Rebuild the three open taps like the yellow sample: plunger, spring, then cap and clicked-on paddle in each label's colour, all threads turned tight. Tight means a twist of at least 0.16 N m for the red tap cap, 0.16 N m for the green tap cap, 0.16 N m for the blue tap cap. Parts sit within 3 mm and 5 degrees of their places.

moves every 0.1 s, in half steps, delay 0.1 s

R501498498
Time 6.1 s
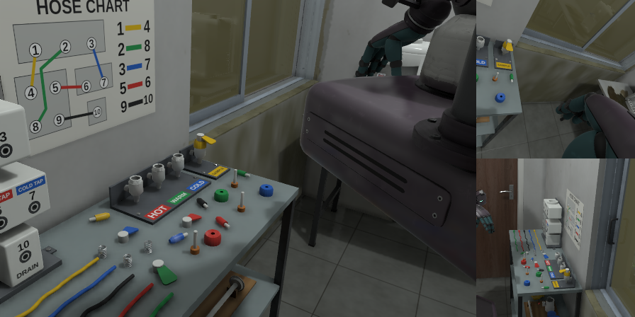C524 R576542454500600500463500593096t515488623i521606624m504606625r487607622l472604602e566416389

Rm500498500
Ri498500500m500481499r500489501l500498501
Ri496500500m500456485r500458494l502476507
Ri495500500m502445462r502437467l506446496
Rm502459456r503449447l507439468
Ri498500500m502482469r502477457l505461455
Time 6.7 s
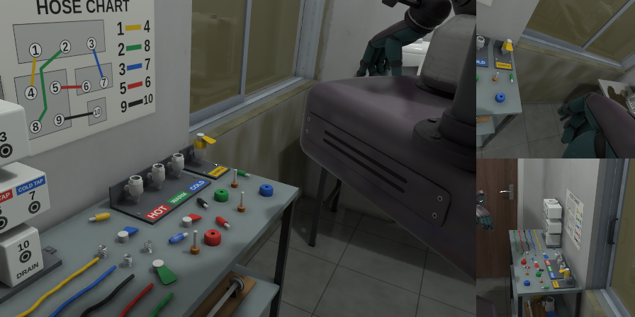C524 R576542454500600500463500593073t515488623i516605624m505548591r489543590l477550597e566416389

Rl501489465
Rm500499494l500500486
Rm500500495r500500498l501500496
Rr500500498l501500498 B501498502
Rr500500498l501500498 B504492509
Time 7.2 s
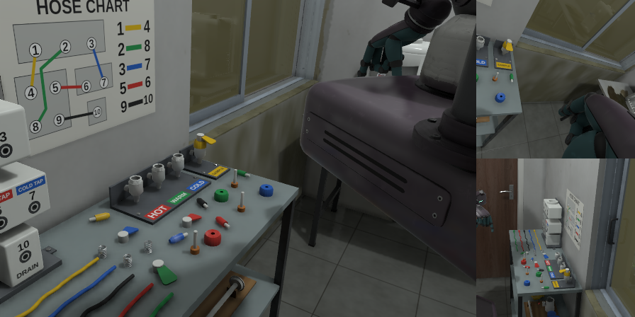C524 R576542454500600500463500593072t515488623i515605624m506543574r490539569l479538562e566416389

Rr500500498 B508483518
Rl500500499 B513473528
R505502503r500500498 B518465536
Rr500501499l500501499 B522458544
Rr500501499 B525452550
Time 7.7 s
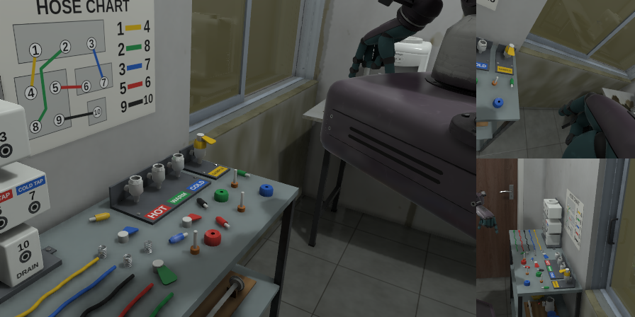C524 R574542466500600500453500588072t515488623i515605624m506543574r490539567l479538560e571416401

B528446556
B530442561
B532439565
B534438567
B535437568
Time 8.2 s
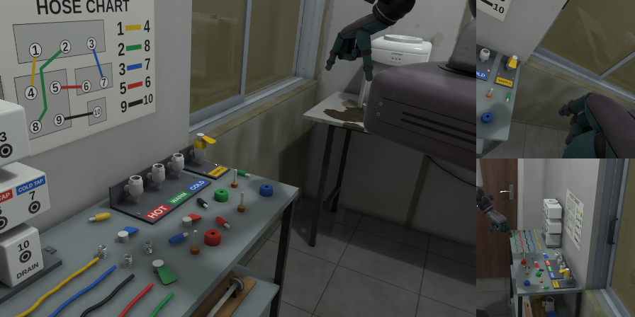C524 R567542487500600500437500577072t515488623i515605624m506543574r490540567l479539560e577416420

B534437568
B533438566
B531441562
B529446558
B526451553
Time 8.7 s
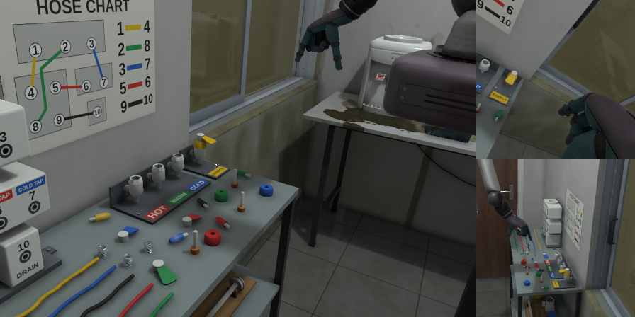C524 R553542512500600500420500560072t515488623i515605624m506543574r490540567l479539560e578416448

B523456547
B519463539
B514471531
B510479522
B506488513
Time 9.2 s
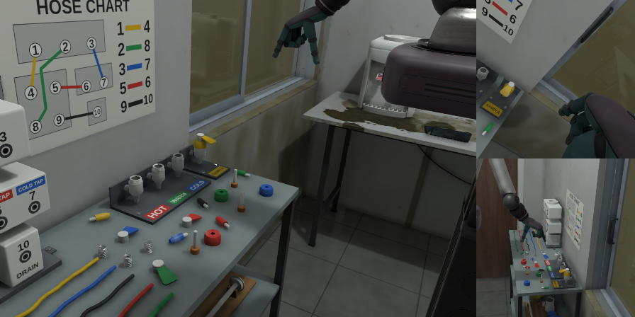C524 R542542524500600500412500548072t515488623i515605624m506543574r490540567l479539560e576416467

hold
hold
hold
hold
hold
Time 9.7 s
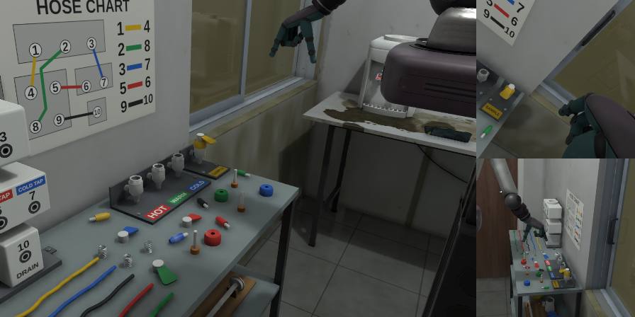C524 R540542524500600500411500547072t515488623i515605624m506543574r490540567l479539560e575416469

hold
hold
hold
R502500499
R502506499e500506500
R502516499e500516500
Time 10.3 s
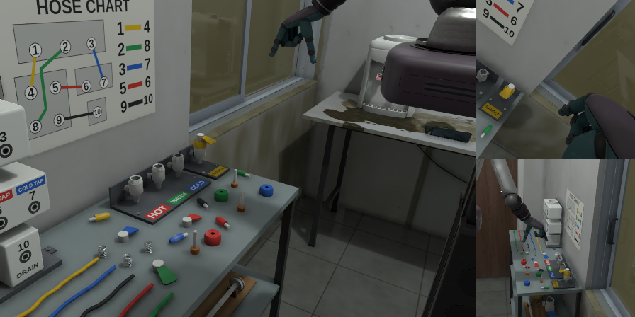C524 R540542525500600500411500546072t515488623i515605624m506543574r490540567l479539560e575416469

R502526499e502528499
R502536499e501538498
R502546499e500548500
R501558498e497554505
R503564497e493558510
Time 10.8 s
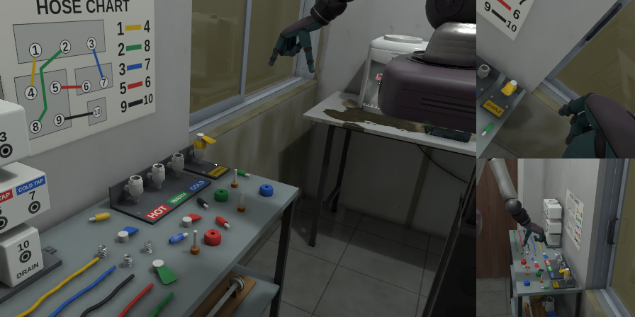C524 R540550525500600500411500546072t515488623i515605624m506543574r490540567l479539560e575422469

R504560499e494556508
R502554499e497554503
R502550499e500552500
R501548498e501550498
R502550499e500550500
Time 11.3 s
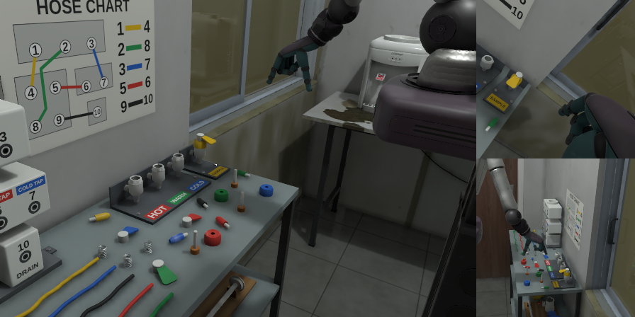C524 R540562525500600500411500546072t515488623i515605624m506543574r490540567l479539560e574434471

R502548499e502550499
R502548499e501550498
R502550499e501552498
R502554499e500554500
R502552499e500554500
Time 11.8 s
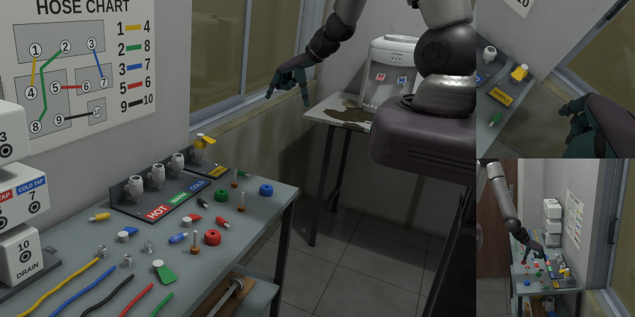C524 R540573525500600500411500546072t515488623i515605624m506543574r490540567l479539560e574445470

R502552499e500552500
R501550498e501552498
R501552498e501552498
R501552498e501554498
R502554499e500554500
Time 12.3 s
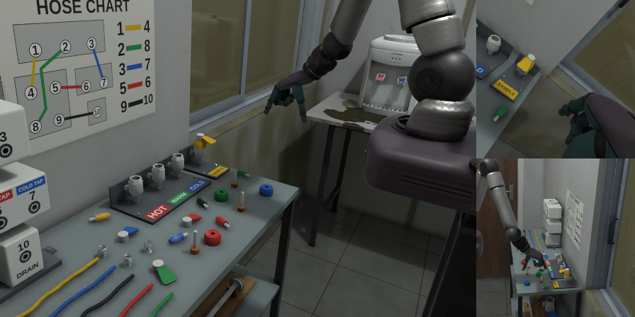C524 R540585525500600500411500546072t515488623i515605624m506543574r490540567l479539560e574457470

R502552499e500554500
R502554499e498554501
R502552499e500554500
R502552499e500554500
R502552499e500552500
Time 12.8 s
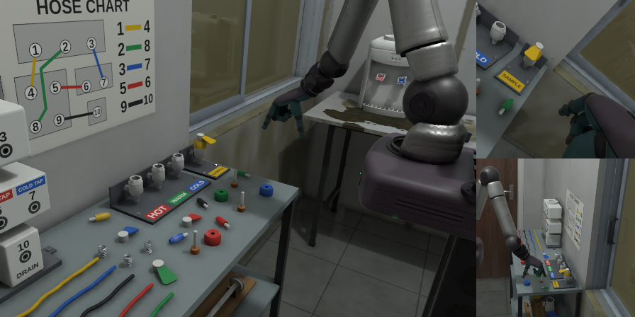C524 R540596525500600500411500546072t515488623i515605624m506543574r490540567l479539560e574468470

R502550499e500552500
R502546499e503550497
R502538499e507546490
R502526499e507534490
R502514499
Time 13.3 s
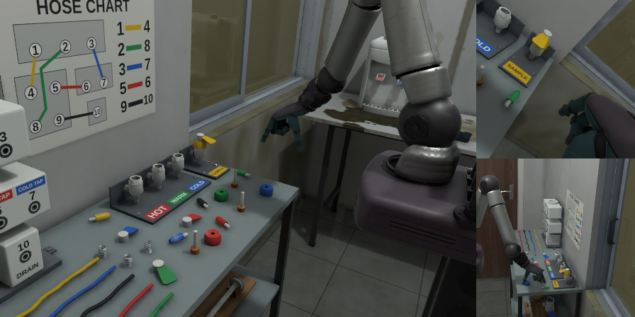C524 R540607525500600500411500546072t515488623i515605624m506543574r490540567l479539560e575481469

hold
hold
hold
hold
hold
Re505506490
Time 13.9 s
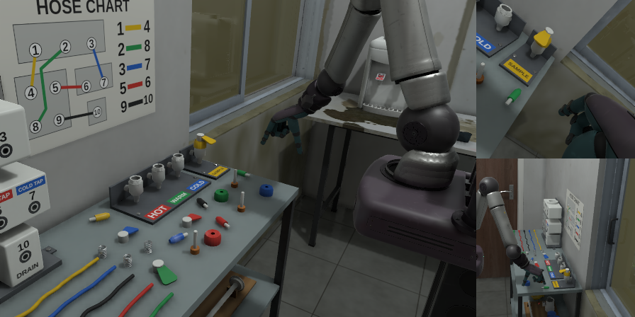C524 R540607525500600500411500546072t515488623i515605624m506543574r490540567l479539560e575481469

R502498499e510510485
Re514514477
Re518516476
R501498498e520520474
Re520524469
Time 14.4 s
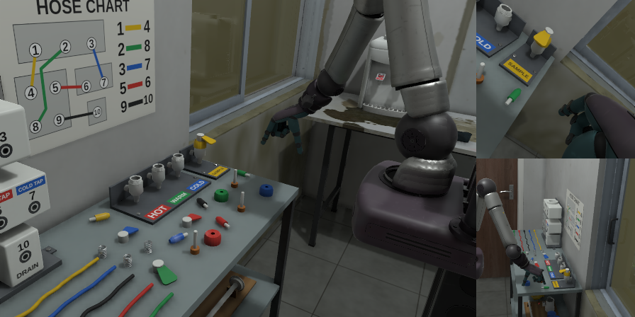C524 R540607525500600500411500547072t515488623i515605624m506543574r490540567l479539560e577483466

Re522528467
R502498499e523532464
Re525534464
Re525538464
Re527540463
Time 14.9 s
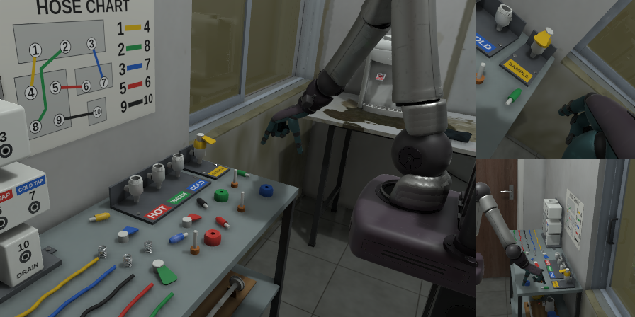C524 R540607525500600500411500546072t515488623i515605624m506543574r490540567l479539560e583491458

Re527542465
Re528542467
Re527542470
Re525544472
Re525544472
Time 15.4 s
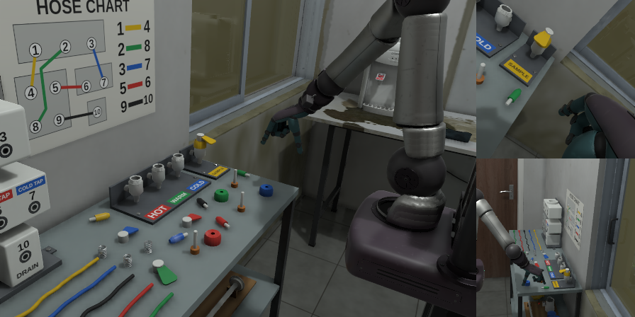C524 R540607525500600500411500546072t515488623i515605624m506543574r490540567l479539560e587498452

Re526546474
Re526546476
Re527548478
Re527548478
Re524548481
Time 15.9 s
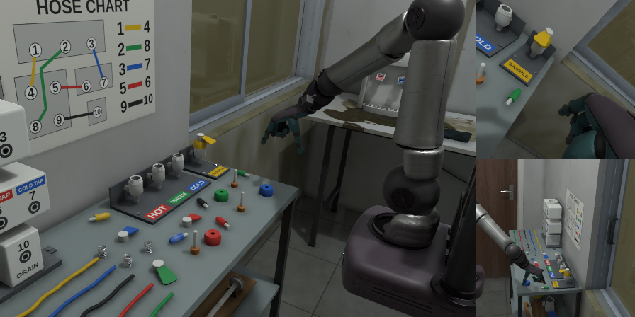C524 R540607525500600500411500547072t515488623i515605624m506543574r490540567l479539560e593508446

R500500500e520542484
Re516534489
R502502499e512526492
Re509518493
hold
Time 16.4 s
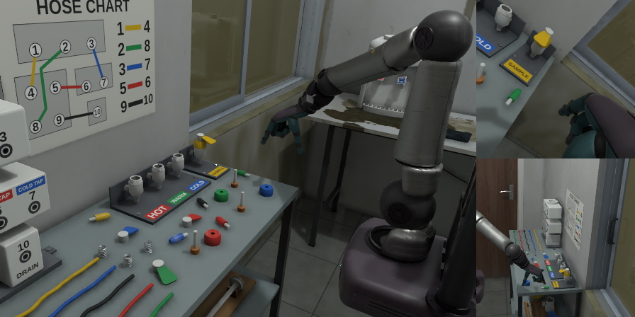C524 R540607525500600500412500547072t515488623i515605624m506543574r490540567l479539560e597516443

hold
hold
R484502488501484502500t500502501i500498501
R465504473499468502500t500512501i500489501
R438508451499442502500i500488501
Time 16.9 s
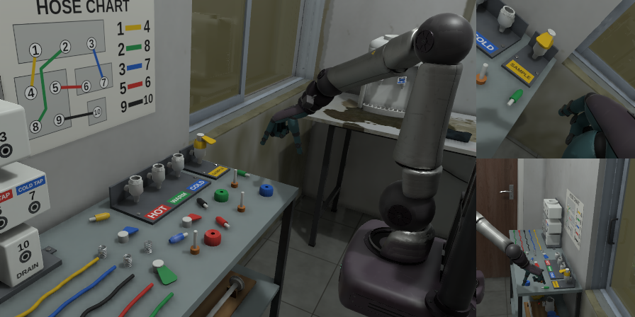C524 R538607523500600500408500540067t515490624i515601625m506543574r490540567l479539560e597518443

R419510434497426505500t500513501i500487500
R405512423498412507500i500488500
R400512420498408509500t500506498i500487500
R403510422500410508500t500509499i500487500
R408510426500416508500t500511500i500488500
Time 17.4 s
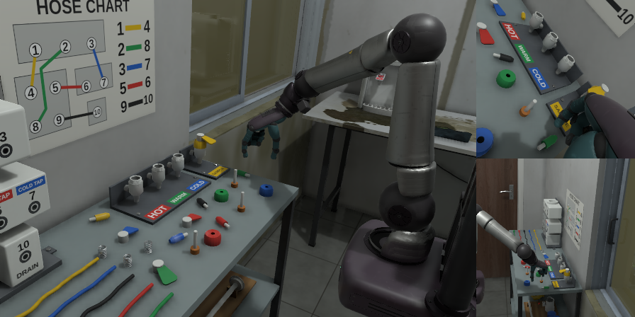C524 R521610509497600498401497487042t515505624i516582625m506543574r490540567l479539560e589519449

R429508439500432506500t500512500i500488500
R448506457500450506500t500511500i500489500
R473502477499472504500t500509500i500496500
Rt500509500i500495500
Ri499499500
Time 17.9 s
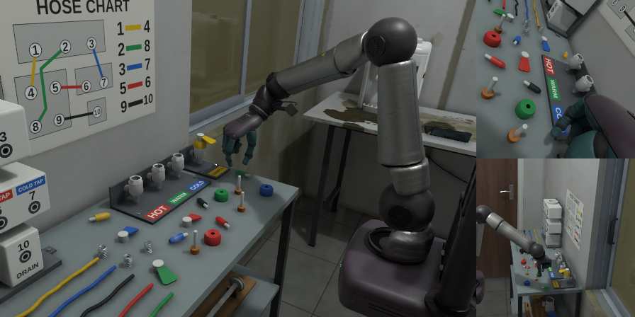C524 R508611499494600497415493448019t515522624i516567625m506543574r490540567l479539560e578522455

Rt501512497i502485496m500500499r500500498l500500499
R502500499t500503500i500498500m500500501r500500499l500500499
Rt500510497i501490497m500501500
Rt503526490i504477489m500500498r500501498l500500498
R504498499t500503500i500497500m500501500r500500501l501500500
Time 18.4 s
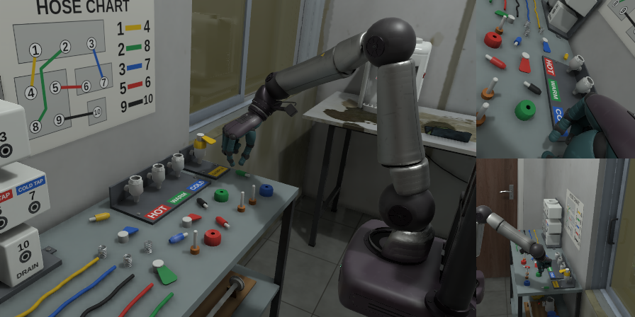C524 R507611499494600496415493448001t516534622i516556623m506544574r490540565l479539559e578522455

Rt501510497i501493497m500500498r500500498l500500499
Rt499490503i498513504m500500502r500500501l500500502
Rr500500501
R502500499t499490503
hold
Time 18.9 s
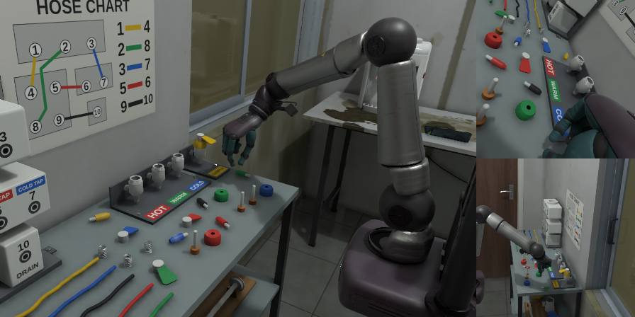C524 R508611499494600496415493448005t515532623i516561625m506544574r490540566l478539560e578522455

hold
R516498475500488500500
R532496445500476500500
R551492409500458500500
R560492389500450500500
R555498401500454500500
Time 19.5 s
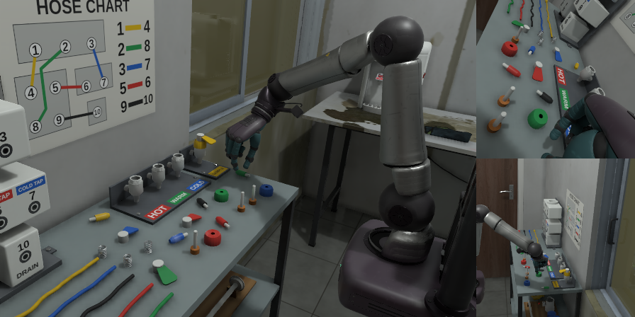C524 R512611491494600496422493438009t515529625i515563625m506544575r490540566l478539560e582520452

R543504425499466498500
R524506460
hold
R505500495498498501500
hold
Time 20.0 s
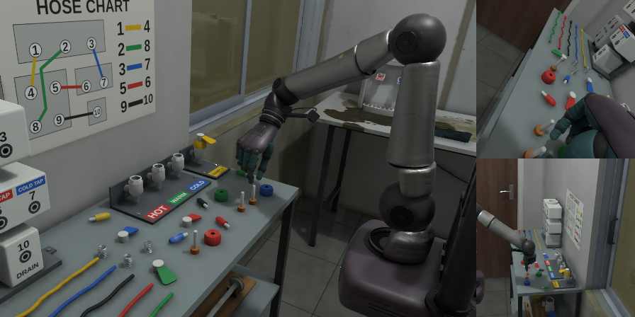C524 R520611477496600495438494422009t515529625i515563625m506544575r490540566l478539560e588519447

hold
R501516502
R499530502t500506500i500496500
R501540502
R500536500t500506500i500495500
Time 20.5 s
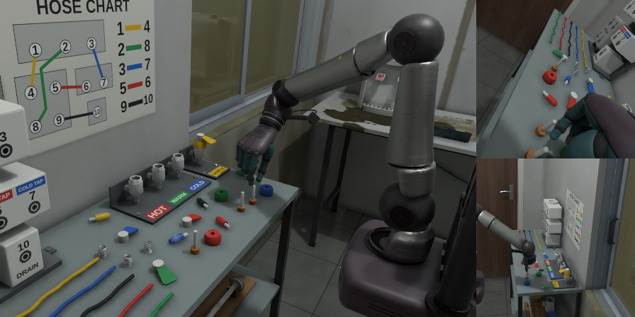C524 R520613477495600494438493422008t515531625i515563625m506544575r490540566l478539560e587519448

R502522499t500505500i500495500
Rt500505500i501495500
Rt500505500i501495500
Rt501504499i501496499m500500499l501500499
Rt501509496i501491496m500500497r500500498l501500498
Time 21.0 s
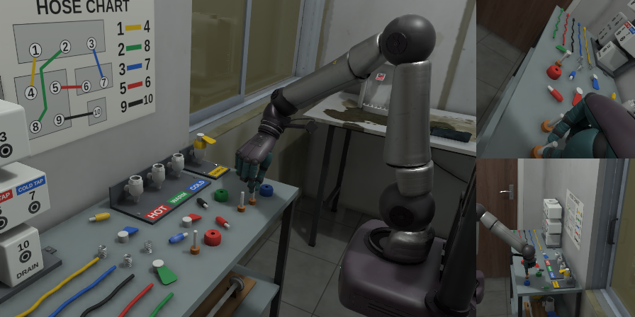C524 R519618477496600494438493422000t515537625i516557626m506544575r490540566l478539560e585519450

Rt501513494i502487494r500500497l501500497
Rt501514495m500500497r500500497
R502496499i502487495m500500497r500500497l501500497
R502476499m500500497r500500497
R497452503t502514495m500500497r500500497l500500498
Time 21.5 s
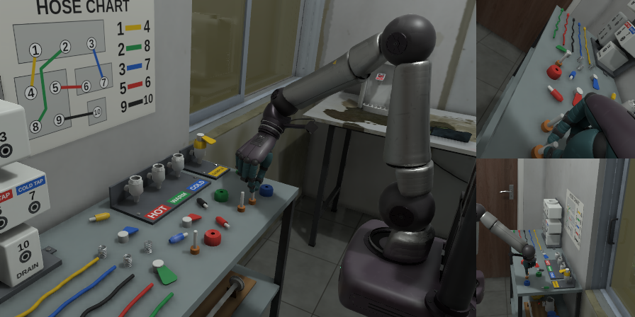C524 R519618477496600494438493422000t515538624i516555625m506544571r490540563l479539557e585519450

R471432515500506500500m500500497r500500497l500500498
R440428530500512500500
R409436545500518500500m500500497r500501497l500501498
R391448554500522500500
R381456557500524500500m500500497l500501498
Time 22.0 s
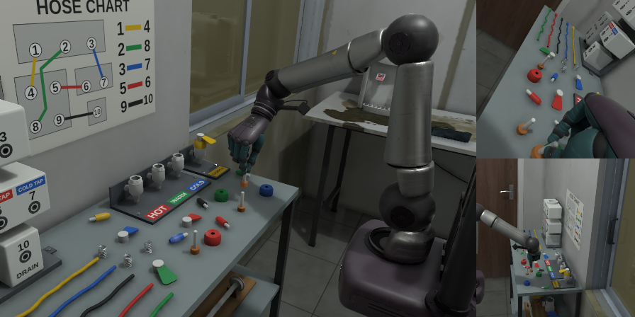C524 R511606481495600495434493425000t515538624i516556625m506544567r490540559l479539553e584519449

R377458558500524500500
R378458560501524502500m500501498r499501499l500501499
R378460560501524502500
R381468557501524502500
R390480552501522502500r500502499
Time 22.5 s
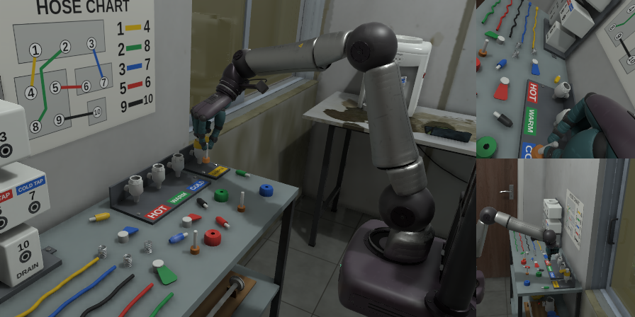C524 R485597493495600495422493438000t515538624i516556625m506545563r490541557l478541551e568525457

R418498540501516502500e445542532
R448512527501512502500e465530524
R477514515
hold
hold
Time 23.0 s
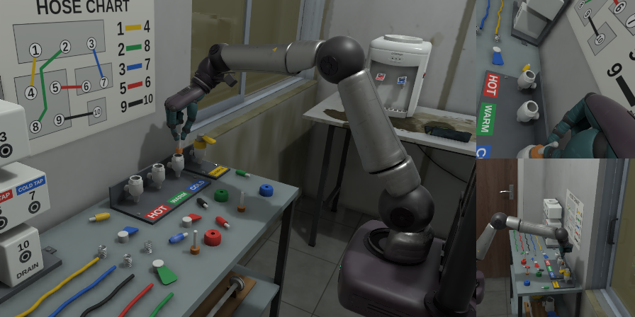C524 R468596502495600496415493447000t515538624i516556625m506545563r490543556l478541551e557533463

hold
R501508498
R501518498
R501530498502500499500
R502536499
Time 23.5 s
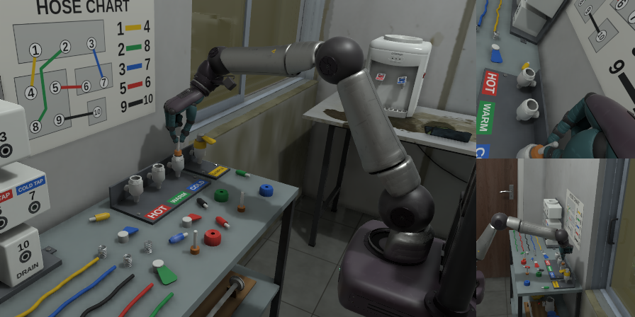C524 R468598502494600496415493448000t515538624i516556625m506545563r490543556l478541551e557533463

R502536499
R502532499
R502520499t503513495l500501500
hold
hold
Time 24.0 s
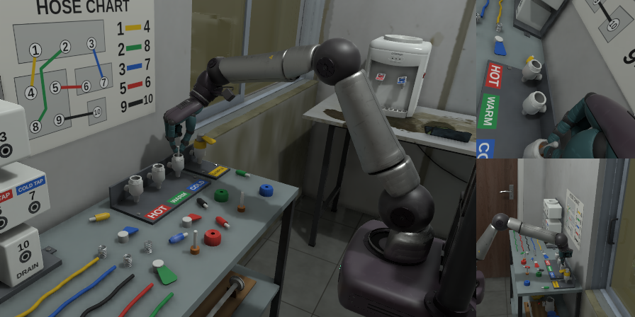C524 R468605501494600497415494448000t515538624i516556625m506545563r490543556l478542551e556534464

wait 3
R502498501
hold
hold
Rt501507498i501494498
Rt500501500i500499500
Rt500498500i500502500
Rt500497500i499503500
Ri500502500
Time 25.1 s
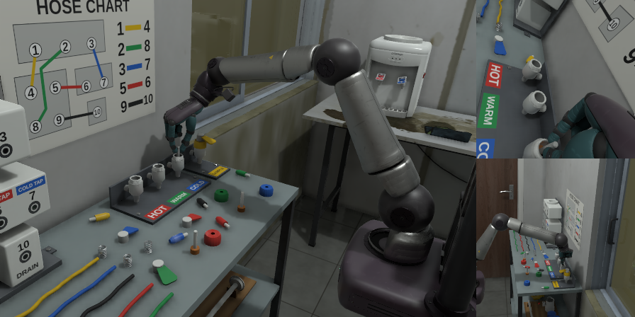C524 R468605502494600497415494448000t515536624i516557625m506545563r490543556l478542551e556534464

hold
Rt500499500i500501500m500498503r500498504l501498502
Rt500499500m500499503r500499504l500499503
R502482499t500495500i499505500m500499507r500498507l501498505
R502454499l500499503
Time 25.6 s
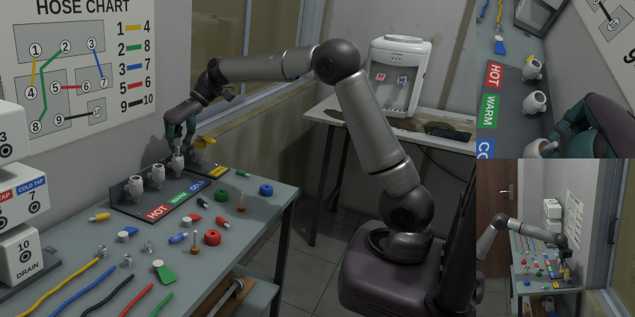C524 R468605502494600497415494448004t515533624i516560625m506544567r490541560l478541554e556534464

R523442485500494500500m500500503r500500503
R559454458500488500500m500500502r500500502l500500502
R595484431500480500500m500500502r500500502
R615512413498476501500
R623534407498472501500m500500502r500500502l501500502
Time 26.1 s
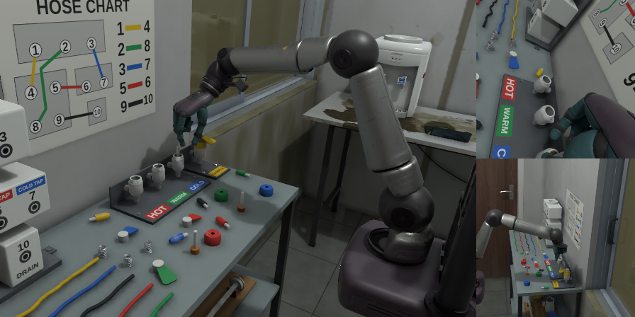C524 R478597494494600497419494442009t515530624i515564625m507543572r490541565l478540557e563529459

R623544407500470500500m500500502
R623548407499470498500
R620546410499472498500l500499501
R606540420498476499500
R584532437500480500500
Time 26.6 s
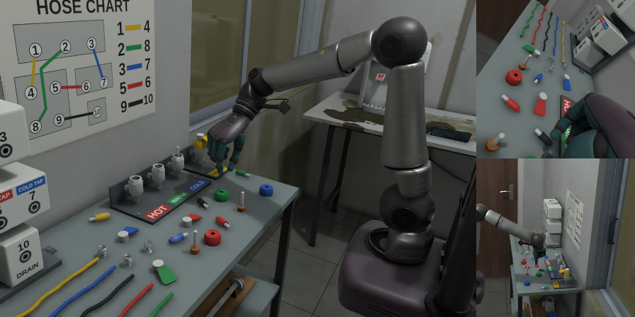C524 R505607473495600495434493425009t515530624i515564625m507543574r490541566l479539560e584520448

R555520459
R529510479
R512502492498498499500
R504500499
hold
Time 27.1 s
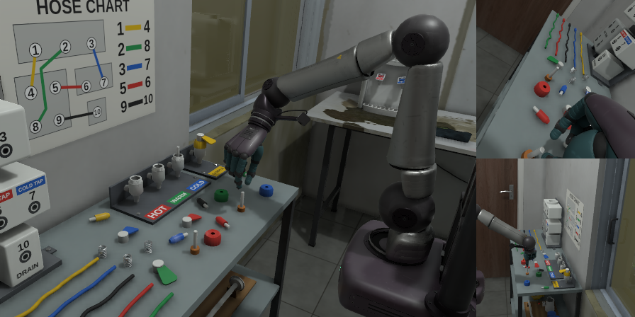C524 R512610467496600494438493422009t515530624i515564625m507543574r490541566l478539560e589519446

R501500502500500500500
R500508500
R502524499
R502538499t500505500i501495500
R502542499
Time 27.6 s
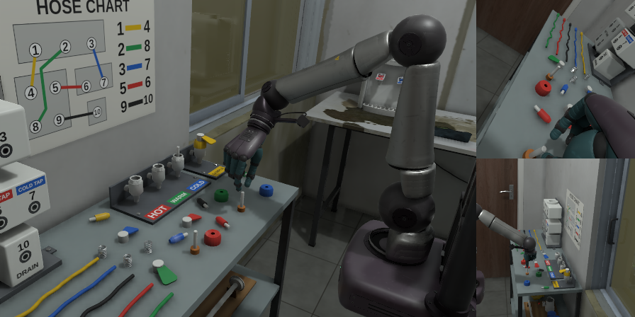C524 R512612467496600494438493422009t515530624i515564625m507543574r490541566l478539560e588519446

R501532502i500495500
R502518499t500504500i500495500
Rt500504500i500495500
Rt500504500i501494500
Rt500501499i500497499
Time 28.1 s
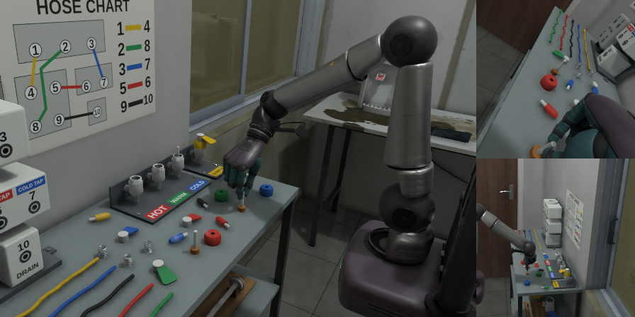C524 R512618467496600494438493422000t515536625i516556626m507543574r490541566l478539560e585520447

Rt501506498i502492497m500500499r500500498l501501499
Rt501512496i502488495m500500497r500500497l501500497
Rt501514495i502487495l501500497
R502486501t502515495m500500497r500500497l501500497
R502464501t502512496i502489496m500500497r500500497l501500497
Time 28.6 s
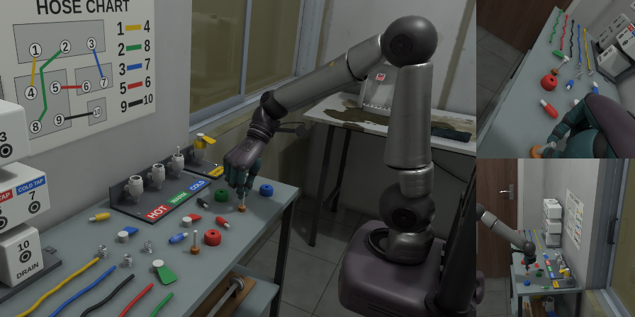C524 R512618467496600494438493422000t515537624i516555625m507544571r490541564l479539557e585520447

R485440506500504500500t501507498i501493498m500500497
R454428513500508500500t501506498i501495498m500500497r500500497l500500498
R419430523500514500500i501494498m500500497l500501498
R392442531500520500500r500501498
R377450535500524500500m500501499l500501499
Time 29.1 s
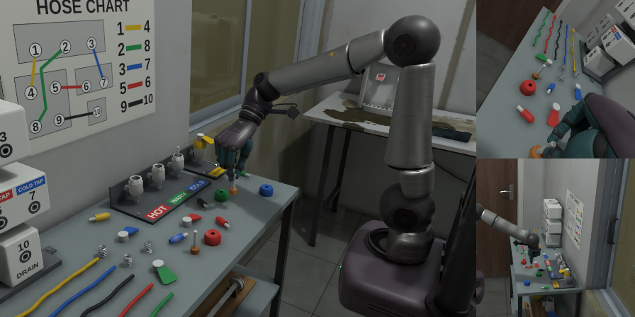C524 R501604471496600495433493426000t515537624i516556626m507544566r490541559l479540553e583520447

R371456537500524500500t501507498i501492497m500501499l500501499
R369458537501524502500t501509498i501491497m500501498r499501498e425526530
R371458537501524502500t501510497i502490496l500501499
R373464536501524502500t502512496i502489496m500500498l500501499
R377472537501524502500t501513495i502487495r500501499
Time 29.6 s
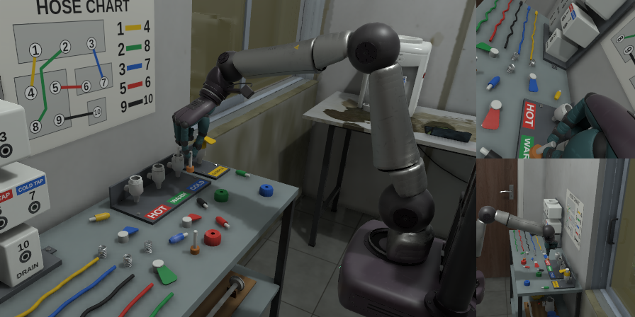C524 R473595479495600496421494439000t515537624i516555625m507545564r490542557l478541552e566526453

R397488532501520502500t502513495r500501499
R427506521501514502500r500501499l500500499
R460514512501508502500
R485512506
Rt501508498i501491497
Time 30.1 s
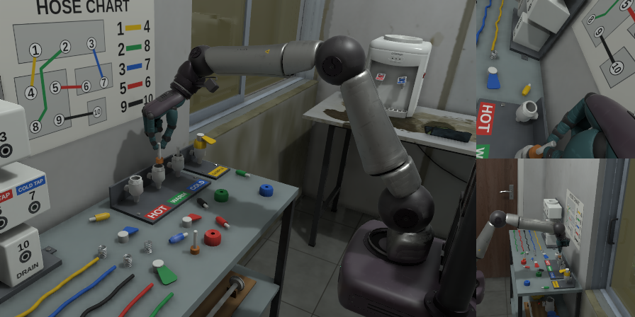C524 R457596483495600496415494447000t515538624i516555625m507545563r490543556l478542551e555532456

Rt501505499i501494498
Rm500500501r500500501l501500501
Rl501499502
R502504499m500499502
R500512500
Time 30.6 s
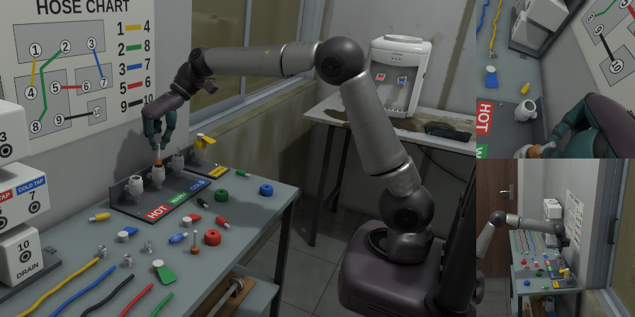C524 R457596483494600497415493447000t515536624i516555625m507545564r490543557l479541552e555532456

R500522500
R500532500
R502536499r500499501
R502536501
R504526501
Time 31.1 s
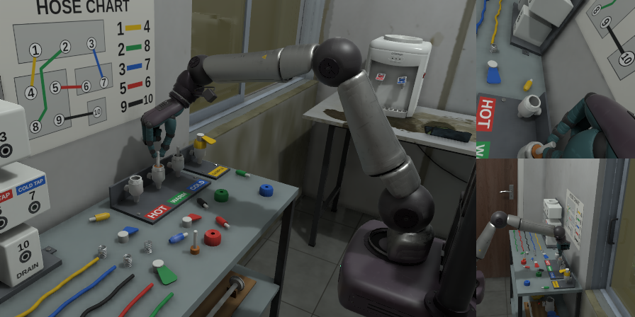C524 R457602483494600497415493447000t515536624i516555625m507544565r490542558l479541553e554533457

R502514501
hold
hold
hold
Rt501505499i501496499
Rt500502500i500499500
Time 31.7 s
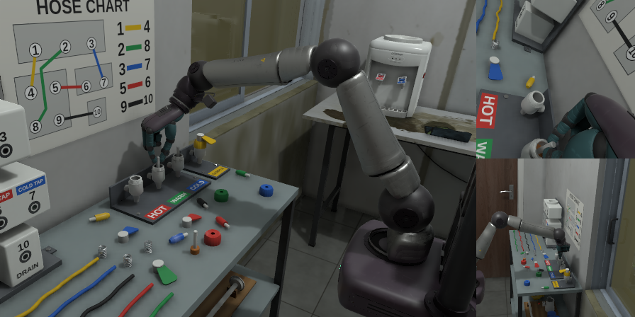C524 R457605483494600497415493447000t515536624i516555625m507544565r490542558l479541553e554533457

Rt500499500i500501500
Rt500496500i500503500
hold
Ri499502500
Ri499502500m500499503r500500502l500499502
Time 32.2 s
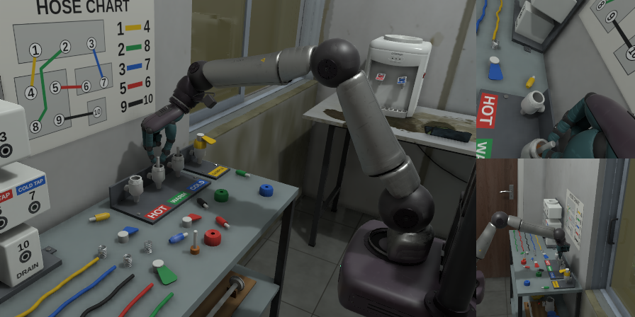C524 R457605483494600497415493447002t515534625i516558626m507544565r490542558l479541553e554533457

Rm500498504r500500504l500499504
R502494499t500497500i500505500m500498504l500499503
R502472499m500499503r500500503
R506448492r500500502l500500502
R524444460500494500500m499500502r500500502
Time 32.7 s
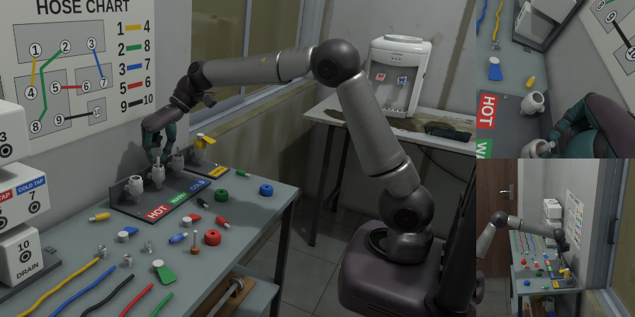C524 R457604483494600497415493447006t515531625i516562626m507542570r490542562l478539556e554533457

R543460419500486500500r500500502
R561492385500480500500m500501502l501500502e566460460
R567516371500478500500i499500500r500499501e570462461
R572530365500478500500r500499501
R571536363500478500500m500501501
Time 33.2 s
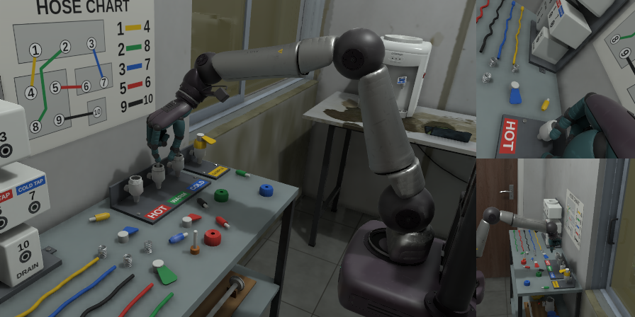C524 R467599464494600496422493438008t515530625i515564626m507543573r490541565l479539559e567525448

R571536363500478500500m499501501
R572538365498478501500
R569536370498478499500
R567534377498478499500m500500501
R554528399500482500500
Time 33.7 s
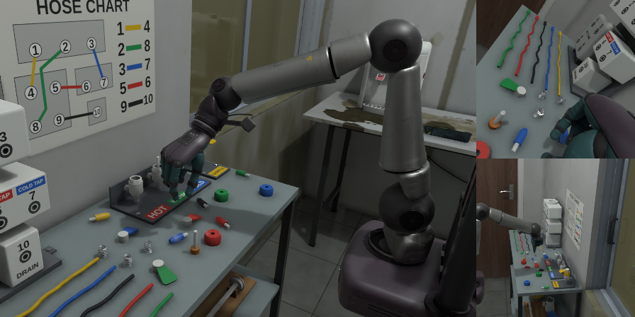C524 R480606437495600495432493427009t515530625i515564626m506543574r490541566l479539559e577521443

R541520426500488500500
R523510458
hold
hold
hold
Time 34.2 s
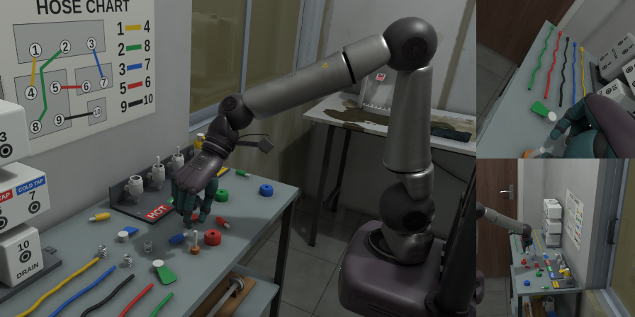C524 R487611422496600495438493422009t515530625i515564626m506543574r490541566l479539559e582520441

R502514501
R502530501t500505500i501493500
R502542501
R502538501t500505500i501493500
R502524501t500505500i501493500
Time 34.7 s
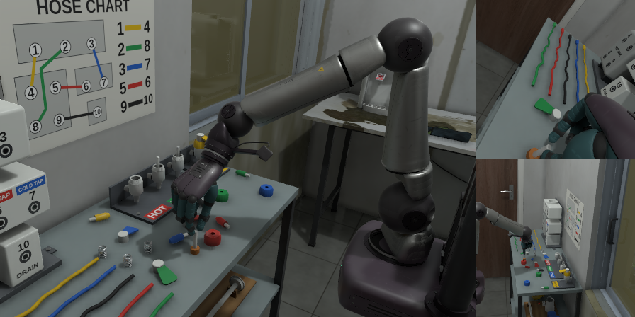C524 R487615422496600495438493422002t515534625i516558626m506543575r490541566l479539559e580521441

R502510501t500505500i501493500
Rt500501500i501496499
Rt500506498i501492497m500500499
Rt501512495i502488495m500500497r500500497l500500497
Rt501515494i502486494
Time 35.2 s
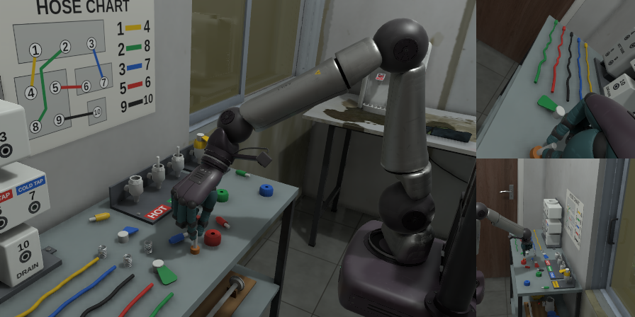C524 R487618422496600495438493422000t515536625i516554626m506543574r490541566l479539559e578521441

Rt502515495m500500497r500500497l501500497
R502494501i502486495m500500497r500500497l501501498
R502474501m500500497l501501498
R499450504m500500497r500500497l500500498
R480432524500504500500m500500497r500500497l500500498
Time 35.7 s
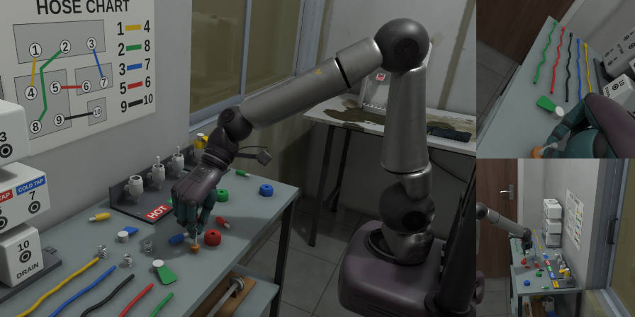C524 R487615422496600494438493422000t514537624i516554626m506544569r490541560l479540555e579521441

R456426550500510500500
R430436576500518500500t503514495m500500497r500501497l500501498
R416446591500522500500
R408454599500524500500m500500497l500501498
R406458602500524500500
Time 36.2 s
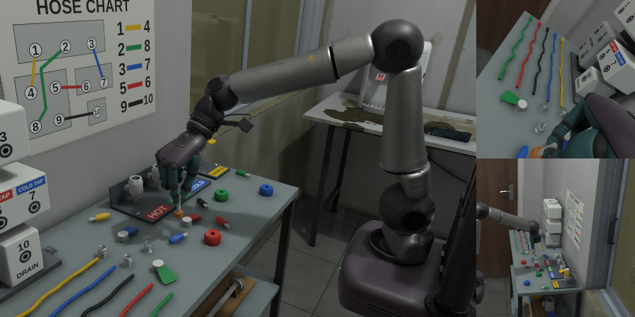C524 R473601437495600495429493430000t515537624i516554626m506544565r490541557l478541552e573522443

R406458602501524502500m500501498r499501499l500501499
R408460601501524502500
R409466597501524502500e428536531
R416480591501522502500
R436498568501516502500
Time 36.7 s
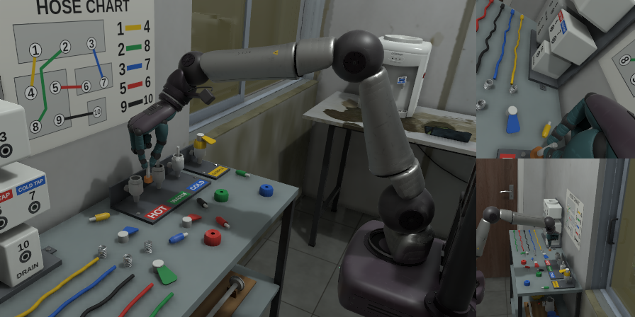C524 R455594456495600496419493442000t515537624i516554626m506545563r490542556l478542551e561528446

R461512545501510502500
R483512521
hold
hold
hold
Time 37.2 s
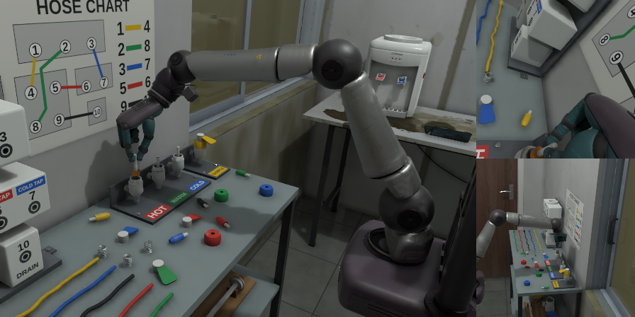C524 R447596464494600497416493447000t515537624i516554626m506545563r490542556l478542551e553533450

R502508499
R500518500498500501500
R500530500
R500536500t504514495r500501500
R502536501
R504532501
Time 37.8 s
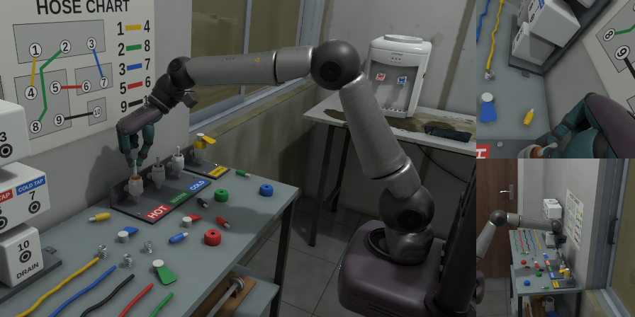C524 R447600464494600496416492447000t515537624i516554626m506545563r490542556l478542551e552534451

R502520501
hold
hold
hold
Rt502511497i502489496
Rt501504499i501496499
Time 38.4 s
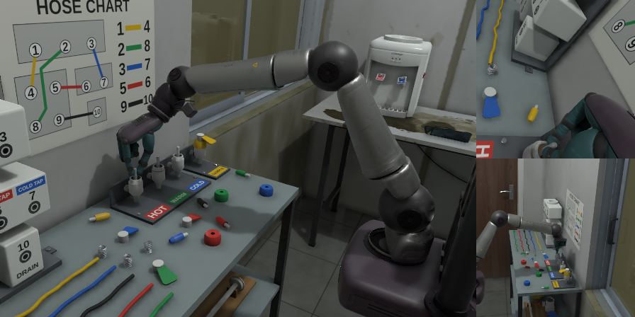C524 R447605464494600496416492447000t516537624i516554626m506545563r490543556l478542551e551534451

Rt500499500i500501500
Rt500497500i499503500
Rt500495500i499505500
hold
Rt500499500i499505500m500500502r500499502l500499501
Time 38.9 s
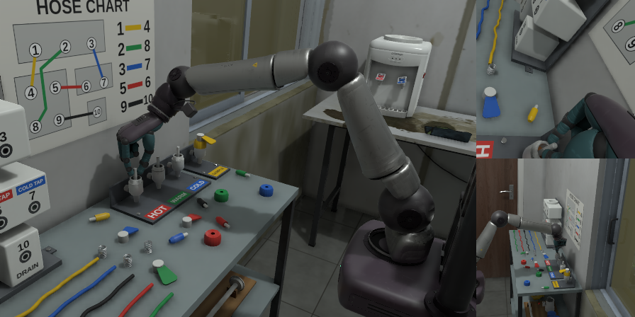C524 R447605464494600496416492447002t515533624i516557626m506545563r490543556l478542551e551534451

Rt500501500i500502500m500499505r500497503l500498504
R502494501t500497500i500505499m500499504r500498506l501497504
R502472501t500494500i500507500m500499507r500499504l501499505
R502450493i499507500m500500504r500500503
R498446457500492500500m500501504r500500502l500500503
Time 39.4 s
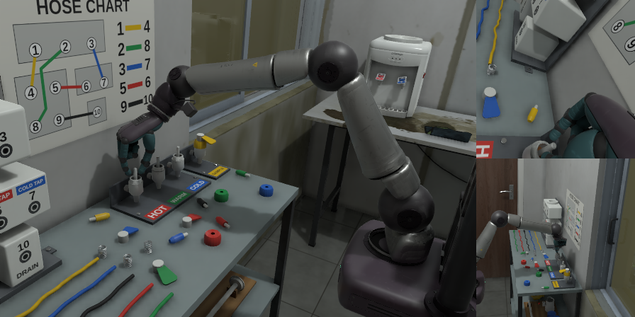C524 R447604464494600496416492447009t515529625i516564625m506543568r490540561l478539555e551534451

R494462414502484499500m500500502r500500502
R489500380502476499500m500500502r500500502l500500502
R487532366502474499500m500500502r500500502e484510471
R488558364501472498500m500500502r500500502l501500501
R489568366501472498500
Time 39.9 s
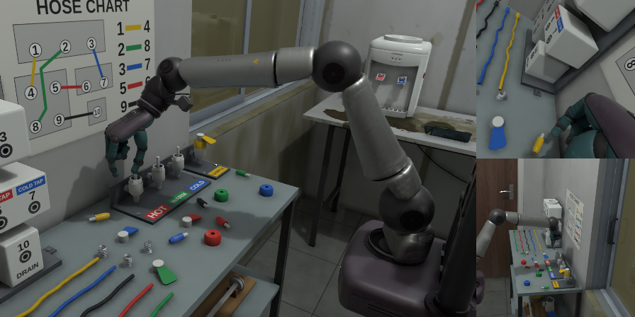C524 R445599447495600496422493438015t515526624i515568626m506544573r490540564l478539559e551534446

R490570370501474498500
R490564376502476499500
R492552400502480499500
R494538429500486500500
R499520461500492500500
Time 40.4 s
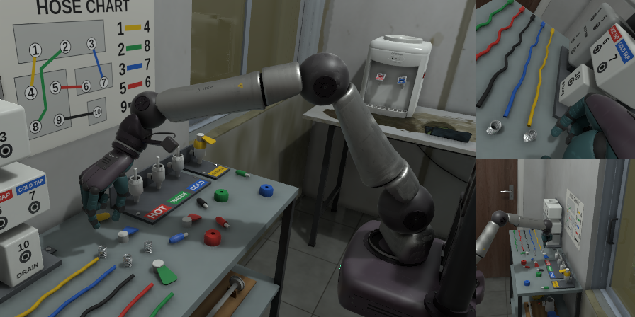C524 R442614420497600497435496424015t515526624i515569626m506543574r490540566l479539559e544539438

R501508483
hold
hold
R502516501
R502532501t500505500i501493500
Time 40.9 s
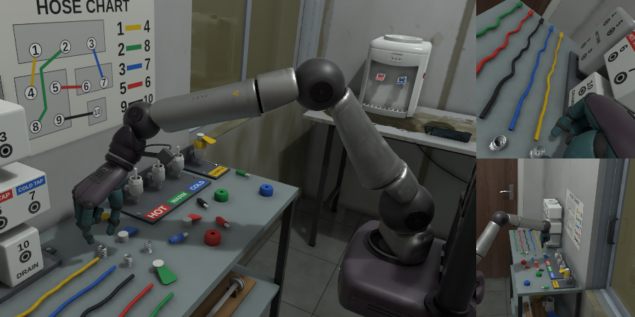C524 R442616414497600497438496422015t515526624i515569626m506543574r490540566l479539559e542541437

R502542501e486512510
R502538501t500505500i501493500
R502522501t500504500i501493500
Rt499504500i500493500
Rt500501500i500497499
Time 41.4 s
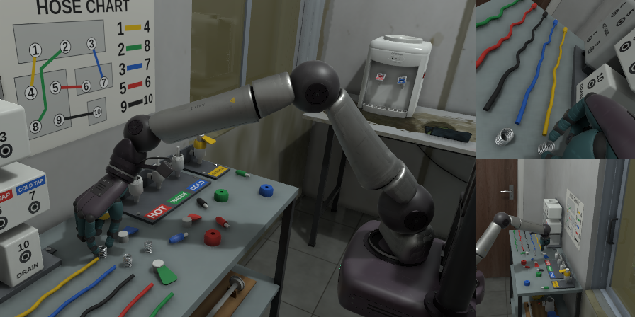C524 R442624414497600497438496422006t515531625i516561626m506544574r490540566l479539559e540542438

Rt501506498i501494497m500500498r500500499l500500499
Rt501507498i501493497m500500497r500500497l500500497
Rt501509498i501492498m500500497
Rm500500497r500500497
R502494499m500500497r500500497l501501498
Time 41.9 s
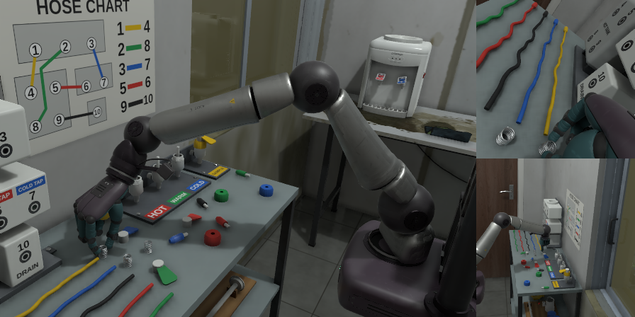C524 R442624414497600497438496422004t515532625i516559626m506544572r490540563l479539557e540542438

R502472501m500500497l501501498
R502444508
R506418542498506501500m500500497r500501498l500500498
R510410578498514501500
R515416616500524500500
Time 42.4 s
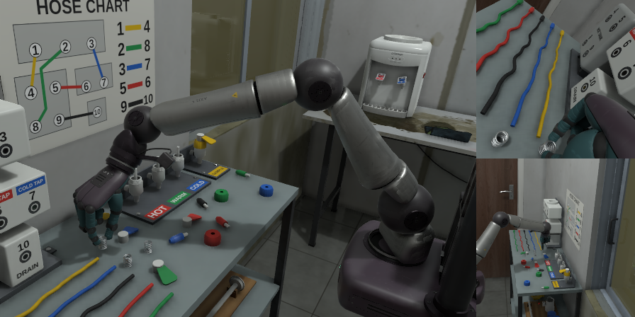C524 R442615418497600497437496423004t515532625i516559626m507544567r490541560l479540554e544539439

R516424635500528500500
R518430643500530500500
R517434645500528500500e526482540
R518438643500528500500
R516446635500526500500
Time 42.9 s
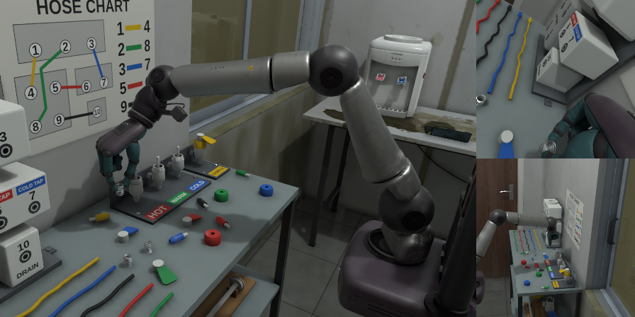C524 R445601443497600497424495436004t515532625i516559626m507544566r490541559l479540553e550534444

R513472604500520500500
R510498570500514500500
R508510535
R504508515
hold
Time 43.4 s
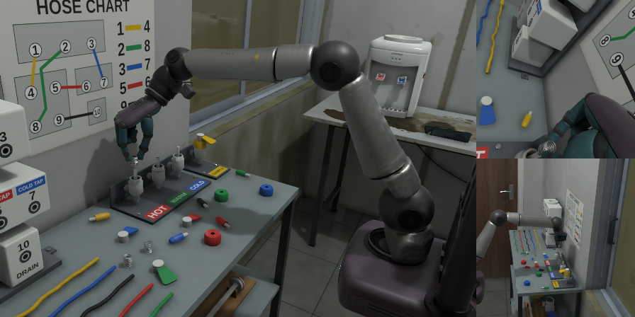C524 R447595464496600497415495447004t515532625i516559626m507544566r490541559l479540553e552534450

hold
hold
R502508499
R502518499
R502528499
R502532499
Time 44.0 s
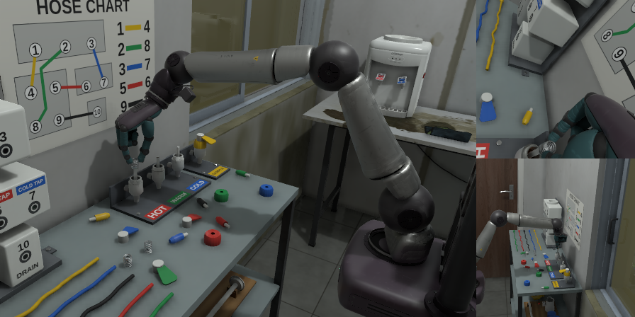C524 R447598464496600497415495447004t515532625i516559626m507544566r490541559l479540553e551534450

R502534499
R504534501
R502530501
R504524501
R502516501
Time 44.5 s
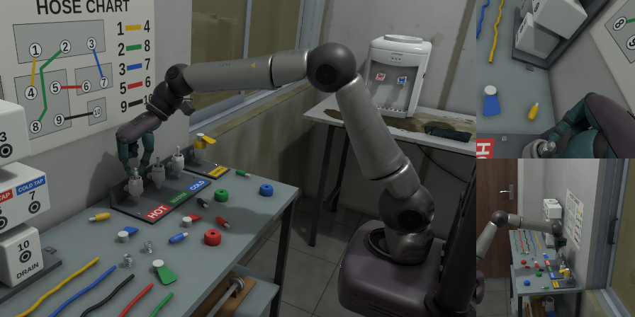C524 R447605464496600497415495447004t515532625i516559626m507544566r490541559l479540553e550535450

hold
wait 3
R504498499
Rt500506498i501494498m500500499r500501499
Rt500502499i500498499m500500499
Rt500499500i500501500m500500501r500499500
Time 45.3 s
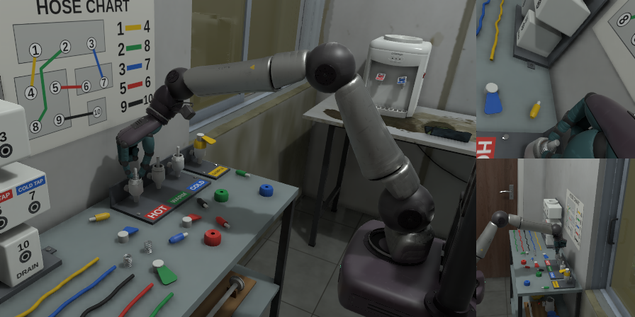C524 R447607464496600497415495447005t515532625i516559626m507544566r490542558l479540553e550535450

Rt500497500i499503500m500500501r500499501
Rt500495500i499505500
hold
Rt501500500i500504500m500500502r500500502l500500502
Rt500502500i500501500m500499505r500500503l500498503
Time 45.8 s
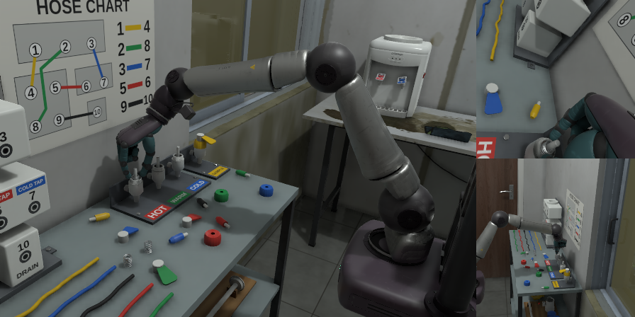C524 R447607464496600497415495447012t515527625i515564626m507544567r490541559l479540553e550535450

R502494501t500498500i500504500m500500505r500500504l501498503
R502474501t500498500m499500505r500501503l501499503
R503452497m499500502r500500502
R506438471501494502500m500500502r500500502
R512442438502490499500m500500501l500500501
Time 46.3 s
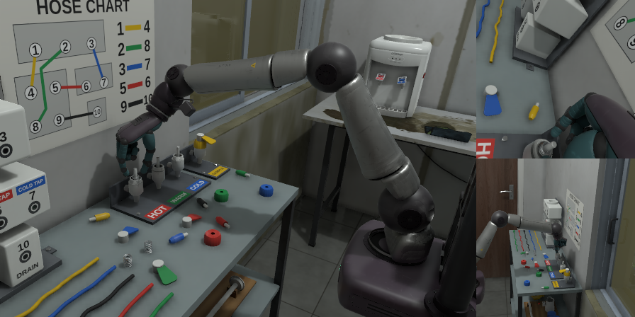C524 R447604464496600497415495447015t515526625i515568626m506543573r490541564l479538558e550534450

R518474403502484499500r500500502l500500501e524482474
R522508381500480500500
R524540373500476500500l500501501
R523552371500476500500
R523558369500476500500
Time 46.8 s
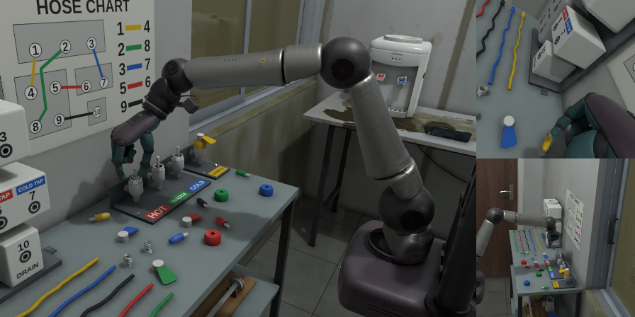C524 R450600445496600498422496438015t515526625i515568626m506543574r491541566l479539559e555531445

R524558373500476500500
R525556376500476500500
R523552385500478500500
R519542407500482500500
R514530434498488501500
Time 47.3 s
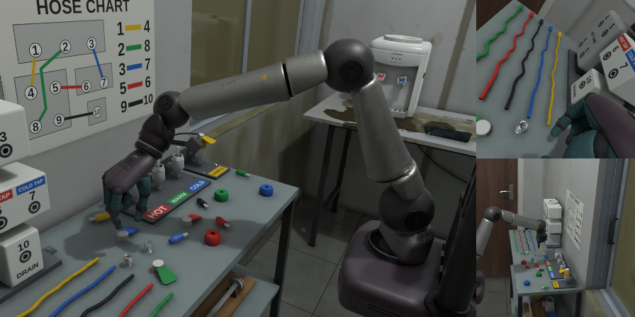C524 R454612418497600498434496425015t515526625i515568626m506543574r491541566l479539560e554531438

R509516464
hold
hold
R502498499500500500500
hold
R502500501
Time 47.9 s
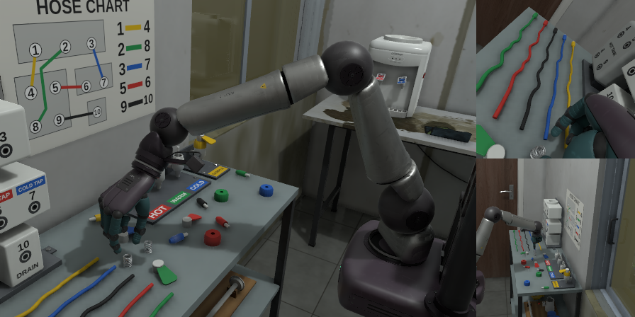C524 R456617409497600497438496422015t515526625i515568626m506543574r491541566l479539560e553532436

R502514501
R501530502t500506500i500492500
R500540500e482512509
R501538502i501492499
R502524501500500500500t500505499i501492499
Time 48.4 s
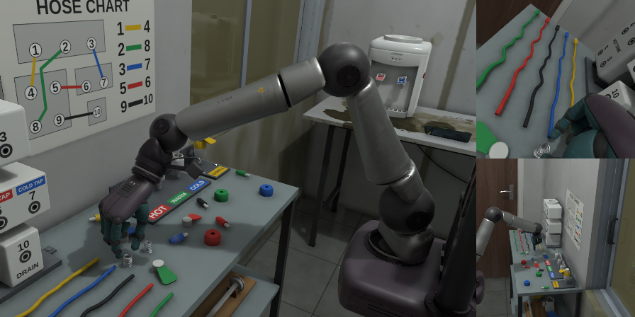C524 R456622409498600497438496422006t515531625i515562626m506543574r491541566l479539560e551534437

Rt500505500i501493500
Rt500504499i500496499
Rt501507498i501493497m500500497r500500497l500500498
hold
Rm500500497l501500497
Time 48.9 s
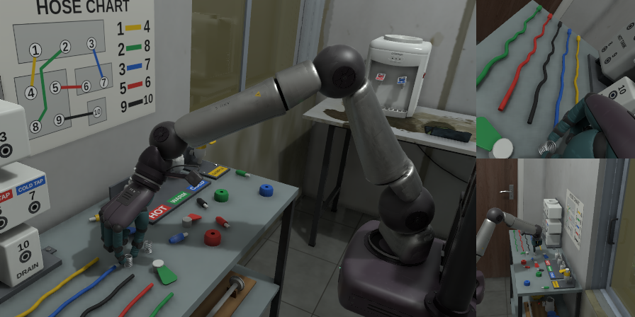C524 R456624409498600497438496422004t515532625i516559626m506544573r491541565l479539559e550534437

Rm500500497r499500497
R502494501m500500497l501500498
R502472501m500500497r500500497l500500498
R502446508
R502424537500504500500m500500497r500501498l500501498
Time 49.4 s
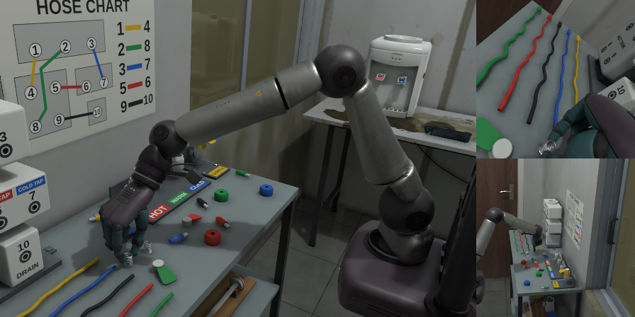C524 R456622409498600497438496422004t515532624i516559626m506544568r490541561l479539555e551534437

R505418576500510500500
R503426613500516500500
R505436634500518500500
R505444640500520500500
R503446643500520500500
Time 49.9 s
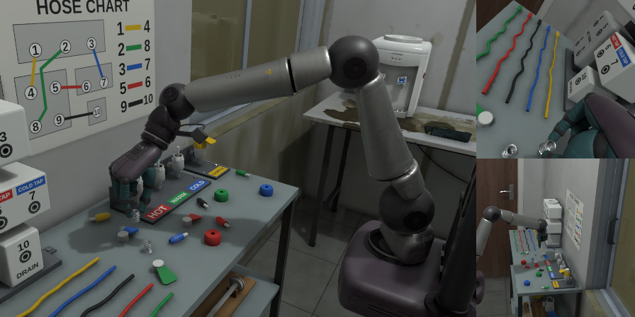C524 R456607428497600497431496427004t515532624i516559626m506544566r490541559l479540554e557530440

R504448645500520500500e507498540
R504450646500520500500
R505456648500520500500
R505462648500520500500
R506470644500518500500
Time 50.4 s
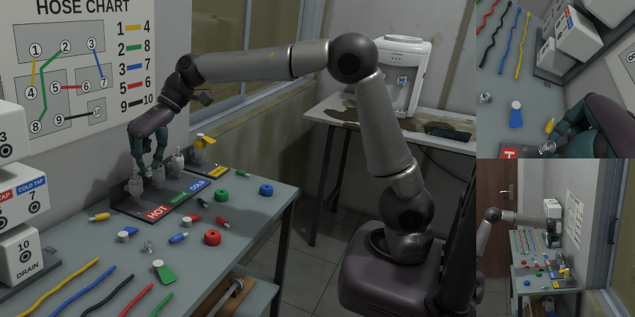C524 R457596462497600497420496440004t515532624i516559626m506544566r490541559l479540554e558530449

R506480636500518500500
R505496605500514500500
R503512568
R503514532
hold
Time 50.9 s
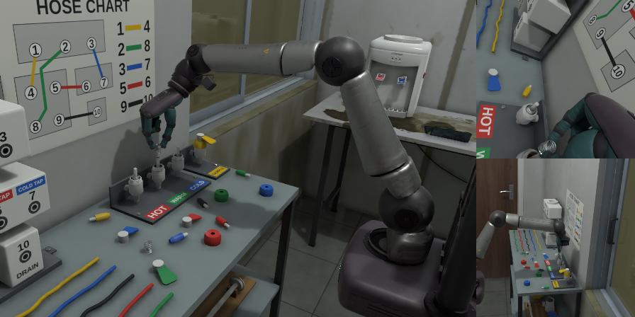C524 R457595482497600497415496447004t515532624i516559626m506544566r490541559l479540554e555532455

hold
hold
R500508500502500501500
R500518500504500501500
R500528500
R502532499
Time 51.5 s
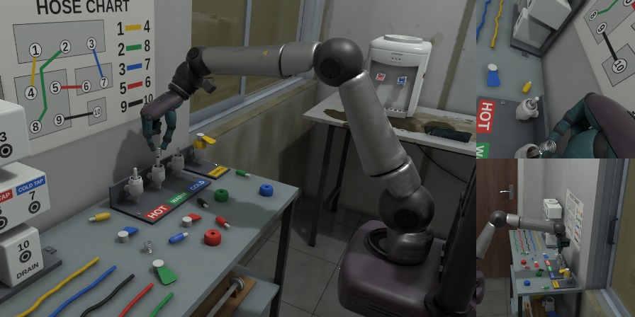C524 R457597483497600499415496447004t515532624i516559626m506544566r490541559l479540554e555533456

R502534499
R502534499
R502530501
R504526501
R504516501
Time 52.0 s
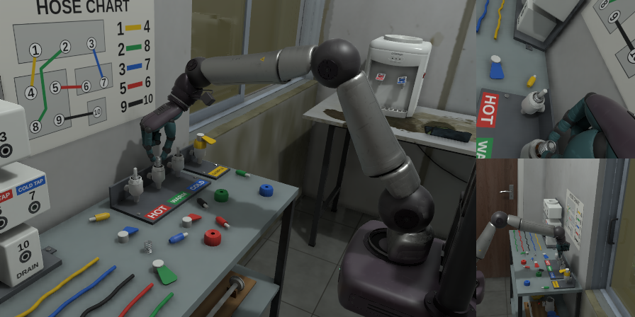C524 R457605483497600499415497447004t515532624i516559626m506544566r490541559l479540554e553534456

R502508501
hold
hold
R502498499
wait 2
R504498499t500505499i501495499r500501499
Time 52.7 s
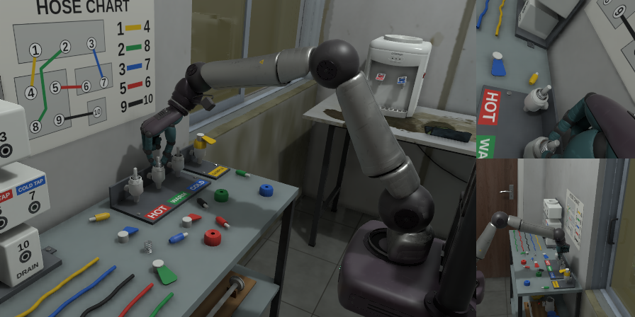C524 R457607483497600499415497447004t515532624i516559626m506544566r490541559l479540554e553534456

Rt500502500i500498500r500500499
Rt500499500i500501500r500499500
Rt500497500i499503500r500500501
hold
Rt500498500
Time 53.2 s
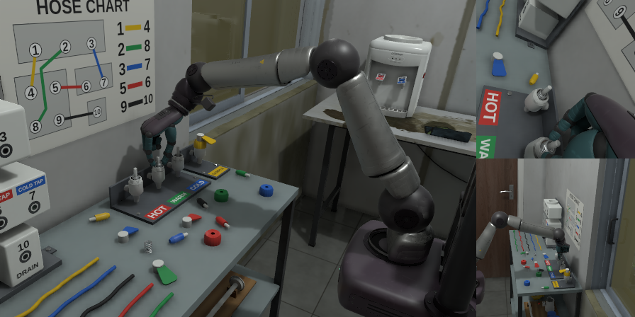C524 R457607483497600500415497447008t515530625i515561626m506544566r490541559l479540553e553534456

Rt500500499i500502500m500500502r500500502l500500502
Rt500501500m500500505r500498503
Ri500501499r500498504
Rm500500505l500500502
R502494501t500496500i500504500m500499503r500500502e502500508
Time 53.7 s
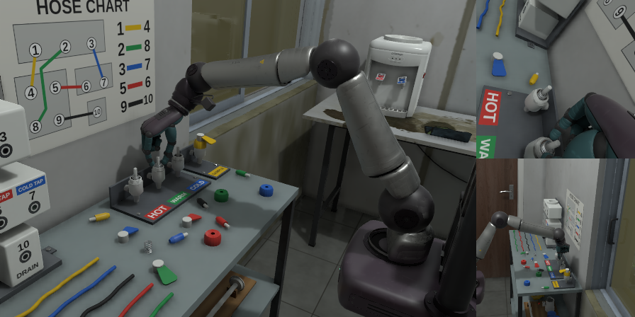C524 R457607483497600500415497447009t515530625i515563625m506544571r490540563l478540556e553534456

R502472501m500500502r500500502l500500502
R501446496m500500502l500500502
R504434463500494500500r500500502
R509440423500488500500l501499502
R515468384500482500500
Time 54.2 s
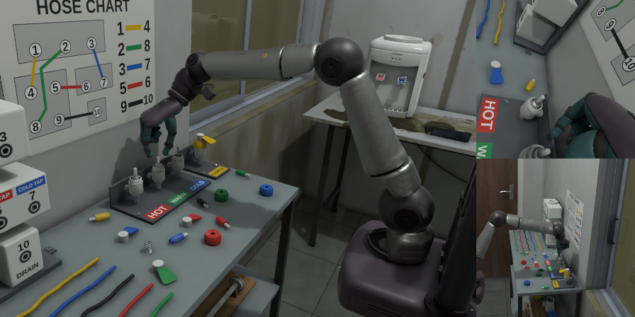C524 R457599480497600499416497446014t515526624i515567626m506543574r490540566l478540558e555532456

R517496362498480501500
R517526356498478501500
R518548358498478501500
R516562360500476500500
R517568362499476498500e498498478
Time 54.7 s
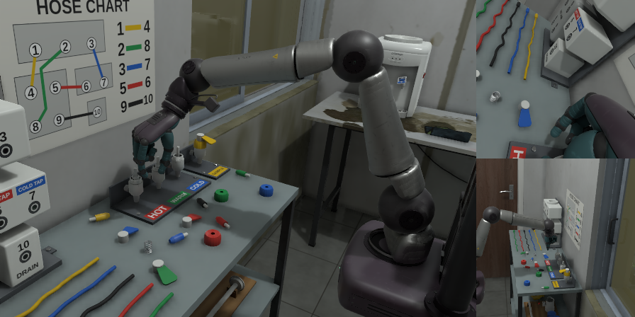C524 R460601451497600498425496434014t515526624i515567626m506543574r490540566l479539560e561528447

R516566366498478501500
R516562375498480501500
R515550398498484501500
R510536426498488501500
R507520459
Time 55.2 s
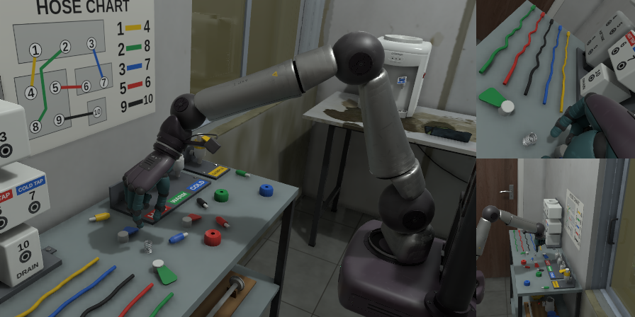C524 R463615423498600497437496423014t515526624i515567626m506543574r490540566l479539560e559528441

R503508482500496500500
hold
hold
hold
R502514501
R502530501t500506500i500494500
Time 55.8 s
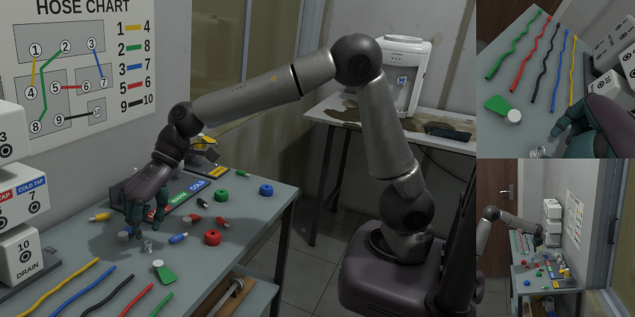C524 R463617421498600497438497421014t515526624i515567626m506543574r490540566l479539560e558529440

R502540501
R502538501i500493500
R502524501t500505500i501493500
Rt500504500i501493500
Rt500502499i500496499
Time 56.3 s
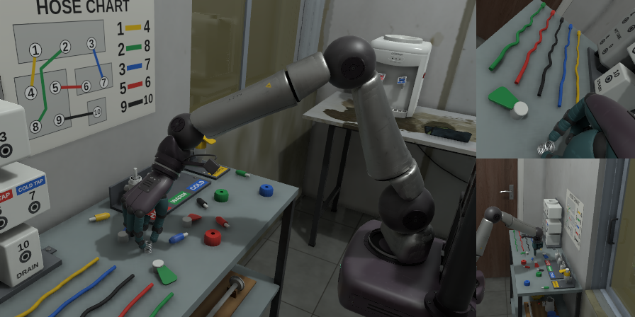C524 R463624421498600497438496422005t515532625i516560626m506543574r490540566l479539560e555530441

Rt501507498i501493497m500500498r500500498l500500498
Rm500500497r500500497
Rt501510498i501492498m500500497l500500497
Rt501509498m500500497r500500497
R502494499i501491498m500500497r500500497l500500498
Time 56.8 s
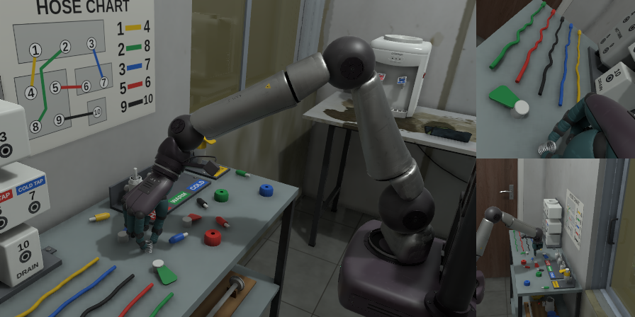C524 R463624421498600497438496421004t515532625i516559626m506544572r490540564l479539557e555530441

R502470501m500500497r500500497l500500498
R503444510
R502422545499506502500m500500497r500501498l500501498
R506420588498512501500
R507428627500516500500
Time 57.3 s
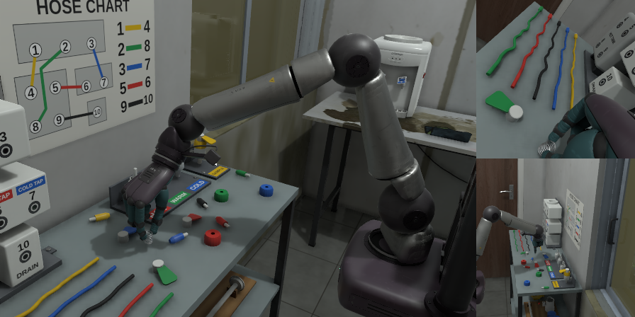C524 R463617423497600497438496422004t515532625i516559626m507544568r491540560l479540554e558529441

R510438645500518500500m500501499r499501499l500501499
R510446653500520500500e513496538
R511448655500520500500e508500541
R510450657500520500500
R509452655500518500500
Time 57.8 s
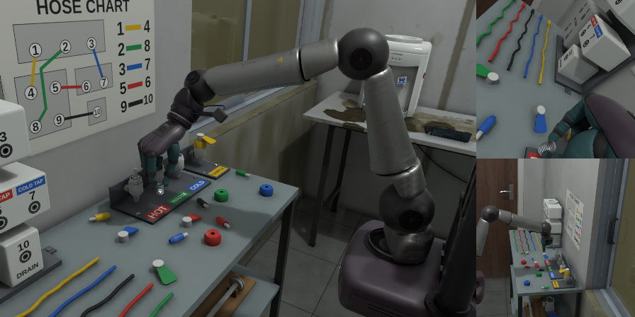C524 R465603452497600497428496431004t515532625i516559626m507545566r490541559l478541553e563527447

R510458657500520500500
R512464657500520500500
R511470655500520500500
R511480647500518500500
R508496614500512500500
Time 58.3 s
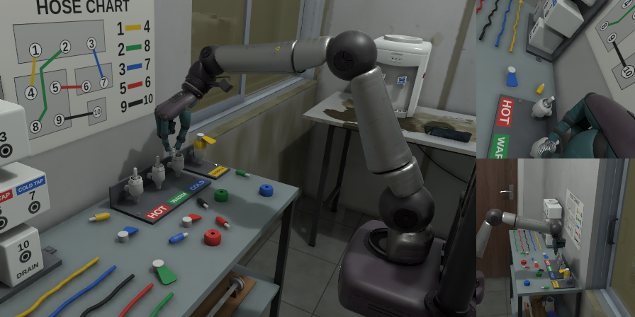C524 R467594489496600497418496443004t515532625i516559626m507545566r490541559l478541553e559531459

R507512577500508500500
R504514536
hold
hold
hold
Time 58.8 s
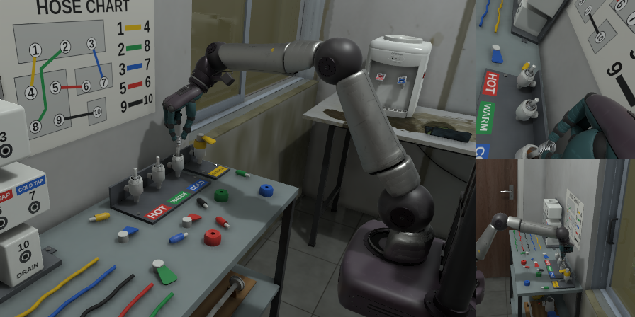C524 R467596502496600497415496447004t515532625i516559626m507545566r490541559l478541553e556533463

R502510499501500502500
R499520498
R499528498
R499532498
R502534499
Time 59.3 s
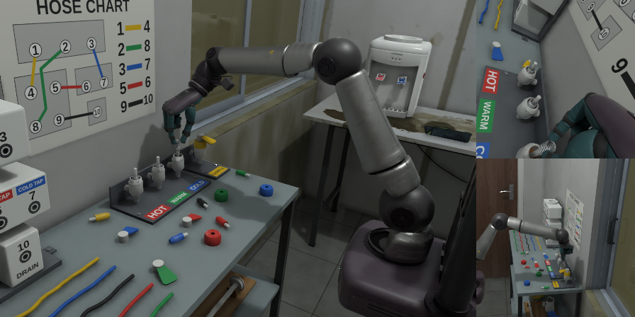C524 R467599502496600497415495447004t515532625i516559626m507545566r490541559l478541553e556534463

R502534501
R504532501
R502526501e500504508
R502516499
hold
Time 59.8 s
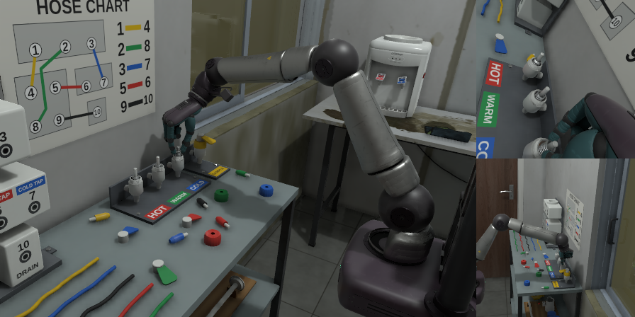C524 R467606502496600498415495447004t515532625i516559626m507545566r490541559l478541553e555535464

hold
hold
Rt500506499i501493498r500501499
Rt500502499i500498499r500501500
Rt500499500i500501500r500499500
Rt500497500i499503500r500499500
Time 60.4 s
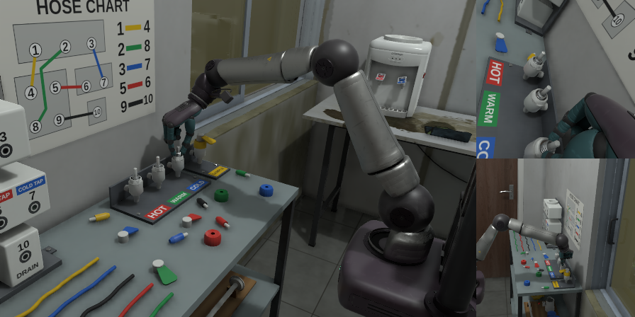C524 R467607502496600498415495447005t515532625i516559626m507545566r490542558l478541553e555535465

Rt500495500i499505500
Ri499506499m500499503r500500503l500498502
Rt500500499i500503499m500499505r500500504l500498503
Rt500502500m500501504l500499502
R502494499t500496500i500505500m499501503r500500502l501500502
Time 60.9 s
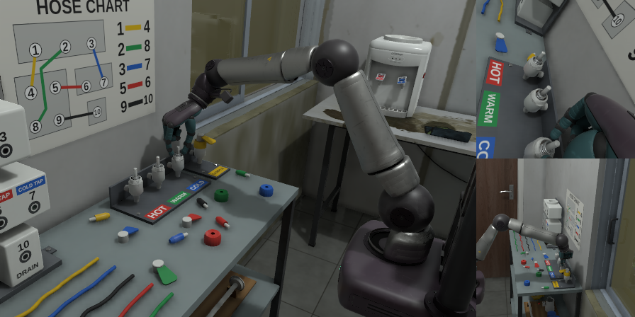C524 R467607502496600498415495447012t515527625i515565626m507544568r490541561l478540555e555535465

R502472499t500487500i500513500m499500502r500500502
R508448500t500488500m500500502r500500502l500500502
R538438495502496501500m500500502r500500502l500500502
R574446489502490499500m500499503r500500502
R610476483502484499500m500499502r500500502l501500502
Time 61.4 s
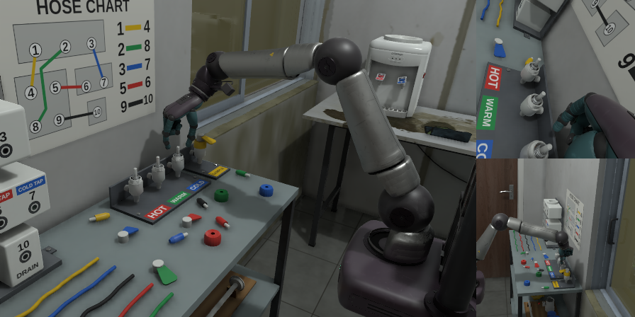C524 R468600502496600498415495447029t515517625i515577625m506545572r490541564l478540558e557533463

R631510479501480498500
R639540477501478498500
R641554476501476496500
R639560477501476496500
R638562479501476496500
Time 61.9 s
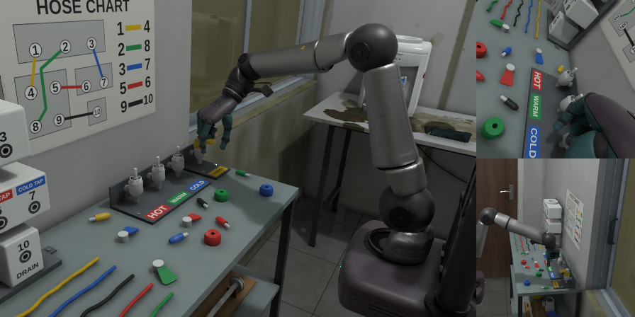C524 R497603497497600499425497434030t515516625i515578625m506544574r490541566l479540559e574524456

R635562478501478498500
R631560479501478498500
R613552480501482498500
R589540485501486496500
R554524491501492498500
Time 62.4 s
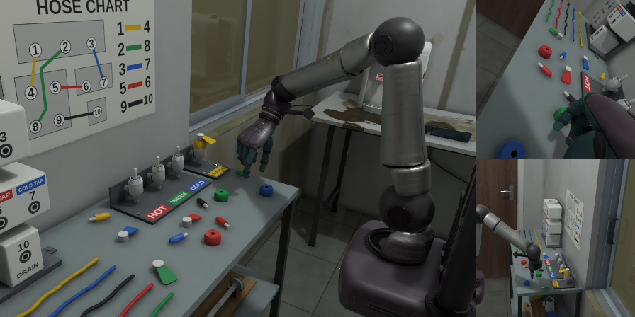C524 R524616492499600500436499423030t515516625i515578625m506544574r490541566l479540559e583521453

hold
R508502500500498500500
hold
R500500500
R500502500
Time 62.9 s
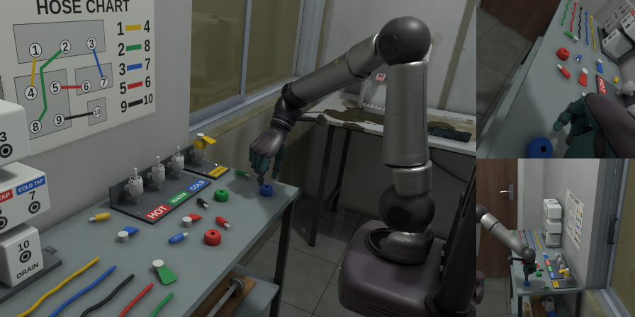C524 R529618492499600500438500422030t515516625i515578625m506544574r490541566l479540559e584521453

R500516500
R500532500499500498500t500506500i500495500
R502540499
R502538499i500495500
R502524499t500505500i500495500
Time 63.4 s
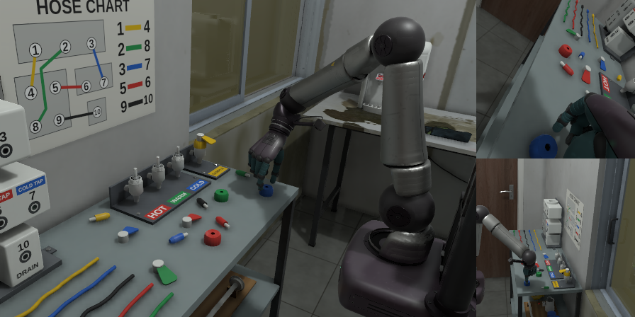C524 R529623492500600500438500422024t515520625i515575625m506544574r490541566l479540559e581521455

R502512499t500505500i500495500
Rt500501500i500499500
Rt501506499i501494499m500500499r500500499l500500499
Rt501512497i501488497m500500497r500500497l500500497
Rt501516496i502484496
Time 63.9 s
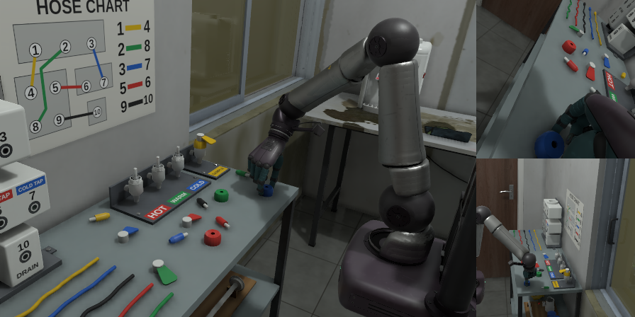C524 R529626492500600500438500422021t515522625i515572626m506544574r490541566l479540559e580522456

Rm500500497r500500497
R502494499t501516496i502484496m500500497r500500497l501501498
R502472499m500500497l501501498
R494446502m500500497r500500497l501501498
R462426507500494500500m500500497l500500498
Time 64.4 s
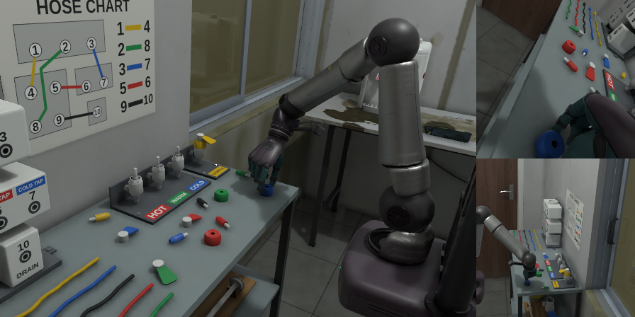C524 R529625492500600500438500422018t514524624i516571625m506544569r490541561l479540555e580522455

R427418513500488500500m500500497r500501497l500500498
R390424517500484500500e458516527
R371432520500482500500t502515496m500500497r500501498l500501498
R360440521501480502500
R359442522501480502500m500501498r500501498
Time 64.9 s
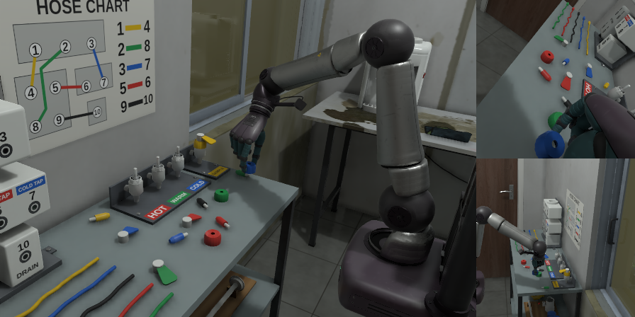C524 R510608495501600500445500416018t514524624i515571625m506544564r490541558l478541552e573525459

R359444522501480502500
R360444521500480500500
R360452521501480502500
R369466521499482502500
R399490516499486502500
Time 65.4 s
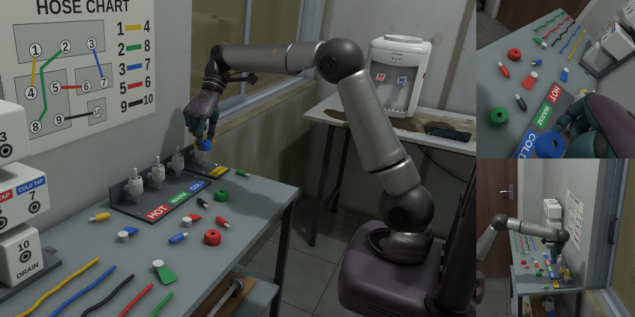C524 R479597500501600500459500409019t515524624i515571625m506545563r490542556l478542551e551540471

R434510510
R468514505501496502500
hold
hold
hold
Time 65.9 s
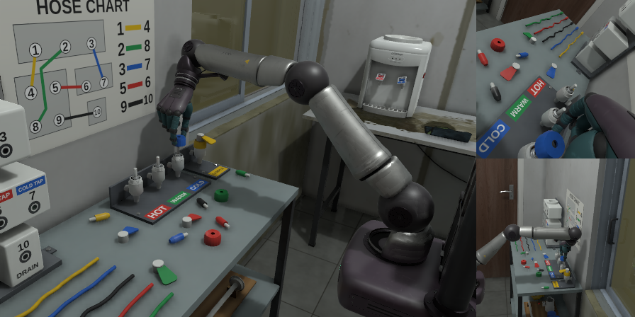C524 R468598502500600500464500407019t515524624i515571625m506545563r490542556l478542551e544549475

hold
R502506501
R501516502
R501526502
R500530500
R502532499
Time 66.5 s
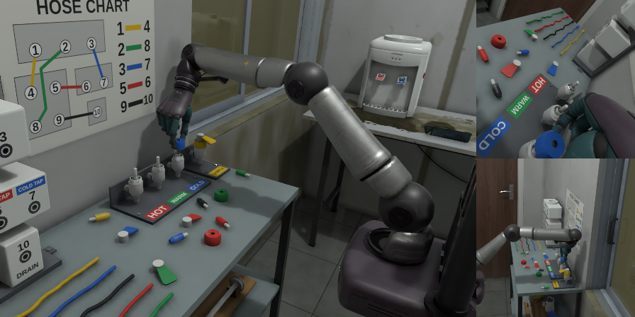C524 R467601502500600500464500407019t515524624i515571625m506545563r490542556l478542551e544549475

R502530499
R502528501
R502522501
hold
hold
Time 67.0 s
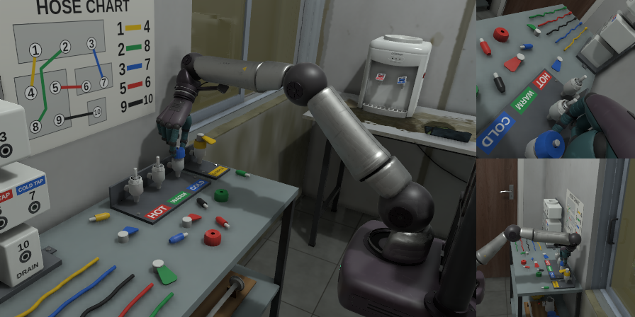C524 R467607502500600500464500407019t515524624i515571625m506545563r490542556l478542551e543550475

hold
hold
R502500499500546500500t503522494i503477493r499501500e532458480
R502498499500594500500t503526492i503473491
R502496499500632500500t503526492
R502498499500642500500
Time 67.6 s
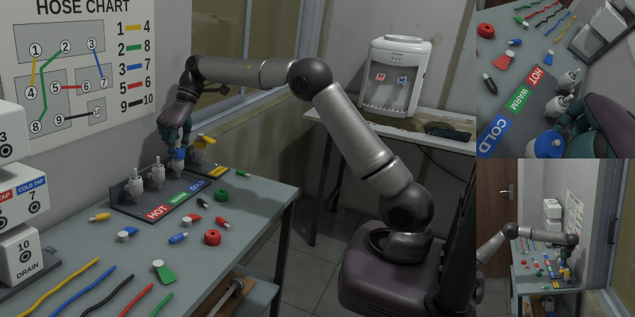C524 R467607502500600500437500423018t516524624i514570625m506545563r490543556l478542551e550539468

R502498501500644500500t503527492
R504498501502644501500
R504498501502636501500e533464391
R504500501502626501500
R502498501502604501500
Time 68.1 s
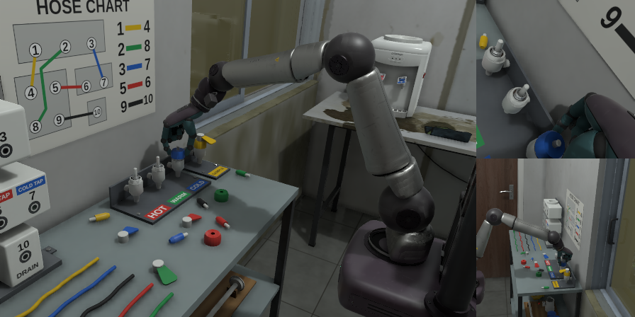C524 R468607502501600499400501506018t515524624i514570625m506545563r490543556l478542551e559529449

R502498501502574501500
R502498501502550499500
R502500501502538499500e463528436
R503502503501534498500t501526491e445548416
R503502503502534499500e427572398
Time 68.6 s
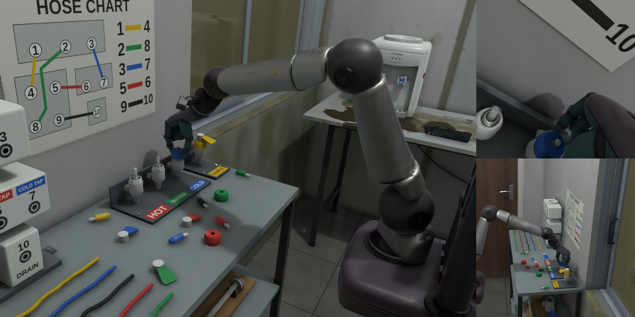C524 R468607502500600500419500559018t517524624i514570625m506545563r490543556l478542551e556531433

R503500503500532500500e415598391
R503500503500532500500e405626392
R503498503500532500500e390666400
R510496514500534500500e380706430
R511494518501528502500e381736470
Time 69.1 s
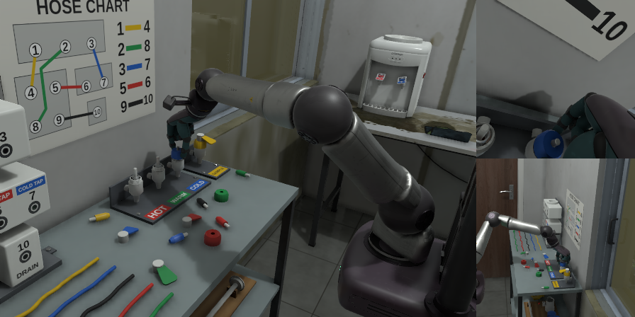C524 R468607502500600499438500579018t517524624i514569625m506545563r490543556l478542551e533560407

R501496502t499527492e397746511
R495500491502504499500e432686526
R490502486501496498500t500530491i504481494e467608522
Re489538512
Rt506527491i504478492
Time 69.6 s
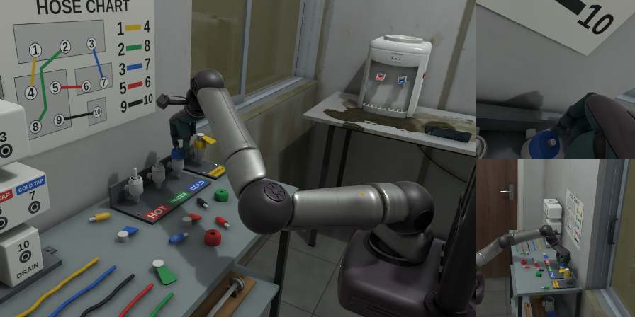C524 R468607503499600501447499584016t511524624i515567624m506545563r490543556l478542551e520593409

R496502495
Rt510525492
hold
hold
Rt511525492
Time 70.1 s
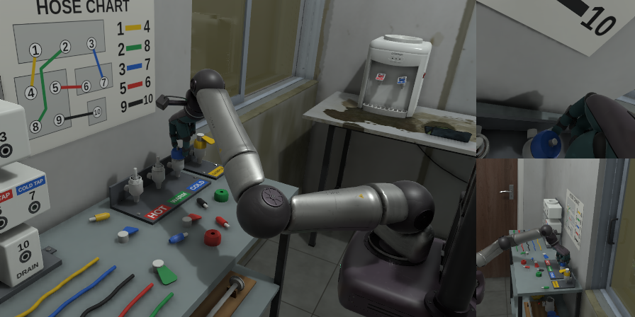C524 R468607502500600501446499584016t509526623i515568625m506545563r490543556l478542551e520595409

hold
hold
hold
Rt511526492
hold
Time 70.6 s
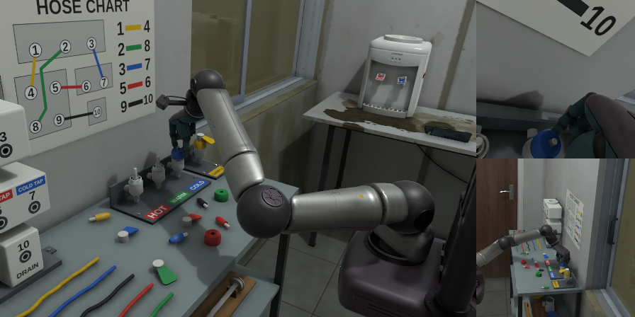C524 R468607502500600501446499584016t510526624i515568625m506545563r490543556l478542551e520595409

hold
Rt512526491
hold
hold
R502498499500500500500
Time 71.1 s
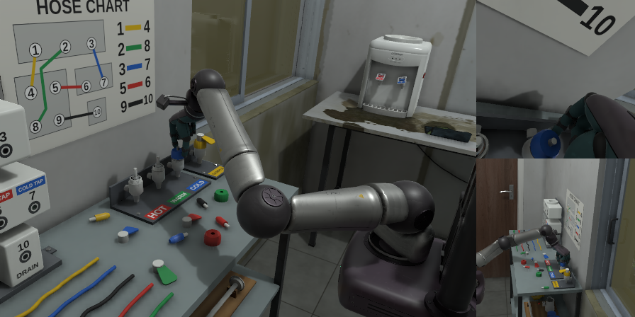C524 R469607503500600501446499584016t512525624i515568625m506545563r490543556l478542551e520595409

hold
hold
hold
hold
Rt505519495i502483495
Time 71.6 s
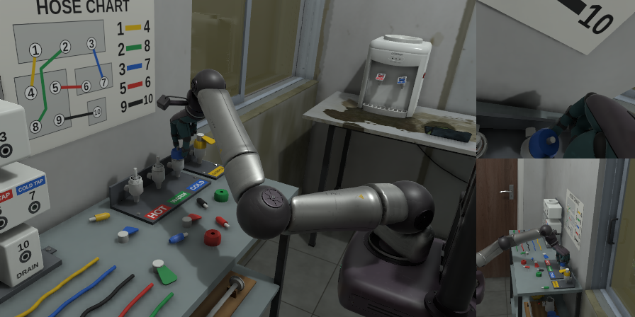C524 R469607503500600502446498584016t515525624i515568625m506545563r490543556l478542551e520595409

Rt501506499i500495499
Rt500499500i500501500
R498500499t500497500i500503500
Rt501494500i501505500m500500501
Rt501491500i501508500m500499505r500498504l500499504
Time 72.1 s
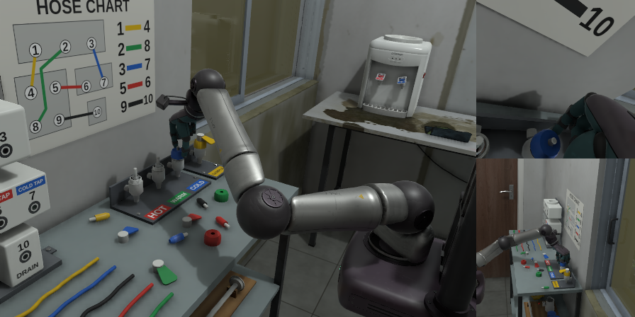C524 R468606502500600502446498584021t515522624i514572625m506545563r490543556l478542551e520595408

Rt501493500i501508500m500500506r500499504l500499503
Rt500497500i500503500m500500506r501497504l501498506
R502496501498496501500i500499500m500500506r500499505l501499504
R498478499496482499500t500501500m500499505r500499505l501499504
R496458493496468499500r500501503
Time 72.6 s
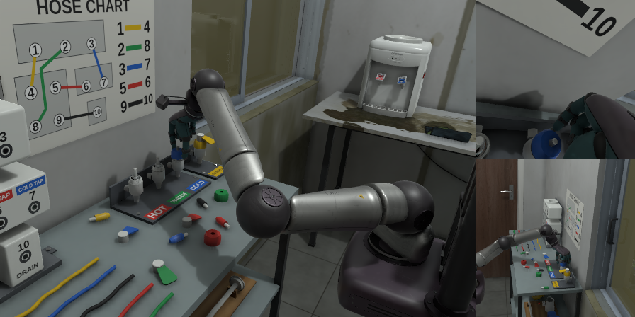C524 R468606502500600501445499583030t515515624i515578625m506544572r490540563l479539558e520595409

R503438489496452499500r500500502
R522428481498444501500m500500501
R558428469498444501500
R594438452498448501500e533436470
R618448439498452501500
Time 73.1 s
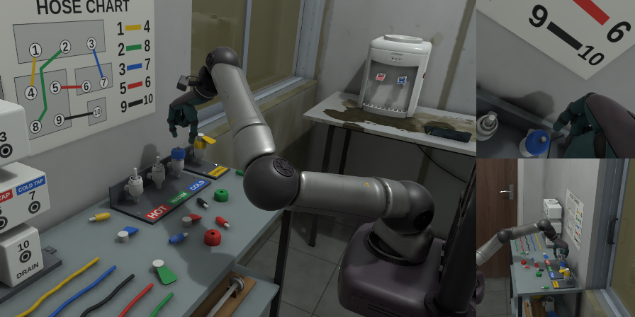C524 R473594498501600499419501559029t515516624i515577625m506543574r490540566l479539559e522581411

R625452435501454502500
R624456438501456502500e561424451
R616460442500458500500e570416455
R594468452498466499500e573416465
R567476466499476498500e566430475
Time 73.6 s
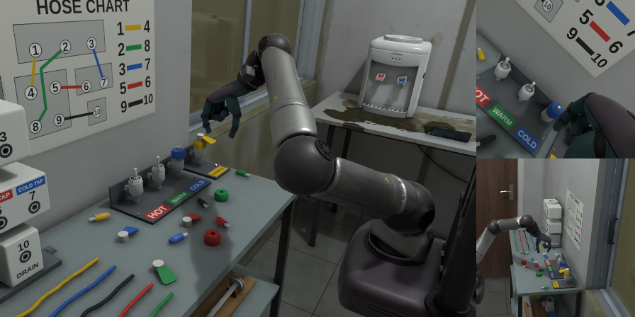C524 R498584485499600500405499530029t515516624i515577625m506543574r490540566l479539559e533567400

R539488483e544456485
R519494493499494498500
hold
R502498501
hold
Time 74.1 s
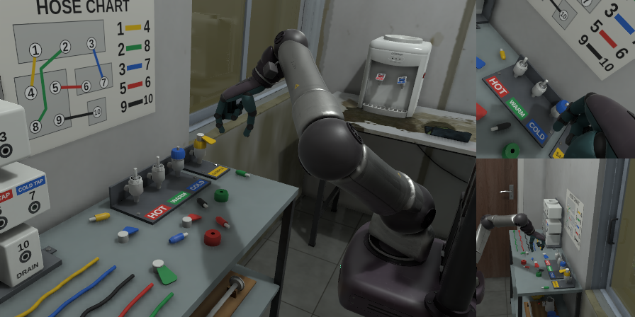C524 R504582481500600499402501522029t515516624i515577625m506543574r490540566l479539559e542557397

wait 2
R502500501
R501502510499500504500
R498504521498500509500
R496506538499498517500e507470525
R494510552496498524500e513456538
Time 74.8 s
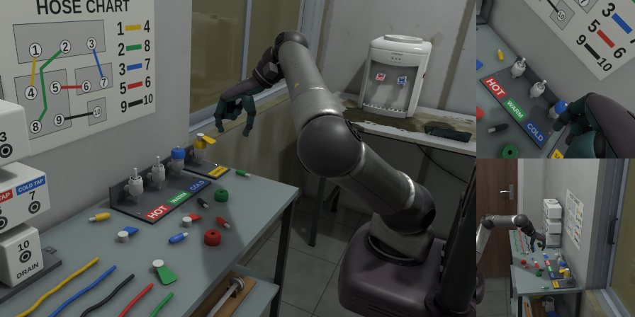C524 R503582483498600498402498522029t515516624i515577625m506543574r490540566l479539559e542557398

R491512565496498530500e521442550
R491514577498500536500e526436561
R491512586499504542500e534430569
R497512590501508546500e546424574
R501510591502514549500e558422579
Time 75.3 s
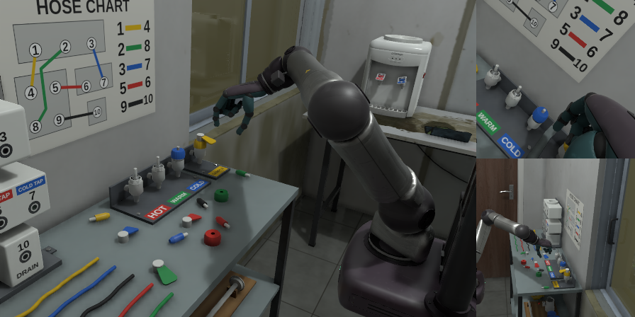C524 R500585500470595497407472522029t515516624i515577625m506543574r490540566l479539559e548541412

R506508592504520549500e571422582
R513504588503526547500e583426580
R519502580502530543500e595432577
R525500572501534539500e604438572
R530498560501534533500e612448564
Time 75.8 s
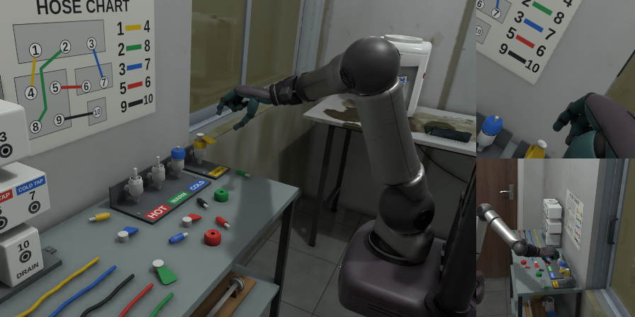C524 R501586517443582505424445535029t515516624i515577625m506543574r490540566l479539559e561529426

R534496546499534527500e615456554
R537494533498532521500e616466544
R535494521496528516500e614474534
R534494509495524510500e607482526
R532494501493520506500e597488518
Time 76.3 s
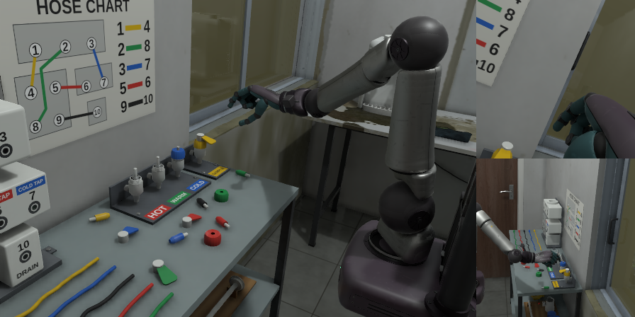C524 R507585526432571518445434551029t515516624i515577625m506543574r490540566l479539559e585519438

R527492494495516504500e584494511
R523494493497512503500e568498505
R516494491496508501500e553500504
R513498494e535502500
hold
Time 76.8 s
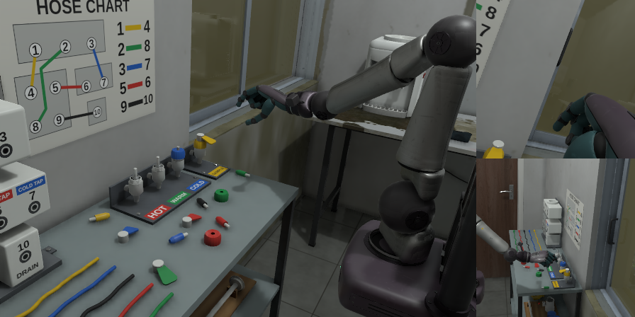C524 R512584525432570523453435559029t515516624i515577625m506543574r490540566l479539559e604518440

R504498499500502500500
hold
hold
R500500500
hold
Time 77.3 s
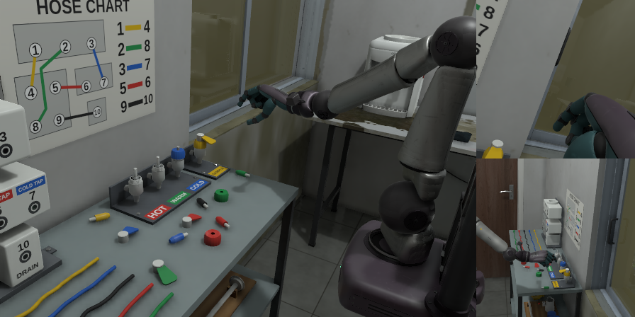C524 R512584525432570523453435559029t515516624i515577625m506543574r490540566l479539559e605518440

R501500502
R500498506503502497500
R496496516506506492500
R491492526510510485500
R485490534512514478500
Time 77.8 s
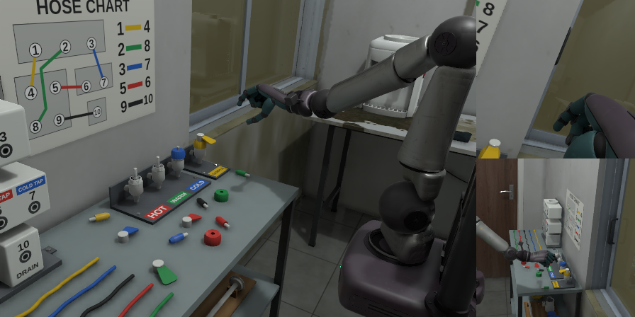C524 R512583527435571526452435559029t515516624i515577625m506543574r490540566l479539559e604518440

R481490535513516471500
R475492530512516463500
R470498519509514458500
R463504502503508453500
R458510483494500450500
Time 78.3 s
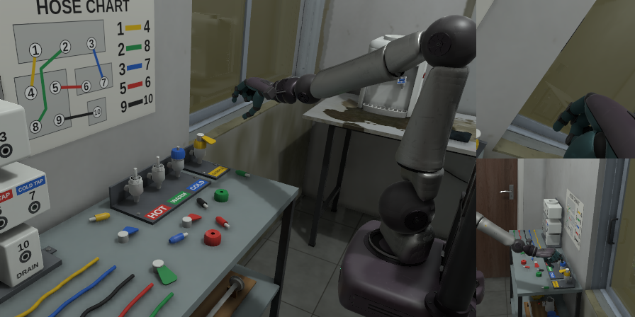C524 R508583533457582538444443559029t515516624i515577625m506543574r490540566l479539559e601518440

R453516459488490449500e475500513
R448518436481478449500e478500519
R443518410476464451500e479500521
R438514387473454456500e479502521
R444506377471448465500e481502520
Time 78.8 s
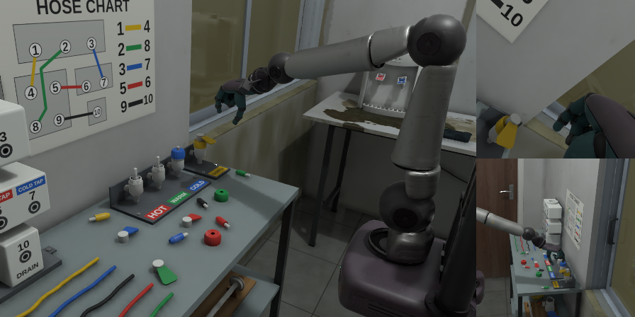C524 R497587519488597523418477553029t515516624i515577625m506543574r490540566l479539559e594518443

R452498376471446473500e485502519
R461488386473446479500e487502518
R471484400477452486500e490502515
R481482420483460490500e493502512
R488486445488472495500
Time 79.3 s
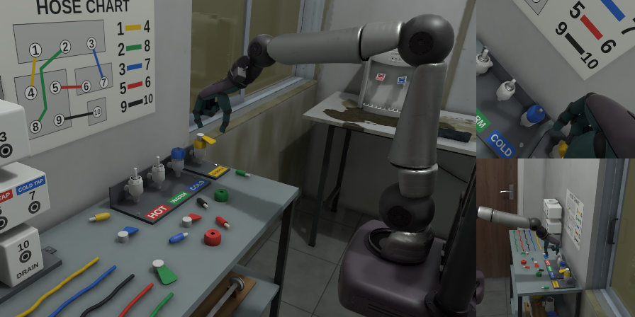C524 R489586497499600504403498524029t515516624i515577625m506543574r490540566l479539559e592519446

R496490470493484498500
R499496488
hold
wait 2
R502500501500498500500
R495502505500486500500
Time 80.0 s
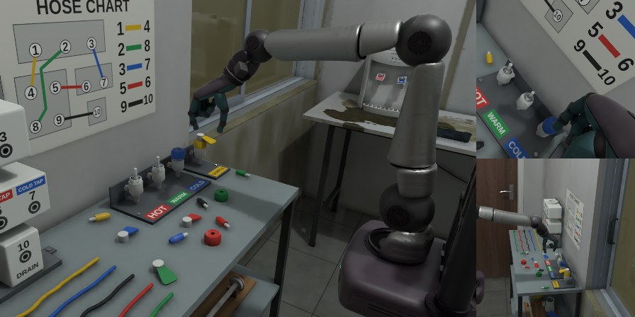C524 R487584491500600500401500514029t515516624i515577625m506543574r490540566l479539559e591519447

R486508510500468500500
R473516516500444500500
R462524521498424501500
R455526523499410502500
R451528526499402502500
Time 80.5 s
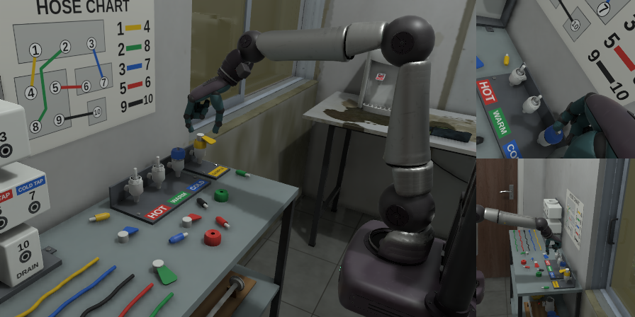C524 R482587494501600500402501480029t515516624i515577625m506543574r490540566l479539559e580522459

R452528528499400502500
R452528528499400502500
R452528528501404502500
R455530523501410502500
R466534518500430500500
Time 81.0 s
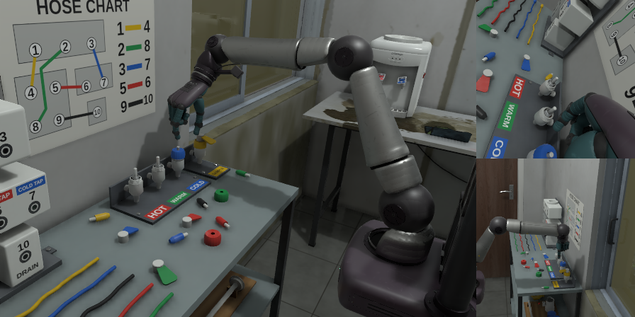C524 R472593499500600500435500424029t515516624i515577625m506543574r490540566l479539559e564536478

R480538512500454500500
R491528505500478500500
hold
hold
R502498499
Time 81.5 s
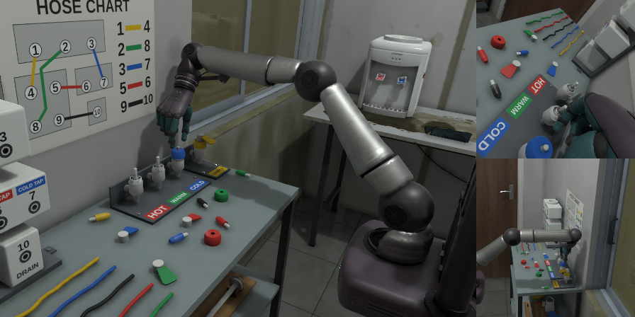C524 R467600502500600500464500407029t515516624i515577625m506543574r490540566l479539559e551550486

hold
R502500499
R502514499
R502530499t500505500i500495500
R502540499i500491500
R502538499i500496500
R502526499t500504500i500496500
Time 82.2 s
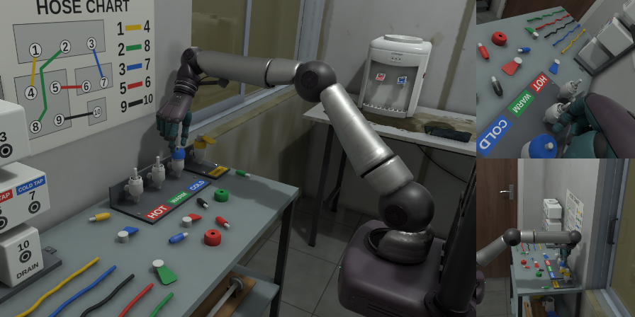C524 R467605502500600500464500407022t516520624i515571625m506543574r490540566l479539559e551550486

Rt500504500i500501500
hold
Rt500504499i500494499
Rt501514496i502483496m500500497r500501498l500500498
Rt501523493i503474492r500500497
Rt502525493i504474492m500500497l501500497
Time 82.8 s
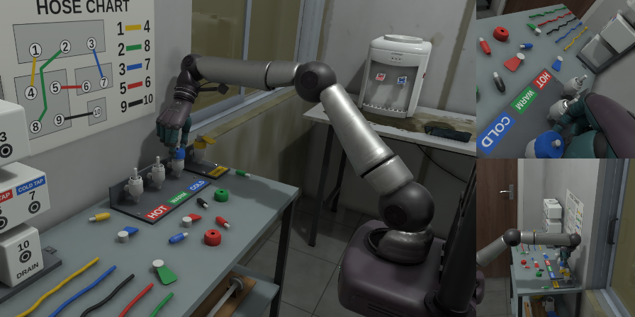C524 R467607502500600500464500407018t515524624i515570625m506543572r490540564l479539558e551550487

R502498499500508500500t502525493i503474492m500500497r500500497
R502498499500546500500m500500497r500500497l501501498
R502498501500592500500t503526492m500500497l500500498
R502498501500628500500m500500497r500500497l500500498
R502498501500642500500
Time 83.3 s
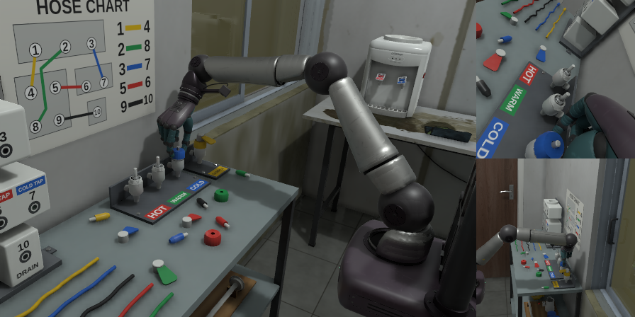C524 R467607502500600500429500430018t515523624i514569625m507543567r490540560l479539554e560540481

R502500501500642500500m500500497r500501497l500501498
R502500501501638502500
R504498501502628501500
R504498501502616501500t502526492m500501498r500501499l500501499
R502500501502608499500
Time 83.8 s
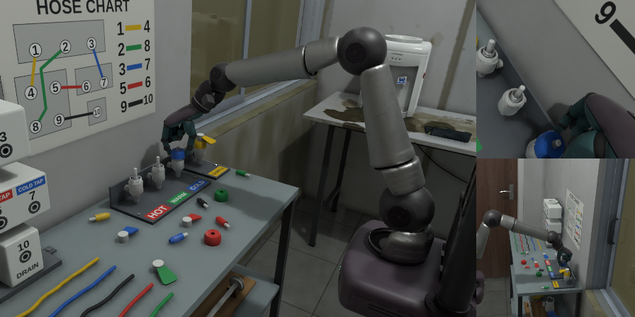C524 R467607502500600499401501513017t516524624i514570625m507543565r490541557l479540552e568528463

R502500501502604499500t501524493i504475492l500501499
R502500499502606499500m500501499r499501499
R502498499502612499500e434530386
R502498501502622499500t501523493i504476492r499501499
R502498501502632499500i504477493
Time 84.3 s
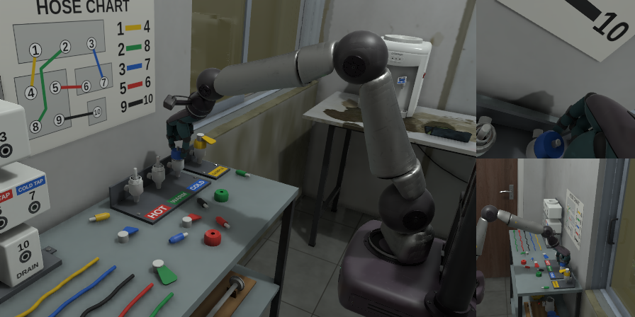C524 R468607502500600499440501580019t516524624i514569625m507545563r490542556l478542551e561528441

R502498501501640498500
R502498499501626498500t500515497i502486497
R502498499501582498500t500503500i499498500
R502498499501520498500t501499500i499502500
R502498501499450498500t502497500i500504500
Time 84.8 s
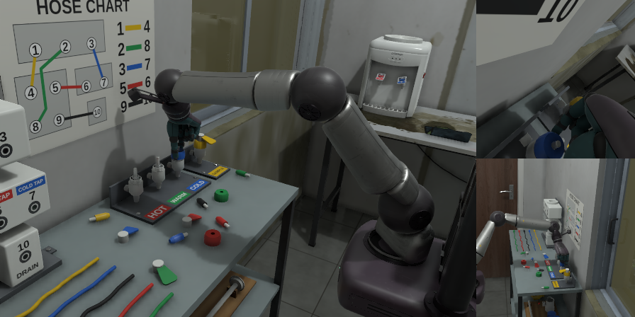C524 R467607502499600500518500598021t514521624i514569625m507545562r489542556l478542551e541543427

R502500499500398500500t501497500i500505500
R502500499500372500500
R501500498501366502500
R501498498501372502500m500499502r500499502l500500501
R502496499501382502500m500498507r500499504l501498503
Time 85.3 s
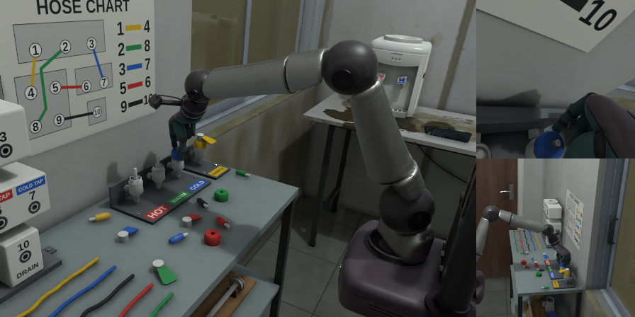C524 R468608502501600499447501585027t515518625i514575625m507545562r489542556l478542551e555531434

R502496499501388502500m500498507l501498505
R500494500501392504500i501501500m500499507r500499506l500499503
R500494500501390504500m500500505l500500502
R500494500499384504500m500501504r500499505l500500502
R500496500499372502500r500500502
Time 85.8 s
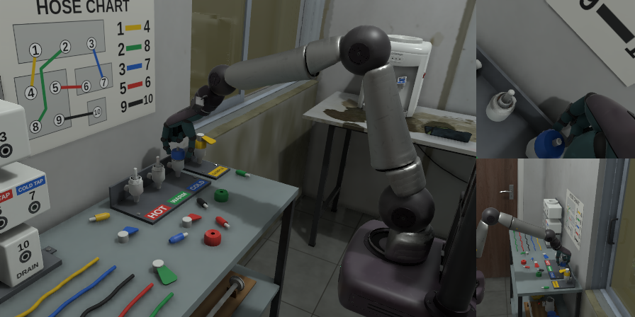C524 R468608502501600501401501511027t515518625i515575625m507543573r490540564l478540556e568527461

R498496501497364503500r500500502l501500502e471558616
R500494500497358503500
R499494498497354503500t500501500l501500502
R502496499497354503500t500503500i500498500l500499502
R502498501498388501500t500505500i500495500
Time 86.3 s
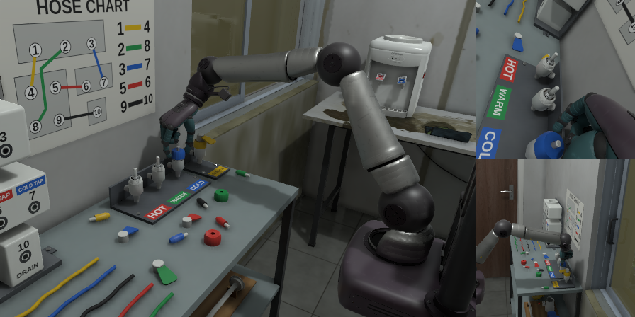C524 R467607501500600501431501428027t515518625i515575625m507544574r490540566l479540559e561538479

R505500503498436501500t500505500
Rt500505500i500495500
Rt500502500i500497500
R502498499500532500500t500512497i501487497m500500498r500500498l501501498
R502498499500578500500t502521494i503477493m500500497r500500497
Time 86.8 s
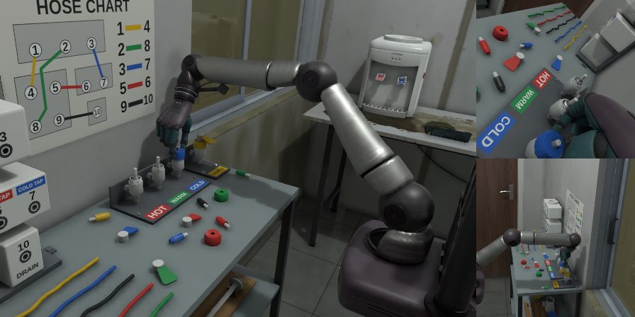C524 R467607502500600500463500407020t515522625i515572626m507544574r490540566l478539560e552550487

R502498499500618500500t502526491i504474491m500500497l501501497
R504498501500638500500t503526492m500500497r500500497
R502498501500642500500t504527491i504474491m500500497r500500497l501500498
R502498501501642502500t505527492m500500497l500500498
R502498501501632502500i502474491m500500497r500500497l500500498
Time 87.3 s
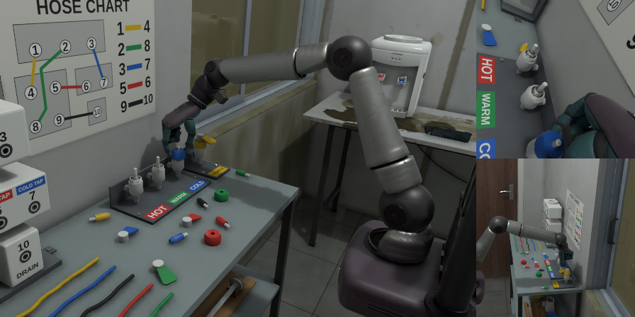C524 R467608502501600500405501469017t513524624i517570625m507544569r490540562l479540556e565533475

R504498501501620502500
R502498499501610502500t506527491m500500497r500501497l500501498
R502498501502606501500
R502498499502606499500m500500497r500501498l500501498e452510385
R502498499502610499500
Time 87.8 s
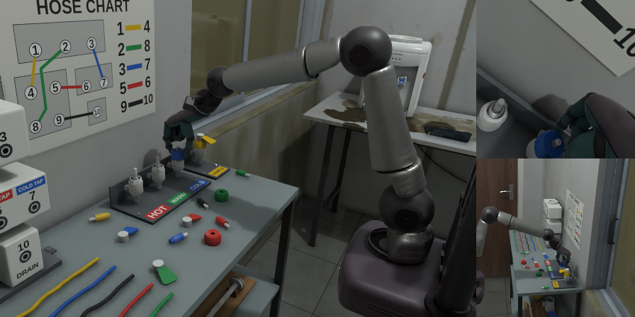C524 R468608502500600499415501552018t516524624i514569625m507544565r490541558l478541553e566526452

R500498500502620499500
R501496502502630499500t502526492i504475492m500501499r500501499l500501499
R501496502504638499500
R502496501504634499500t502520495i503481495
R502498499504596499500t501508499i501494499m500499500l500499500
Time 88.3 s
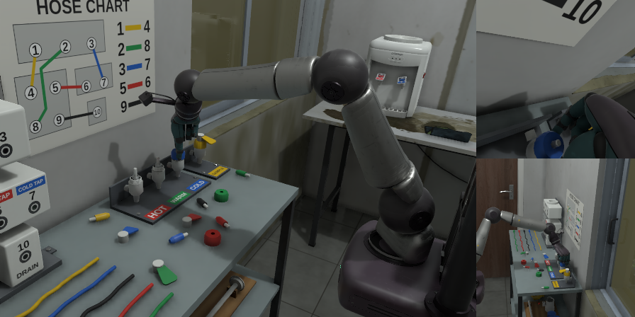C524 R468608502499600499489501599019t515523624i515568625m507545563r490542557l478542551e550535430

R502498499502542499500t501500500i500502500r500499501l500499501
R502498501499470498500t502498500i500504500
R502498501499412498500t502496500i500505500
R502498501499376498500
R502500499500366500500t500499499i500501500
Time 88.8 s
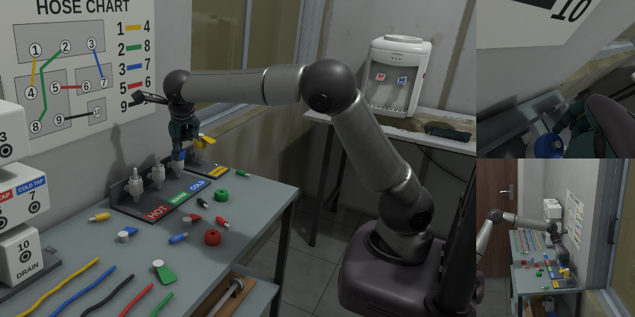C524 R468607502500600499480501598026t516518625i515574625m507544563r490541557l478541552e549535430

R501500498501370502500t500499499m500500503r500500502l501500501
R501498498501380502500t499500500i500501500m500499506r500498503l501498503
R502496499501388502500m500501507r500499506l501499502
R500494500501392502500m500500506l501498503
R501494502499392504500m500500506l501499503
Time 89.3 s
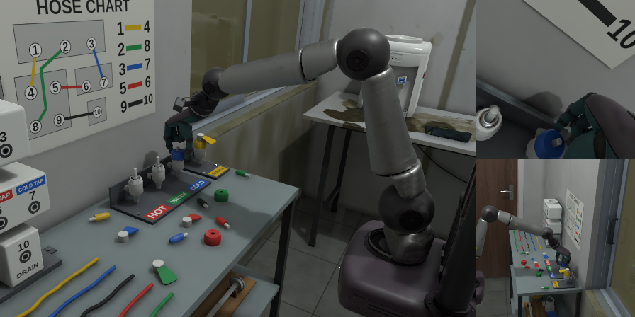C524 R468608502502600500412501547027t515518624i515575625m507544570r490540563l479539555e565526450

R500494500499386502500r500500502
R500496500499376502500r500500502l500500502
R499496498499366502500
R500496500497360503500l500500502e456570616
R500496500497356503500
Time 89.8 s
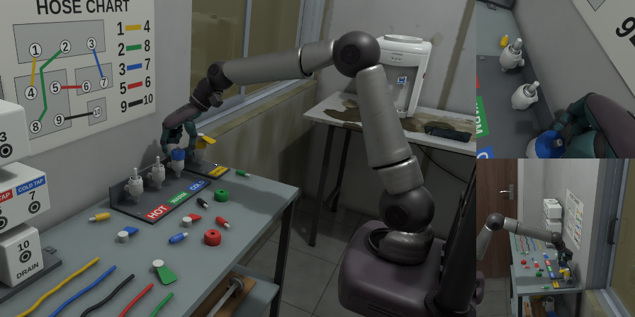C524 R467608502501600502409502459026t515518624i515575625m507543574r490540566l479539558e565533474

R502496501496354501500
R504498501496374501500t500505500i501496500
R505498503496420501500
Rt500505500i500496500
Rt500505500i500501500
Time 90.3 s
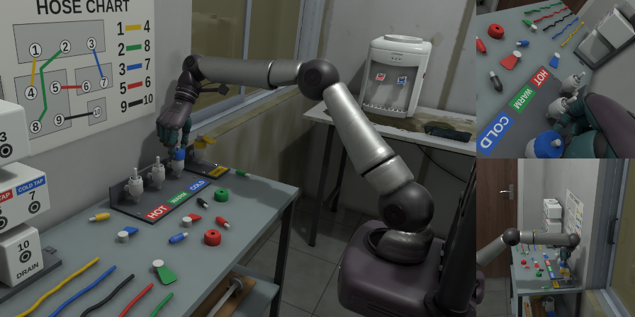C524 R467607502499600500463500407021t515522625i515573625m507543574r490540566l479539559e552550487

Rt500508498i501492498m500500499l500501499
Rt501517495i502481495m500500497r500500497l500501498
Rt502525492i503473492l501500497
Rm500500497r500500497l501500497
R502498499500522500500t503525492i504474492m500500497r500500497
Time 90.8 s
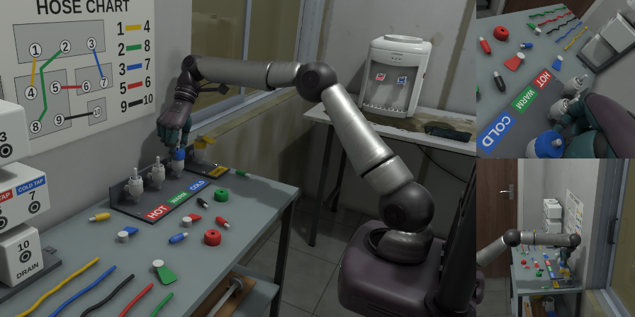C524 R467607502499600500463500407017t515525624i514571625m507543571r490540563l479539557e552550488

R502498499500566500500m500500497r500500497l500500498
R502498499500608500500m500500497r500500497l500500498
R502498501500634500500
R502498501500642500500t502526492m500500497r500501497l500501498
R502500501500642500500
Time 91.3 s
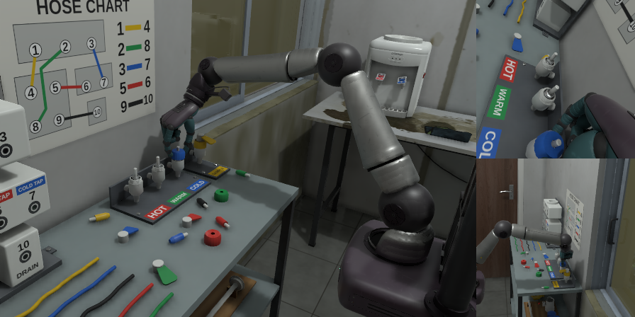C524 R467607502500600500417500445017t516524624i515570625m507543567r490540559l479539554e562538481

R502500501501634502500i504476493m500500497l500501498
R502498501502622501500
R502500501502612501500m500501498r499501499l500501499
R502500499502606499500
R502500499502606499500e455506386
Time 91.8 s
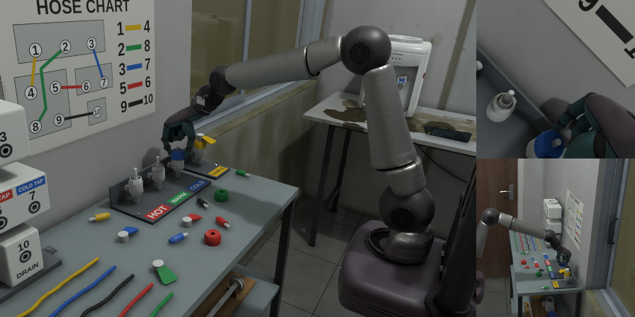C524 R468608502500600499406501534018t515524624i517570625m507544563r490541557l478541551e568526458

R501500502502608499500t504526491m500501500r500502499
R501498502502616499500
R501498502502626499500
R502498501503634497500
R502498501503640497500t504525493i502479494
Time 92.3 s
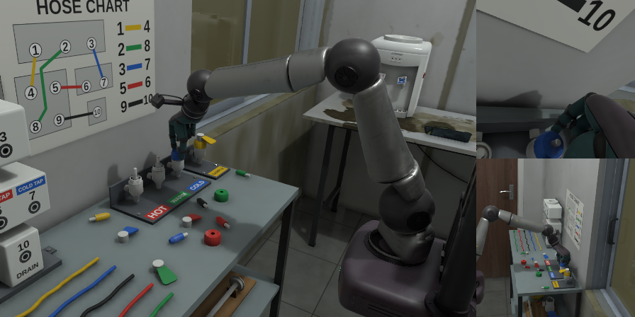C524 R468608502499600498463501593019t515523624i517569625m507545563r490543556l478541551e556530435

R502498499503610497500t502512498i500491498
Rt500501500i500501500
R502498501501490498500t501498500i500503500
R502500501499426498500t501497499i500505500
R502500501499384498500i500504500
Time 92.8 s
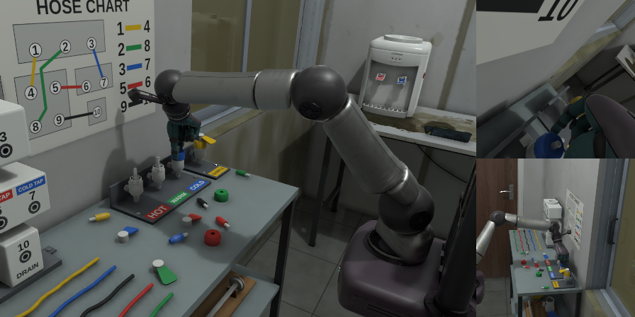C524 R468608502500600500511500599023t514520625i517571625m507545563r490543556l478541551e541542428

R502500499500366500500t500499500i500501500
R501498498500368500500
R501498498501378502500t500499500m500499502r500499502l500500502
R502496499502386501500i499501500m500499505r500498504
R502496499501390504500m500500506r500499503l501498505
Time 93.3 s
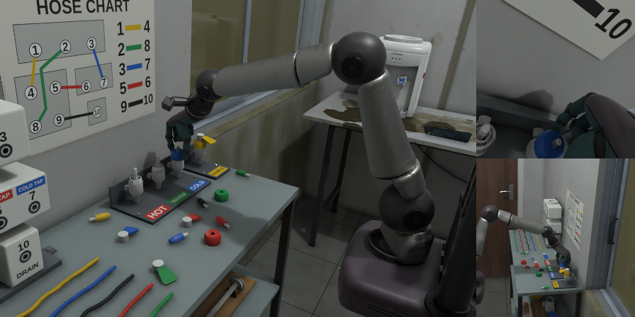C524 R468608502501600499428501570026t515518624i517573625m507545564r490542557l478541552e560528441

R501494502501390502500m499500506r500499506l500499503
R501494502501388502500t500501500i499501500m499500506r500499505l501498505
R500494500499380502500m500499505r500499505
R500496500499370502500r500500502
R500496500497360503500r500500502l500500501e463566619
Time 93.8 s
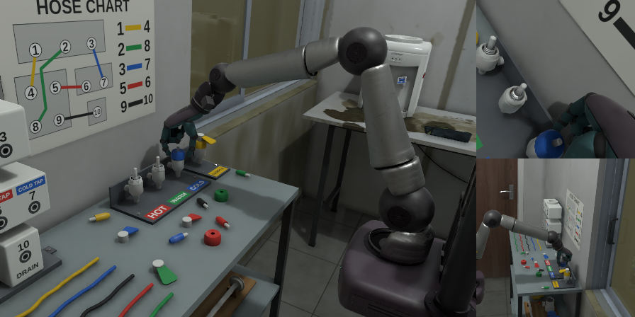C524 R468608502501600501401502485026t515518624i515575625m506544574r490540565l479539559e568529468

R500496500497354503500
R502496499496352501500l500500501
R504498501496364501500t500504500i500496500
R505500503498406501500
R505500503t500504500i500496500
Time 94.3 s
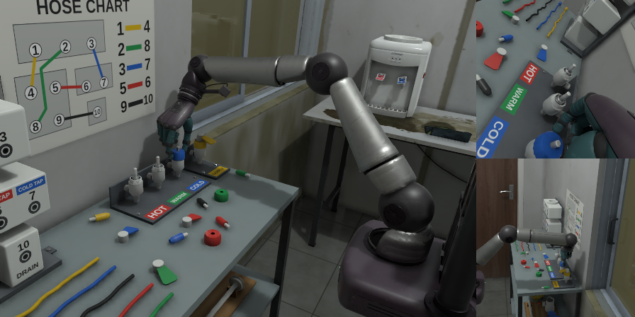C524 R467607502500600501452501412023t515520624i515573625m507543574r490540566l479539560e556545485

Rt500503500i500496500
R504498501498508501500t500499500i500501500
R502500499498550501500t500508499i501490498m500500499r500500499l500501499
R502498499500596500500t502519496i503480495m500500497r500500497l501500497
R504498501500628500500t503526493i504474492
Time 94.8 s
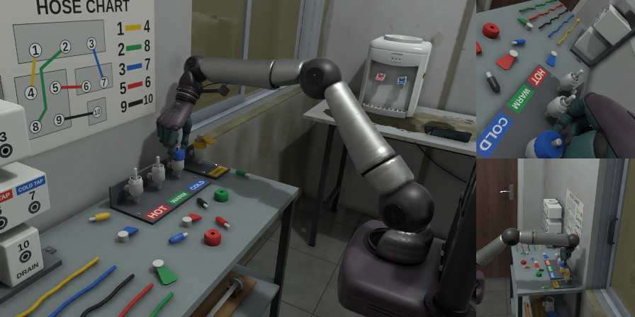C524 R467608502500600500450500414019t515523624i515571625m507543574r490540566l478539559e554548487

R504498501500640500500m500500497r500500497l501501497
R504498501500642500500t504527492i503474492m500500497r500500497l501500497
R504498501500640500500m500500497r500500497l500500498
R502498501501628502500m500500497r500500497l500500498
R502498501501616502500
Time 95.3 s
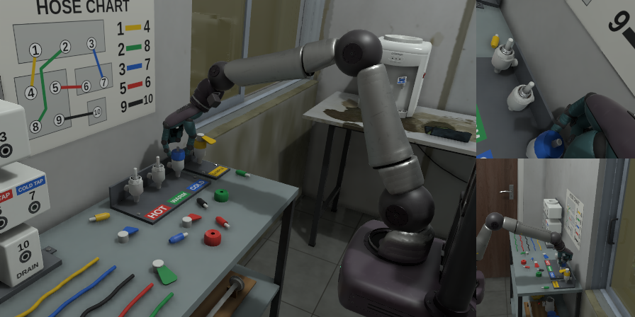C524 R468608502501600500400501497017t513525624i517570625m507544568r490540561l479539555e568529469

R502500501502608501500t506526492i502474491m500500497r500501497l500501498
R502500501502604499500e461500386
R502498499502604499500t505525492i502475492m500500497l500501498
R502498499502608499500i502476492m500501498r499501498
R502498501502620499500
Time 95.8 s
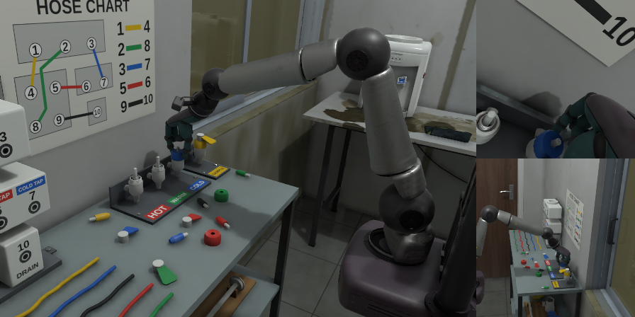C524 R468608502500600499427501569017t516524624i516570625m507544564r490541558l479541552e563526446

R501498502502630499500t503524493i503477493m500501499r500501499l500501499
R501498502502640499500t502523493i504478493r500502499
R501498502504626499500t501515497i502487497r500501500
R502498499504582499500t501503500i500498500r500499500l500499500
R502498499501520498500t501500500i499503500l500499501
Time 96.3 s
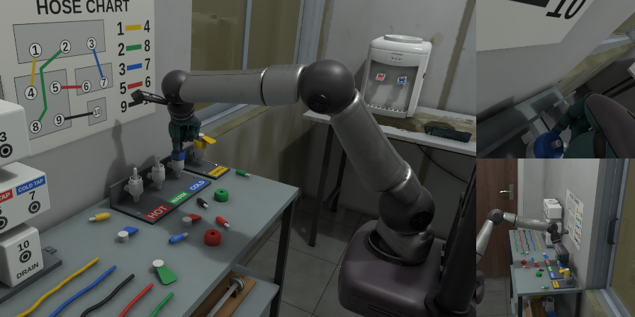C524 R468608502499600500511500599020t515522625i515568625m507545563r490543556l478542551e544539429

R502498501499450498500t502498500i499505500
R502500501498400499500t502496500i500506500m500499502r500500502l501500501
R502500501500372500500t501497499m500499506r500499504l501498503
R502500499501366502500t499498499m500498507l501499505
R501498498501374502500t499500499m500499507r500499506
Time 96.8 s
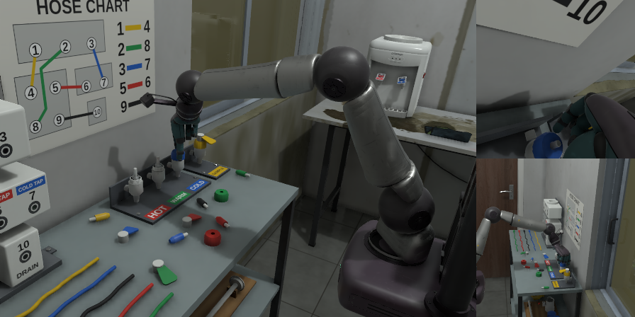C524 R468608502501600499464501593027t517517624i514575625m507544567r490541559l479540553e551534432

R501496498501382502500t499501500m500500505l500500502
R502496499501390502500r500500504l500500502
R502496501501394502500m500501502
R501494502501394502500r500500502l500500502
R500494500499388502500
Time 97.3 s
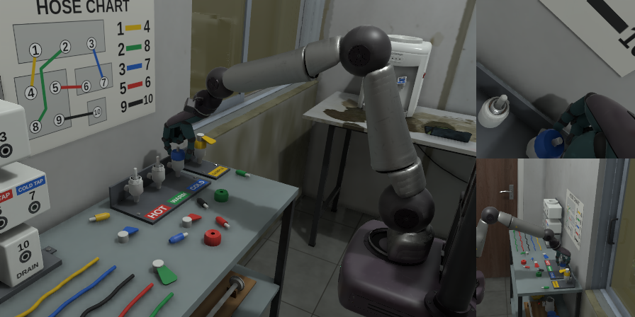C524 R468608502501600500407501536026t516518624i515575625m507544574r490540565l478539558e566526452

R500494500497376503500l500500501
R500496500497364503500l501500501
R500494500497358503500e454576615
R500496500497354503500
R502496499497354503500i500499500
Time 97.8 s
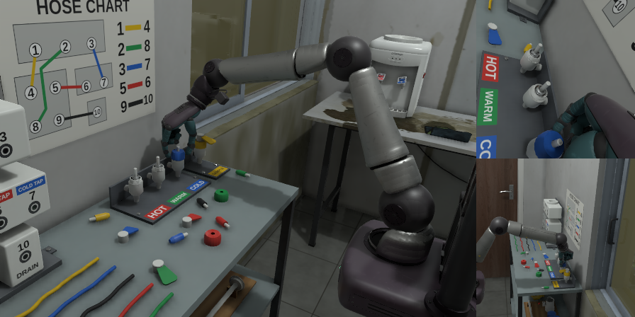C524 R467608502501600501416502446026t516518624i515575625m507544574r490540566l479539559e565534476

R504498501496384501500t499504500i500495500
R505498503496430501500
Rt500504500i501495500
R504498501t500504500i501500500
hold
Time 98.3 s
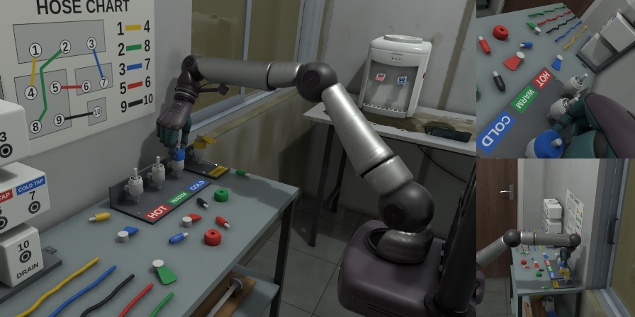C524 R467608502499600500463500407021t515522624i515573626m507544574r490540566l479539559e552550488

Rt500504499i500493499
Rt502513497i502483496m500500498r500501498l500500498
Rt502522493i503474492m500500497r500500497
R502498499500530500500t503525492i504472491m500500497l500500497
R502498499500574500500m500500497r500500497
R502498501502616499500m500500497r500500497l501501498
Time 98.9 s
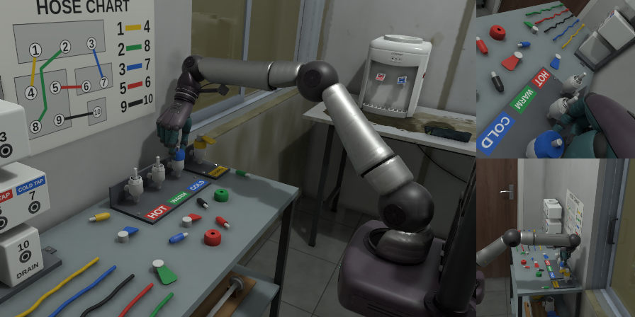C524 R467608502500600500456500410018t515524624i515570625m507544571r490540563l479539557e553550488

R502498501500638500500t503525492m500500497r500500497l501501498
R502500501500642500500m500500497r500500497l500501498
R502500501501642502500
R502498501501634502500i503474492m500500497r500501497l500500498
R504498501502622501500
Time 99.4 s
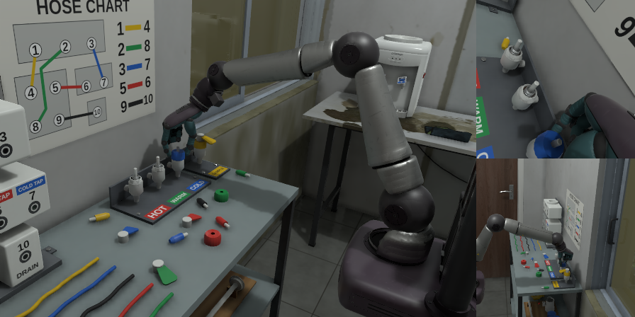C524 R467608502501600499401501487018t515524624i516570625m507544567r491540559l479541554e567531472

R502500501502610501500m500500497l500501498
R502500501502604499500m500501498r499501499
R502500501500604500500e454506390
R502498501500606500500
R502498501502614499500t502526492r500501499l500500499
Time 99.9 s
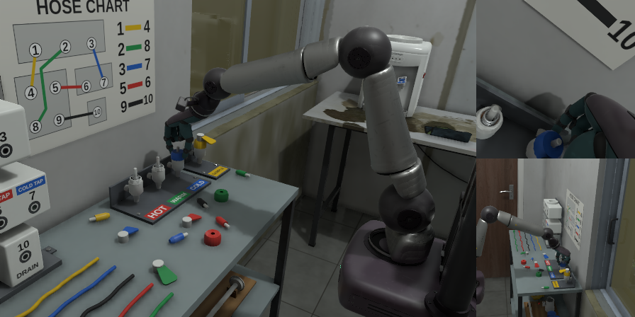C524 R468608502500600499422501563018t516524624i516570625m507545563r490541557l478542552e564526448

R502498501502624499500
R502498501502636499500
R502498501502640499500t502522494i502479494r500501499
R502498501501606498500t501510498i501491498r500501500
R502500501501556498500t501500500i500501500r500499500
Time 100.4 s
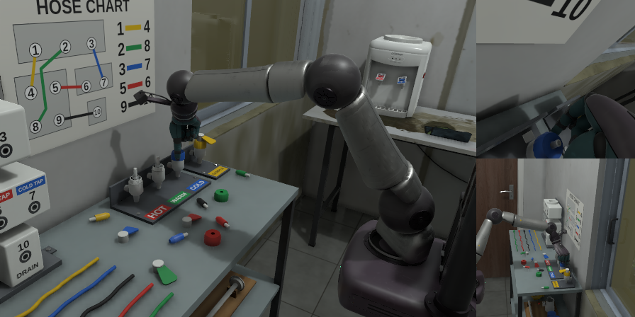C524 R468608502499600499504501600019t515522624i515568625m507545563r490543556l478542551e547537429

R501498502499484498500t501498500i501504500
R498500501499422498500t501497499i500506500r500499500
R499500498499382498500
R501500498500366500500t500499500i500502500
R503500495500370500500
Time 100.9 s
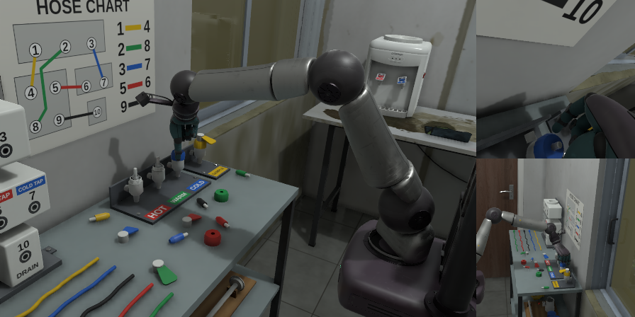C524 R467608502500600499464501593027t516518624i516575625m507545563r490542556l478542551e553532433

R503500497501378502500m500500502r500500502l500500501
R503498497501386502500m500499505r500499504l500499503
R504496499501392502500i499501500m500500506r499501505l501498506
R502494499501394502500m500500506r500499506l500499504
R502494499499392502500m499500506
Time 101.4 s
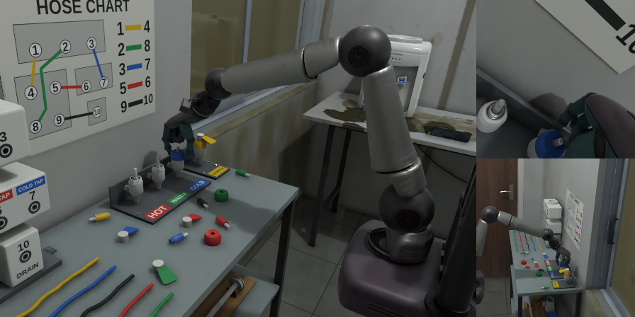C524 R468609502501600500410501543027t515518624i515575625m507544568r490542561l478540555e565526450

R502494499499382502500t500501500m499499505r500498503l500500502
R502496499497370503500r500500502
R502496499497360503500r500500502e467566618
R502496501497356503500l501500502
R504494501496354501500
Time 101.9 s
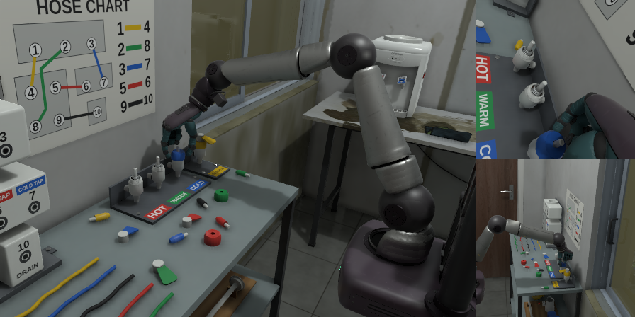C524 R468608501501600502416501446026t515518624i515575625m506543574r490540566l478540558e564535478

R505496503496364501500t500505500i500496500l501499502
R507498502496406501500
Ri500495500
Rt500504500i500495500
Rt500505499i501494499l500500499
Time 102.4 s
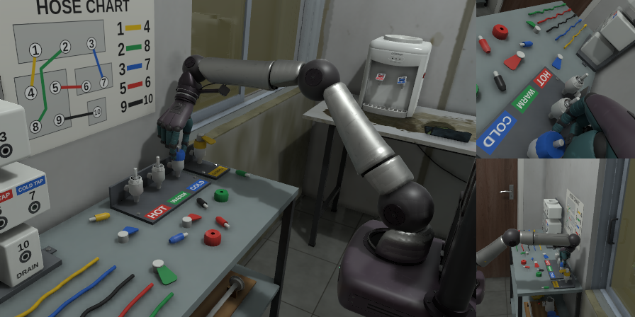C524 R468608502499600501463500407020t516523624i515573625m506543574r490540566l479539560e553549488

R502498501t501515496i502484496m500500497r500500498l500500498
Rt502524492i503475492r500500497l501500497
Rt502524492i503474492m500500497r500500497
Rt502525492i504473491m500500497r500500497l501500497
Rm500500497r500500497
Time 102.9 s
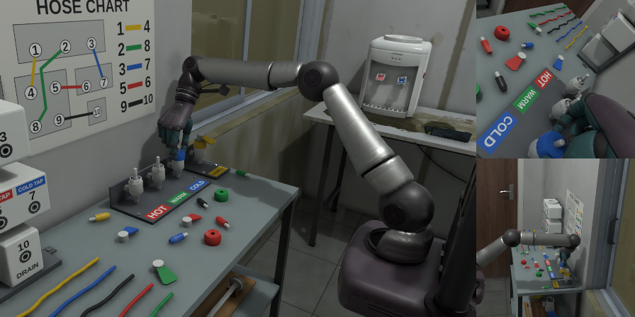C524 R468608502500600500463500407017t516526624i514571625m506543570r490540563l480539557e553550488

R502496499500528500500m500500497r500500497l500500498
R501498498500572500500m500500497r500500497l500500498
R501496498500614500500
R499498498500634500500m501500497r500501497l500501498
R500498500500640500500
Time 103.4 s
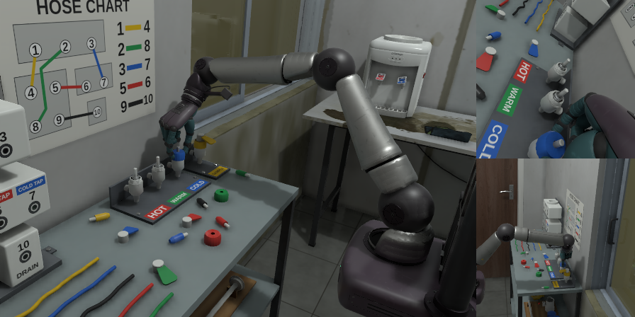C524 R468608501500600500428500431017t515525624i515571625m506543566r491540559l479539554e560542484

R500498500501638502500
R501498502501632502500m500501498r499501499l500501499
R501498502501622502500
R499498502502612501500
R499498502502596501500r500502499l500501499
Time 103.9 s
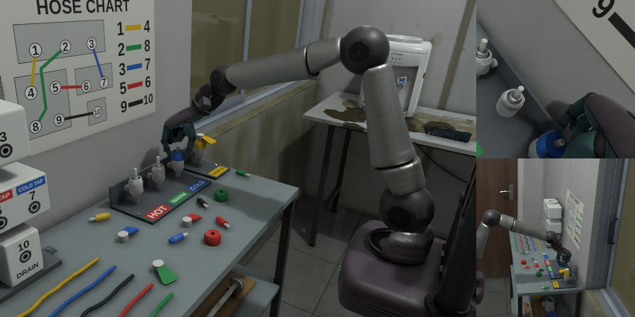C524 R468608501501600499404501529017t515525624i515571625m507544563r490541557l478541552e568526457

R499496504502580501500
R501498504501570502500
R501498504500566500500
R501498504500564500500e458518433
R501496504500564500500
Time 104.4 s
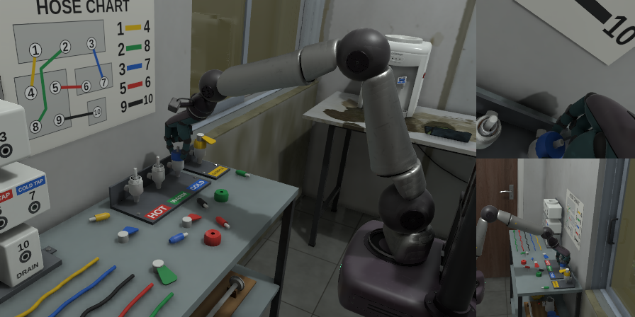C524 R467608501500600499432500574018t515524624i515570625m507544563r490543556l478542551e561527442

R501496504502564499500
R502498506500564500500
R502498506500564500500i503476492m500501500
R504498505500564500500
R504498505500564500500
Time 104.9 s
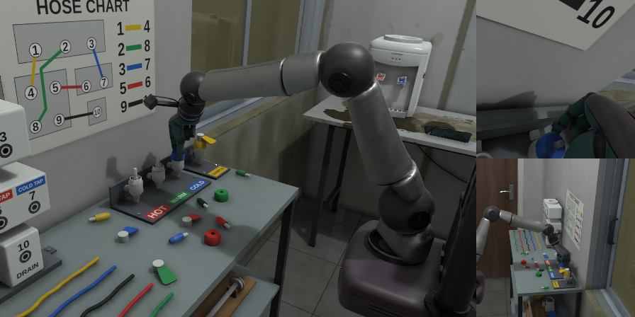C524 R467608502499600500473500596018t513524624i516569625m507545563r490543556l478542551e551534431

R504498505500564500500t507527492i503477493
R504498505500564500500
R504498505499564498500
R503500503499548498500t510529491
hold
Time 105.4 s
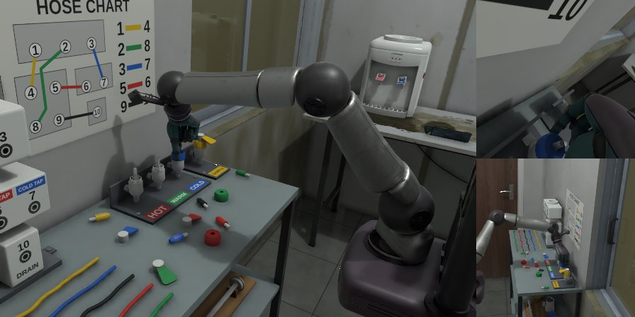C524 R467608502499600500513500599019t509523624i517568625m507545563r490543556l478542551e543541428

Rt514529491
R502498501500498500500
hold
Rt515529491i501479493
hold
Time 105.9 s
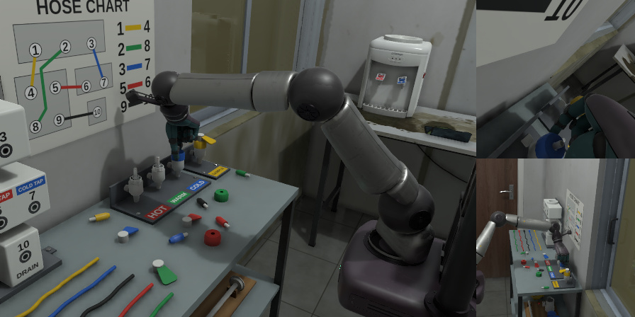C524 R467608502500600501518499598018t510523624i517568625m507545563r490543556l478542551e540543428

Rt516529491
Rt511521495i500485496
R502498501t503506499i500495499
Rt498499500i500501500
Rt499497500i501503500
Rt500494500i501505500m500500501
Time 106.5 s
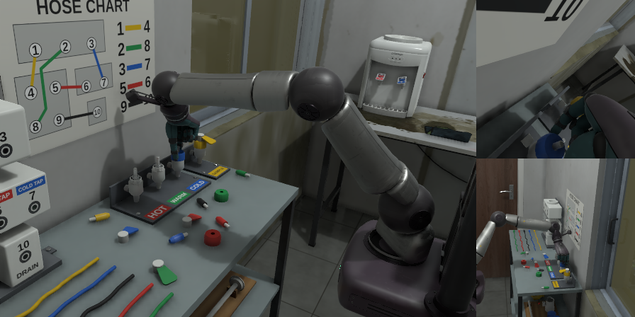C524 R467608502500600501518499598021t510521624i517569625m507545563r490543556l478542551e540543428

Rt503493500i500509500m500499505r500498503l500499501
Rt504495500i499506500m500499506r500498506l501498505
Rt503499500i498503500m500500506r500499505l500499504
R502492501t502501500m499500506r500500503l500499503
R502470501m499499505r500500502l500499504
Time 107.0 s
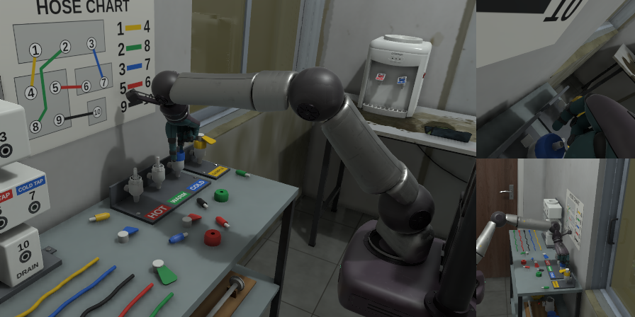C524 R467608502500600501518499598031t513514624i516578625m507544569r490541561l478540555e540543428

R506446498500494500500t501501500r500500502l501499504
R518430491500474500500r500500502
R534432480500450500500r500500502
R551454469498426501500r500500502
R560482462498412501500
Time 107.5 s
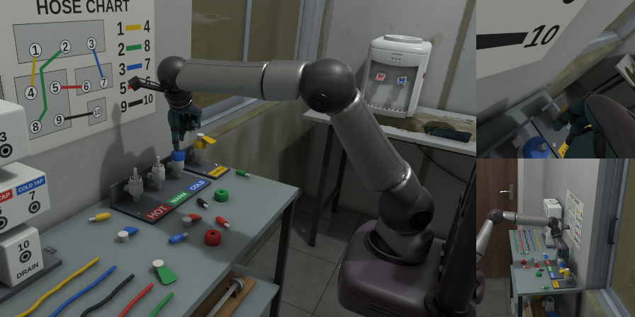C524 R469598501500600501506499600030t514516624i515578625m506543574r490541564l479539559e547537428

R562506462500404500500r500499501
R560520462500402500500
R556532463500402500500
R553540466500402500500
R548542470500408500500
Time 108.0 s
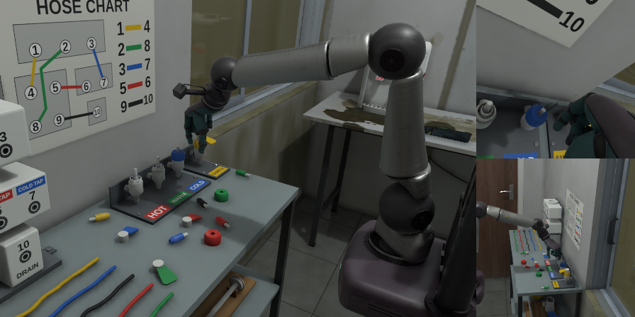C524 R481599493500600500441500581030t514516624i515578625m506543574r490540566l479539559e576522434

R542542473500414500500
R539540476498420501500
R538540479498422501500
R538538479499422502500
R539540476501418502500
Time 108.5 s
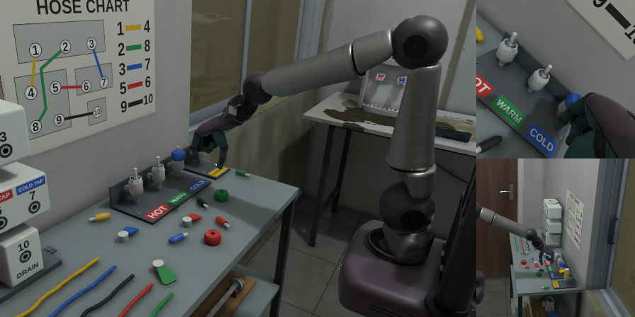C524 R490608487501600499405501530030t514516624i515578625m506543574r490540566l479539559e587519442

R540542474499414502500
R537540475499418502500
R532534480499432502500
R521522488501456502500
R512510492500478500500
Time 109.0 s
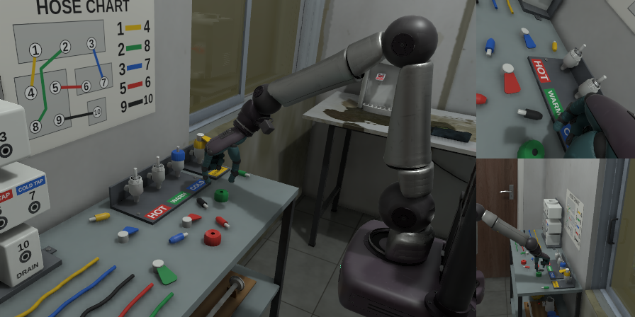C524 R497617481500600499404500473030t514516624i515578625m506543574r490540566l479539559e584520448

R506502498500492500500
hold
hold
R500516500
R502532499t501505500i500495500
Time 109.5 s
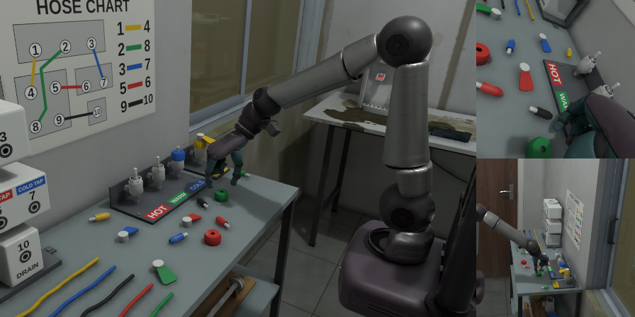C524 R499618481500600499407499463030t514516624i515578625m506543574r490540566l479539559e583520450

R502544499
R502540501
R502526499t500504500i500496500
Rt500504500i500496500
Rt500504500i500496500
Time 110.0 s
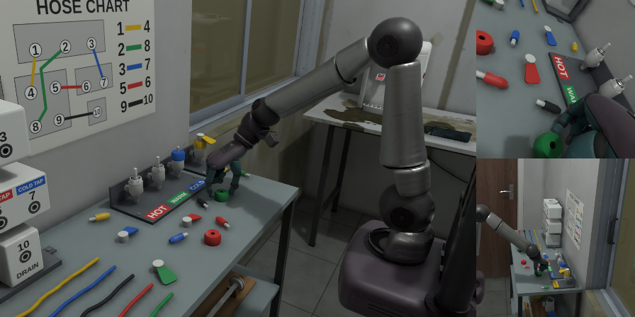C524 R499625481500600499407500463022t515521624i515573625m506543574r490540566l479539559e579521452

Rt500502500i500498500
Rt501507498i501492498m500500499r500501499l500500499
Rt501513497i501486497m501500497r500500497l500500497
Rt501515496i501485496l501500497
R502494501t501515496i501485496m500500497r500500497
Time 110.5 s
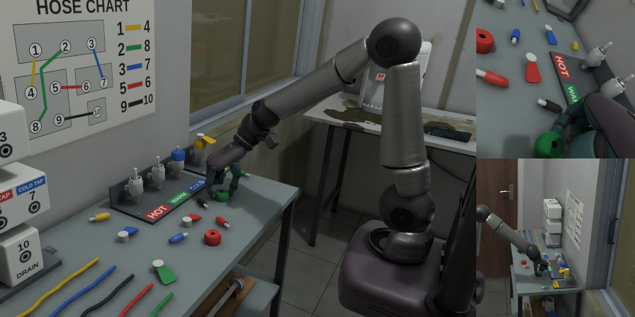C524 R499626480500600499407500464018t515523624i515570625m506543572r490540564l479539557e579521452

R502474501m500500497r500500497l501501498
R498448501500496500500t501515497m500500497l501501498
R473422501500482500500m500500497r500500497l500500498
R445408503500466500500m500500497l500500498e472508504
R412406506500448500500m500500497r500501497l500500498
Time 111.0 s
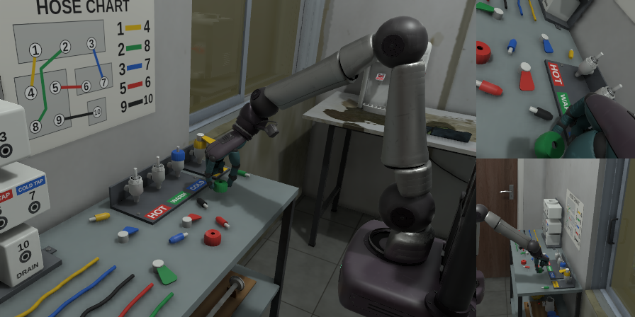C524 R496617481500600500409499459018t515523624i515570625m507543567r490540560l479540554e581521450

R393412506500436500500
R383418506500430500500m500501498l500501498
R383422506500428500500m500501498r499501499
R387438505500434500500
R393458506501438502500
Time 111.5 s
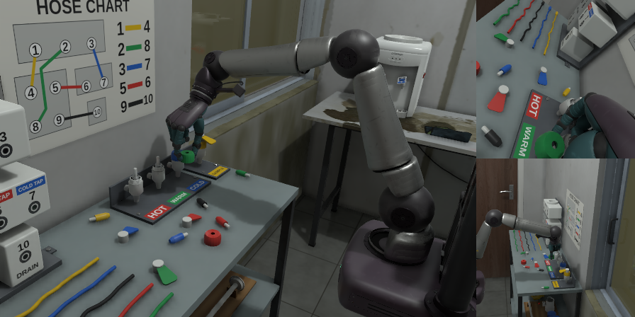C524 R471597482501600500442500418019t515523624i515570625m507544563r490541557l479541551e558532462

R412484506499452502500m500501499r500501499l500501500
R439506505499466502500
R468514503498482501500
R485512500500492500500
hold
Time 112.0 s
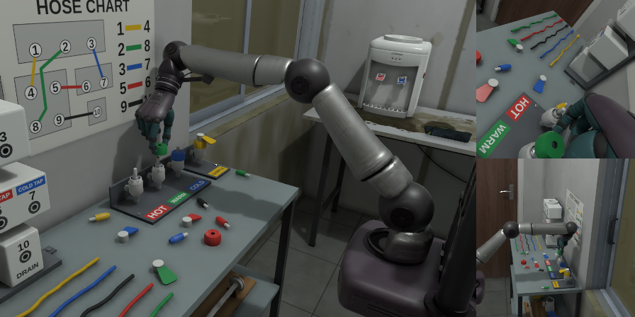C524 R458597483500600500463500407019t515523624i515570625m507545562r490542556l478542551e543546469

hold
Rt500516496r500501499
hold
R504504501
R504512501
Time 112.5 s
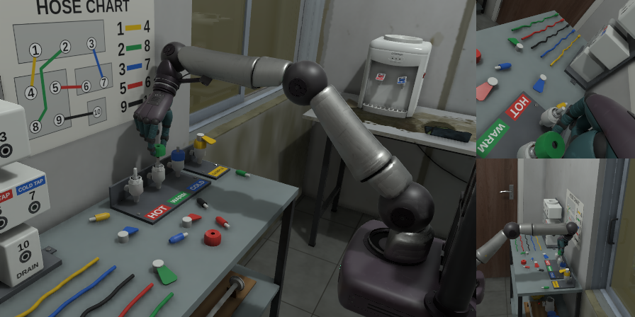C524 R457598483500600500464500407019t514523624i515570625m507545562r490543556l478542551e542548470

R502520501
R502526499
R502530499
R502532499
R502530499
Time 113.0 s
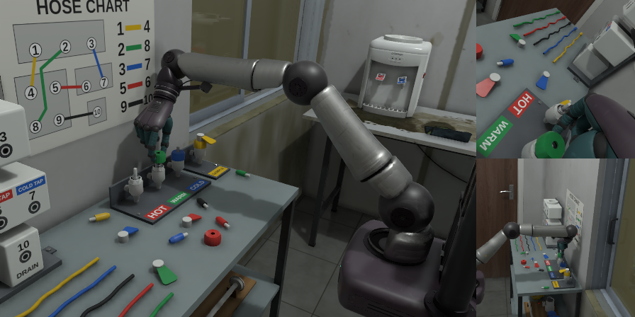C524 R458603483500600500464500407019t514523624i515570625m507545562r490543556l478542551e542548470

R502526501
R502516501
hold
hold
R502500501501508502500
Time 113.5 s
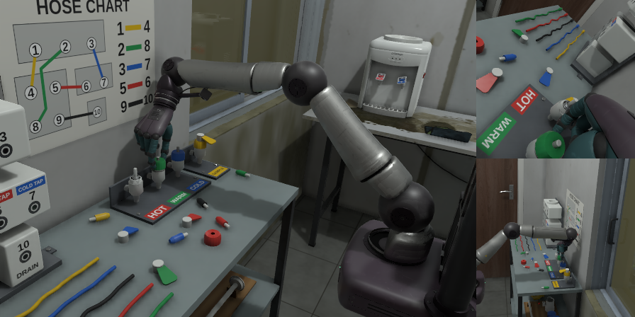C524 R457607483500600500464500407019t514524624i515570625m507545562r490543556l478542551e542548470

R502498499500548500500t502522494i504477494m500500501e529458471
R502498499500592500500t502526492i504474492
R502498499500628500500t503526492
R502498501501640502500t503527492
R502498501501640502500t504527492
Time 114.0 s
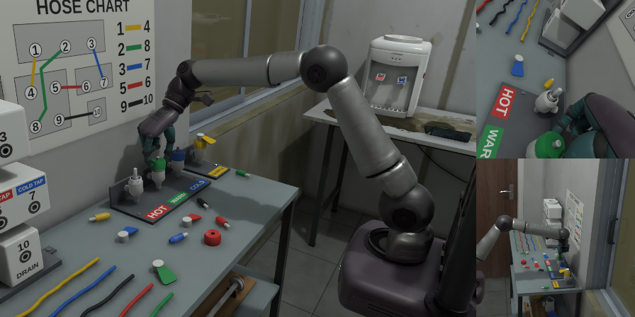C524 R457607483501600500422500438019t513524624i515569625m507545563r490543556l478542551e549538462

R502498501502636501500e545456389
R502500501502628501500
R502500501502622499500
R502500501500618500500e477520367
R501500502502618499500
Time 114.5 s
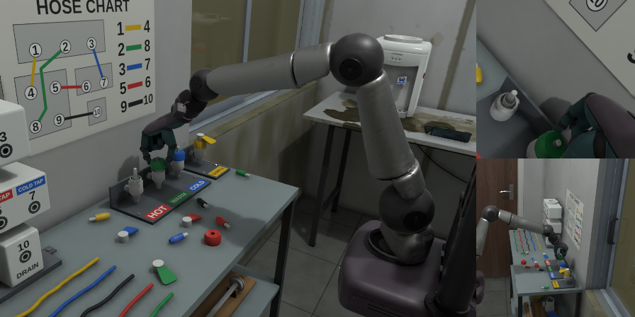C524 R457607483500600499404501530018t514524624i514570625m507545563r490543556l478542551e559529440

R502498501502620499500
R502498501504626499500
R501498502503634497500
R501498502503642497500
R500498500503640497500t502522494i504479494
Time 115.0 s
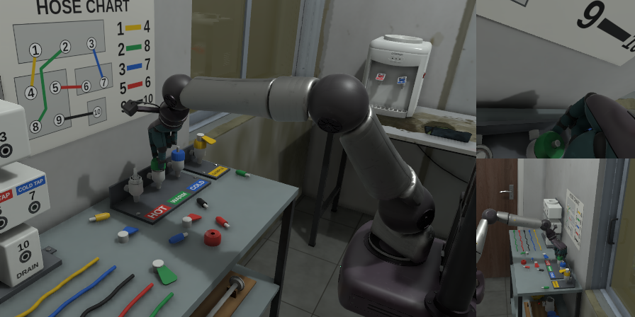C524 R457607483499600498466501594019t515523624i515569625m507545563r490543556l478542551e546543413

R502498499503602497500t501509498i501492498
R504500501501550498500t501500500i500501500
R504498501499476498500t502498500i499504500e513490488
R504498501499416498500t502496500i499505500
R504498499499376498500t502496500i500506500m500499504r500499502l500500502
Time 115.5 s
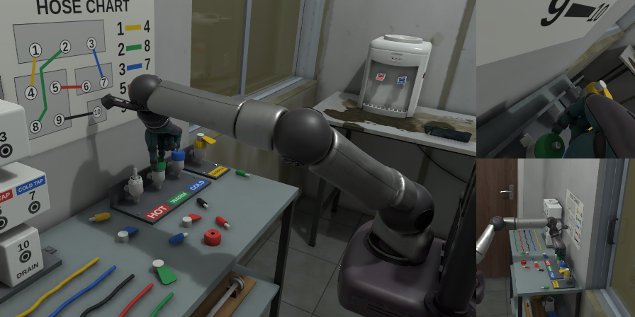C524 R457607483499600499508501600023t514520625i515571625m507545563r490543556l478542551e533558411

R504500499502362499500i500503500m500498507r500498506l500499503
R502502499502364501500t501499500m500498508r500499505l501497504
R501502498501370502500t500501500m500500506r500497504l501498505
R501498498501376502500m500500504r500498504l500500503
R501494498501378502500l500500503
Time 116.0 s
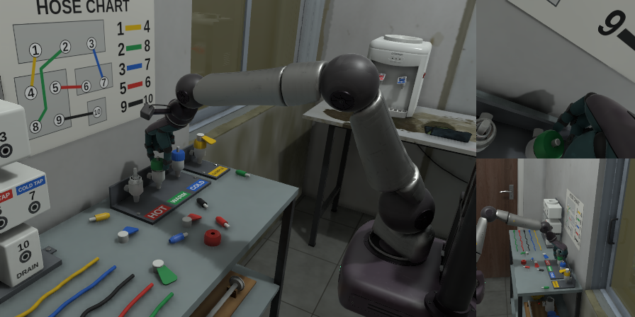C524 R458608483501600499424502564027t515517624i515575625m507544572r490540562l479539556e552535421

R499492498501380504500e532472632
R499492498501376504500m500500501r500501502e508496623
R499494498499372504500l500500501
R500494500499364502500
R500494500497358503500
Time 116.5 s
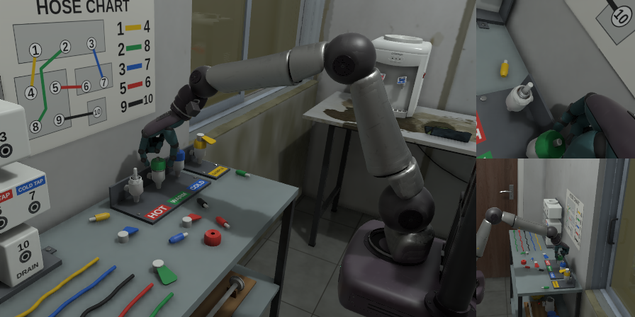C524 R457608483501600501402501480026t515518625i515575625m507543574r490540565l478539559e558529448

R500494500497354503500
R502496501496356501500t500504500i501497500
R505498503498392501500t500505500i501495500
Rt500505500i500495500
R504498501498478501500t500499500i500496500
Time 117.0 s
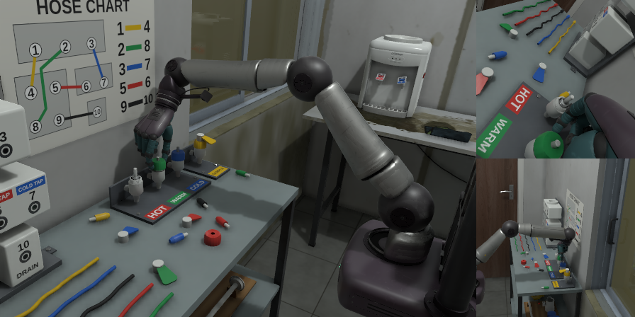C524 R457607483500600501459501409022t515521625i515572625m507543574r490540566l478539559e544545469

R504498501498498501500t500503499
R502498501498536501500t501514497i502487497m500500498r500500498l501500499e519472478
R502498501500584500500t502525494i503479494m500500497r500500497l501500497
R502498501500622500500t502527492i503474492m500500497
R502498501500638500500t503527492i503474492m500500497r500500497l501500497
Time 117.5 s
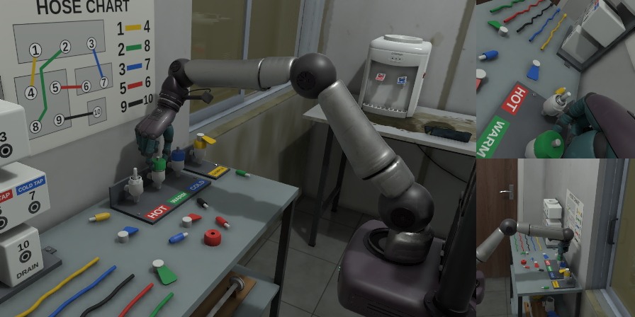C524 R457607483500600500439500421018t514523624i516570625m507543572r490540563l479539557e546543467

R502498501500640500500t504528492m500500497r500500497
R502498501500636500500m500500497l500500498
R502498501501630502500t504528491m500500497r500500497l500500498e530470385
R502498501502624501500
R502500501502618499500t504526492i503476492m500500497r500501497l500501498
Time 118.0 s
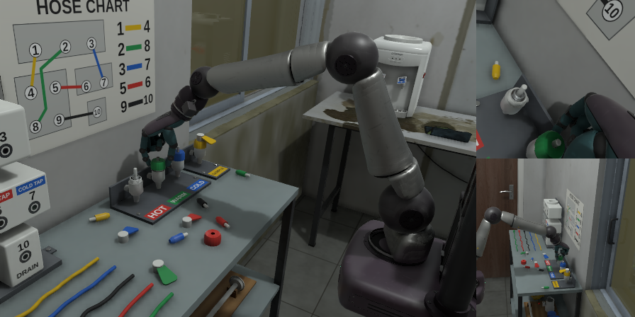C524 R457607483501600499400501509018t514524624i515570625m507543567r491540559l479539554e558529447

R502500501502618499500t504525493m500500497l500501498
R502498501502618499500t504523493i503478493e444564356
R502496501502626499500m500501498r499501499l500501499
R502496501504634499500t502522494i504479494
R502496501504642499500t502524493m500501499r499501499l500501499
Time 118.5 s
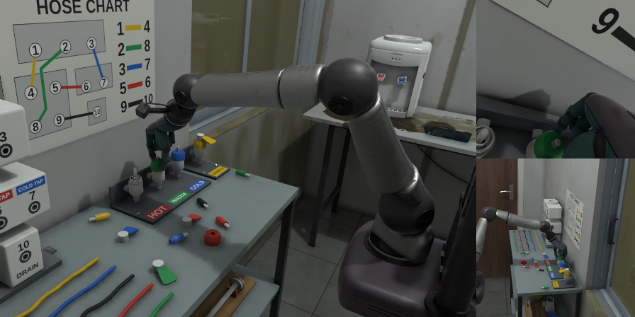C524 R457607483500600498444502583019t516523624i515569625m507544564r490541557l478541552e551537419

R502496499503644497500t502523494i503480494
R502498499501610498500t501511498i500491498
R502498501501562498500t502500500i499500500l500499500
R504498501499490498500t502498500i499503500r500500501
R502498501499428498500t503496500i500505500
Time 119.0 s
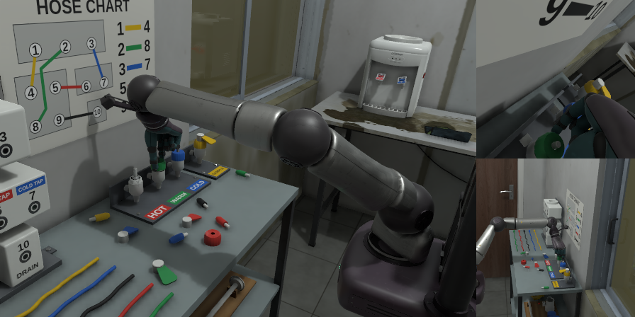C524 R457607483499600500516500599022t514520625i515570625m507545563r490542556l478541551e533558411

R502498501499384498500
R504500499500364500500i500502500
R504502499500362500500t500498500m500499503r500500502l501500501e594384575
R502502499501368502500t499500500i500501500m500499507l501499503
R501500498501374502500m500498507r500499506l501499506
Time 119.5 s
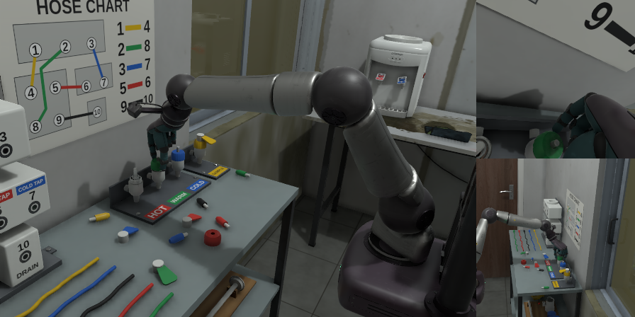C524 R458608483501600499432502573027t516517625i515574625m507544566r490542558l478540552e551536420

R501498498501378502500m500500506r500500504
R501492498501380504500m500500505r500500504
R500492500499378504500r500500502l500499502e513492627
R500492500499374504500r500500502l500500502
R500494500499366502500r500500502
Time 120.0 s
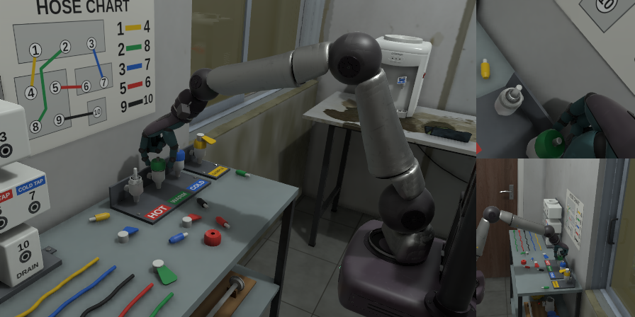C524 R458608483501600501400501494026t515518625i515575625m507543574r490541564l478539558e558529448

R500494500497360503500l501500501
R500496500497356503500r500499501
R502496501496354501500t500502500i500499500r500499501
R505498503496384501500t500506500i500495500
R505498503496430501500
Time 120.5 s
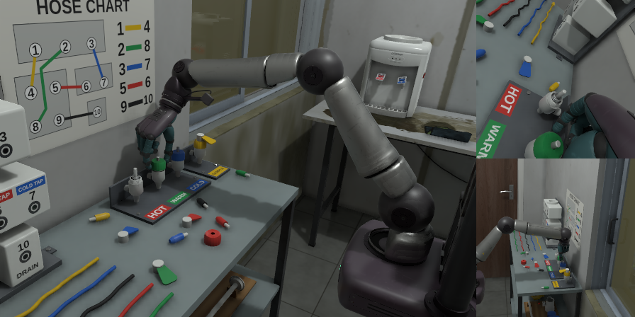C524 R457607483500600501445501416025t515519625i515575625m507543574r490540566l479539559e548540465

Rt500505500i500495500
Rt500505499i500495499
Rt501515496i502485496m500500498r500500498l500501498
Rt502524493i504476493m500500497r500500497l500500497
Rt502526492i504474492m500500497r500500497l501500497
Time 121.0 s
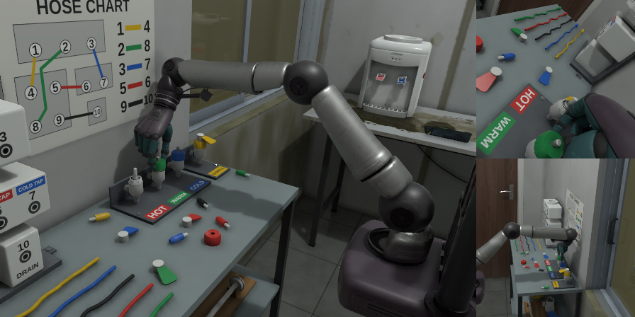C524 R457607483500600500463500407018t515524624i515570625m507543573r490540565l479539558e542547471

Rt502527491i503474491m500500497r500500497l501501498
R502498501500528500500m500500497r500500497l501501498e515476481
R502498499500574500500m500500497r500500497l500500498
R502498499500616500500m500500497r500500497l500500498
R502498501500636500500
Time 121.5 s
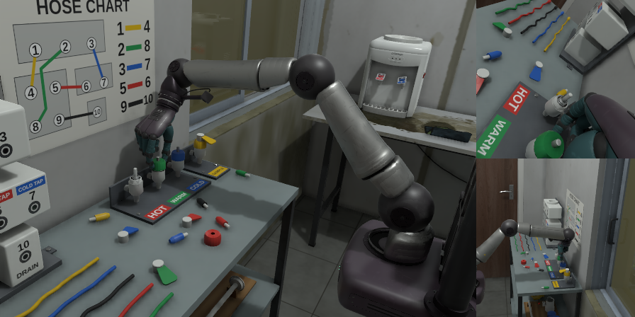C524 R457607483500600500442500418017t515524624i515569625m507543568r490540560l479540554e545544468

R502498501500640500500i504475492m500500497r500501497l500501498
R503498503500638500500e552448391
R502498501502632501500
R502498501502626501500m500501498r500501499l500501499
R502498501502620499500
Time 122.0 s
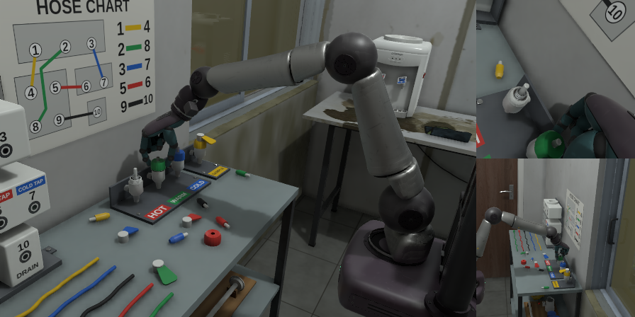C524 R457608483501600499400501505017t515524624i514570625m507543565r490541557l478541552e558529448

R502500501502618499500t502525492r500501499l500501499e465530362
R502498501502618499500
R502498501502624499500
R502496501502632499500i504475492m500501499r499501499
R502496501502640499500e398628413
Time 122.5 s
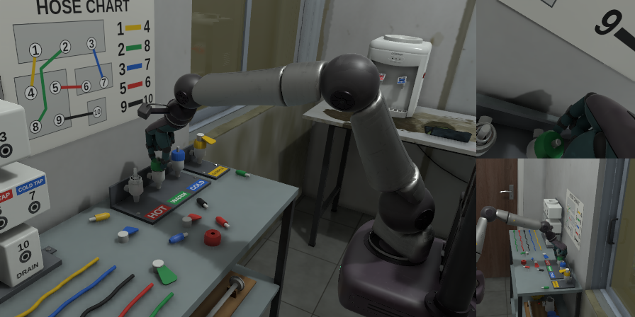C524 R458608483500600498441501580018t515524624i514569625m507544563r490542556l478542551e552535420

R502496501504644499500
R502498501502620499500t501513497i502488497
R502498501501574498500t501500500i500501500m500499501r501500500
R503498503499506498500t501498500i500502500
R502498501499438498500t501497500i500505500
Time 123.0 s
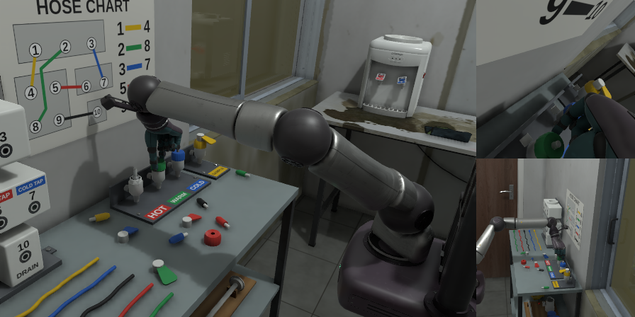C524 R457607483500600500517500598022t514521624i515571625m507544563r490543556l478542551e533558411

R502498501498390499500t501497500i500504500
R504500501498366501500
R504502499500362500500
R502502499501366502500t500499500m500500502r499499502l500499501
R501500498501372502500m500500506r500497503l501497503
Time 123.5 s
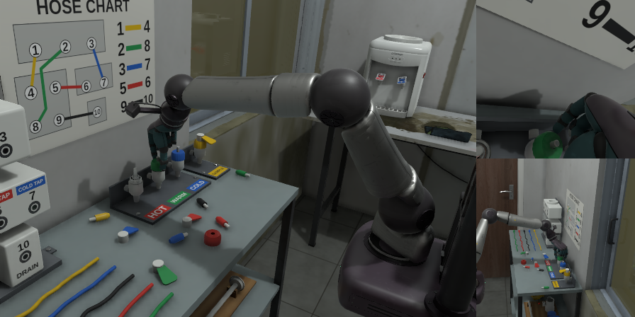C524 R458608484501600499442502582026t515518624i514574625m507544563r491543556l478542551e547541415

R502496499501378502500m500499507r500498506l500499504e556440638
R502492499501382504500t500501500m499499507r500499504l500499503
R501492498499380504500m499500505r500500503l500501504
R499494498499374504500r500500502l501499504
R500494500497368503500m500500502r500500502l501499504
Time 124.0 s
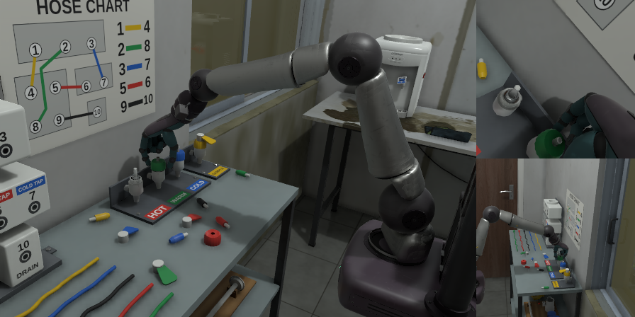C524 R458608483502600500400502507026t515518624i515575625m506543573r490540562l478540556e559529442

R500494500497362503500r500500502e450552610
R500494500497356503500m500500501r500500502
R500494500497354503500r500500502
R502496501496374501500t500505500i501496500
R505498505496420501500
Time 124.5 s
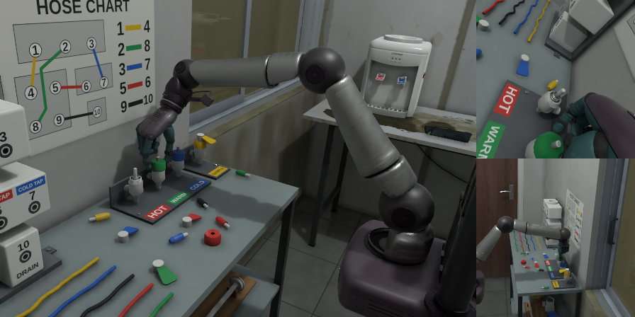C524 R457607483500600501442501419025t515519624i515575625m506543574r490540565l479539560e549539465

Rt500505500i500496500
Rt500499500i500496500
R502498499498520501500t500507499i501492499m500500499
R502498499498566501500t501517496i502482496m500500497r500500498l500500498e541446463
R502498501500608500500t502527492i503475492r500500497
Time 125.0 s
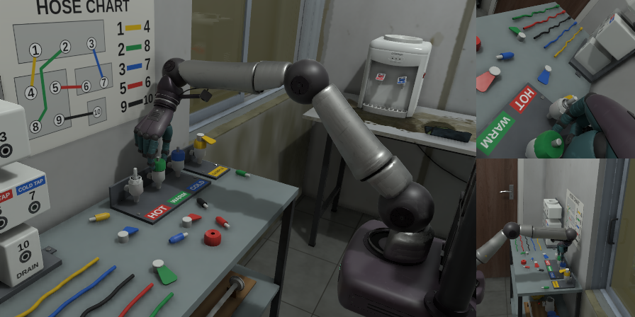C524 R457608483500600500452500412019t515523624i516570625m506543573r490540565l479539559e545544469

R504496501500634500500m500500497l501500497
R502498501500640500500i503477493m500500497r500500497
R502498501500638500500t504528491i504475492m500500497r500500497l501501497
R503498503501634502500m500500497
R502498501502626501500m500500497r500500497l500500498e516480383
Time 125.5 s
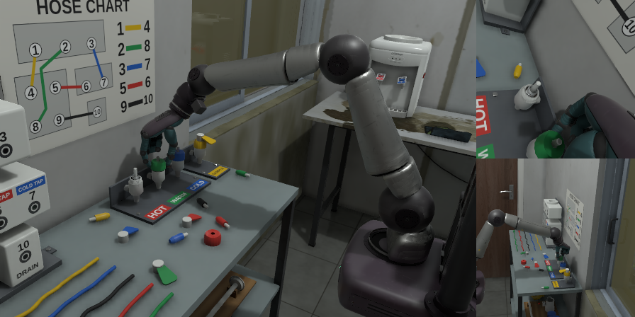C524 R457608483501600499402501482017t514524624i516570625m506543568r491540561l479540555e557531454

R502498501502618501500m500500497l500500498
R502498501502614499500m500500497r499501497l500500498e471524363
R502498501502616499500
R502496501502620499500t505527491m500501498l500501498
R501496502504630499500
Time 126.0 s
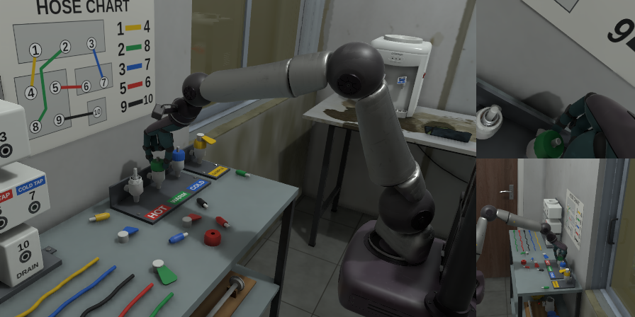C524 R458608483500600498423501564017t514524624i516570625m506543564r490540557l479540552e556531428

R501496502504638499500m500501499r500501499l500501499
R501496502504644499500
R502496499502632499500t503519495i501484495
R502498501501588498500t501505499i500497499
R502498501501528498500t501499500i500502500r500499501
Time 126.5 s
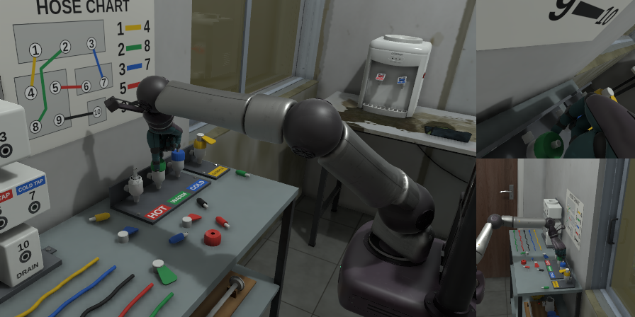C524 R458608483499600499510501599019t514523624i516569625m506544563r490541556l478541551e537553410

R502496501499456498500t502497500i501504500e527474486
R502498501499402498500t502497500i501505500
R502498501500370500500
R502500499500362500500i500501500
R502502499501364502500t500499500i499500500m500499503r500500502l500499502
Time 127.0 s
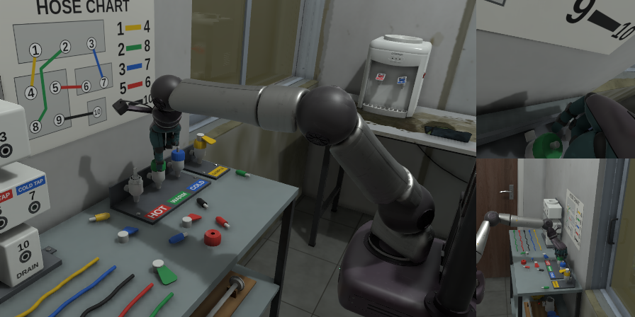C524 R458608484500600499456501590026t515518624i517574625m506544563r490540557l478541551e546542414

R502500499501372502500i499500500m500499507r500500504l501497503
R501498498501378502500i499501500m500499508r500499504l500499505
R501494498501380504500t500501500m500500506r500501504l500499503
R501492498501380504500m500500504r500500504l501499503
R500492500501376504500m500500503r500501503l501500502e504502622
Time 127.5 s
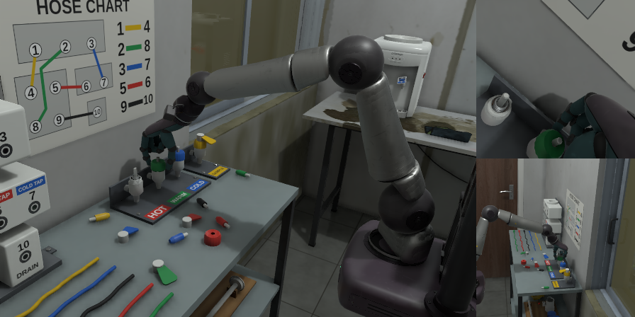C524 R458608483501600500402501521026t515518624i516575625m506543572r490540563l478539556e559528442

R500492500499370502500r500500502l501500502e478524612
R500496500499362502500r500500502e454546609
R500496500497356503500l500500501
R502496499497354503500l500500501
R502496501496364501500t500505500i500497500
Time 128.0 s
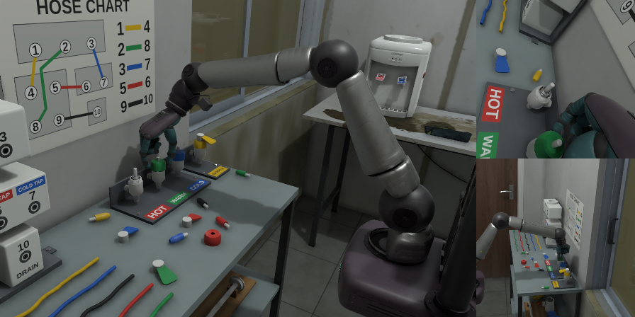C524 R457608483500600501429501429025t515518624i516575625m506543574r490540566l479539559e550538464

R505498503496406501500
Rt499505500i499497500
Rt499499500i499497501
Rt500505499i500495499
R502498501t501516496i502485496m500500498r500500497l500501498
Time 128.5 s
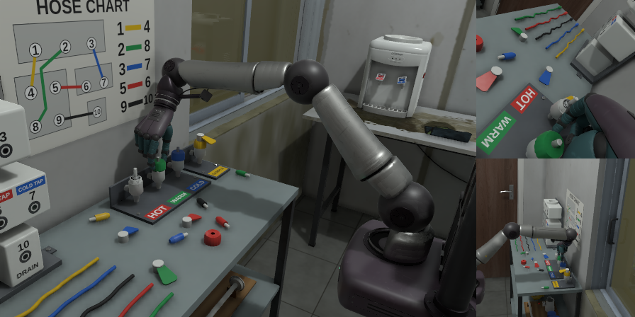C524 R457608483500600500463500407021t515521625i515572626m506543574r490540566l479539559e543547471

Rt502526492i503476492m500500497l501500497
Rt502526492i503476492m500500497r500500497l501500497
Rt503526492i504475492m500500497r500500497l501501497
Rm500500497r500500497l500500498
R502496501m500500497r500500497l500500498
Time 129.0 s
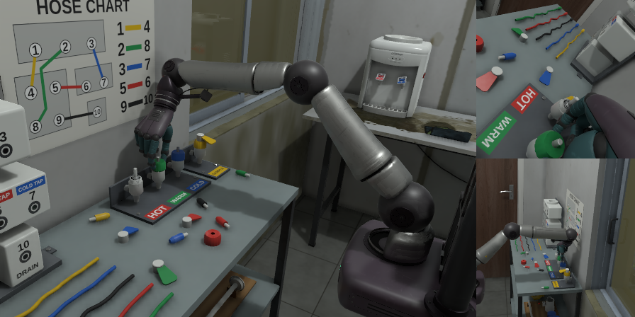C524 R457608483500600500463500407017t515525624i515571625m506543570r491540562l479540555e543548471

Rm500500497r500500497l500500498
hold
Rm500500497r499501498l500501498
hold
hold
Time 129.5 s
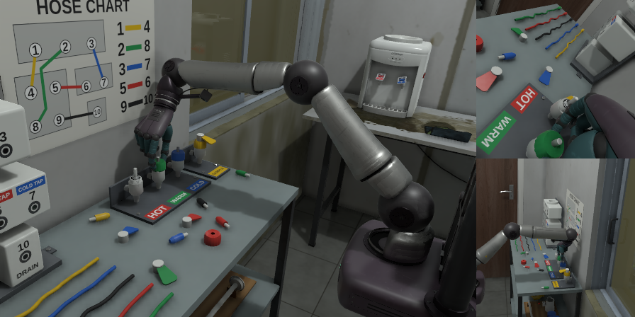C524 R457608483500600500463500407017t515525624i516571625m506543565r490541558l479540552e543548471

R502496501500546500500m500501498r500501498l500501499
R502496499500592500500e559426446
R504496501500630500500
R502498501500640500500m500501499r500502499l500501500
R502498501500640500500
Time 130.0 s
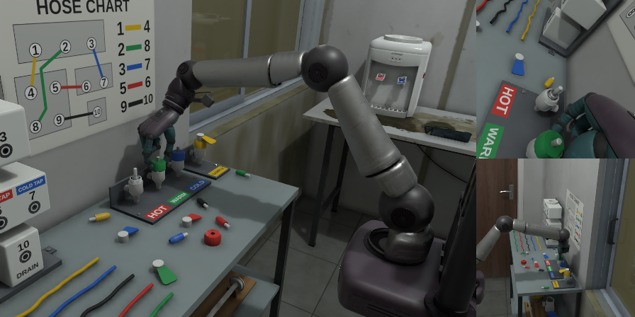C524 R457608483501600500422500438018t514525624i517570625m506544563r490542556l478541551e550538464

R502498501502636501500
R502496501502628501500
R502498501502620501500t505526492e501492379
R501498504501616502500
R501498502500616500500
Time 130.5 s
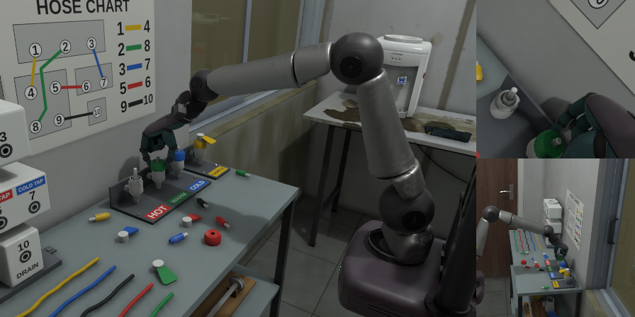C524 R458608483501600499404501528018t516525624i517570625m506545562r490543556l478542551e559528442

R501496502502618499500
R501496502502626499500e423590362
R501496502504636499500
R501496502504642499500
R501496502504642499500t502524493i501481494
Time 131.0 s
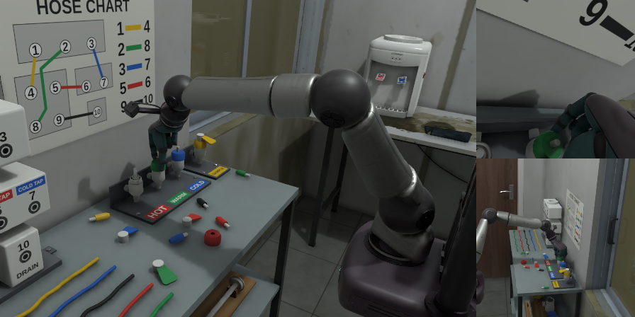C524 R458608483500600498464501593019t517523625i517569625m506545562r490543556l478542551e547541415

R502498501502606499500t501511498i500492498
Rt502500500i501501500
R503498503499484498500t502498500i501503500
R503498503499422498500t502497499i501504500
R502500501499378498500
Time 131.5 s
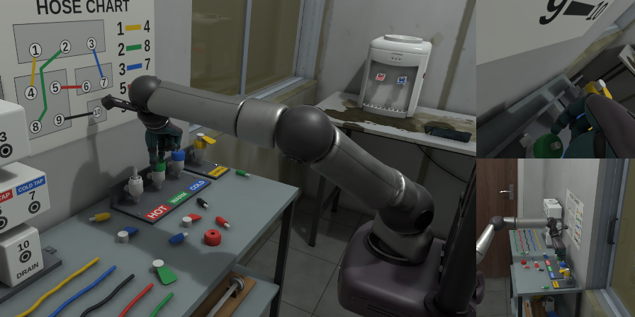C524 R457607484499600500510500599024t516519625i517571625m506545562r490543556l478542551e534557412

R504500499499362498500t501499500i500501500
R504502499500362500500i500499500
R502502499500370500500t500499500i500499500m500500501r500499501l500500501
R502500499501376502500t499500500i499501501m500499505r500498504l501498503
R501498498501380502500i499502501m500498507r500499503l501497504e549452636
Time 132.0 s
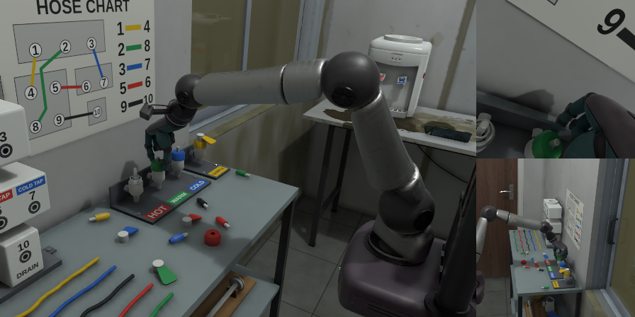C524 R458608484501600499424502565026t517517624i517572625m506545563r490543556l478542552e553535423

R501494498499380504500t499501500i499502500m500498508r500499506l500499504
R501494498499378502500t499501500m500500506l500500503
R500494500499372502500i499501500m500501504l500500503
R500494500497366503500m500501503r500500502
R500494500497360503500r500500502l500500502e444558610
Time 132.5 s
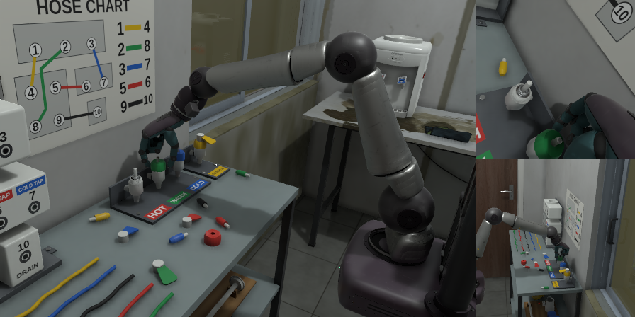C524 R458608483502600501404502472026t516518624i515575625m506544573r490541563l478540558e557531455

R500494500495356504500r500500502
R502496499496354501500t499503500i500497500r500499502l501499502
R505498503496388501500t499505500i500495500
R505498505496434501500i500495500
Rt500504500i500495500
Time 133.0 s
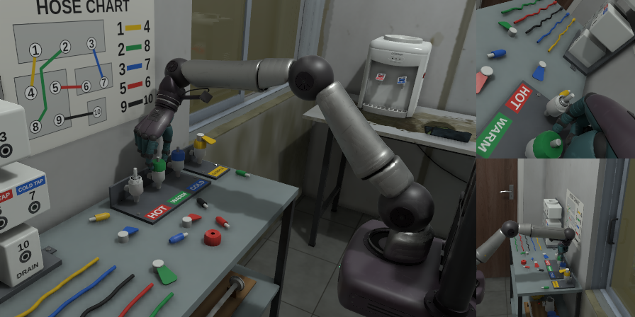C524 R457608483500600501461501408021t515522624i515572626m506544574r490540566l479539560e543547471

R504498501498496501500t500502499i500496499
R504498501498532499500t501512498i502486497m500500498r500500498l500501498
R502498501499578498500t502521494i504476493m500500497r500500497l501500497e550436457
R504498501500618500500t502526492i504473491m500500497r500500497l501500497
R504498501500638500500t503525492m500500497r500500497l501500497
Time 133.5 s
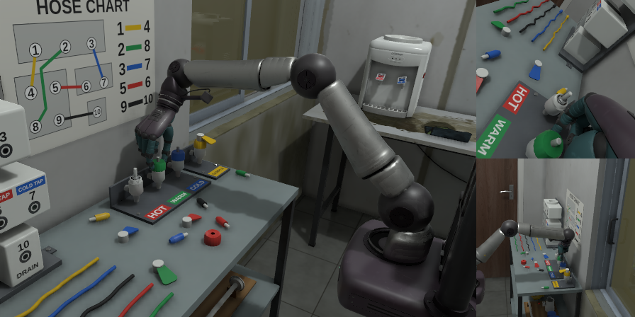C524 R457608483501600500441500419018t514524624i516570625m506544572r490540564l479539558e546544470

R505498503501642502500t504526492i503473491m500500497r500500497
R503498503501640502500t505526492m500500497r500500497l500500498
R503498503501632502500m500500497r500500497l500500498
R503498503501624502500e507488379
R502498501501616502500t505526492m500500497r500501497l500501498
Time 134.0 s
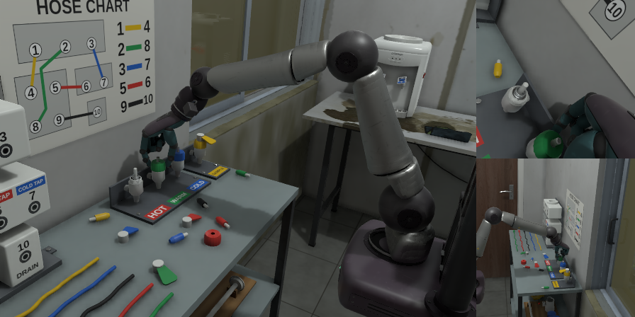C524 R458608483501600499401501515017t514524624i516570625m506544567r491540559l479539554e559528445

R502498501502616499500
R502498501502618499500i503474491m500500497l500501498
R502498501502624499500m500501498r499501499
R502496501502632499500e412604375
R501496502504640499500t503526492i502476492m500501499r499501499l500501499
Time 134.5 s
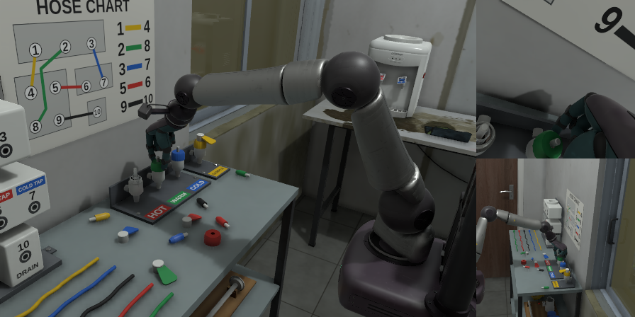C524 R458608483500600498449502586018t516523624i516569625m506545563r490541557l479540552e549539417

R501496502504644499500
R501498502504620499500t502514497i502489497
R502498501502574499500t501501500i502500500l500499501
R502498501500506500500t502499500i502503500m500500501r500500501
R499498502499438498500t502497500i500505500
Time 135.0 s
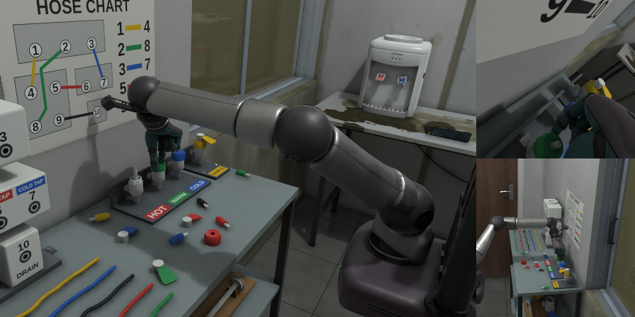C524 R458608483499600500519500598021t513521625i516569625m506545563r490542556l478541551e534557412

R498500501499390498500t502497499i500505500
R500500500500366500500i500502500
R503500497500362500500t500499500
R505502496500366500500t500499500m500499501r500499501l501500501
R503500497501374502500t500500501i499501500m500499505r500500503l501499502
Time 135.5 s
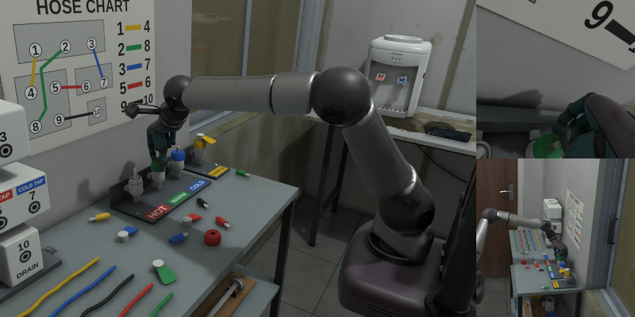C524 R457608484501600499442501582027t515517624i516573625m506545564r490541557l478540552e548540416

R503498497499378502500t500501500m500500506r500499504l501499505
R503494497499382504500m500500506e541466636
R504492499499380504500m500500505r500498503
R504492499499378504500i500501500m500499504r500499503l500500502
R502494501499372502500
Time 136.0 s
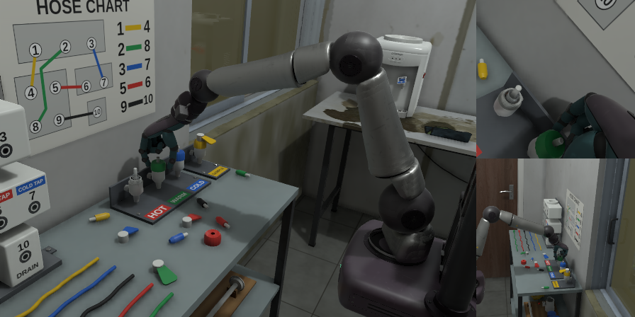C524 R458608483501600500400501507026t516518624i515574625m506544572r490540562l479539557e559528443

R502494501497364503500r500500502l500500502
R502496501497358503500m500500501e434572604
R505496503496354501500r500501502
R505496503496372501500t500505500i500496500
R505496505496416501500
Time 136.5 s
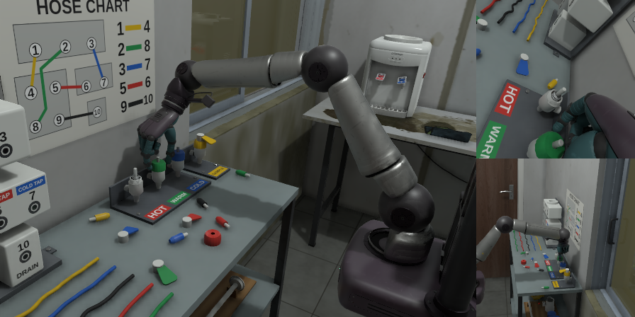C524 R458608483500600501448501415025t516519624i515575625m506543574r490540566l478539559e547543469

hold
Rt500504500i500501500
R504498501t499501500i500499500
Rt500509498i501490498m500500498r500500498l501500499
Rt500512497i501486497m500500497r500500497l501500497
Rt501510498i501488498m500500497
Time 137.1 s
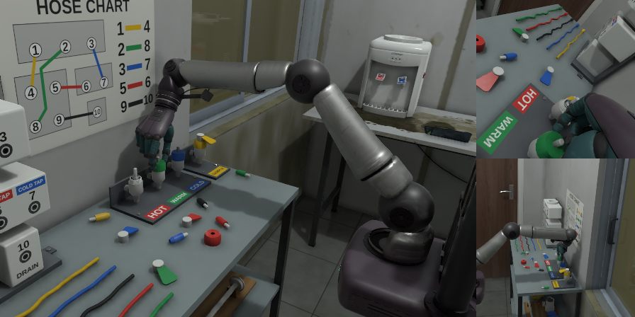C524 R458608483500600500463500407019t515524624i515573625m506543574r490540566l478539559e544547472

R502498499500516500500t500511498i501487498m500500497r500500497l501500497
R500498500500560500500m500500497r500500497
R500498500500602500500t501512497m500500497l501501498
R500498500500630500500t501513497m500500497r500500497l500500498e576412418
R501500502500630500500m500500497l500500498
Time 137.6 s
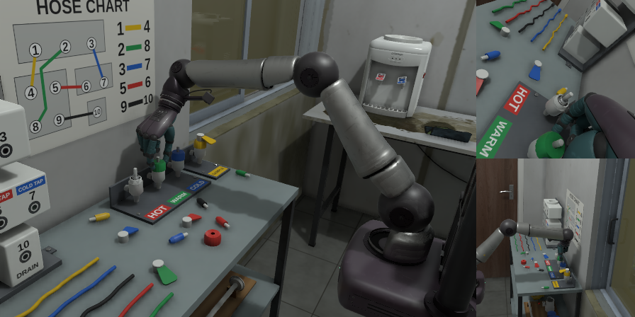C524 R458608483500600500432500427018t516524624i515571625m506544568r490540561l479540555e552537465

R501498502501610502500
R501498502501588502500m500500497r500501498l500501498
R501498504501572502500
R499498504502566501500
R499498504502566499500t500513497m500501498r500501499l500501499
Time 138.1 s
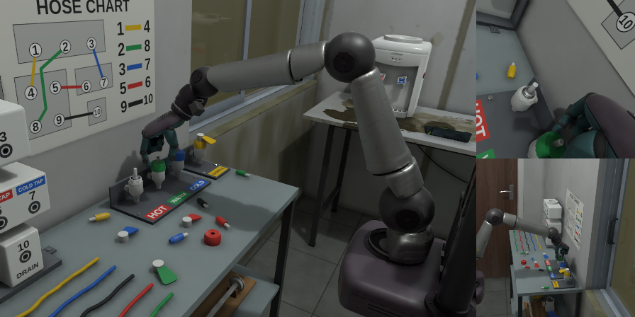C524 R458608482500600499401500486018t516524624i515571625m507544564r490541558l479540552e559529452

R501500502502566499500t500515496i502485496
R501500504500566500500t499519495i502483495m500501499l500501499
R501500504500566500500t500522494i503480495r499501499
R501500504500566500500t501524493i502478494e474518418
R502500506502566499500t503527491i502476492r500501499
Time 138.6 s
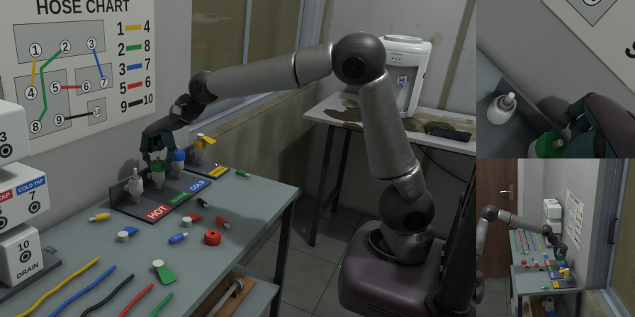C524 R457608482500600499408500539018t514524624i517570625m506545563r490542556l478542551e558529435

R502498506502566499500r500501499
R502498508501562498500
R504498507501550498500t507527492i502477493
R504498505502536499500
R501498502502526499500
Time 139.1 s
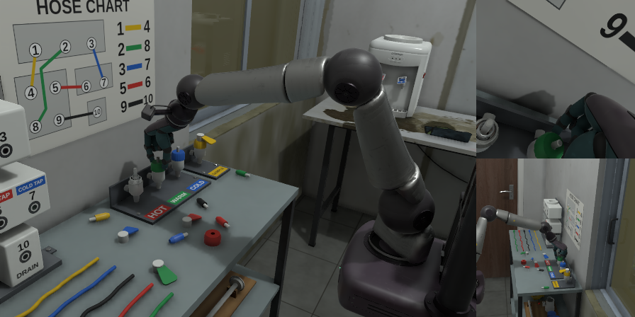C524 R457608483500600499432500574018t512523624i515568625m506545563r490543556l478542551e552535421

R502498501500524500500
R501500502500522500500t509527491i503479493
R502500501500522500500
R501500502499522498500
R502498499499524498500t512528492i502480494
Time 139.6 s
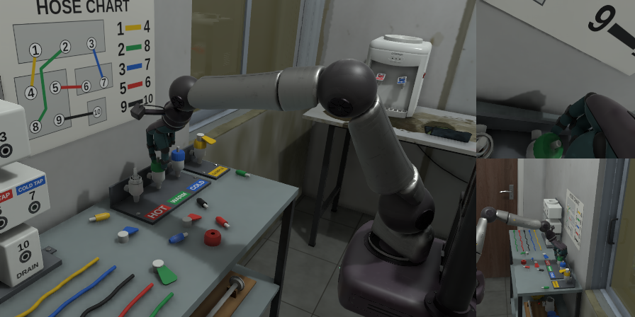C524 R457608483499600500445499584018t510523624i516568625m506545563r490543556l478542551e550538417

R500498500499524498500
R502498501500496500500
Rt513528491
hold
Rt513529491
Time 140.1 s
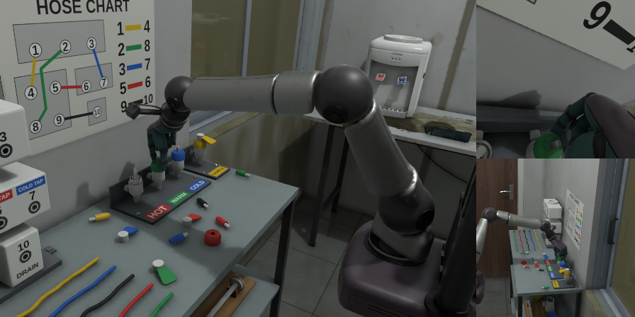C524 R457608483499600500449500586019t511523624i517568625m506545563r490543556l478542551e549539416

hold
Rt510521495i501485496
Rt503507499i500495499
Rt499499500i500501500
Rt500497500i500503500
Rt500496500i500505500
Rt503493500i500509500m500499505r500498504l500499504
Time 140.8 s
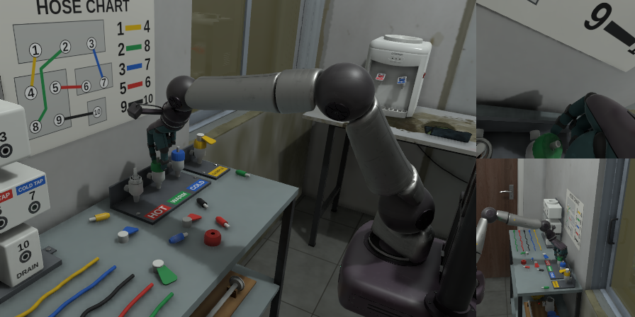C524 R457608484499600500448500585022t511520624i517570625m506545563r490543556l478542551e549539417

Rt503495500i499506500m500499506r500499504l500499503
Rt503498500m500500506r500498507l501498506
R502494499m500500506l500500503
R502472499t501501500i499500500m500500505r500500504l500500503
R505448496500496500500m500500504r500500502l500500502
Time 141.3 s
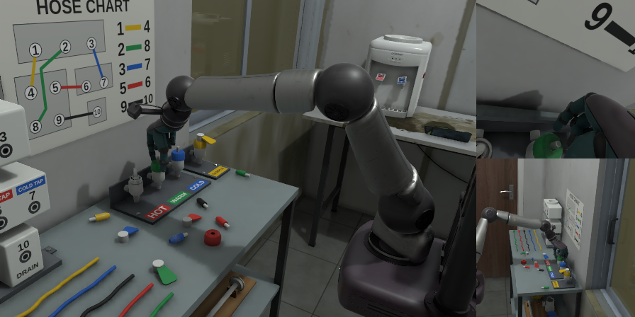C524 R457608483499600500448500585031t514515624i516577625m506544570r490540563l478540556e549539417

R517432480500478500500r500500502
R534434459500456500500r500500502
R549460438500430500500l501500501
R562490426500414500500r500500501
R564518419500406500500
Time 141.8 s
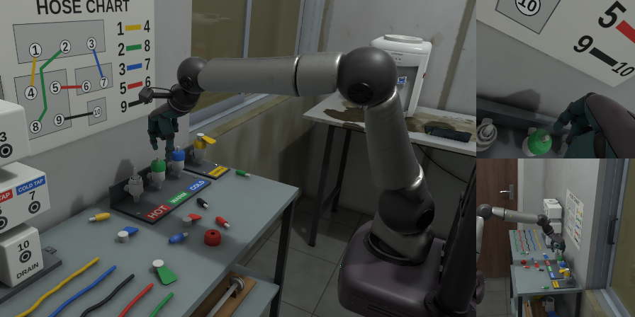C524 R461596478500600500431500573030t515515624i515577625m506544574r490541566l478540558e561530420

R566530417500402500500l500499501
R564538417501402502500
R564540419501402502500
R565542421500402500500
R565542421500400500500
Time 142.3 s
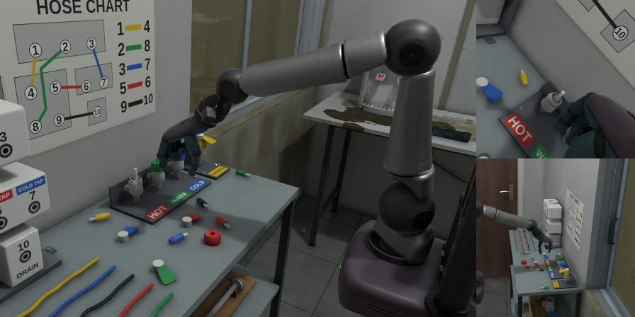C524 R476604458500600500400500503030t515515624i515577625m506544574r490540566l479539560e583520437

R562544420498400501500
R562544420498400501500e488502510
R562544420498402499500
R561542422498406499500
R552538433498418499500
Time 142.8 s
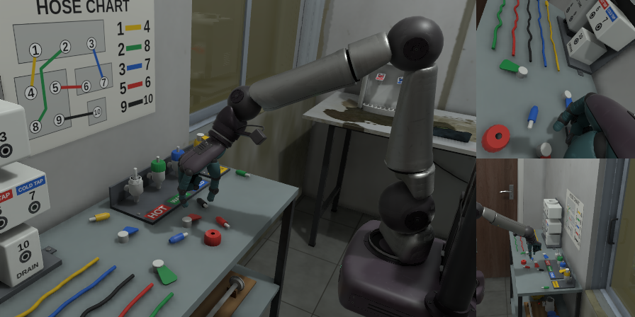C524 R488612443499600501419500441030t515515624i515577625m506544574r490540566l479539560e583520439

R541530449498434499500
R527518470498460499500
hold
R505502496500494500500
hold
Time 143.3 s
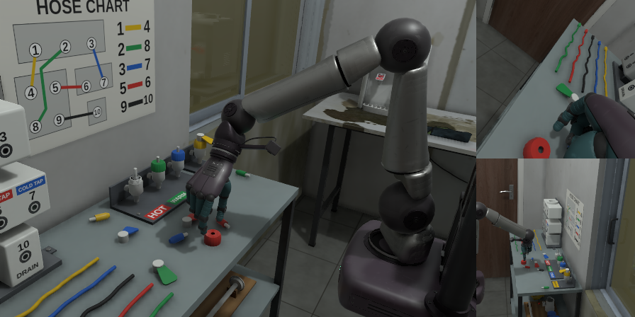C524 R495618432500600500452500413030t515515624i515577625m506544574r490540566l479539560e578521440

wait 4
R502500501
hold
hold
R505516503
R507532504t500505500i500496500
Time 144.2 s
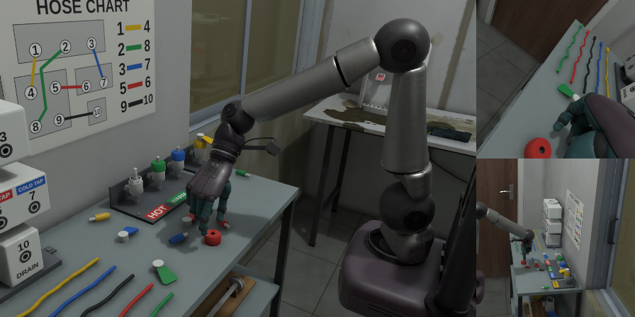C524 R495619432500600500452500412030t515515624i515577625m506544574r490540566l479539560e578521440

R507542504
R505538503t500505500i500496500
Rt500504500i500496500
R502510501t500504500i500496500
Rt500504500i500496500
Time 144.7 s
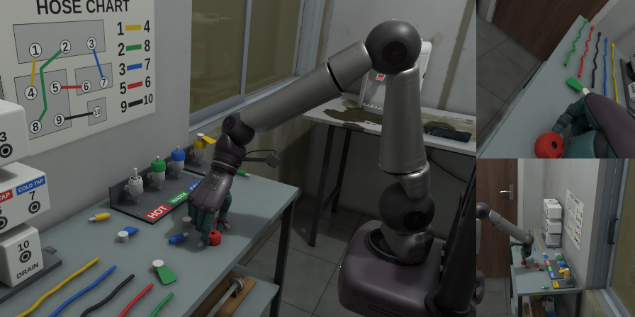C524 R496626433500600500452500412022t515521624i515572625m507544574r490540566l479539560e574522441

Rt500503500i500498500
Rt501508498i501492498m500500498r500500498l500501498
Rt501514497i502486497m500500497r500500497l501500497
Rt501514497i502486497m500500497l501501497
R502496499t501516497i502485497m500500497r500500497l501501497
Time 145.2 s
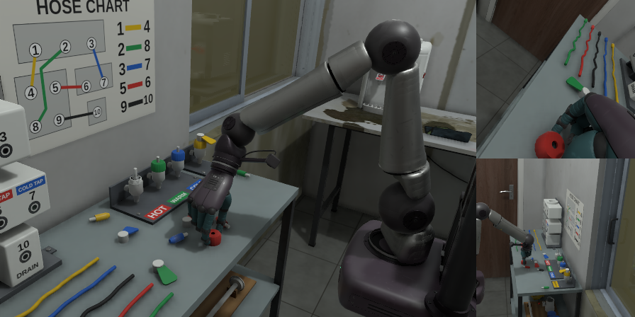C524 R496626433500600500452500412019t515523624i515570625m507544572r490540564l479539557e574522441

R502474499m500500497r500500497
R497448503m500500497r500500497l500500498
R474426520498498501500t502515496m500500497r500500497l500500498
R445418539500496500500
R415422558500494500500m500500497r500501497l500501498
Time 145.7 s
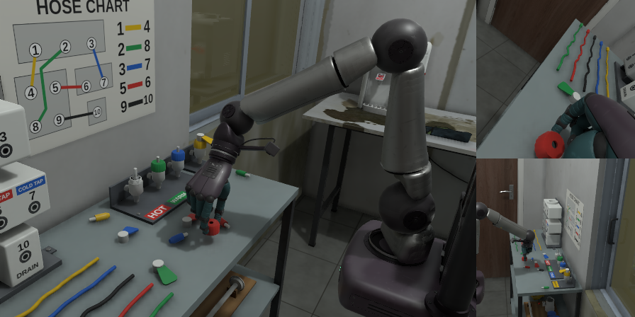C524 R494617434500600500453500412018t515524624i516571625m507544567r490540560l479540554e577521441

R397430569500492500500e416530512
R390438575500492500500m500500497l500501498e401542518
R388442576500492500500m500501498r500501498e395552526
R388442576500492500500e394562537
R388442576500492500500e392572545
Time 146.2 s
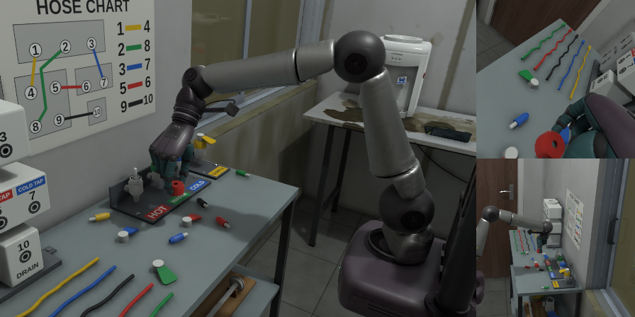C524 R471603449500600500458500409019t515524624i516571625m507545563r490542557l478541551e561528444

R388452574501492502500r499502499e389588557
R395468570499492502500e391602562
R420492554499494502500
R450508535
R477512515
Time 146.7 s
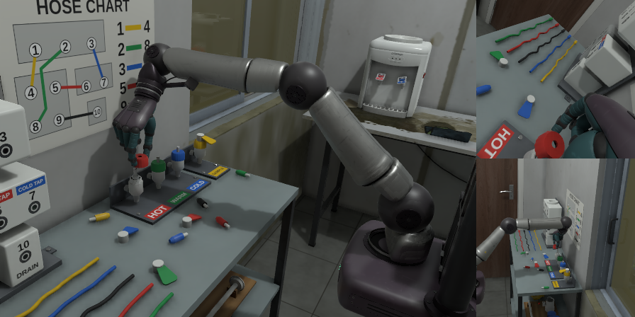C524 R450596463501600500463500407019t515524624i516571625m507545563r490543556l478542551e538546455

R493506504
hold
hold
hold
R502510501500498500500
R502524501
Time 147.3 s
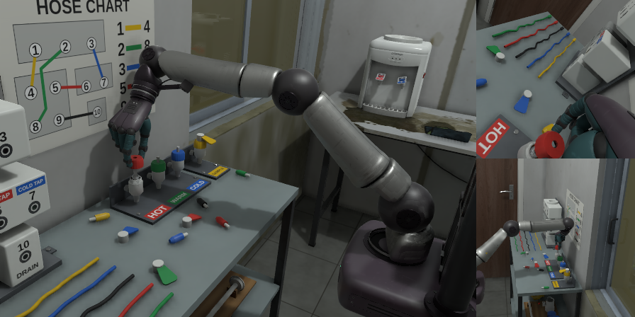C524 R447598464500600500463500407019t515524624i516571625m507545563r490543556l478542551e535550457

R502536501
R502540501
R502536499
R502532499
R502520499
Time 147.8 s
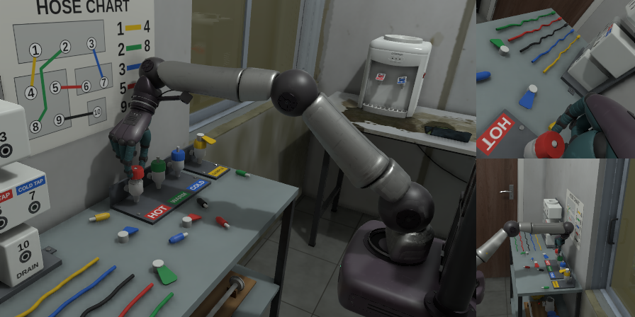C524 R447605464500600500464500407019t515524624i516571625m507545563r490543556l478542551e535550457

hold
hold
hold
R502500501500548500500t503522494i502477493
R502500501502596499500t504525493i503474492
R504498501502632499500t504526492i504474491e585404411
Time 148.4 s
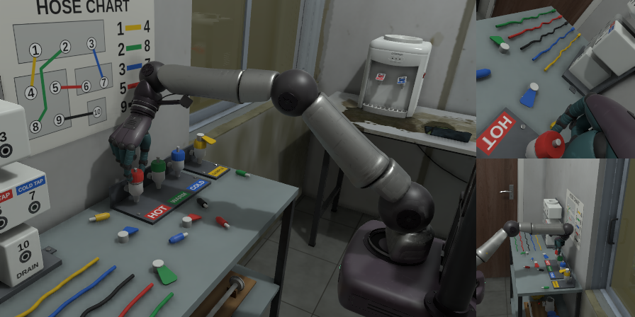C524 R447607464500600499459500409019t515524624i515570625m507545563r490543556l478542551e535549456

R504500501502642499500
R504500501501640502500t503527492
R504500501501636502500e549468382
R504500501501632502500
R502500501502630499500
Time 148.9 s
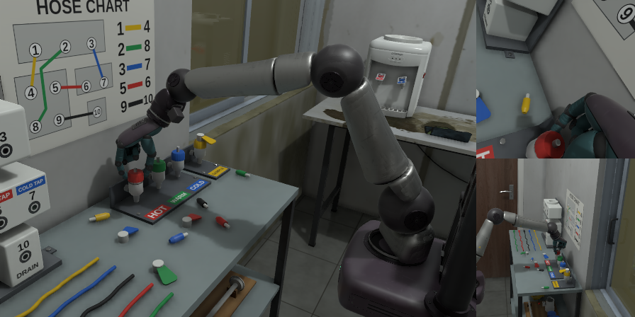C524 R447607464501600500401501484018t514524624i517570625m507545563r490543556l478542551e551533436

R502500501502628499500e476562345
R502500501502630499500t506526491
R502498501502632501500
R500498500504638501500
R500498500504642499500
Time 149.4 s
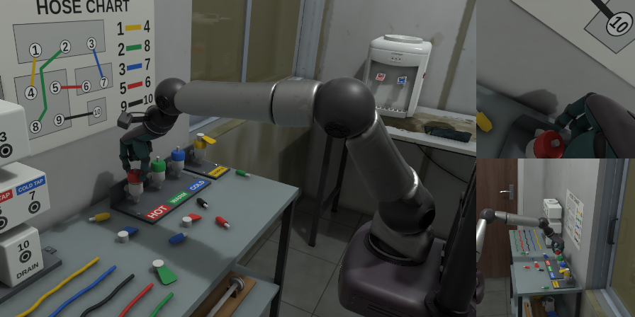C524 R448607465500600498429502571018t516524624i518569625m507545563r490543556l478542551e547546406

R500498500504646499500e396632515
R502498501502628499500t503517496i500485496
R502500501502584499500t502503500i500498500
R504498501501522498500t502498500i501502500
R504498501499452498500t502497500i501504500
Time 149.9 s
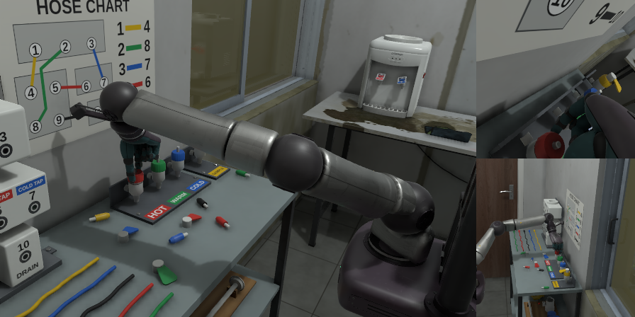C524 R447607465499600500515500599020t514522624i516569625m507545563r490543556l478542551e529569406

R502498501499398498500e569432445
R504498501500368500500t501499500
R504500501500360500500i500499500
R504500501501362502500
R502500499501364502500i500499500
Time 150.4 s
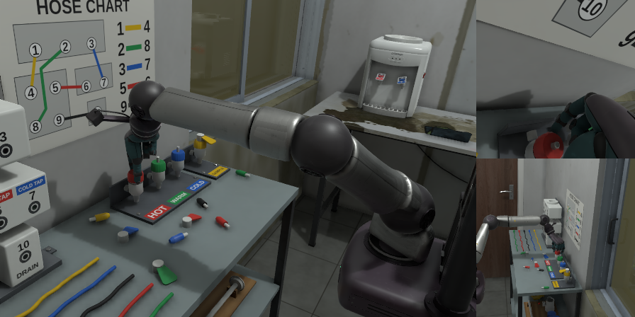C524 R447607465501600499454502589025t516519624i517573625m507545563r490543556l478542551e541554401

R501498498501368504500t500499500i500501500m500499503r500499502l500499502e554398632
R501496498501372504500i499502500m500499507r501496504l501497503
R501492498501372504500t499499500m500499507r500498506l501498505
R499492498499370504500i499501500
R500490500499364504500m500500502r500500503l500500503e468512628
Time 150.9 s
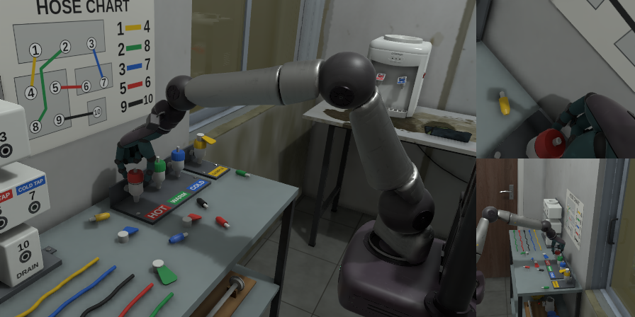C524 R448608465502600500401502513026t516518624i517573625m507544569r490540560l479539554e552534427

R500492500497360503500r500500502e443542614
R500494500497356503500i499501500m500500502r500500502l500500502e422570606
R502494501496354501500t500502500m500500504r500500504l500500503
R503496503496382501500t500505500i499497500
R505496505t500505500
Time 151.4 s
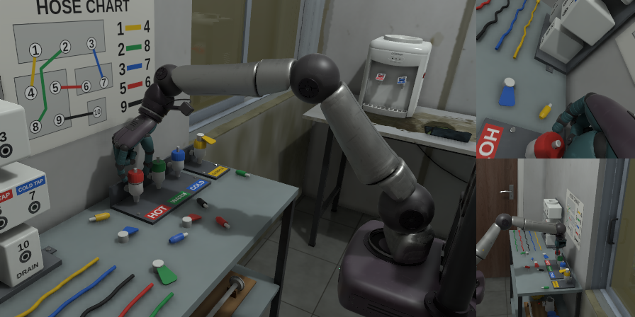C524 R447607464500600501437501422026t515518624i516574625m507544573r490541564l478539558e541543451

R505496503498472501500t500505500i500496500l501500500
Rt500499500i500499500
R504498501500528500500t500509498i501491498m500500498r500500498l501500499
R502498501500574500500t501520495i502481495m500500497r500500497l500500497
R504498501500616500500t502527492i503475492m500500497l501500497e575412427
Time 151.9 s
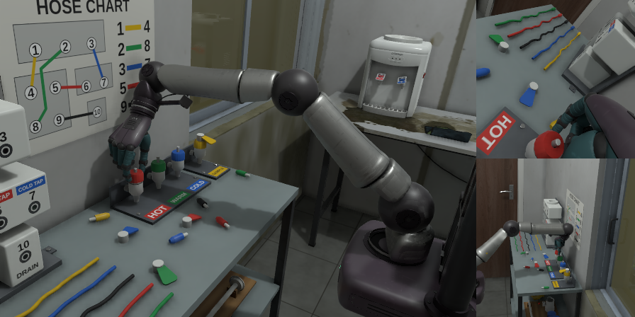C524 R447607464500600500456500410019t515523624i515571625m507544573r490541565l479539559e538546455

R504498501500636500500m500500497r500500497
R505498503500640500500t505527492i504475492m500500497r500500497l501501497
R503498503501638502500m500500497e555458387
R503498503501634502500t506526492m500500497r500500497l500500498
R502498501501630502500m500500497r500500497l500500498
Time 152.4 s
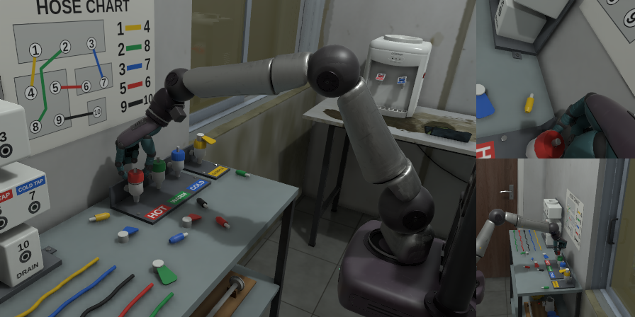C524 R447608465501600500403501476017t513524624i515570625m507544569r490540561l479540555e550534439

R502498501502628501500e487548346
R502498499502628501500m500500497r500501497l500501498
R502496499504632501500
R500496500502636499500
R500496500502642499500m500501498r499501499l500501499
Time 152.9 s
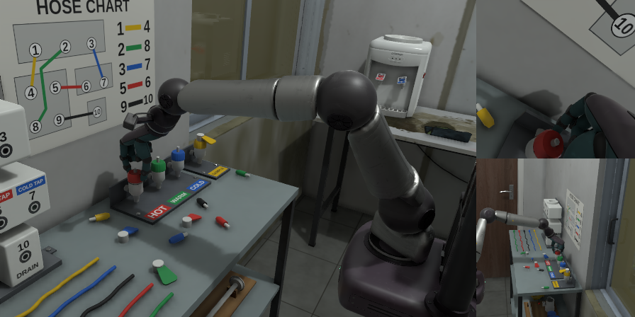C524 R448608465500600498431501572018t515524624i515569624m507544564r490541557l479541552e545548404

R500496500502644499500
R500496500504640499500t504522494i503482495e396620542
R502498499504602499500t502509499i501493499m500500501r501500500
R502498501504550499500t502499500i500501500m500499501l500499501
R502496501502478499500t503497500i500503500m500499501
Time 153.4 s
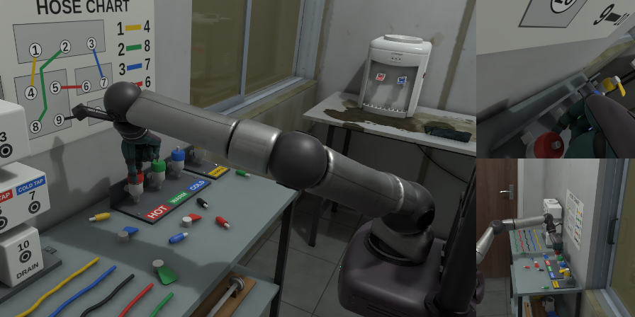C524 R447608465499600499512501599020t511522624i515569625m507545563r490542556l478541551e530568406

R501496502500418500500t503496500i500504500
R502496499500378500500
R504500499500362500500i500501500e592388488
R504502499502360499500t500499500m500500503r499499502l501500502
R502502501502362501500i500501500m500500506r499500504l500500503
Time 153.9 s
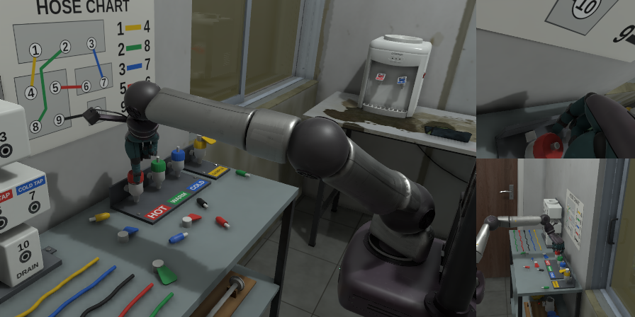C524 R447607465500600499461501592026t514518624i515573625m507544564r491542557l478540552e540556401

R502500499501368502500t501500500m500500506r499499503l500499503
R502496499501372502500i500502500m499500506r500499506e542410646
R501494498499372502500t501501500m499500504l500500502
R499492498499370504500m500500503r500500504l501500502
R500492500499366504500m500500502r500500502e479502631
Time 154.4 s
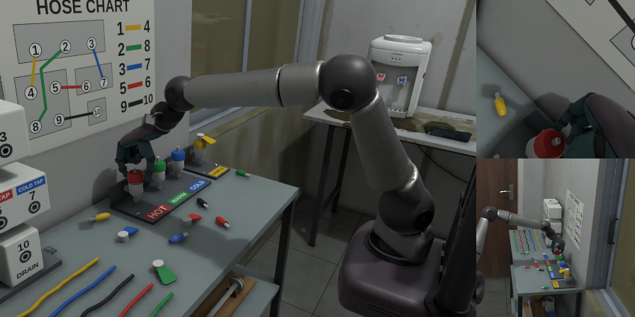C524 R448608465502600500402502520027t515517624i515575625m506544572r490540564l478540556e551534425

R500492500497362505500l500500502e454532617
R500494500497358503500r500500501l500500502e431560607
R500494500496354501500
R502496501496368501500t500505500i500496501l501499501
R505496505496412501500
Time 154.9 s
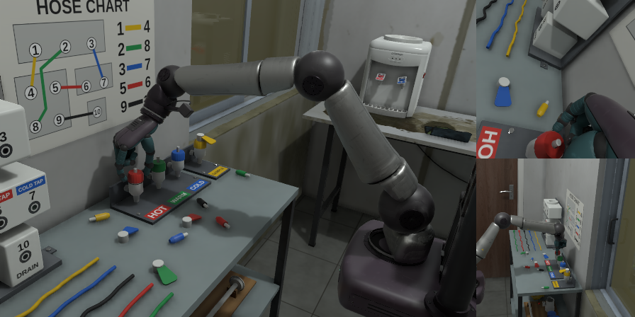C524 R447607464500600501439501421026t515518624i515575625m506544574r490540566l478540559e539545454

R507498504t500505500i500496500
R507496502498486501500t500501500
Rt501509498i501489498m500500499r500500499l500500499
R502498501t501519495i502479495m500500497r500500497l500500498
Rt502526492i503473491l501500497
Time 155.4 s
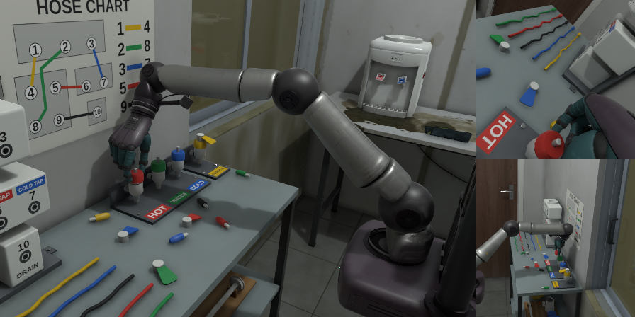C524 R447607464499600500464500407019t515523624i515572625m506544574r490540566l479539559e535550457

Ri504473491m500500497r500500497
R502498501500514500500t502526492i504473491m500500497r500500497l501501497
R502498501500556500500m500500497r500500497
R502498501500600500500i504473491m500500497r500500497l500500498e565422436
R502498501500632500500m500500497r500500497l500500498
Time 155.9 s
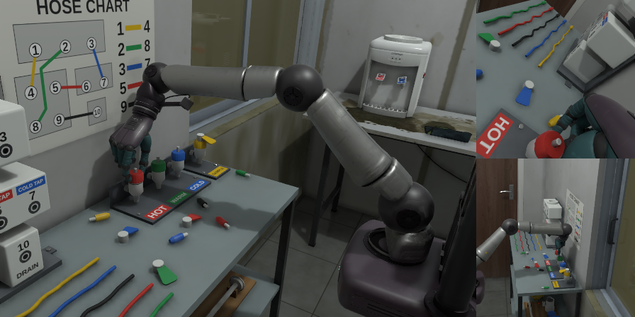C524 R447607464500600500448500414017t515524624i514570625m506544568r490540561l479540554e537547456

R503498503500640500500
R503498503500640500500t502524492i504476492m500500497r500501498l500501498
R503498503502634501500t502523493i503477493m500500497e543474380
R503500503502630501500i503477493m500501498r500501498l500501499
R503500503502628501500i503476492m500501498r499501499l500501499
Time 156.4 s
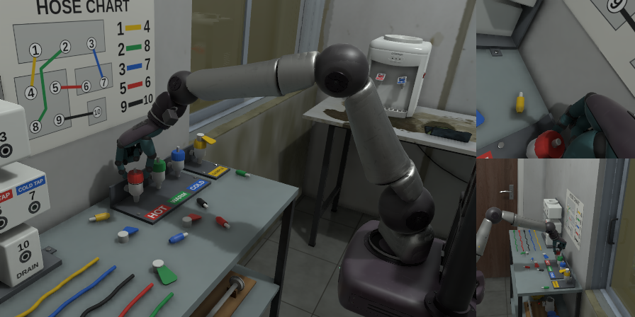C524 R447608464501600499400501498017t515524624i515570625m506544564r490541558l479540552e551533436

R503498503502628499500i504477493m500501499e472566344
R503498503502630499500
R502498501502632499500r500502499l500501500
R501498502504638499500t502525492i503476492
R501498502504642499500t502527492i503475492
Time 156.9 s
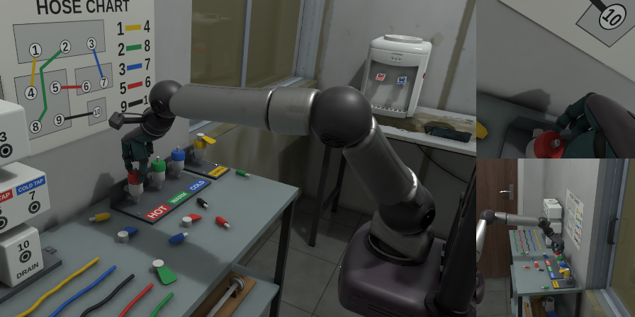C524 R447608465500600498448501586018t515523624i516569625m506545563r490543556l478542551e543551402

R502498501501646498500
R505498503501620498500t502515497i500487497
R505500503501574498500t503500500i499501500
R505498503501506498500t503498500i499503500e489516505
R504498501499440498500t503497500i501505500e538470460
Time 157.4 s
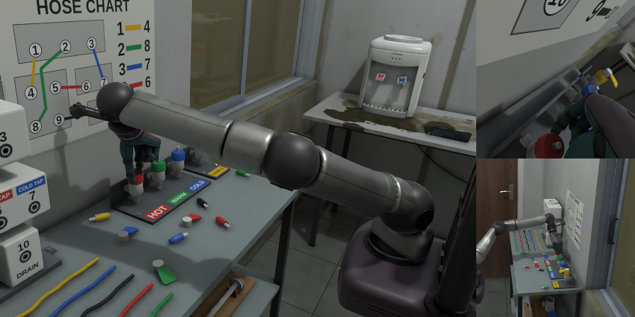C524 R447607465499600500519500598021t512521624i516569625m506545563r490543556l478542551e529568407

R502498501499390498500t502498500i501505500
R504500499499366498500i500503500
R504502501500358500500i500501500
R504504499500360500500
R502504499501364502500i499501500m500499505r500498503l501498503e565382612
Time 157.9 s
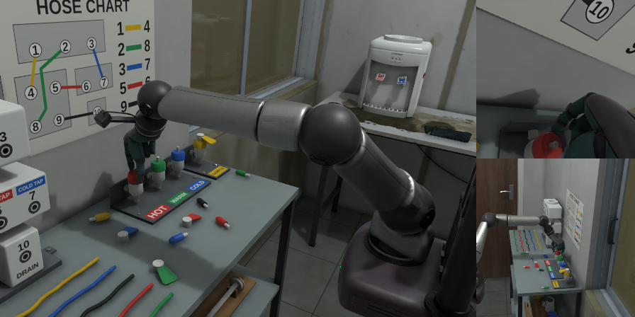C524 R448607465501600499442501581026t515518624i516574625m506545563r490543556l478542551e542553402

R501500498501370502500m500499506r500497504l500499503
R501498498501372502500m500500506r500498506l501498505
R501494498501370502500m500500506l500499503
R499492498499368504500m500500505e488492639
R499490498497364505500r500500502l500500502e463522625
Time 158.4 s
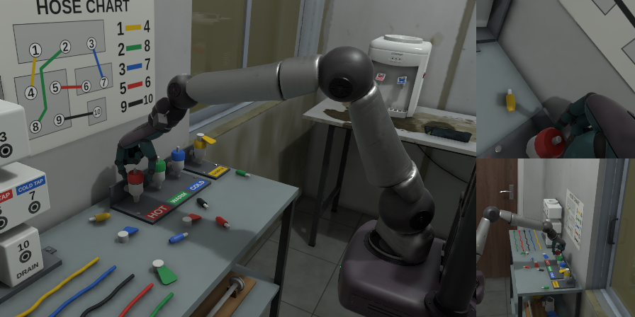C524 R448609465502600501400502500026t515518624i515575625m506544571r490540562l478540556e552533429

R499492498497358503500m500500502r500500502e441550613
R499494498497354503500r500500502e421576608
R502496499496356501500t500504500i499497500r500500502l501499502
R505496503496392501500t500505500i499495500r500500502
R505496505496438501500t500505500i500495500
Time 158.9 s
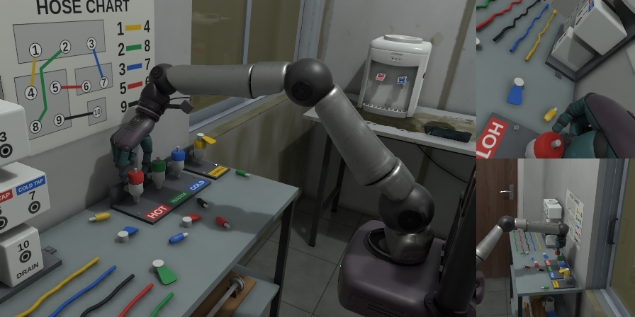C524 R447608464500600501454501411023t515520624i515573625m506544574r490540565l479539559e537547456

Rt500505500i500495500
R505496503498498501500t500503499i501496499
R502498501499538498500t501512497i502485496m500500498r500500498l500501498
R502498501499584498500t502522494i504475493m500500497r500500497l501500497
R504496501500622500500t502525492i504472491m500500497l501500497e577410422
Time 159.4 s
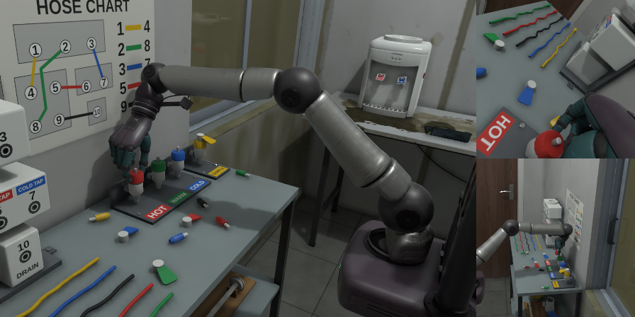C524 R447608464500600500453500412019t515523624i515570625m506544573r490540565l479539558e536549457

R505496503501638502500t503526492m500500497r500500497l501500497
R505498503501640502500t504527492m500500497r500500497
R503498503501636502500m500500497l500500498
R503498503501632502500t505526492m500500497r500500497l500500498e528490371
R503498503502630499500
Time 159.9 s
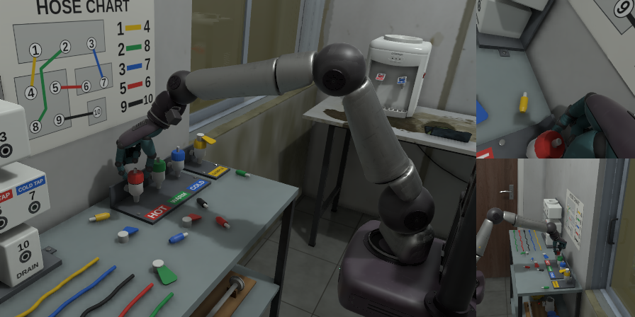C524 R447608464501600499401501490018t513524624i515569625m506544568r490540561l479539555e551533438

R503498503502628499500t505526492m500500497r500501497l500501498
R503498503502628499500
R502496501502632501500m500500497e445612360
R502496501504636501500m500501498r499501499l500501499
R502496499504642499500
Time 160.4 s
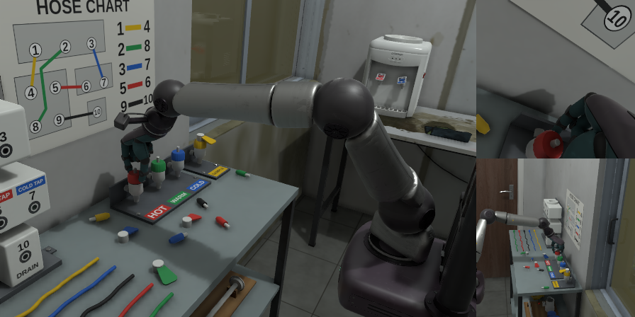C524 R448608465500600498434502575018t516523624i516568625m506544564r490541558l479540552e547543409

R501496502504644499500t502526492i503477492r500501499l500501499
R502498501501634498500t502518496i502484496
R503498503501592498500t502505499i501495499
R503498503501536498500t503499500i501501500r500499501l500499501
R502496501499464498500t503497500i500504500e522484475
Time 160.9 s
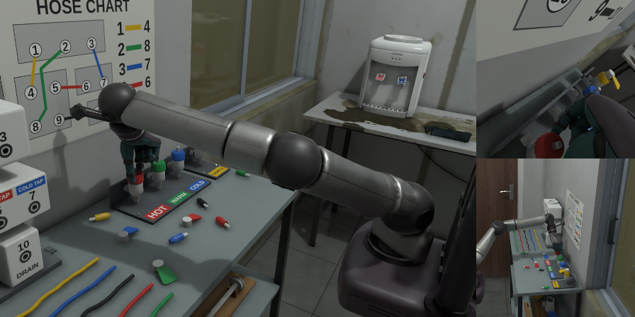C524 R447608465499600500518500598021t513520624i516569625m506545563r490541557l478541551e529568407

R502496501500408500500t503496500i500506500m500500501
R504498501500372500500t501497500i500506500m500499505r500500502l501499504
R504500501500360500500t500499500i500503500m500498507r500501505l501499503
R504502501500360500500t499501500m500499507r500500505
R502502499500364500500m500500506l500500502
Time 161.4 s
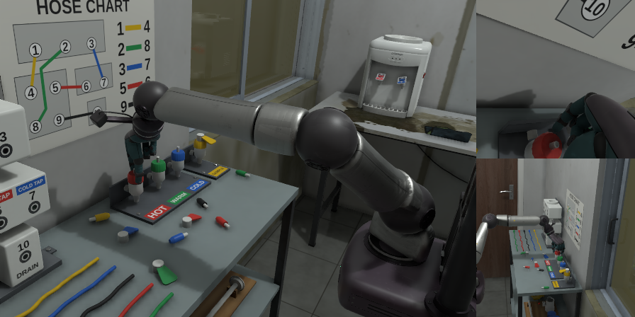C524 R448607465501600499449501586027t516517625i516575625m506543569r490541561l479539555e541555401

R501502498501368502500r500500502e556396632
R501498498501370502500r500500502l500500502
R501496498501370504500m500500501l500500502
R501492498499370504500r500500502e499478642
R499492498497366505500l500500502e474508628
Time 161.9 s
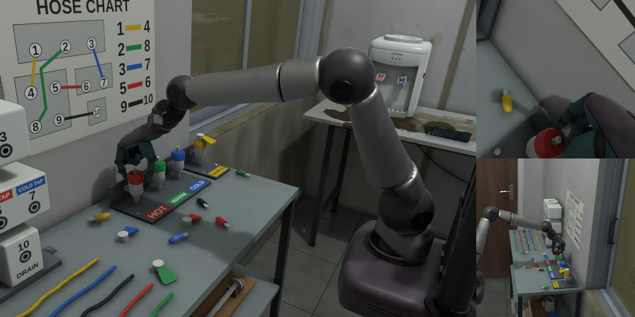C524 R448609465502600500400502507026t515518625i515575625m506543574r490541565l478539558e552534427

R499492498497360503500e448538617
R500494500497356503500r500499501l501500501e428566612
R501494502497354503500
R503494503496374501500t500505500i500496500
R505496505496420501500
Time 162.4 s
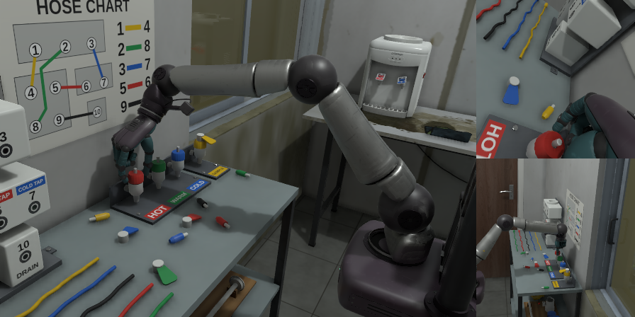C524 R447608464500600502442501419026t515518625i515575625m506543574r490540566l479539559e542542451

R505496503t500505500i500496500
Rt500505500i500501500
Rt500508498i501491498m500500499r500500499l500500499
Rt501517495i502481495m500500497r500500497l500500497
Rt502525492i503473492
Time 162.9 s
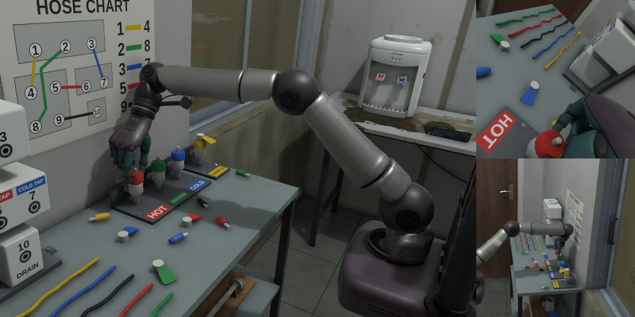C524 R447608465500600500463500407018t515525624i515572625m506543573r491540565l479539558e535550458

Rm500500497r500500497l501500497
Rt503525492i504474492m500500497r500500497l501501498
Ri504474492m500500497l501501498
Rm500500497r500500497l500500498
R504496501
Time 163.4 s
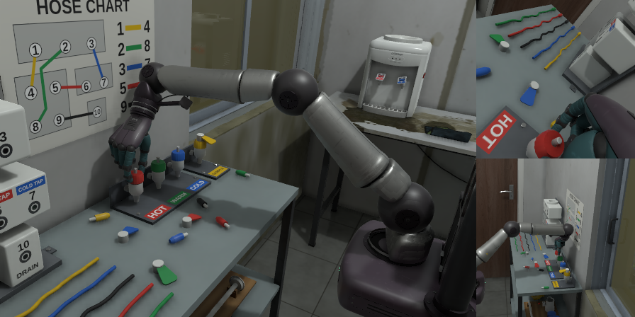C524 R447608465500600500463500407017t515525624i516571625m506543568r491540561l479540555e535550458

Rm500500497r499500497l500500498
hold
hold
R502496501500546500500m500501498r500501498l500501499
R502496501500592500500e561422443
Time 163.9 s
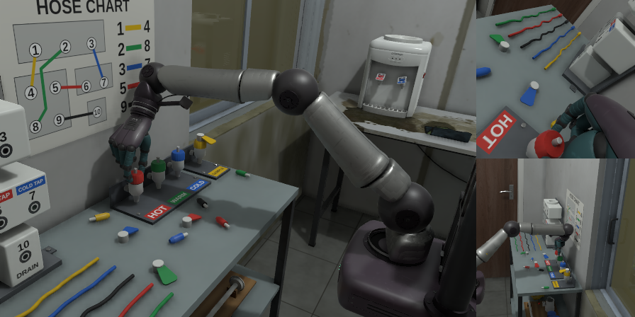C524 R447608465500600500462500407017t515525624i516571625m507543565r490540558l479540552e535550458

R504496501500630500500
R504496501500640500500m500501499r500502499l500501499
R503496503501640502500
R503496503502636501500e547468380
R503498503502632501500
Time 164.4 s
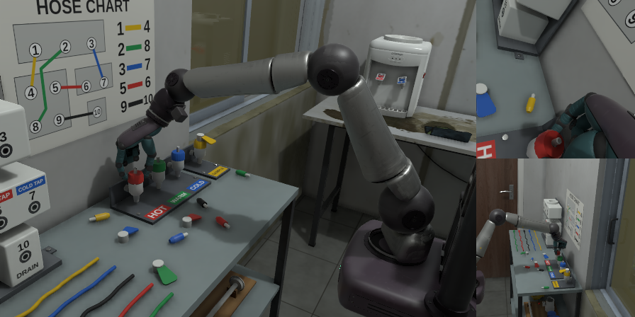C524 R447608465501600499403501474018t515525624i516571625m506545563r490542556l478542551e549534443

R503498503502626501500
R503498503502624501500e479554348
R501496504502626501500
R501494502502630499500
R501494502502638499500
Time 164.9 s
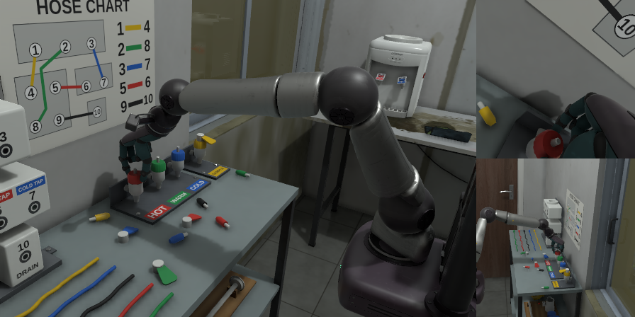C524 R448608465500600499422501562018t516524624i516570625m506545563r490542556l478542551e550539413

R501496502502642499500
R501496504502646499500i502477492r499501500
R503496503502632499500t502518496i501485496r500501500
R505498505502588499500t502504499i501496499r500500499
R505496505501528498500t502499500i501502500r500499500e473528522
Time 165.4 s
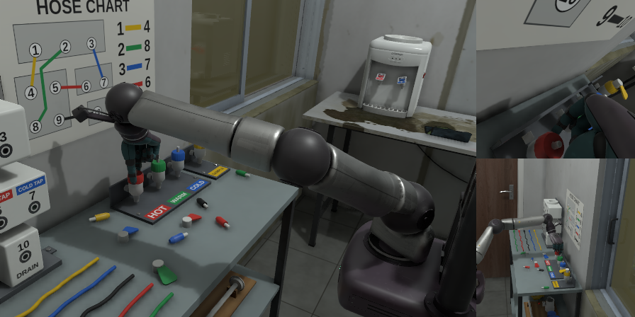C524 R447608465499600500510500600020t514522624i516569625m506545563r490543556l478542551e532564404

R503496503499458498500t502497500i501504500
R503498503498404499500t502498500i500505500
R502500501498370499500i500502500
R504502501500360500500e591380507
R504504501500360500500
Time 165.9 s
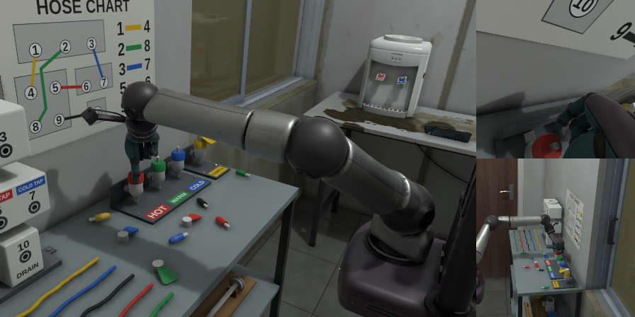C524 R447607465500600499465501594026t516518625i517573625m506545563r490542556l478542551e538559402

R504504499500364500500t500499499m500499502r500500501l500499501
R502502499501368502500i499501501m500499504r500500503l500499503
R501498498499370502500t499500500m500499507r500499503l500499503e537424652
R501494498499372504500i499502500m500499507r500499507l501498506
R501492498499370504500m500500506r500499505
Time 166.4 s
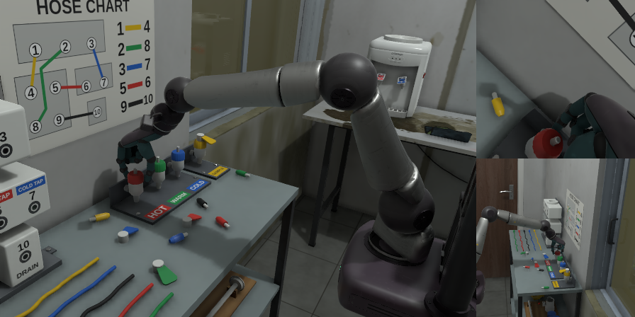C524 R448609465502600500403502524026t516517624i516574626m506544568r490541559l478541554e551535422

R499492498497366505500m500500504r500500504l500500503
R499490498497360503500r500500502l500500502e446542617
R500492500497356503500r500500502e424570607
R502494499496352501500m500500501e410598599
R502496501496378501500t500505500i500496500r500500501l501500501
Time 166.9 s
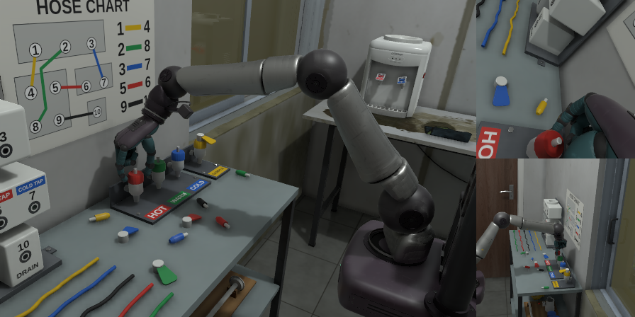C524 R447608464501600502427502431026t515518624i515575625m506544573r490540565l478539559e546538448

R505496503496424501500
R505496505496468501500t500505500i500496500
Rt500504500i500501500
R502496501498524501500t500503499i500496499
R502498499498570501500t501513497i502485497m500500498r500500498l500500498
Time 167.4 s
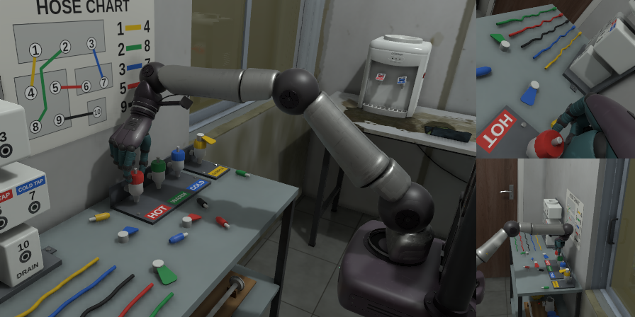C524 R447608465500600500463500407020t515524624i515574625m506544574r490540566l479539560e535550458

R502496499500612500500t502522493i503475493m500500497r500500497
R504496501500636500500t503525492i503475492m500500497l501500497e580412409
R505498503500640500500t504526492i503475492m500500497r500500497
R505498503501638502500m500500497r500500497l501500498
R503498503501634502500m500500497l500500498
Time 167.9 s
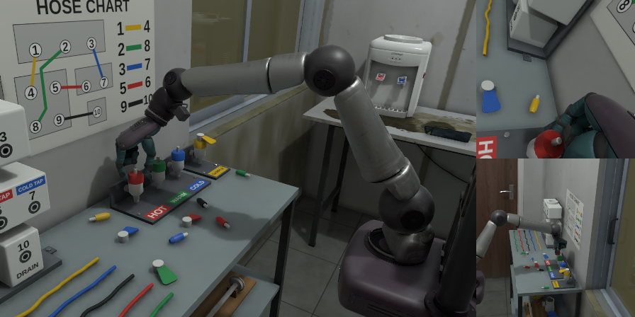C524 R447608465501600500406501465017t514525624i516570625m507544570r490540562l479539556e548535445

R503498503502628501500m500500497r500500497l500500498e513508363
R503498503502624499500
R502498501502624499500m500500497r500501497l500501498
R501496502502628501500e449600350
R501496502504634501500m500500497l500501498
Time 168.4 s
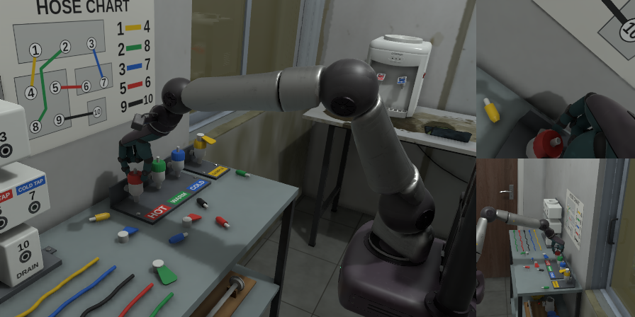C524 R448608465501600498422502562017t516524624i516570625m507544565r490541558l479540553e549541412

R501496502504640499500m500501498r499501498
R501496502504644499500
R501496504504644499500t503525493i502480494m500501499l500501499
R503498503503610497500t502512498i501491498r501500500
R503498503501562498500t502500500i500501500m500499501r501500501l500500501
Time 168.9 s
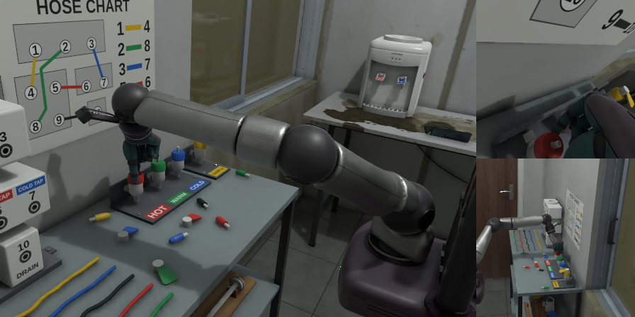C524 R447608465499600499503501600019t513523624i516568625m507545563r490542556l478541551e534562403

R503496503499490498500t503498500i500503500m500499501l500499501
R501498502499428498500t503497499i500505500e548458457
R500498500500382500500
R501500498500364500500i500501500
R504500499500360500500
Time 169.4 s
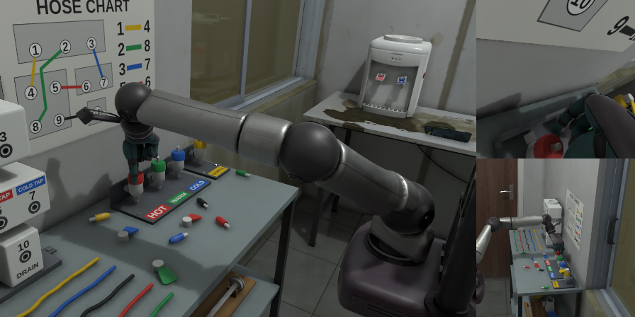C524 R447608465500600499465501594026t515518624i516573625m507544564r491542557l478541552e539556402

R503502497502362501500
R504500499501366502500t500499500i500501500m500500503r499499502l501500502
R503498497501370502500m500499505l500500502e547410643
R503494497501372502500i499502501m500500506l500500503
R503494497501372504500t500500501m500500506r500500505l500500503
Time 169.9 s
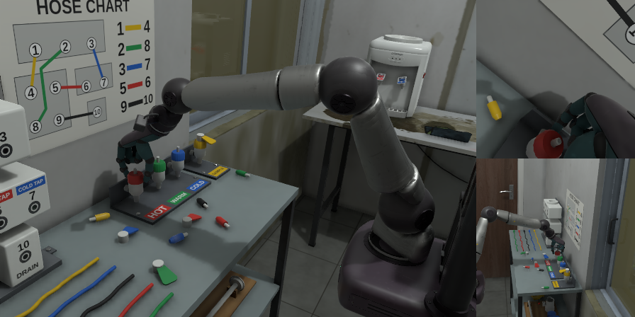C524 R448609465502600499406502533026t515517624i516573625m507543568r490541559l478540554e551536419

R504492499499372504500i499501500m500500505l500500503e487496630
R504492499497366503500r500500504e463524619
R502492499497360503500t500501500r500500502l500500502e440552611
R502494501497356503500r500500502e422576606
R504496505496358501500t500505500i500496500m500500501r500500502l501499502
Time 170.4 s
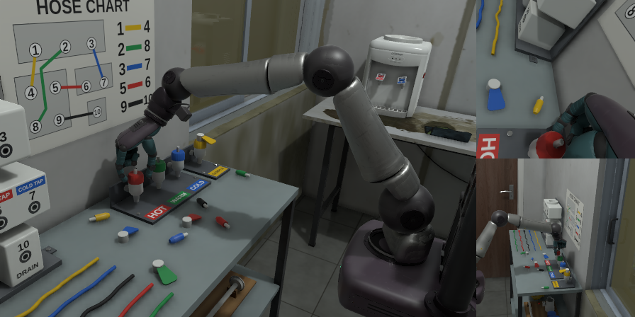C524 R448608464501600501419502441026t515518625i515575625m507543573r490540564l478540558e548536446

R506496507496396501500t500505500
Rt500505500i500496500l501499501
Rt500505500i500501500
Rt500508498i501491498m500500499r500500499l500500499
Rt501517495i503480495m500500497r500500497l500500497
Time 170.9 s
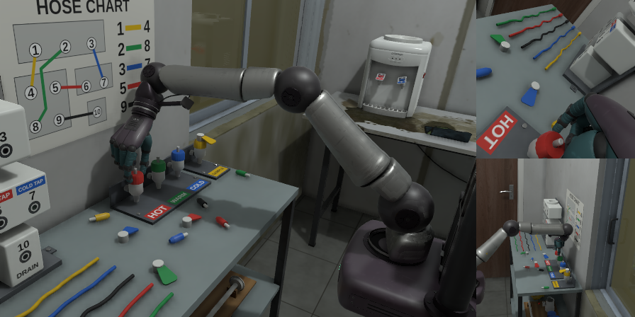C524 R448608464500600500463500407020t515524625i515574625m507543574r490540566l479539560e536549458

Rt502518495i503478495l501500497
R502498501t501508498i502487498m500500497r500500497l501501497
R502498501500504500500t500508498i501488498m500500497r500500497l501501498
R502498501500540500500m500500497l500500498
R500498500500586500500t500510498i501487497m500500497r500500497l500500498
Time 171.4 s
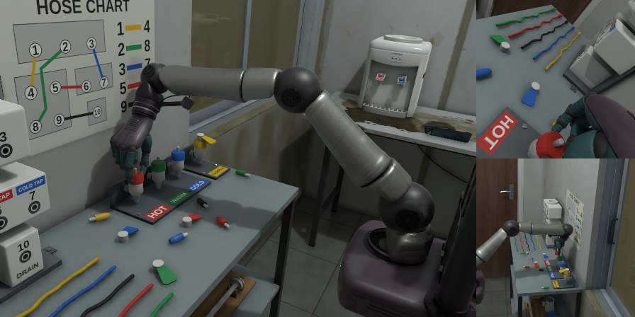C524 R448608464500600500458500409018t516525624i515572625m507543569r490540561l479540555e537548458

R502498499500622500500t501513497i502484496m500500497l500500498e577412422
R501498502500636500500t501512497i501486497m500500497r500501497l500501498
R501498504501620502500t501510498i501489498m500500497r500501497l500501498
R501498504501596502500t501511497i501488497l500501498
R501498504502576501500t501510498i501489498m500501498r500501498
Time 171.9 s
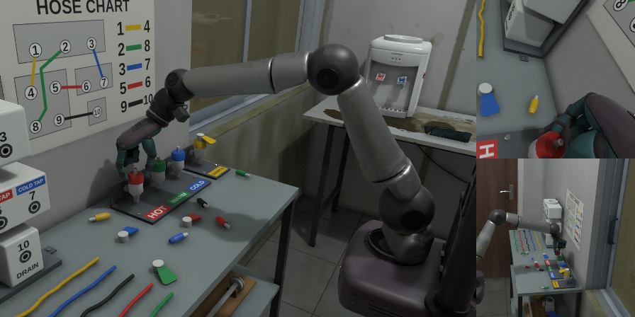C524 R448608464501600499406500466018t516524624i516571625m507543565r490541558l478541552e549534444

R501498504502568499500l500501499
R501498504502566499500t500511498i501488498m500501499r499501499
R501500504500566500500t500510498i501489498m500501499r499502499
R501500502500566500500t500513497i501486497e493518419
R501500502500566500500t500516496i501484496
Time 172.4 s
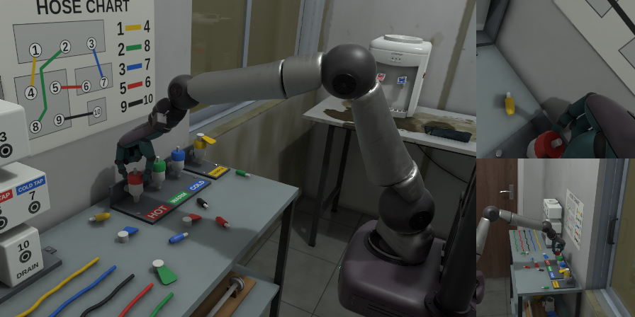C524 R447608464500600499402500522019t517524624i516571625m507545563r490543556l478542551e553533427

R500498500502566499500t500519495i501482495
R501498502502566499500t501522494i502480494
R501498502502566501500t502525492i503478493
R501498502501566502500t503526492i503477493
R501498502500566500500
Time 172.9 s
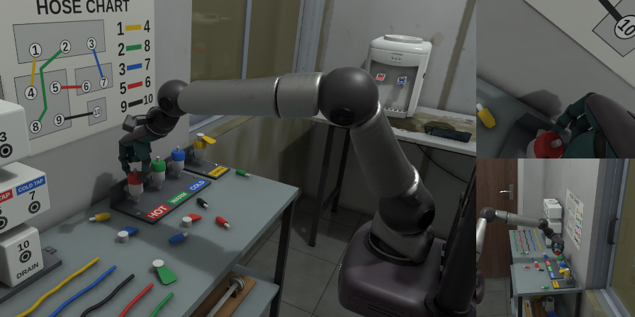C524 R447608464500600500421500561018t514524624i516569625m507545563r490543556l478542551e550539413

R501498504500564500500t506526492e461568445
R501498502500554500500
R501498502500540500500
R501498502500530500500
R503498503499524498500t511527492i502479493
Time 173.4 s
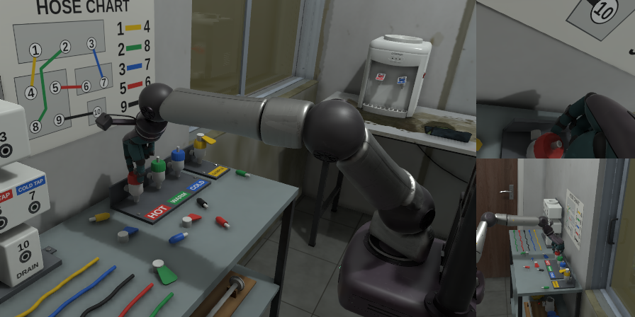C524 R447608464500600500451500587018t510523624i516568625m507545563r490543556l478542551e543552402

R503498503500524500500
R503500503500522500500t513527491
R502498501500496500500
hold
Rt513527492i501480494
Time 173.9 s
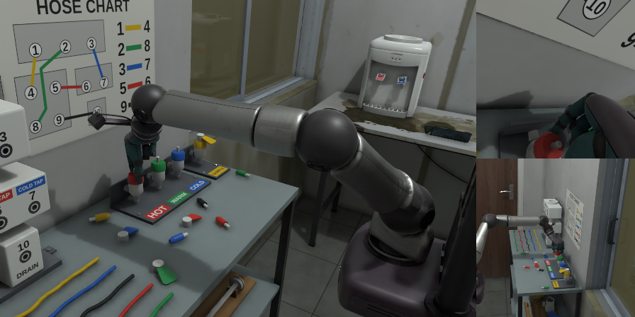C524 R447608465500600501457499590019t512523624i517568625m507545563r490543556l478542551e542554401

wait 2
Rt508518496i501487497
Rt502504499i501497499
Rt500498500i501501500
Rt500497500i500503500
R502498499t501494500i500507500m500500501r500499501l500500501
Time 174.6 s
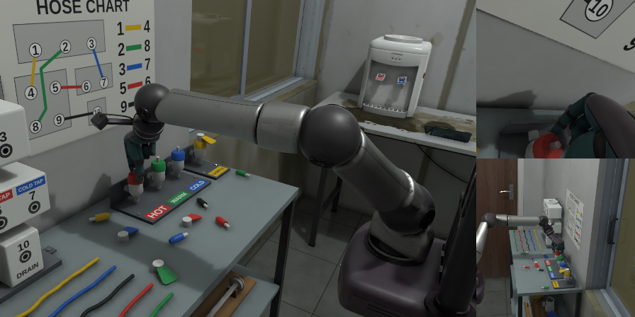C524 R447608465500600501455499589022t512520624i516569625m507545563r490543556l478542551e542553402

Rt502495500i499508500m500499505r500498504l501498503
Rt503497500i500504500m500498507r500499503l501497504
Rt502500500m500498508r500499506l500499503
R502492499t501501500m500500506l500500502
R502466499i499500500m500500504r500500504l500500502
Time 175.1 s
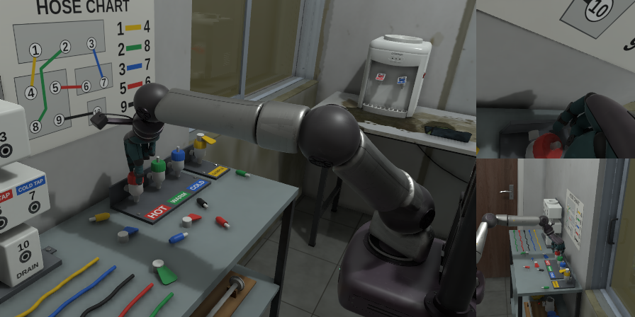C524 R447608465500600500456500590029t514516624i516576625m507543571r490541561l478540555e542553402

R506442492500494500500r500500502
R519430463501474502500m500500501r500500502l500500502
R534440428499448502500
R546476393499424502500r500500502l501500502
R556514376498410501500t500505500i500496500r500499502l501499502
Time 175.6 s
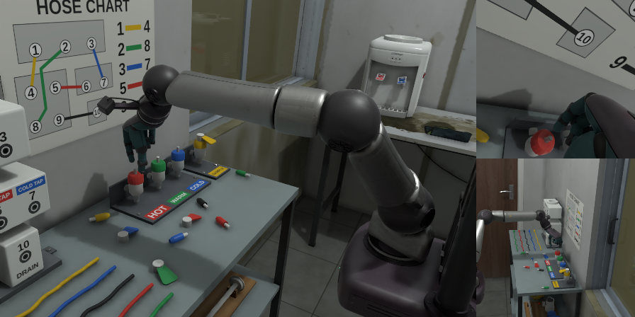C524 R450597457499600500440499580029t515516624i515576625m507543574r490541565l478540558e549546402

R558544367501402502500r500499501e614420528
R559556365501400502500i500496500
R557562365501400502500t500504500i500497500
R558562367501400502500t501504500i501496500r500500499
R555560372499404504500t501500500i500500501r501500500
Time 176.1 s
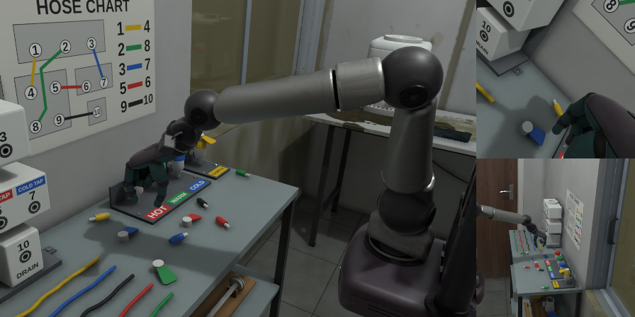C524 R462607429499600499402499520020t515522624i515572625m507543574r490540566l478539559e571529409

R552552383499410504500t501506499i501494499r500500499
R542540407499428504500t499500500i499500500r500500501
R529528435501450502500
R517514466498472501500t500498501i500502501
Ri500501500
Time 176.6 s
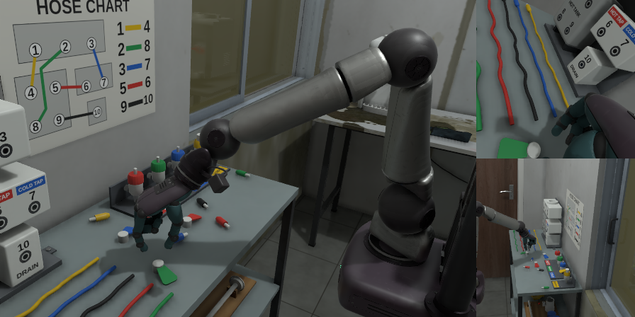C524 R470617407497600499406497466018t515524624i515570625m507543574r490540566l479539559e575524424

hold
hold
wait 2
R502500499
R502502499
hold
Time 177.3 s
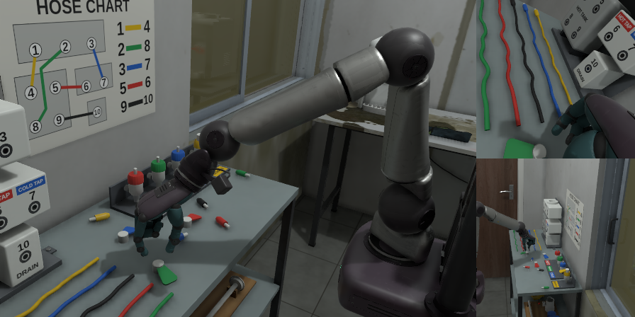C524 R471617406497600498407497463018t515523625i515570625m507543574r490540567l479539559e574524425

hold
hold
R502516501502500499500
R503532503t500506500i500496500
R502542501
R502538501t500506500i500496500
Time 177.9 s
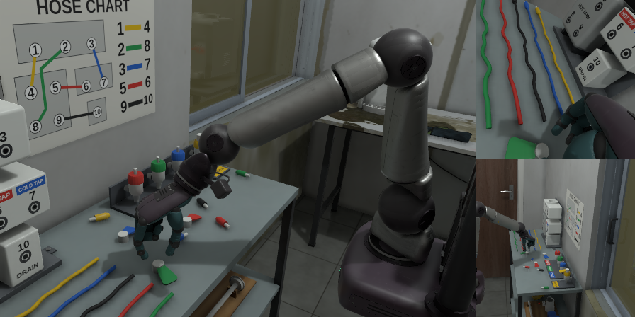C524 R471620406498600499407497463017t515525625i515570625m507543574r490540567l479539559e572524424

R502524501t499505500i500495500
R502512501t499505500
Rt500505500i501495500
Rt501504498i501496499r500500499
Rt501509497i501491497m500500498r500500497l500501498
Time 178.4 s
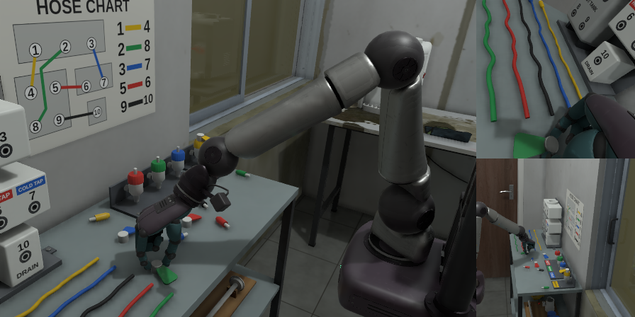C524 R471625406498600499407497463008t515531625i515565626m507543574r490540567l479539559e570525425

Rt502513496i502487496m500500497l501500497
Rm500500497r500500497l501501497
R502492501m500500497r500500497l501501498
R502470501t501513496m500500497r500500497l501500498e515496494
R500442508501498502500m500500497r500500497l500500498e526490497
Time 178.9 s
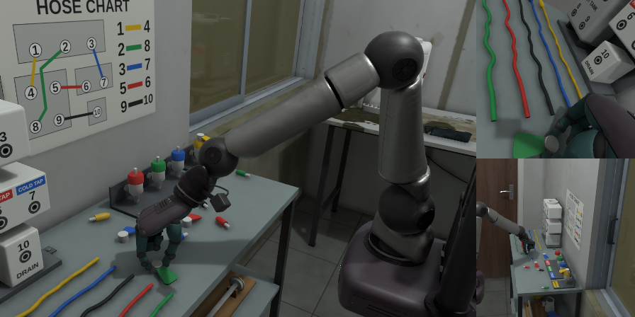C524 R471625406498600499407497463006t515533624i516564625m507543570r490540563l479540556e570525425

R495422541501494502500e527488513
R488416580500488500500t501512496m500500497r500500497l500500498e515488531
R480424620500484500500e499494542
R477432638500482500500m500500497r500501497l500501498
R477436644500480500500
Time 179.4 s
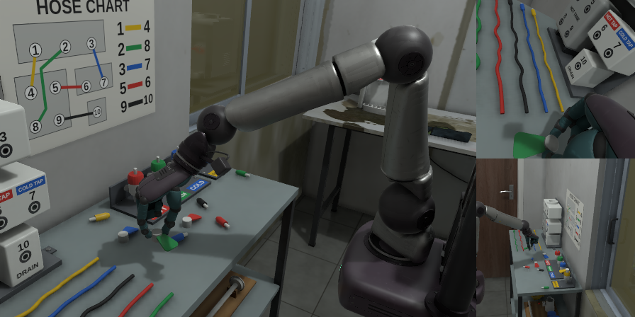C524 R469611417497600499409497458006t515533624i516564625m507544566r490540559l479540553e574523428

R477438646500480500500
R477442646500480500500m500501498r499501499l500501499
R476446648498482501500
R476458650500482500500
R475470653500480500500r500502499
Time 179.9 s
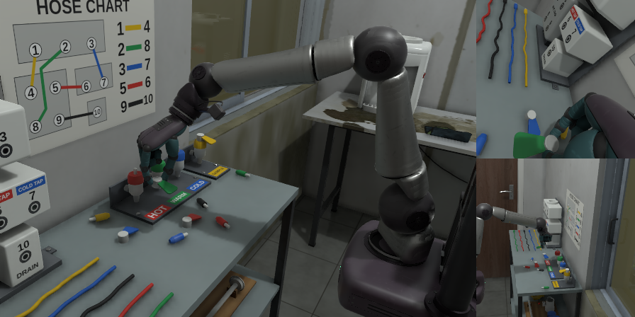C524 R463597451497600498417497444006t515533624i516564625m507544563r490541556l478542551e563526440

R476484650500480500500e419548567
R477494644500482500500
R484508611500486500500
R490518574
R497516534
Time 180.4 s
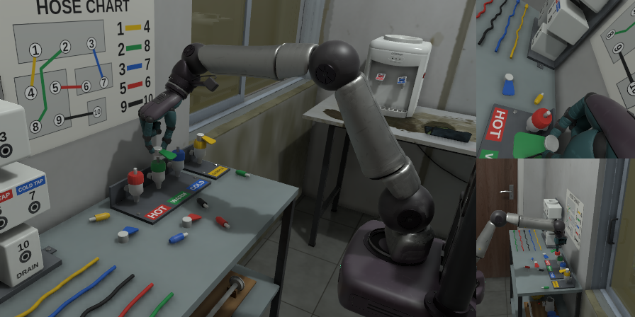C524 R458595479498600498424497435006t515533624i516564625m507545562r490543556l478542551e551535452

hold
hold
Rt502511496
hold
hold
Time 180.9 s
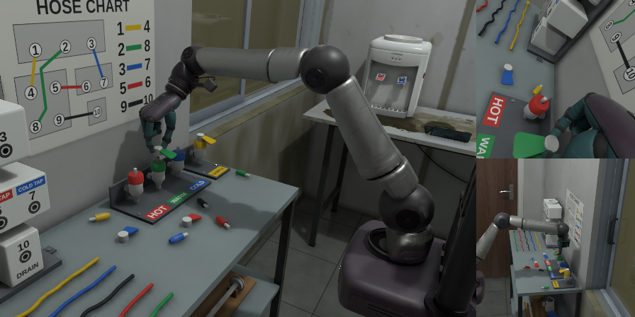C524 R457597483498600498425497434006t515533624i516564625m507545562r490543556l478542551e548537455

R502498501
R502500501498502501500
R502500501498506501500
R502504501496510501500
R502504501496514501500
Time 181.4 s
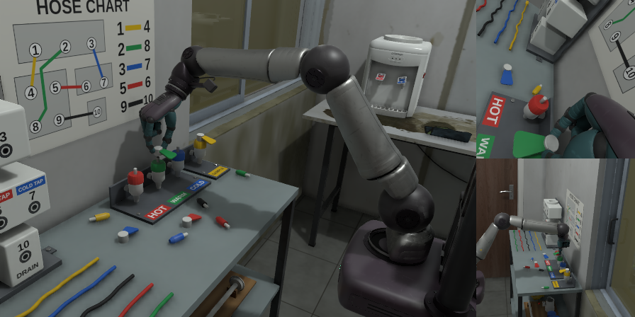C524 R457598483498600498425497434006t516533624i516564625m507545562r490543556l478542551e548537455

R503510503496514499500
R502518501498510499500
R502524501
R502528499
R502522499
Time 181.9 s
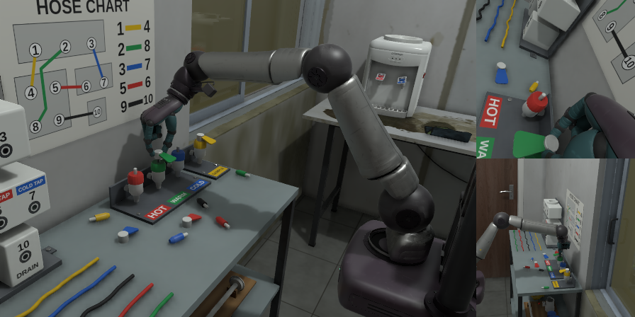C524 R458601484498600495419496441006t516533624i516564625m507545562r490543556l478542551e549536454

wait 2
R502504501
R502504501500500500500
hold
R502498499
hold
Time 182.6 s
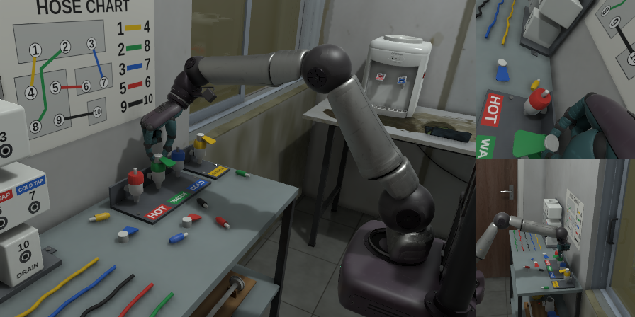C524 R457603484497600495419495441006t516533623i516563625m507545562r490543556l478542551e549536454

hold
hold
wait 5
Rt500505499i500494498
Rt501500500i500499500
Rt500498500i500502500
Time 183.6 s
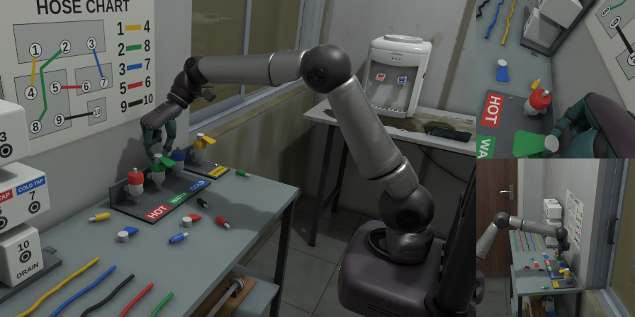C524 R457603483498600496419496441007t516532624i515564625m507545562r490543556l478542551e549536454

R502498501t500496500i501504500
hold
Rt500497500i500502500m500500501r500499501l500500501
Rt499497500m500499506r500498504l501498503
Ri499501500m500499508l501497504
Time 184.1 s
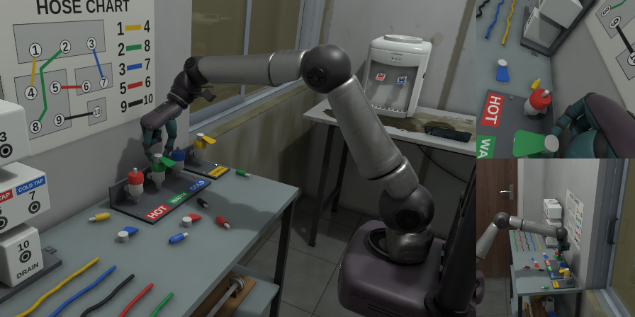C524 R457603484498600496419496441013t516528624i516568625m507544563r490542556l478542551e549536454

R502490501t499498500m499499507r500499507l500499503
R502478501m499500506r500499505l501498503
R507470504m500500502r500499504l500500504
R515470508504500501500m500500502r500500502
R522480512m500500502r500500502l500501503
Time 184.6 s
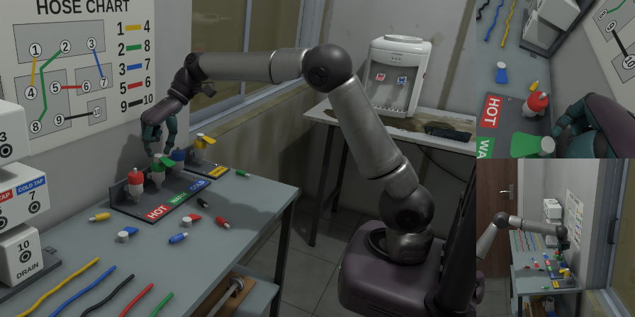C524 R458600484498600496419496441015t515526624i515569625m506543572r490540564l479539557e549536454

R525490516504500501500
R523502514
R515510510
R507516504
R502522501
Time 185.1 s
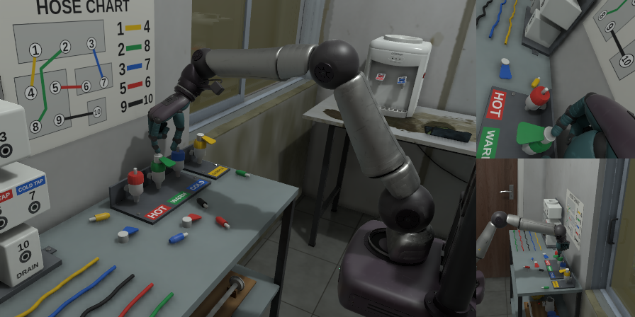C524 R462599486497600498419497441015t515526624i515569625m506543574r490540566l479539560e552534454

R502526501
R502534501t500499501
R503538503
R503540503
Ri499502502
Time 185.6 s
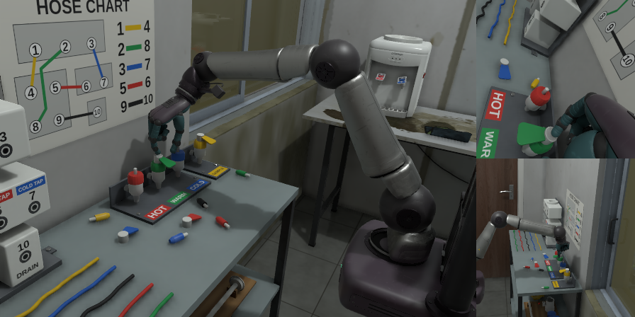C524 R461600486495600497420494441015t515525625i515567624m506543574r490540566l479539560e552534455

Ri499503503
hold
Ri500504503
Ri500505502
hold
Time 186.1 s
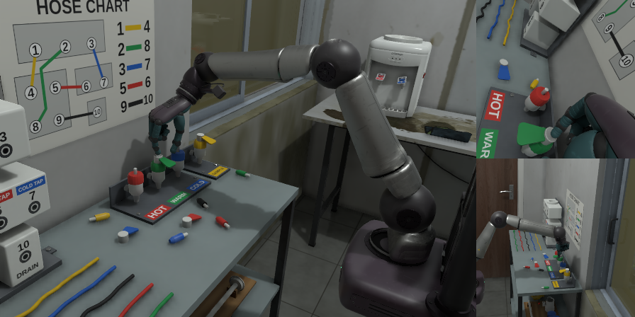C524 R461600486494600497420493441015t515525625i515566625m506543574r490540566l479539560e552534455

R503526503t500499499i500507501
R502502501i499508501
R512482484502508491500t500499500i499508501
R525466449496522495500i499507501
R544466413491538496500i500503500
R559486387487550498500i500497499
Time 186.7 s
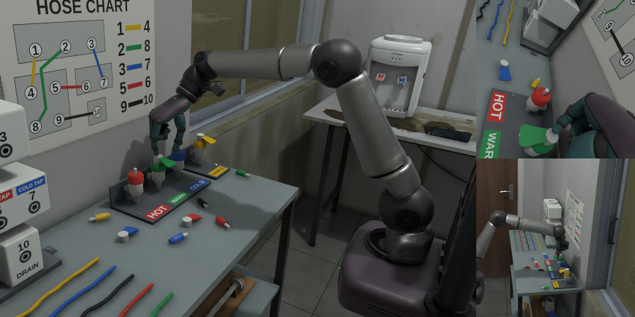C524 R463597482497600496415495447020t515523624i515575626m506543574r490540566l479539560e559529450

R562526382484556496500i500496499
R559562387482558497500i500497499e594462444
R552584398482558495500i500498500
R549596409483556492500
R541588424486548494500
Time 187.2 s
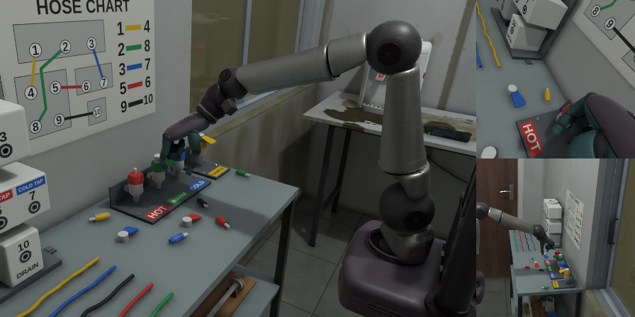C524 R474604460496599486402493482019t515523625i515571625m506543574r490540566l479539560e576522439

R534570443490538495500
R521544463493524498500
hold
R505506495
hold
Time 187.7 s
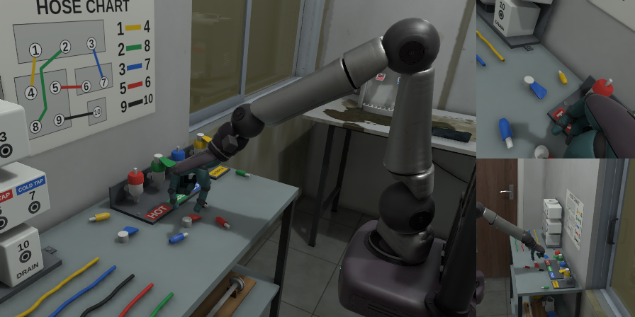C524 R480618448495598480400496508018t515523625i515571626m506543574r490540566l479539560e581520436

hold
R504516501499502498500
R504532501t500505500i500494500
R504544499
R502538501t500505500i500493500
R502524499t500505500i501493500
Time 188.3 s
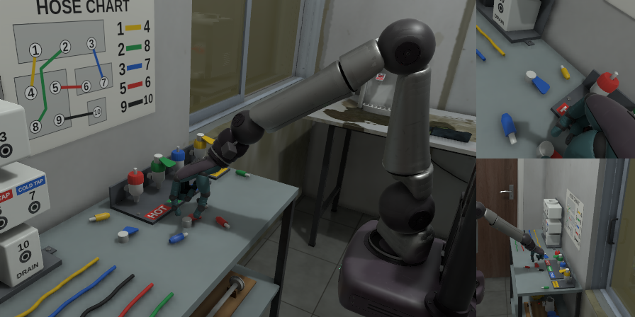C524 R480622447495598479400497509013t515527625i515567626m506543574r490540566l479539560e578521437

Rt500505500i501493500
R502502499t500502499i500496499
Rt501506498i501493497m500500499r500500499l500500499
Rt501511496i502488495m500500497r500500497l500500497
R502500501t501514496i502487496l501500497
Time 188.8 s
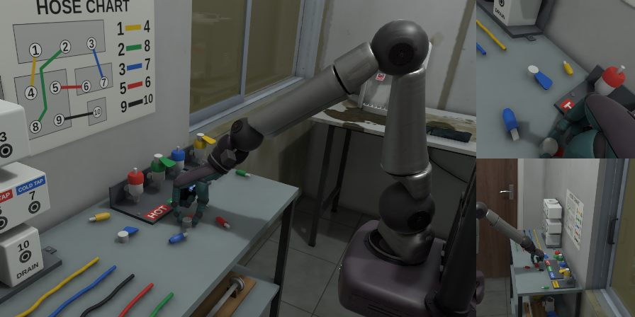C524 R480625447495598479400497509008t515529625i515562626m506543574r490540566l479540560e576521437

Rm500500497r500500497
R502494501m500500497r500500497l501501498
R502474501m500500497l501500498
R501450502500504500500m500500497r500500497l500500498
R491432505502520499500m500500497r500500497l500500498
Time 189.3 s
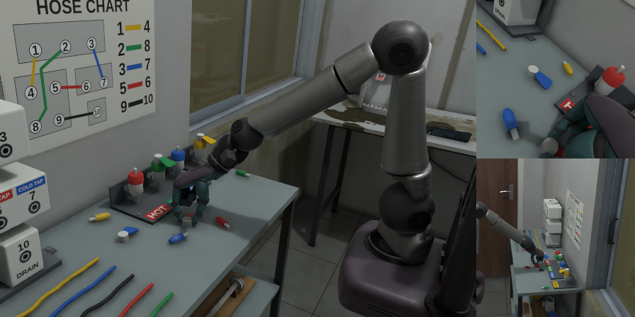C524 R480624447496598479400497509007t515530624i516561625m506543569r490540561l479540555e577521437

R479424512505538496500
R468426518507556494500m500500497r500501498l500501498
R460434522507568496500e496510422
R457442523505576496500e477524398
R451442526506582498500m500501498r499501499l500501499e458540375
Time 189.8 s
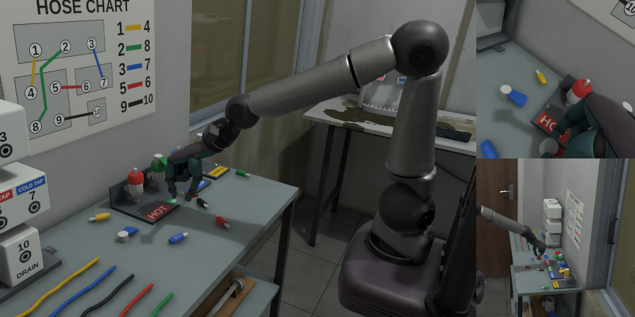C524 R476610450493598484407500536007t515530624i516561625m507544565r490541558l479541552e582521429

R449438527506588500500e439558366
R446436528507592502500
R444442529505594503500m500501499r500501499l500500499
R438458532502594506500
R433476536500592506500
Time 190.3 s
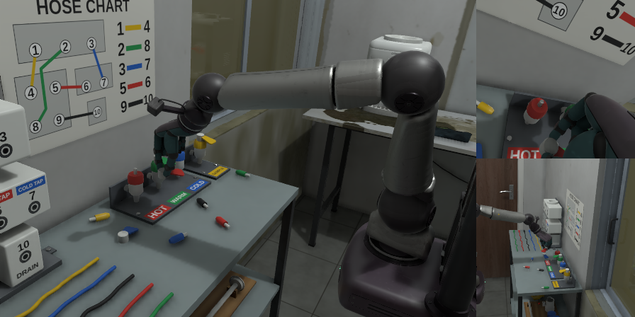C524 R464597456486599494447498585008t515530624i516561625m507545563r490542557l478542551e569533403

R431490536500590508500
R435500535498582509500
R451512526498562507500
R470520519497538505500
R488516508499518502500
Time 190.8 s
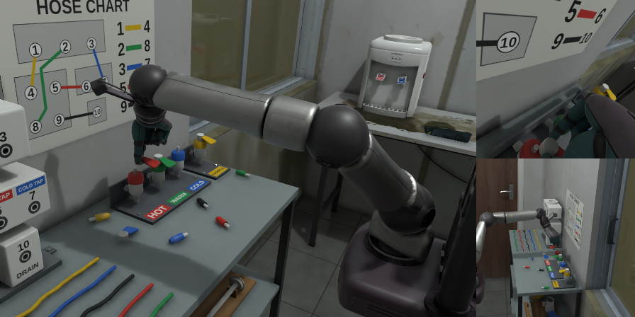C524 R450595464481598505507497600008t515530624i516561625m507545563r490542556l478542551e543554400

hold
R502500501501502502500
hold
hold
R502500499500504500500
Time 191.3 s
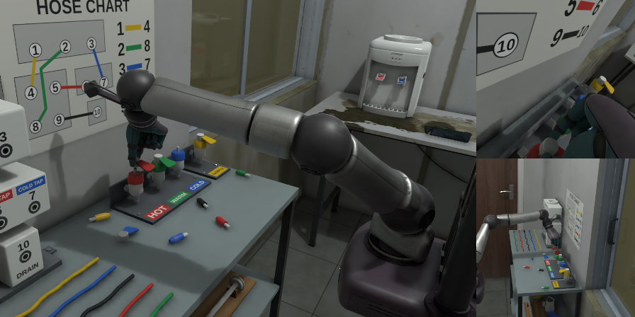C524 R448597465480598506515497599008t515530624i516561625m507545563r490542556l478542551e539557401

R502502499498508501500
R502506499498514499500
R504508499498514499500t503513496r500501500
R504516499498510499500
R504522499498506501500
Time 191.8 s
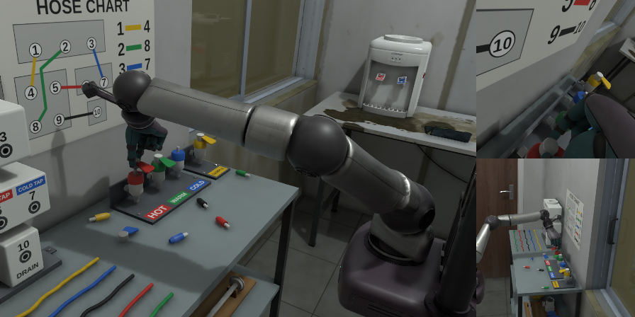C524 R448598465481598506521498598008t515530624i516561625m507545563r490542556l478542551e537558402

R502526501
R502524501
R502516501t500512497
hold
hold
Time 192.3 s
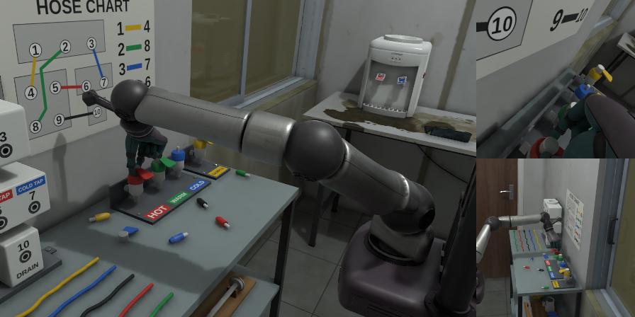C524 R448603464481598506524499597008t517530624i516561625m507545563r490543556l478542551e537560401

hold
R502504499500492500500
R502504501500486500500
hold
R502504499500492500500
hold
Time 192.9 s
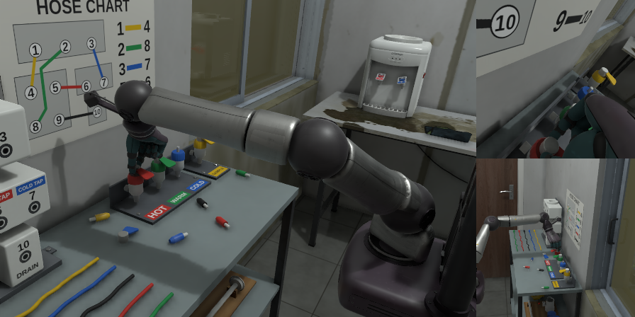C524 R448603464480598505518498598008t517530624i516560625m507545563r490543556l478542551e538559401

Rt500510497i501492497
Rt500503499i500497499
Rt500499500i500501500
Rt500496500i500503500
Rt500495500i500505500
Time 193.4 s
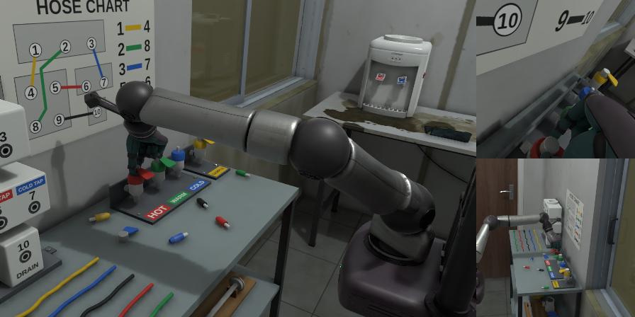C524 R448603464480598505517498598009t516529624i515562625m507545563r490543556l478542551e538559400

R502498501t500494500i500507500m500498503r500498503l501499504
Rt499498500i500505500m500499504r500497504l500499503
Rm500499508r500498506l501498506
R502494501m500499507l500499503
R502480501m500500506l500500503
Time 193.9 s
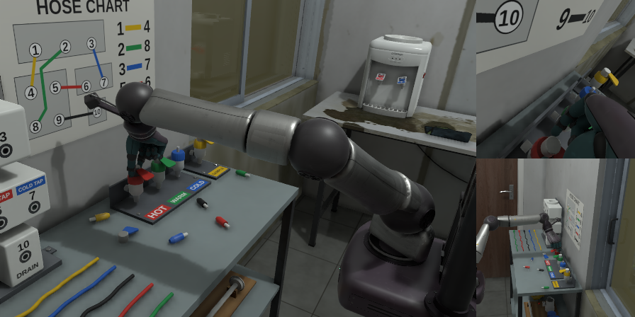C524 R448604464480598505517498598017t516524624i515569625m507544569r490540561l478540556e538559400

R502466501499500498500m500500502r500500502l500500502
R500464500499500490500m500500502r500500502
R499474498498500478500r500500502
R496488499498498470500r500500502l501500501
R496496499497498468500
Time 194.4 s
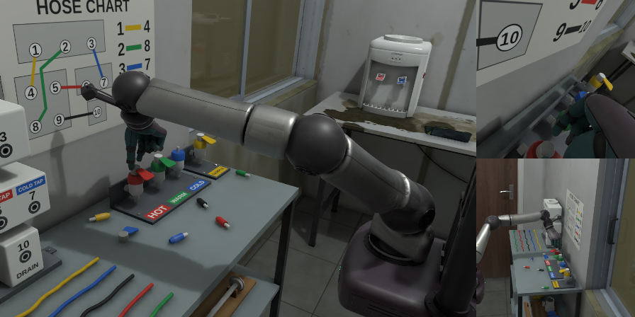C524 R448598464488599505517498598016t516525624i516569625m507543573r490540565l478539558e534559406

R497496490498498478500
R498494480497500488500
R501496473
R499500473
R499508482500500500500
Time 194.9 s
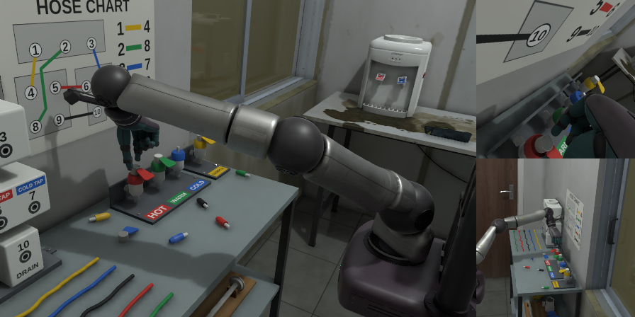C524 R447598461500600503516497599016t516525624i516569625m507543574r490540566l479540559e530562411

R499512490
R501518498
R502524501
R504530499e498514486
R502536499i499500501
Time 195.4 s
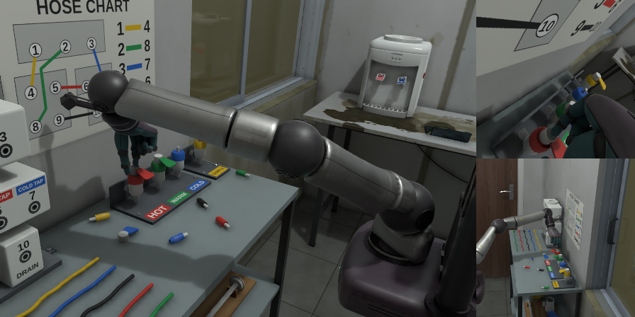C524 R447600459500600504516496599016t516525624i516568624m507543574r490540566l479540559e530563409

R501538498i499502501
R501538496i499502502
Ri499503502
hold
Ri499504502
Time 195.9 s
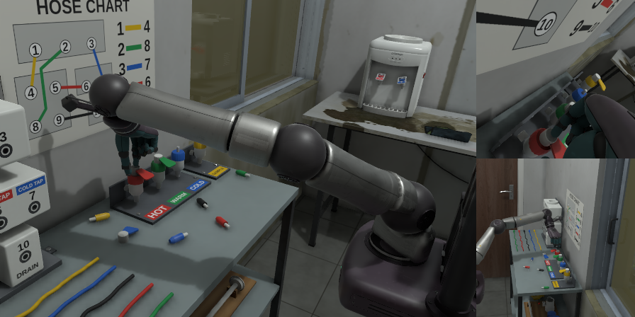C524 R447600460499600506516494598015t516525624i515567624m507543574r490540566l479540559e530564408

hold
R501538498
R501534498t500499500i499506502
R501510498
R502484493491496496500i499507502
R504470478493470496500
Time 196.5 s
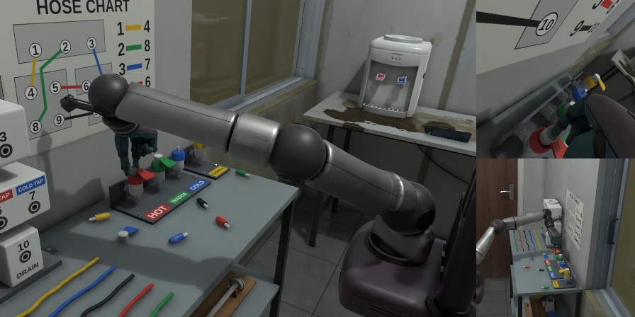C524 R447600459500600506516494599017t515524624i515569625m507543574r490540566l479540559e530564408

R507462459493440498500i499505501
R510474439496414499500i500498499
R508500433496404501500i501496499
R507528438498400501500e595430460
R506544440501400502500
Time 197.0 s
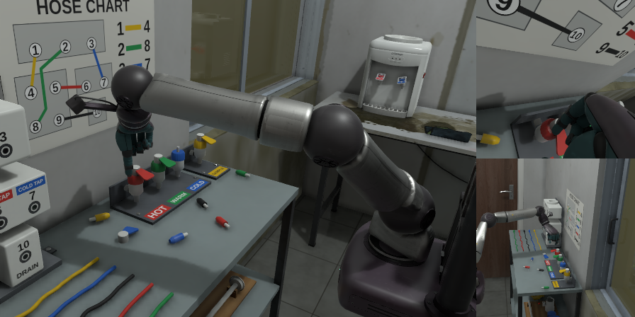C524 R447596449500600502467499594018t515524624i515571626m507543574r490540566l479540559e543553401

R507550444501400502500
R505554446501398502500
R505556451499398502500
R505558453499398502500
R504556455499404502500
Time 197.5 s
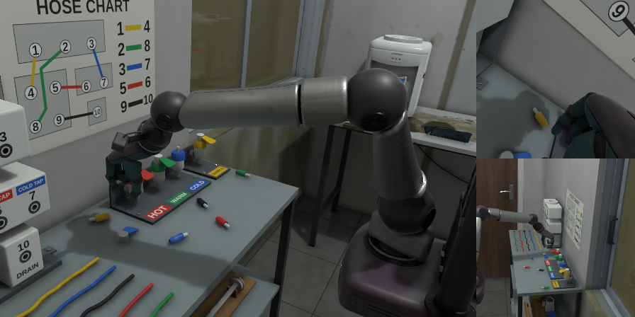C524 R448610436499600500408499539018t515524624i515571626m507543574r490540566l479540559e559535409

R503548460501410504500
R501536468499430504500
R502524479499450504500
R503512489499472502500
hold
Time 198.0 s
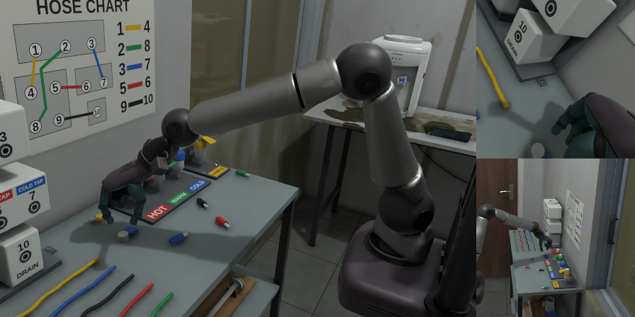C524 R448618429497600500400497491018t515524624i515571626m507543574r490540566l479540559e557531426

hold
hold
hold
R501514502
R501532502500498500500t500503501i500494500
R502542501
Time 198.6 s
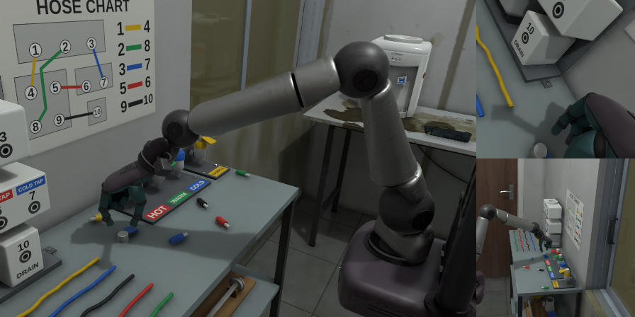C524 R448618429497600500401497490018t515524624i515571626m507543574r490540566l479540559e557531427

R502538501t500504500i500494500
R502524501t499506500i500494500
Rt499506500i500494500
Ri501493500
Rt501504498i501494498
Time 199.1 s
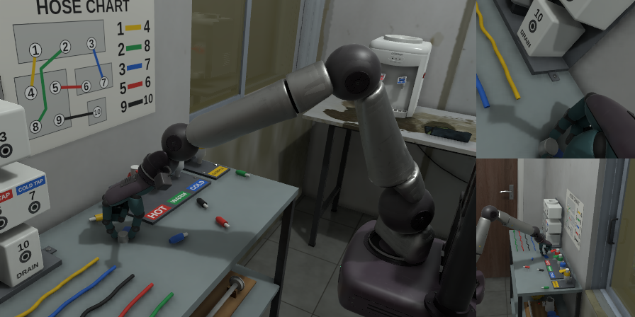C524 R448625429497600500401497489009t515529625i515563626m507543574r490540566l479540559e554532428

Rt501509497i501490496m500500498r500500498l500500498
Rt502514496i502487495m500500497r500500497
Rm500500497l501500497
R502494501t502514496i502488496m500500497r500500497
R502472501m500500497r500500497l501501498
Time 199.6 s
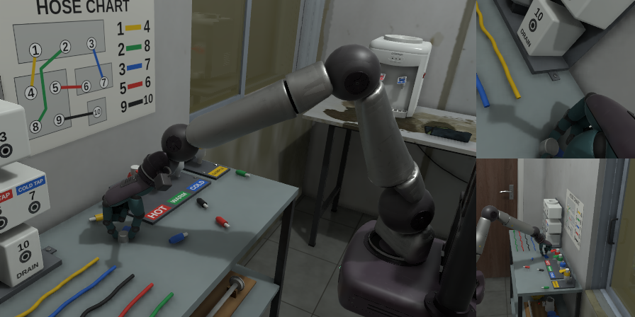C524 R448625429497600500401497489007t515530624i516560625m507543571r490540563l479540557e554532428

R503446503500502500500m500500497l500500498
R507412519500520500500m500500497r500500497l500500498
R512388536498542501500e546484451
R516374558499566498500m500500497r500501497l500501498
R521376573499580498500
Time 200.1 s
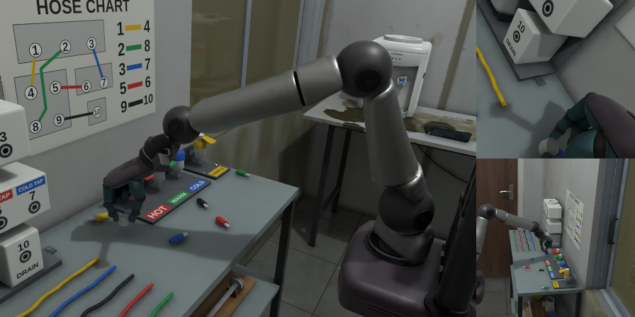C524 R449611433497600500400497503007t516530624i516560625m507543567r490540559l479540554e562529422

R526400597499588498500
R532430618500592500500t501513496m500501498r499501499l500501498
R537462635502594499500
R539484643502592499500
R539496645501592498500r500501499e443546466
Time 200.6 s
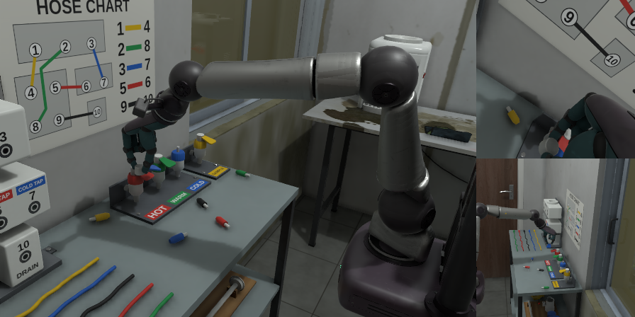C524 R454594452498600500418498557007t516530624i516560625m507544564r490541557l478542551e564531413

R540500647501592498500
R540500647502592499500
R539500643502590499500
R540502638502586499500
R537506629502580499500
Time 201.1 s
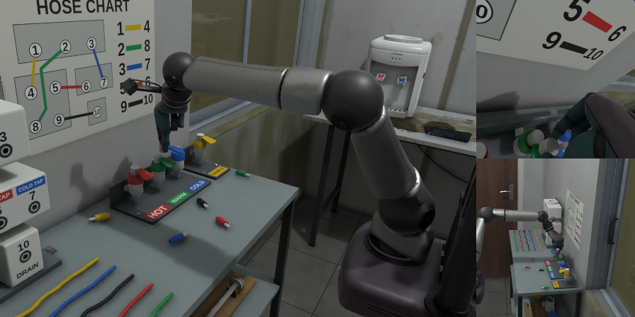C524 R462594483499600502472498596008t516530624i516561625m507545563r490542556l478542551e549541410

R528514598502560499500
R520522561502540499500
R510520528
hold
hold
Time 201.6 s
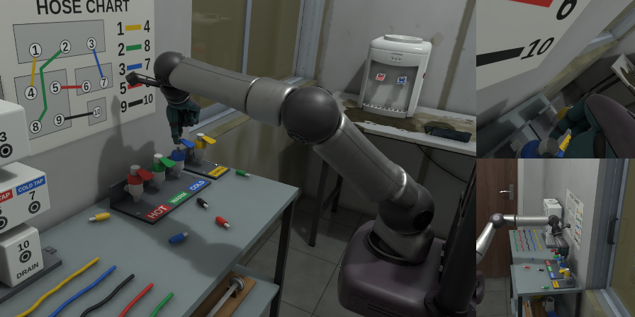C524 R468597502501600503514497599008t516530624i516561625m507545563r490542556l478542551e536551418

hold
R502502499500506500500
R502506499499510498500
R502516499499512498500
R502522499499508498500
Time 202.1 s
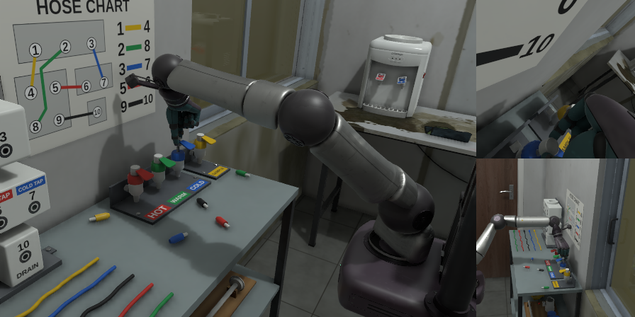C524 R467598502501600503518497598008t516530624i516561625m507545563r490542556l478542551e535551419

R502528499
R502528499
R502520499
hold
hold
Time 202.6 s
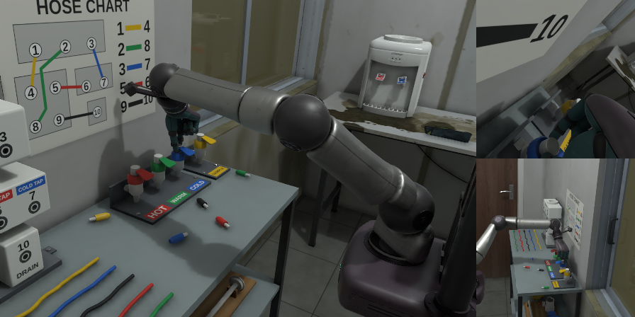C524 R467603502502600503520497598007t515530624i516560625m507545563r490542556l478542551e534554418

R502498501
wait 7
Rt501512497r500501500
Rt501506499i501494499
Rt500499500i500501500r500499500
Rt500498500i500502500r500499500
Rt500496500i500504500
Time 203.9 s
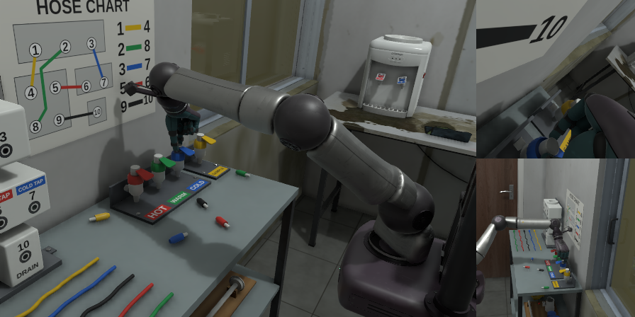C524 R467603502502600503520497598010t515529624i516562626m507544563r490542556l478542551e534554418

Rt500495500i499507500m500500502r500499502l500499502
Rt500496500m500497504r500499504l500499503
Rt500499500m499498507l501498506
Ri500501500m499499507r500499506l500500504
R502490501m500500503l500500502
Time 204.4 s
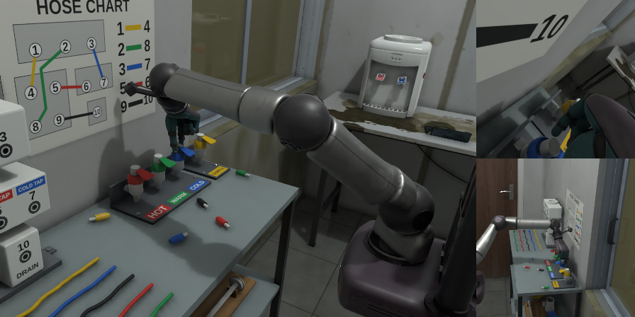C524 R467603502502600503520497598016t515524624i515569626m506542569r490541560l479540555e534554418

R502476501m500500502r500500504l500500502
R504470499501498502500m500500502r500500502
R505474496501492504500r500500502
R505484490m500501502l500500502
R501488481501494502500
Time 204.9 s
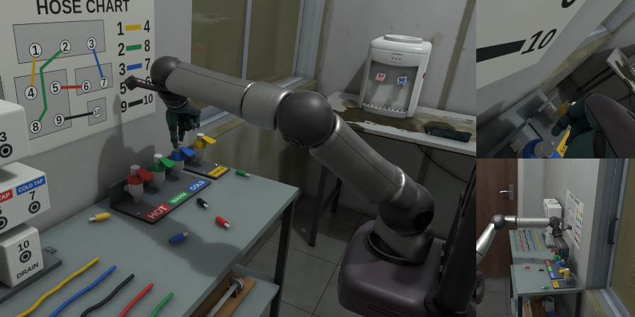C524 R468599502501600503518497598016t515524624i515569626m506542572r490540566l478540558e535552418

R499494473
R498500471m500501501l501499501
R500506477
R501510487
R501516496
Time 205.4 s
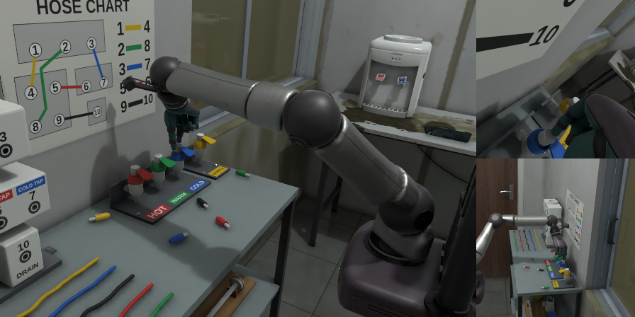C524 R467598497500600503516497599017t515524624i515569626m506543574r490540566l479539560e537551415

R502522501
R502528499
R502536499
R501538498
R501538498
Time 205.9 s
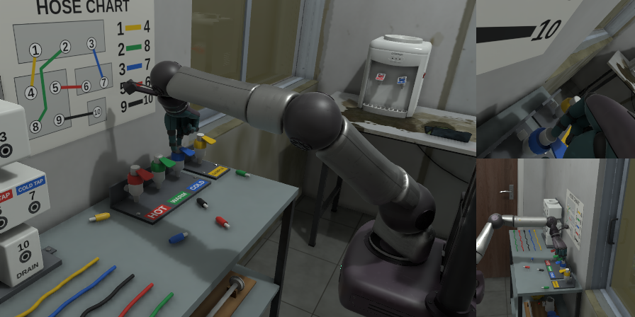C524 R467600497500600505517495598016t515524624i515567625m506543574r490540566l479539560e537552414

R499538496
Ri500503502
hold
Ri500504502
hold
Rt500498500i500507502
R499522496t500494500i500513502
R499498496i500514502
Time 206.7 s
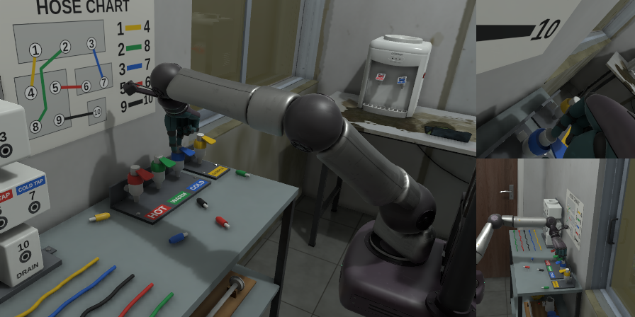C524 R467600497499600507517493598016t515524624i515567624m506543574r490540566l479539560e537552413

R518470489491488498500i500514502
R546440479491472498500i501513502
R583420462494454500500i500503500
R609426446496440499500t500495500e665388467
R615446442496436501500t500481500i500512499e686392482
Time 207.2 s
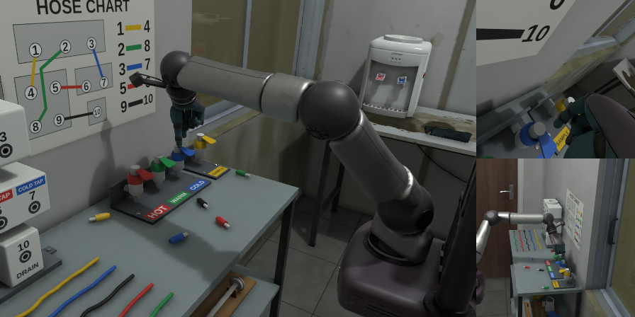C524 R475591492500600502499498600029t515518624i515582626m506543574r490540566l479539560e554538410

R609460446496438499500t500480500i500515499
R597468454498446499500i500512499e682420546
R576476462498456499500
R556484471498468499500
R530492483498480499500
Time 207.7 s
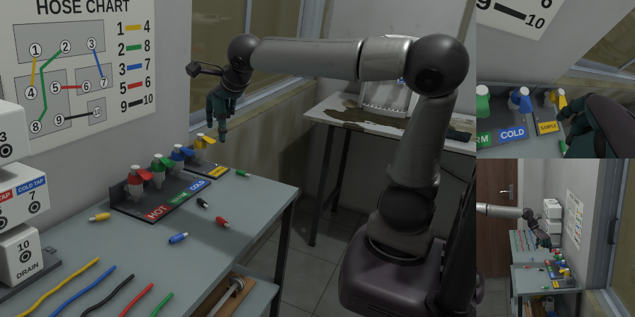C524 R495583482499600501462499592056t515498624i515596625m506543574r490540566l479539560e585523414

hold
R504498499500498500500
R502500501
hold
hold
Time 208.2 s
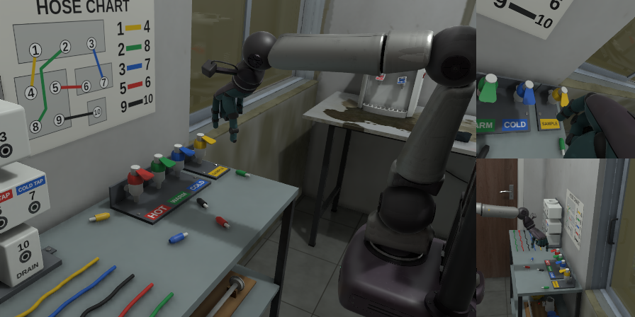C524 R498582480500600500454500589057t515498624i515596625m506543574r490540566l479539560e593521419

hold
hold
hold
hold
hold
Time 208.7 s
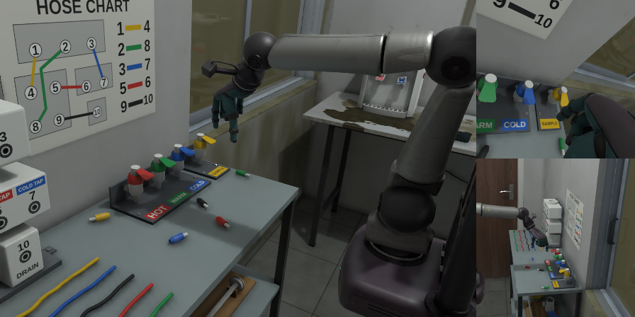C524 R498582480500600500454500589057t515498624i515596625m506543574r490540566l479539560e593521418

hold
hold
hold
hold
hold
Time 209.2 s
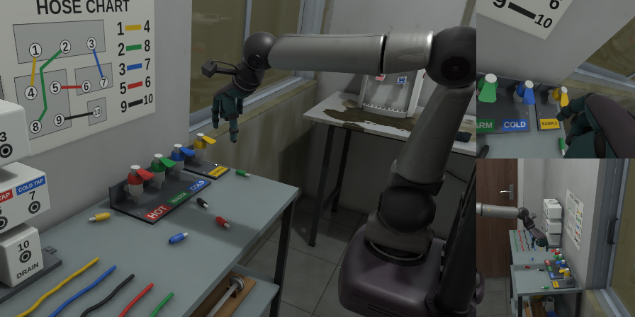C524 R498582480500600500454500589057t515498624i515596625m506543574r490540566l479539560e593521418

done
